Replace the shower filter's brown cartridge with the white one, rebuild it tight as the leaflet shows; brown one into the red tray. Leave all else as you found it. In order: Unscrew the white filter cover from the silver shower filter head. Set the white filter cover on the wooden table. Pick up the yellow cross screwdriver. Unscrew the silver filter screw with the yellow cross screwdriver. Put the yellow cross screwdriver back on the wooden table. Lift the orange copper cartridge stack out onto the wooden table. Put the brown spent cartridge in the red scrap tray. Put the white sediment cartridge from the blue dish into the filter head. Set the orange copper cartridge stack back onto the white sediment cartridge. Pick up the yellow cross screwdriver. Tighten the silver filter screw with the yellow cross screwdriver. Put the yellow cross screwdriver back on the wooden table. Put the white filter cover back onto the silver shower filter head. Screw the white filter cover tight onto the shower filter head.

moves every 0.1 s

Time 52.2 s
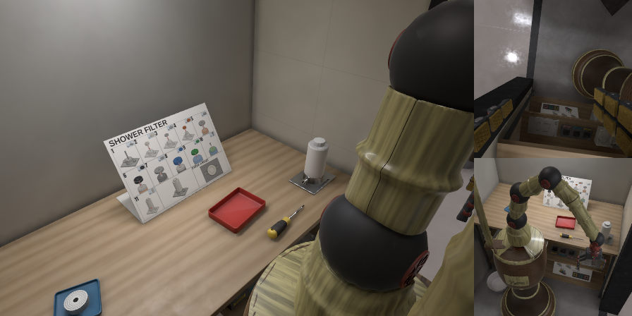C534 R646632390499600499443499418132e589486349

R499500499500500500468
R496499504500505500500
R492498510500512500500
R484496521500524500500
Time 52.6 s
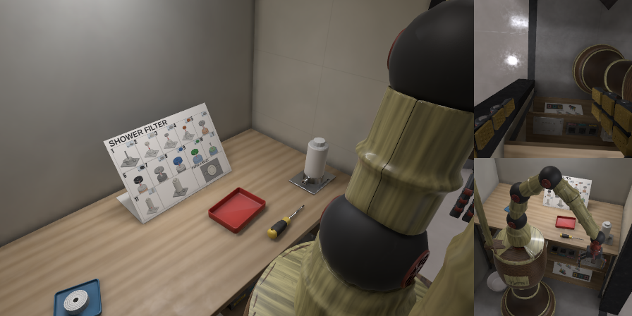C534 R644631393499600499433499426124e588486350

R476494532500537500500
R471493539500546500500
R469493541501548500500
R469493541501549500500
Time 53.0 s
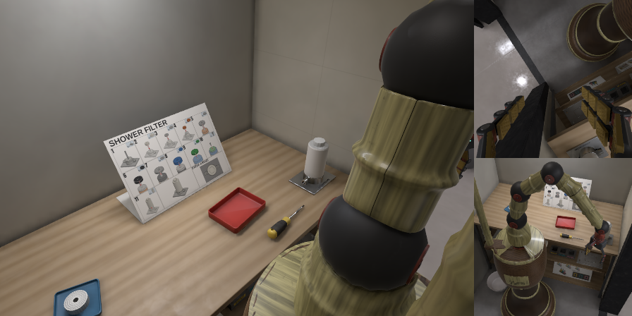C534 R632628409500600499402500483100e582486355

R469493541501549500500
R469493541501549501500
R469492541501549501500
R469492541501549501500
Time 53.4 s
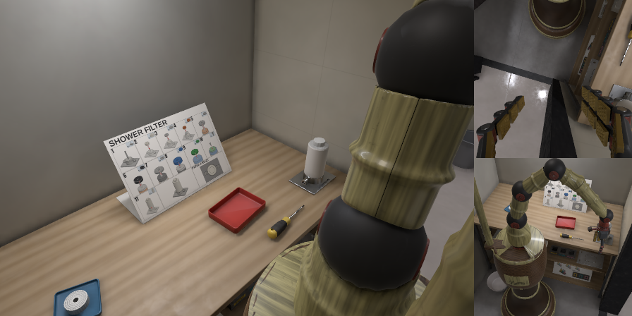C534 R620625427500600499415501553100e576486362

R469493541501549501500
R469493541501549501500
R469493541501549501500
R469493541501549501500
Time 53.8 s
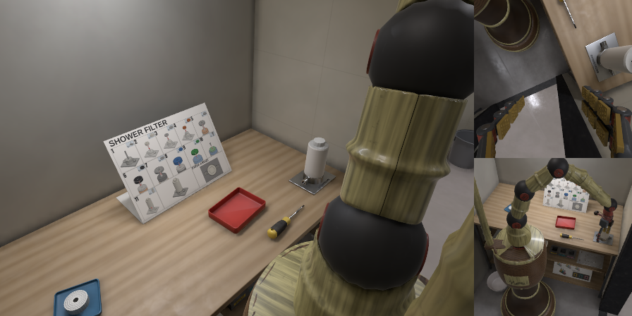C534 R607622445500600499471501596100e571488370

R470493541501549501500
R470492540501549501500
R470492540501549501500
R469492540501549500500
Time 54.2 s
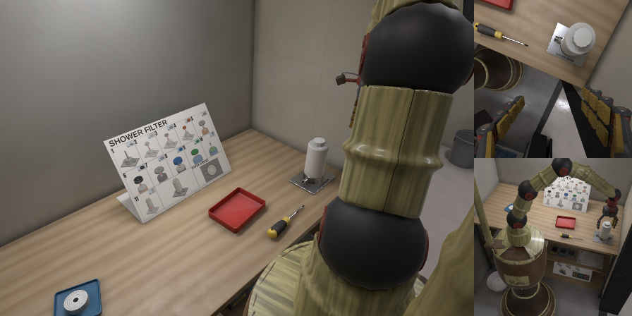C534 R594618462500600499542501591100e566491379

R469493541501550500500
R470492541501550501500
R470493540501549501500
R472498538502546501500
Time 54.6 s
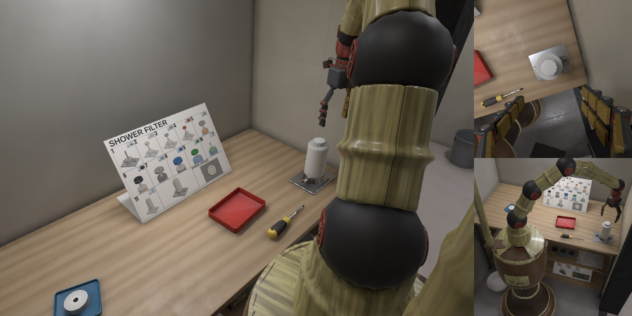C534 R581615480500600499592500540100e561497389

R474507535502543500500
R482520524501531500500
R491533511501514501500
R499535501501504501500
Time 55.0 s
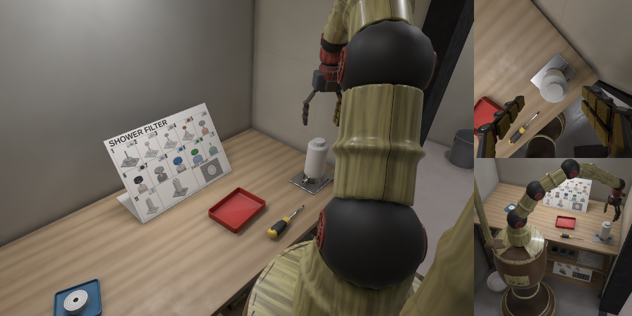C534 R575625489500600499600500504100e558506398

R501526497
R501514498
hold
hold
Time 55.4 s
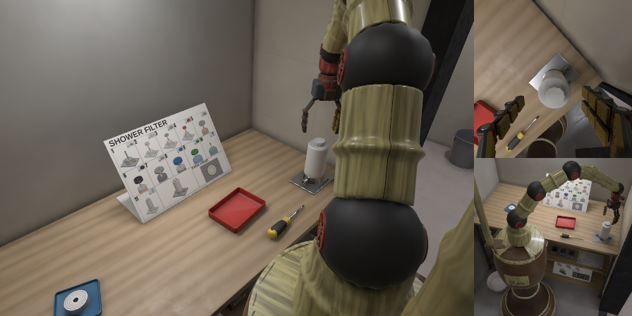C534 R575630489500600500600500504100e559509400

hold
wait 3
R501500497
hold
hold
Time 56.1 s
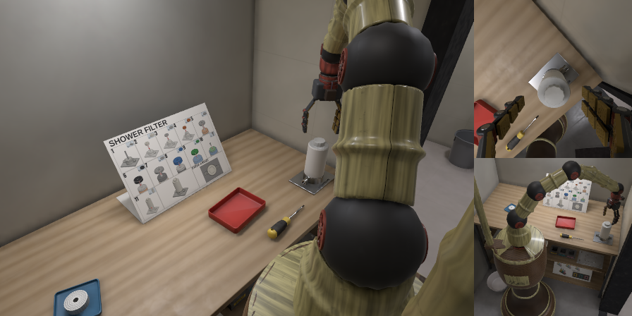C534 R575630489500600500600500504100e559508400

R500500498
hold
R500501498
R501507497
R501516495
R502527494
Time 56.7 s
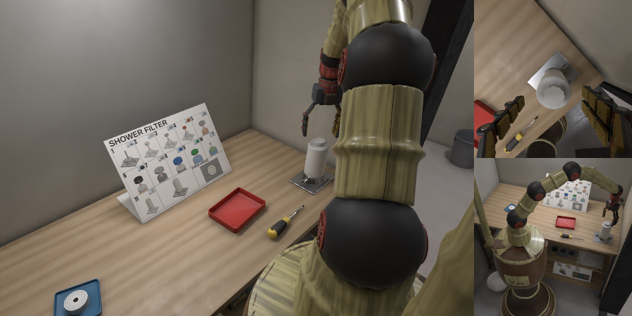C534 R575635488500600500600500504100e559510400

R502534494
R501536496
R500532498
R500524499
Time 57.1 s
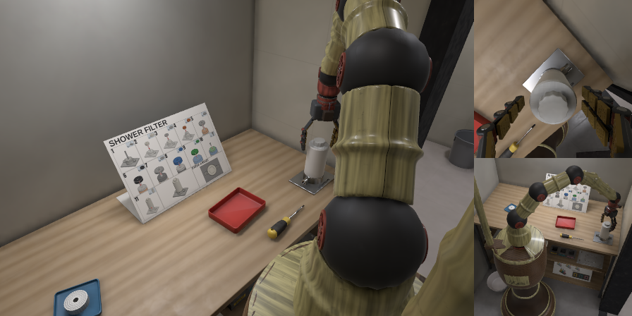C534 R576648487500600499600500504100e560516405

R500515499
R500507498
hold
hold
R501500499500500500460
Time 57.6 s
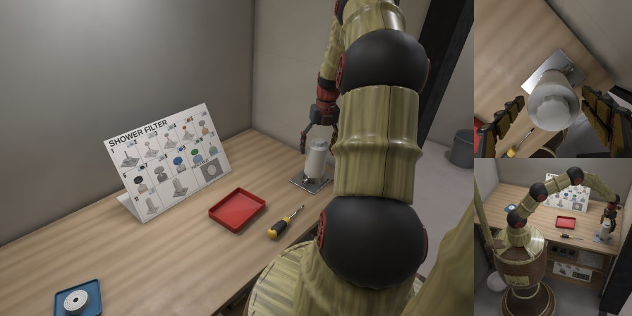C534 R576652487500600500600500504100e560518406

R501500499500500500460
R500500499500500500460
R500499498
R500499498501500500460
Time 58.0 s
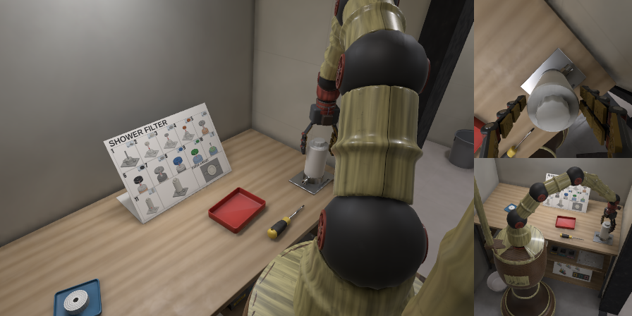C534 R576652487500600500600500504091e560519406

R500500499501500500460
R500500499500500500460
R500501499500500500460
R500501499500500500490
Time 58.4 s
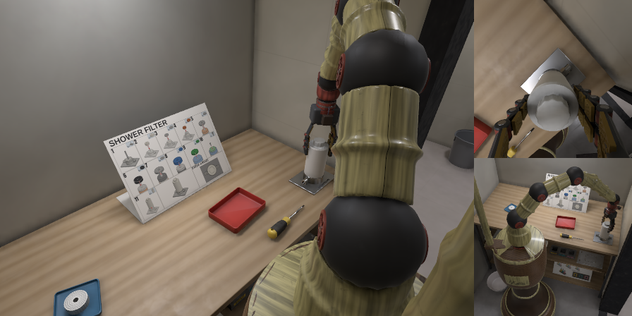C534 R576652487500600500600500504074e560518406

R500501499500500500490
R500501499500500500490
hold
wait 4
R500501499500475500500
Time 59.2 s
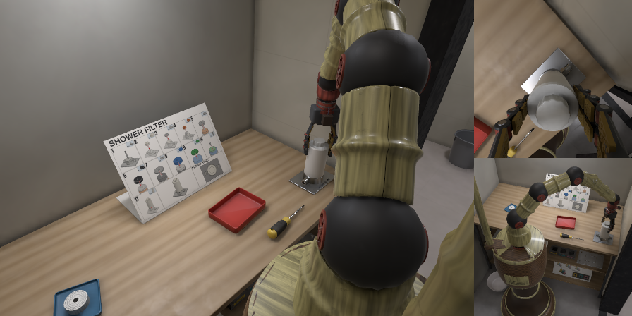C534 R576652487500600500600500507073e560518406

R500500499500450499500
R500500499500439499500
R500500499500438499500
R500500499500438499500
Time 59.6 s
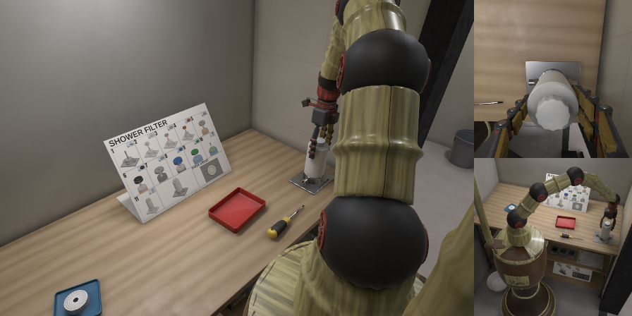C534 R576652487500600500559501581073e561519406

R500500498500439499500
R500500498501439499500
R499500498501439499500
R499500498501439499500
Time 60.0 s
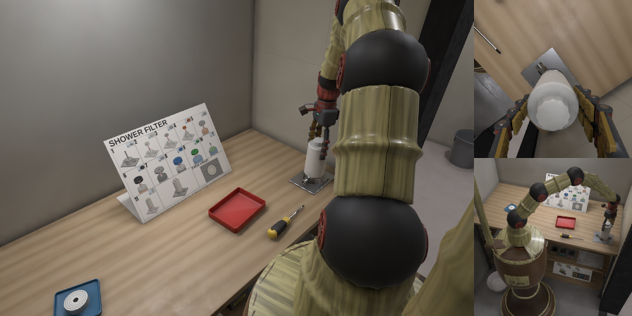C534 R576652487500600499473500596073e560519406

R499500498501439499500
R499500497501439499500
R500500497501439499500
R500500497500439499500
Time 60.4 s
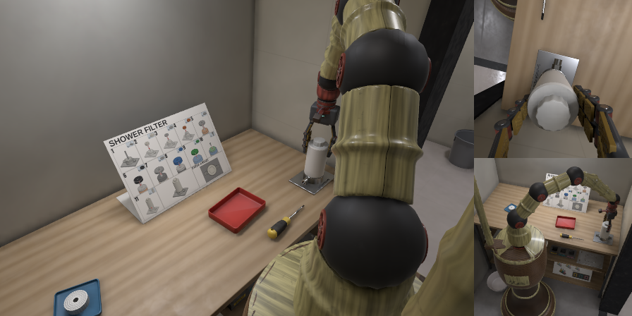C534 R576652487500600500408500539073e560518405

R500500497500439499500
R500500497500440499500
R500500497500440499500
R500500497500439499500
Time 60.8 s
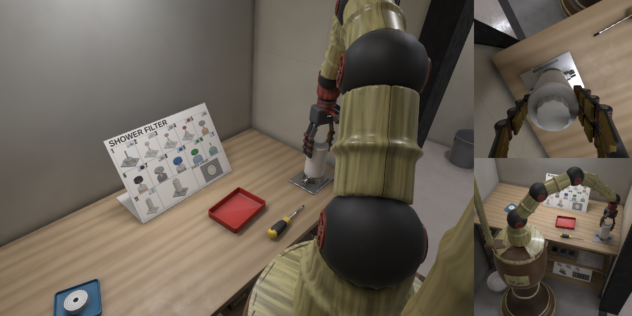C534 R576652487499600500412499453073e560518405

R500500497500439499500
R501500497501439498500
R501500497501439498500
R501500497501439498500
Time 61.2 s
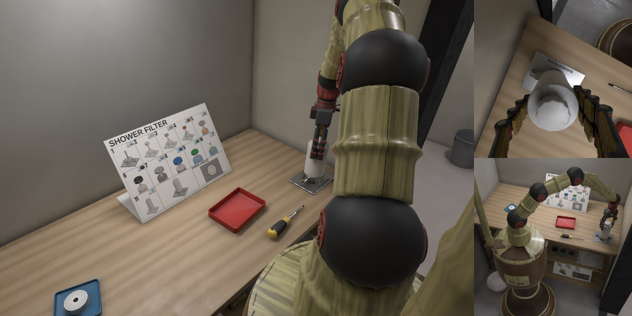C534 R575651487499600499471499404073e560519406

R501500498501439499500
R501500498501439499500
R501500498502439499500
R501500498502439499500
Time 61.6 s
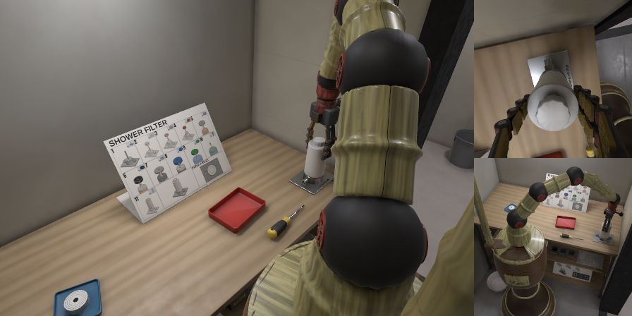C534 R575651487500600499557499418073e560519406

R501500498501443500500
R501500498501464500500
R501501498501487500500
hold
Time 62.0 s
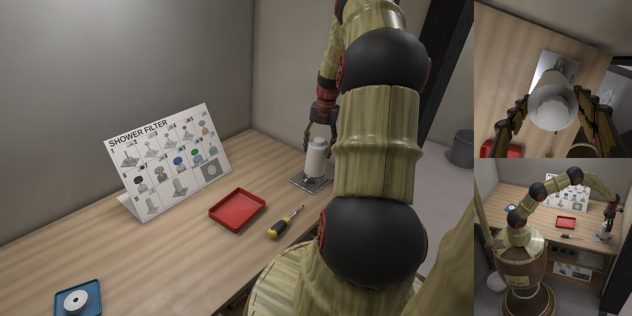C534 R576651487500600500591500460073e560518405

hold
R501501499500500500516
hold
hold
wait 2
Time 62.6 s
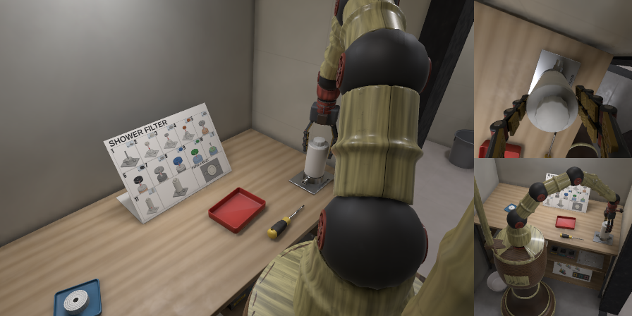C534 R576652487500600500592500460081e560519405

hold
hold
hold
R500499498501514500500
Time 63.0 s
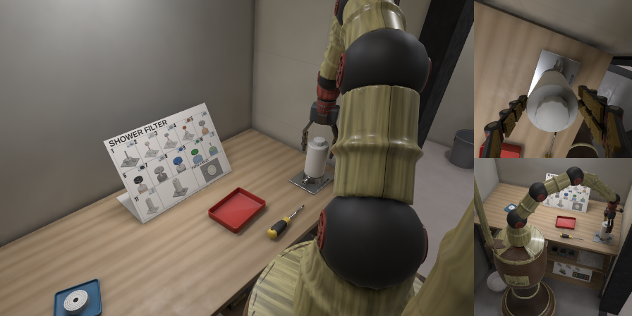C534 R576652487500600500591500458090e560519405

R500499498501537500500
R500500499500555501500
R500500499500560501500
R500500499500561501500
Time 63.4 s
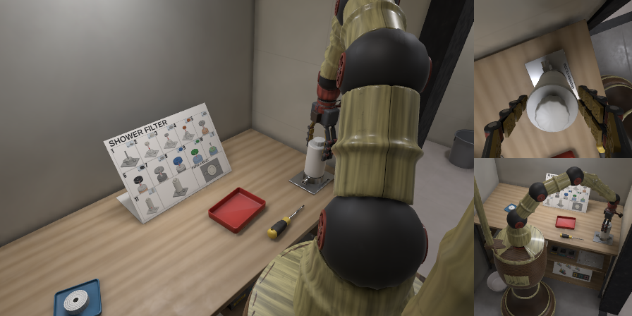C534 R576651487500600500535500406090e560518405

R500500498500561500500
R501500499500561500500
R500500499500561500500
R500500499500561501500
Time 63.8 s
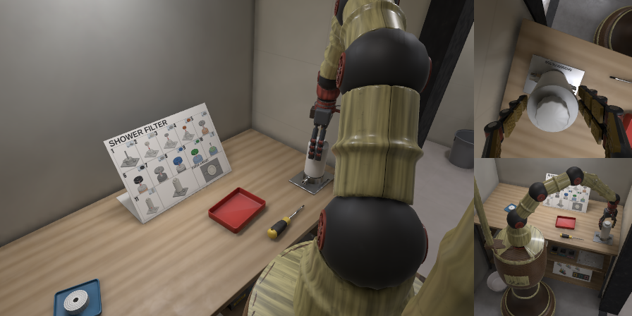C534 R576651487500600500448500415090e560518405

R500500498500561501500
R501500498500561500500
R500500498500560500500
R500500499501560500500
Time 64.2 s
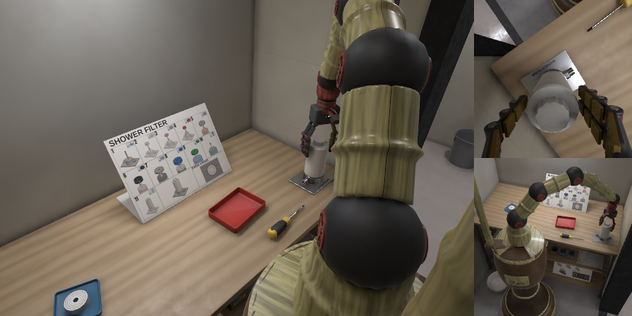C534 R576652487500600500401500487090e560519405

R500500499501561501500
R500500499500561501500
R501500498500561501500
R500499499500560501500
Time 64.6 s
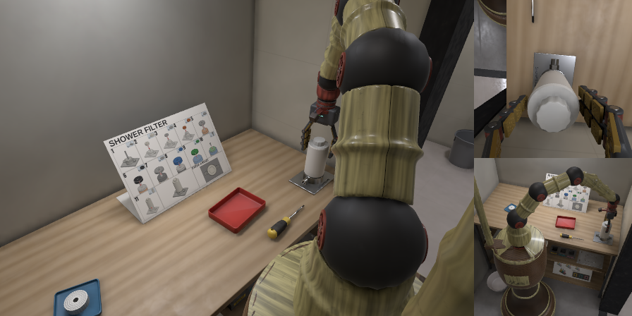C534 R576652487500600500421500561090e560519405

R500499498500560501500
R500500499500561500500
R500500498500561500500
R500500498500547501460
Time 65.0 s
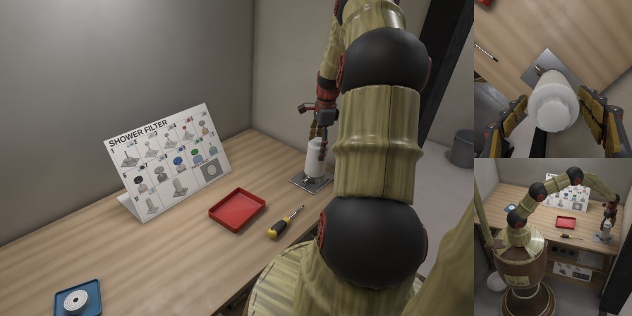C534 R576651487500600500508500600090e560519405

R501500498500524501460
R501500499500506500460
hold
R499500499501499500460
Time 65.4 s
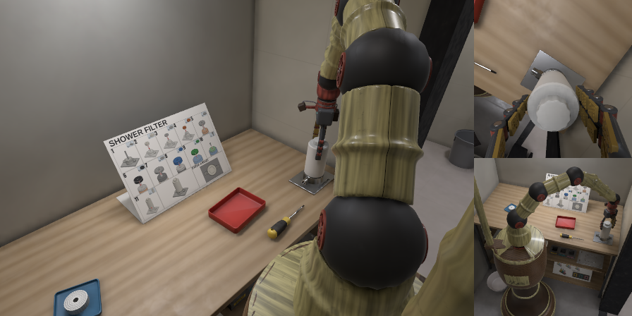C534 R576651487500600500519500598081e560519405

R500500498500500500460
R500500498500500500460
R500500498500500500490
R500500498500500500490
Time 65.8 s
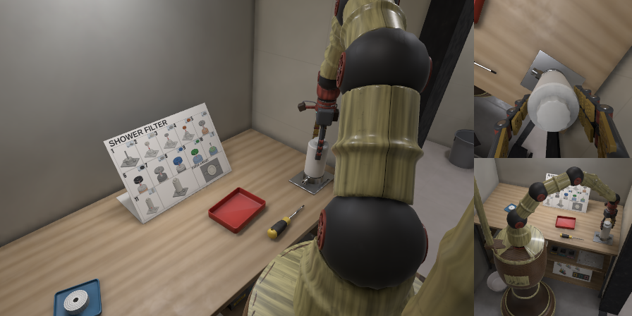C534 R576651487500600500519500598074e560519405

R500500498500500500490
R500500498500487500500
R500500498500463500500
R500500498500445499500
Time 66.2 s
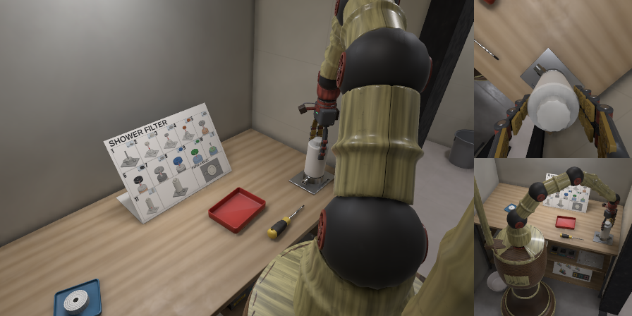C534 R576651487500600500484500599074e560519405

R500500498500440499500
R500500498500439499500
R500500498500439499500
R500500498501439499500
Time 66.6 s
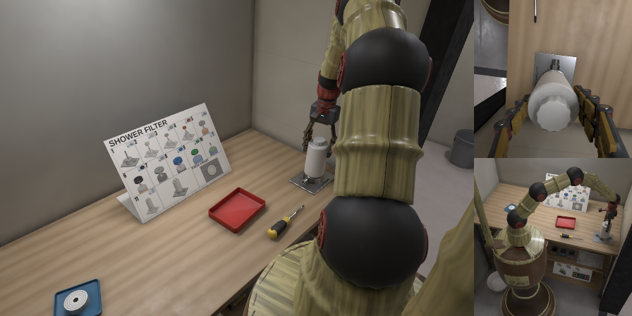C534 R576651487500600500413500549074e560519405

R500500498501439499500
R500500498501439499500
R500500498501439499500
R500500498501439499500
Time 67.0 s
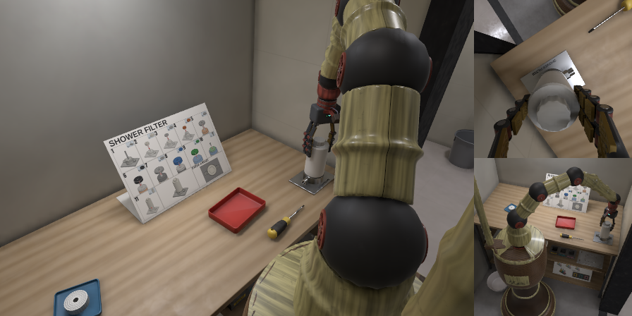C534 R576651487499600499407499463074e560519405

R500500498501439499500
R500500497501439499500
R500500497501439499500
R500500497501439499500
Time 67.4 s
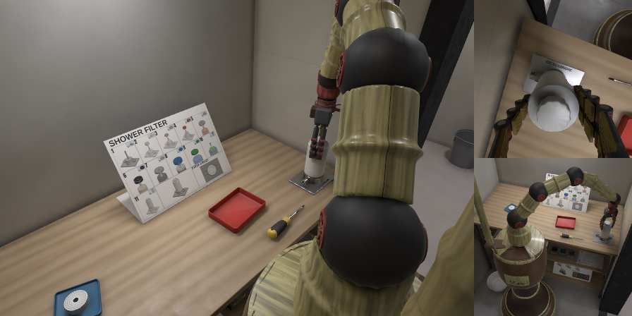C534 R576651487500600499461499408074e560519405

R500500497502439499500
R500500497502439499500
R500500497502439499500
R500500497501439500500
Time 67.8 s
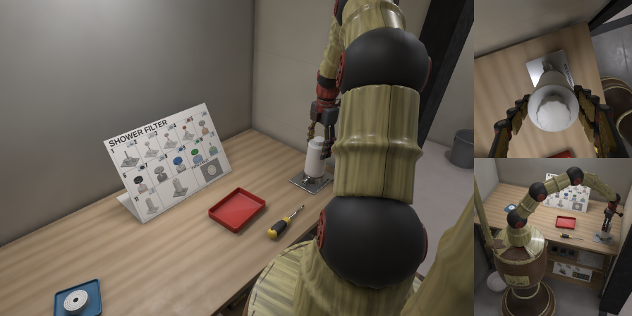C534 R576651487500600499548499412074e560519405

R500500497501439500500
R501500497501453500500
R501500498501477500500
hold
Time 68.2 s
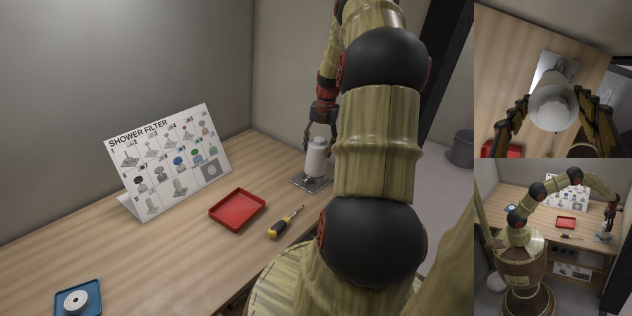C534 R576651487501600500591499459074e560519405

hold
R501500498501500500515
hold
Re501498504
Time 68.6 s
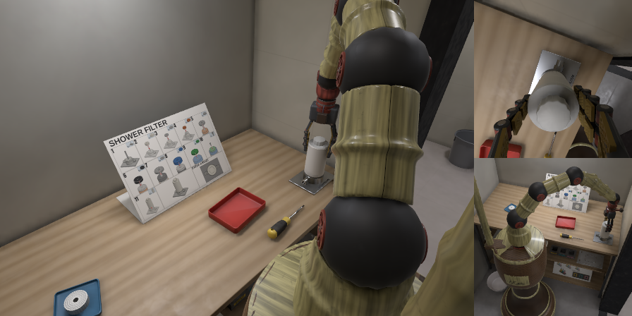C534 R576651487501600500592499460076e560518405

hold
hold
hold
R500500499500504501500
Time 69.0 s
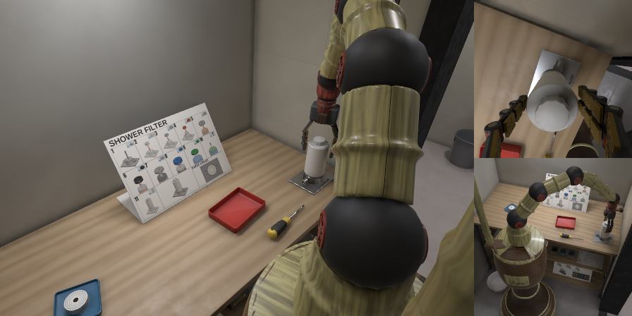C534 R576651487500600500591500459089e560518405

R500500499500525501500
R500500498500548500500
R500500498500559500500
R500500499500561500500
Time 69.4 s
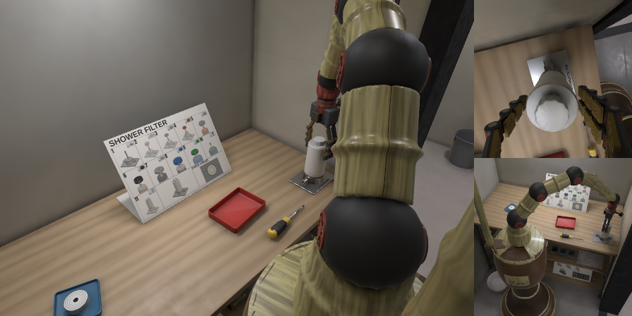C534 R576651487500600500545500411089e560518405

R501500499501561501500
R500500499501561501500
R500499498500561500500
R500499499500561500500
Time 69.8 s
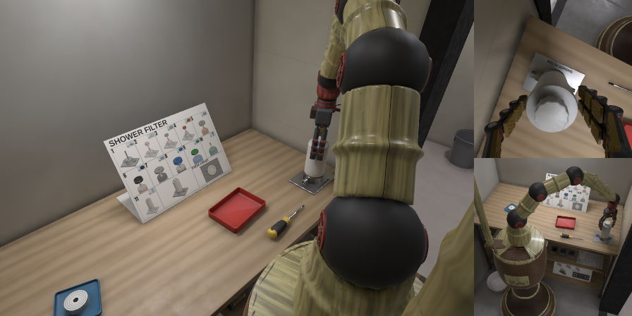C534 R576651487500600500458500409089e560518405

R500500499500560501500
R501500499500560501500
R501500499500561501500
R500500499500561500500
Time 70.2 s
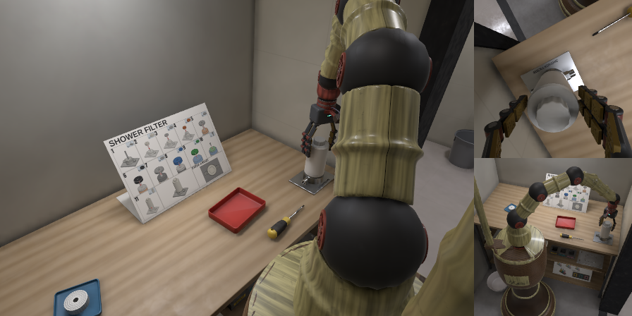C534 R576651487500600500403500476089e560518405

R500500498500561500500
R500500498500561501500
R500500498500561501500
R501499499500560500500
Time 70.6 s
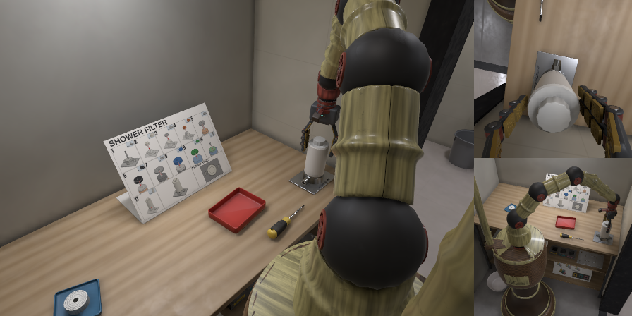C534 R576651487500600500415500552089e560518405

R500499499500560500500
R500500499501561501500
R500500498501561501500
R500500498500557501460
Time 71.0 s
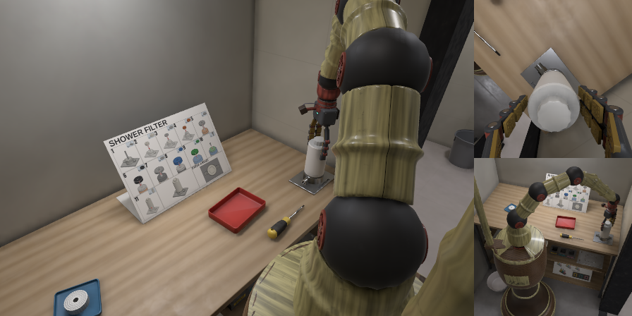C534 R576651487500600500498500600089e560518405

R500500499500536500460
R500500499500513500460
hold
R500500498500500500460
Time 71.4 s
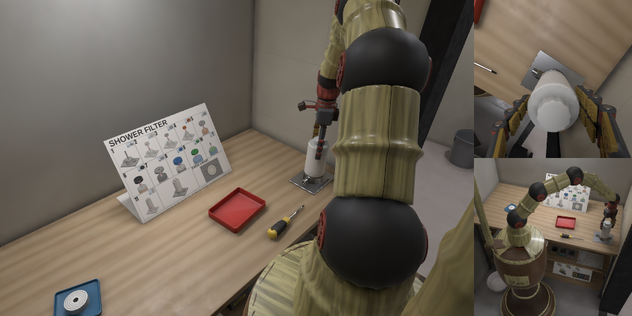C534 R576651487500600500519500598079e560518405

R501500498500500500460
R500500498500500500490
R500500498500499500490
R500500498500495500490
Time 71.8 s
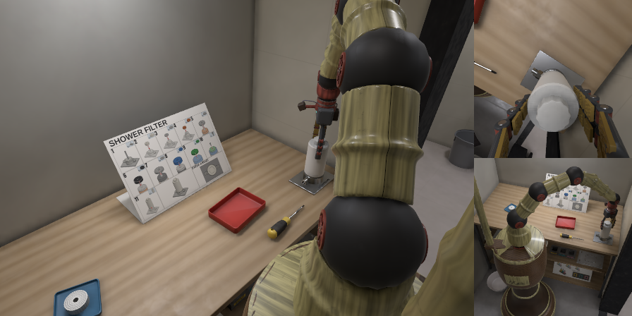C534 R576651487500600500518500598073e560518405

R500500498500475500500
R500500498500453500500
R500500498500441499500
R500500498500439499500
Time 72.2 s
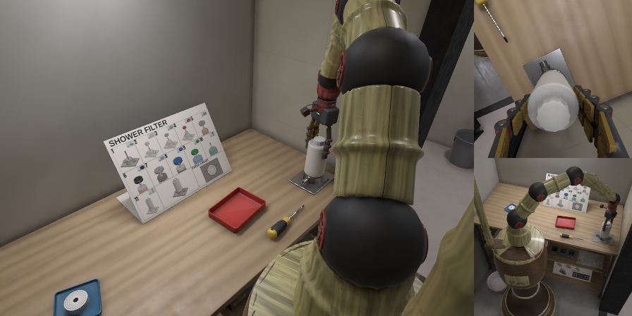C534 R576651487500600500452500588073e560518405

R500500498500439499500
R500500498500440499500
R500500498500439499500
R500500498500439499500
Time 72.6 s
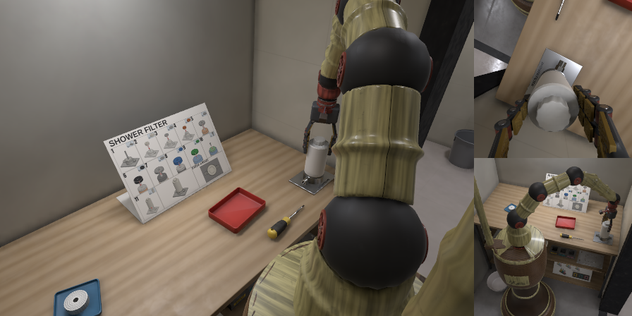C534 R576651487499600500402499518073e560518405

R500500498500439499500
R500500498500439499500
R500500498500439498500
R500500498501439498500
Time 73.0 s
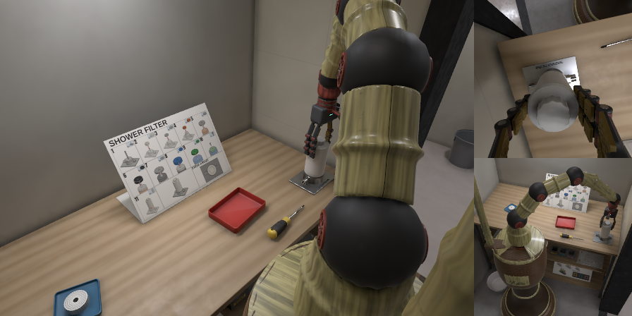C534 R576651487499600499425499434073e561518405

R500500498501439498500
R500500498501439498500
R500500498501439498500
R500500498502439498500
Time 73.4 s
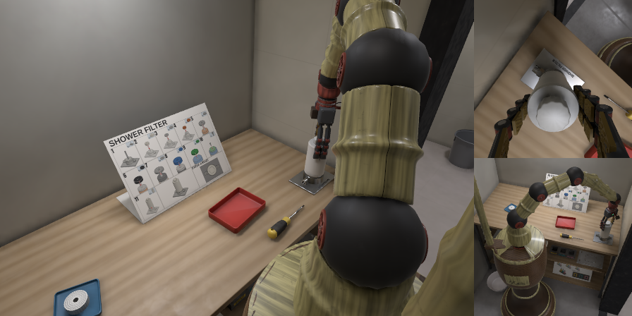C534 R576650487499600499505499400073e560519405

R500500498502439499500
R500500498502439499500
R500500498502439499500
R500500498502443500500
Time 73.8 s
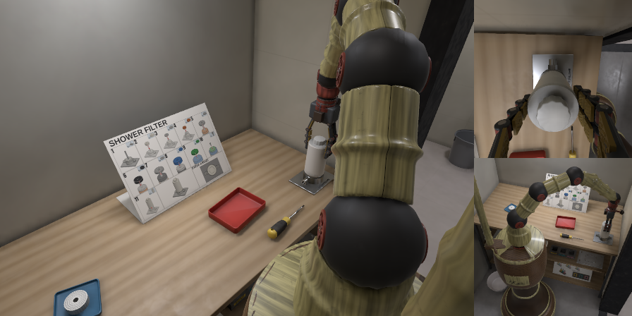C534 R576650487501600499581499441073e560519405

R500500498502464500500
hold
R500500498501498501500
hold
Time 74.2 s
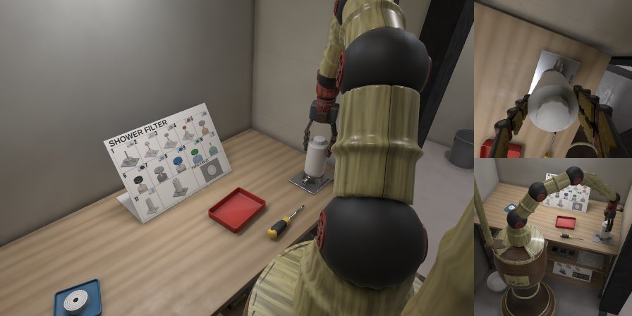C534 R576650487501600499591499459073e560518405

hold
R500500498501500501516
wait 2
R500500498501501501500
hold
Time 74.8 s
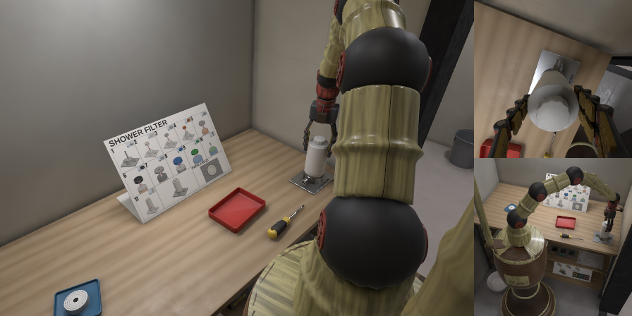C534 R576650487501600499592499460077e560518405

hold
R501500499
hold
R500500499500504500500
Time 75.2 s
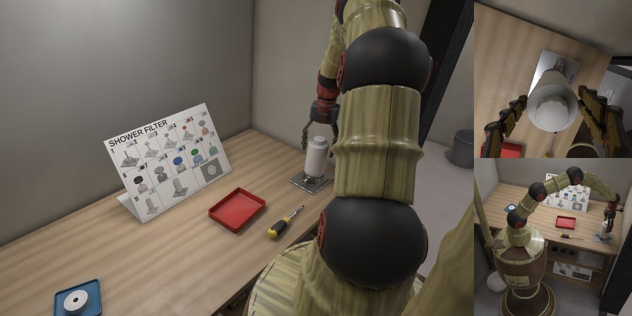C534 R576650487500600500591500459089e560518405

R500500499500525500500
R500500499500547500500
R500500498501559501500
R500499498501561501500
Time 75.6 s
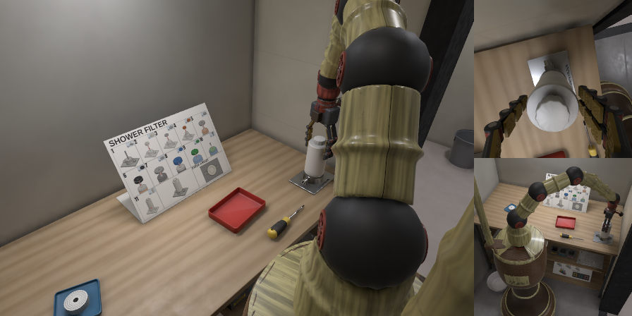C534 R576651487500600500545500411089e560518405

R501499498500561500500
R501500499500561500500
R500501499500561501500
R500500499500561501500
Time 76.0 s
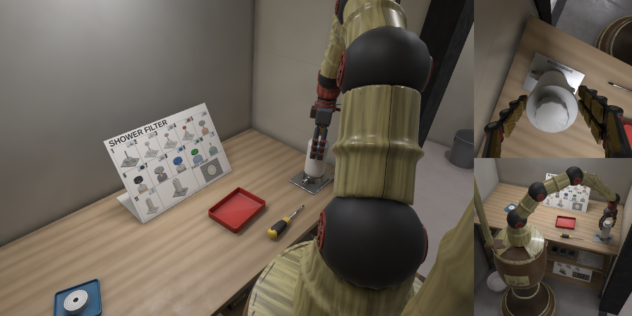C534 R576651487500600500458500409089e560518405

R500499499500560500500
R500499499500560500500
R500500498500561501500
R501500498500561501500
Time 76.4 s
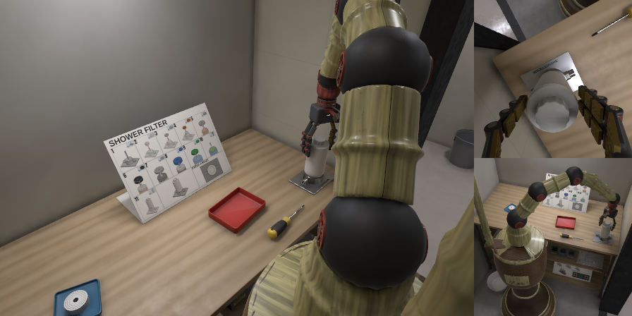C534 R576650487500600500403500476089e560518405

R501500499500561500500
R500500499500561500500
R500500499501561501500
R500500498501560501500
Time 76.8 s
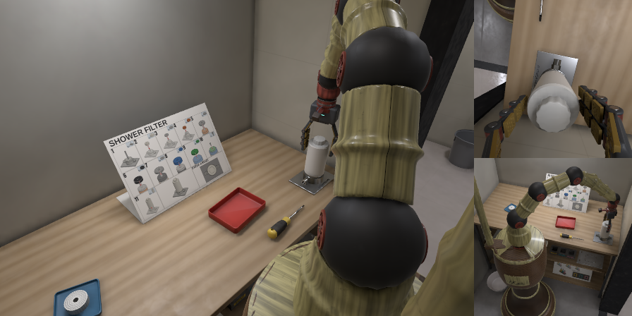C534 R576650487500600500421500561089e560518405

R500499498500560501500
R500500498500561501500
R500500499500561500500
R500500499500557500460
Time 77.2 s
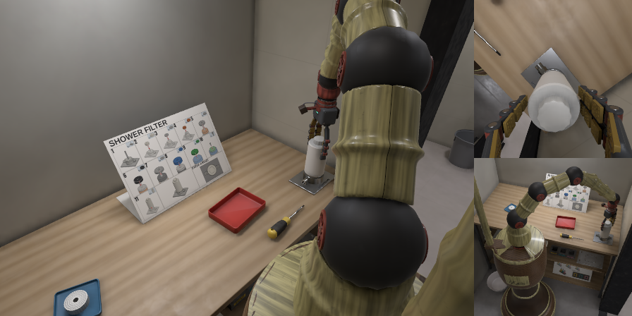C534 R576650487500600500498500600089e560518405

R500500499500536500460
R500500498500513501460
hold
R501499499500500500460
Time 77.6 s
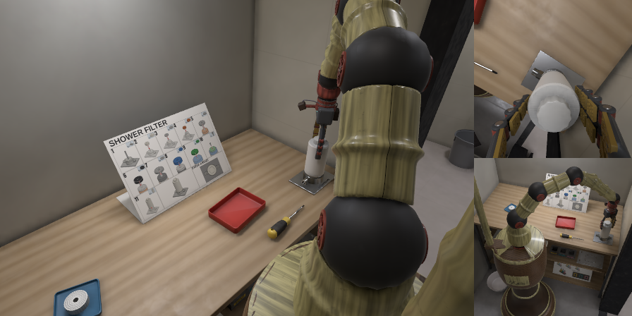C534 R576650487500600500519500598075e560518405

R501500499500500500460
R500500498500500500490
R500500498500500500490
R500500498500495500490
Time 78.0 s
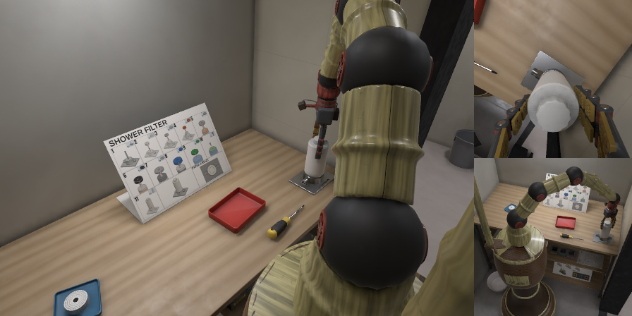C534 R576650487500600500519500598074e560518405

R500500498500475500500
R500500498500453499500
R500500498500441499500
R500500498500439499500
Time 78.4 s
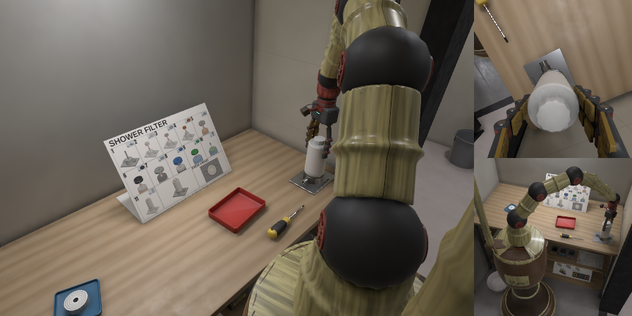C534 R576650487500600500463500593074e560518405

R500500498500439499500
R500500498500439499500
R500500498500439499500
R500500498500439499500
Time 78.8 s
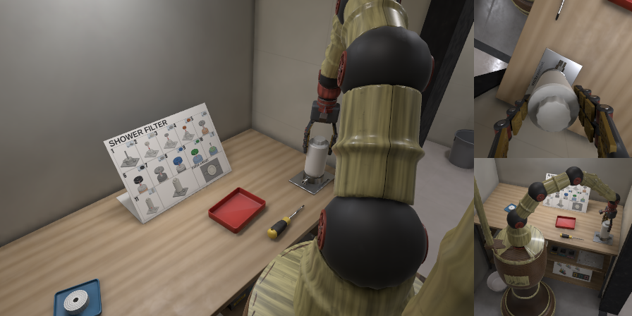C534 R576650487499600500402499518074e560518404

R500500498500439499500
R500500498500439498500
R500500498500439498500
R500500498500439498500
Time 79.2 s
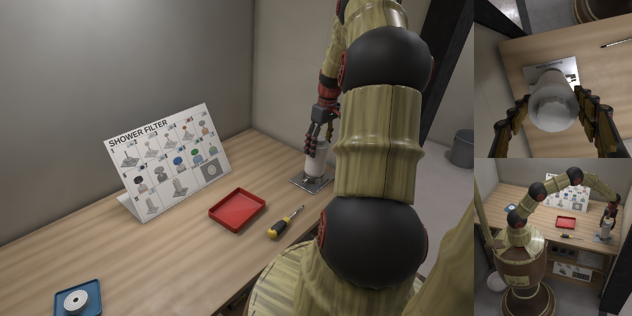C534 R576650487499600500425499434074e561518405

R500500498501439498500
R500500498501439498500
R500500498501439498500
R500500498502439498500
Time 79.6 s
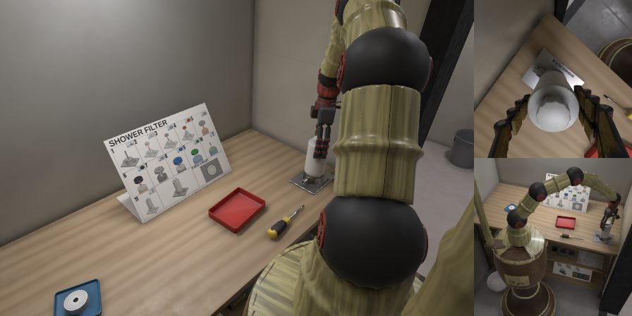C534 R576650487500600499505499400074e560519405

R500500498502439499500
R500500497502439500500
R500500497501439500500
R500500498501443500500
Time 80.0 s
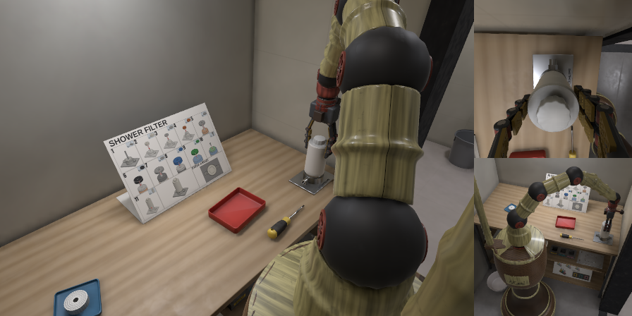C534 R576650487501600500581499441074e560518405

R500499498501464500500
R501498499
R501497499500498500500
hold
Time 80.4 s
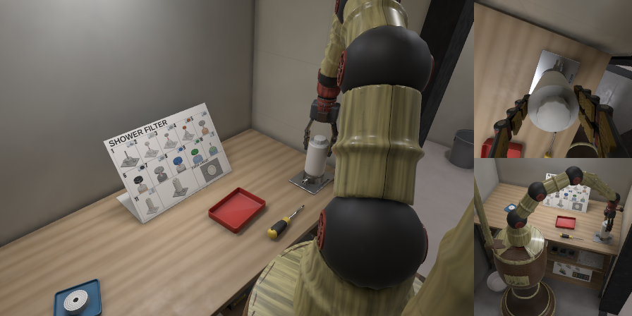C534 R576649487500600500591500460074e560518404

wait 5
R500499499
hold
hold
R500488499
R500475499
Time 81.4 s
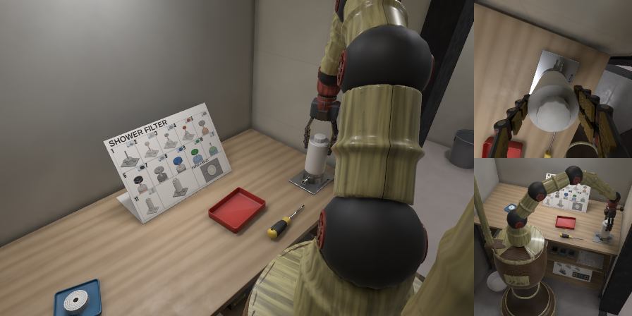C534 R576646487500600500591500459074e560517404

R500455499
R500442497
R500434498
R500433498
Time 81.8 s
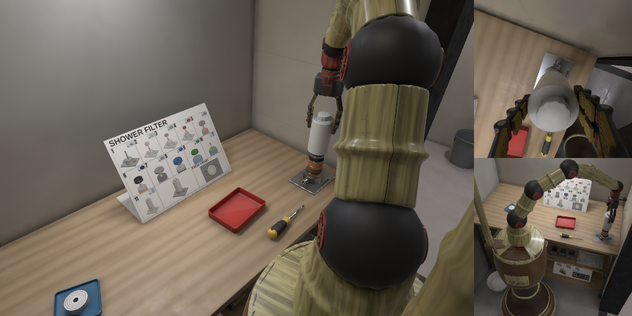C534 R576622487501600501591500459074e558505396

R498433499
R493439501499501501500
R474467504499503501500
R453501508500506500500
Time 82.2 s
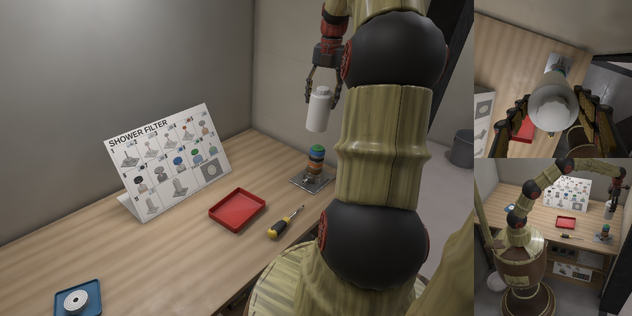C534 R568603488500600500590500456074e555497391

R443527509500507500500
R446537509500508500500
R457547507500508501500
R467555505501508501500
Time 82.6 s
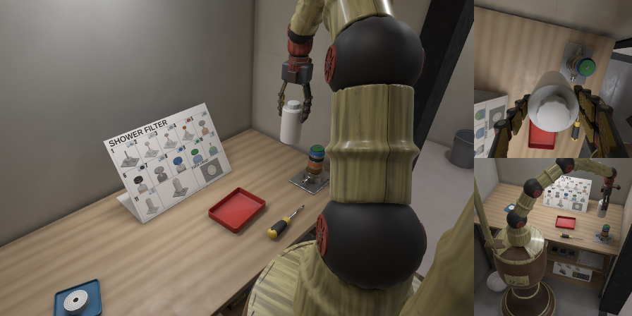C534 R548620492501600499584499446074e546504397

R476561503501508501500
R482564502501508501500
R485564501501507501500
R488562501501507500500
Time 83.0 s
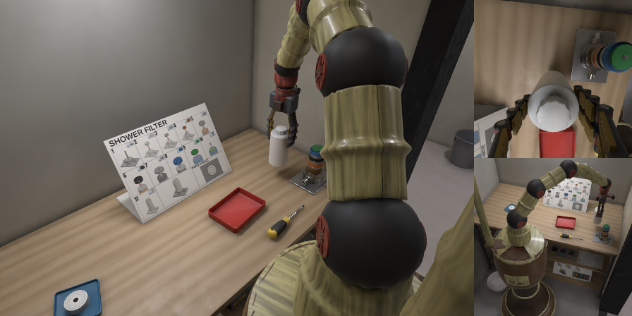C534 R540647494500600499578499437074e542517406

R491548500501505500500
R494533499501504500500
R497515499
R500505499
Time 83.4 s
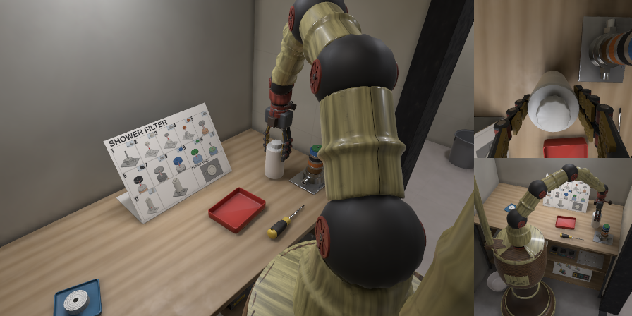C534 R537659494500600500575500434074e540526411

hold
hold
hold
hold
R500502499
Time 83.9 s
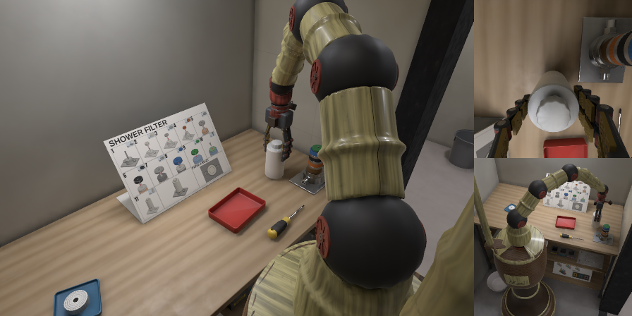C534 R538659494500600500575500434074e540526411

R500504499
R500506498
R500505498
hold
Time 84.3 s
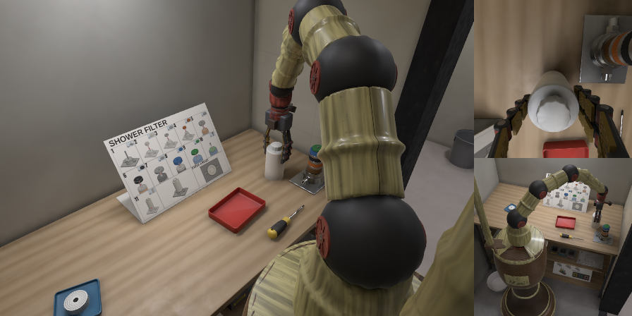C534 R538661494500600500575500434074e540527411

R500500499
hold
hold
R501500499500500500522
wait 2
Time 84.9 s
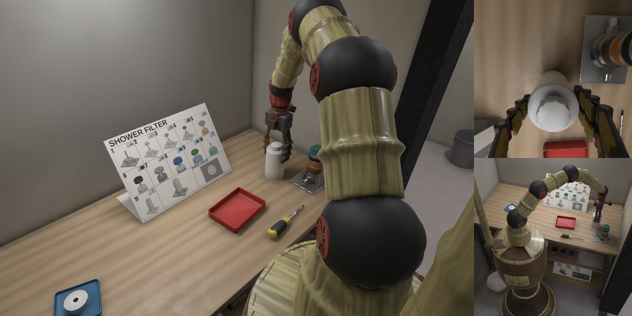C534 R538661494500600500575499434074e540528412

hold
hold
hold
hold
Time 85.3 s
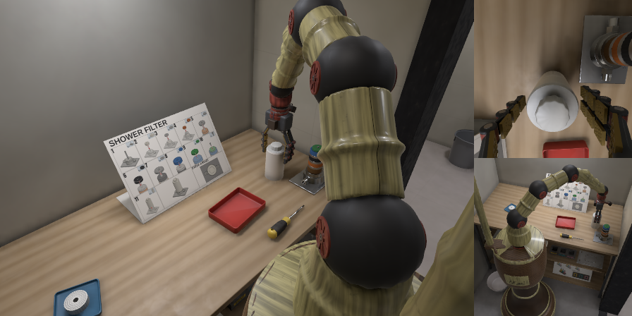C534 R538661494500600500575500434096e540528412

hold
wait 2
R500491499
R500480499
R500463499
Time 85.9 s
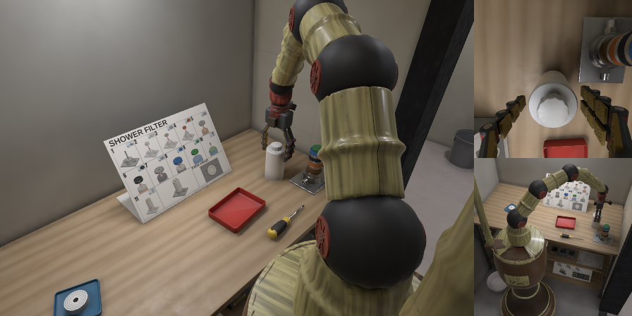C534 R538659494500600500575500434096e540525410

R500453497500500500462
R499448492501500500500
R498457481502500498500
R496482464504500496500
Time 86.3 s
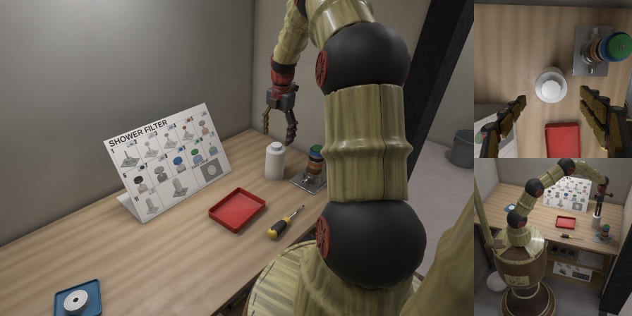C534 R537640492501600502575501434094e540511402

R494509448506500494500
R492524440507500493500
R492524439508500493500
R492524439507500493500
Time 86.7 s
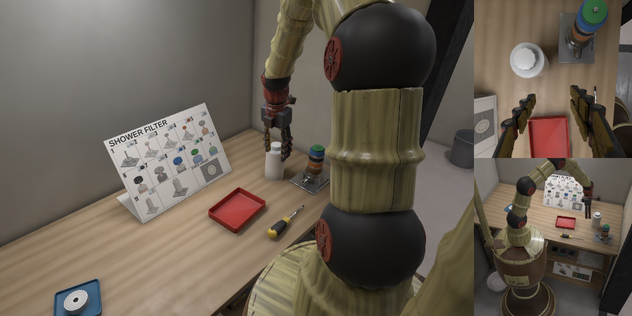C534 R534644468511599513575501434059e535501387

R493524439507500493500
R493524441507500493500e484497475
R492524441507500493500
R492523443507501493500
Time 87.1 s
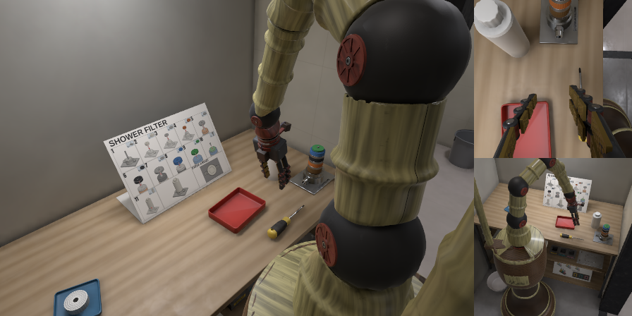C534 R531654443521595524575500434058e529499375

R494523444507501494500e487512469
R494523443507500494500
R493524442506500494500
R495520452506501495500
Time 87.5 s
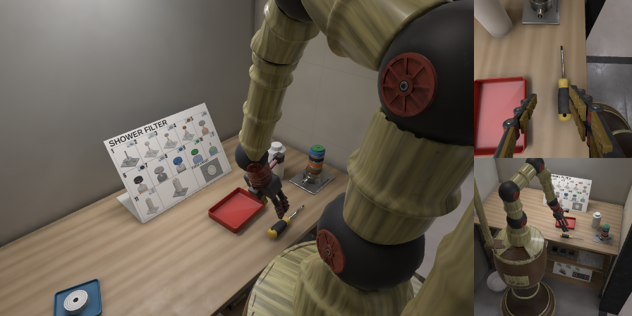C534 R528663423529590533575500434058e524506358

R497514466504501496500
R499508482502500498500
R500504493
hold
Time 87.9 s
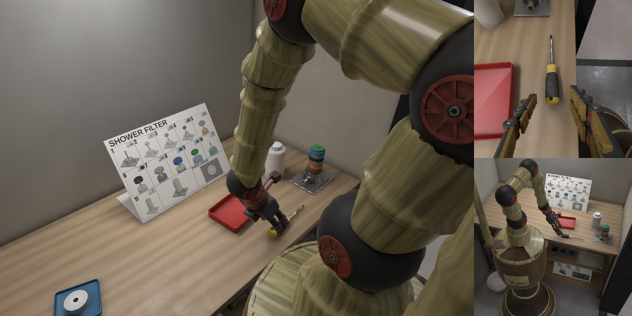C534 R527668411533586538575500434058e523511352

R501501499
hold
R503505502
R505512506
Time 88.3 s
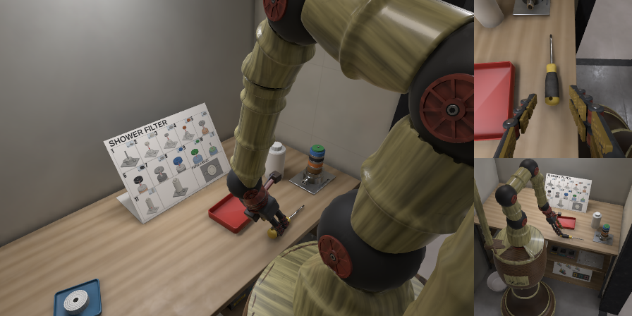C534 R527668411533587538575500434058e523511353

R509520511500501500500
R511526514e497521524
R511525512e497519524
R508519508
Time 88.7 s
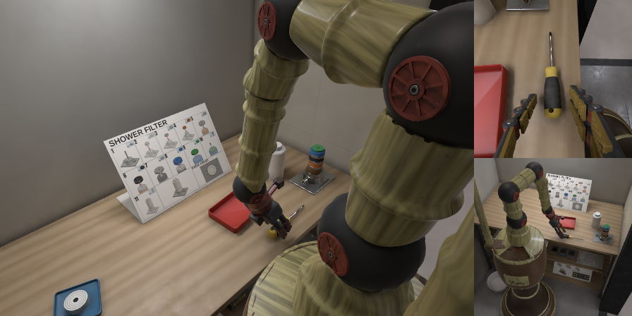C534 R531678416534587537574499433058e522519362

R504509503
R502503500
hold
R500501500500500500460
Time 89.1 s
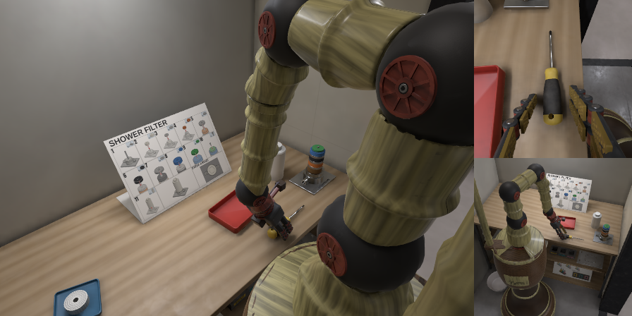C534 R532680417533587537574500433058e522521363

R500501499500500500460
R500500499500500500460
hold
hold
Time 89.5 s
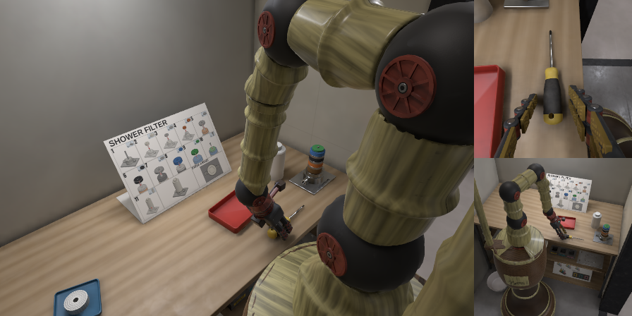C534 R532680417534587537574500433054e522521363

R501501500500500500460
R501501500500500500460
R500500499500500500462
R500500499
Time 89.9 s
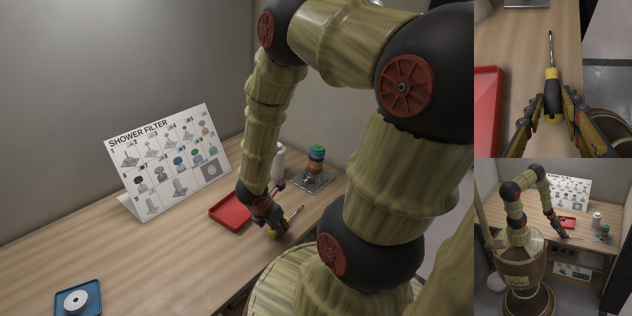C534 R532680417534587537574500433033e522521363

hold
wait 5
R501501500
hold
hold
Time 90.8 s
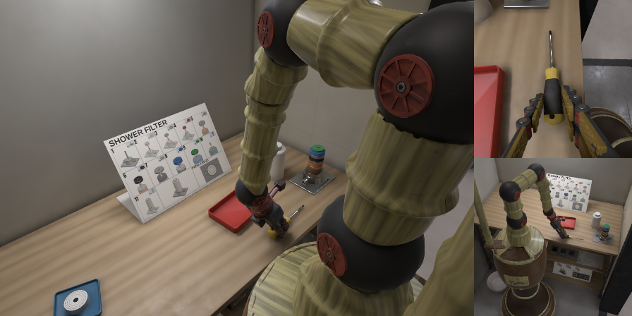C534 R532680417534587537574500433032e522521363

R501492499
R501482500501502501500
R503474504505514503500
R506473508508528505500
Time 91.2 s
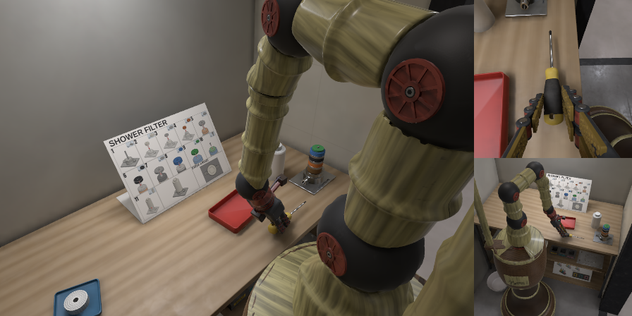C534 R533674418535586537569503428032e523516361

R507478512511537506500
R509484513513540506500
R509487512515541505500
R509487512517540504500
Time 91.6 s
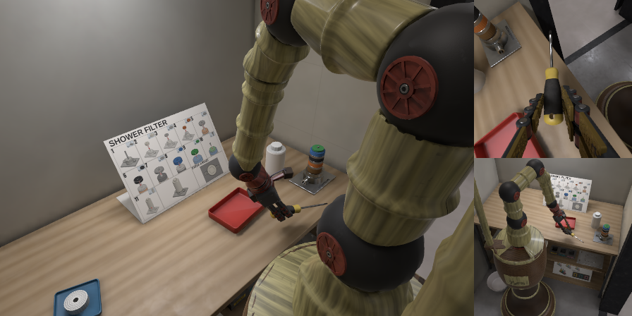C534 R536666423546584530519523405032e522514362

R509488512518539504500
R509487513519539503500
R509487513521538502500
R508487512522537501500
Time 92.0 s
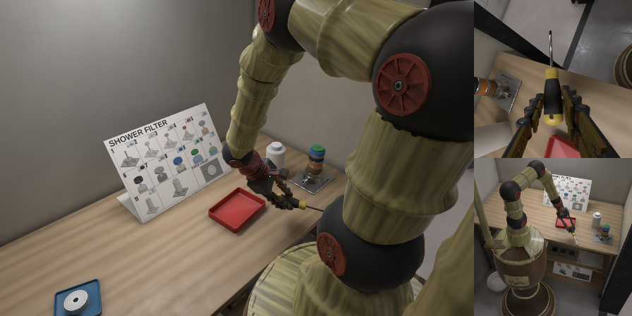C534 R539660429557579523465549420032e522517364

R509487512523537500500
R509487512524536500500
R509487512526535499500
R509487512527534498500
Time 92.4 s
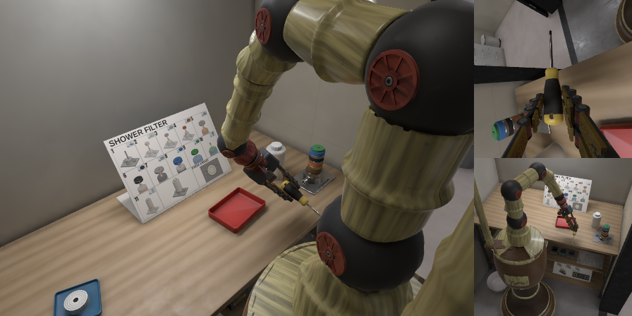C534 R543655434568572516434569470032e521521366

R509487513528534497500
R508488513529533497500
R508487512530531496500
R509486512531530495500
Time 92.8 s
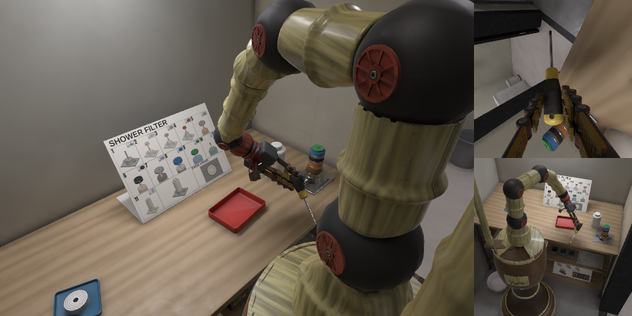C534 R546650439576565510435572525032e520527370

R509486512532529494500e496511515
R508488512532529494500
R508488512533527493500
R509488511534526492500
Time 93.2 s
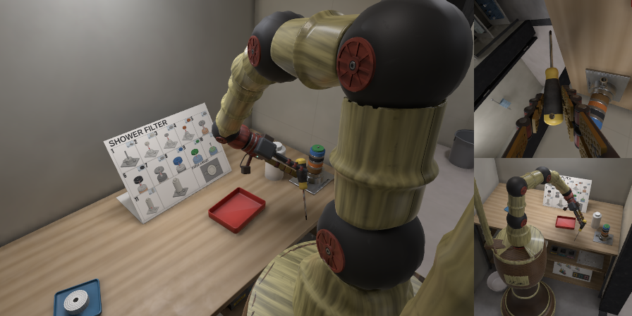C534 R549644445584555503464551578032e519532376

R509489511535524492500
R508493511534522492500
R506504508525516493500
R502514504515509496500
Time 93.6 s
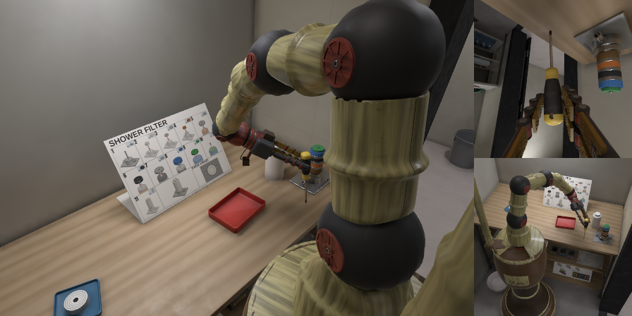C534 R553641450590544497501506600032e518540381

R494516501507503501500
R486513499502500505500
R478510499500500509500
R473510500500500511500
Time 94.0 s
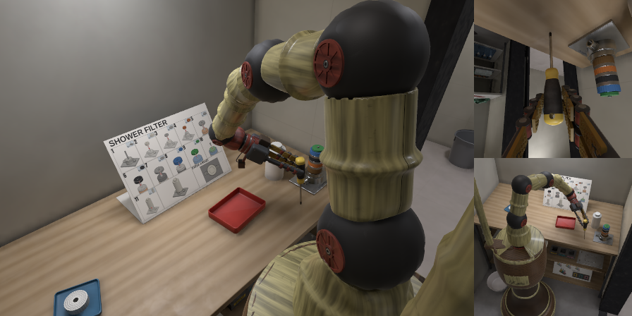C534 R548646451588547497504500600033e516543382

R471514500500500514500
R473517499500500514500
R475519499500500514500
R477521498500500514500
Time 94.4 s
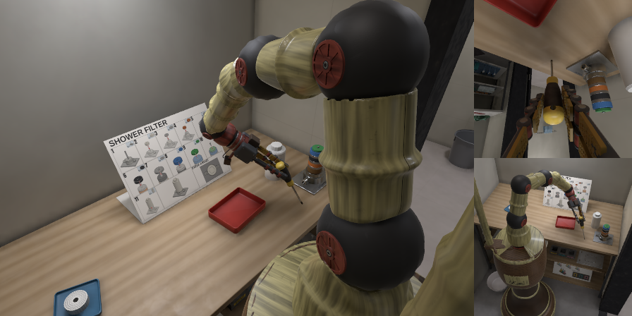C534 R535651452579561497504500600032e514541381

R483518498500500512500
R489512499500500509500
R496507499
Re502502496
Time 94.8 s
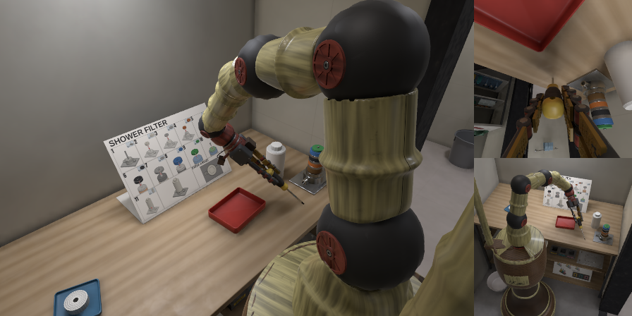C534 R530656452572570497504500600031e514541381

hold
hold
R501493499
R502482499501501502500
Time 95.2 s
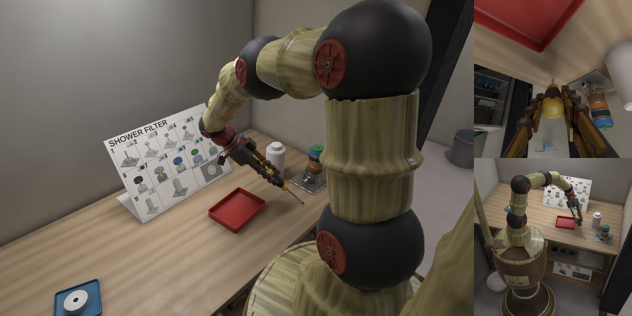C534 R530656452571570497504500600031e514541380

R509464500506505505500
R517451500510511507500
R524444501513516510500e528463475
R526443502514518511500e529467473
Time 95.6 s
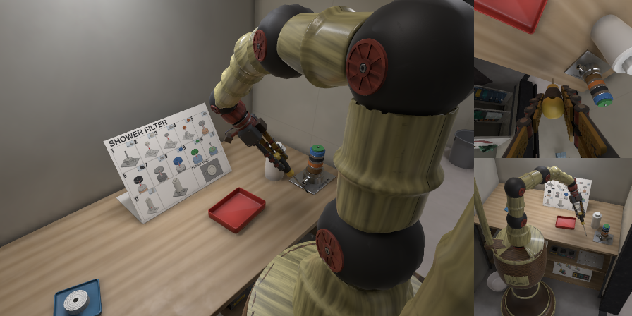C534 R536637452563578498518488598031e523527371

R528442502514520511500
R528442502513521511500
R528443502512521511500
R528443502511521511500
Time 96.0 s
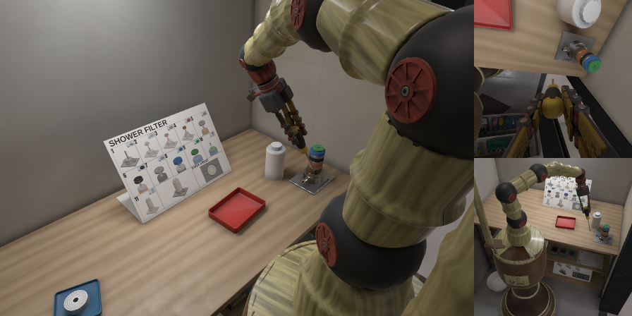C534 R547614453548588499548475584031e534514360

R529444503511523511500
R530446507511525512500
R531456516510527514500
R531470525509528515500e518498519
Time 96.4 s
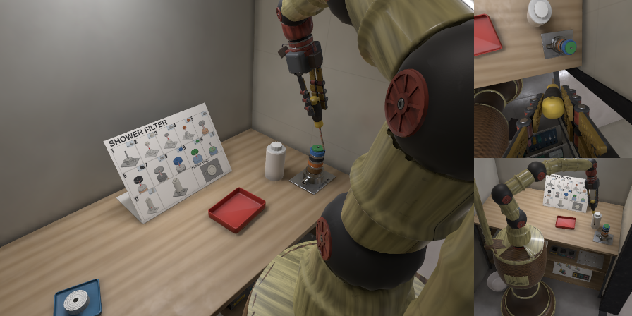C534 R560591457530595499579476557031e542506356

R530494537507528514500e519510534
R528512545506528513500e521519544
R524525548505526512500e522525549
R521528546504523511500
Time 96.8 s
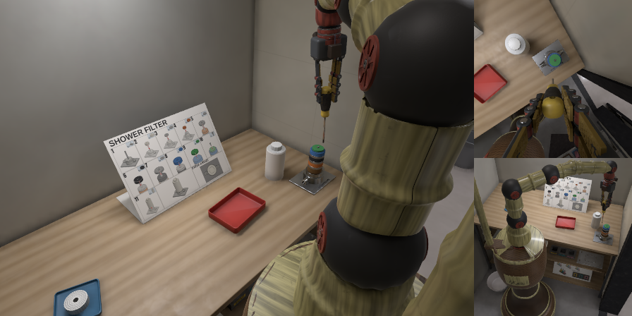C534 R570592473512599498597489523031e551513374

R515524535503517508500
R510516523503511505500
R504507510503506502500
hold
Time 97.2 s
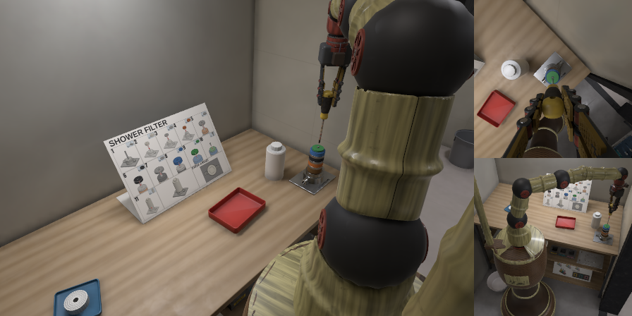C534 R576601487500600500600500500031e556520385

hold
R499500498500499500500
hold
R500501499
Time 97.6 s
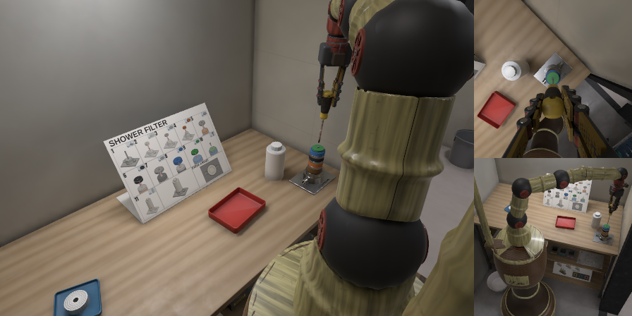C534 R576601487500600500600500500031e556520385

R500503498
R500505497
R500507497
R501507498
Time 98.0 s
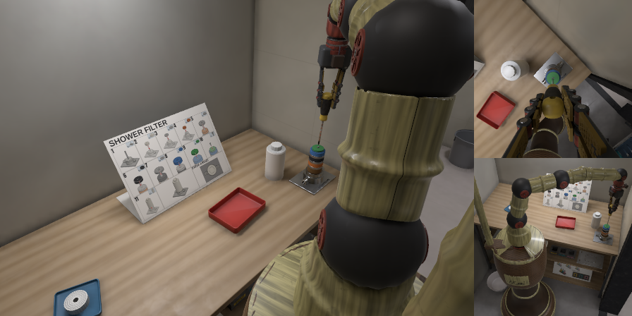C534 R576603486500600500600500500031e556520385

R501507499
R501505499
R500503498
hold
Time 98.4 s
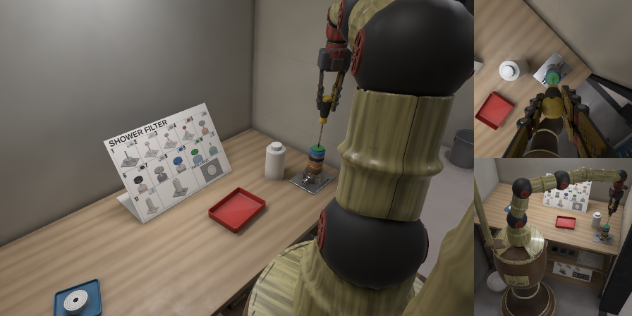C534 R576605486500600500600500500031e556521385

R500502499
hold
hold
R501502498501477500500
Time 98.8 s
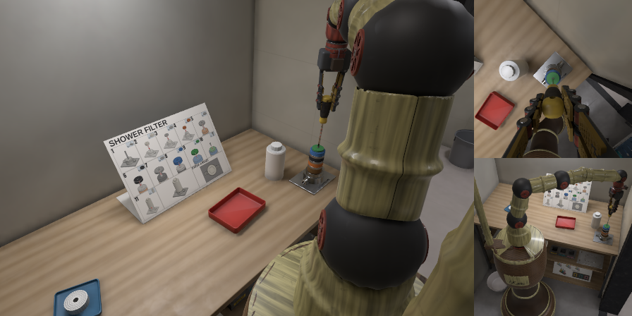C534 R576605487500600500600500500031e556521385

R501502498501453500500e500502500
R501502499501443500500
R500502499500442499500
R500502499501442499500
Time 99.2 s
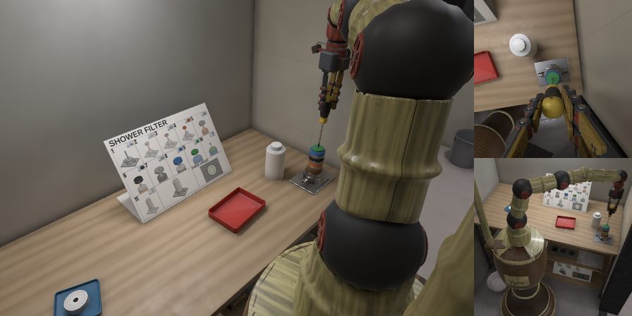C534 R576605487500600500573500568031e557521385

R500501499501442500500
R501501499500442500500
R500501499500442500500
R500501499501443499500
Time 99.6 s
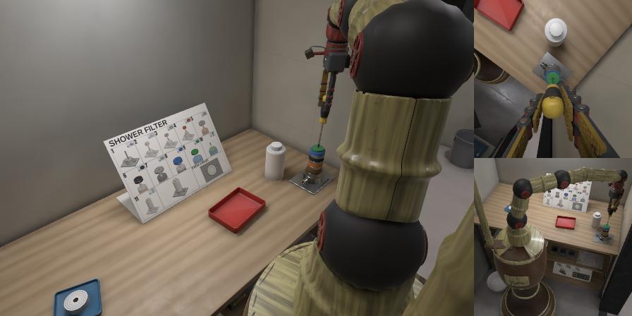C534 R576605487500600499497501600031e557520386

R500501498501443500500
R500501499500443500500
R500501499500442500500
R500501499500442499500
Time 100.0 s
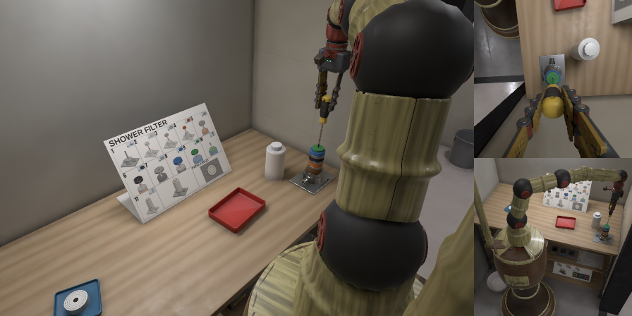C534 R576605487500600500424500565031e557519386

R500501498500443499500
R500501499500443500500
R500501499500443500500
R500501498500442499500
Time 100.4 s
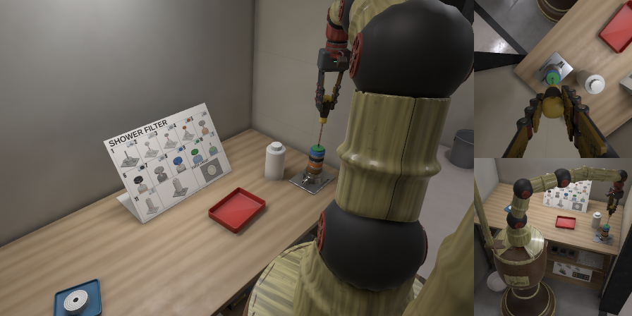C534 R576605487500600500401500487031e557518386

R499501498501442499500
R500501498501443499500
R500501498500443499500
R500501498500442499500
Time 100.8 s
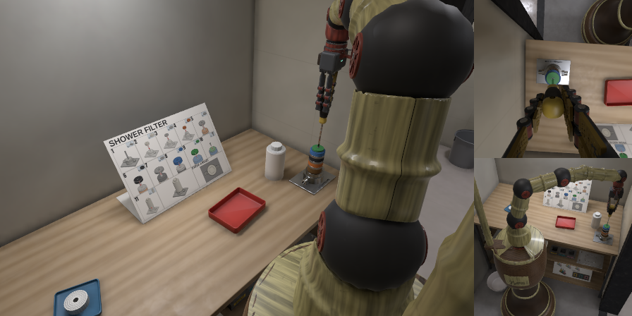C534 R575605487500600500444500417031e556516386

R500501498500442499500
R500501498500443500500
R501501498500443500500
R501501498501443500500
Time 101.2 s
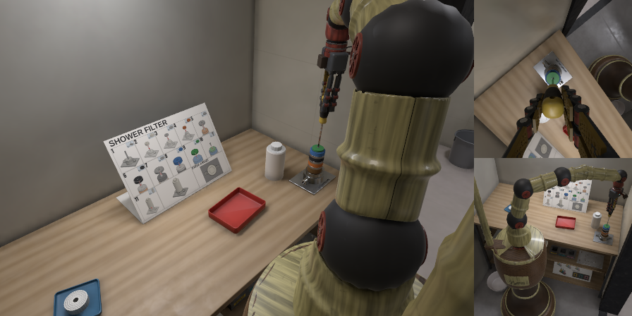C534 R576605487500600500525500403031e557515386

R500501498501443499500
R500501498501442499500
R500501498500446499500
R501501498500466500500
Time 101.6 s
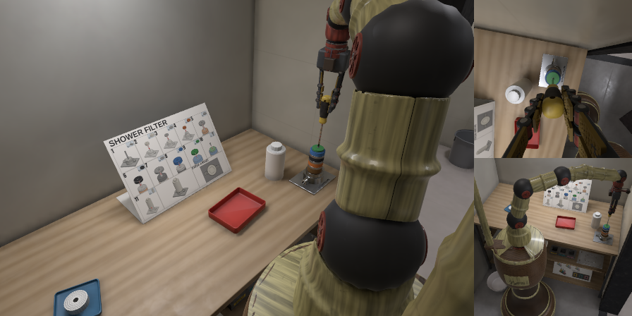C534 R575605487500600500588500453031e556514386

hold
R501502498501498500500
Re499527497
Re499528497
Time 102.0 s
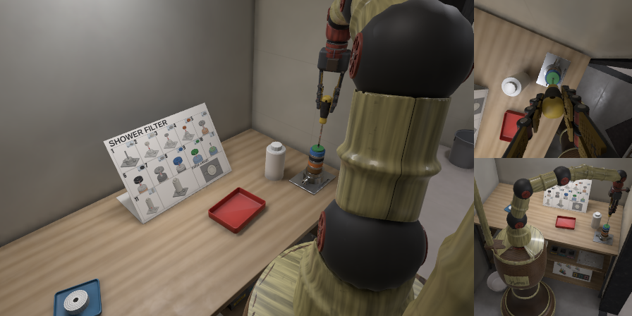C534 R576605486500600500593500463031e557514386

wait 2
R500498499
R500495499500505500500
R500495499500525500500
R500497498501547500500
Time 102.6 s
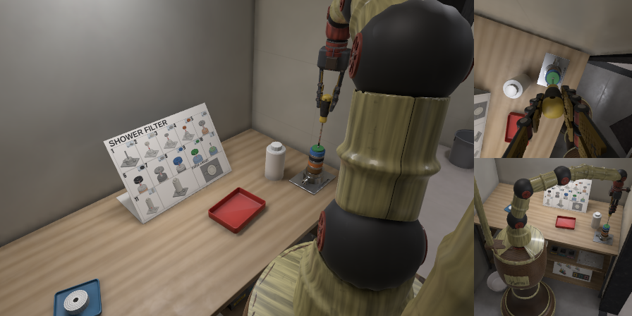C534 R576604487500600500587500450031e556514386

R500499498501558500500
R500499499500560501500
R500500499500560501500
R500500499500560501500
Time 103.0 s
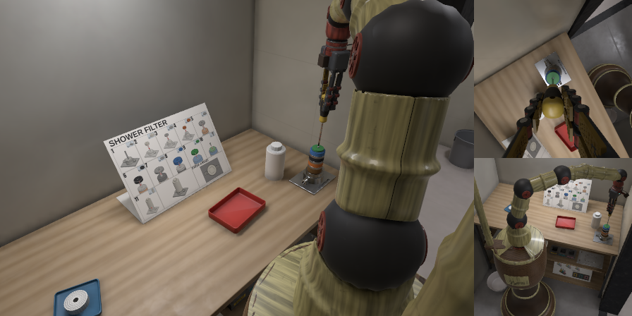C534 R575604487500600500529500404031e556513386

R500499499500559500500
R500499499500560500500
R500499499500560501500
R501499499500560501500
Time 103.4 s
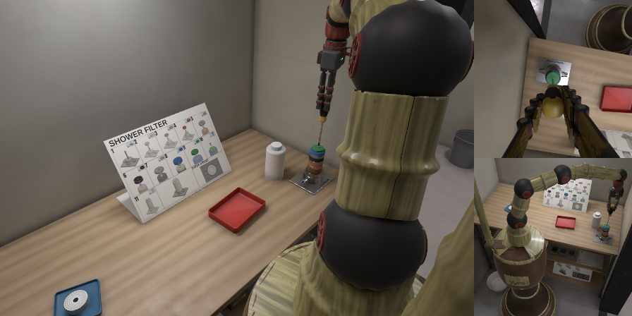C534 R575604487501600500445500417031e556512387

R501500499500560501500
R501501498500560500500
R501500498500560500500
R501499499501560501500
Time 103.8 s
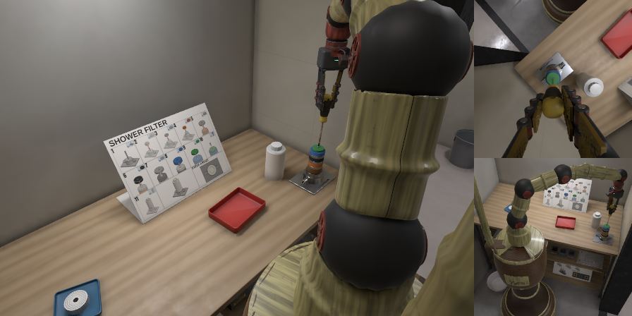C534 R576604487500600500400500500031e557512387

R501499499501560501500
R501500498500560501500
R501500498500560501500
R501500498500560500500
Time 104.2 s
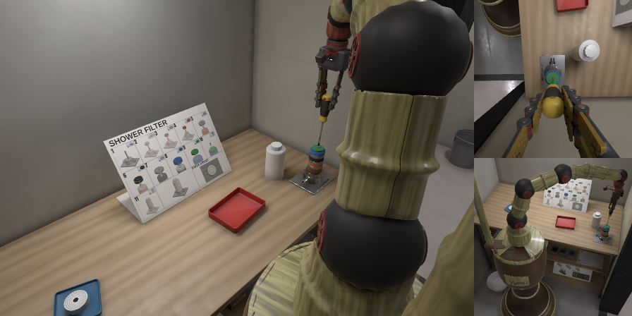C534 R576604487500600500437500577031e557511387

R500499498500560500500
R500499498500560501500
R500499498501561501500
R500500498501557500500
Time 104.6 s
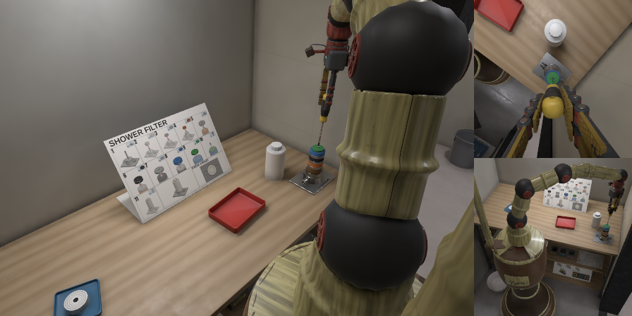C534 R576604487500600500520500598031e557510387

R500503497500536500500
R500506498500509500500
R501505499500477500500
R500502499500453500500
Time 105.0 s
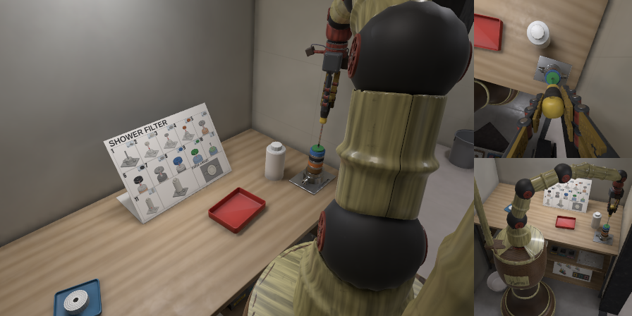C534 R576605487500600500537500593031e557510387

R500502499500442500500
R500502499500440499500
R500502499500439500500
R500502498500439500500
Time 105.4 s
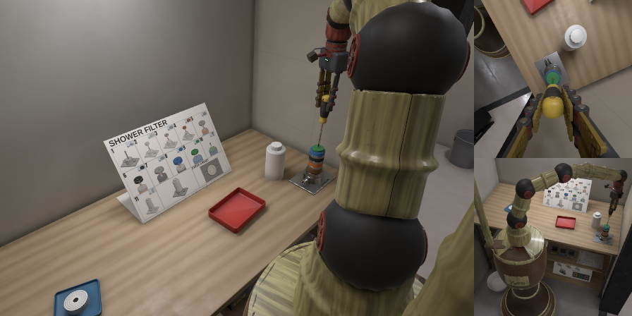C534 R576605487500600500454500589031e557510388

R500502498501439500500
R500502498501439499500
R500502499500439499500
R500502499500439499500
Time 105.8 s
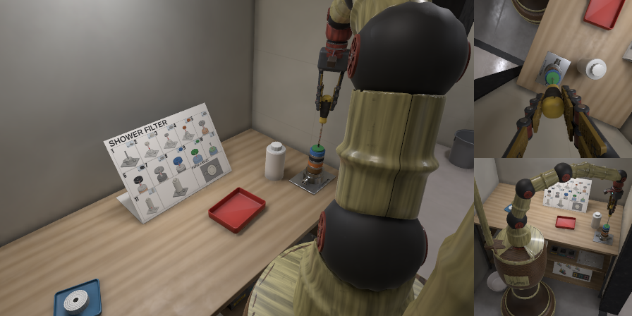C534 R576605487500600500405500532031e557509388

R500502498500439499500
R500502498500439499500
R500502498500439499500
R500502498500438499500
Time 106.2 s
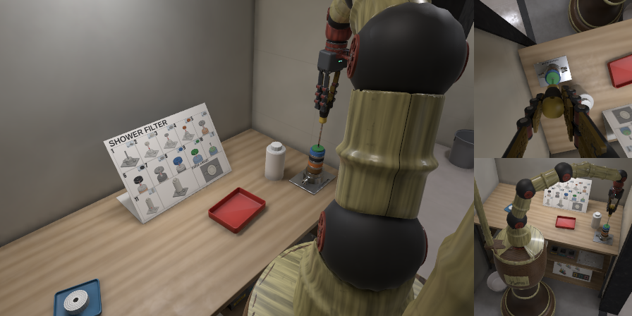C534 R575605487500600500421500438031e557509388

R500502498501438499500
R500502498501439499500
R500502498500439499500
R500502498500439499500
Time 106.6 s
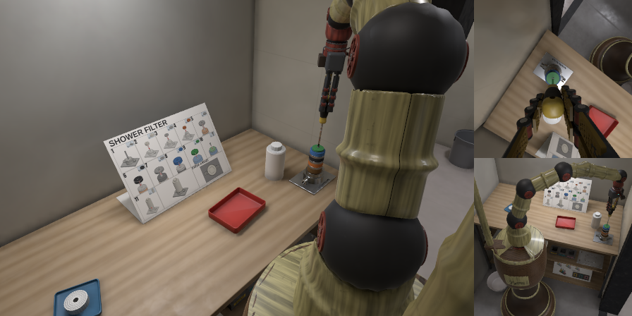C534 R575605487500600500498500400031e557508388

R501502498501439499500
R501502498501439500500
R501502498501439500500
R500502498501443499500
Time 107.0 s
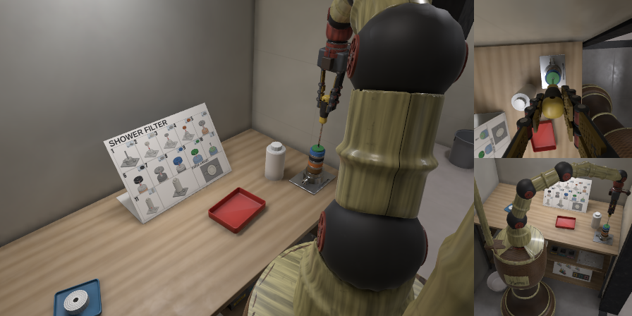C534 R576605487500600500569500427031e557508388

R500502498501463499500
hold
Re500527495
hold
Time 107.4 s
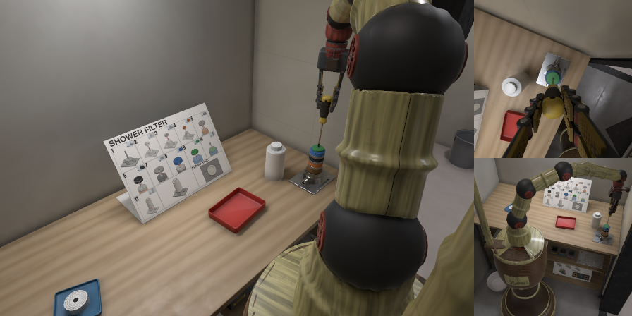C534 R576605487500600500593500463031e557507388

R500501498
R500498498
R500495498501503500500
R500495499500524501500
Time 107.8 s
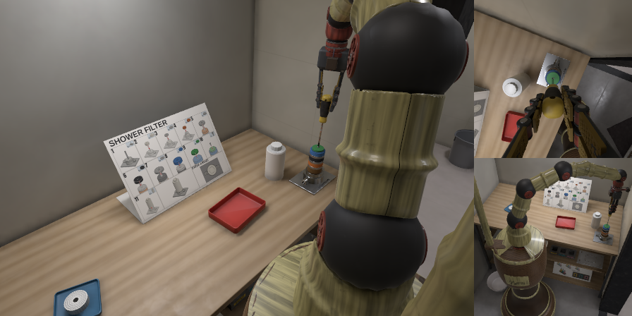C534 R575604487500600500591500458031e557507387

R500497499500547501500
R500500499500558500500
R500499499500559500500
R500499498500560501500
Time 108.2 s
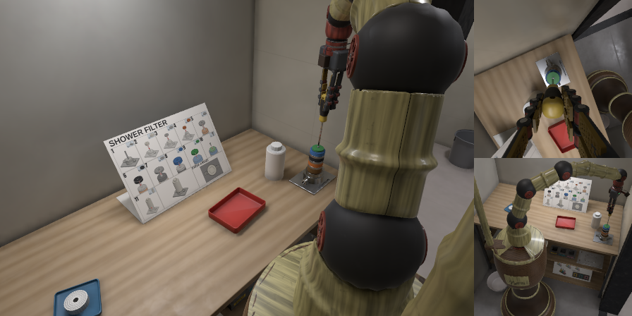C534 R575604487500600500530500404031e557506388

R500500498500560501500
R501500499500560500500
R500500499500560500500
R500500499500560501500
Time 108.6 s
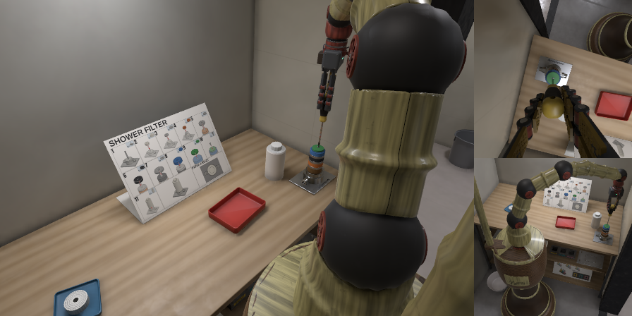C534 R575604487500600500454500411031e557506388

R501500499500560501500
R501499499500560501500
R501500499500560500500
R501500499500560500500
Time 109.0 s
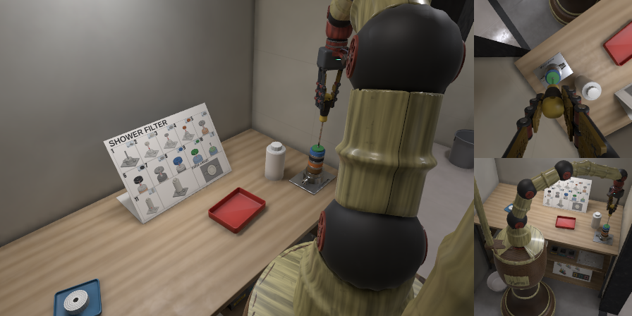C534 R576604487500600500401500489031e557506388

R501500498500560501500
R501499498501560501500
R501499498501560500500
R500499498500560500500
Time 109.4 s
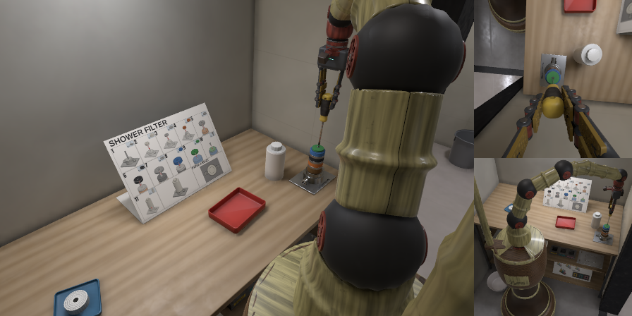C534 R576604487501600500428500570031e557505388

R500500498500560501500
R501500498500560501500
R501500498500561501500
R500499498501561501500
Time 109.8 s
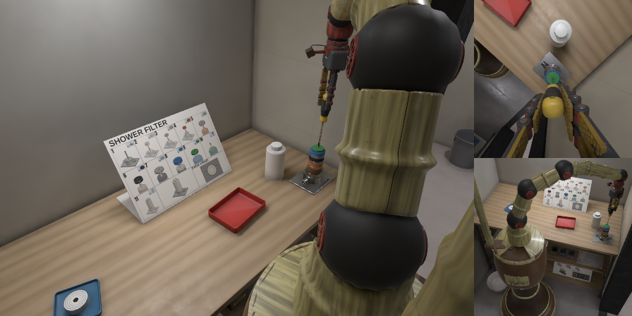C534 R576604487500600500509500600031e557505388

R500500498501556500500
R500502498500535500500
R500506498500509500500
R501505499500478500500
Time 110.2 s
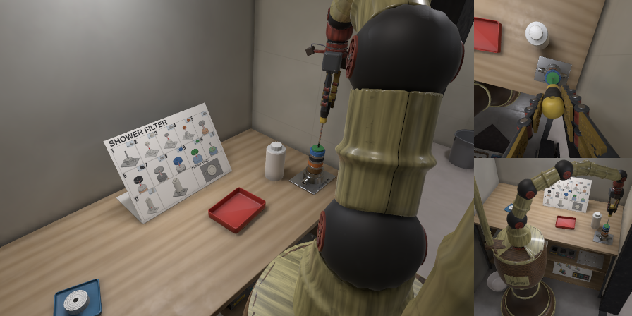C534 R576605487500600500544500590031e557505388

R501502499500454500500
R500502499500442499500
R500502499501439499500
R500502498501439499500
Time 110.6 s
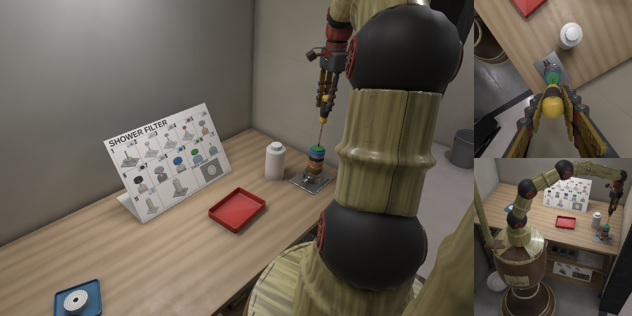C534 R576605487500600500474500597031e557505389

R500502499500439500500
R500502499500439499500
R500502499500439499500
R500502498501439499500
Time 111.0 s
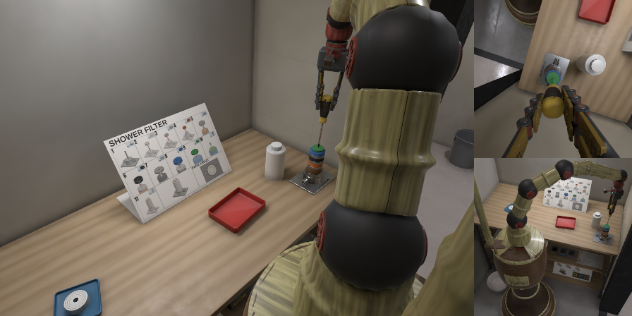C534 R576605487500600500405500531031e557505389

R500502498501439500500
R500502498500439499500
R500502498500439499500
R500502498500439499500
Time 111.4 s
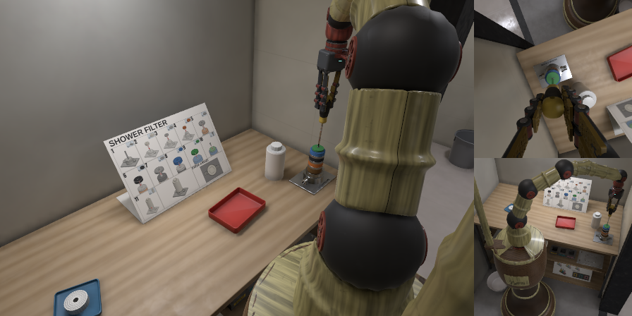C534 R575605487500600500416500446031e557504389

R500502498500440499500
R500502498500440499500
R500502498501439499500
R500502497501439499500
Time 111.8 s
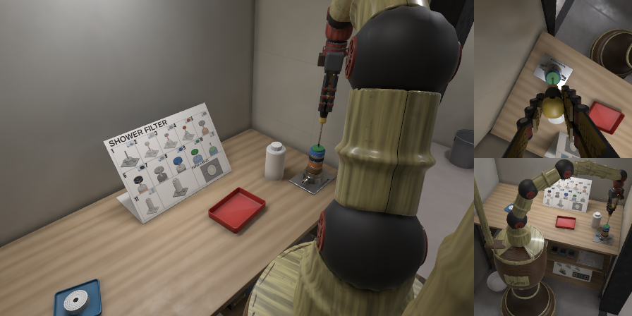C534 R575605487500600500487500401031e557504389

R500502498501439499500
R501502498500439499500
R501502498500439499500
R501502498501439500500
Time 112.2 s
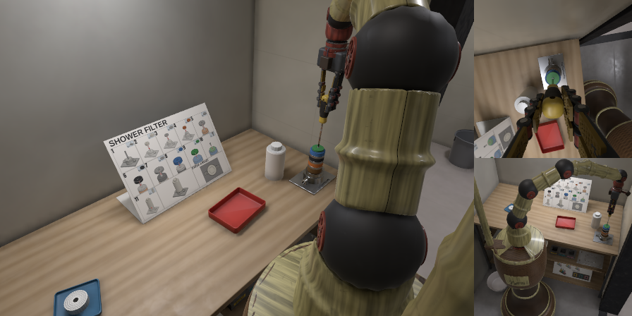C534 R575605487500600499560499420031e557504389

R501502498501443500500
R500502498501464500500
R500502498501486499500
hold
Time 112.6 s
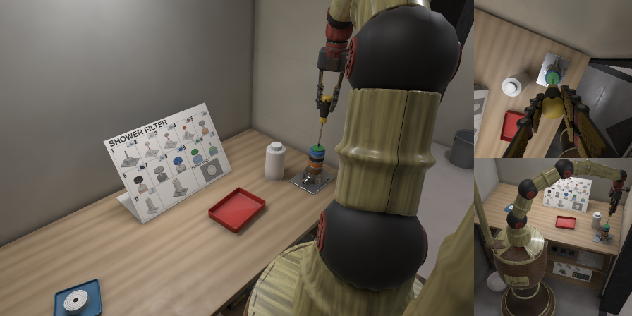C534 R576605486500600500593500463031e557504389

Re499516497
hold
hold
R500498498
R500495498501504500500
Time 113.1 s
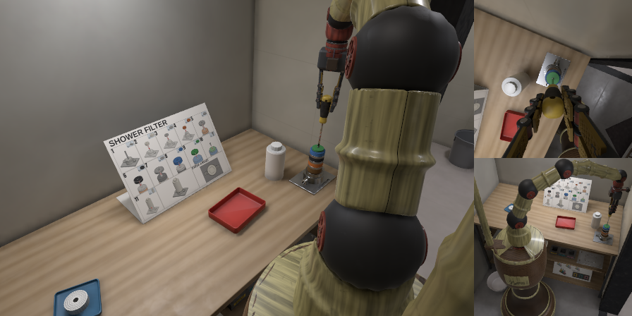C534 R576605486500600500593500463031e557503389

R500495499500524500500
R500497499500546501500
R500500499500558501500
R500500498500560501500
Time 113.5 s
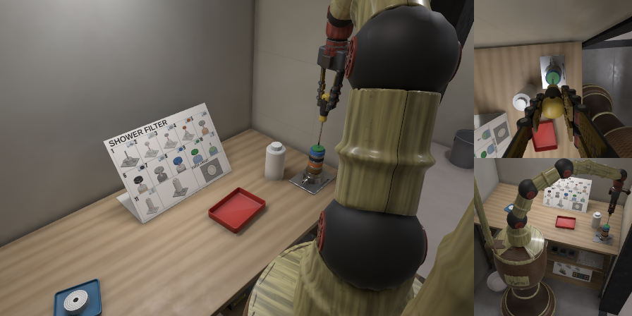C534 R575604487500600500559500419031e557503388

R500500498500560500500
R500500499500560500500
R500500499500560500500
R500499499500560501500
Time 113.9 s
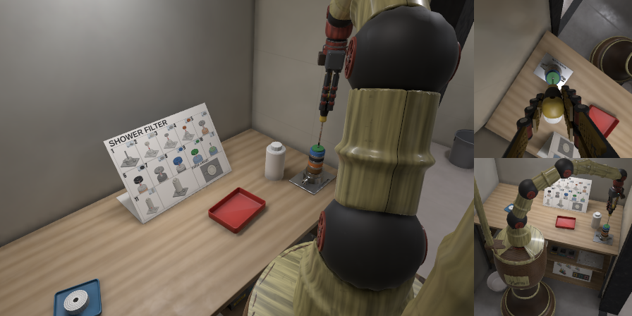C534 R575604487500600500475500403031e557503389

R501499499500560501500
R501499499500560501500
R501500499500560500500
R501500499500560500500
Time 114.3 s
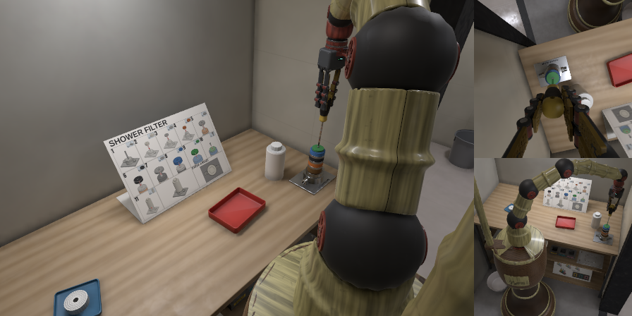C534 R576604487500600500409500458031e557503389

R500500498501560500500
R501500498501560501500
R501499498500560501500
R501499499500560501500
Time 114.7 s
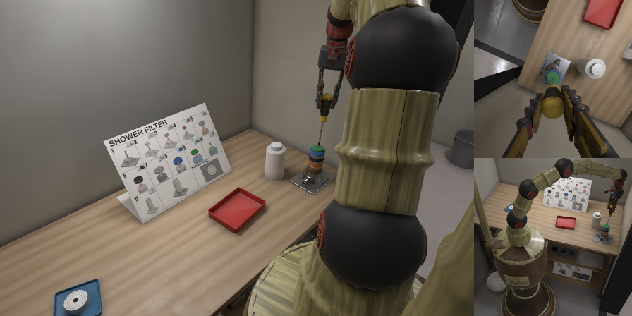C534 R576604487500600500410500543031e557503389

R501500498500560501500
R500500497500560501500
R501499498500561500500
R500499498500561500500
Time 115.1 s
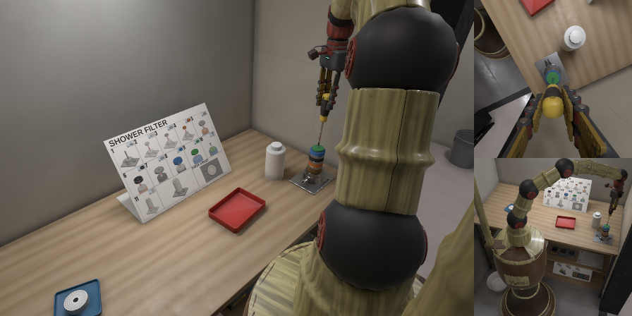C534 R576604487500600500476500597031e557502389

R500500498500560500500
R500501498501556501500
R500503498501535500500
R501505498500509500500
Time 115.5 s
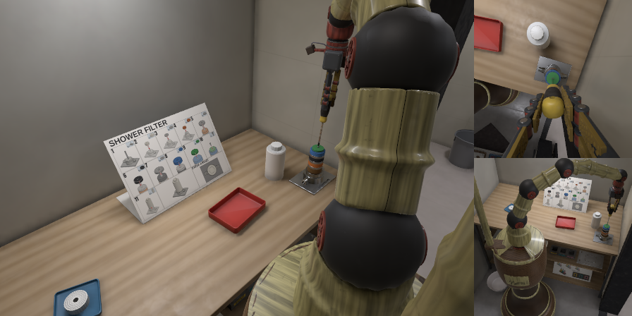C534 R576604487500600500548500588031e557502389

R500504499500478500500
R500502499500454500500
R500502499500442499500
R500502499500440500500
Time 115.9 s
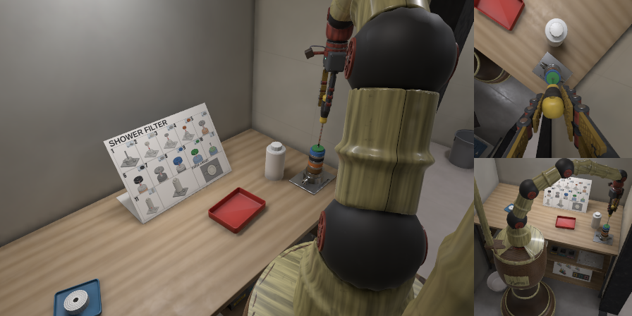C534 R576605487500600500507500600031e557502389

R500502499500439500500
R500502499500439500500
R500502498500439500500
R500502498500439500500
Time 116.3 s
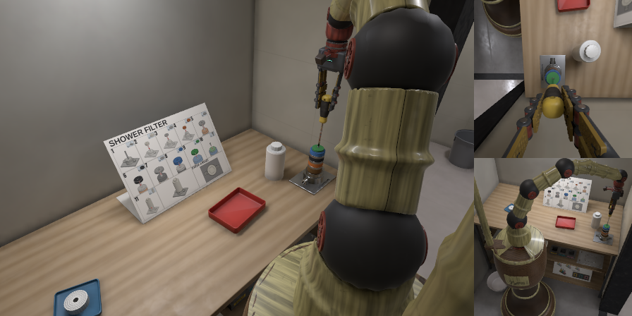C534 R576605487500600500427500569031e557503390

R500502498501439499500
R500502498500440499500
R500502498500440499500
R500502498500439499500
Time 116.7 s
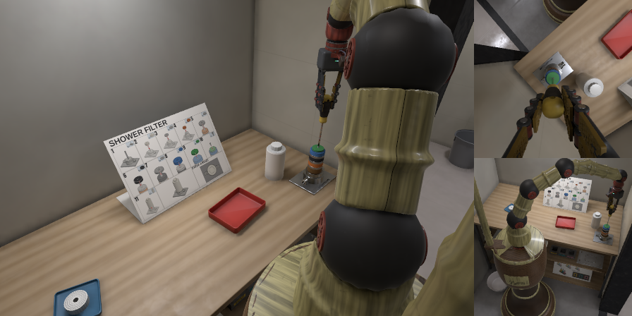C534 R576605487500600500403500477031e557502390

R500502498500439499500
R500502498500439499500
R500502498500439499500
R500502497501439499500
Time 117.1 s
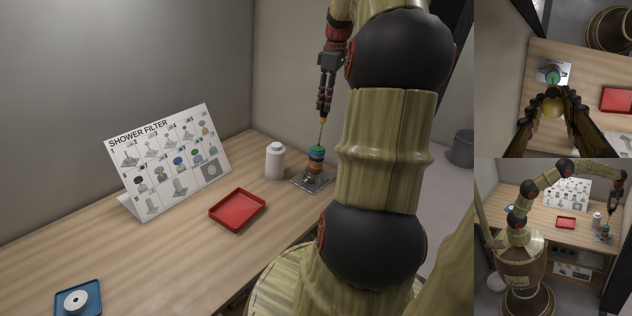C534 R575605487500600500447500415031e557502390

R500502497501440499500
R500502498500440499500
R501502499500439499500
R501502498500439499500
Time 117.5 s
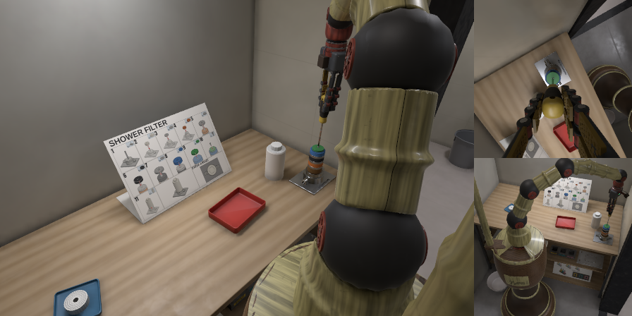C534 R575605487500600499541499409031e557502390

R501502498501439500500
R501502498501443499500
R500502498501464500500
R500502498501486500500
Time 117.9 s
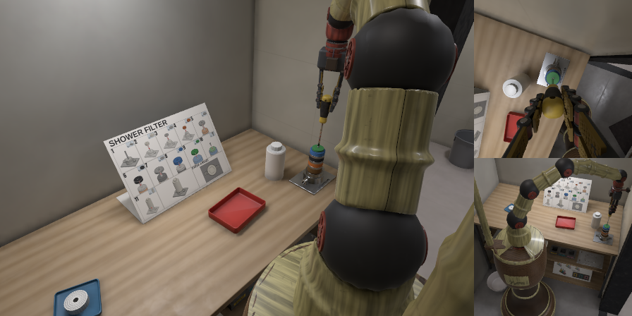C534 R576605487500600500591500458031e557502389

hold
Re500509499
hold
hold
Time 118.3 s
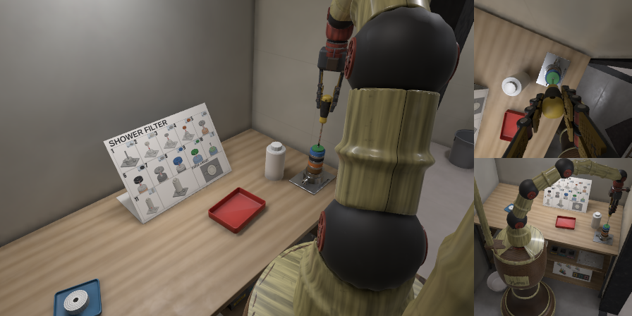C534 R576605486500600500593500463031e557503389

R500498499
R500495499500504500500
R500495499500525500500
R500498498501547500500
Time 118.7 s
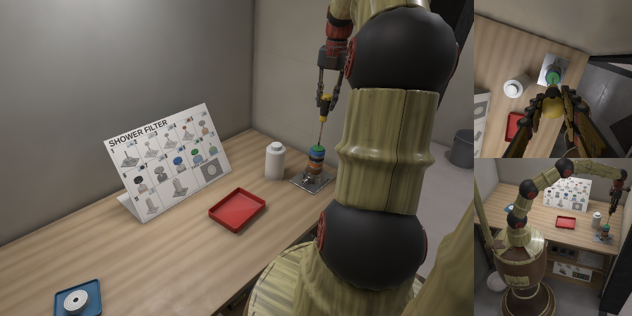C534 R576604487500600500587500450031e557502389

R500499498501558501500
R500499498500560501500
R500499499500560501500
R500500499500560500500
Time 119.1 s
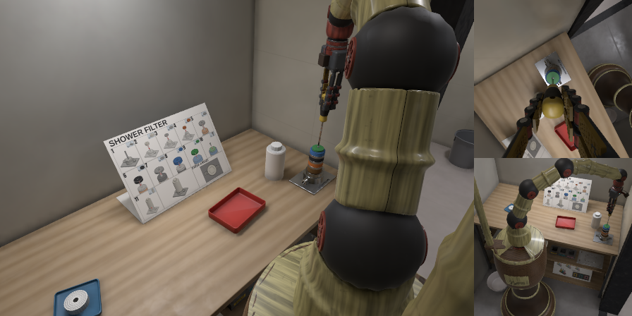C534 R575604487500600500518500402031e557502389

R500500499500560500500
R500500499500560501500
R501500499500560501500
R501499499500560501500
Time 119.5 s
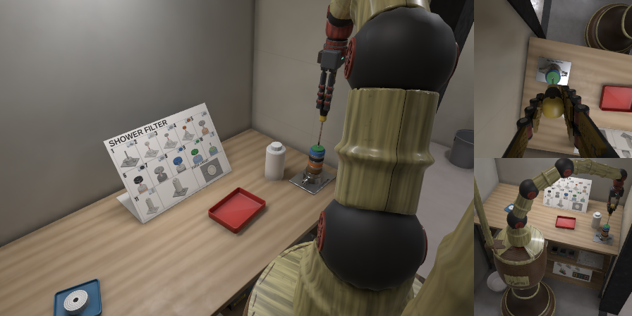C534 R575604487500600500445500417031e557502389

R501500499500560500500
R501500498500560500500
R500500498500560501500
R501499498500560501500
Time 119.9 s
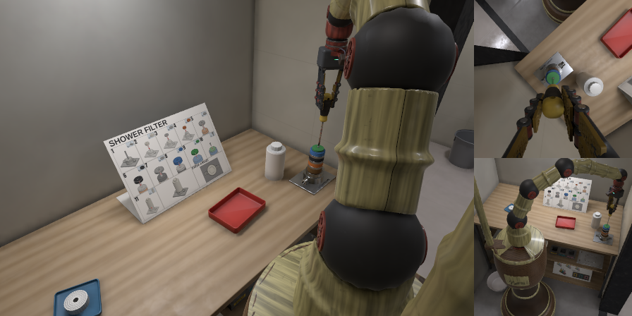C534 R576604487500600500401500490031e557502389

R501500498500560501500
R501500498500560501500
R501500498500560500500
R501499498500560500500
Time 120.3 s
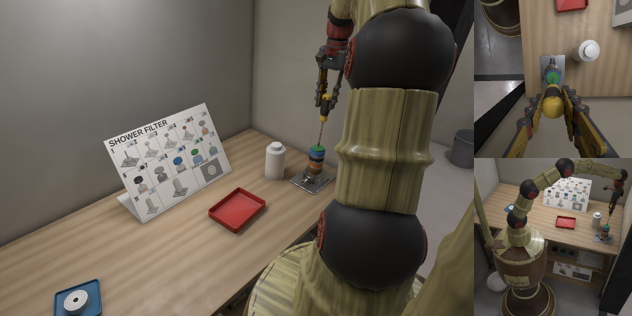C534 R576604487500600500429500570031e557502389

R500500498501560500500
R500499498501560501500
R500499498501560501500
R501500498500556501500
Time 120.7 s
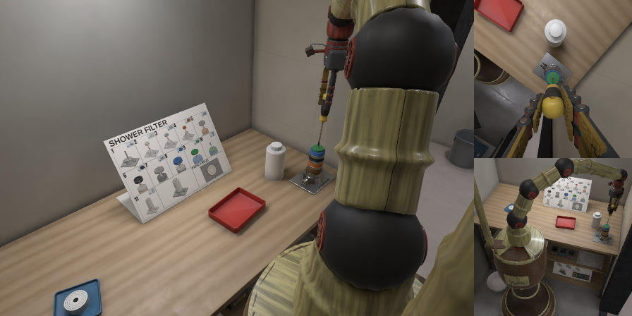C534 R576604487500600500519500598031e557501389

R500503498500536500500
R500506499500510500500
R500504499500478500500
R500502499500453500500
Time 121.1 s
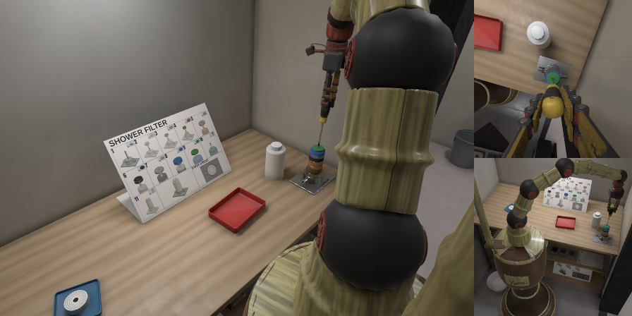C534 R576605487500600500537500593031e557502390

R500502499500442499500
R500502499500439499500
R500502499500439500500
R501502499500439500500
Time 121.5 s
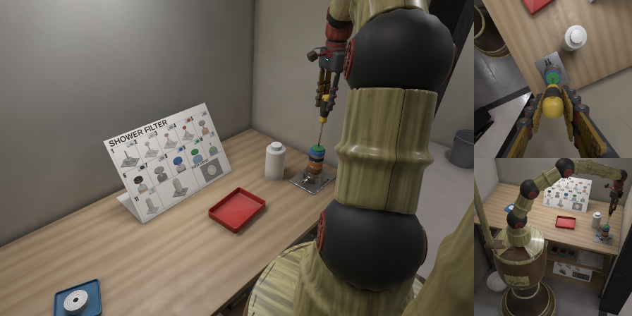C534 R576605487500600500454500589031e557502390

R500502498500439500500
R500502498501439500500
R500502498501439499500
R500502498500439499500
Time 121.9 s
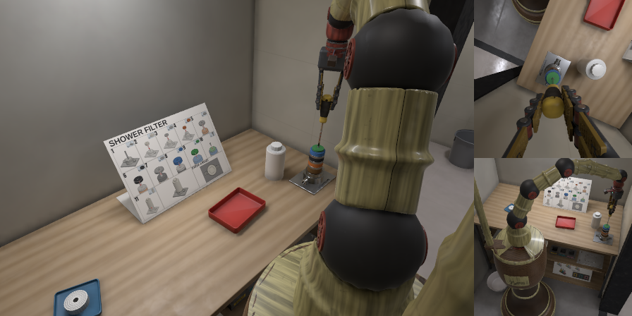C534 R576605487500600500402500521031e557502390

R500502499500439499500
R500502498500439499500
R500502498500439499500
R500502498501439499500
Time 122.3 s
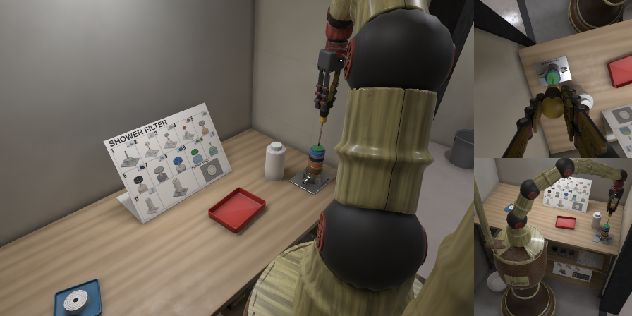C534 R575605487500600500422500438031e557502390

R500502498501439499500
R500502497501439499500
R500502498500439499500
R500502498500439499500
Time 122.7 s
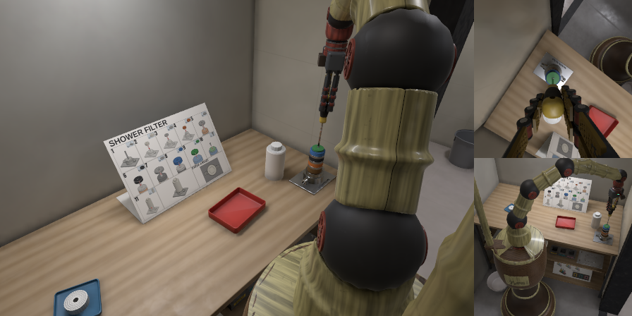C534 R575605487500600500498500400031e557501390

R501502498500439499500
R501502497501439500500
R501502497501439500500
R501502498501443499500
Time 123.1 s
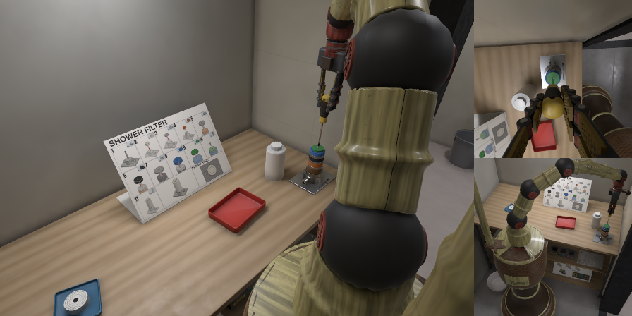C534 R576605487500600500568500427031e557501390

R500502498501463499500
R500502499500485500500
Re499510497
Re499509496
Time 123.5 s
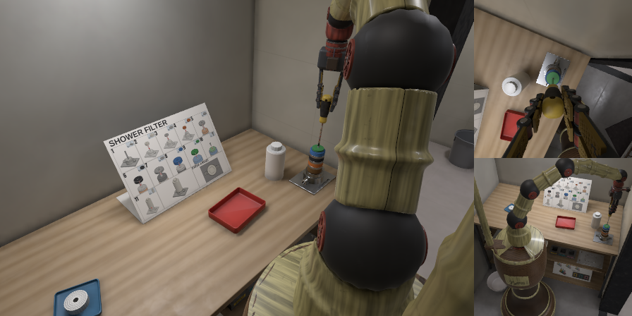C534 R576605487500600499593500463031e557502390

Re499507496
hold
R500502498501500500500
hold
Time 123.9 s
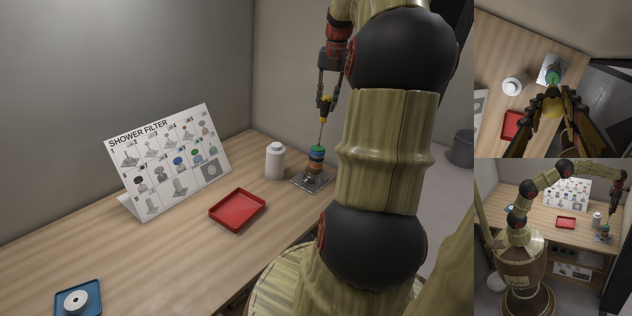C534 R576605487500600499593500463031e557503389

hold
R500498498
R500495498501504500500
R500495498501524500500
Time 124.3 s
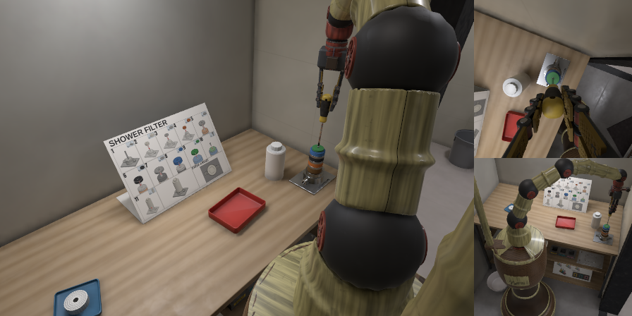C534 R576604487500600500590500457031e557502389

R500497498500546501500
R500499499500558501500
R500500499500560501500
R500500499500560500500
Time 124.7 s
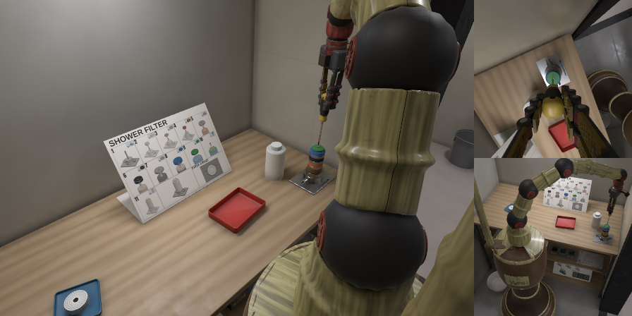C534 R575603487500600500540500408031e557502389

R500500499500560500500
R500499499500560500500
R501500499500560501500
R501500499500560501500
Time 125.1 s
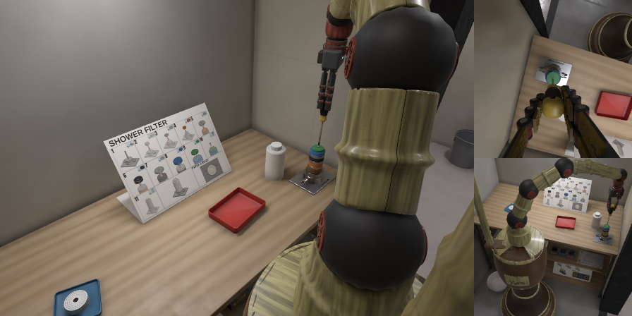C534 R575603487500600500454500411031e557502389

R501500499500560501500
R500499499500560500500
R501499498500560500500
R501500498500560501500
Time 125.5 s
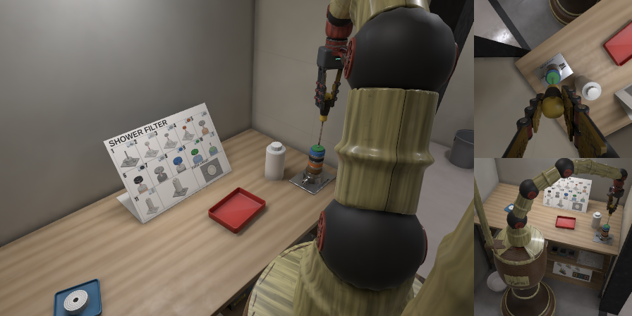C534 R576603487500600500401500489031e557502389

R501500498501560501500
R501500498500560500500
R500499498500560500500
R500500499500560501500
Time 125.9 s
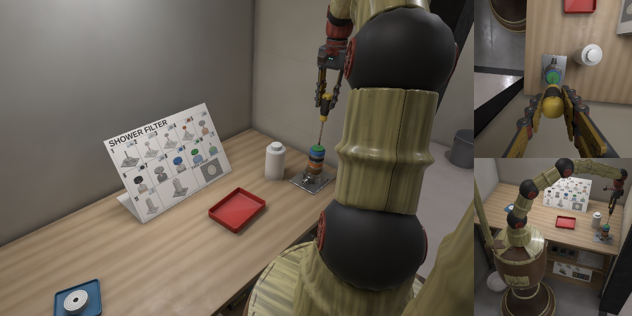C534 R576603487500600500428500570031e557502389

R501500498501560501500
R501500497501560501500
R501499497500560501500
R500500498500560501500
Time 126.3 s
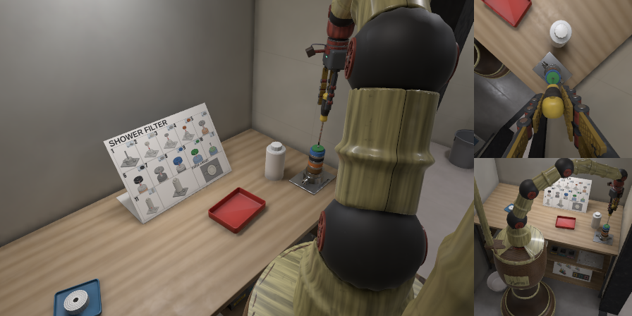C534 R576603487500600500497500600031e557501389

R500501499500557500500
R500503498500536500500
R500505498500509500500
R501505498500478500500
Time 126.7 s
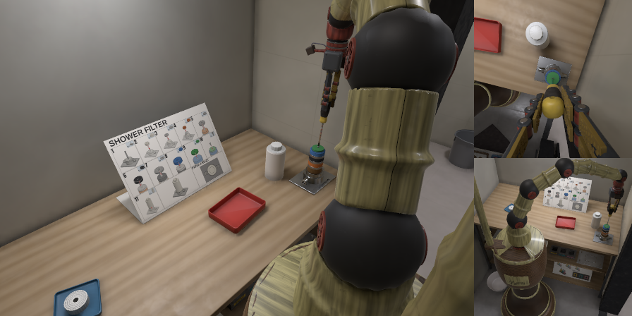C534 R576605487500600500547500588031e557502389

R500502499500454500500
R500502499500442499500
R500502499500439499500
R500502499500439500500
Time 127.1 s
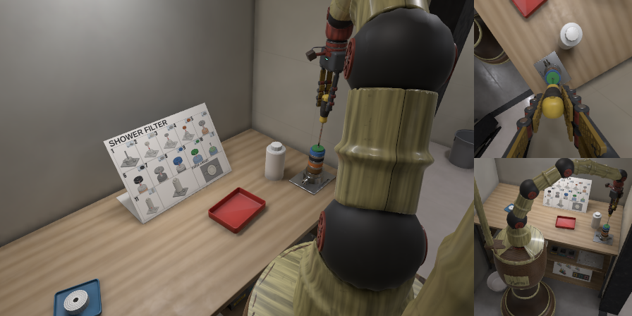C534 R576605487500600500464500593031e557502390

R500502499500439500500
R500502499500439500500
R500502498501439500500
R500502498501439500500
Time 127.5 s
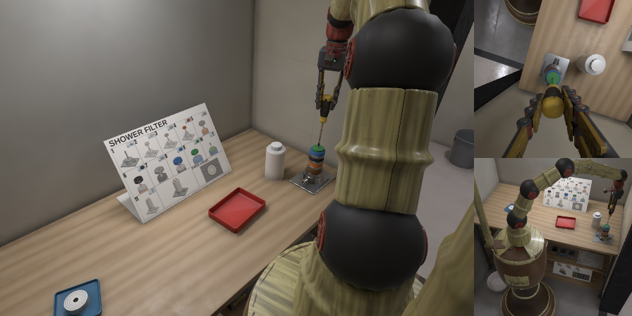C534 R576605487500600500405500532031e557502390

R500502498500439499500
R499502499500439499500
R500502499500439499500
R500502498500439499500
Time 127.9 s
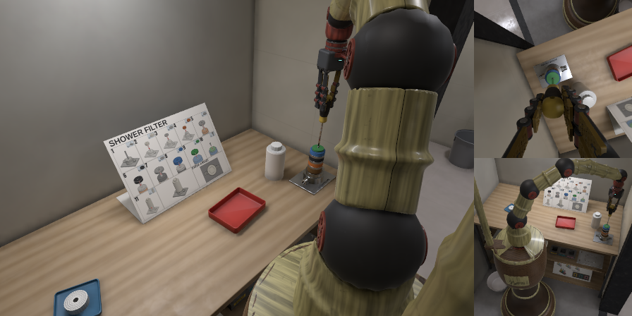C534 R576605487500600500415500447031e557502390

R500502498500439500500
R500502498500439499500
R500502498501439499500
R500502497501439499500
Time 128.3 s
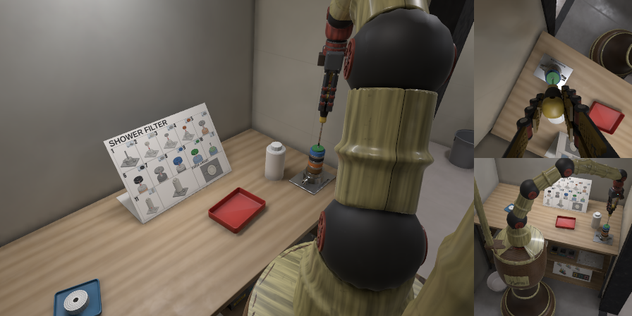C534 R575605487500600500487500401031e557502390

R500502498500439500500
R501502498500439499500
R501502498500439499500
R501502497501439500500
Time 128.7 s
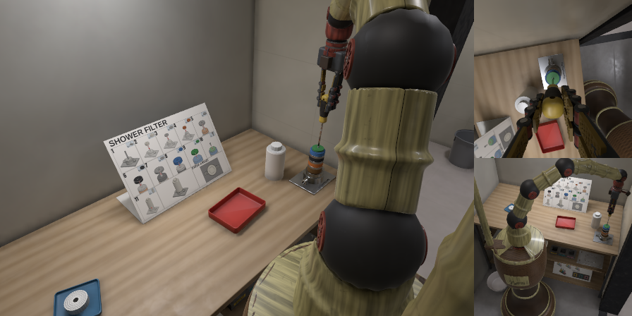C534 R576605487500600500568500427031e557501390

R501502498501443500500
R500502498501463500500
hold
hold
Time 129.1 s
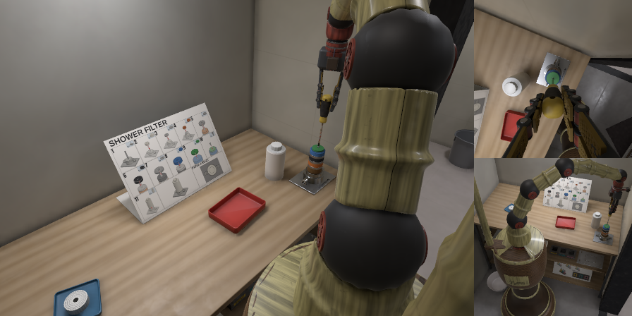C534 R576605487500600500593500462031e557501389

R500502498500499500500
Re499509497
hold
hold
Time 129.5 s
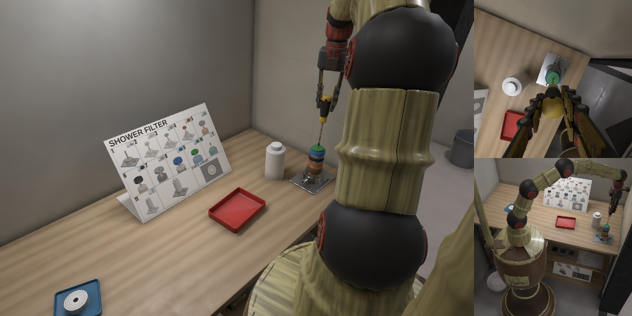C534 R576605487500600500593500463031e557502389

R500498498
R500495498500504500500
R500495498500524500500
R500497499501547501500
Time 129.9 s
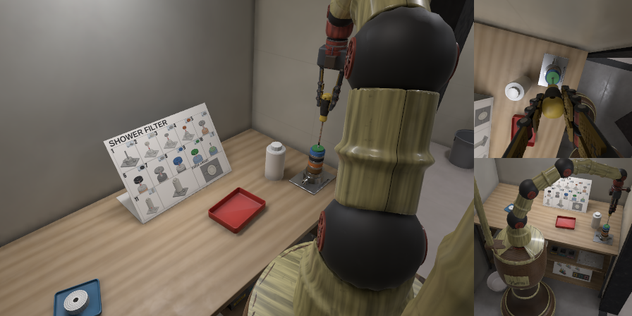C534 R575603486500600500582500442031e557502389

R500500499501558501500
R500500499500560500500
R500499499500560500500
R500499499500560501500
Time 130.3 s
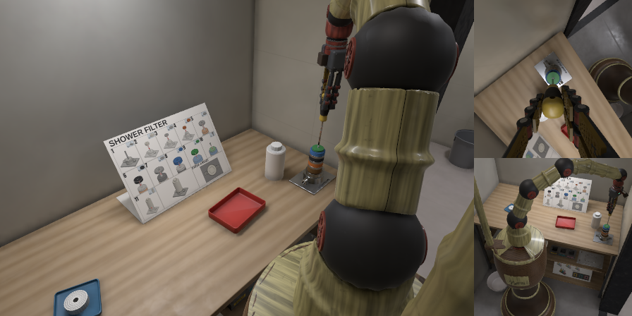C534 R575603487500600500518500402031e557501389

R500500499500560501500
R501500499500560501500
R501500499500560500500
R501500498500560500500
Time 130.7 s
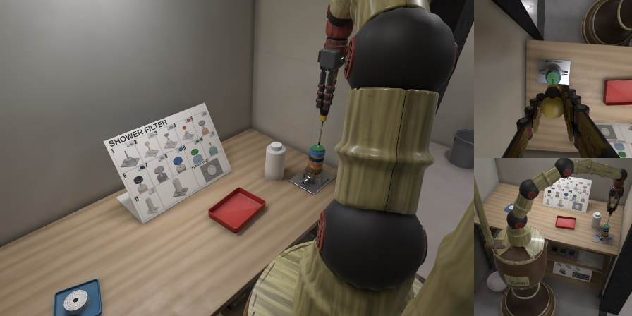C534 R576603487500600500428500431031e557501389

R500500498500560501500
R500499499500560501500
R501499499500560501500
R501499499500560500500
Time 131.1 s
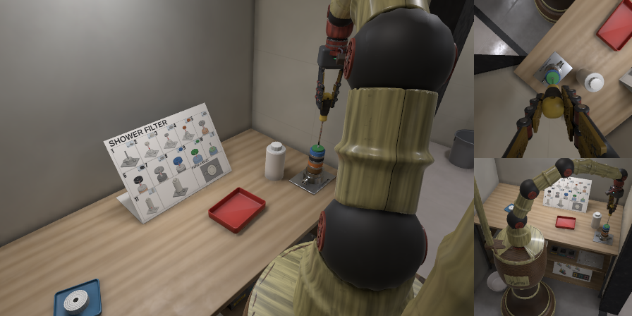C534 R576603487500600500400500500031e557502389

R501500498500560500500
R501499498501560501500
R501500498501560501500
R501499498500560501500
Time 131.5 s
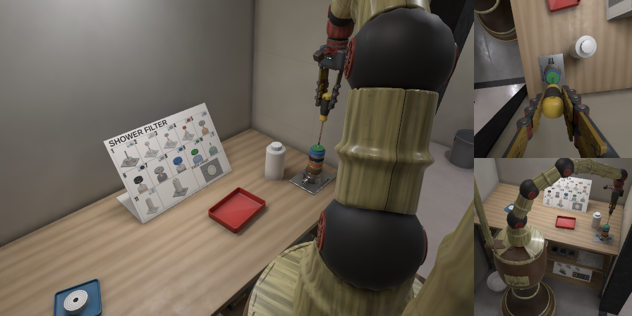C534 R576603487500600500437500577031e557501389

R500500498500560500500
R500499498500560500500
R500499498500560500500
R501500498501556501500
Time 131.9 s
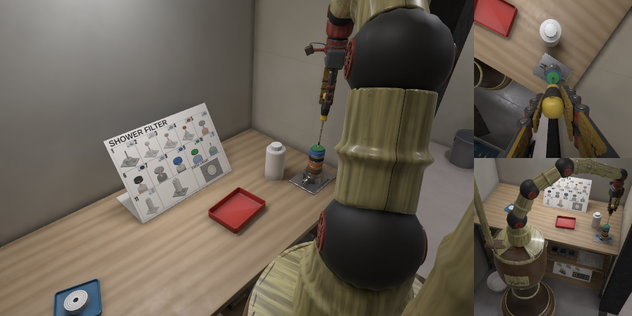C534 R576603487500600500529500596031e557501389

R501504498501536501500
R500506498500510500500
R500504498500478499500
R500502499500453499500
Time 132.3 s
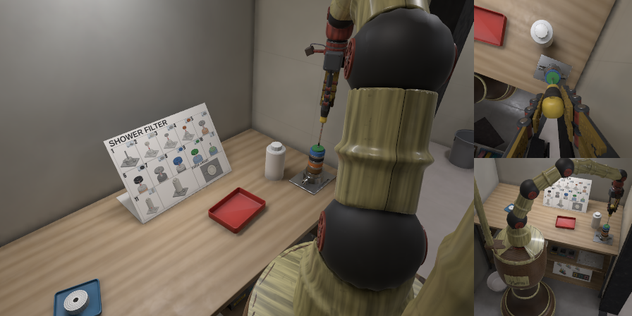C534 R576605487501600500528500596031e557501389

R500502499500442500500
R500502499500440500500
R500502499500440500500
R500502499500440500500
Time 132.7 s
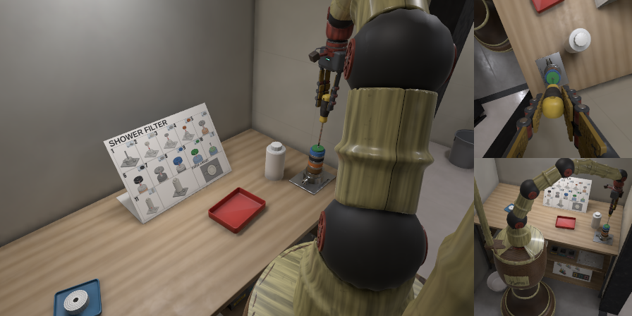C534 R576604487500600500454500589031e557502390

R500502499500440500500
R500502498500439500500
R500502498501439499500
R500502498501440499500
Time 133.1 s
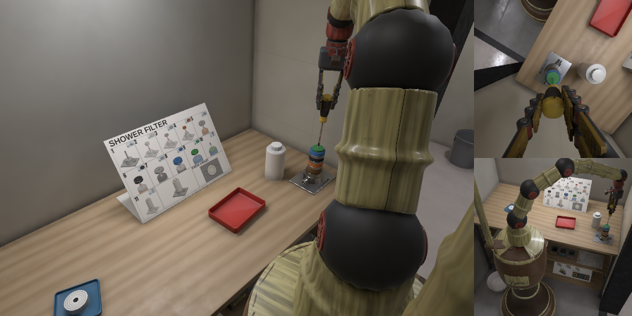C534 R576604487500600500402500521031e557501390

R500502498500440499500
R500502498500439499500
R500502498500439499500
R500502498500440499500
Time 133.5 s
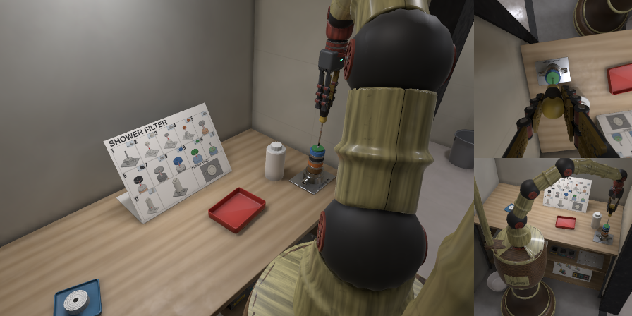C534 R575604487500600500429500430031e557501390

R500502498500440499500
R500502498501440499500
R500502497501440499500
R500501498500439499500
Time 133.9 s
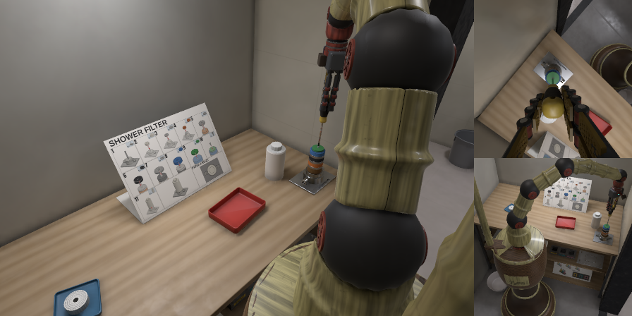C534 R575604487500600500497500400031e557501390

R501501498500439499500
R501501498500444499500
R501501498501465500500
R500501498501486500500
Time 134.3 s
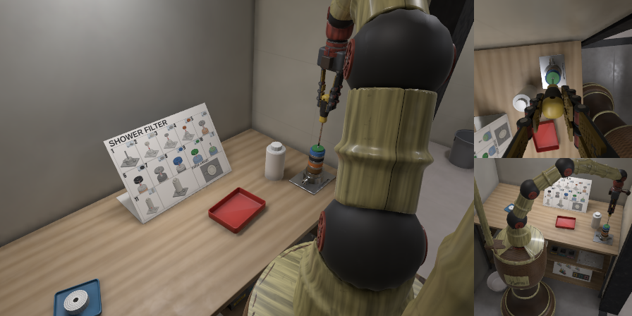C534 R576604487500600500567500426031e557501390

Re500511498
hold
Re499510499
Re500509499
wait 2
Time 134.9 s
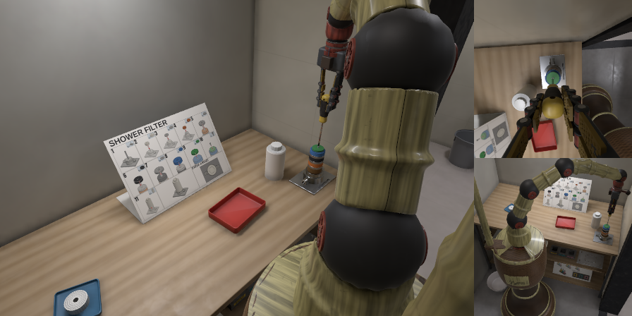C534 R575604487500600500568500426031e557501389

R500496498
R500488498
R499477496
R497473491501500499500
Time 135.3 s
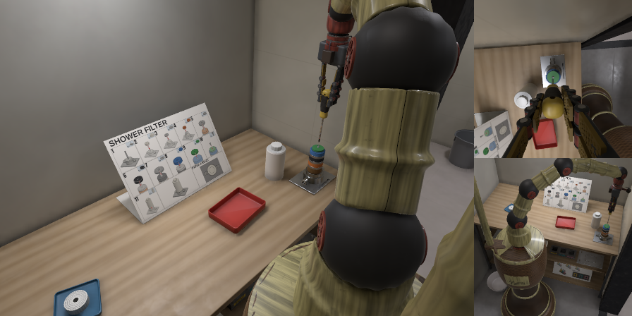C534 R575598486500600501568501426031e557499387

R488485476503500496500
R480501461506499494500
R475518453508498493500
R475531453508498492500
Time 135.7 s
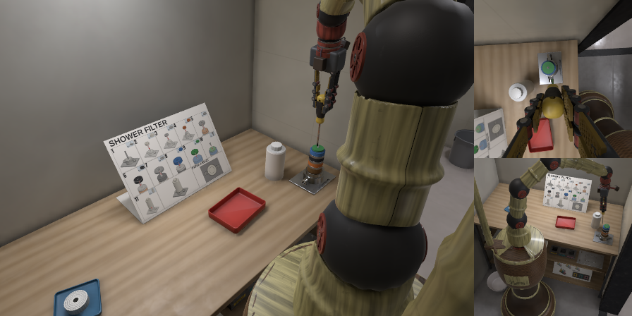C534 R567601470509599511569502428031e550489371

R476542455508498492500
R477545457508497492500
R478545457508497492500
R478545457508498492500
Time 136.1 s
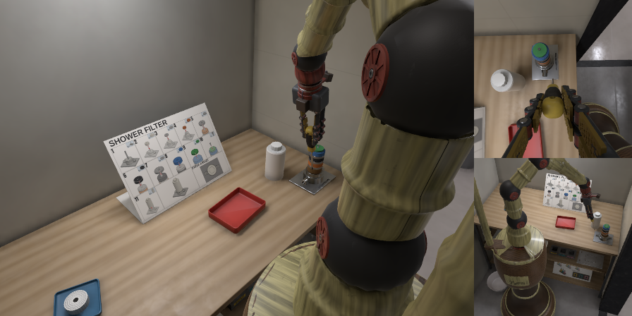C534 R557620453521595524572501431031e544487358

R477546458508498492500
R477546458508498492500
R479545461507498493500
R483542466506499494500
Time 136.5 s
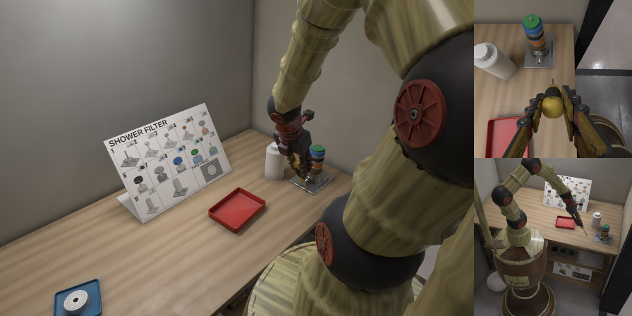C534 R548639437531588535574500433031e538495349

R487537476504499496500
R491531485
R489527486
R484526480
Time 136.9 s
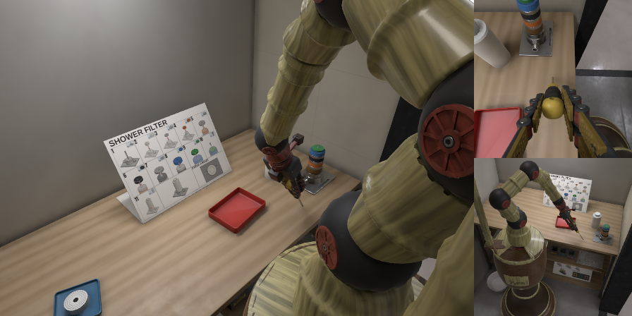C534 R543652430534586538574500433032e535506347

R481529476e490514503
R482533477e487513512
R484537480e485514520
R487539484
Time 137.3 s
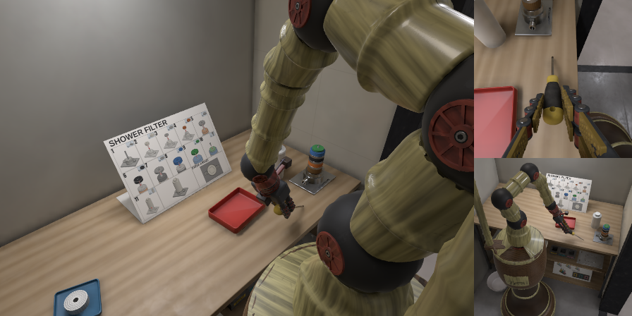C534 R535665421534586538575500434032e530512349

R491536488e486520521
R494528492e488515520
R497522494e491510518
R498518496e492510515
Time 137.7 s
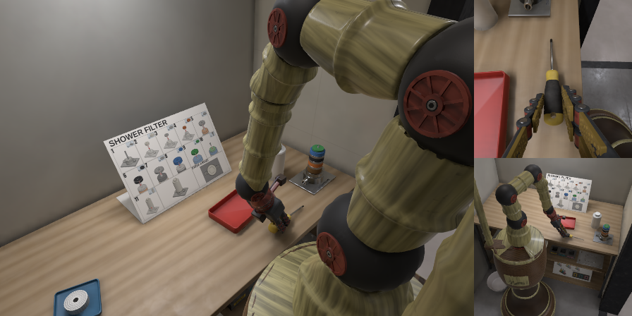C534 R533677418534586538575500434032e525519357

R499514497e493508513
R500510498e495506511
R500506498
hold
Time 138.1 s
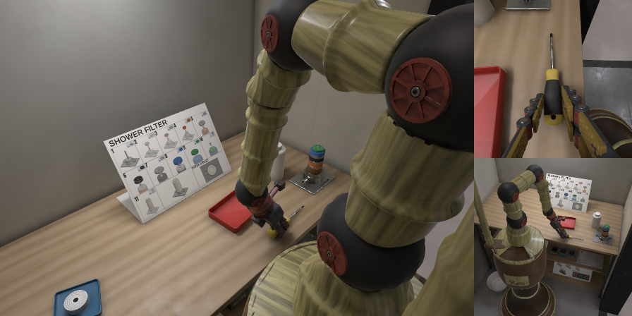C534 R532680417534586538575500434031e523522360

hold
R501502499499501501521
hold
hold
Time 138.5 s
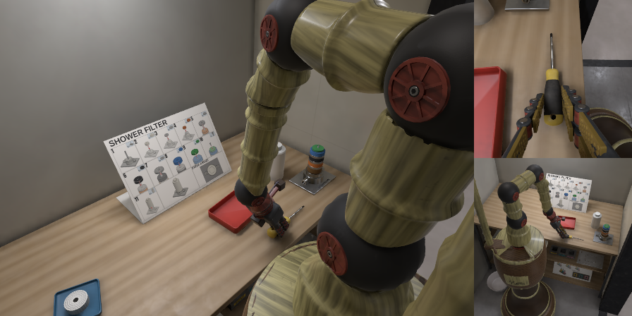C534 R532680418534586538574500433031e523522361

hold
hold
hold
hold
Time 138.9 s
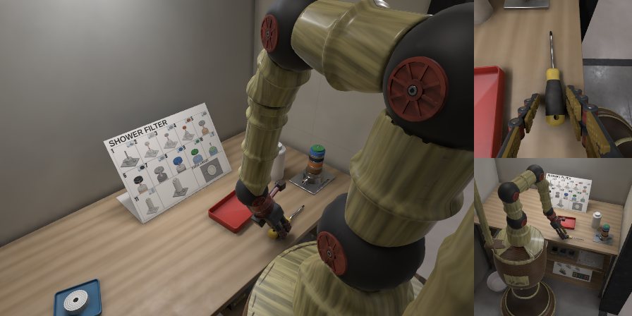C534 R532680417533587537574500433052e523522361

hold
R500500499
hold
hold
R498493496
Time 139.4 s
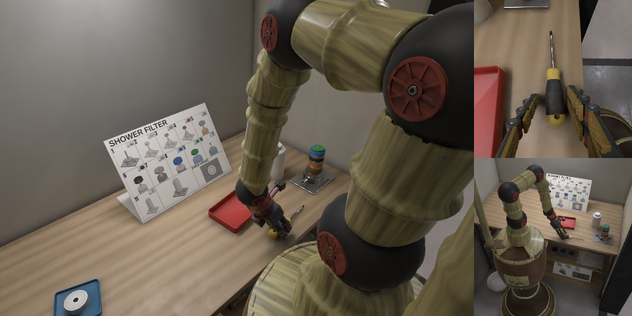C534 R532680417533587537574500433052e523522361

R494483492
R489469487
R489459488499500500524
R501457506497500502500
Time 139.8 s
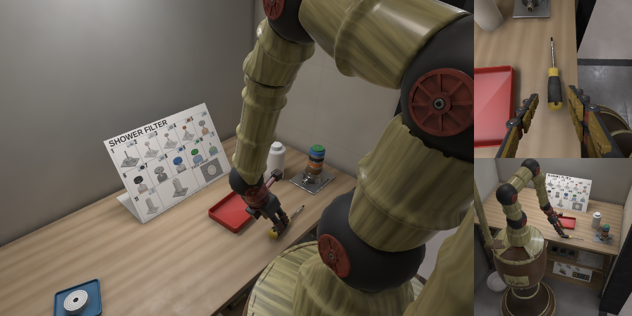C534 R528666413533587537574500433052e523511355

R517462528494500505500
R528467543493500506500
R532471547493500506500
R531473546493500505500
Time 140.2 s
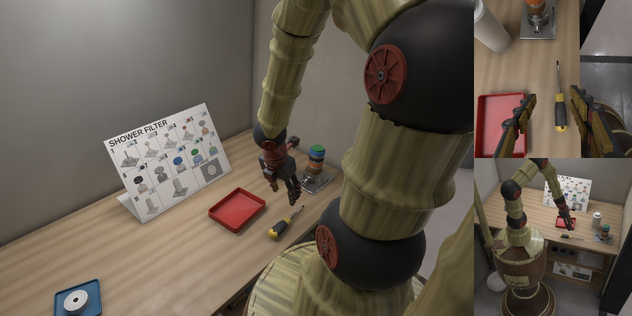C534 R537653428525592529575501433060e531496363

R530475544494500505500
R528475543495500505500
R528474542495500504500
R529473544494500504500
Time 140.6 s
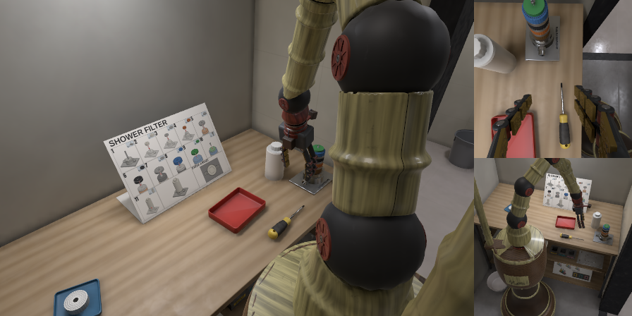C534 R551642448517597519574500433076e540487377

R530471546494500505500
R531470547494500506500
R531470547494500506500
R531471547494500506500
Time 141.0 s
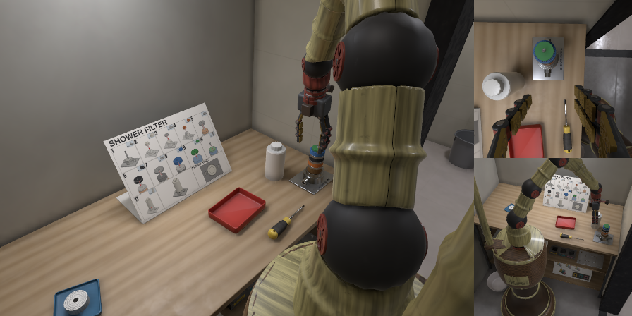C534 R564629468508599509574500433076e549489384

R531471547494499506500
R529481543494499505500
R524500534495500504500
R516521522497500503500
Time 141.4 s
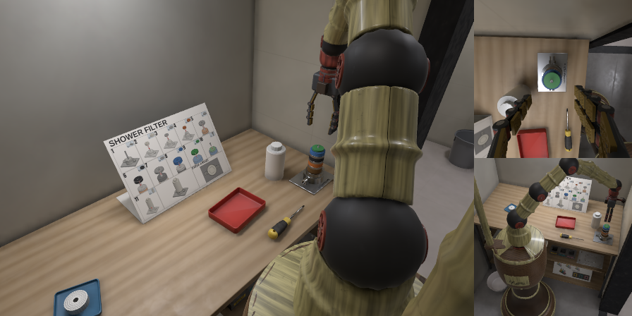C534 R574623484501600500574499433076e557499396

R507535510
R502538501
R500530498
R500518498
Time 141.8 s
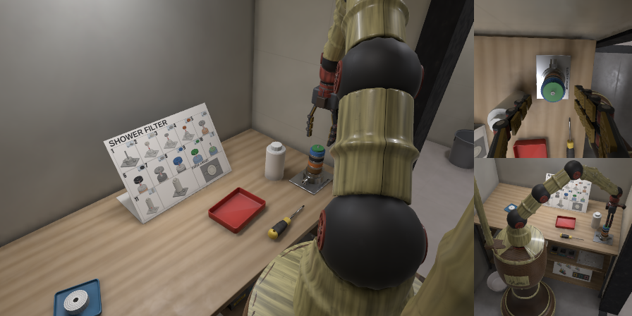C534 R576638487500600499575500433076e560508403

R500508498
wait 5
R500500498
hold
R500500498
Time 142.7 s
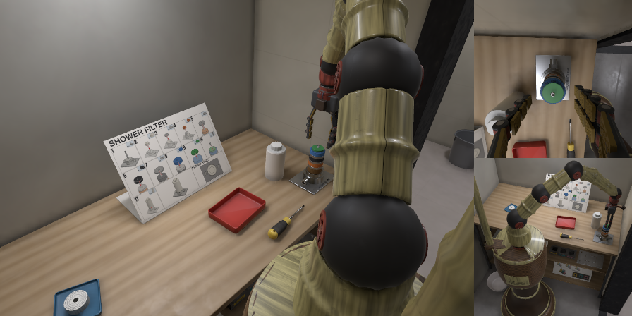C534 R576639487500600500575500433076e560509403

hold
hold
R500507498
R500516498
R500529499
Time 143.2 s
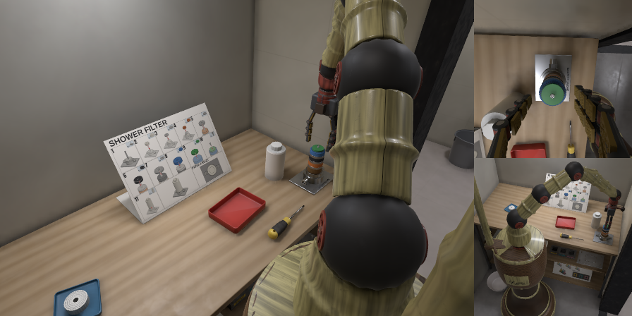C534 R576644487500600500575500433076e560510404

R500537500
R500543498
R501542498
R501532498
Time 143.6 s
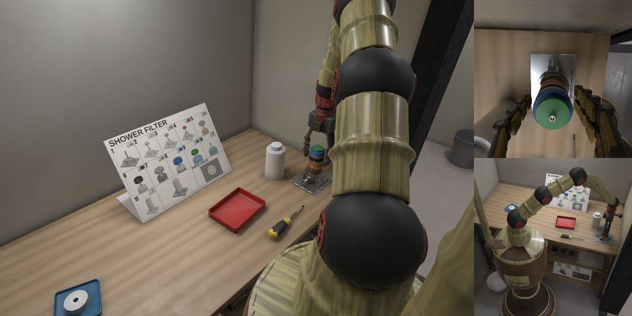C534 R576661487500600499575500433076e561520410

R500521499
R500509499
hold
hold
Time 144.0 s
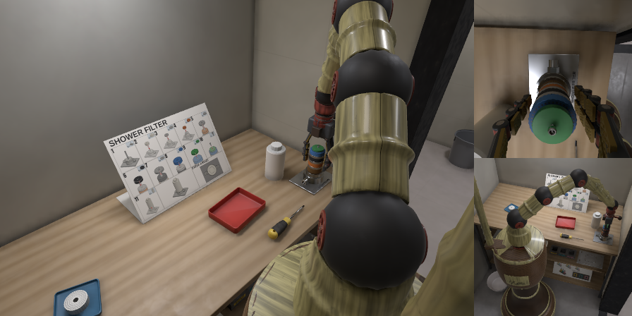C534 R576665487500600500575500433076e562523412

R500500498500500500460
R500500499500500500460
R500500499500500500460
hold
R500500498500500500460
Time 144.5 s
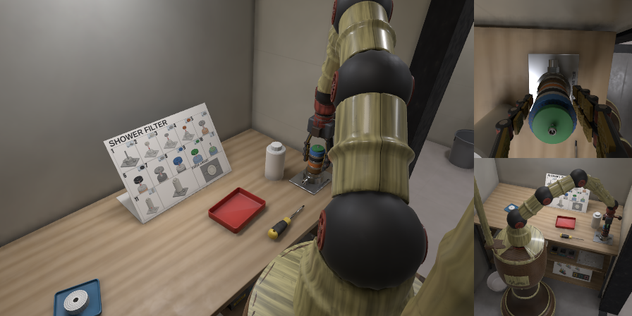C534 R576665487500600500575500433068e561524412

R500500499500500500460
R500500499501500500460
R501500499501500500490
R501500498500500500490
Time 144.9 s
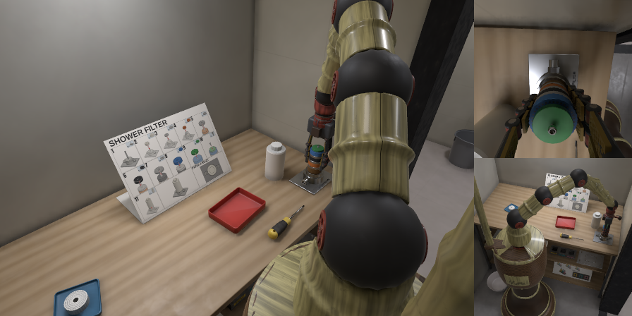C534 R576665487500600500575500433054e561523412

R500500499500500500490
hold
hold
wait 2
R501494499
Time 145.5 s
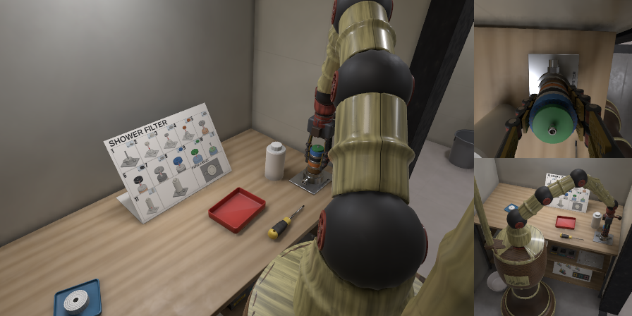C534 R576665487500600500575500433054e561523412

R501487498
R500474499
R500465499
R500460499
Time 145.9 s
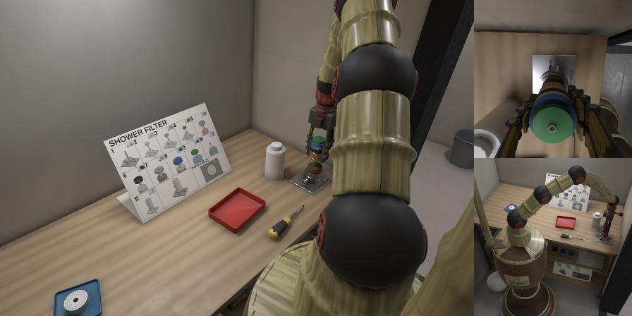C534 R576653487500600501575500433054e561517409

R500462498
R500471498
R501481498
R501491499
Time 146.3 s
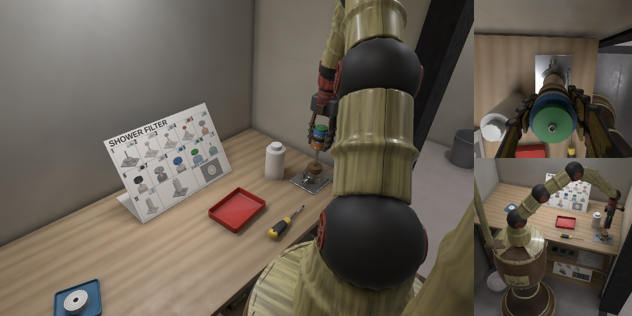C534 R576643487500600500575500433054e560511404

hold
hold
R493499494
R484499488
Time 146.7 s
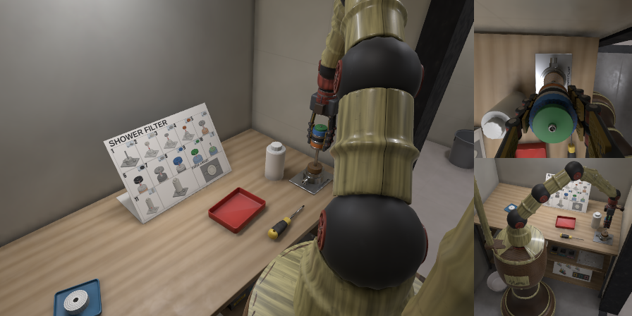C534 R575642486500600500575500433054e560510404

R472499480
R462499474
R457500470
R456501470
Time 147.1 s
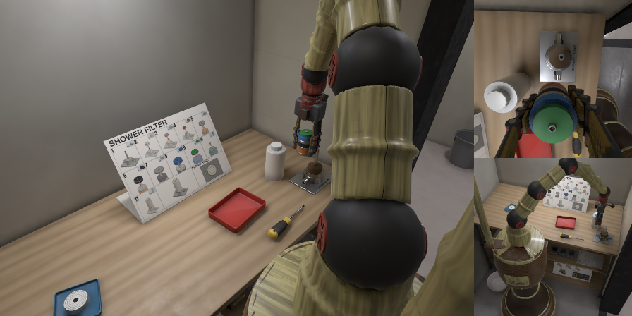C534 R558642475501600501575500433054e552503399

R459511471499500501500
R463521474
R470534478
R476541484
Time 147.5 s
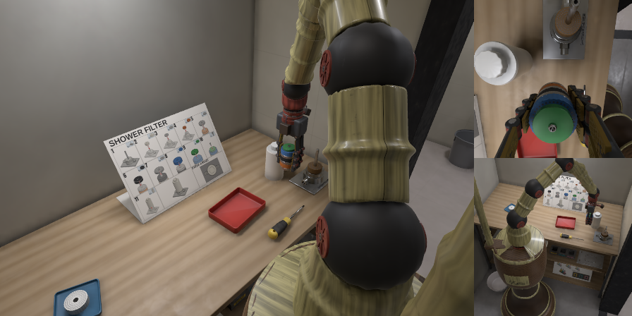C534 R543653465501600500575499433054e544502398

R481547486
R484547488
R487545490
R490542492
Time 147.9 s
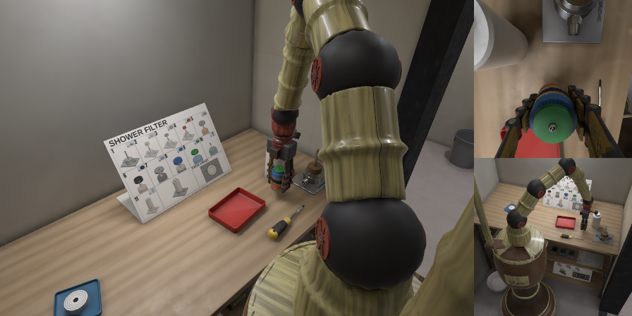C534 R537673461500600499575499433054e539513406

R494534495
R498524497
R500513499
R501506499
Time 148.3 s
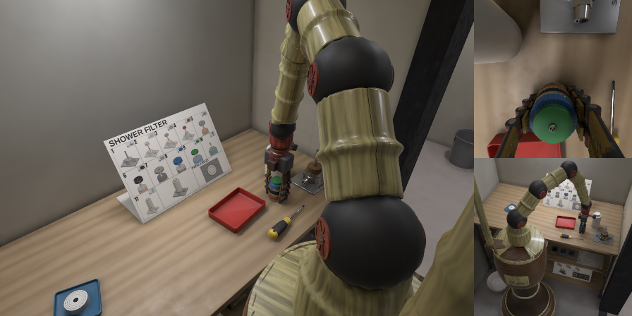C534 R536682460500600500575500433054e538521410

R500501499
hold
hold
R500501499500500500520
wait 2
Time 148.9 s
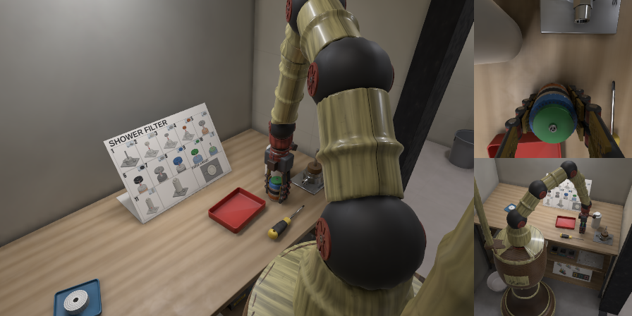C534 R535682461500600500575500433055e538522410

hold
hold
hold
hold
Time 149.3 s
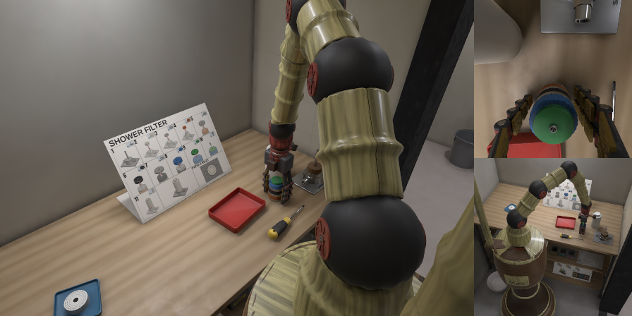C534 R535682461500600500575500433074e538522410

hold
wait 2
R500492498
R500481498
R500465499
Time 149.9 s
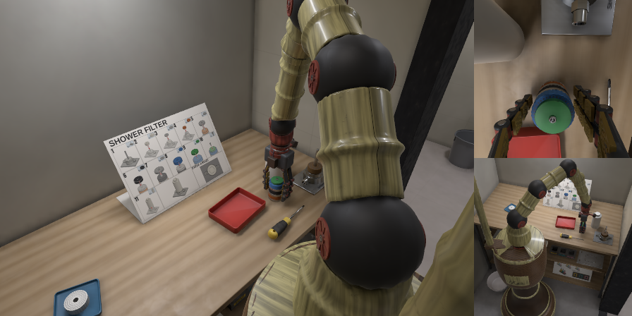C534 R535677460500600500575500433074e538519409

R501454499
R501447500
R501446499
R504447501
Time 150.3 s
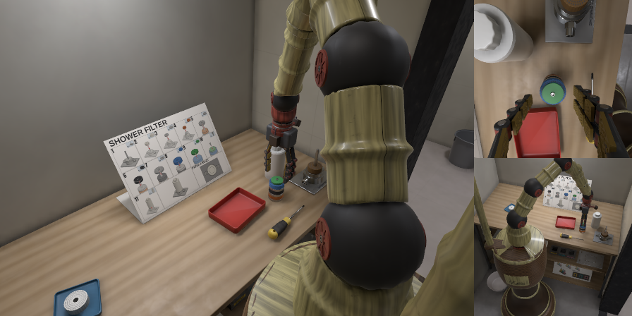C534 R536655461500600500575500433074e539504399

R511449506
R526458516
R540468526
R549475531
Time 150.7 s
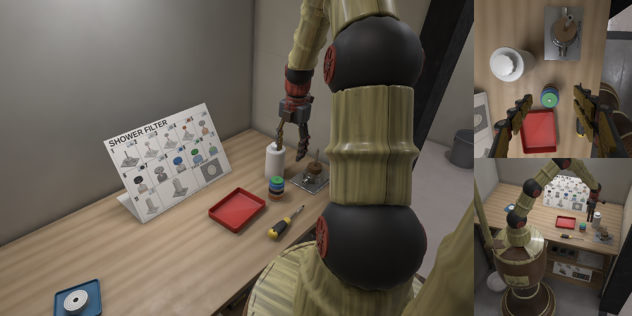C534 R548638469500600500575500433074e544497393

R550476531
R550475530
R548477530
R543491527
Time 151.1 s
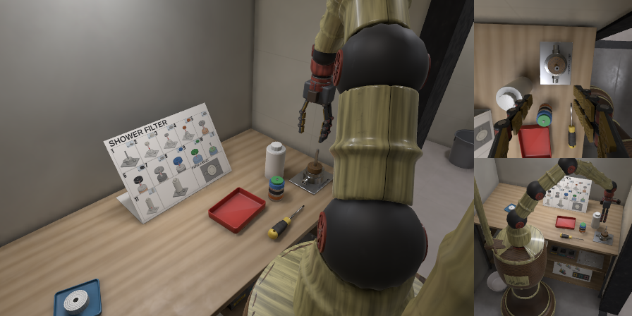C534 R569629482500600499575500433074e555500396

R535507522
R520526511
R507536503
R500533498
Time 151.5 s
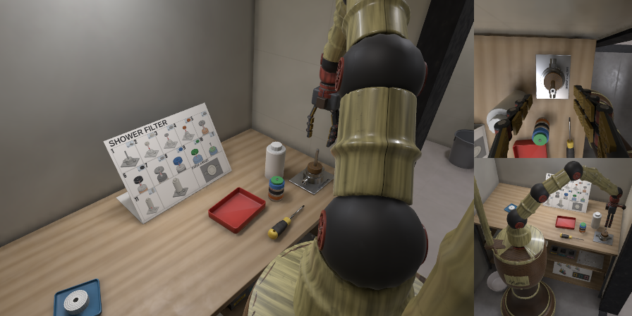C534 R576638487500600499575500433074e560509403

R499522498
R500510499
R500504498
hold
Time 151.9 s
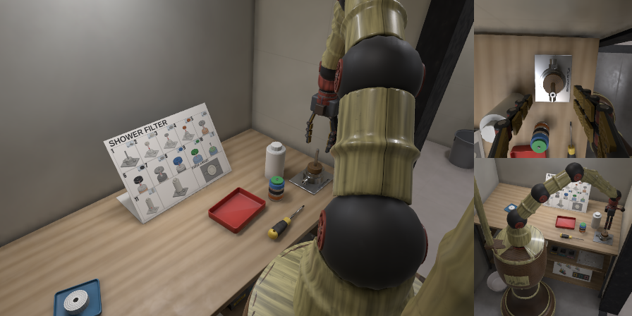C534 R576644487500600499575500433074e560512405

hold
R500507499
R500516499
R501529498
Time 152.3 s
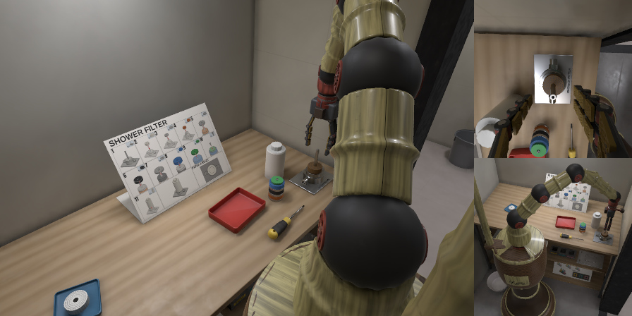C534 R576648487500600500575500433074e560514406

R501538498
R501544498
R500542498
R500532498
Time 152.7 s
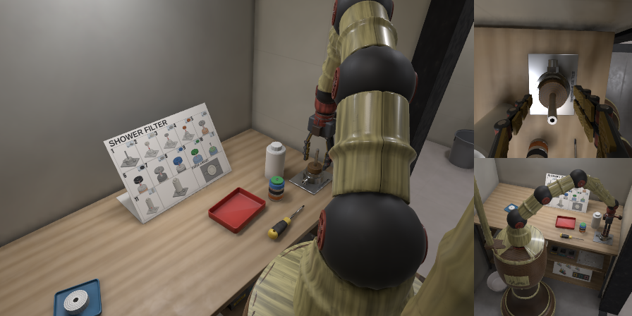C534 R576666487500600499575499433074e562524411

R500521498
R500509499
Re500499503
hold
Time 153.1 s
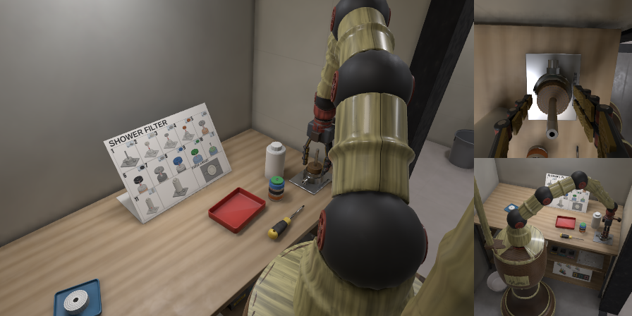C534 R576669487500600500575500433074e562527413

R501500498501500500460
R501501498500500500460
R500500498500500500460
hold
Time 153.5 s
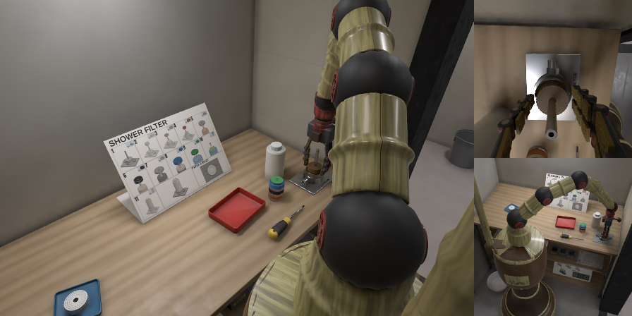C534 R576669487500600500575500433064e562527413

R500500499500500500460
R500500499500500500460
R501501498500500500490
R501501498500500500490
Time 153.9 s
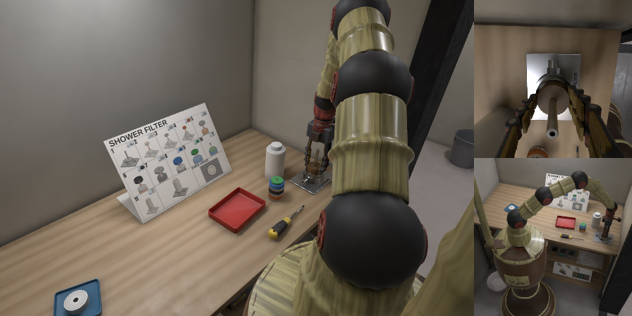C534 R576669487500600500575500433054e562527413

R501501498500500500490
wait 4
R501492498
R501481498
R501464498
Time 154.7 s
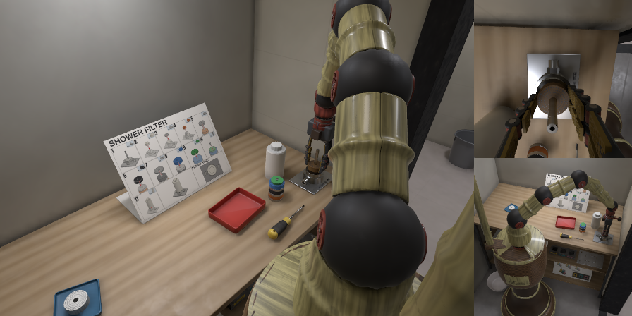C534 R576666487500600500575500433054e562524412

R501452498
R501444498
R500443498
R500443497
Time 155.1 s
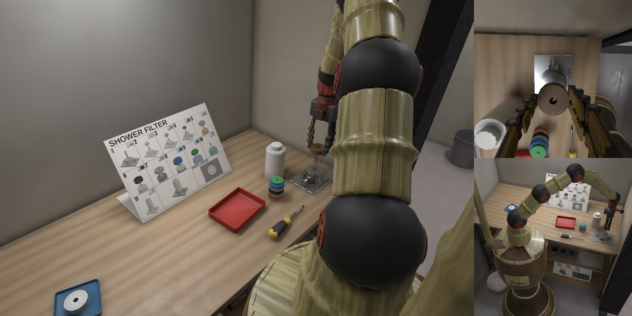C534 R576645487500600500575500433054e560512405

R496448495
R479467487
R460489476
R448506469
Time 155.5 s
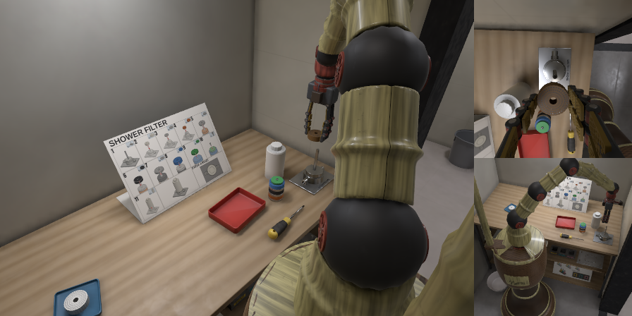C534 R567631481500600500575500433054e555501397

R447512467
R448518467
R449521467
R449524468
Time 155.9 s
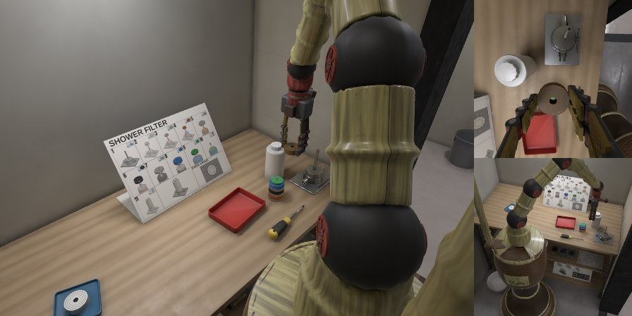C534 R545638468501600500574499433054e544497392

R450526469
R452530469
R454532470
R455534471
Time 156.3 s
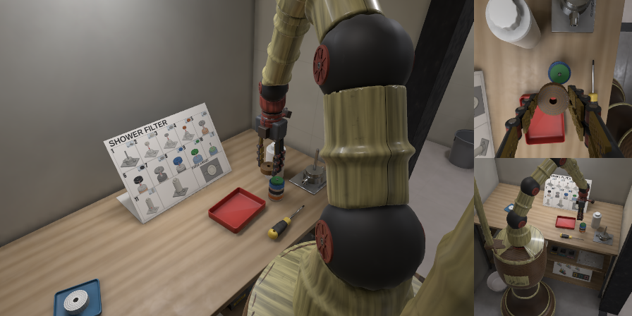C534 R527648457501600500575499433054e533499392

R455536472
R456536472
R458535473
R467527479
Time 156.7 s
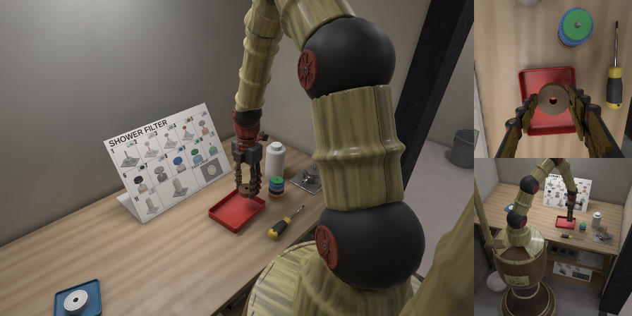C534 R506665444501600500575499433054e520506394

R479518486
R490508493
hold
hold
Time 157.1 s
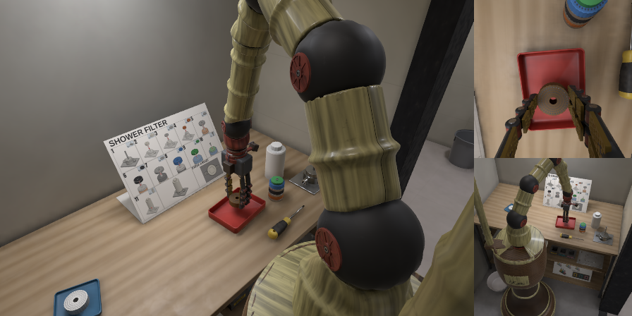C534 R500670441501600500575500433054e516508395

hold
hold
R500504499
R500509499
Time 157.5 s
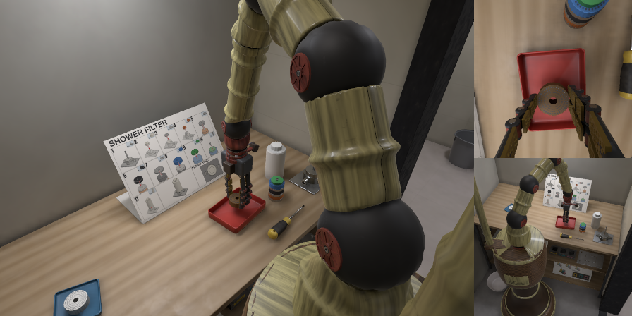C534 R500671441501600500575500433054e516509395

R501517498
R501522498
R501521499
R500515500
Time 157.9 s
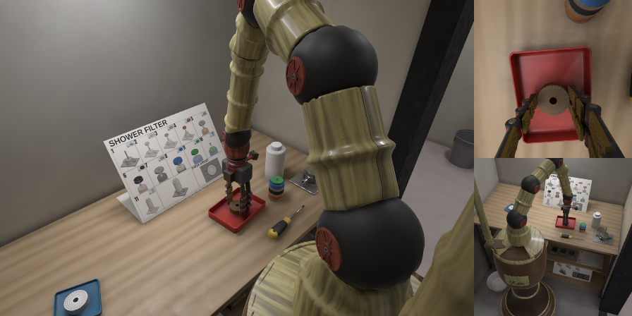C534 R500678441501600500575499433054e514515399

R500509499
R500504498
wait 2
R500501499500500500515
hold
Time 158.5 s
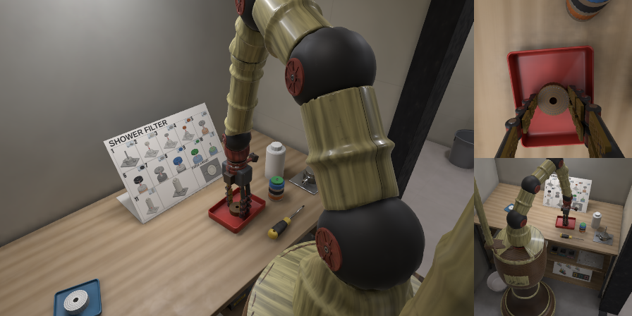C534 R500681441500600500575500433054e514516400

hold
hold
hold
hold
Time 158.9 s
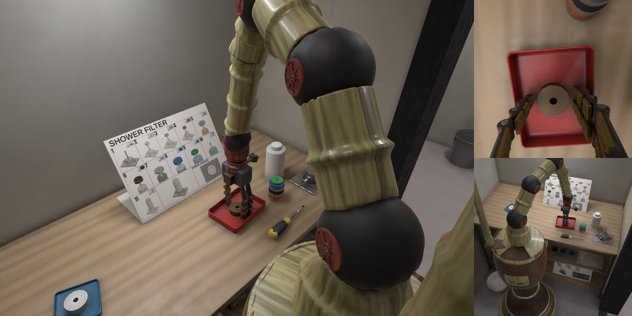C534 R500681441501600500575500433069e514517400

hold
hold
R501492499
R500481498
R497465496
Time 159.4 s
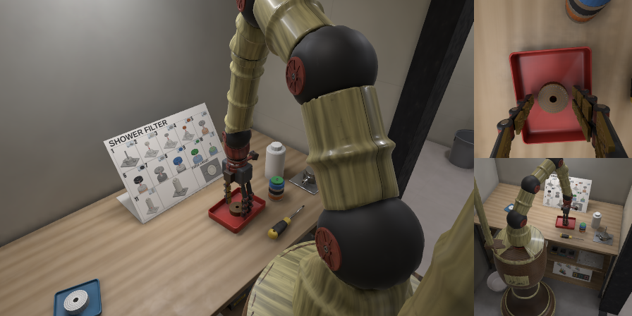C534 R500677441500600500575500433069e515514399

R492457491500501501500
R477465477498501502500
R463480463497501503500
R454491455496501503500
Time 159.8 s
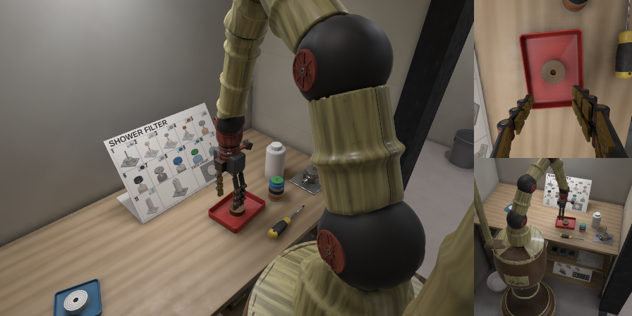C534 R491663432498600498574500433069e512502388

R453493454496501503500
R454493453496501503500
R454493453496501504500
R453493453496501504500
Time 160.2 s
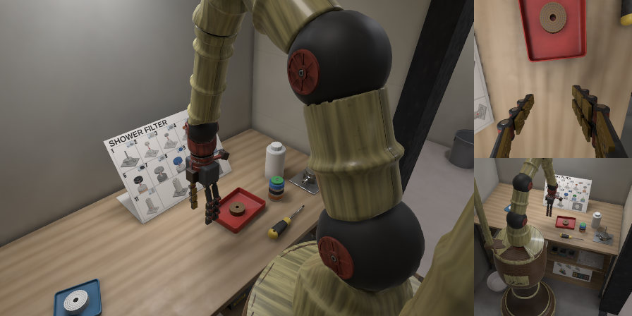C534 R471660413494600494573500431069e502499378

R454494453496501504500
R454494454496501504500
R456494457496502504500
R466495466497501503500
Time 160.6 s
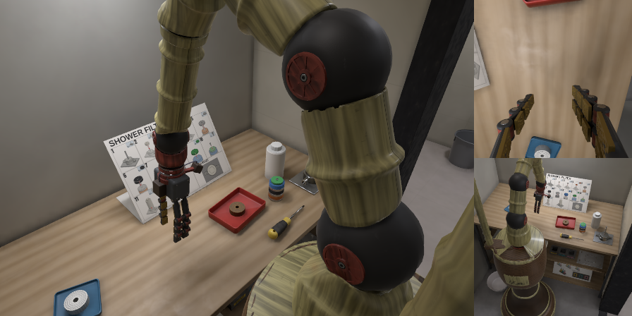C534 R452658395490599490571500430069e493497367

R477496477497500503500
R489498488
hold
hold
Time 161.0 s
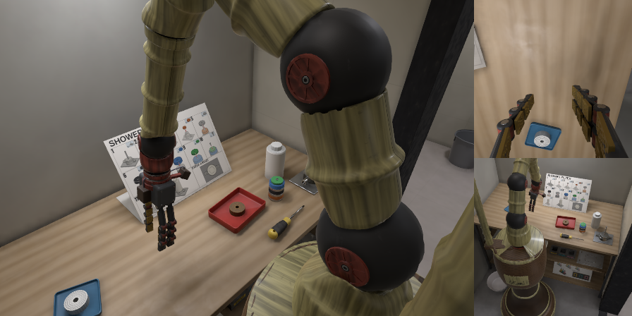C534 R446656388488599488571500430069e491496364

hold
hold
hold
R501501501
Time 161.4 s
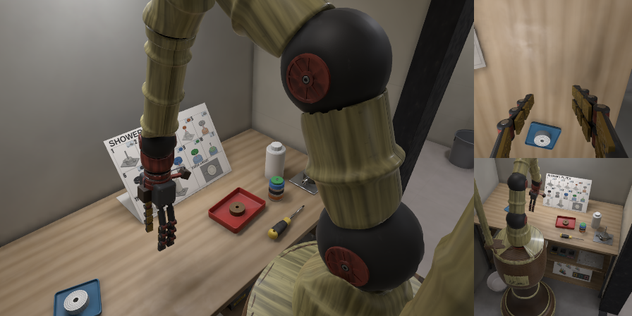C534 R446656389488598487571500430069e491496364

hold
hold
hold
R492499493501501499500
R480498485502501499500
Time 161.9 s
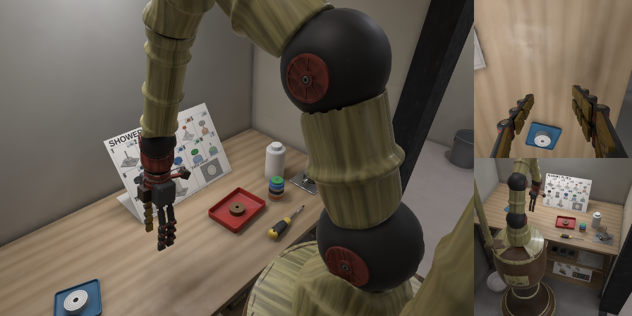C534 R445656388488599488571500429069e490496363

R464497474503500498500
R453496466503500497500
R446495461504500496500
R445495461504500496500
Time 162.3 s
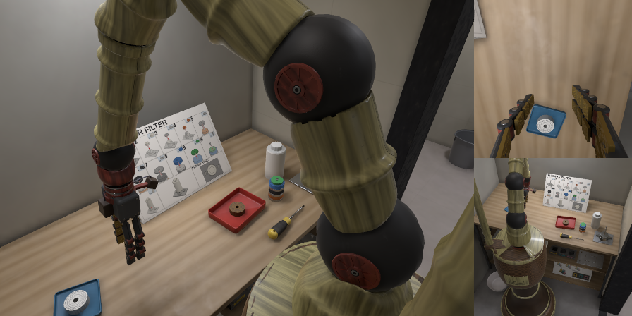C534 R426655375493600493571500429069e479497353

R446495461503500497500
R447497462503500497500
R452505466503500497500
R460516471502500498500
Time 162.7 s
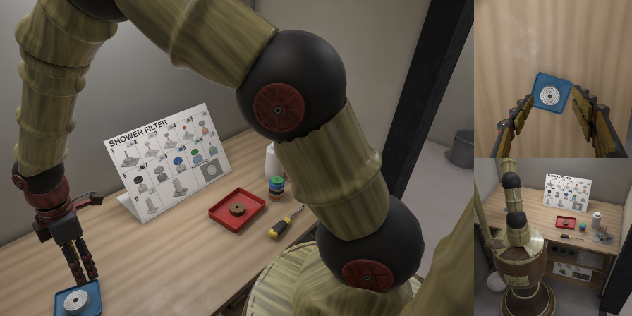C534 R404654360500600499571500429069e466503341

R477530483501500500500
R493539495
R502536501
R502525502
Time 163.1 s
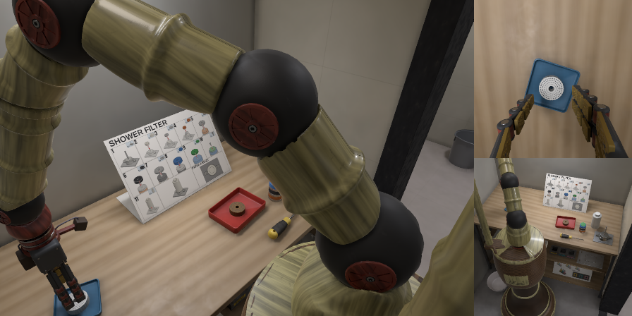C534 R398668355501600500571500429069e457514339

R502512501
hold
hold
R501500500500500500500
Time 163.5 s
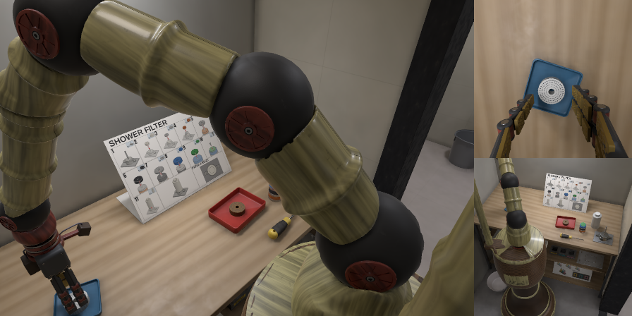C534 R398671355500600500571500429069e456516340

hold
R501501500
R502505501
R502510502
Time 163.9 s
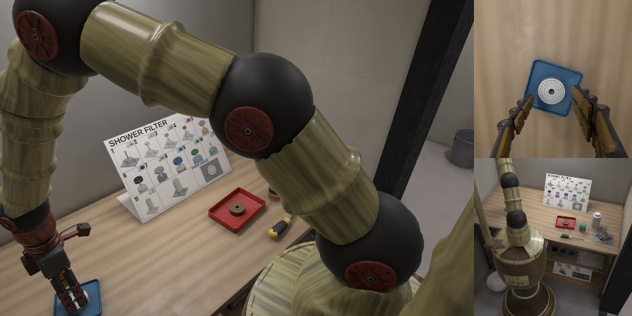C534 R398672355500600500571500429069e455517340

R501516503
R500519503
R501517502
R501510500
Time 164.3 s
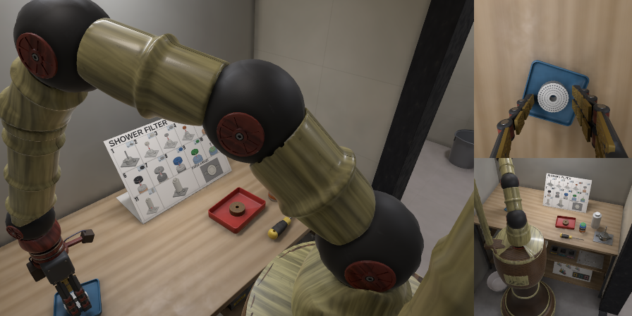C534 R397679356500600500571500429069e452522341

R502504500
R501501500
hold
R501500500500500500460
R502500500500500500460
R502500500500500500460
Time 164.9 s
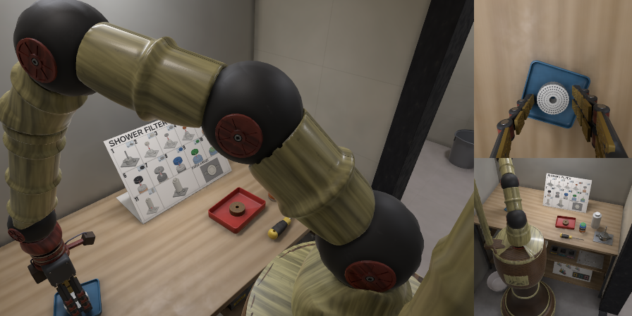C534 R398680356500600500571500429069e452523341

hold
hold
R501500500500500500460
R501500500500500500460
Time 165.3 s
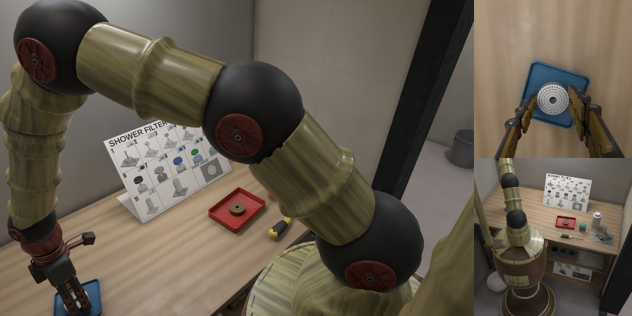C534 R398680356500600500571500429055e452523341

R501500500500500501490
R501500500500500501490
R501500500500500500490
hold
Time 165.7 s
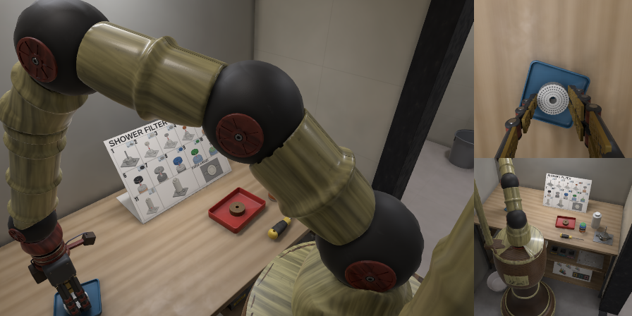C534 R398680356500600500571500429054e452523341

hold
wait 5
R502500501
hold
hold
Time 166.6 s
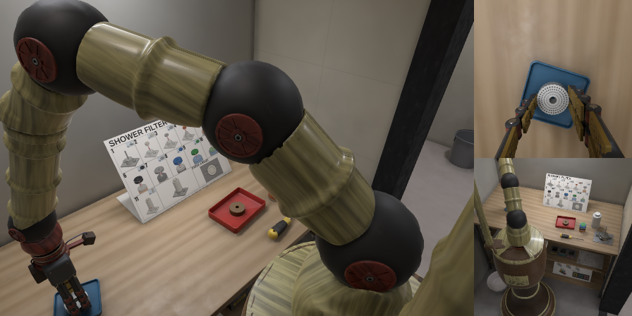C534 R398680356500600500571500429054e452523341

hold
R501491500
R502480501
R506465504
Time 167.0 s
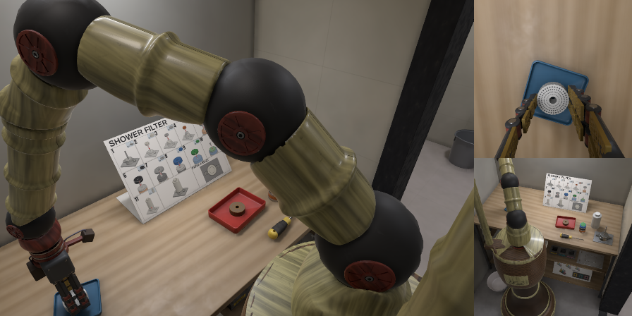C534 R398676356500600500571500429054e454520341

R514459509
R529466521
R544480532
R552490537
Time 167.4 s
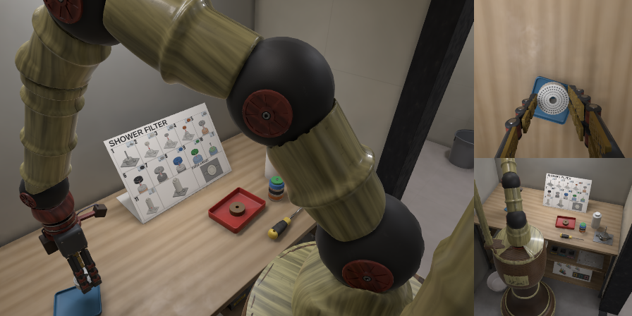C534 R409663364499600500571500429054e465507345

R553491538
R554491538
R554491538
R554492539
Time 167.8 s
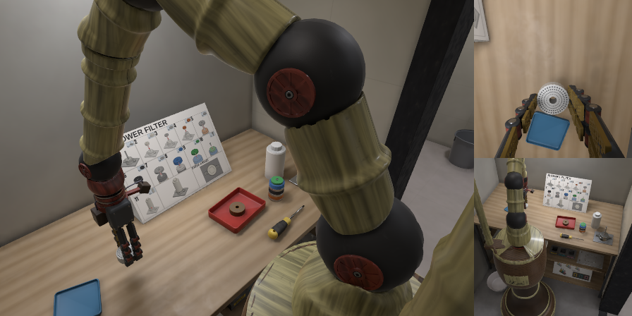C534 R431659380499600499571500429054e478500354

R553492539
R553492538
R554492538
R554491538
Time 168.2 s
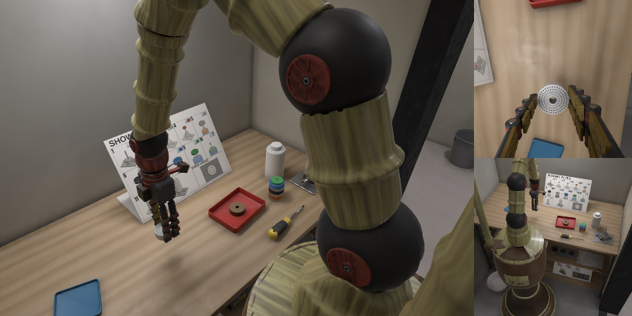C534 R453655396499600499571500429054e492495362

R553491538
R553491538
R554492538
R554492538
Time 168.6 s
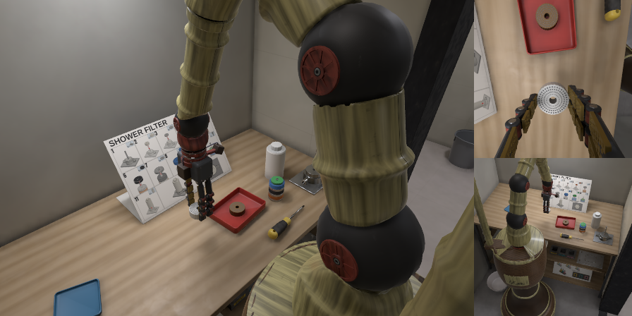C534 R475651412499600499571500429054e506492370

R553491538
R553491538
R553491538
R553492538
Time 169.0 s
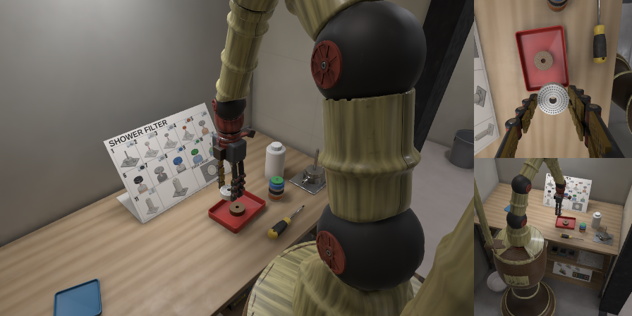C534 R497647428498600499571500429054e519490376

R553492538501500498500
R553492538
R553493538
R554494538
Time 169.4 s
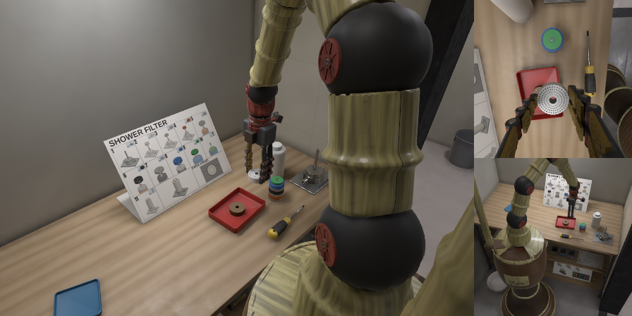C534 R518644444499600499571500429054e531492382

R554496538
R553497538
R553498538
R554499538
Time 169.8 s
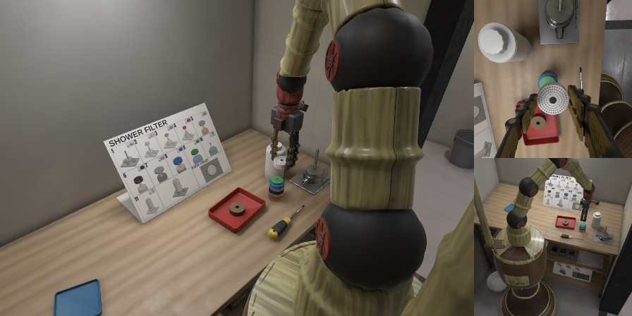C534 R541642460499600499571500429054e542496389

R554500537
R553500537
R550500535
R539501527
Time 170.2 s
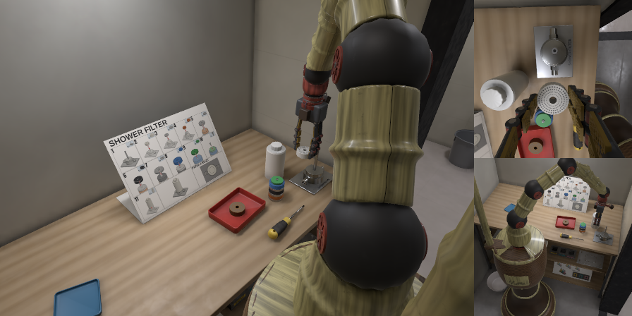C534 R562642475499600499571500429054e553504398

R526500518
R513500508
hold
hold
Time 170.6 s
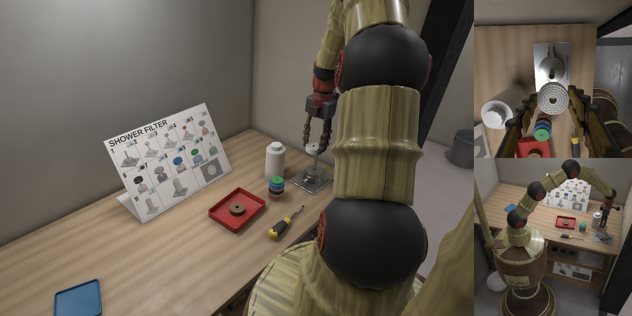C534 R570642480500600500571500429054e557507400

hold
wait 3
R499500498
Re500495503
Re500495503
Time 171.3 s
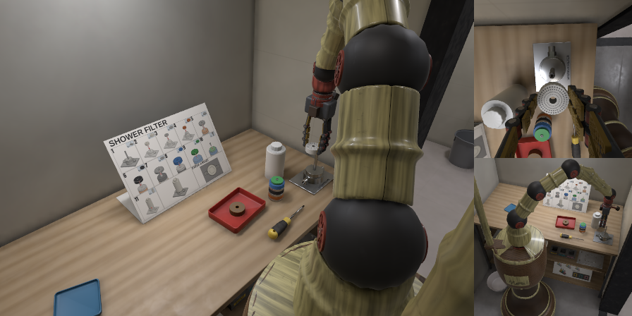C534 R569642480500600500571500429054e557507400

Re500496503
hold
R502500500
R505500503
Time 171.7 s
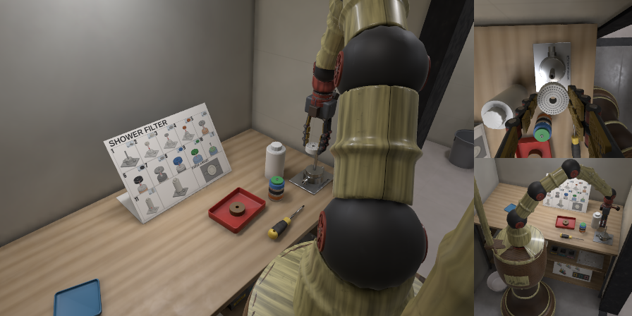C534 R570642481500600500571500429054e557507400

R510501508
R514501513
R514502513
R510504509
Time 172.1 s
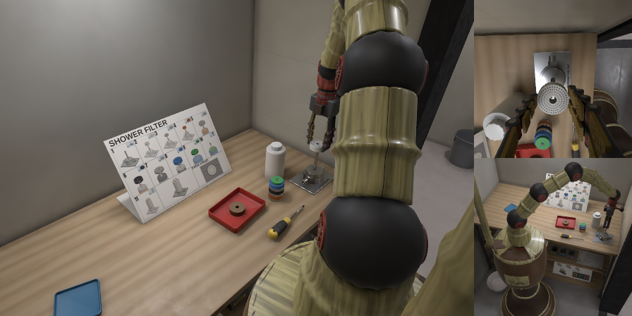C534 R575643486500600499571500429054e559511403

R506505504
R502505500
R501504499
R500503499
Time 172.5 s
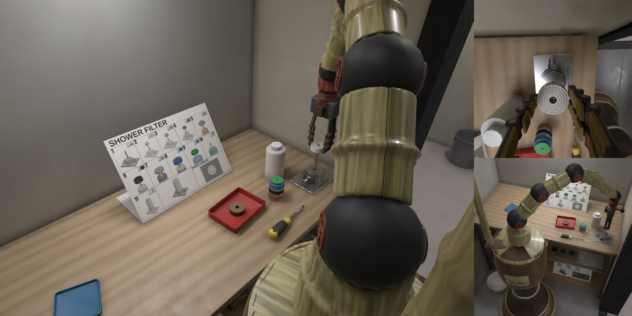C534 R576645487500600500571500429054e560513405

R500502499
hold
hold
hold
R500504499
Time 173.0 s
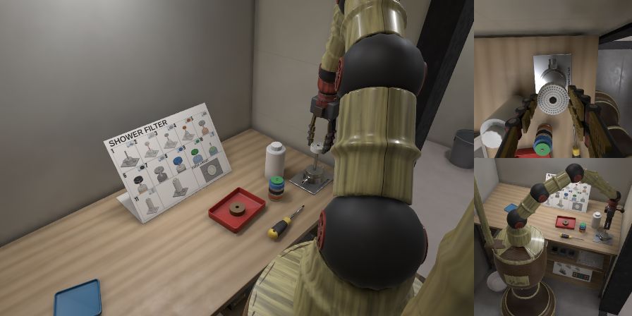C534 R576646487500600500571500429054e560513405

R501509499
R501517498
R500522498
R500527498
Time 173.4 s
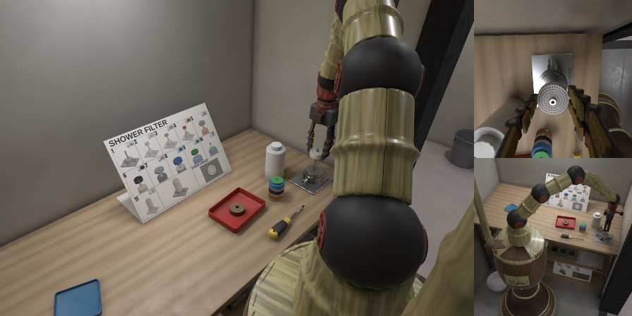C534 R576653487500600499571500429054e561517407

R500527499
R500527498
R500525499
R500522499
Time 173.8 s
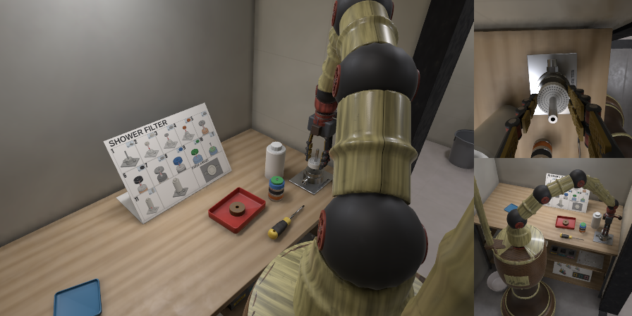C534 R576665487500600499571500429054e561524411

R500517499
R500510498
R500505498
hold
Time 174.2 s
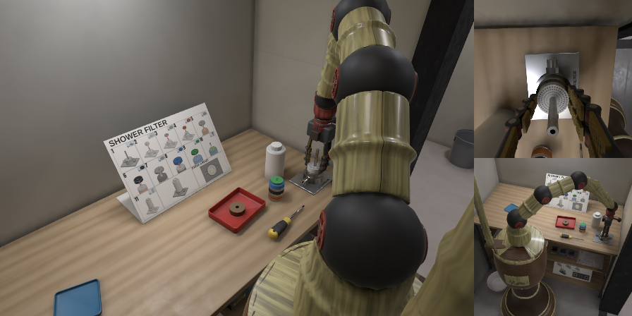C534 R576669487500600500571500429054e562527412

hold
R501500499500500500516
hold
Re500497503
hold
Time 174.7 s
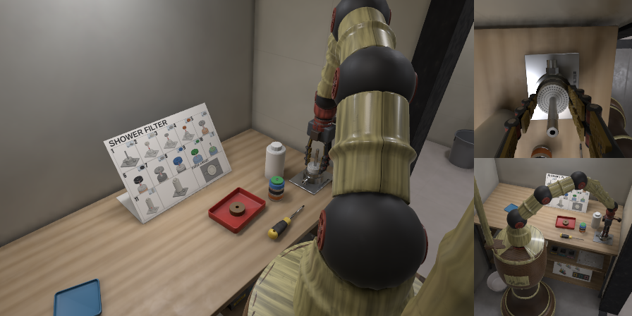C534 R576669487500600500571500429058e562527413

hold
hold
hold
hold
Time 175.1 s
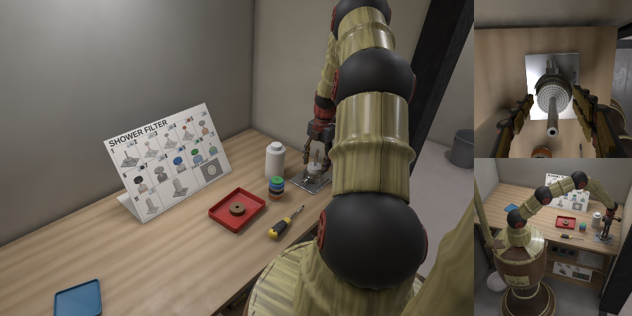C534 R576669487500600500571500429070e562527413

R500491499
R500480499
R500463499
R500452498
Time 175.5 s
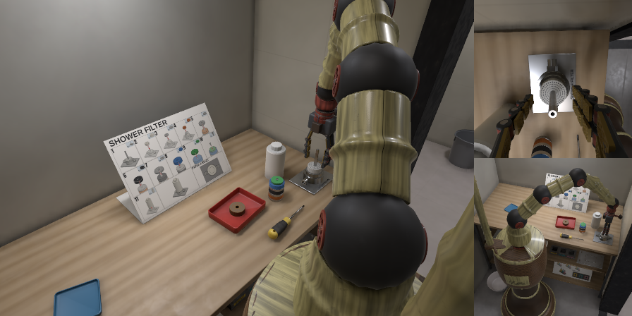C534 R576658487500600500571500429070e561522410

R500445499
R498446497500500500506
R488455490
R476467482
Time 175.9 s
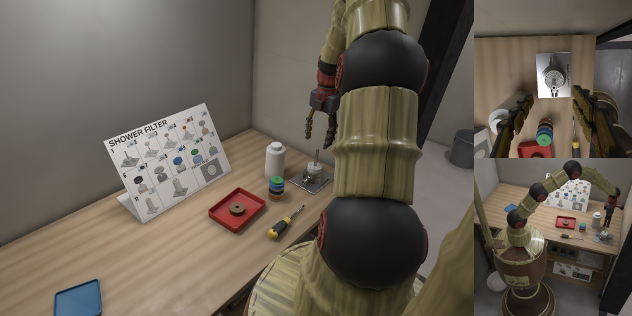C534 R572637485500600501571500429070e559508402

R461487473
R451504467
R447514463
R447514464
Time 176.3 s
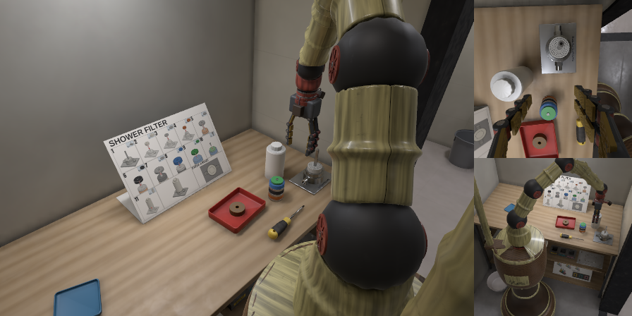C534 R552639471501600500571500429076e549500394

R449516465
R454521468
R470531479
R487538490
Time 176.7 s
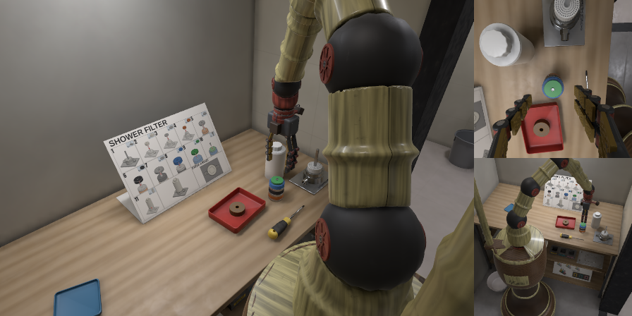C534 R536647461501600500571500429076e539499393

R497534497
R500523498
R500510498
hold
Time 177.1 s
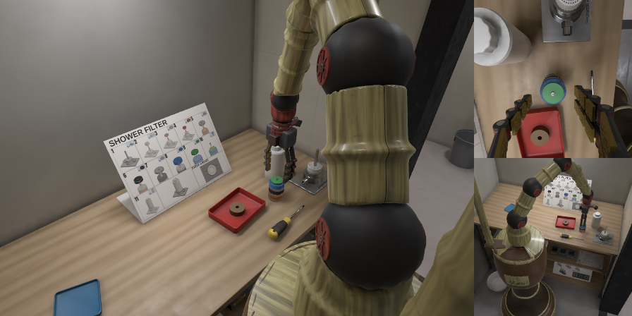C534 R535658461500600500571500429076e539505398

R500500499
hold
R501502499
R501507499
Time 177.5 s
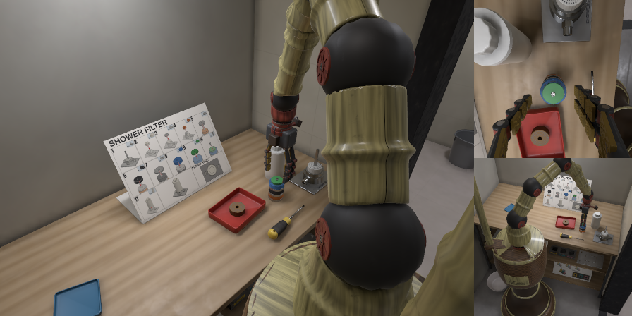C534 R535658461500600500571500429076e539505398

R500515499
R500527498
R500536499
R501541499
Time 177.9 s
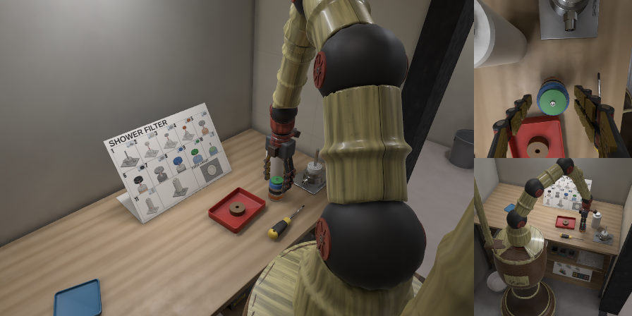C534 R536668461500600499571500429076e539512403

R501540499
R501531498
R500520499
R500509499
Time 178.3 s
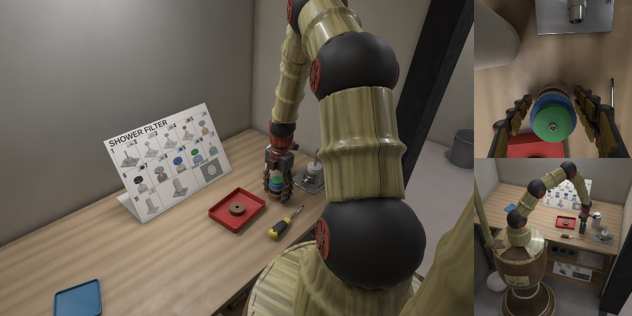C534 R536682461500600500571500429076e539522409

hold
hold
R501500499500500500460
R500500499500500500460
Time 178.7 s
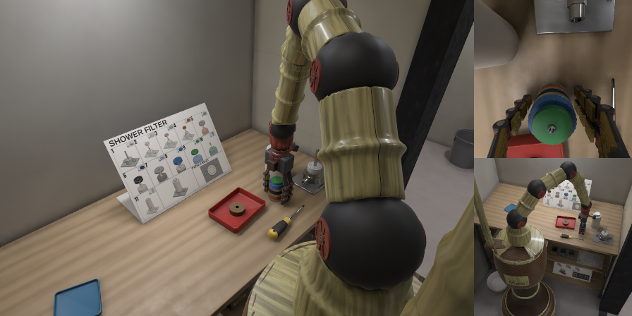C534 R536682461500600500571500429076e539522409

R500500499500500500460
hold
hold
R500500499500500500460
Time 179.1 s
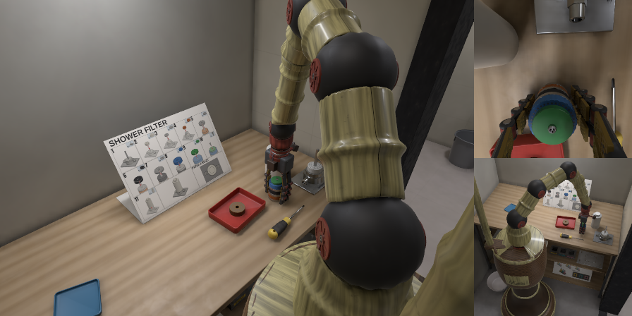C534 R536682461500600500571500429060e538522409

R500500499500500500460
R500500499501500500460
R501500499501500500490
R501500499500500500490
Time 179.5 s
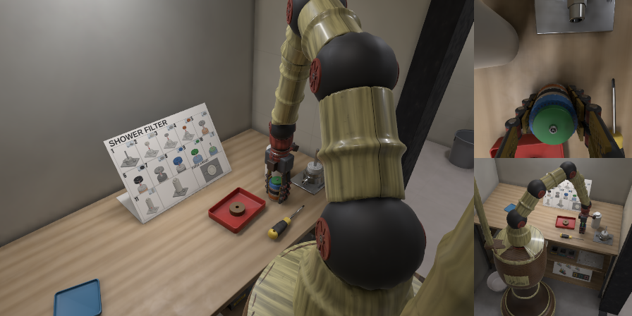C534 R536682461500600500571500429054e538522409

R500500499500500500490
hold
hold
hold
hold
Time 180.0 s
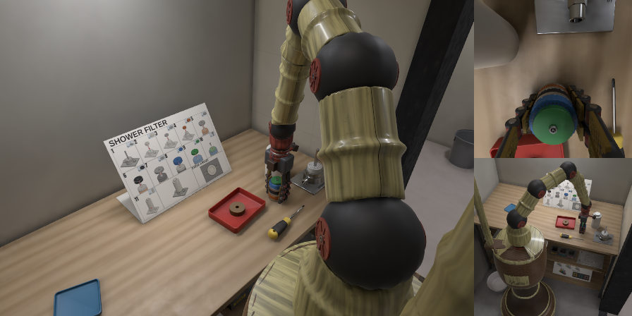C534 R536682461500600500571500429054e538522409

R501490498
R502479499
R509465505
R517458510
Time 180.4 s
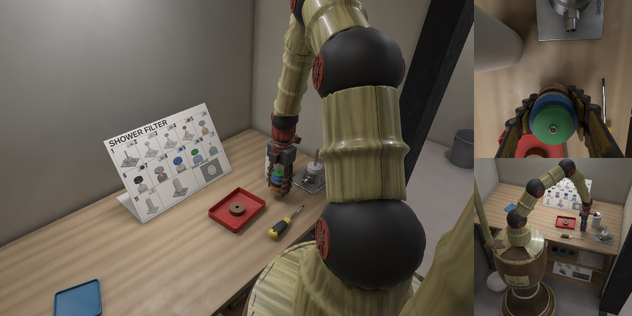C534 R537675461500600501571500429054e539517406

R523454513
R526456514
R527456515
R528457516
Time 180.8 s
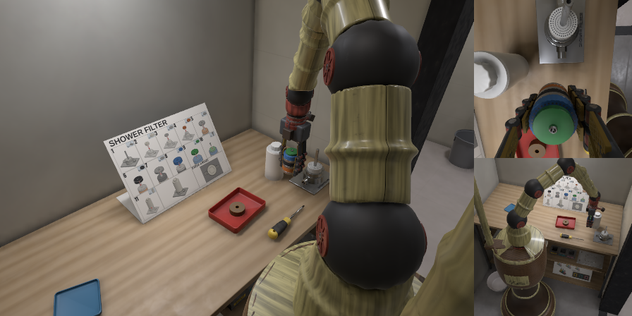C534 R549654468500600500571500429054e546507400

R529458516
R531462517
R534474519
R535490519
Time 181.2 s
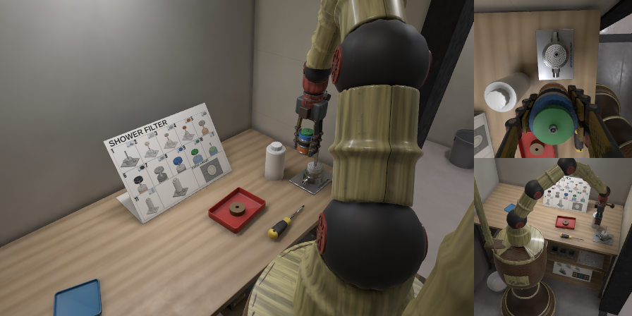C534 R560641475500600500571500429054e552503397

R528504515
R519510510
R508508503
Re501500506
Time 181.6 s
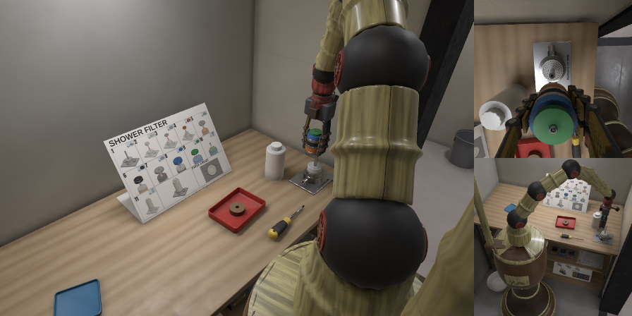C534 R569644480500600500571500429054e557508400

hold
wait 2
R501499499
hold
hold
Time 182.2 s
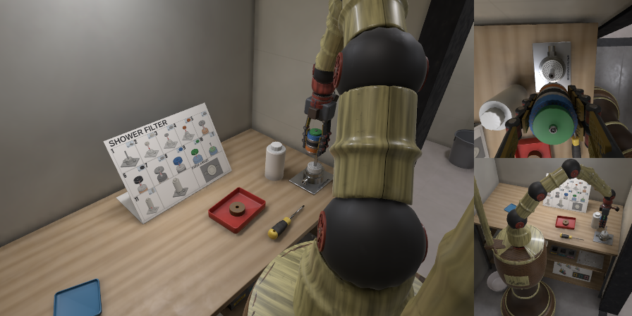C534 R569644480500600500571500429054e557507401

R503499502
R507500506
R512501511
R515502514499500500500
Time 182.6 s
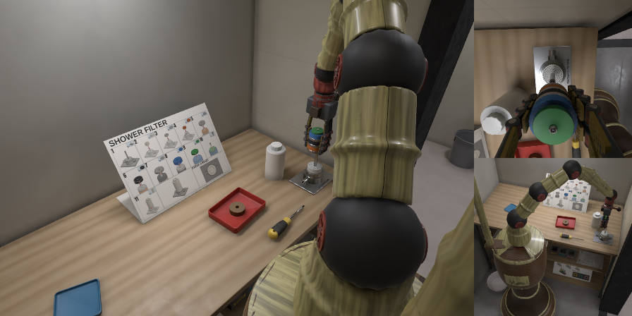C534 R572644483500600500571500429054e558509402

R513503512
R508504507
R504504502
R501504500
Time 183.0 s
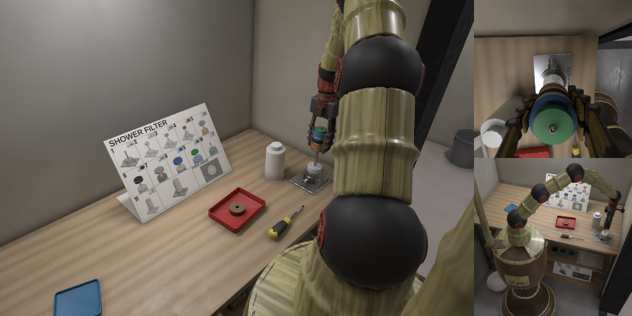C534 R576645487500600499571499429054e560513405

R500504499
R500503499
hold
hold
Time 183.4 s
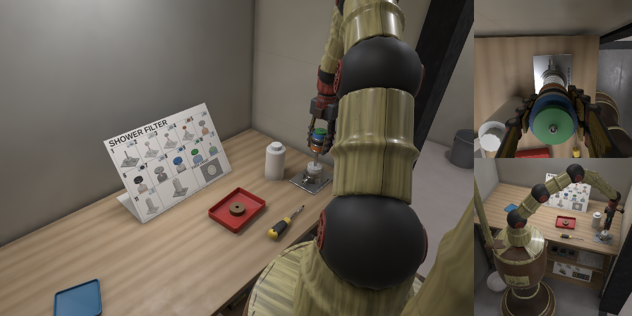C534 R576647487500600499571499429054e560514406

hold
hold
R500502498
R500506498
R500510498
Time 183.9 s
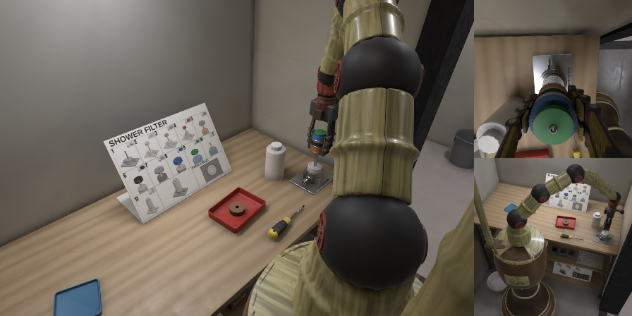C534 R576649487500600499571499429054e560515406

R501512499
R501513499
R500513499
R500510499
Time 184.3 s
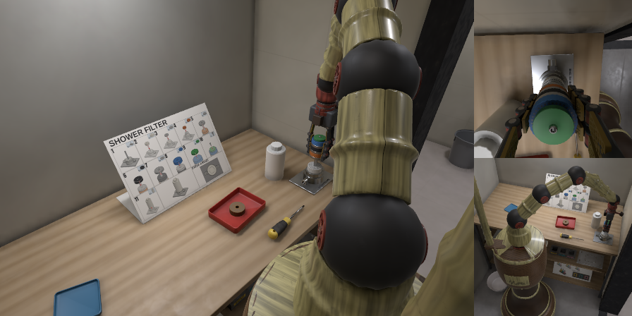C534 R576654487500600499571499429054e561518408

R500506498
R500503498
hold
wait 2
R501501499
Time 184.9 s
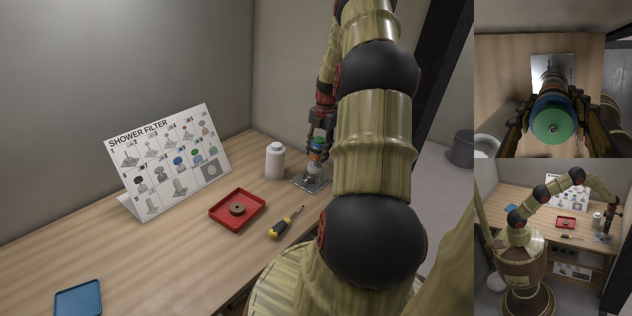C534 R576656487500600499571499429054e561519409

R501503499
R500506499
R500508499
R500507499
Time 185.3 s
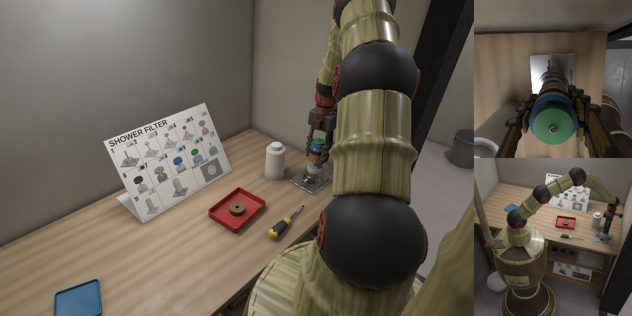C534 R576658487500600499571499429054e561521410

R500505498
hold
hold
R501499499
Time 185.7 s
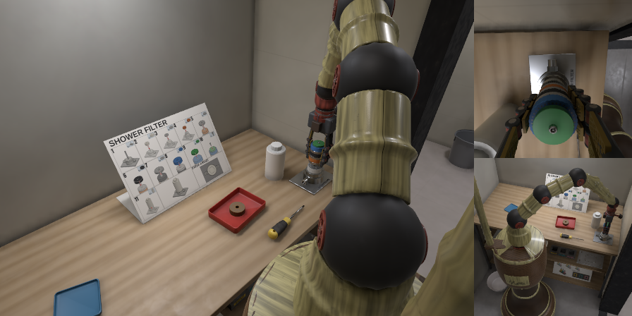C534 R576660487500600499571499429054e561522410

hold
hold
hold
R500501499
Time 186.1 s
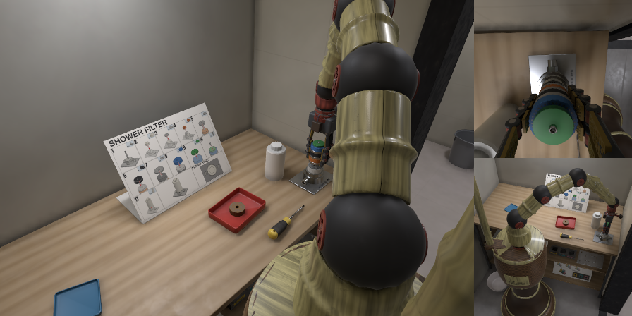C534 R576660487500600499571499429054e561522410

R500504499
R500506499
R500505499
hold
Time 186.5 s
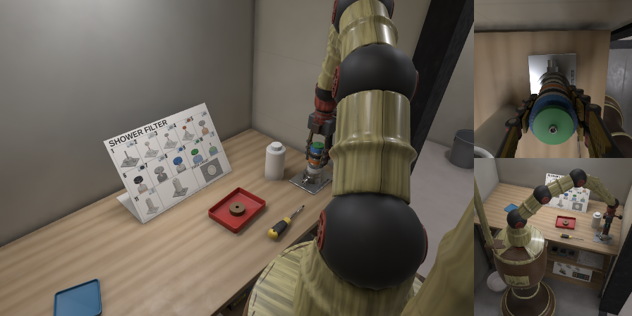C534 R576662487500600499571499429054e561523411

hold
R500500498
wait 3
R501502499
R501504499
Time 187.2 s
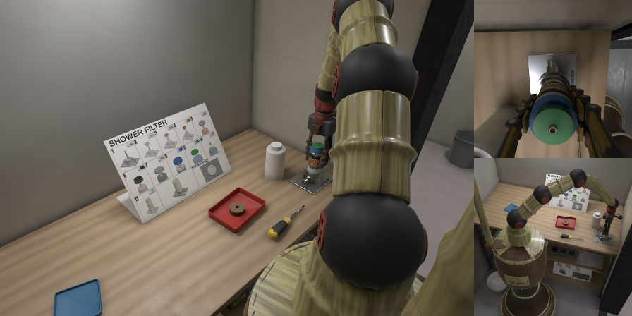C534 R576663487500600499571499429054e561523411

R500506499
R500505499
R500503499
hold
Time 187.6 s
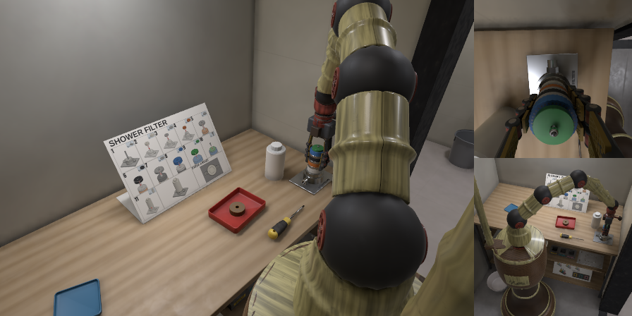C534 R576665487500600499571499429054e561525412

hold
R500500498500500500522
hold
hold
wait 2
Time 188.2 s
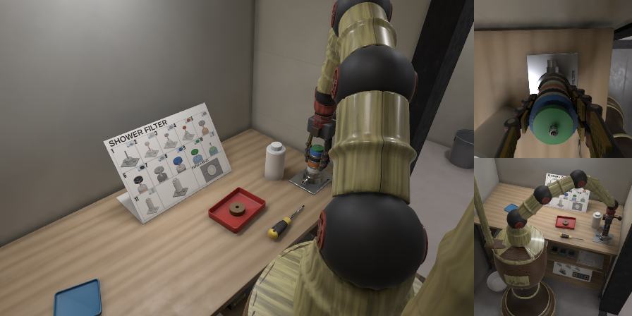C534 R576665487500600499571499429059e561525412

hold
hold
hold
hold
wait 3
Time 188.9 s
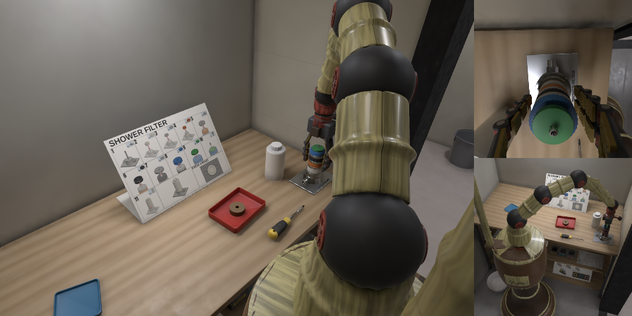C534 R576665487500600499571499429076e561525412

R501492499
R501481499
R500466499
R500455498
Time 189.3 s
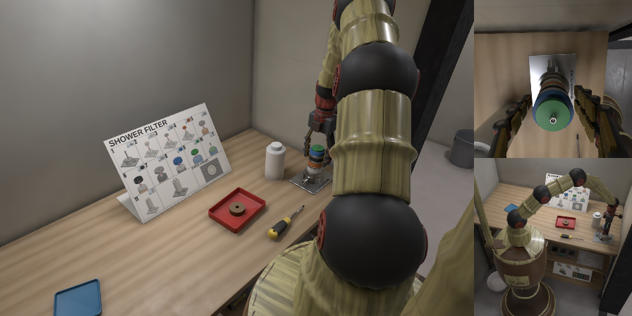C534 R576658487500600499571499429076e561520409

R500448499
R500447498500500500482
R497449494
R493455488501500499500
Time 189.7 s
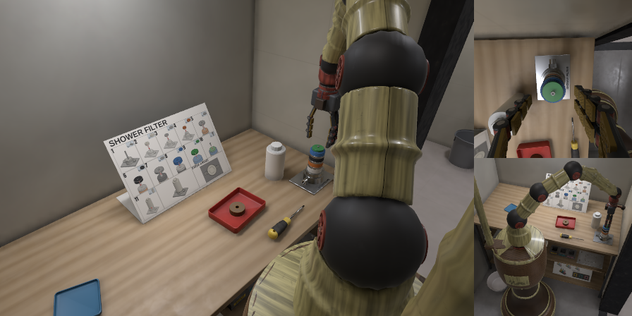C534 R576638487501600500571500429076e559508401

R484480474503499497500
R475508459505499495500
R470525451506499494500
R470525452507499493500
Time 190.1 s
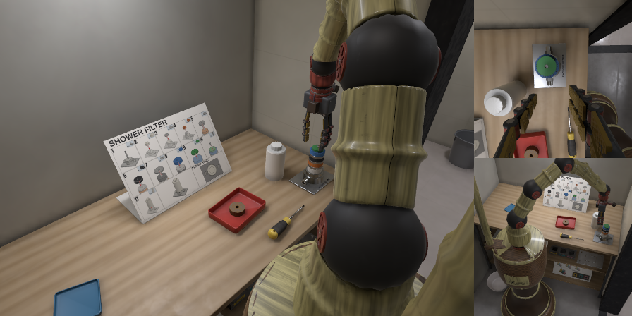C534 R566635472507599507572500430058e552496390

R470525452507499494500
R469525452507499494500
R471524453506499494500
R472523456505500495500e478500488
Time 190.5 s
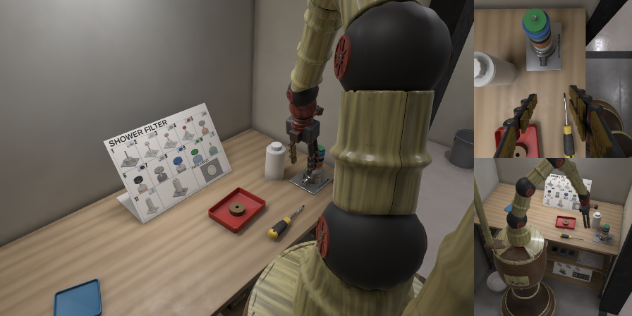C534 R553646452517597518573500431058e543492381

R474523458505500495500
R474523458506500495500
R473523456506499495500
R472523455506499495500
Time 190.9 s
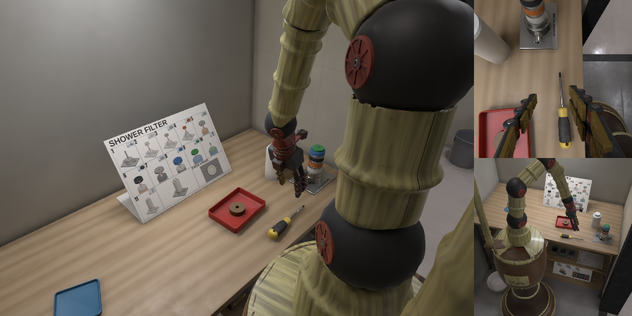C534 R542655435524593526573500432058e534497371

R472525453506500494500
R472526453506500494500
R475524457506499495500
R482518468504499497500
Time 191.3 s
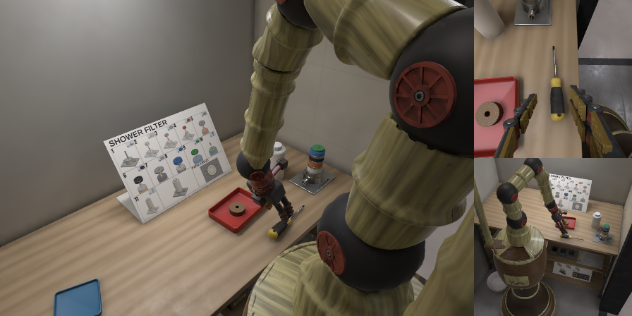C534 R530665417532588535574500433058e525508356

R489511480502500499500
hold
R500502498500500500500
hold
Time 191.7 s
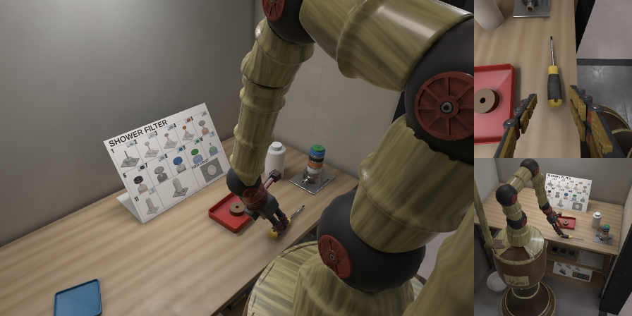C534 R527668412534586537574500433058e522511353

hold
hold
hold
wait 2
R504508502
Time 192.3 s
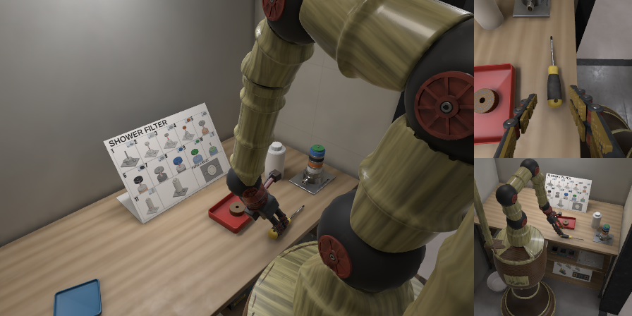C534 R527668412534586537574500433058e522511353

R508516504500499500500
R511524507e501518515
R512526510
R510523508e499517519
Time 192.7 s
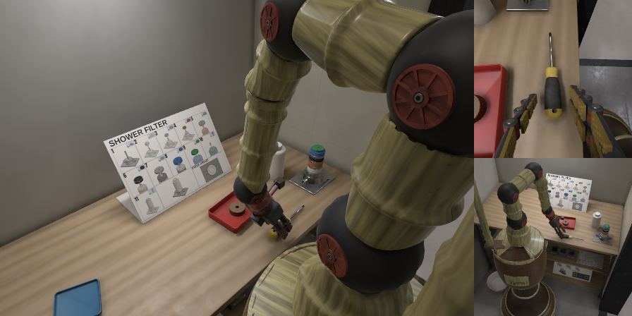C534 R532678416534587537575499434058e522518359

R506515505e499509515
R503507502
hold
hold
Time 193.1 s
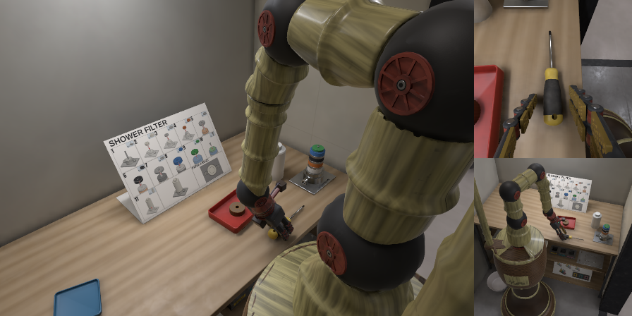C534 R533680417533586538575500434058e522521363

R500500499500500500460
R500501499500500500460
R500501500500500500460
hold
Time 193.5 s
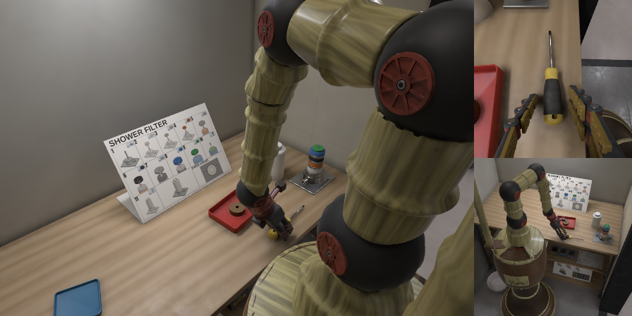C534 R533680417534586537575500434056e522521363

R501500499500500501460
R501500499500500501460
R501500499500500500460
R500501499500500500467
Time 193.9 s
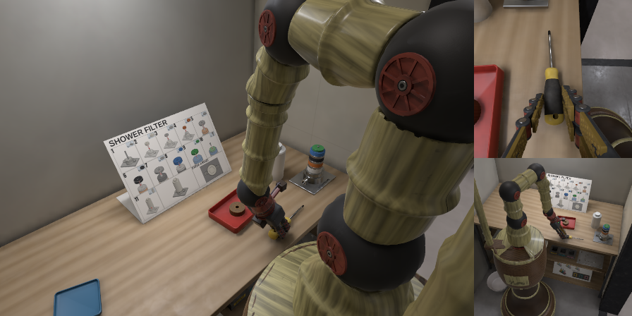C534 R533680417533587537575500434033e522521363

hold
hold
hold
hold
R501491500
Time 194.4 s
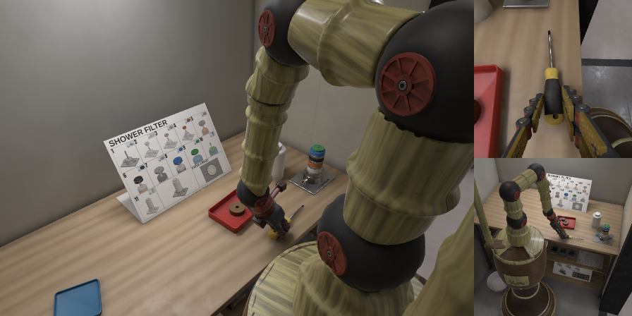C534 R533680417533587537575500434033e522521363

R501482500501502500500
R503474505504514502500
R506473508508527505500
R507477512511536506500
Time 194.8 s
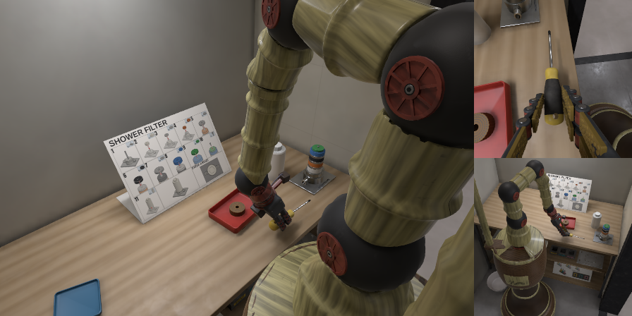C534 R534671419537586536561507421033e523514361

R509484512513540506500
R509488513515541506500
R509487513517540505500
R509487513518540504500
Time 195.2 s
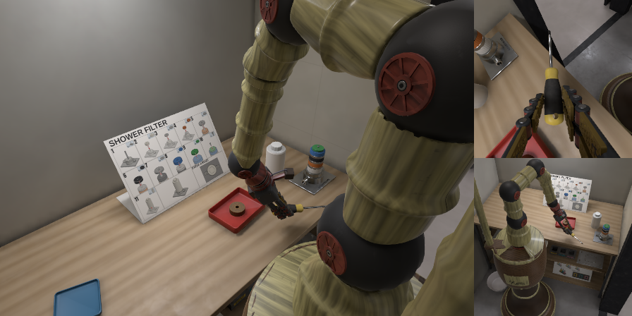C534 R537665423547583529513526404033e522513363

R508487513519539503500
R508487513521538502500
R509487512522537501500
R509487512523537501500
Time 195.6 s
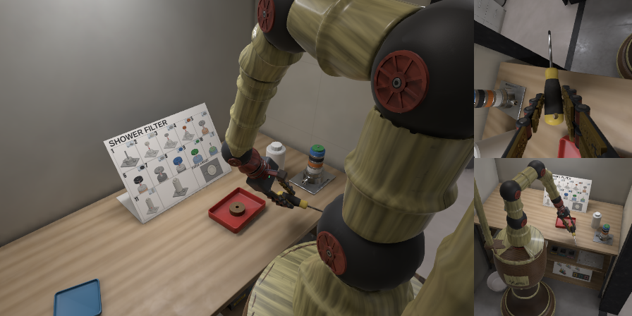C534 R540659429558578522460552424033e522517364

R509487512524536500500
R509487512525535499500
R509487512527534498500
R508487513528534498500
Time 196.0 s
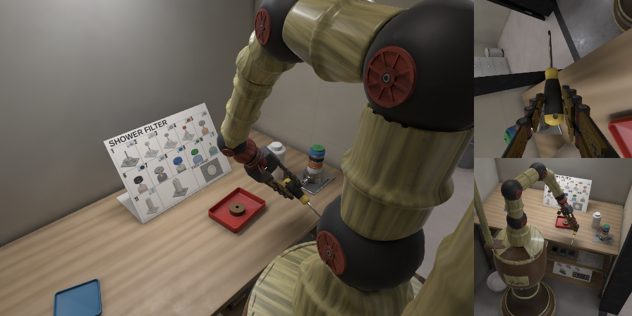C534 R544654434569571515433570476033e521522367

R508487513529533497500
R509488512530531496500
R509487512531530495500
R508487512532529495500
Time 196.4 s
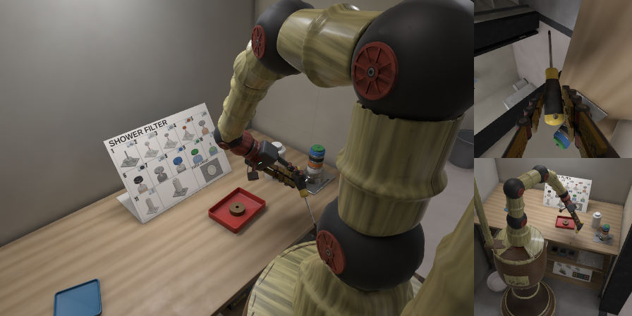C534 R548648441579561508443567547033e520528371

R508487512532529494500
R508487512533527493500
R508487512534526493500
R508489512536525492500
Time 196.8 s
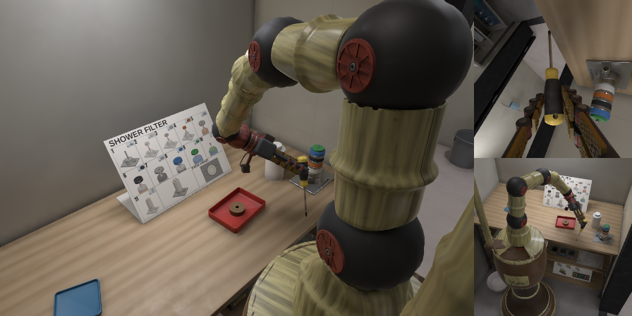C534 R551642446586551502477537590033e519534376

R508494511534522492500
R506505508525515493500
R503514504514508496500
R495516501506503501500
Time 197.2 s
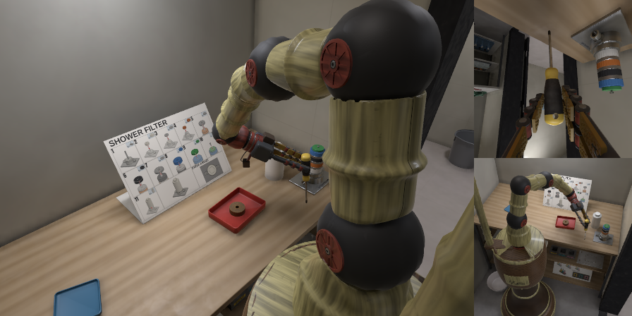C534 R553643450590542498502502600033e518543381

R486513499503501506500
R477510499501500509500
R472510499500500511500
R471514500500500514500
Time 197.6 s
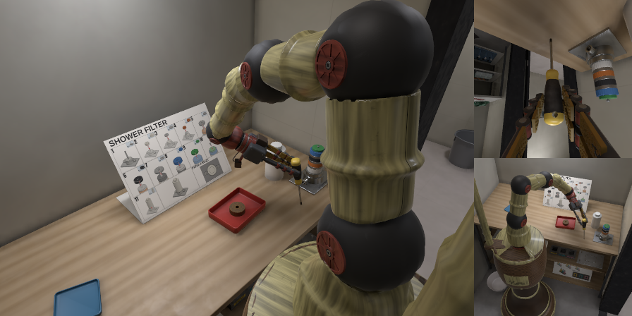C534 R544647451586551497503501600033e516543381

R473517499501499515500
R476520499502499514500
R477518499501499513500
R482515499500500511500
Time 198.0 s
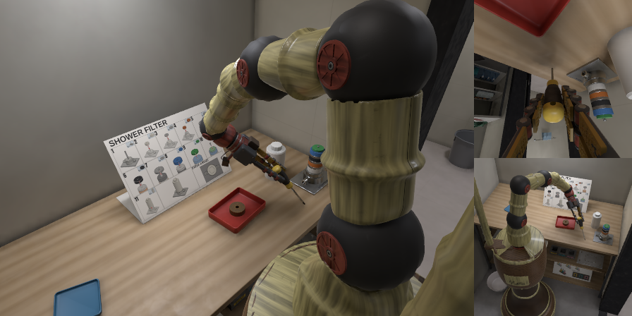C534 R534654451576565499502499600032e514541379

R488510500500500508500
R494506499500500505500
R498502499
hold
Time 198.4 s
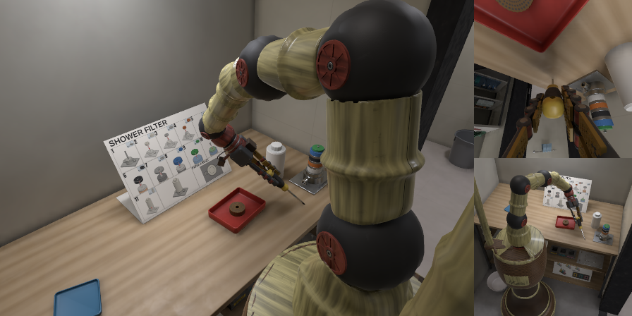C534 R530656451571570499502500600031e514541379

hold
R500491499
R502481500497497501500
R507471504487486504500e511482491
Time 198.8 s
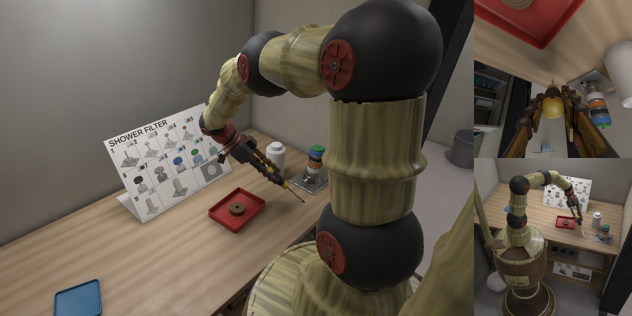C534 R530653451570571499500501600031e515538378

R513468508476475507500e516478491
R516468511471468508500
R516470512470464508500
R517473511471462508500
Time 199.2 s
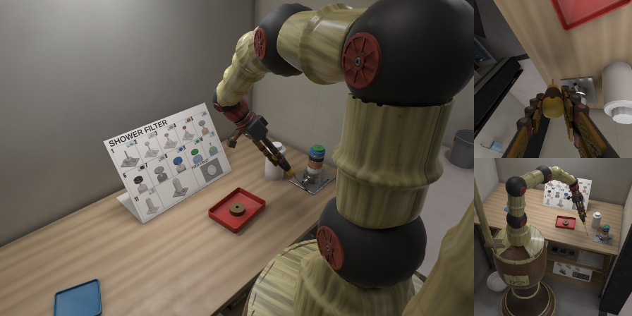C534 R536640456562578499457536583031e522527375

R517471512472461508500
R517472512473460508500
R516473512474460508500
R516472512476459508500
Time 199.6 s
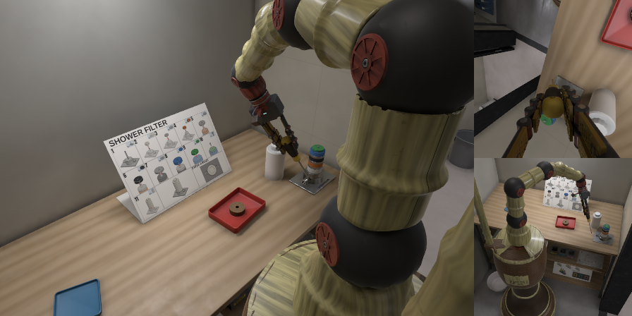C534 R542630460553585499421550535031e529517374

R517471511477458508500e515484496
R517472511479457508500
R517472512480456508500
R517471512481456508500
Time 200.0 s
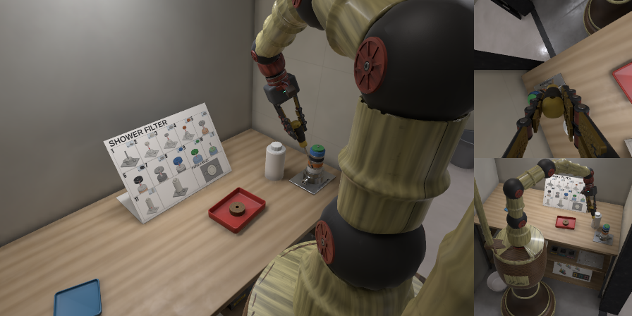C534 R550616467541591500417537459031e535509373

R517472511482455508500
R517474511484454507500
R517474512486454507500
R517475512487454508500
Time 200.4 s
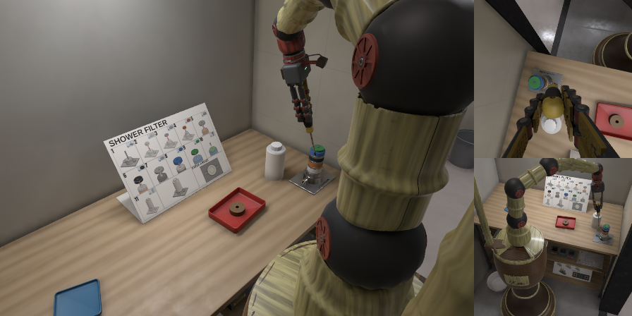C534 R557605472529596500459512410031e541503374

R517477512488453508500e514496506
R518481512490453508500e514500507
R518484512492453508500
R519489514493452508500
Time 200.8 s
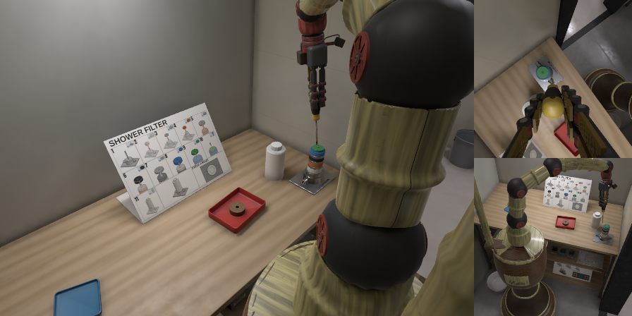C534 R564597478516599500525496403031e547502377

R520496514494452508500
R522505515496452507500
R522511515498454507500
R518512512500464506500
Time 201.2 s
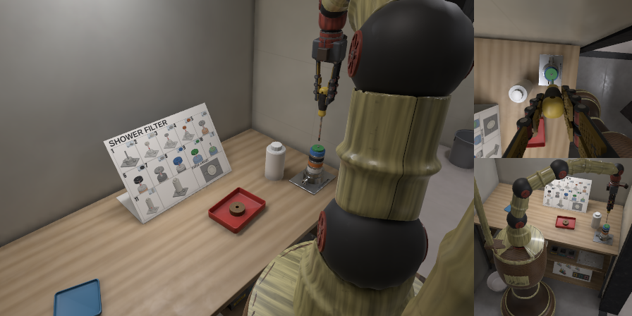C534 R572597484506600500577495436031e554506384

R512509508500476504500
R506503502501488502500
R502501499501496500500
hold
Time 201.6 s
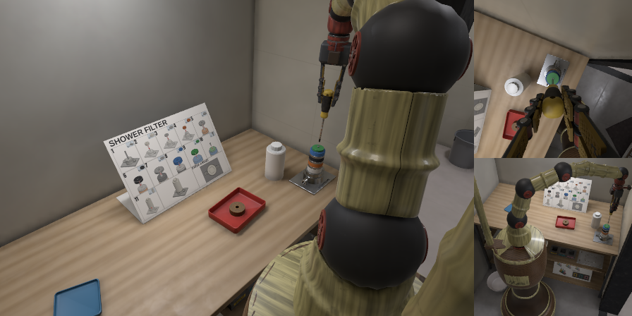C534 R576600487500600501593500462031e557508387

R500500498500500500500
hold
hold
hold
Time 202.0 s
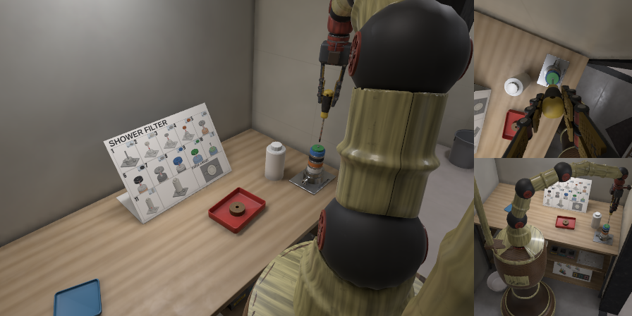C534 R576600487500600500593500462031e557508387

hold
R500499498
hold
R500499498
hold
R500499498
hold
R500501498500499500500
R500504498
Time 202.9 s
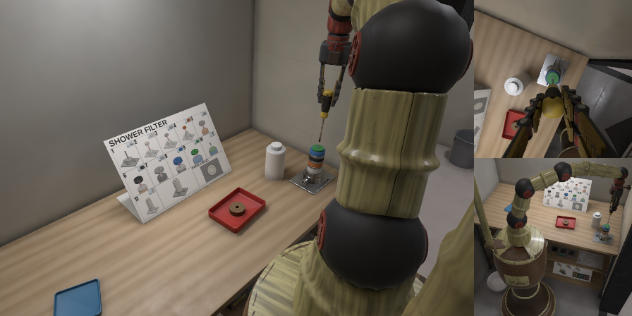C534 R576600487500600500593500463031e557508387

R500506497
R500507497
R500507497
R500506498
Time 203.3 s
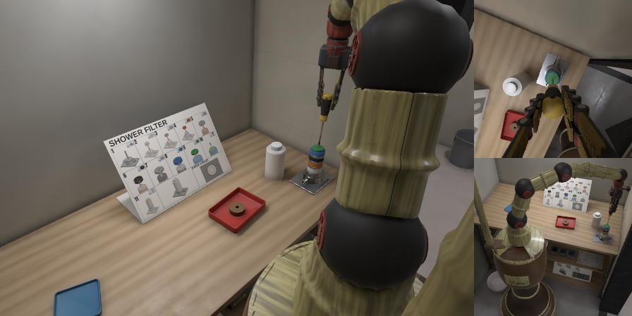C534 R576603487500600500593500463031e557508387

R500504499
R500502499
hold
hold
R501501498500524500500
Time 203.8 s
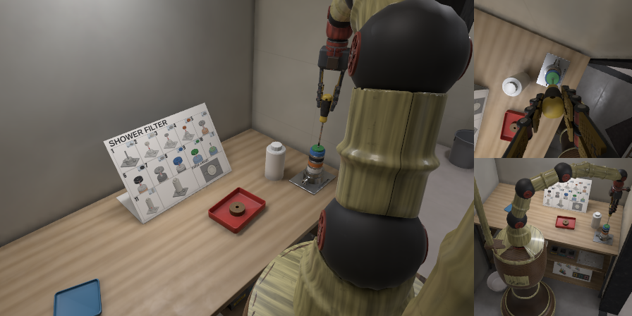C534 R576604487500600500593500463031e557509387

R501501498500547501500
R501501498500557500500
R500501498500557500500
R500500498500557500500
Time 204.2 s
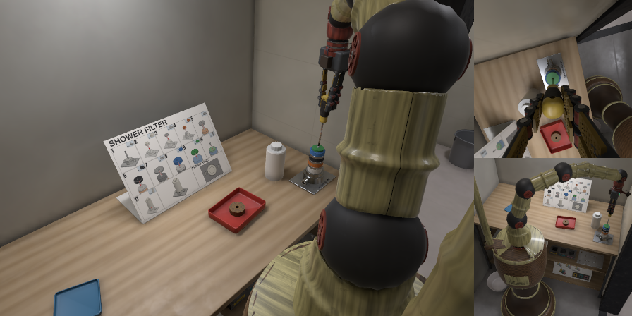C534 R576604487500600500552500414031e557508387

R500500498500557500500
R500500498500558500500
R500500498500558500500
R500500498500557500500
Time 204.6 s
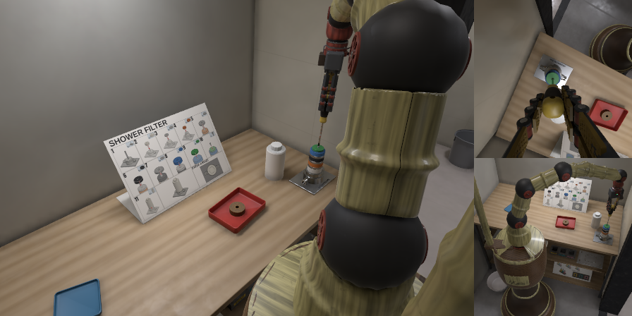C534 R576604486500600500460500408031e557508387

R500500498500557501500
R500500498500557501500
R500500498500558501500
R500500499499557501500
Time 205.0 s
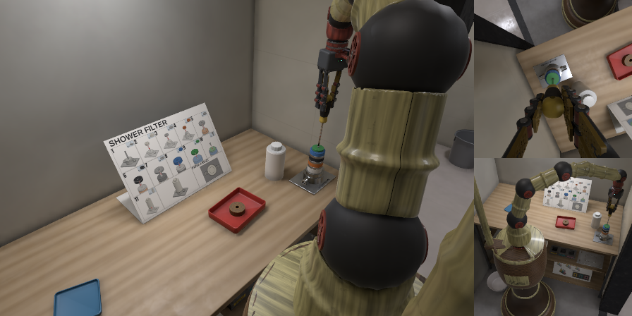C534 R576604486500600501405500468031e557507387

R500500499499557501500
R500500498500557501500
R500500498500558500500
R500500498500558501500
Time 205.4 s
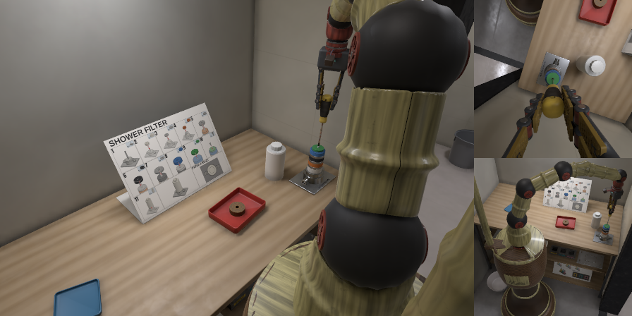C534 R575604487500600500413500549031e557507387

R500500499500557501500
R500500498500557501500
R500500499500557501500
R501500499500558501500
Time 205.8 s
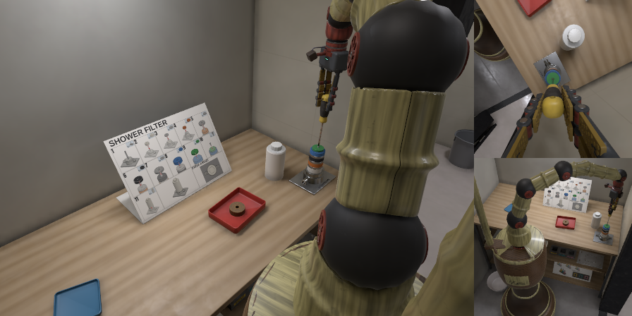C534 R576604487500600500479500598031e557506388

R501500499500558501500
R501500498500557501500
R500500498500557501500
R500500498500558500500
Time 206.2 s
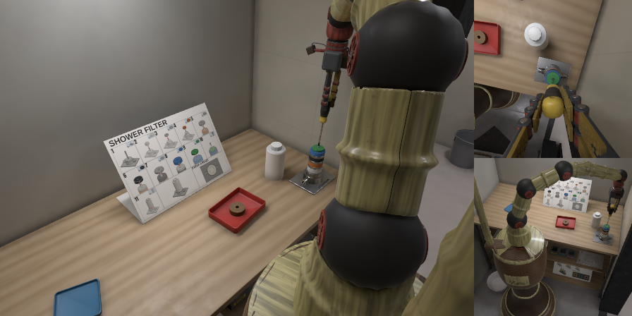C534 R576604487500600500550500587031e557506388

R500500498500558500500
R501500498500557501500
R501500498500553501500
R501500499500534501500
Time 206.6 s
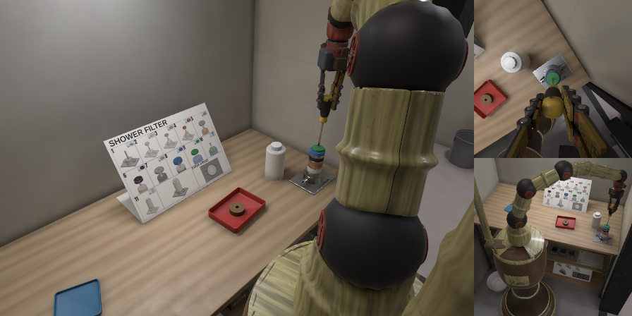C534 R576605487500600500598500521031e557506388

R500500499500513500500
hold
hold
R500497498
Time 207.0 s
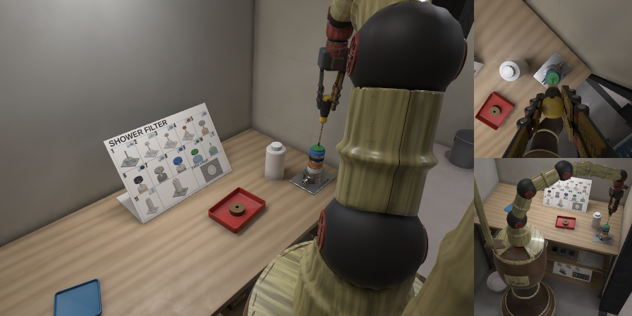C534 R576605487500600500600500500031e557506388

R500494498500496500500
R500494498500476500500
R500498499500453500500
R500500499500442500500
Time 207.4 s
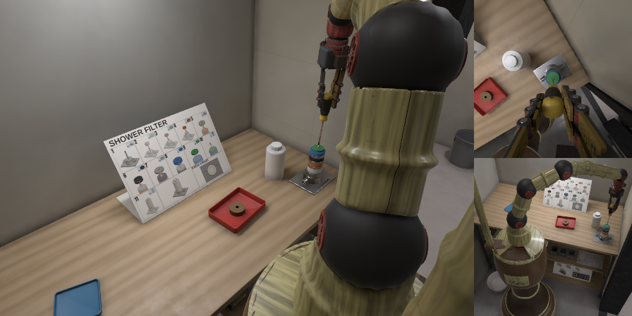C534 R576603487500600500597500524031e557505388

R500500499500441500500
R500499498500441499500
R500500498501440499500
R500499498500440500500
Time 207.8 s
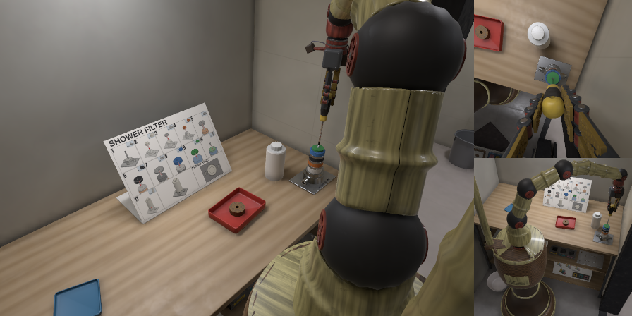C534 R576603487500600500544500590031e557505388

R500500497500440500500
R500500498500440500500
R500499498500440499500
R500499498500440499500
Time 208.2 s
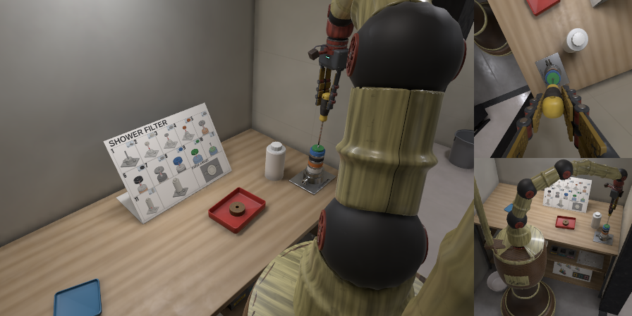C534 R575603487500600500449500586031e557504388

R500500498500440500500
R501500498500440500500
R501499498500440499500
R501499498501440499500
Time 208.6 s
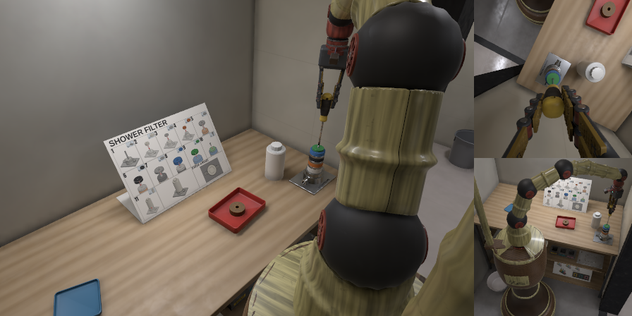C534 R576603486500600500401500516031e557504388

R500499498500440500500
R501500498500440500500
R501501499500440499500
R501500499501440499500
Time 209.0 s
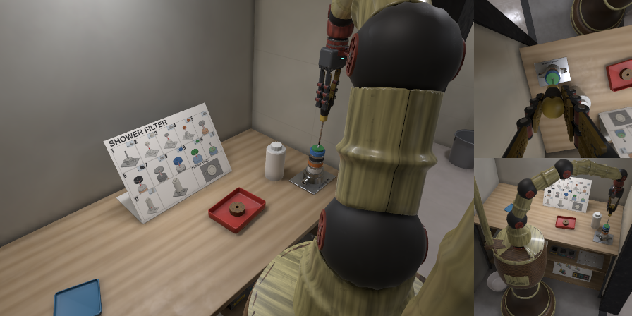C534 R576603486500600500425500434031e557504388

R500499498500440499500
R501499498500440500500
R500500499500443500500
R501503499501464500500
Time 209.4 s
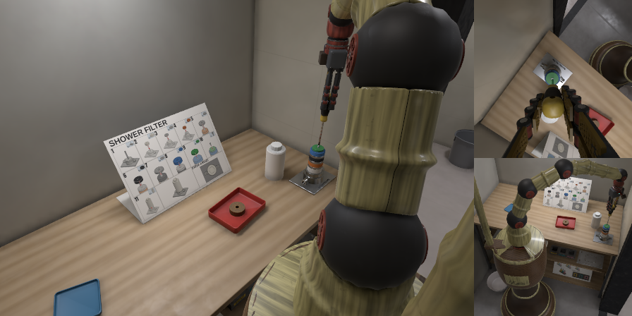C534 R576603486500600500502500400031e557503388

R500505499501491500500
R500504498500522500500
R500502498500546500500
R500501498500558500500
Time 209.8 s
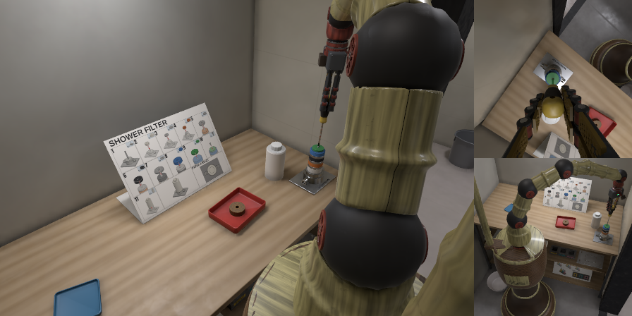C534 R576605487500600500480500402031e557504388

R500501498500560501500
R500501498500560501500
R500501498500560501500
R500501498500560501500
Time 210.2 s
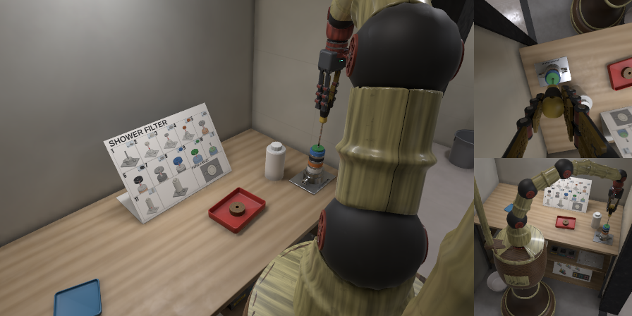C534 R576605486500600500411500453031e557503388

R500501498500560501500
R500501499500560501500
R500501499500560501500
R500501499500560501500
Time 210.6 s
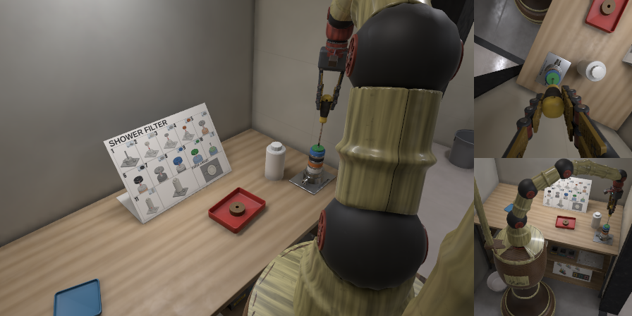C534 R576605487500600500408500539031e557503389

R500501498500560501500
R500501499500560501500
R500501499500560501500
R500501499500560501500
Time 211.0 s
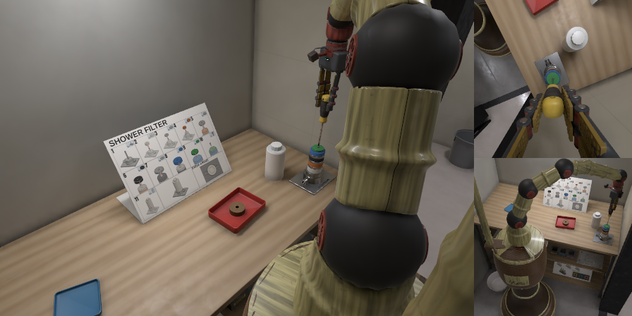C534 R576605487500600500461500592031e557503389

R500501498500560501500
R501501498500560501500
R501501498500560501500
R501501499500561501500
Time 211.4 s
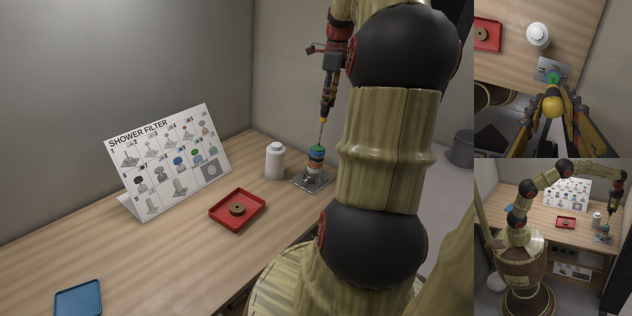C534 R576605487500600500555500583031e557503389

R500501499500561500500
R500501498500560500500
R500501498500556500500
R501501498500536501500
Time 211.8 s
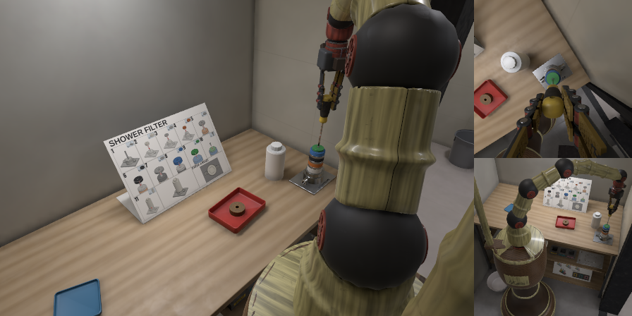C534 R576605487500600500599500512031e557502389

hold
R500501498500502500500
hold
hold
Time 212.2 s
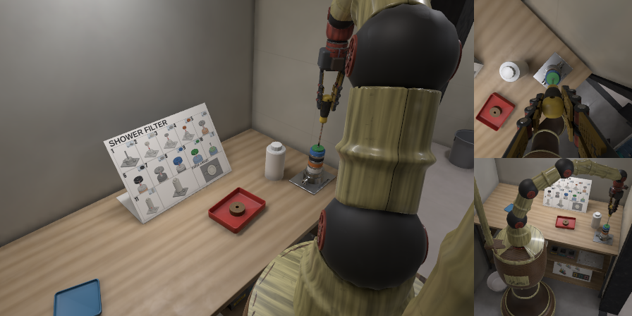C534 R576605487500600500600500499031e557502389

R501497499
R501494499500495500500
R500494499500475500500
R500497498500453499500
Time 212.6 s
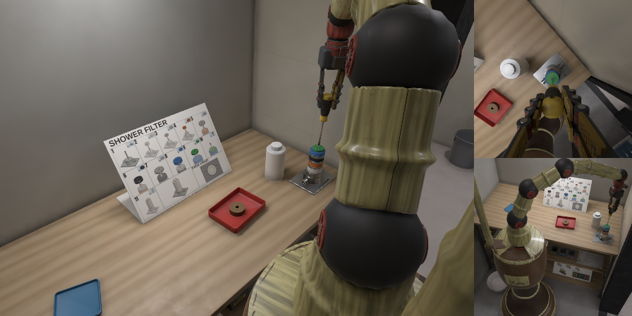C534 R576603487500600500599500514031e557502389

R500499498500442499500
R500499499500440500500
R500499499500440500500
R500500498500440500500
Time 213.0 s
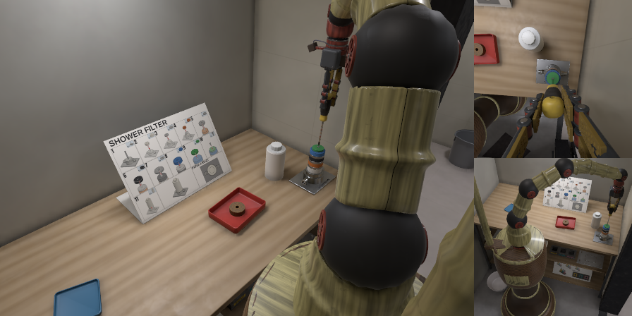C534 R576603487500600500554500584031e557502389

R499500498500440500500
R500500498500440499500
R500500498500440499500
R500500498500440500500
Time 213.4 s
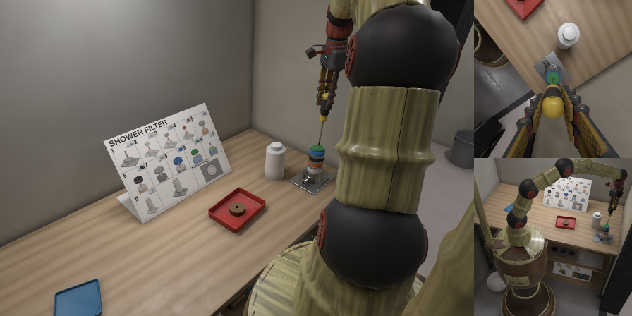C534 R576603487500600500469500595031e557502389

R500499498500440500500
R501499498500440500500
R501499498500440499500
R501500498500440499500
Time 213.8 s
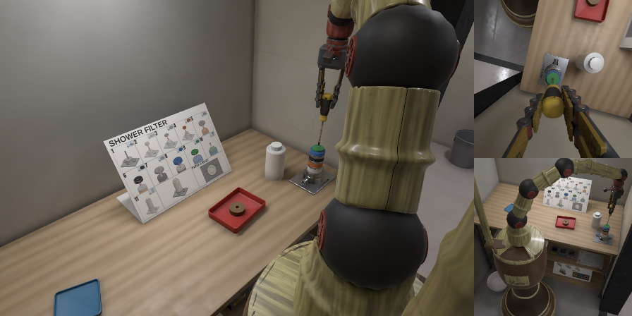C534 R576603487500600500412500547031e557501389

R500500498500440500500
R500500498500440500500
R501500498501440500500
R501500498501440499500
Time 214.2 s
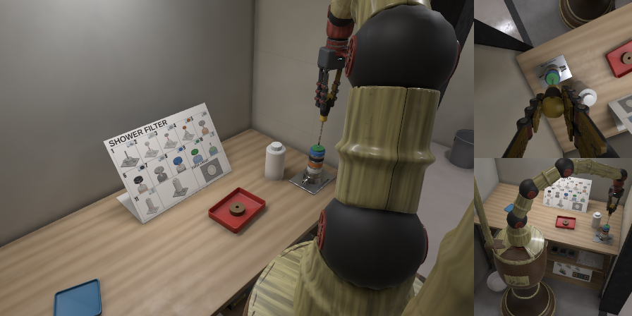C534 R576603486500600500412500452031e557501389

R501499498500440499500
R500499499500440499500
R500500499500440500500
R501501498500444500500
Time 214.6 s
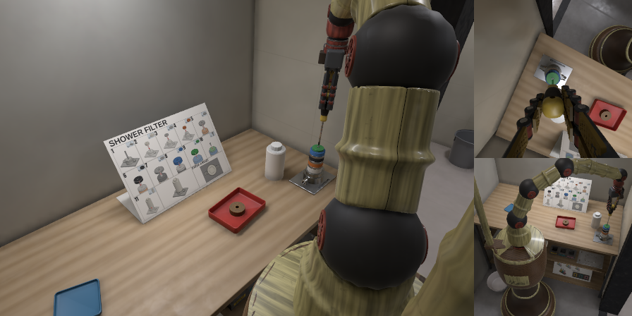C534 R576603487500600500482500402031e557501389

R501503498500464500500
R500505499501490500500
R500505498501522500500
R500502498500546500500
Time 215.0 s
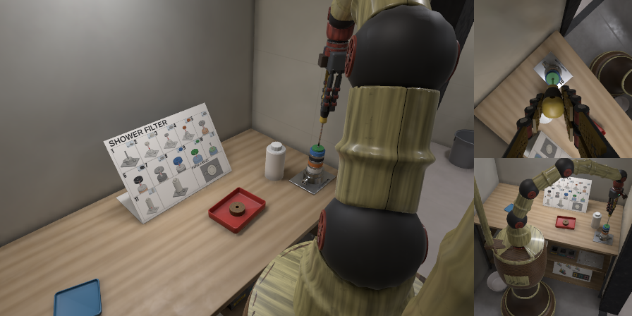C534 R576605486500600500500500400031e557501389

R500501498500558501500
R500501498500560501500
R500501498500560501500
R500501499500560501500
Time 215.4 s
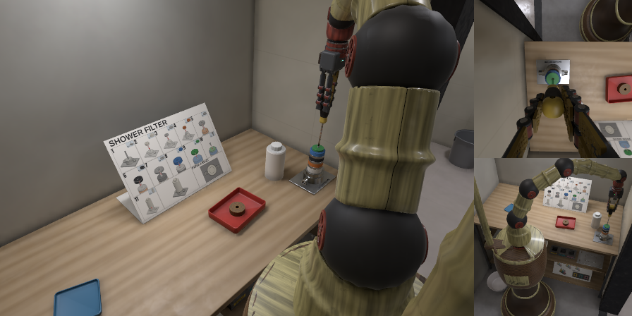C534 R576605486500600500431500427031e557501389

R500501499500560501500
R500501499500560501500
R500501498500560500500
R500501498500560500500
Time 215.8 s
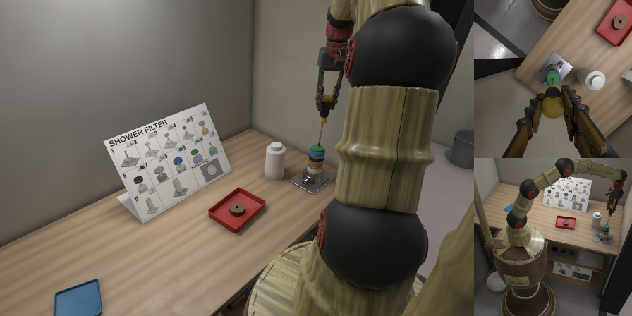C534 R576605487500600500402500517031e557501389

R500501498500561501500
R500501499500561501500
R500501499500560501500
R500501498500560501500
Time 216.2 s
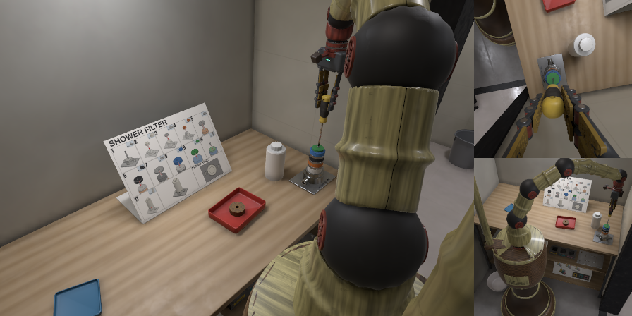C534 R576605487500600500442500582031e557501390

R501501498500560501500
R501501498500560501500
R500501499500560500500
R500501498500560500500
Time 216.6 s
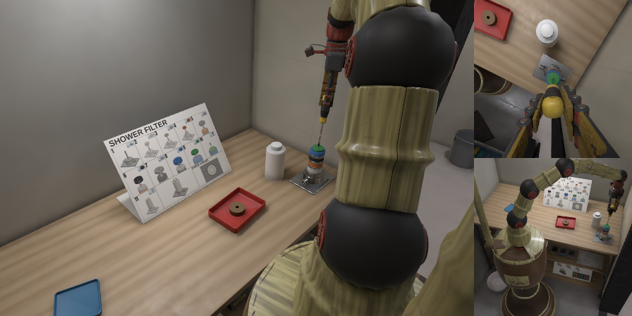C534 R576605487500600500536500593031e557501390

R500501498500560500500
R501501498500560501500
R501501498500560501500
R501501498500556501500
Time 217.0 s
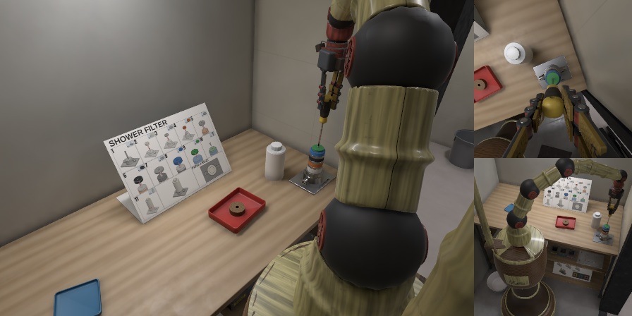C534 R576605487500600500595500531031e557501390

R500501498500536500500
R500501498500514500500
hold
hold
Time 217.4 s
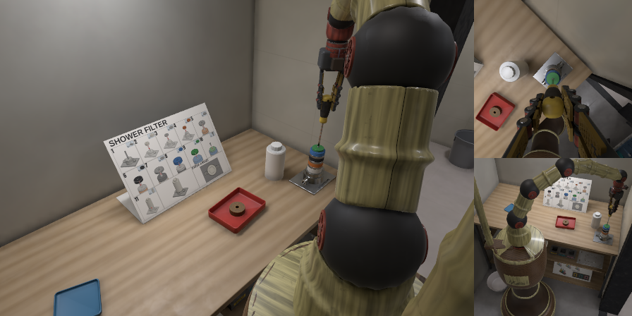C534 R576605487500600500600500499031e557501390

R500497498
R500495498500495500500
R500494498500475500500
R500497499500453499500
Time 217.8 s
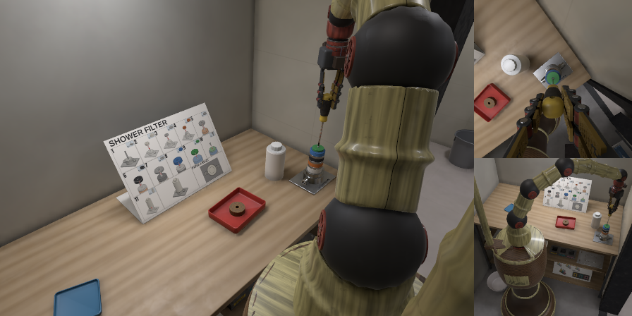C534 R576604487500600500599500514031e557500389

R500499499500442499500
R500500499500440500500
R500499499500440500500
R500499498500440500500
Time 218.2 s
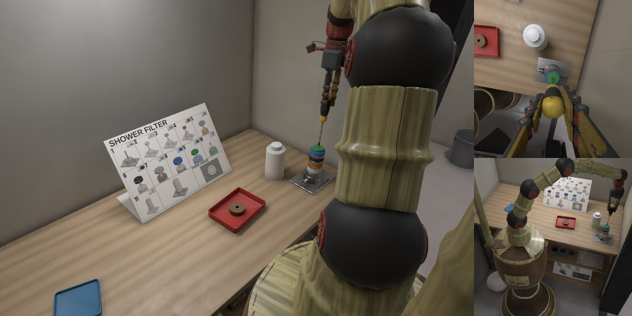C534 R576603487500600500554500584031e557500390

R500499498500440500500
R500500498500440500500
R500500498501440500500
R500500498501440499500
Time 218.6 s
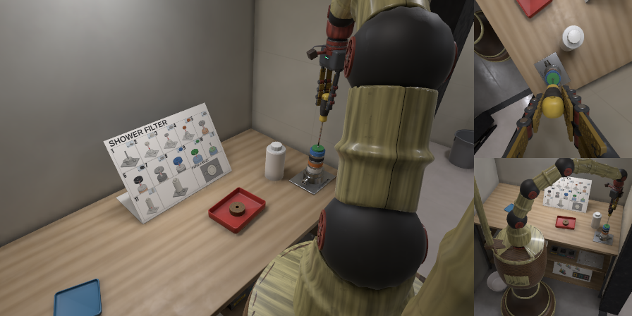C534 R575604487500600500459500591031e557500389

R501499498500440499500
R500499498500440499500
R500500498500440500500
R501499498500440500500
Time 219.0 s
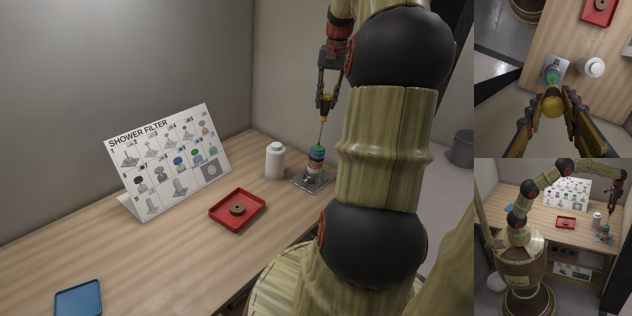C534 R575603486500600500403500526031e557500389

R501499498500440499500
R501500499500440499500
R500500498500440499500
R501500498500440500500
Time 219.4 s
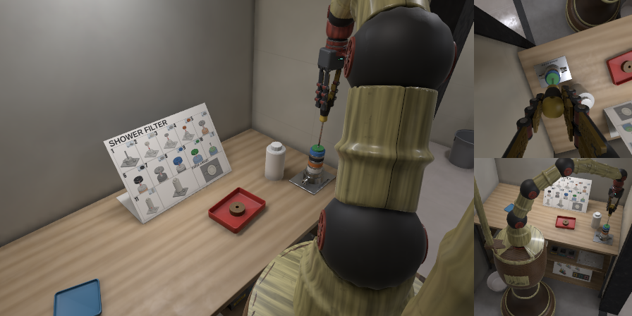C534 R576603486500600500418500442031e557500389

R501499498500440500500
R501500499500440500500
R500500499501440499500
R500501499501444499500
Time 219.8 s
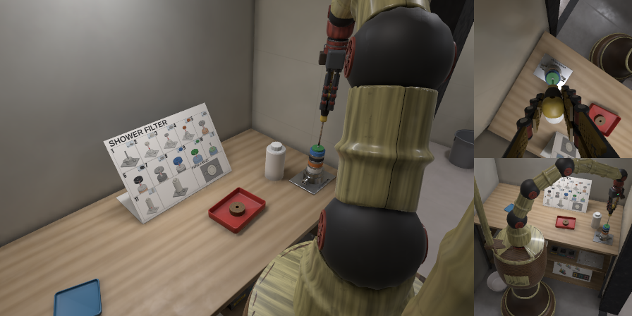C534 R576603487500600500492500400031e557500389

R500503498500464500500
R501505498500490500500
R501505498500522500500
R500502498500547500500
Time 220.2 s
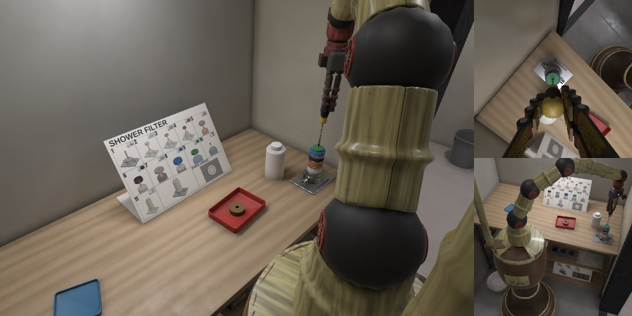C534 R576605487500600500490500400031e557500390

R500501498500558500500
R500501498500560501500
R500501498500560501500
R500501498500560501500
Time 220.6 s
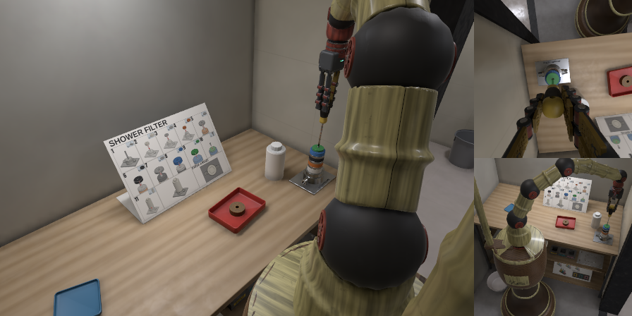C534 R576605486500600500417500444031e557500390

R500501498500560500500
R500501498500560500500
R500501499500560501500
R500501499500560501500
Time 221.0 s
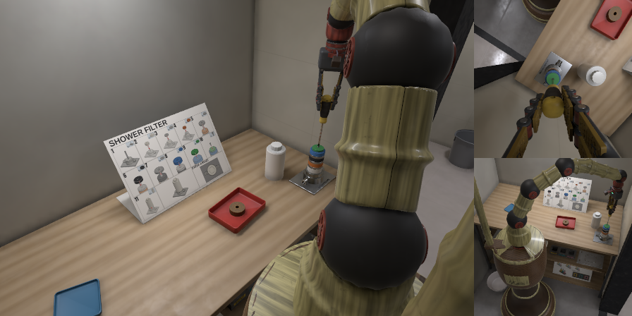C534 R576605487500600500404500528031e557500390

R500501499500560500500
R500501498500560500500
R500501498500560500500
R501501498500560501500
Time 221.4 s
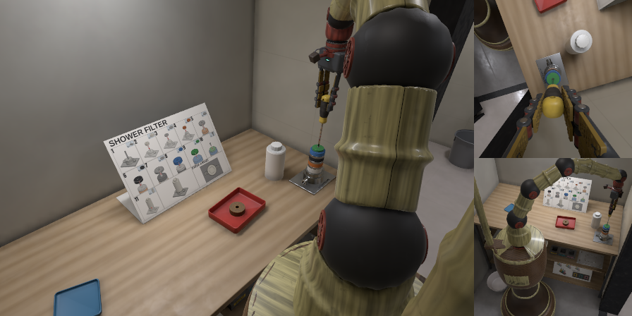C534 R575605487500600500461500592031e557500390

R501501499500560501500
R501501499500561500500
R500501498500560500500
R500501498500560500500
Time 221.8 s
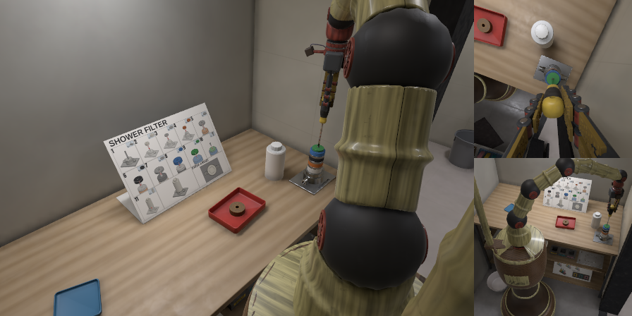C534 R576605487500600500546500589031e557500390

R501501498500560500500
R501501499500560500500
R501501498500560500500
R501501498500556500500
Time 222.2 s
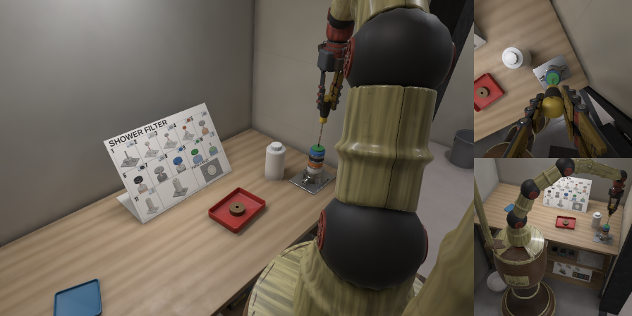C534 R576605487500600500598500521031e557500390

R501501498500536500500
hold
hold
hold
R500497499500500500500
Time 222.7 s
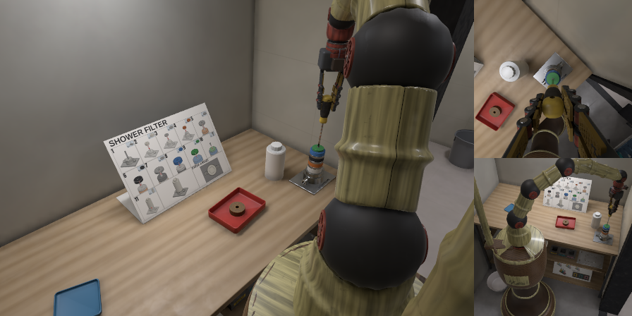C534 R576605487500600500600500500031e558500390

R500495499500496500500
R500494499500475499500
R500497498500453499500
R500498498500442500500
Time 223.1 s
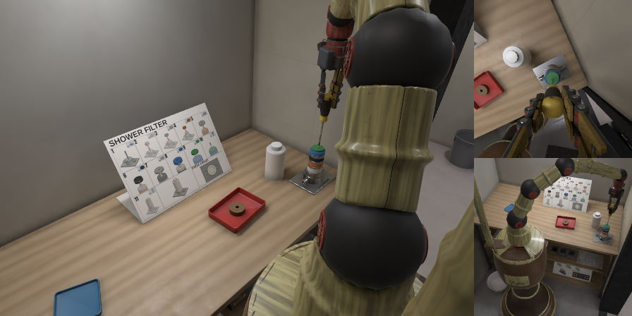C534 R576604487500600500590500544031e557500390

R500499499500440500500
R500499499500440500500
R499500498500440499500
R500500498500440499500
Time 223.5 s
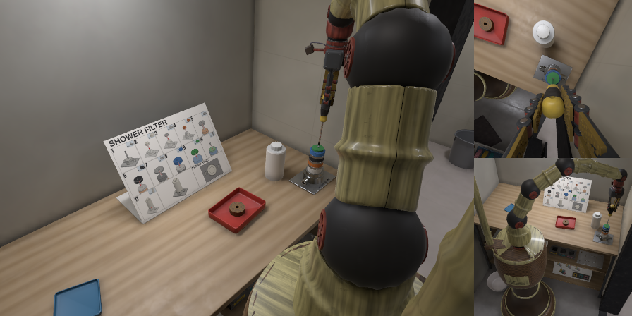C534 R576604487500600500523500597031e557500390

R500499498500440500500
R500499498500440500500
R500500498500440500500
R500500498500440499500
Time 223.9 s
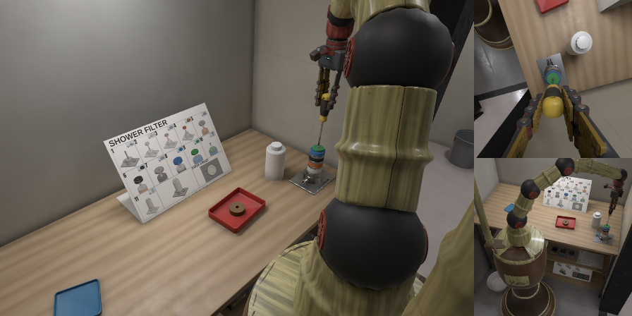C534 R575604487500600500440500580031e557499390

R501500498500440499500
R501499498500440500500
R501500498500440500500
R500500498500440500500
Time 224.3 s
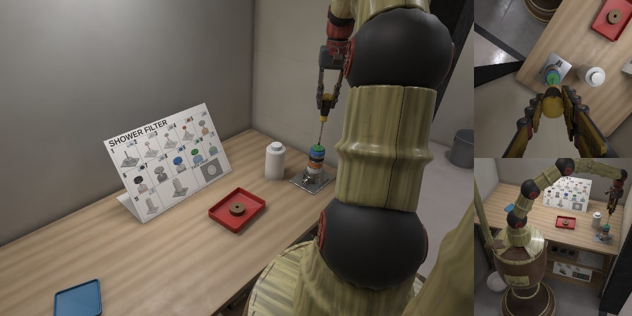C534 R576604486500600500400500505031e557499390

R500500498500440499500
R500499498501440499500
R501499498501440500500
R501500498500440500500
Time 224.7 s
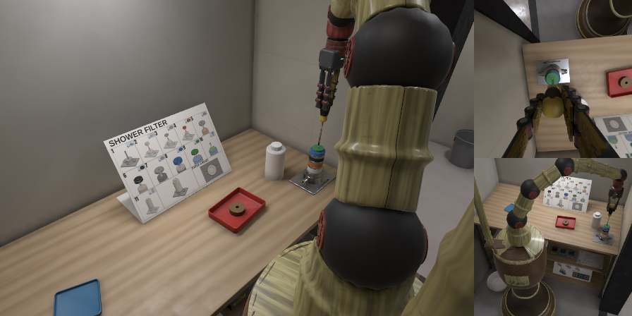C534 R576603486500600500433500426031e557499389

R501500499500440499500
R500500499500440499500
R500500499500444499500
R501503498500464500500
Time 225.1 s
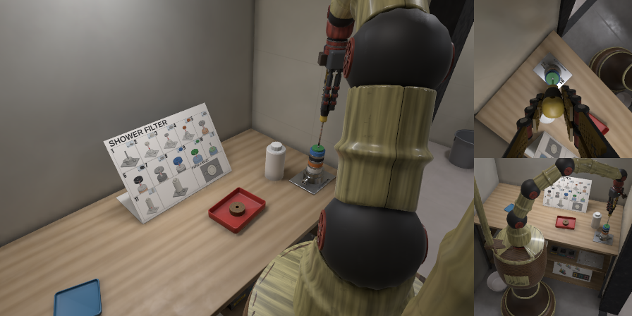C534 R576604487500600500509500400031e557499390

R501505498501490500500
R500504498501522500500
R500502498500546501500
R500501498500558501500
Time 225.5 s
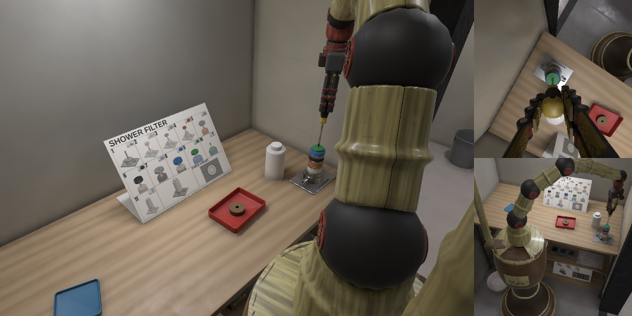C534 R576605486500600500469500405031e557499390

R500501498500560501500
R500501498500560501500
R500501499500560501500
R500501499500560501500
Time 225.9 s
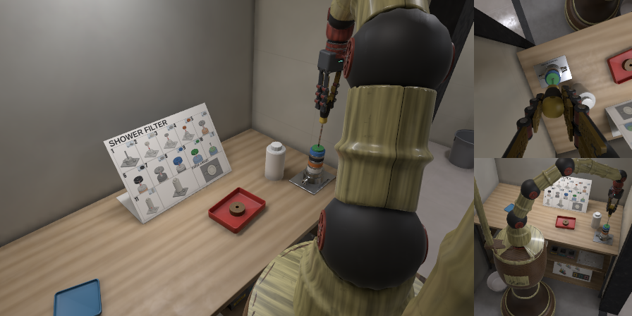C534 R576605486500600500407500463031e557500390

R500501499500560501500
R500501498500560500500
R500501498500560500500
R500501498500560500500
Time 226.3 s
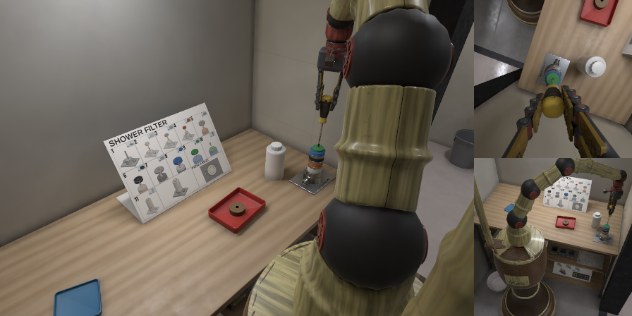C534 R575605487500600500408500538031e557500390

R501501499500560501500
R501501499500560501500
R500501499500561500500
R500501498500561500500
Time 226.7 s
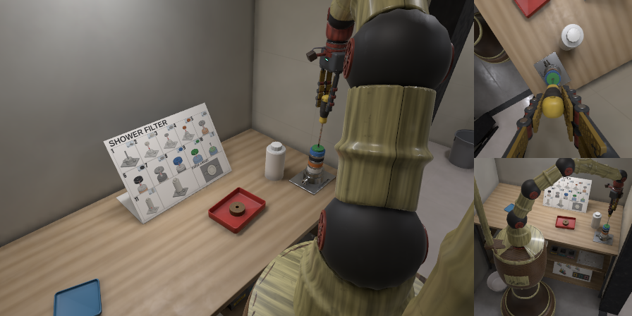C534 R575605487500600500482500598031e557500390

R500501498500560500500
R501501498500560501500
R501501499500560500500
R501501498500560500500
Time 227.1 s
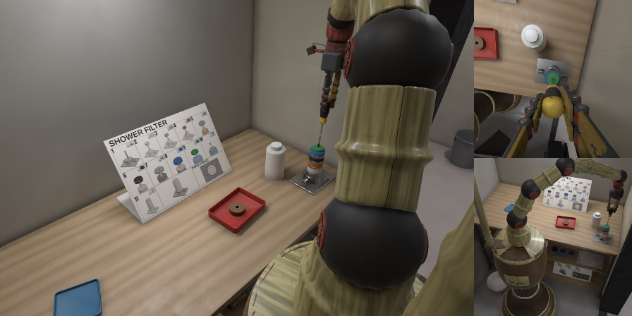C534 R576605487500600500565500576031e557500390

R501501498500560500500
R501501498500560501500
R501501498499556501500
R500501498499536500500
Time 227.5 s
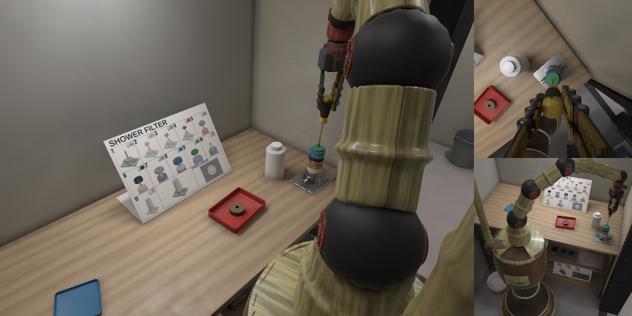C534 R576605487500600500600500505031e558500390

hold
hold
hold
R500497498
R500494498500496500500
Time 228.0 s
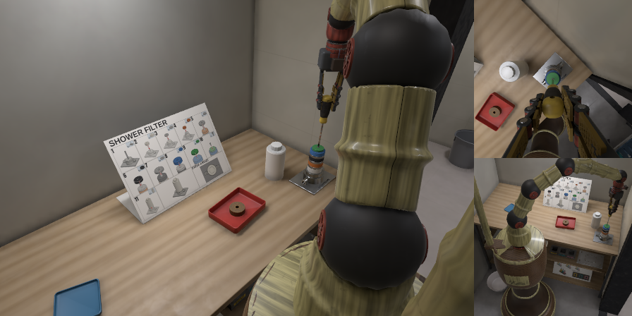C534 R576605487500600500600500500031e557499390

R500494498500475500500
R500497499500453499500
R500500500500442499500
R500499499500440500500
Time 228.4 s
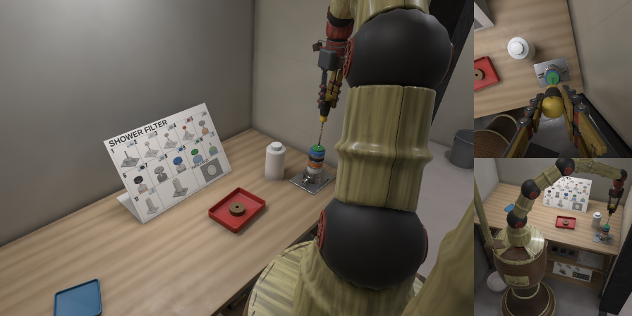C534 R576604487500600500578500563031e557499390

R500499498500440500500
R500499498500440500500
R500500498500440499500
R500500498500440499500
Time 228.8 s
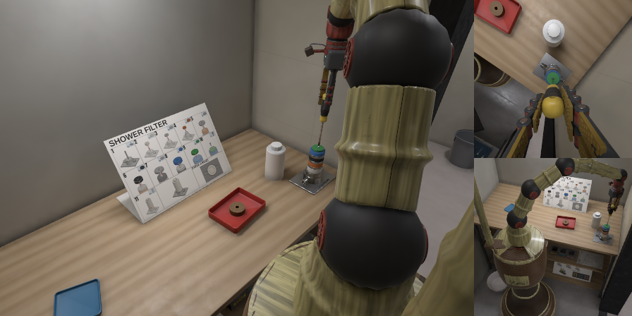C534 R576604487500600500501500600031e557499390

R500500498500440500500
R500499498500440500500
R500499498500440500500
R500500498500440499500
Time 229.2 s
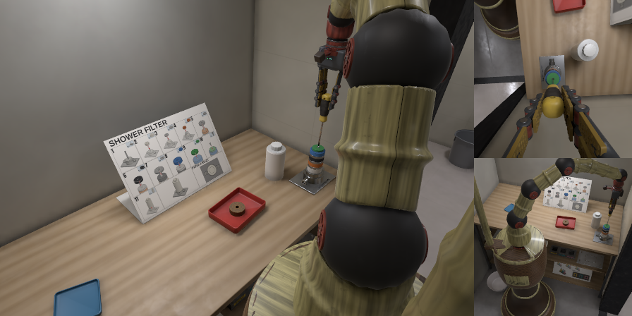C534 R575604487500600500424500565031e557499390

R501500498500440499500
R501500498500440499500
R501499498500440500500
R500499498500440500500
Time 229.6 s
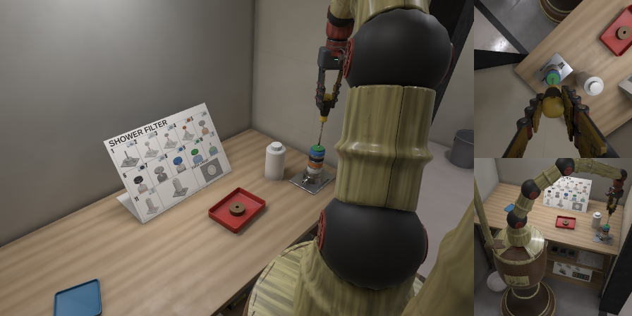C534 R576604486500600500402500482031e557499390

R500500498500440500500
R501500498500440499500
R501500499501440499500
R501499499501440500500
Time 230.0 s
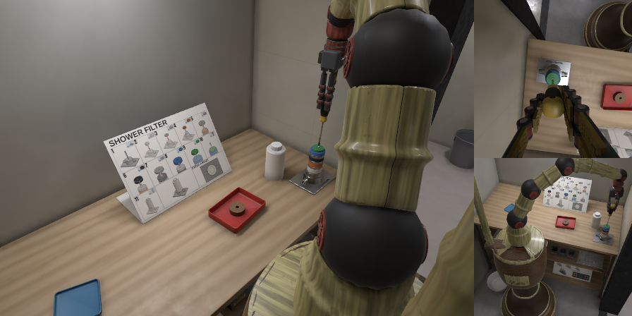C534 R576604486500600500451500413031e557499390

R501499498500440500500
R501500499500444499500
R500503499500464499500
R499506498500490500500
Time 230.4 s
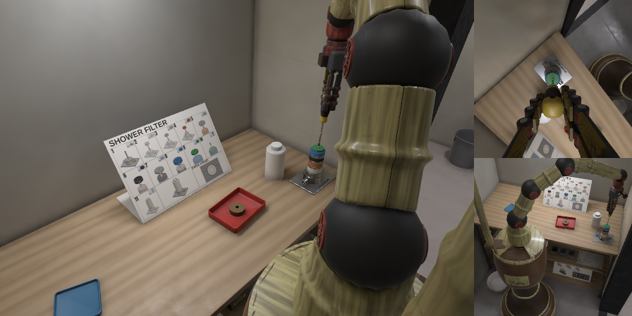C534 R576604487500600500513500401031e557499390

R500505498500522501500
R500502498500547501500
R500501498500558501500
R500501498500560500500
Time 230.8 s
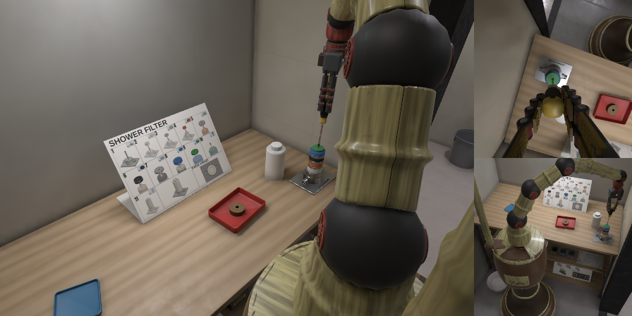C534 R576605486500600500459500409031e557499390

R500501498500560501500
R500501498500560501500
R500501499500560501500
R500501499500560501500
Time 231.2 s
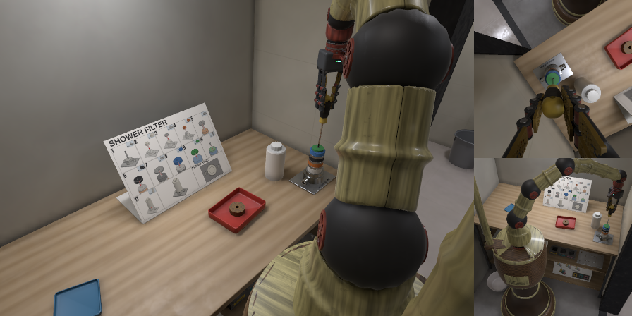C534 R576605487500600500401500485031e557499390

R500501499500560501500
R500501498500560501500
R500501498500560500500
R500501498500561500500
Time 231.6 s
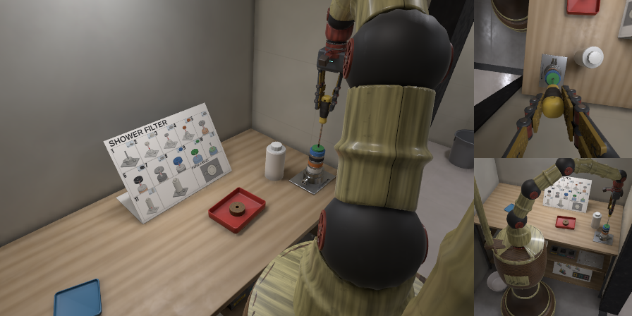C534 R575605487500600500425500566031e557499390

R501501499500561501500
R501501499500560501500
R501501499500560501500
R500501498500560500500
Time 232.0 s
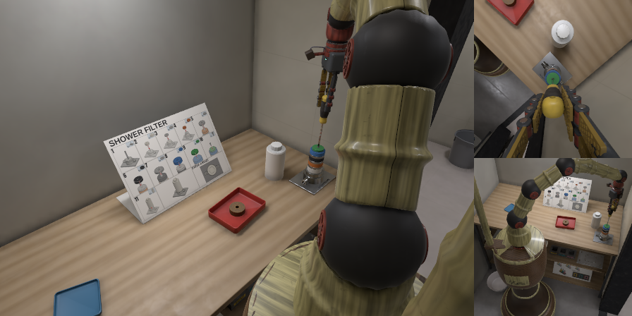C534 R576605487500600500504500600031e557499390

R500501498500560500500
R500501498500560500500
R501501498500560501500
R501501498500560501500
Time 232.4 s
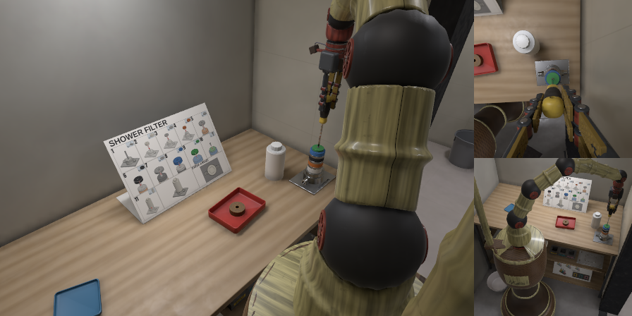C534 R576605487500600500580500560031e557499390

R501501498500560501500
R500501498500556500500
R500501499500536500500
hold
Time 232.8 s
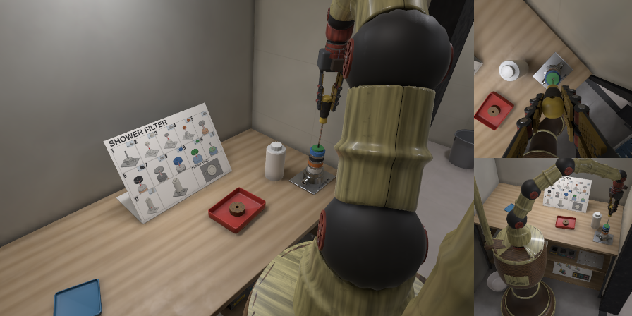C534 R576605487500600500600500500031e557499390

R501501499500502500500
hold
hold
R500497498
R500494498500495500500
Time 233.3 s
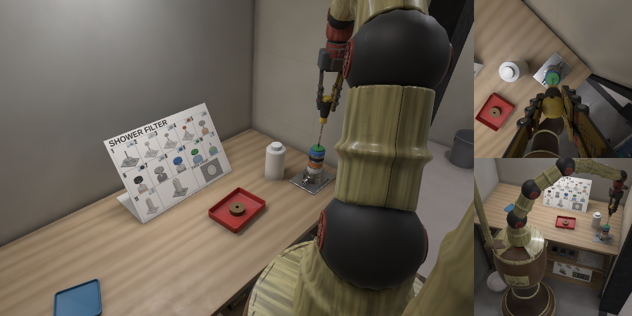C534 R576605487500600500600500499031e557499390

R500494498500475500500
R500497499500453500500
R500500499500442500500
R500499499500440499500
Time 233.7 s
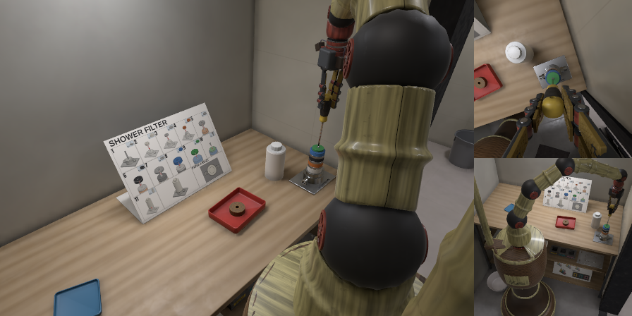C534 R576604487500600500590500544031e557499390

R500499498500440499500
R500499498500440500500
R500500498500440500500
R500500499500440500500
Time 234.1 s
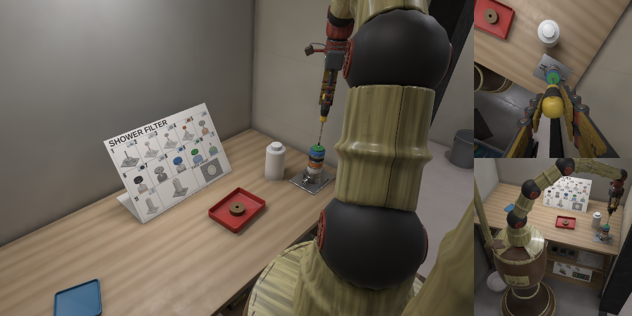C534 R576604487500600500513500599031e557499390

R500500498500440499500
R500500498500440499500
R500499498500440500500
R500499498500440500500
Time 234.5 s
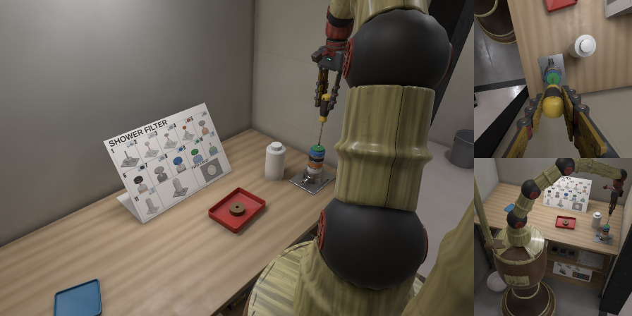C534 R575604487500600500431500573031e557499390

R501500498500440500500
R501500498500440499500
R501500498500440499500
R500499498500440500500
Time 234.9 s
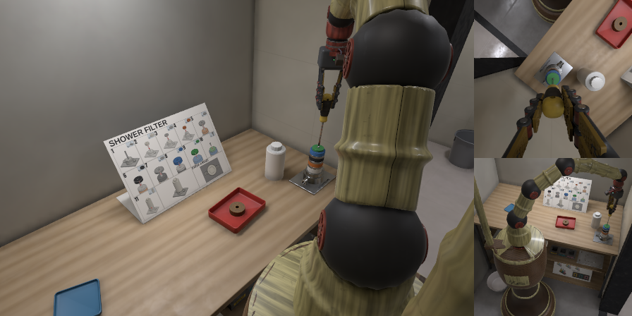C534 R576604487500600500400500494031e557499390

R500500498500440500500
R501500498501440500500
R501500498501440499500
R501499499500440499500
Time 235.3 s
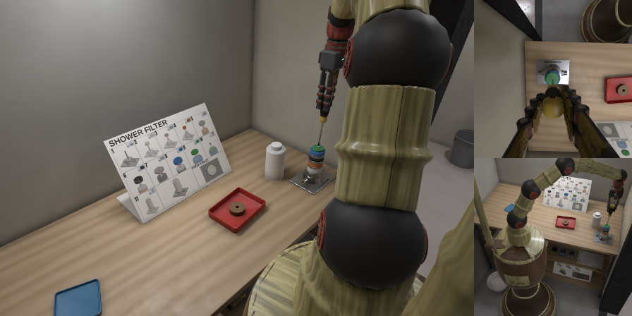C534 R576604486500600500441500419031e557498390

R500499499500440499500
R501500499500444500500
R501503498500464500500
R501506498500490500500
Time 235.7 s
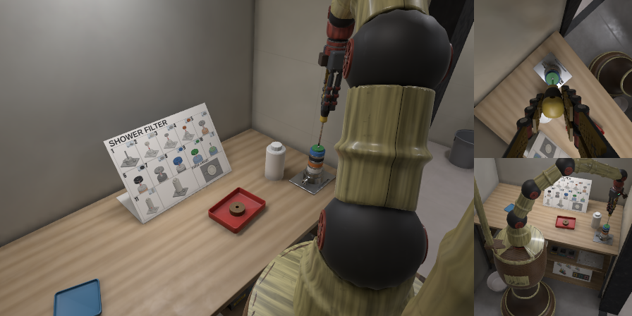C534 R576604486500600500512500401031e558499390

R500505498501520500500
R499502498500543500500
R499501498500553501500
R500501498500555501500
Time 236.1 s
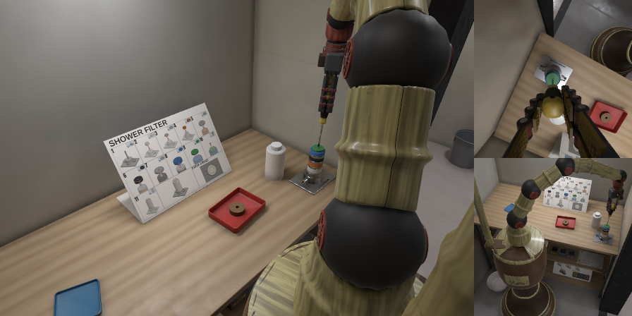C534 R576605486500600500472500404031e557499390

R500501498500555501500
R500501498500555501500
R500501499500555501500
R500501499500556501500
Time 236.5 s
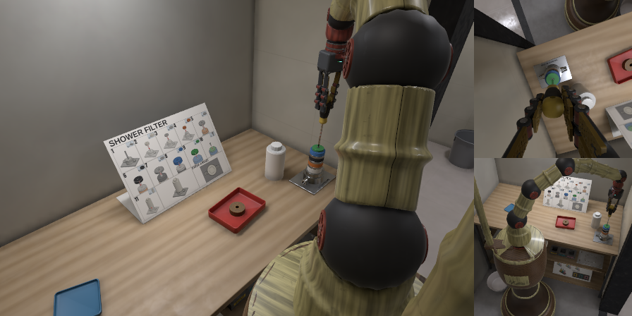C534 R576605486500600500411500453031e557499390

R500501499500556501500
R500501498500555500500
R500501498500555500500
R501501498500555500500
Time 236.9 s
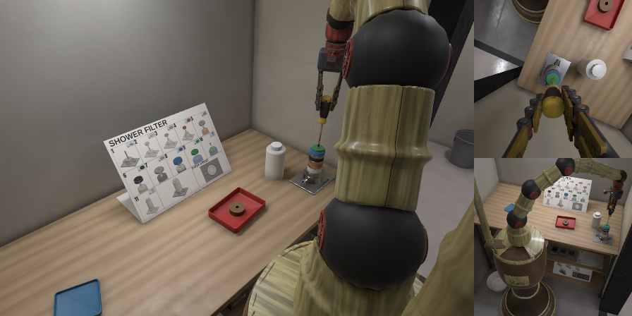C534 R575605487500600500409500542031e557499390

R501501499500555501500
R501501499500555500500
R500501499500556500500
R500501498500552500500
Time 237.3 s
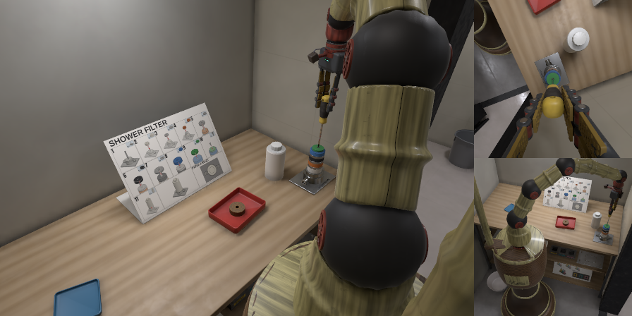C534 R576605487500600500458500591031e557499391

R501501498500533500500
R501501498500513500500
hold
hold
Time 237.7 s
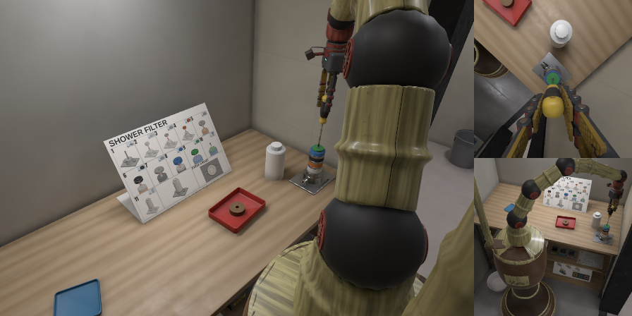C534 R576605487500600500496500600031e558499390

R500501498500512500500
R500501498500521500500
R500501498500517500500
hold
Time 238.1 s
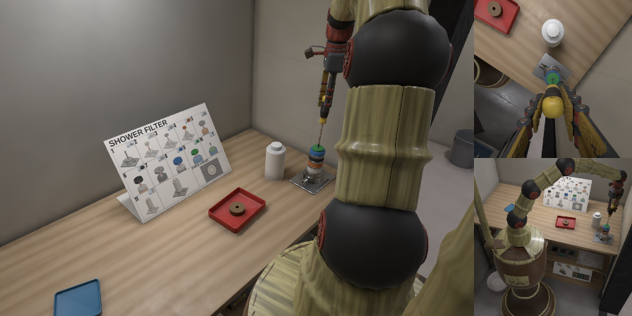C534 R576605487500600501515500599031e557499390

hold
Re499506502
hold
hold
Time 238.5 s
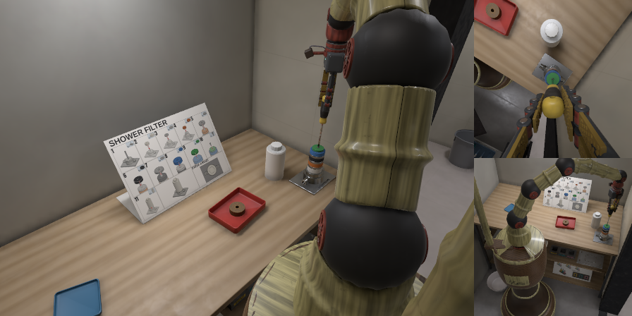C534 R576605487500600501516500599031e557500390

R500501499500513500500
R501501499499524500500
R501501498500519500500
R501501498500508500500
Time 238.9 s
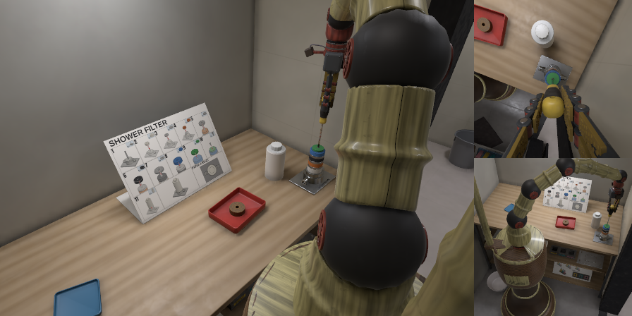C534 R576605487500600500536500593031e557500390

R500501498500503500500
hold
R500501498500501500500
R500501498500497500500
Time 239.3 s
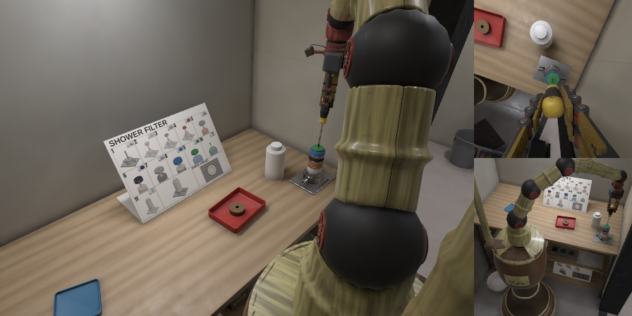C534 R576605487500600500538500593031e557500390

R500500498500494500500
R500495498500495500500
R500488498500497500500
R499477496500496500500
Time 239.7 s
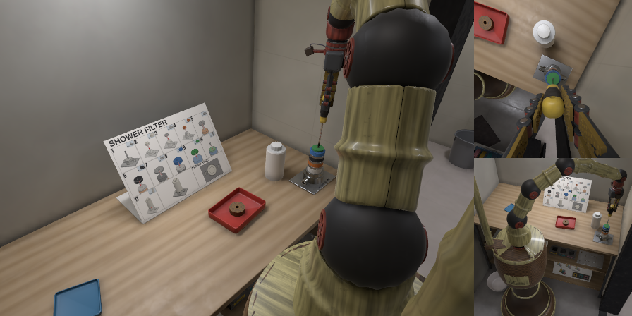C534 R576604487500600500533500595031e557499389

R498472493500490499500
R493479485502475497500
R488492477503460496500
R486503472503452494500
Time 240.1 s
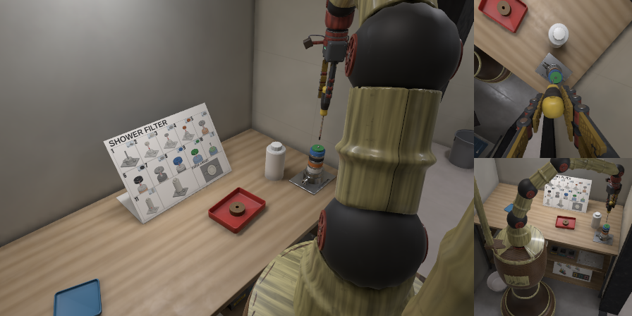C534 R573596481503600503498497600031e554492381

R486509473502451493500
R487514475500451492500
R488516476500451492500
R488518477499452491500
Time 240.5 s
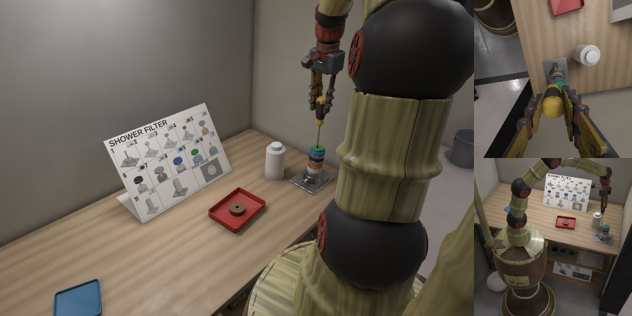C534 R567601471509599510432499573031e550486371

R489519477499452490500
R489520477498451489500
R489521477498452489500
R489521478497452488500
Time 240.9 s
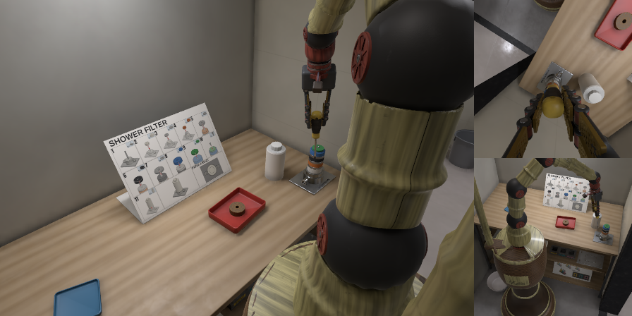C534 R562610462515598516402513511031e546484364

R489522478496452487500
R489522479495453486500
R489522478495454486500
R489522478494454485500
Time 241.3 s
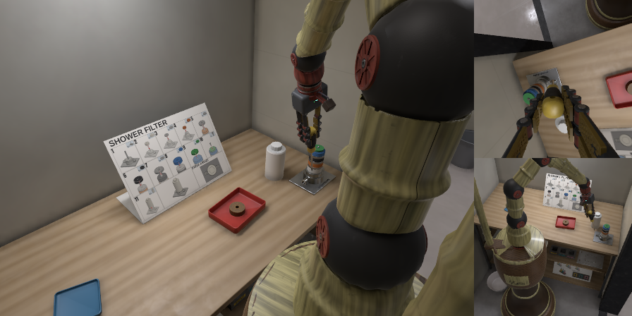C534 R558619454521595522422530445031e543484360

R489522478494453484500
R489522479493454483500
R489522478492455483500
R489522478491455482500
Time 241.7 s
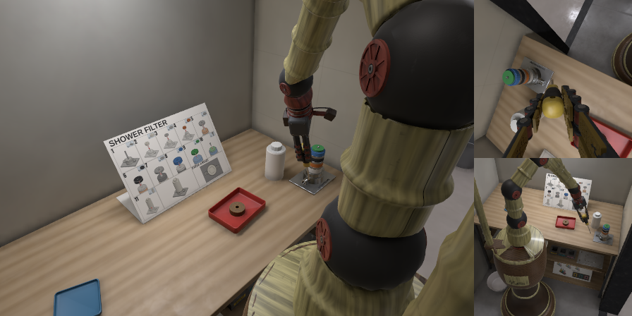C534 R553628445526592528483533407031e540485359

R489523478491455482500
R489522478490456481500
R490523478490458481500
R491524481491462482500
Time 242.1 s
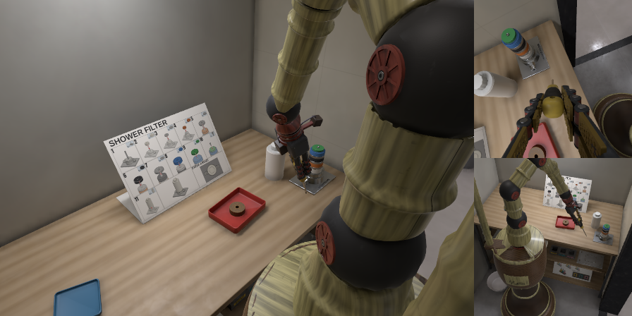C534 R548638437531589534550515415031e536489358

R492526483492469485500
R492526486495482491500
R491526487
R487526483
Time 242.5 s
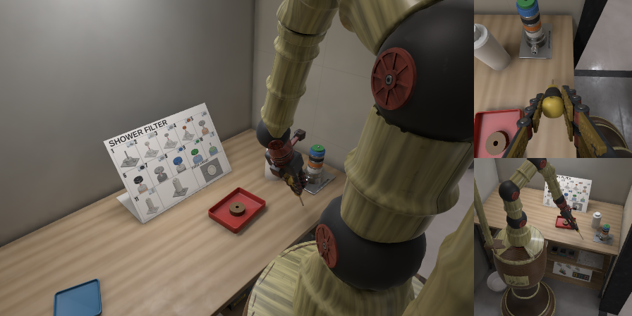C534 R544649431534587537574499433031e532496360

R482526478
R481531477
R483534479
R486536482
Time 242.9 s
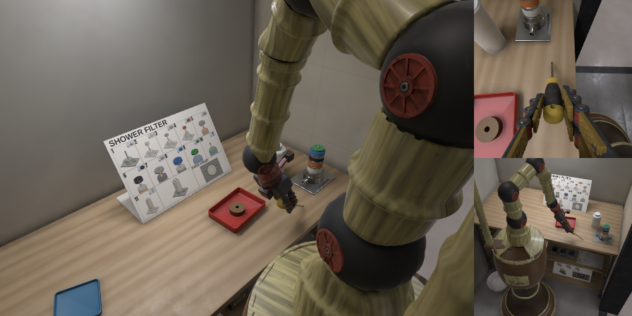C534 R537661422535586538574499433032e526505361

R488537485
R492532489
R495525492
R498519496
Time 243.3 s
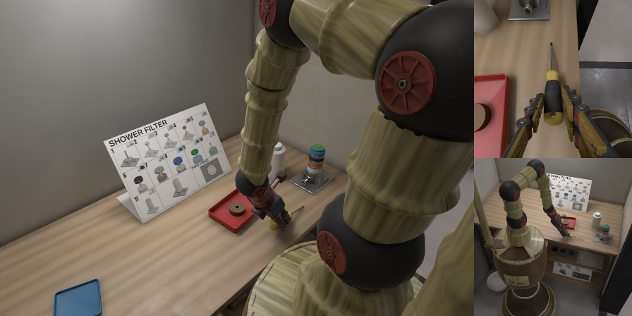C534 R533674418535586538574500433032e522515363

R499517497
R499513497
R500509498
hold
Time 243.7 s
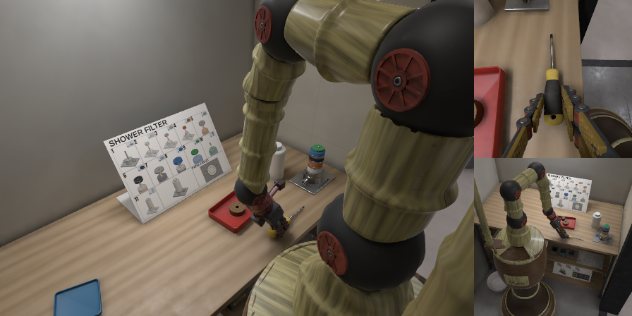C534 R532679417534586538574500433032e521520364

hold
hold
R500501499500500501521
hold
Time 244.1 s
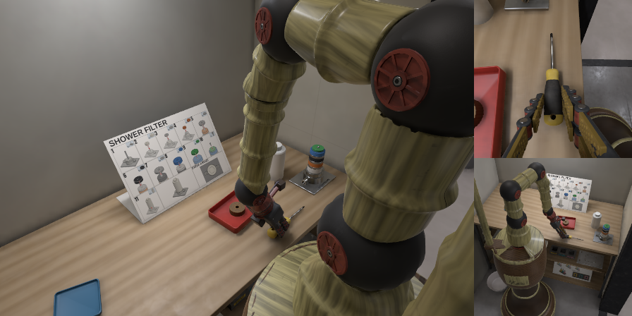C534 R532680417534586538574500433031e521520364

Re502501497
R501501499499500500500
hold
hold
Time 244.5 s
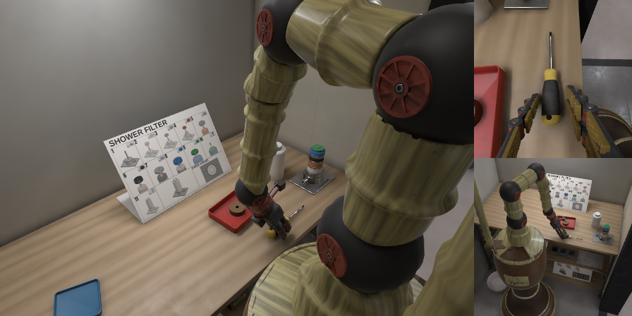C534 R532680417534586537574500433048e521520364

hold
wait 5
R501501501
hold
hold
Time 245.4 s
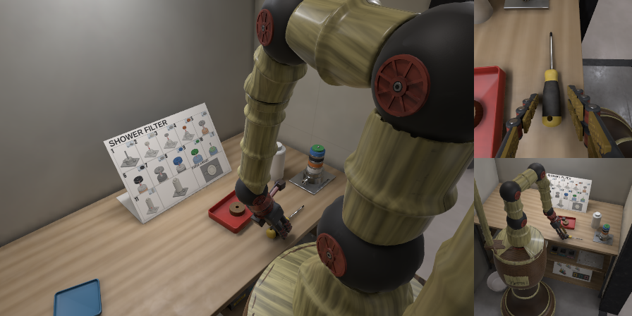C534 R532680418534587537574500433052e522521364

hold
R497492495
R493482491
R488468487
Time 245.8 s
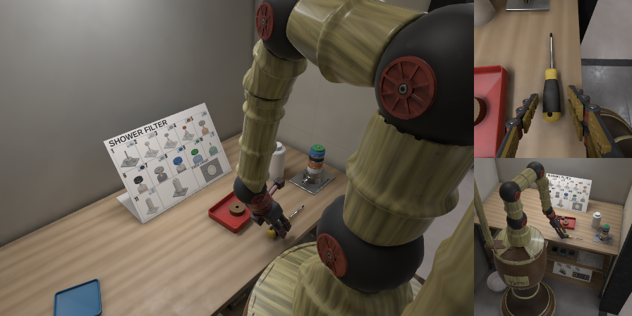C534 R531678416534587537574500433052e521517362

R486458486499500501540
R490456506496498502540
R498460531493496503540
R505467549491495504540
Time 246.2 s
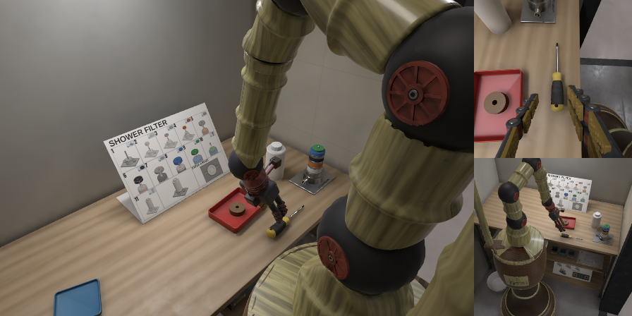C534 R527659418530589534576499435053e523501359

R509472554491495505540
R510475554492495504537
R509475553492495504500
R508475553492494504500
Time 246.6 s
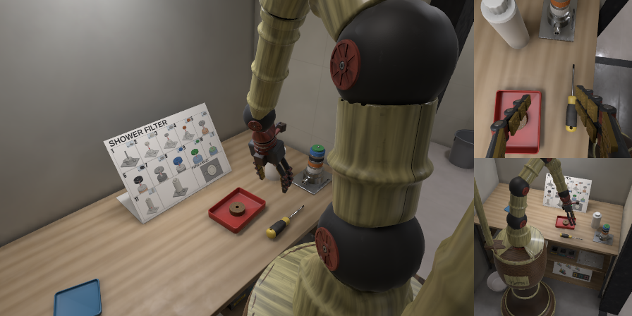C534 R530649438523594525580496441080e528491375

R508474553493494505500
R508474553494494505500
R509472555493494505500
R509471557492494506500
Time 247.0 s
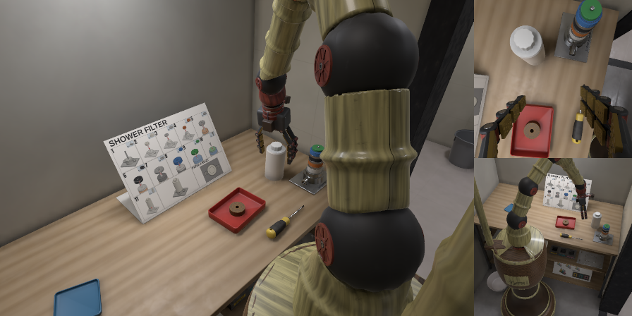C534 R534637463513598514586496449096e534491385

R508471559492493507500
R508475557493493507500
R508486553494494506500
R507501542495495505500
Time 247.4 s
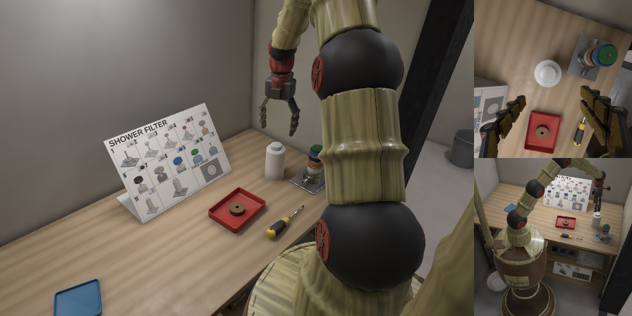C534 R537627488502600502590499457096e539501398

R504524523
R502537506
R500534498501500500500
R500521498
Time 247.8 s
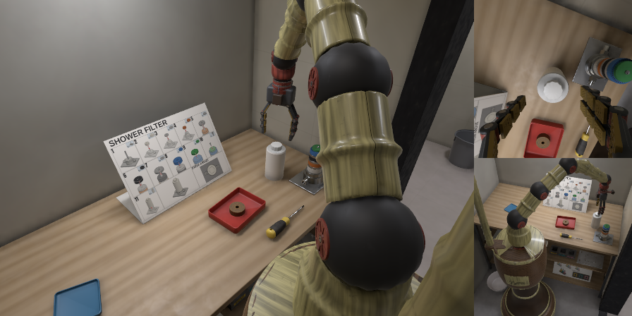C534 R538638494500600499591500459096e541512407

R501510498
hold
hold
R500500498
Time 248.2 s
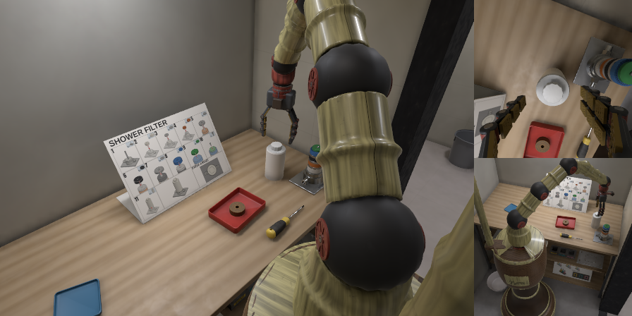C534 R538641494500600500591500459096e541513407

hold
hold
R500500498
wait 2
R500505498
R500512498
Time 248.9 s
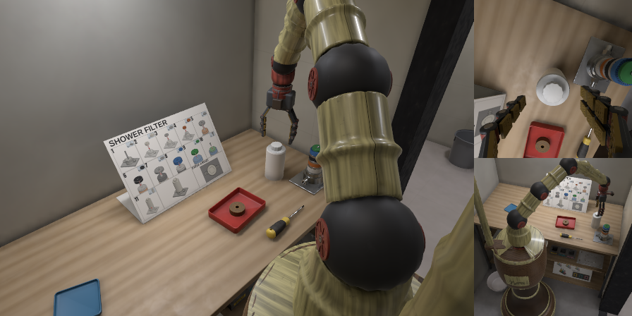C534 R538641494500600500591500459096e541513408

R500523499
R500530500
R500534499
R500533498
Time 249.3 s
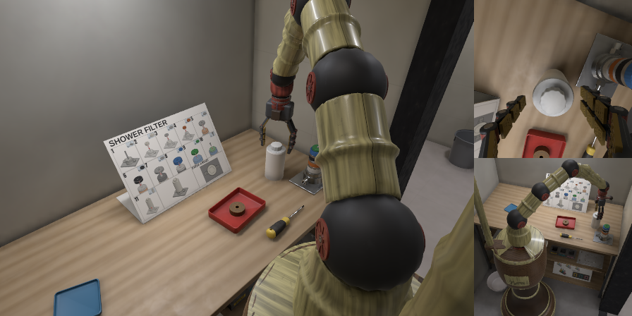C534 R538653494500600500591500459096e540520412

R500525498
R500516499
R501507499
hold
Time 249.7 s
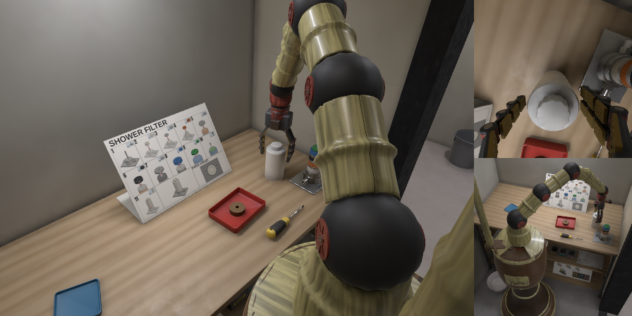C534 R537661494500600500591500459096e540524414

hold
R500499499500500500460
R500500499500500500460
R500500499500500500460
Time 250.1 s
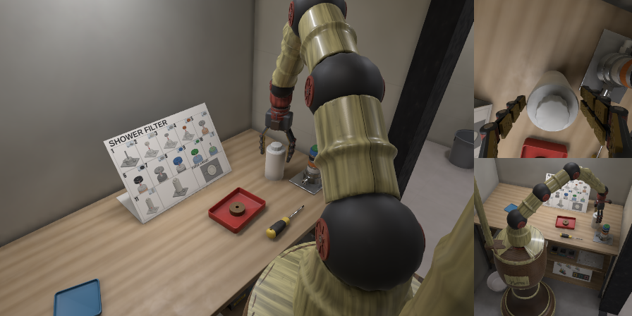C534 R538661494500600500591500459096e540524414

hold
hold
R500500499501500500460
R500500499501500500460
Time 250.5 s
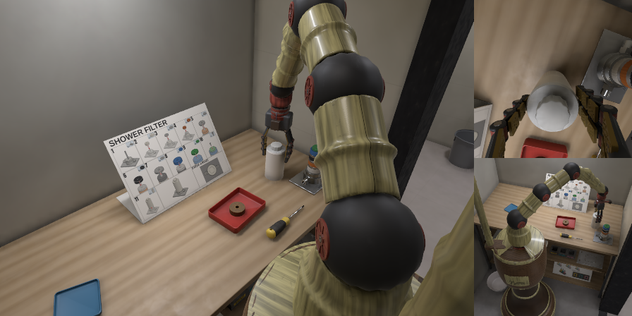C534 R538661494500600500591500459077e540524414

R500499498500500500460
R500499498500500500490
R500500499500500500490
R500500499500500500490
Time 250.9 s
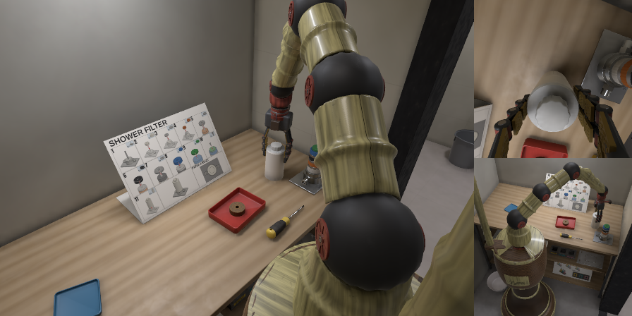C534 R537661494500600500591500459073e540524414

hold
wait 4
R501491498
R501481498
R504463497
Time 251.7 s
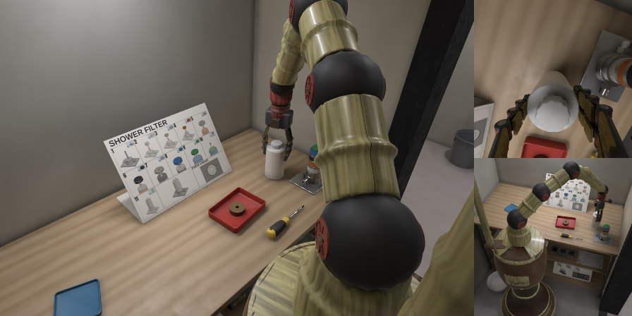C534 R538658494500600500591500459073e540522413

R507450494
R510440492
R512439491
R515440490
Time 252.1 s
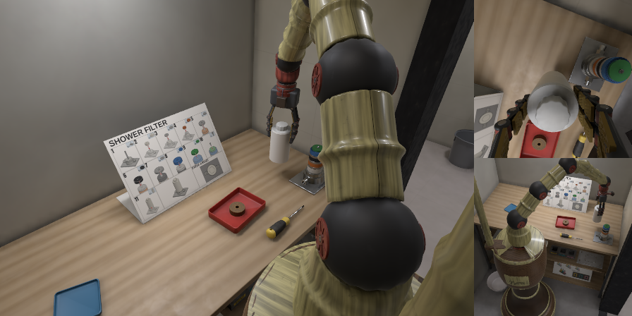C534 R541638492500600501591500459073e542508404

R520443487
R529452480
R538464474
R546481470
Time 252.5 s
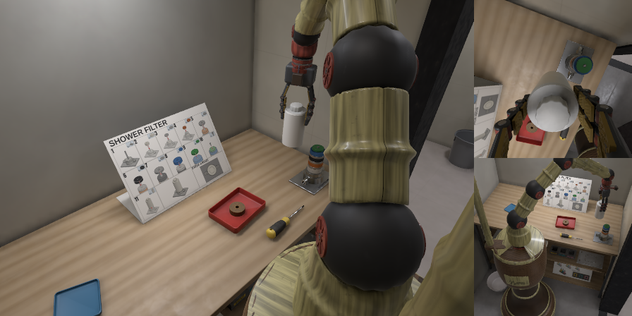C534 R553615484500600501591501459073e548495392

R548494469
R539500474
R526500482
R512499491
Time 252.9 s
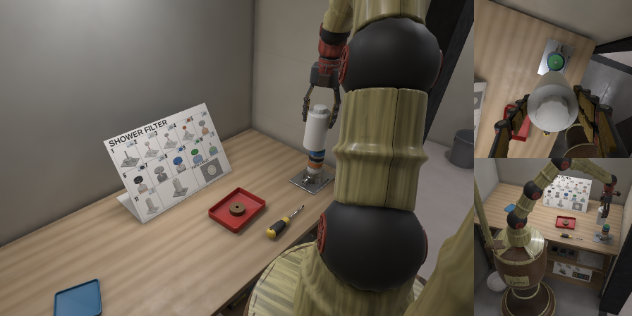C534 R569613474499600500591501459073e555491385

hold
hold
hold
hold
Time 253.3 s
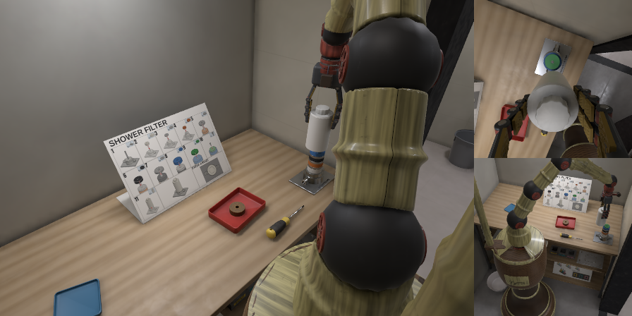C534 R570613474500600500591500459073e555491385

R504493505
R507485513
R512475525
R515474532
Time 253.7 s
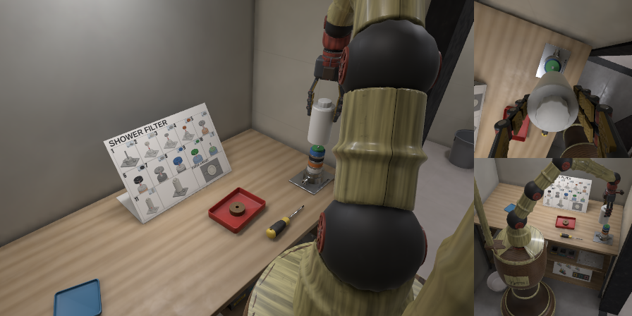C534 R572608480500600500591500459073e556492387

R512497525
R506527510
R502543500
R501543498
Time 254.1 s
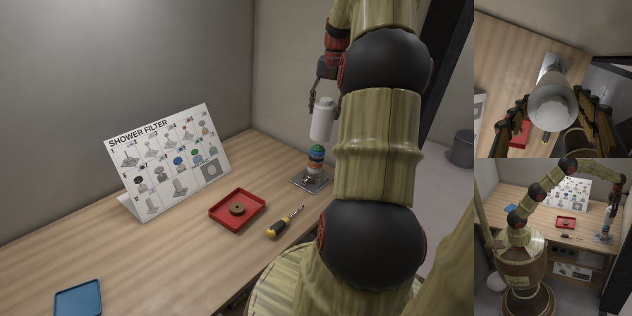C534 R576614487500600499591500459073e558499394

R500544497
R500544498
R500543498
R500543498
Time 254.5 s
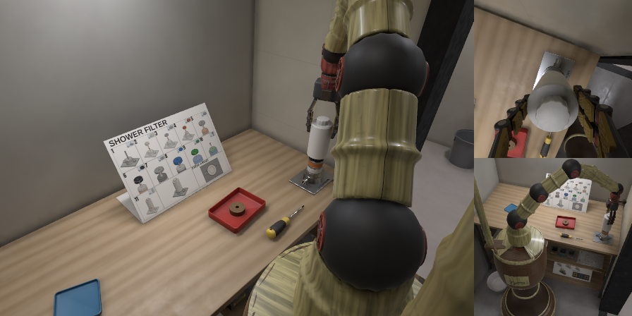C534 R576632487500600500591500459073e559507400

R500542498e503519516
R500538498e503518515
R500527498e502513510
R500516498e501509506
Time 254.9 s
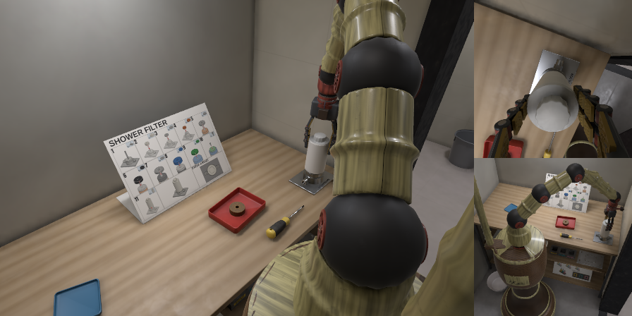C534 R576647487500600500591500459073e561514406

R500506499e501505503
R500505498e501505503
R501502498e500503502
Re499502502
hold
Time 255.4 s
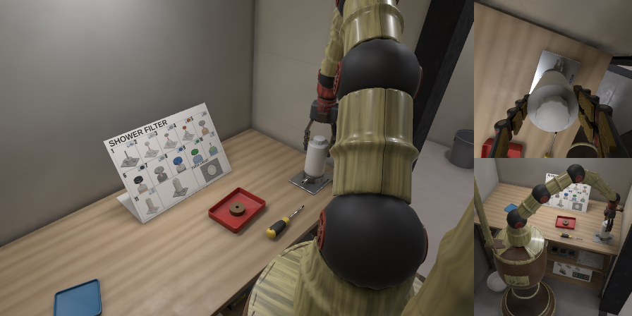C534 R576650487500600500591500459073e561515407

hold
R500501497500525500500
R500502498500550500500
R500502498500560500500
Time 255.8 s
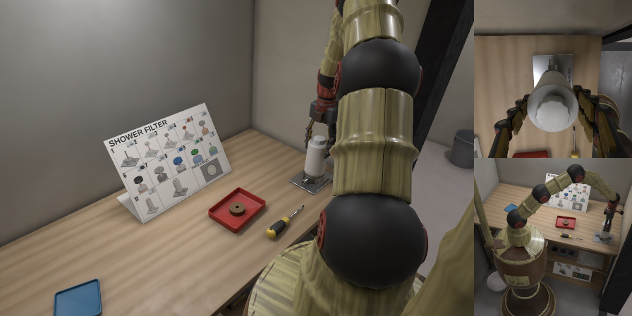C534 R576650487500600500564500423073e560515407

R500502498500561501500
R500502498500562501500
R500502498500561501500
R500502498500561501500
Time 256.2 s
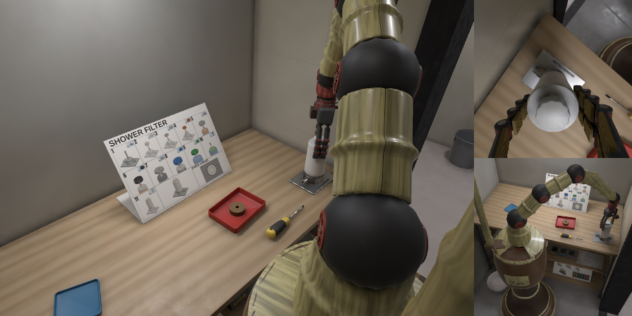C534 R576650487501600500491500400073e560515407

R500502498501562501500
R500502498501562501500
R501502498501561501500
R501502498501561501500
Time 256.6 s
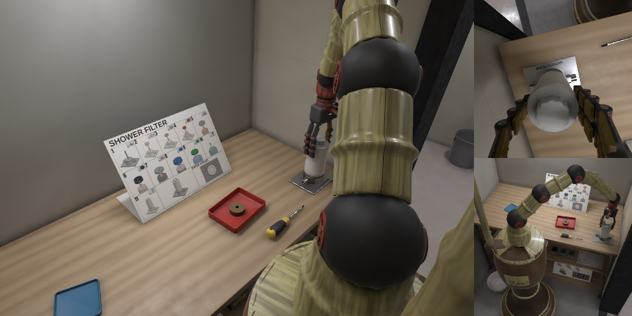C534 R576650487501600499411500454073e560516407

R501502498501562501500
R501502498501562501500
R500502498501561501500
R500502497501561501500
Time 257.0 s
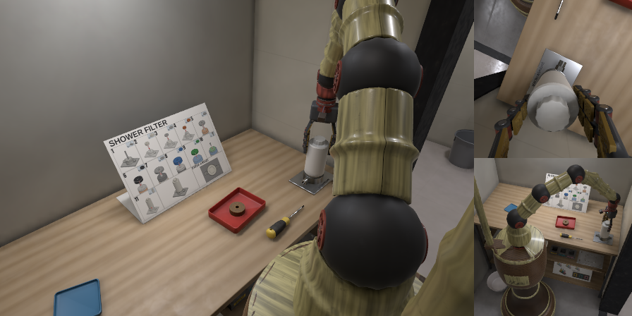C534 R576650487500600499405501531073e560516407

R500502497501562501500
R501502497501562501500
R501502497501561501500
R500502497501561501500
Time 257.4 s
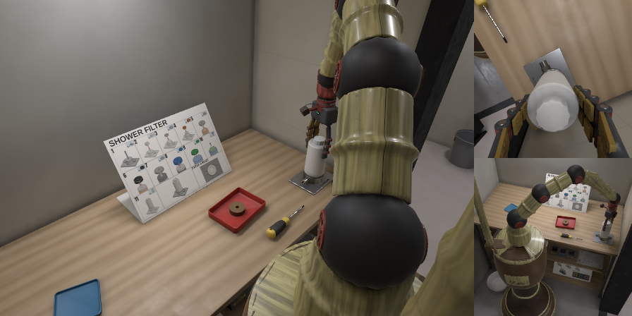C534 R576650487500600499475501597073e560516407

R500502497501562500500
R500502497501562500500
R500502497501561500500
R500502497501561500500
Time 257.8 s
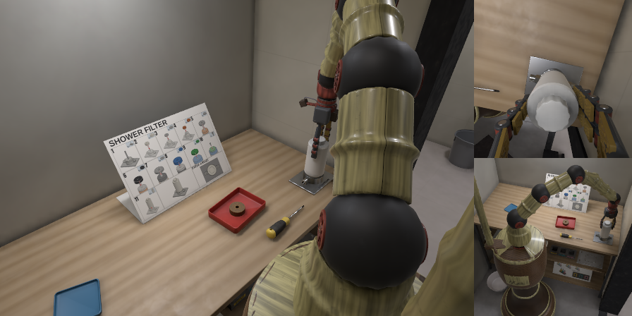C534 R576651487500600499560501580073e561516407

R500502497501562500500
R500502497501562500500
R500502497501557500500
R500501497501536500500
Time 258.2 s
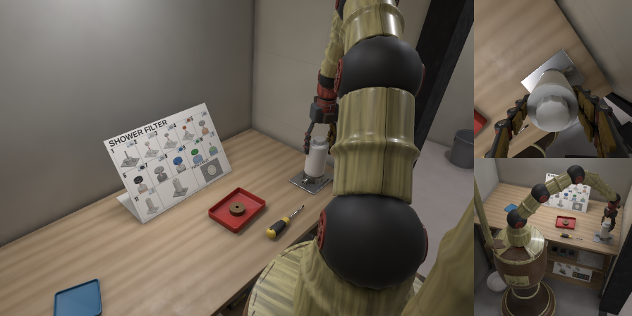C534 R576651487500600499599500516073e561516407

R500501498501514500500
hold
hold
R500502498501500500516
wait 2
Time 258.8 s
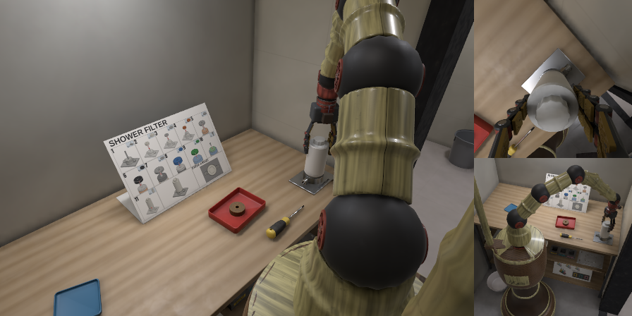C534 R576651487500600499600500504073e561516407

hold
hold
hold
hold
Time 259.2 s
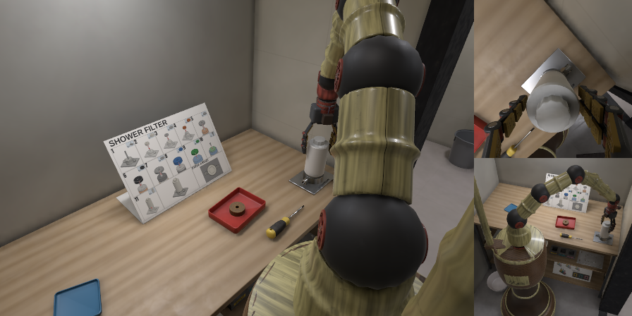C534 R576651487500600500600500504089e561516407

R501499498
R501499498500496500500
R500500499500476499500
R500500499500453499500
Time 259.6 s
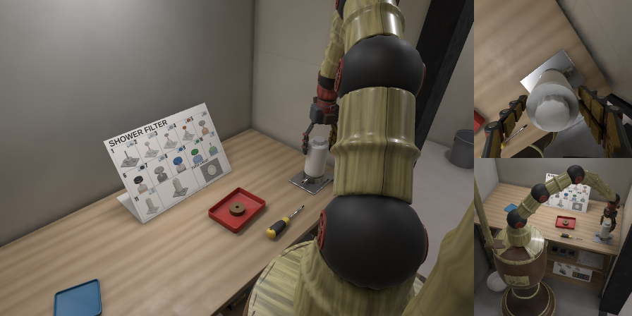C534 R576651487500600500596500527089e561516407

R500500499500441500500
R501499499500439500500
R500500498500439500500
R500500498500439499500
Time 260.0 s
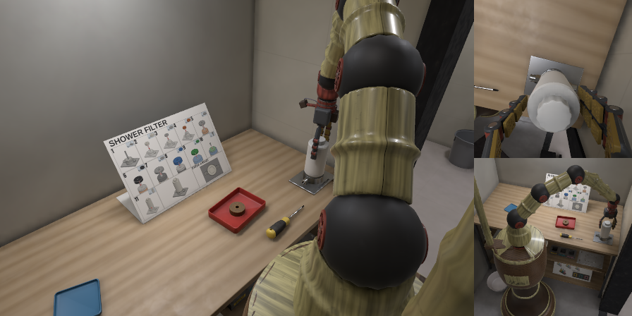C534 R576651487500600500549500587089e561516407

R500500499500439499500
R500499499500439500500
R501500498500439500500
R501500498500440500500
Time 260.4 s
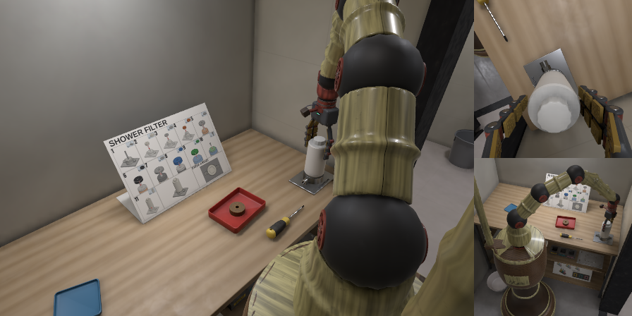C534 R576651487500600500452500588089e560516406

R500500499500440500500
R500500499500439499500
R500500499500439499500
R500500499500439500500
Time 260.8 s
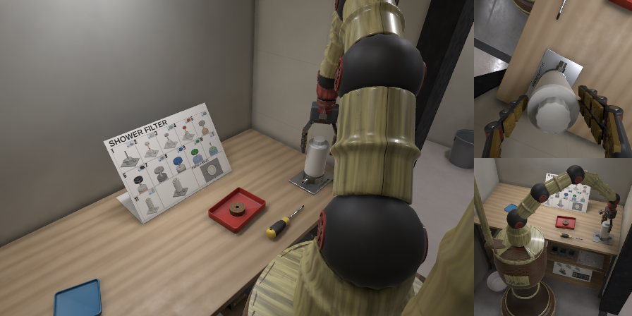C534 R575651487500600500401500517089e560516406

R501500499500440500500
R501500498501440500500
R500499499501439500500
R500499499500439499500
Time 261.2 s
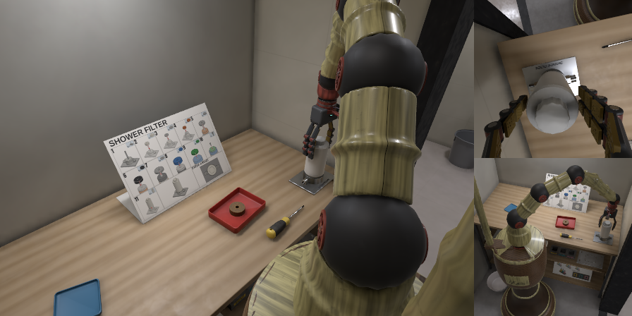C534 R576651487499600500418500443089e561516406

R500500499500439499500
R500500499500443500460
R501500499501464500460
R501500499501487500460
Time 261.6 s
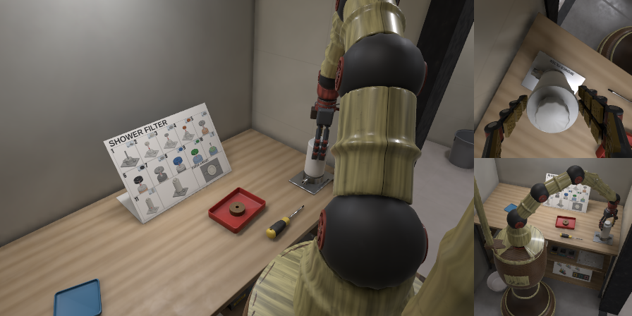C534 R576651487500600500481500402089e561517406

R500500498
hold
R500499499500500500460
R500500498500500500460
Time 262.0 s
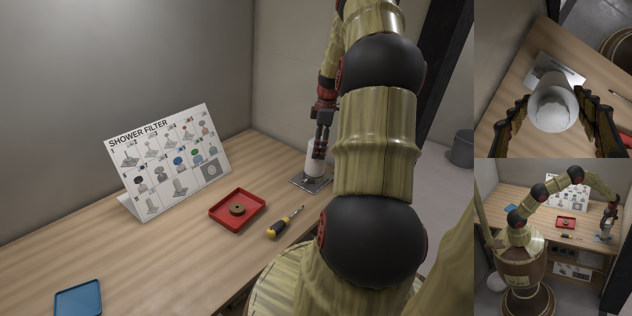C534 R576651487500600500481500402075e561516406

R500500497500500500490
R500500497500504500490
R500500497500525500490
R500500497500548500500
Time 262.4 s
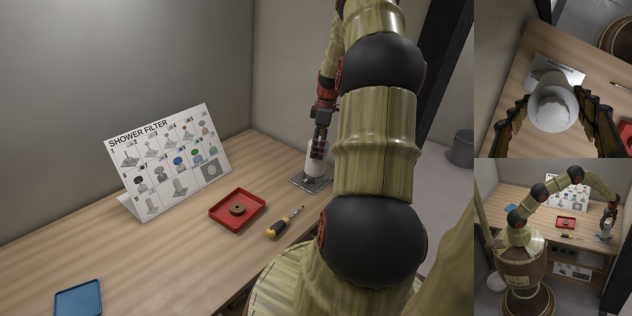C534 R576651487500600500459500409074e560516406

R500500498500559501500
R500500498500561501500
R500500498500562501500
R500500498500561501500
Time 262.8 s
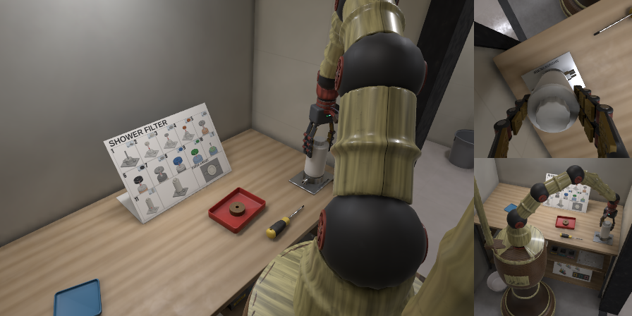C534 R576651487501600500403501476074e560516406

R500500498500561502500
R500500498500561502500
R500500498501561502500
R500500498501561502500
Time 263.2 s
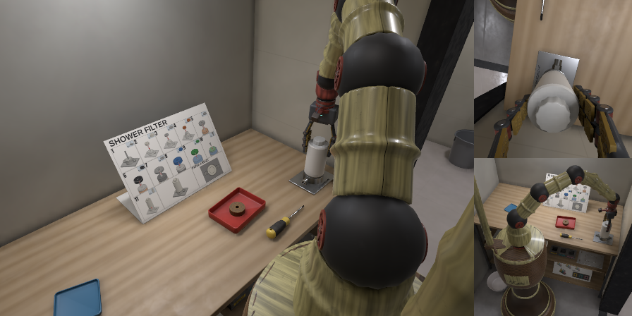C534 R576651487501600499420502561074e560517406

R500500498501561502500
R500500498502561502500
R501500498502561501500
R501500498502561501500
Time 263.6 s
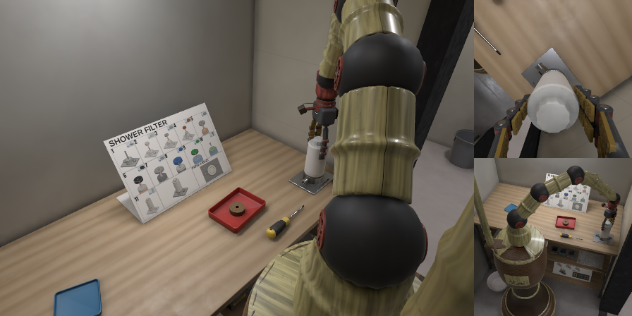C534 R575651487501600498498502600074e560517407

R501500498502561501500
R501500498502561500500
R501500498502561500500
R501500498502561499500
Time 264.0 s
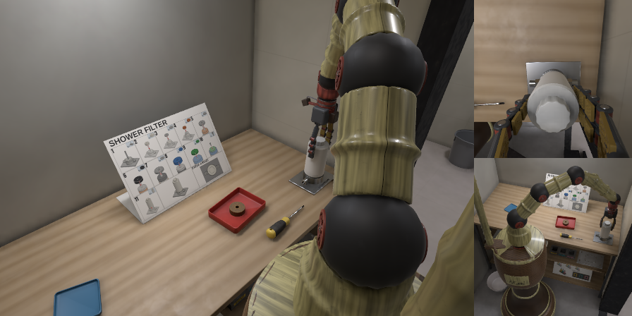C534 R575651487499600499577501564074e561518406

R501500498501561499500
R501500498500557499500
R501500497500536499500
R501500497500514499500
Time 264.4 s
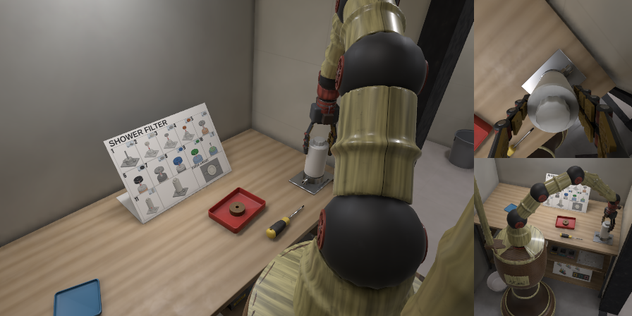C534 R575651487499600500600501504074e561517406

hold
hold
R501500497500499499515
hold
hold
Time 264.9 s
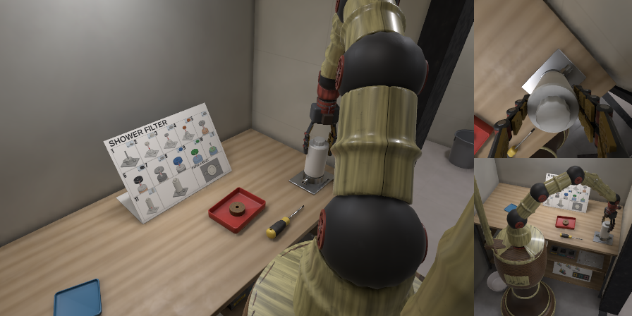C534 R575651487499600500600501503074e561517406

hold
hold
hold
R500501499500496500500
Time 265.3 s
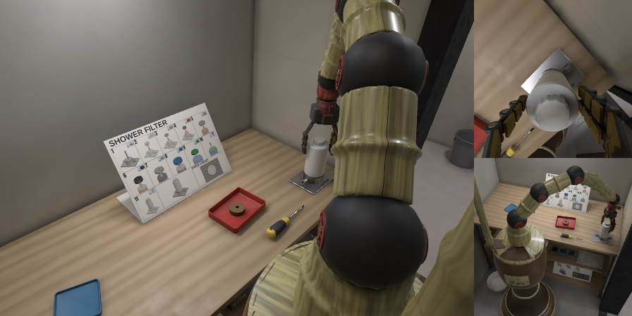C534 R576651487500600500600500504089e561517406

R500500499500475500500
R500500499500453500500
R500500499500441499500
R500500498501439499500
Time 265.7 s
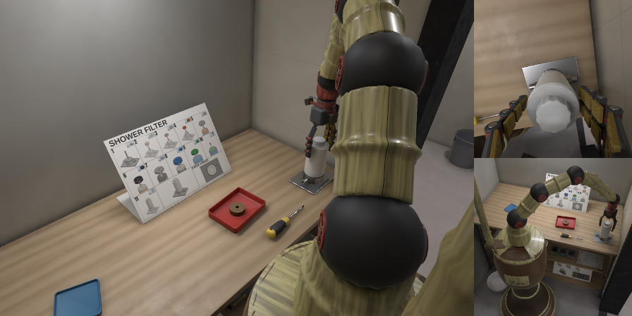C534 R576652487500600500575500566089e560517406

R500500498500439500500
R501500498500439500500
R501500499500439500500
R500500499500440499500
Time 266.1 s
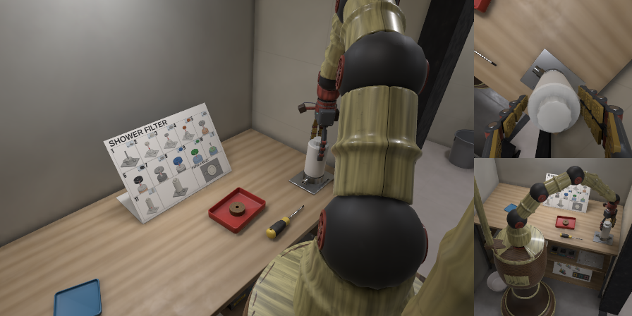C534 R576652487500600500506500600089e560517406

R500500499500440499500
R500500499500439500500
R501499499500439500500
R501500498500439500500
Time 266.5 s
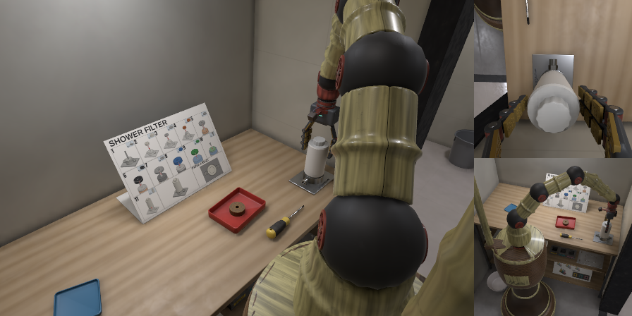C534 R576651487500600500419500558089e560518406

R500500498500439499500
R500500499500440499500
R500500499500440500500
R501500499500439500500
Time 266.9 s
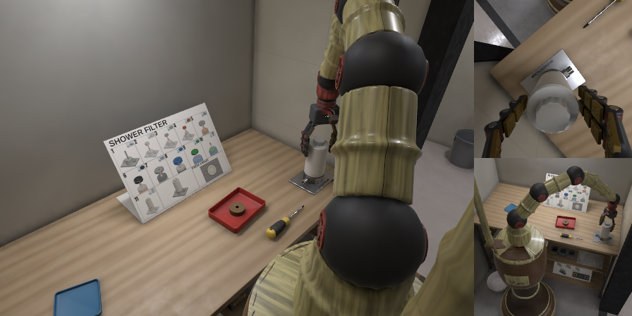C534 R576652487500600500401500484089e560518406

R501500499501439500500
R500500499501439500500
R500500498500439499500
R500500498500444499460
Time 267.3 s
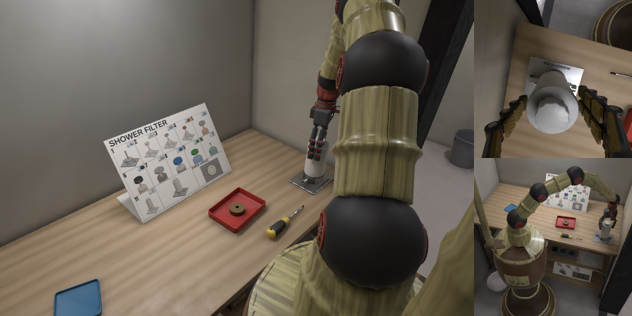C534 R576652487500600500461500408089e560518406

R500500499500465500460
R500500499501487500460
hold
R500499498500500500500
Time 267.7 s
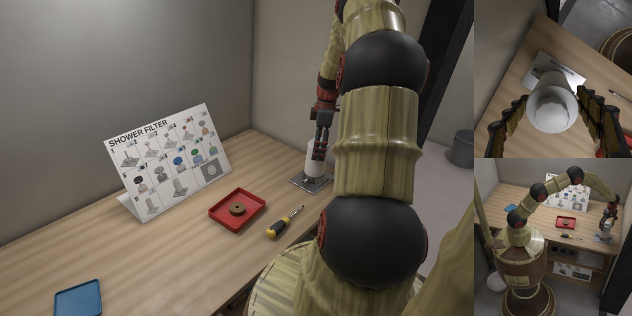C534 R576652487500600500481500402081e560518406

R500499498500500500460
R501500499500500500460
R500500498500500500490
R500500498500500500490
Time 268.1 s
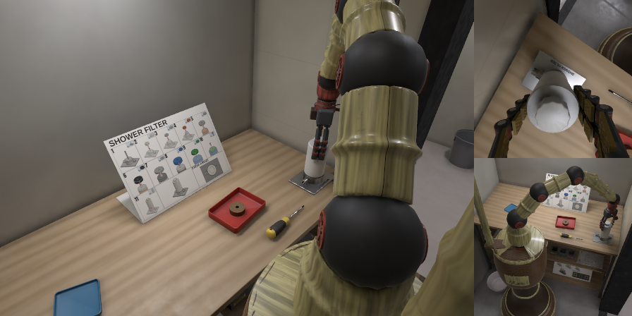C534 R576651487500600500481500402074e560518406

R500500498500500500490
R500501498500504500500
R500501498500525500500
R500501498500548500500
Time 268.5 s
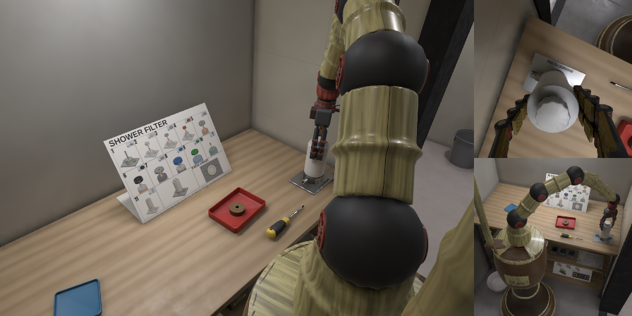C534 R576651487500600500458500409073e560518406

R500501498500559501500
R500501498500560501500
R500501498500560501500
R500501498500561501500
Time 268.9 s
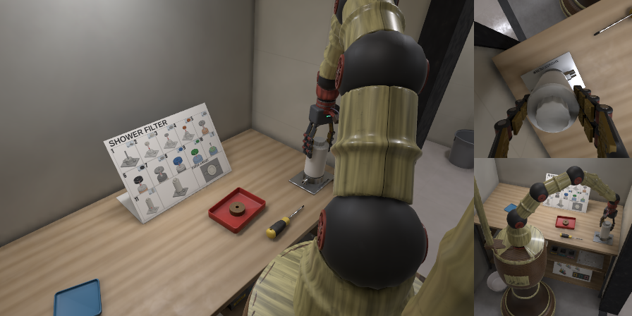C534 R576652487501600500403501475073e560518406

R500501498501561501500
R500501498501561501500
R500501498501561501500
R500501498501561501500
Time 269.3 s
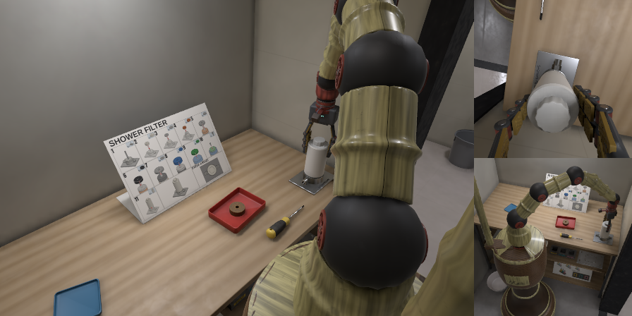C534 R576652487501600499414501551073e560518406

R500501498501561501500
R501501498501561501500
R501501498501561501500
R501501498502561501500
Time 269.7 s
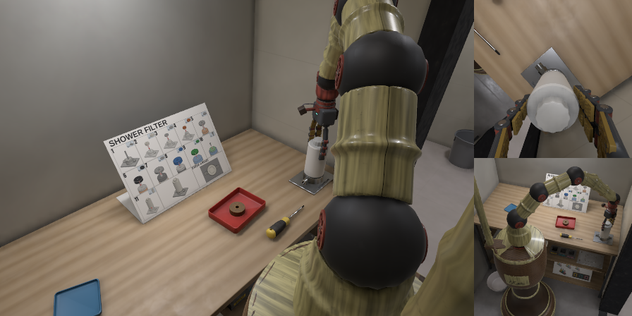C534 R576652487501600499487501599073e560519406

R500501498502561501500
R500501498502561501500
R500501498502561501500
R500501498502561500500
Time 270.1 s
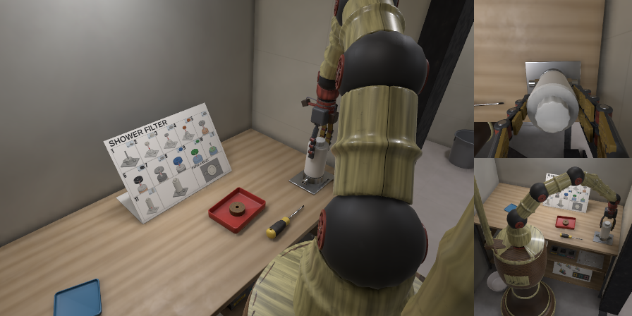C534 R576652487500600499577501564073e560519406

R501501498502561500500
R501501498502557500500
R500501498501536500500
R500501498501513499500
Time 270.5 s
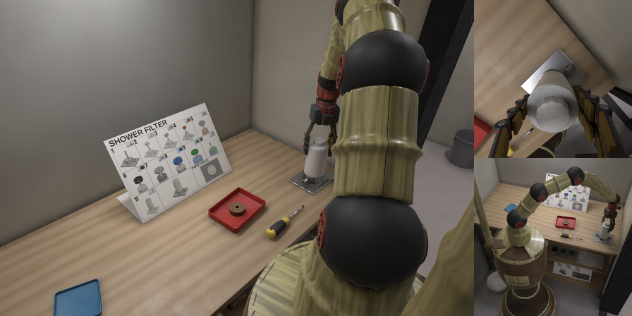C534 R576652487499600500600501504073e561519406

hold
hold
R500500498501500499516
hold
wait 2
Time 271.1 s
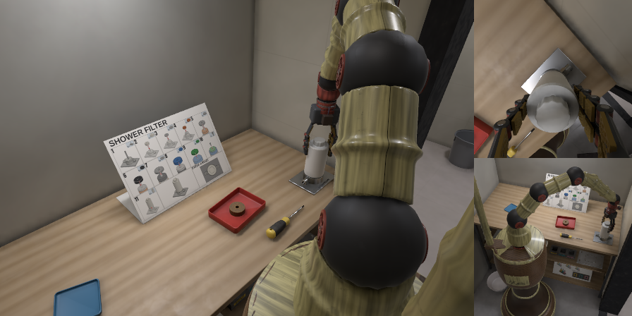C534 R576652487500600500600500503077e560518406

R501499499
R501500499
R501500499500496500500
R500500499500475500500
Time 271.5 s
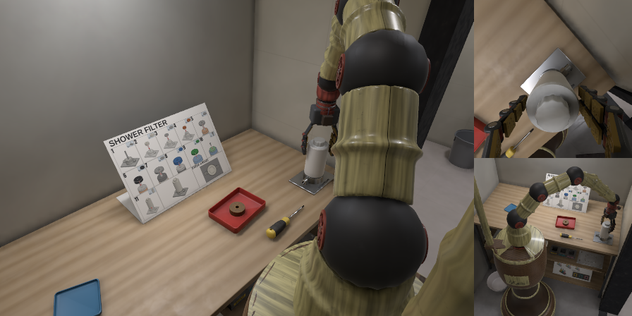C534 R576652487500600500600500506090e560518406

R500499499500452500500
R500500499500441500500
R500500499500439499500
R500500498500439499500
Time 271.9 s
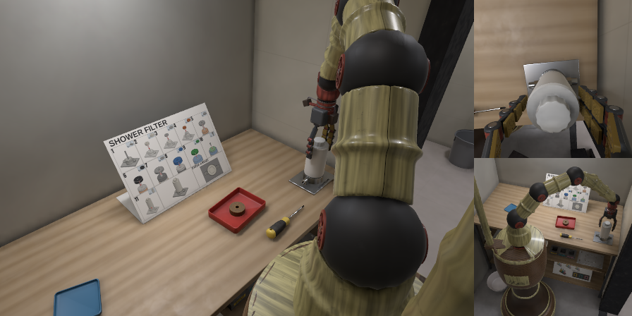C534 R576652487500600500575500566090e560519406

R500499498500439500500
R501500498500440500500
R501501499500440500500
R500500499500439500500
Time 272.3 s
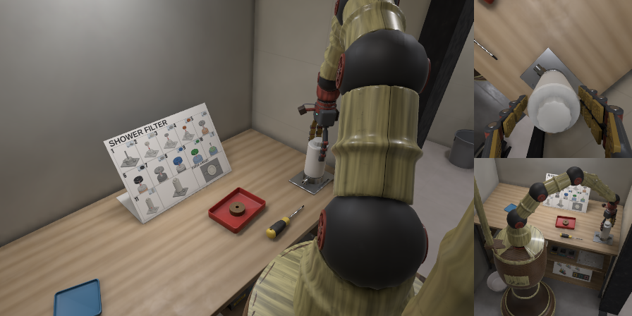C534 R576652487500600500484500599090e560519406

R500500499500439500500
R501500498500439499500
R501500498500439499500
R500500499500439500500
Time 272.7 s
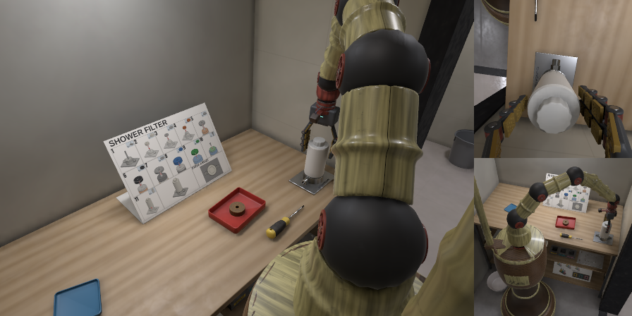C534 R576652487500600500419500558090e560519406

R500500499500440500500
R500500498501440500500
R500499498501439500500
R501500499500439499500
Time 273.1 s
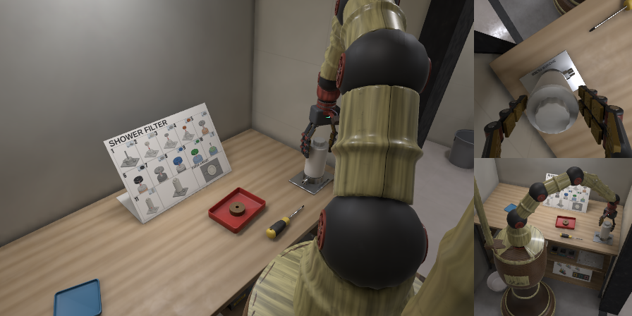C534 R575652487499600500407500462090e560518405

R501500499500439499500
R500500499500439499500
R500500499501444500460
R500500499500465500460
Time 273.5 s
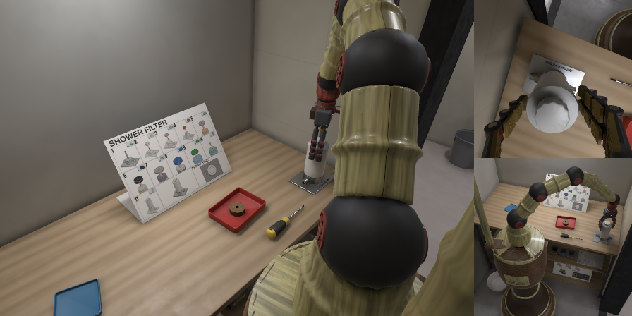C534 R576652487500600500470500405090e560519406

R500500499500487500460
R500500499
hold
R501499498500500500460
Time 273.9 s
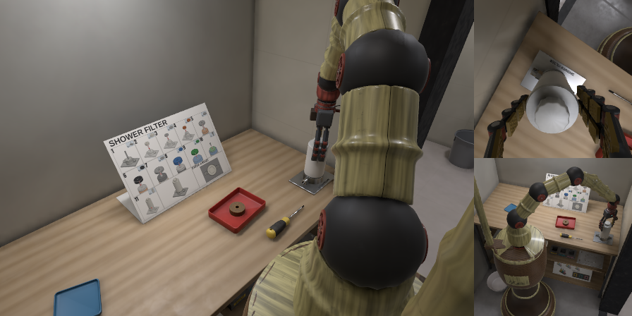C534 R576652487500600500481500402085e560519406

R500499499500500500460
R500500498500500500460
R500500498500500500490
R500500498500500500490
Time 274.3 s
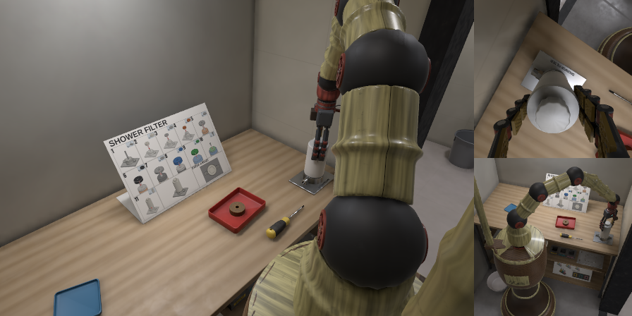C534 R576652487500600500481500402075e560519406

R500500498500504500490
R500500498500524500500
R500500498500545500500
R500500498500555501500
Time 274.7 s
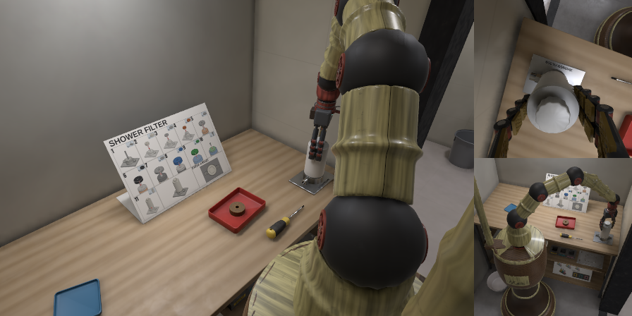C534 R576652487500600500459500409074e560519406

R500500498500557501500
R500500498500558501500
R500500498500558501500
R500500498500558501500
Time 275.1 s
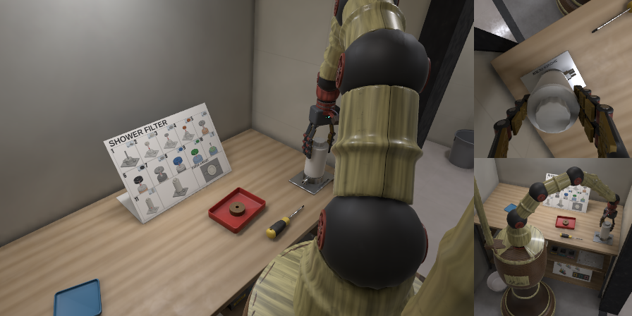C534 R576652487501600500402501480074e560519406

R500500498500557501500
R500500498501557501500
R500500498501558501500
R500500498501558502500
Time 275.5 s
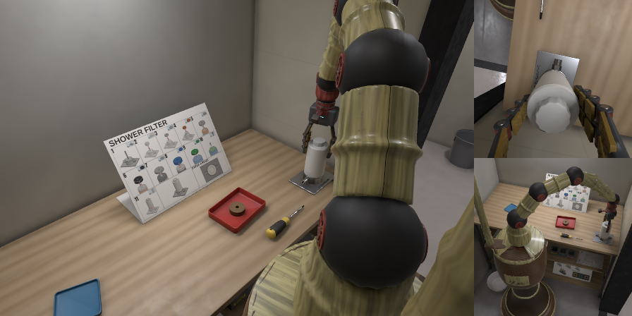C534 R576652487501600500420501560074e560519406

R501500498501557502500
R501500498501557502500
R501500498501558501500
R501500498502558501500
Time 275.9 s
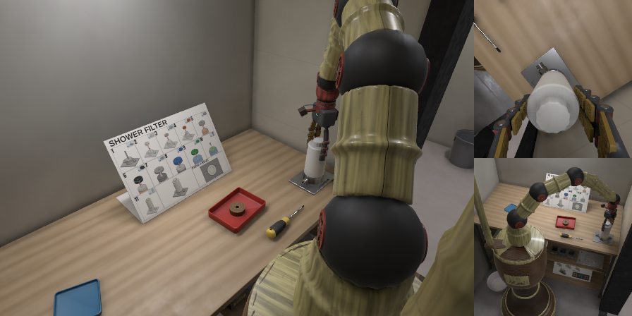C534 R576653487500600499492501600074e560519406

R501500498502558500500
R501500498501558500500
R501500498501557500500
R501500498501557500500
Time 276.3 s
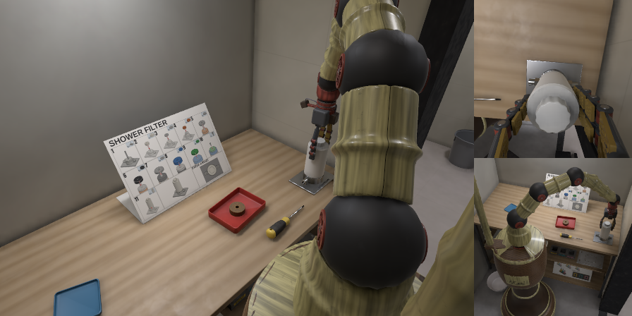C534 R576653487499600499570501572074e561519406

R501500498501554500500
R500500498500535499500
R500500499500514499500
R500500498500505500500
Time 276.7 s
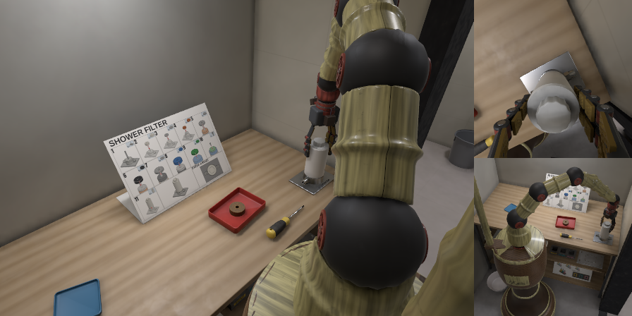C534 R576653487500600500595500530074e560519406

hold
hold
R500500498500503500526
hold
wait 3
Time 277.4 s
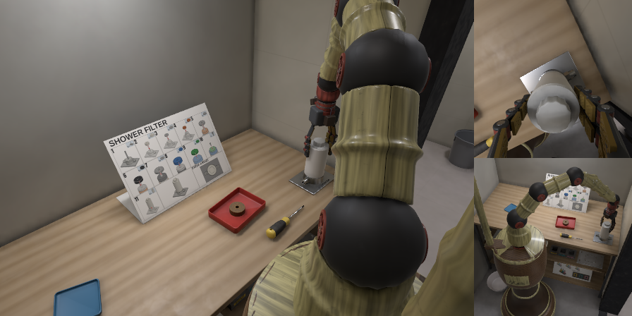C534 R576653487500600500596500529078e560519406

hold
hold
hold
R501498499
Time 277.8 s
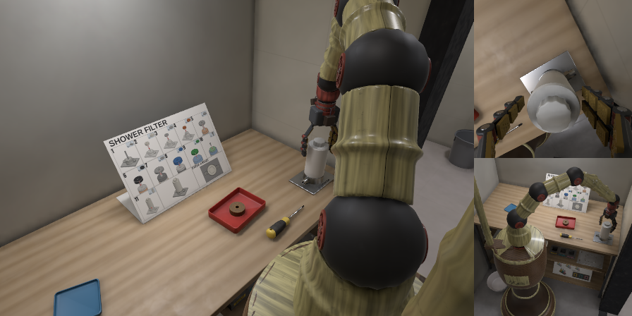C534 R576653487500600500596500528100e560519406

R501492499500497500500
R500482499500493500500
R500467498500487500500
R500453498501482500500
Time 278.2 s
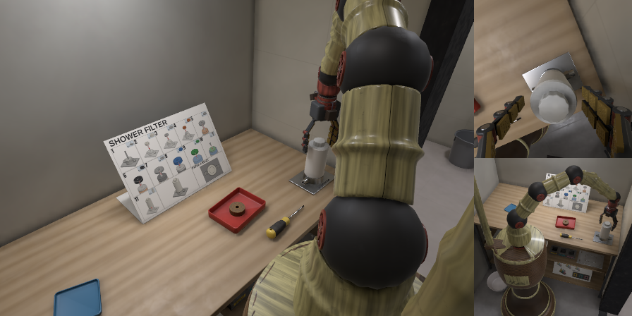C534 R576648487500600500594500535100e560515403

R500447494500478500500
R498451487500476500500
R495467471499473500500
R492482458499472500500
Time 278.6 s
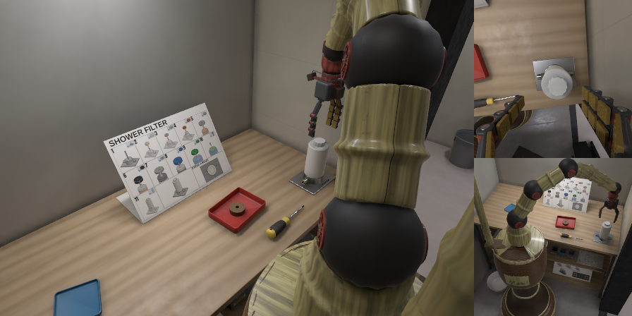C534 R575627483500600501577499563100e558502393

R493493461499478500500
R496496474500486500500
R498500487499493500500
hold
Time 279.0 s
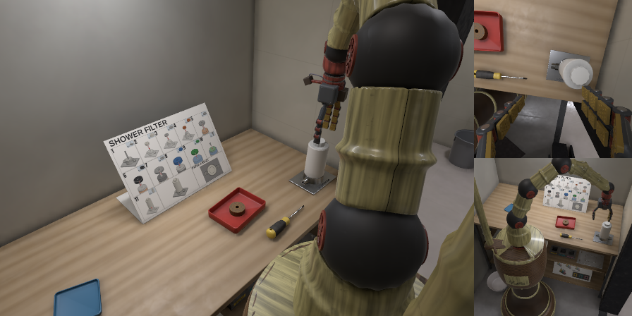C534 R572624469500600501556499583100e556495385

hold
hold
hold
hold
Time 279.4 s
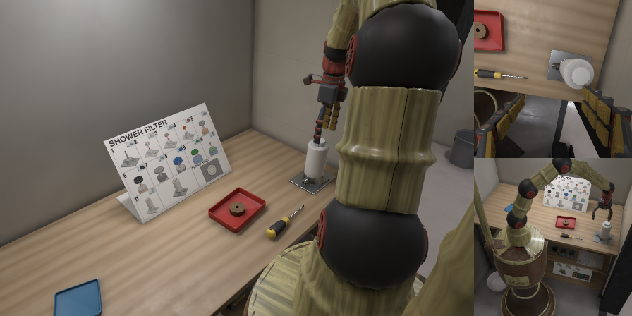C534 R572624470500600500556500583100e556495385

hold
hold
hold
hold
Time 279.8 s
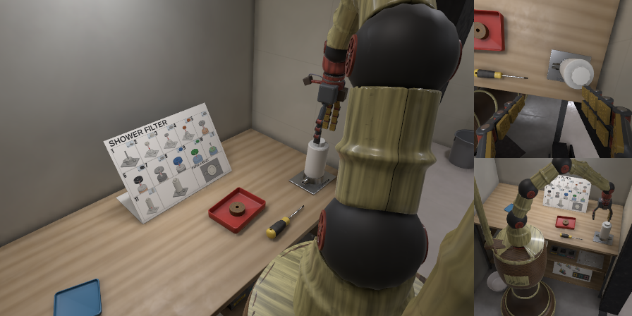C534 R572624470500600500556500583100e556495385

hold
hold
hold
hold
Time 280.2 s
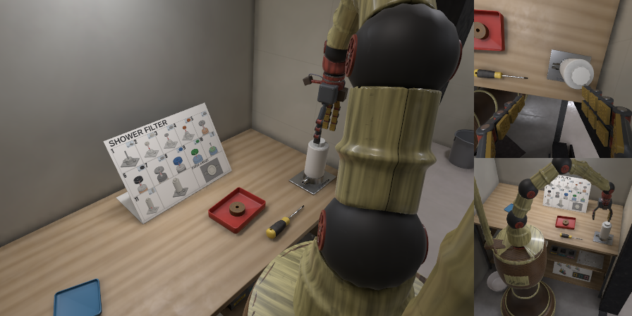C534 R572624470500600500556500583100e556495385

done
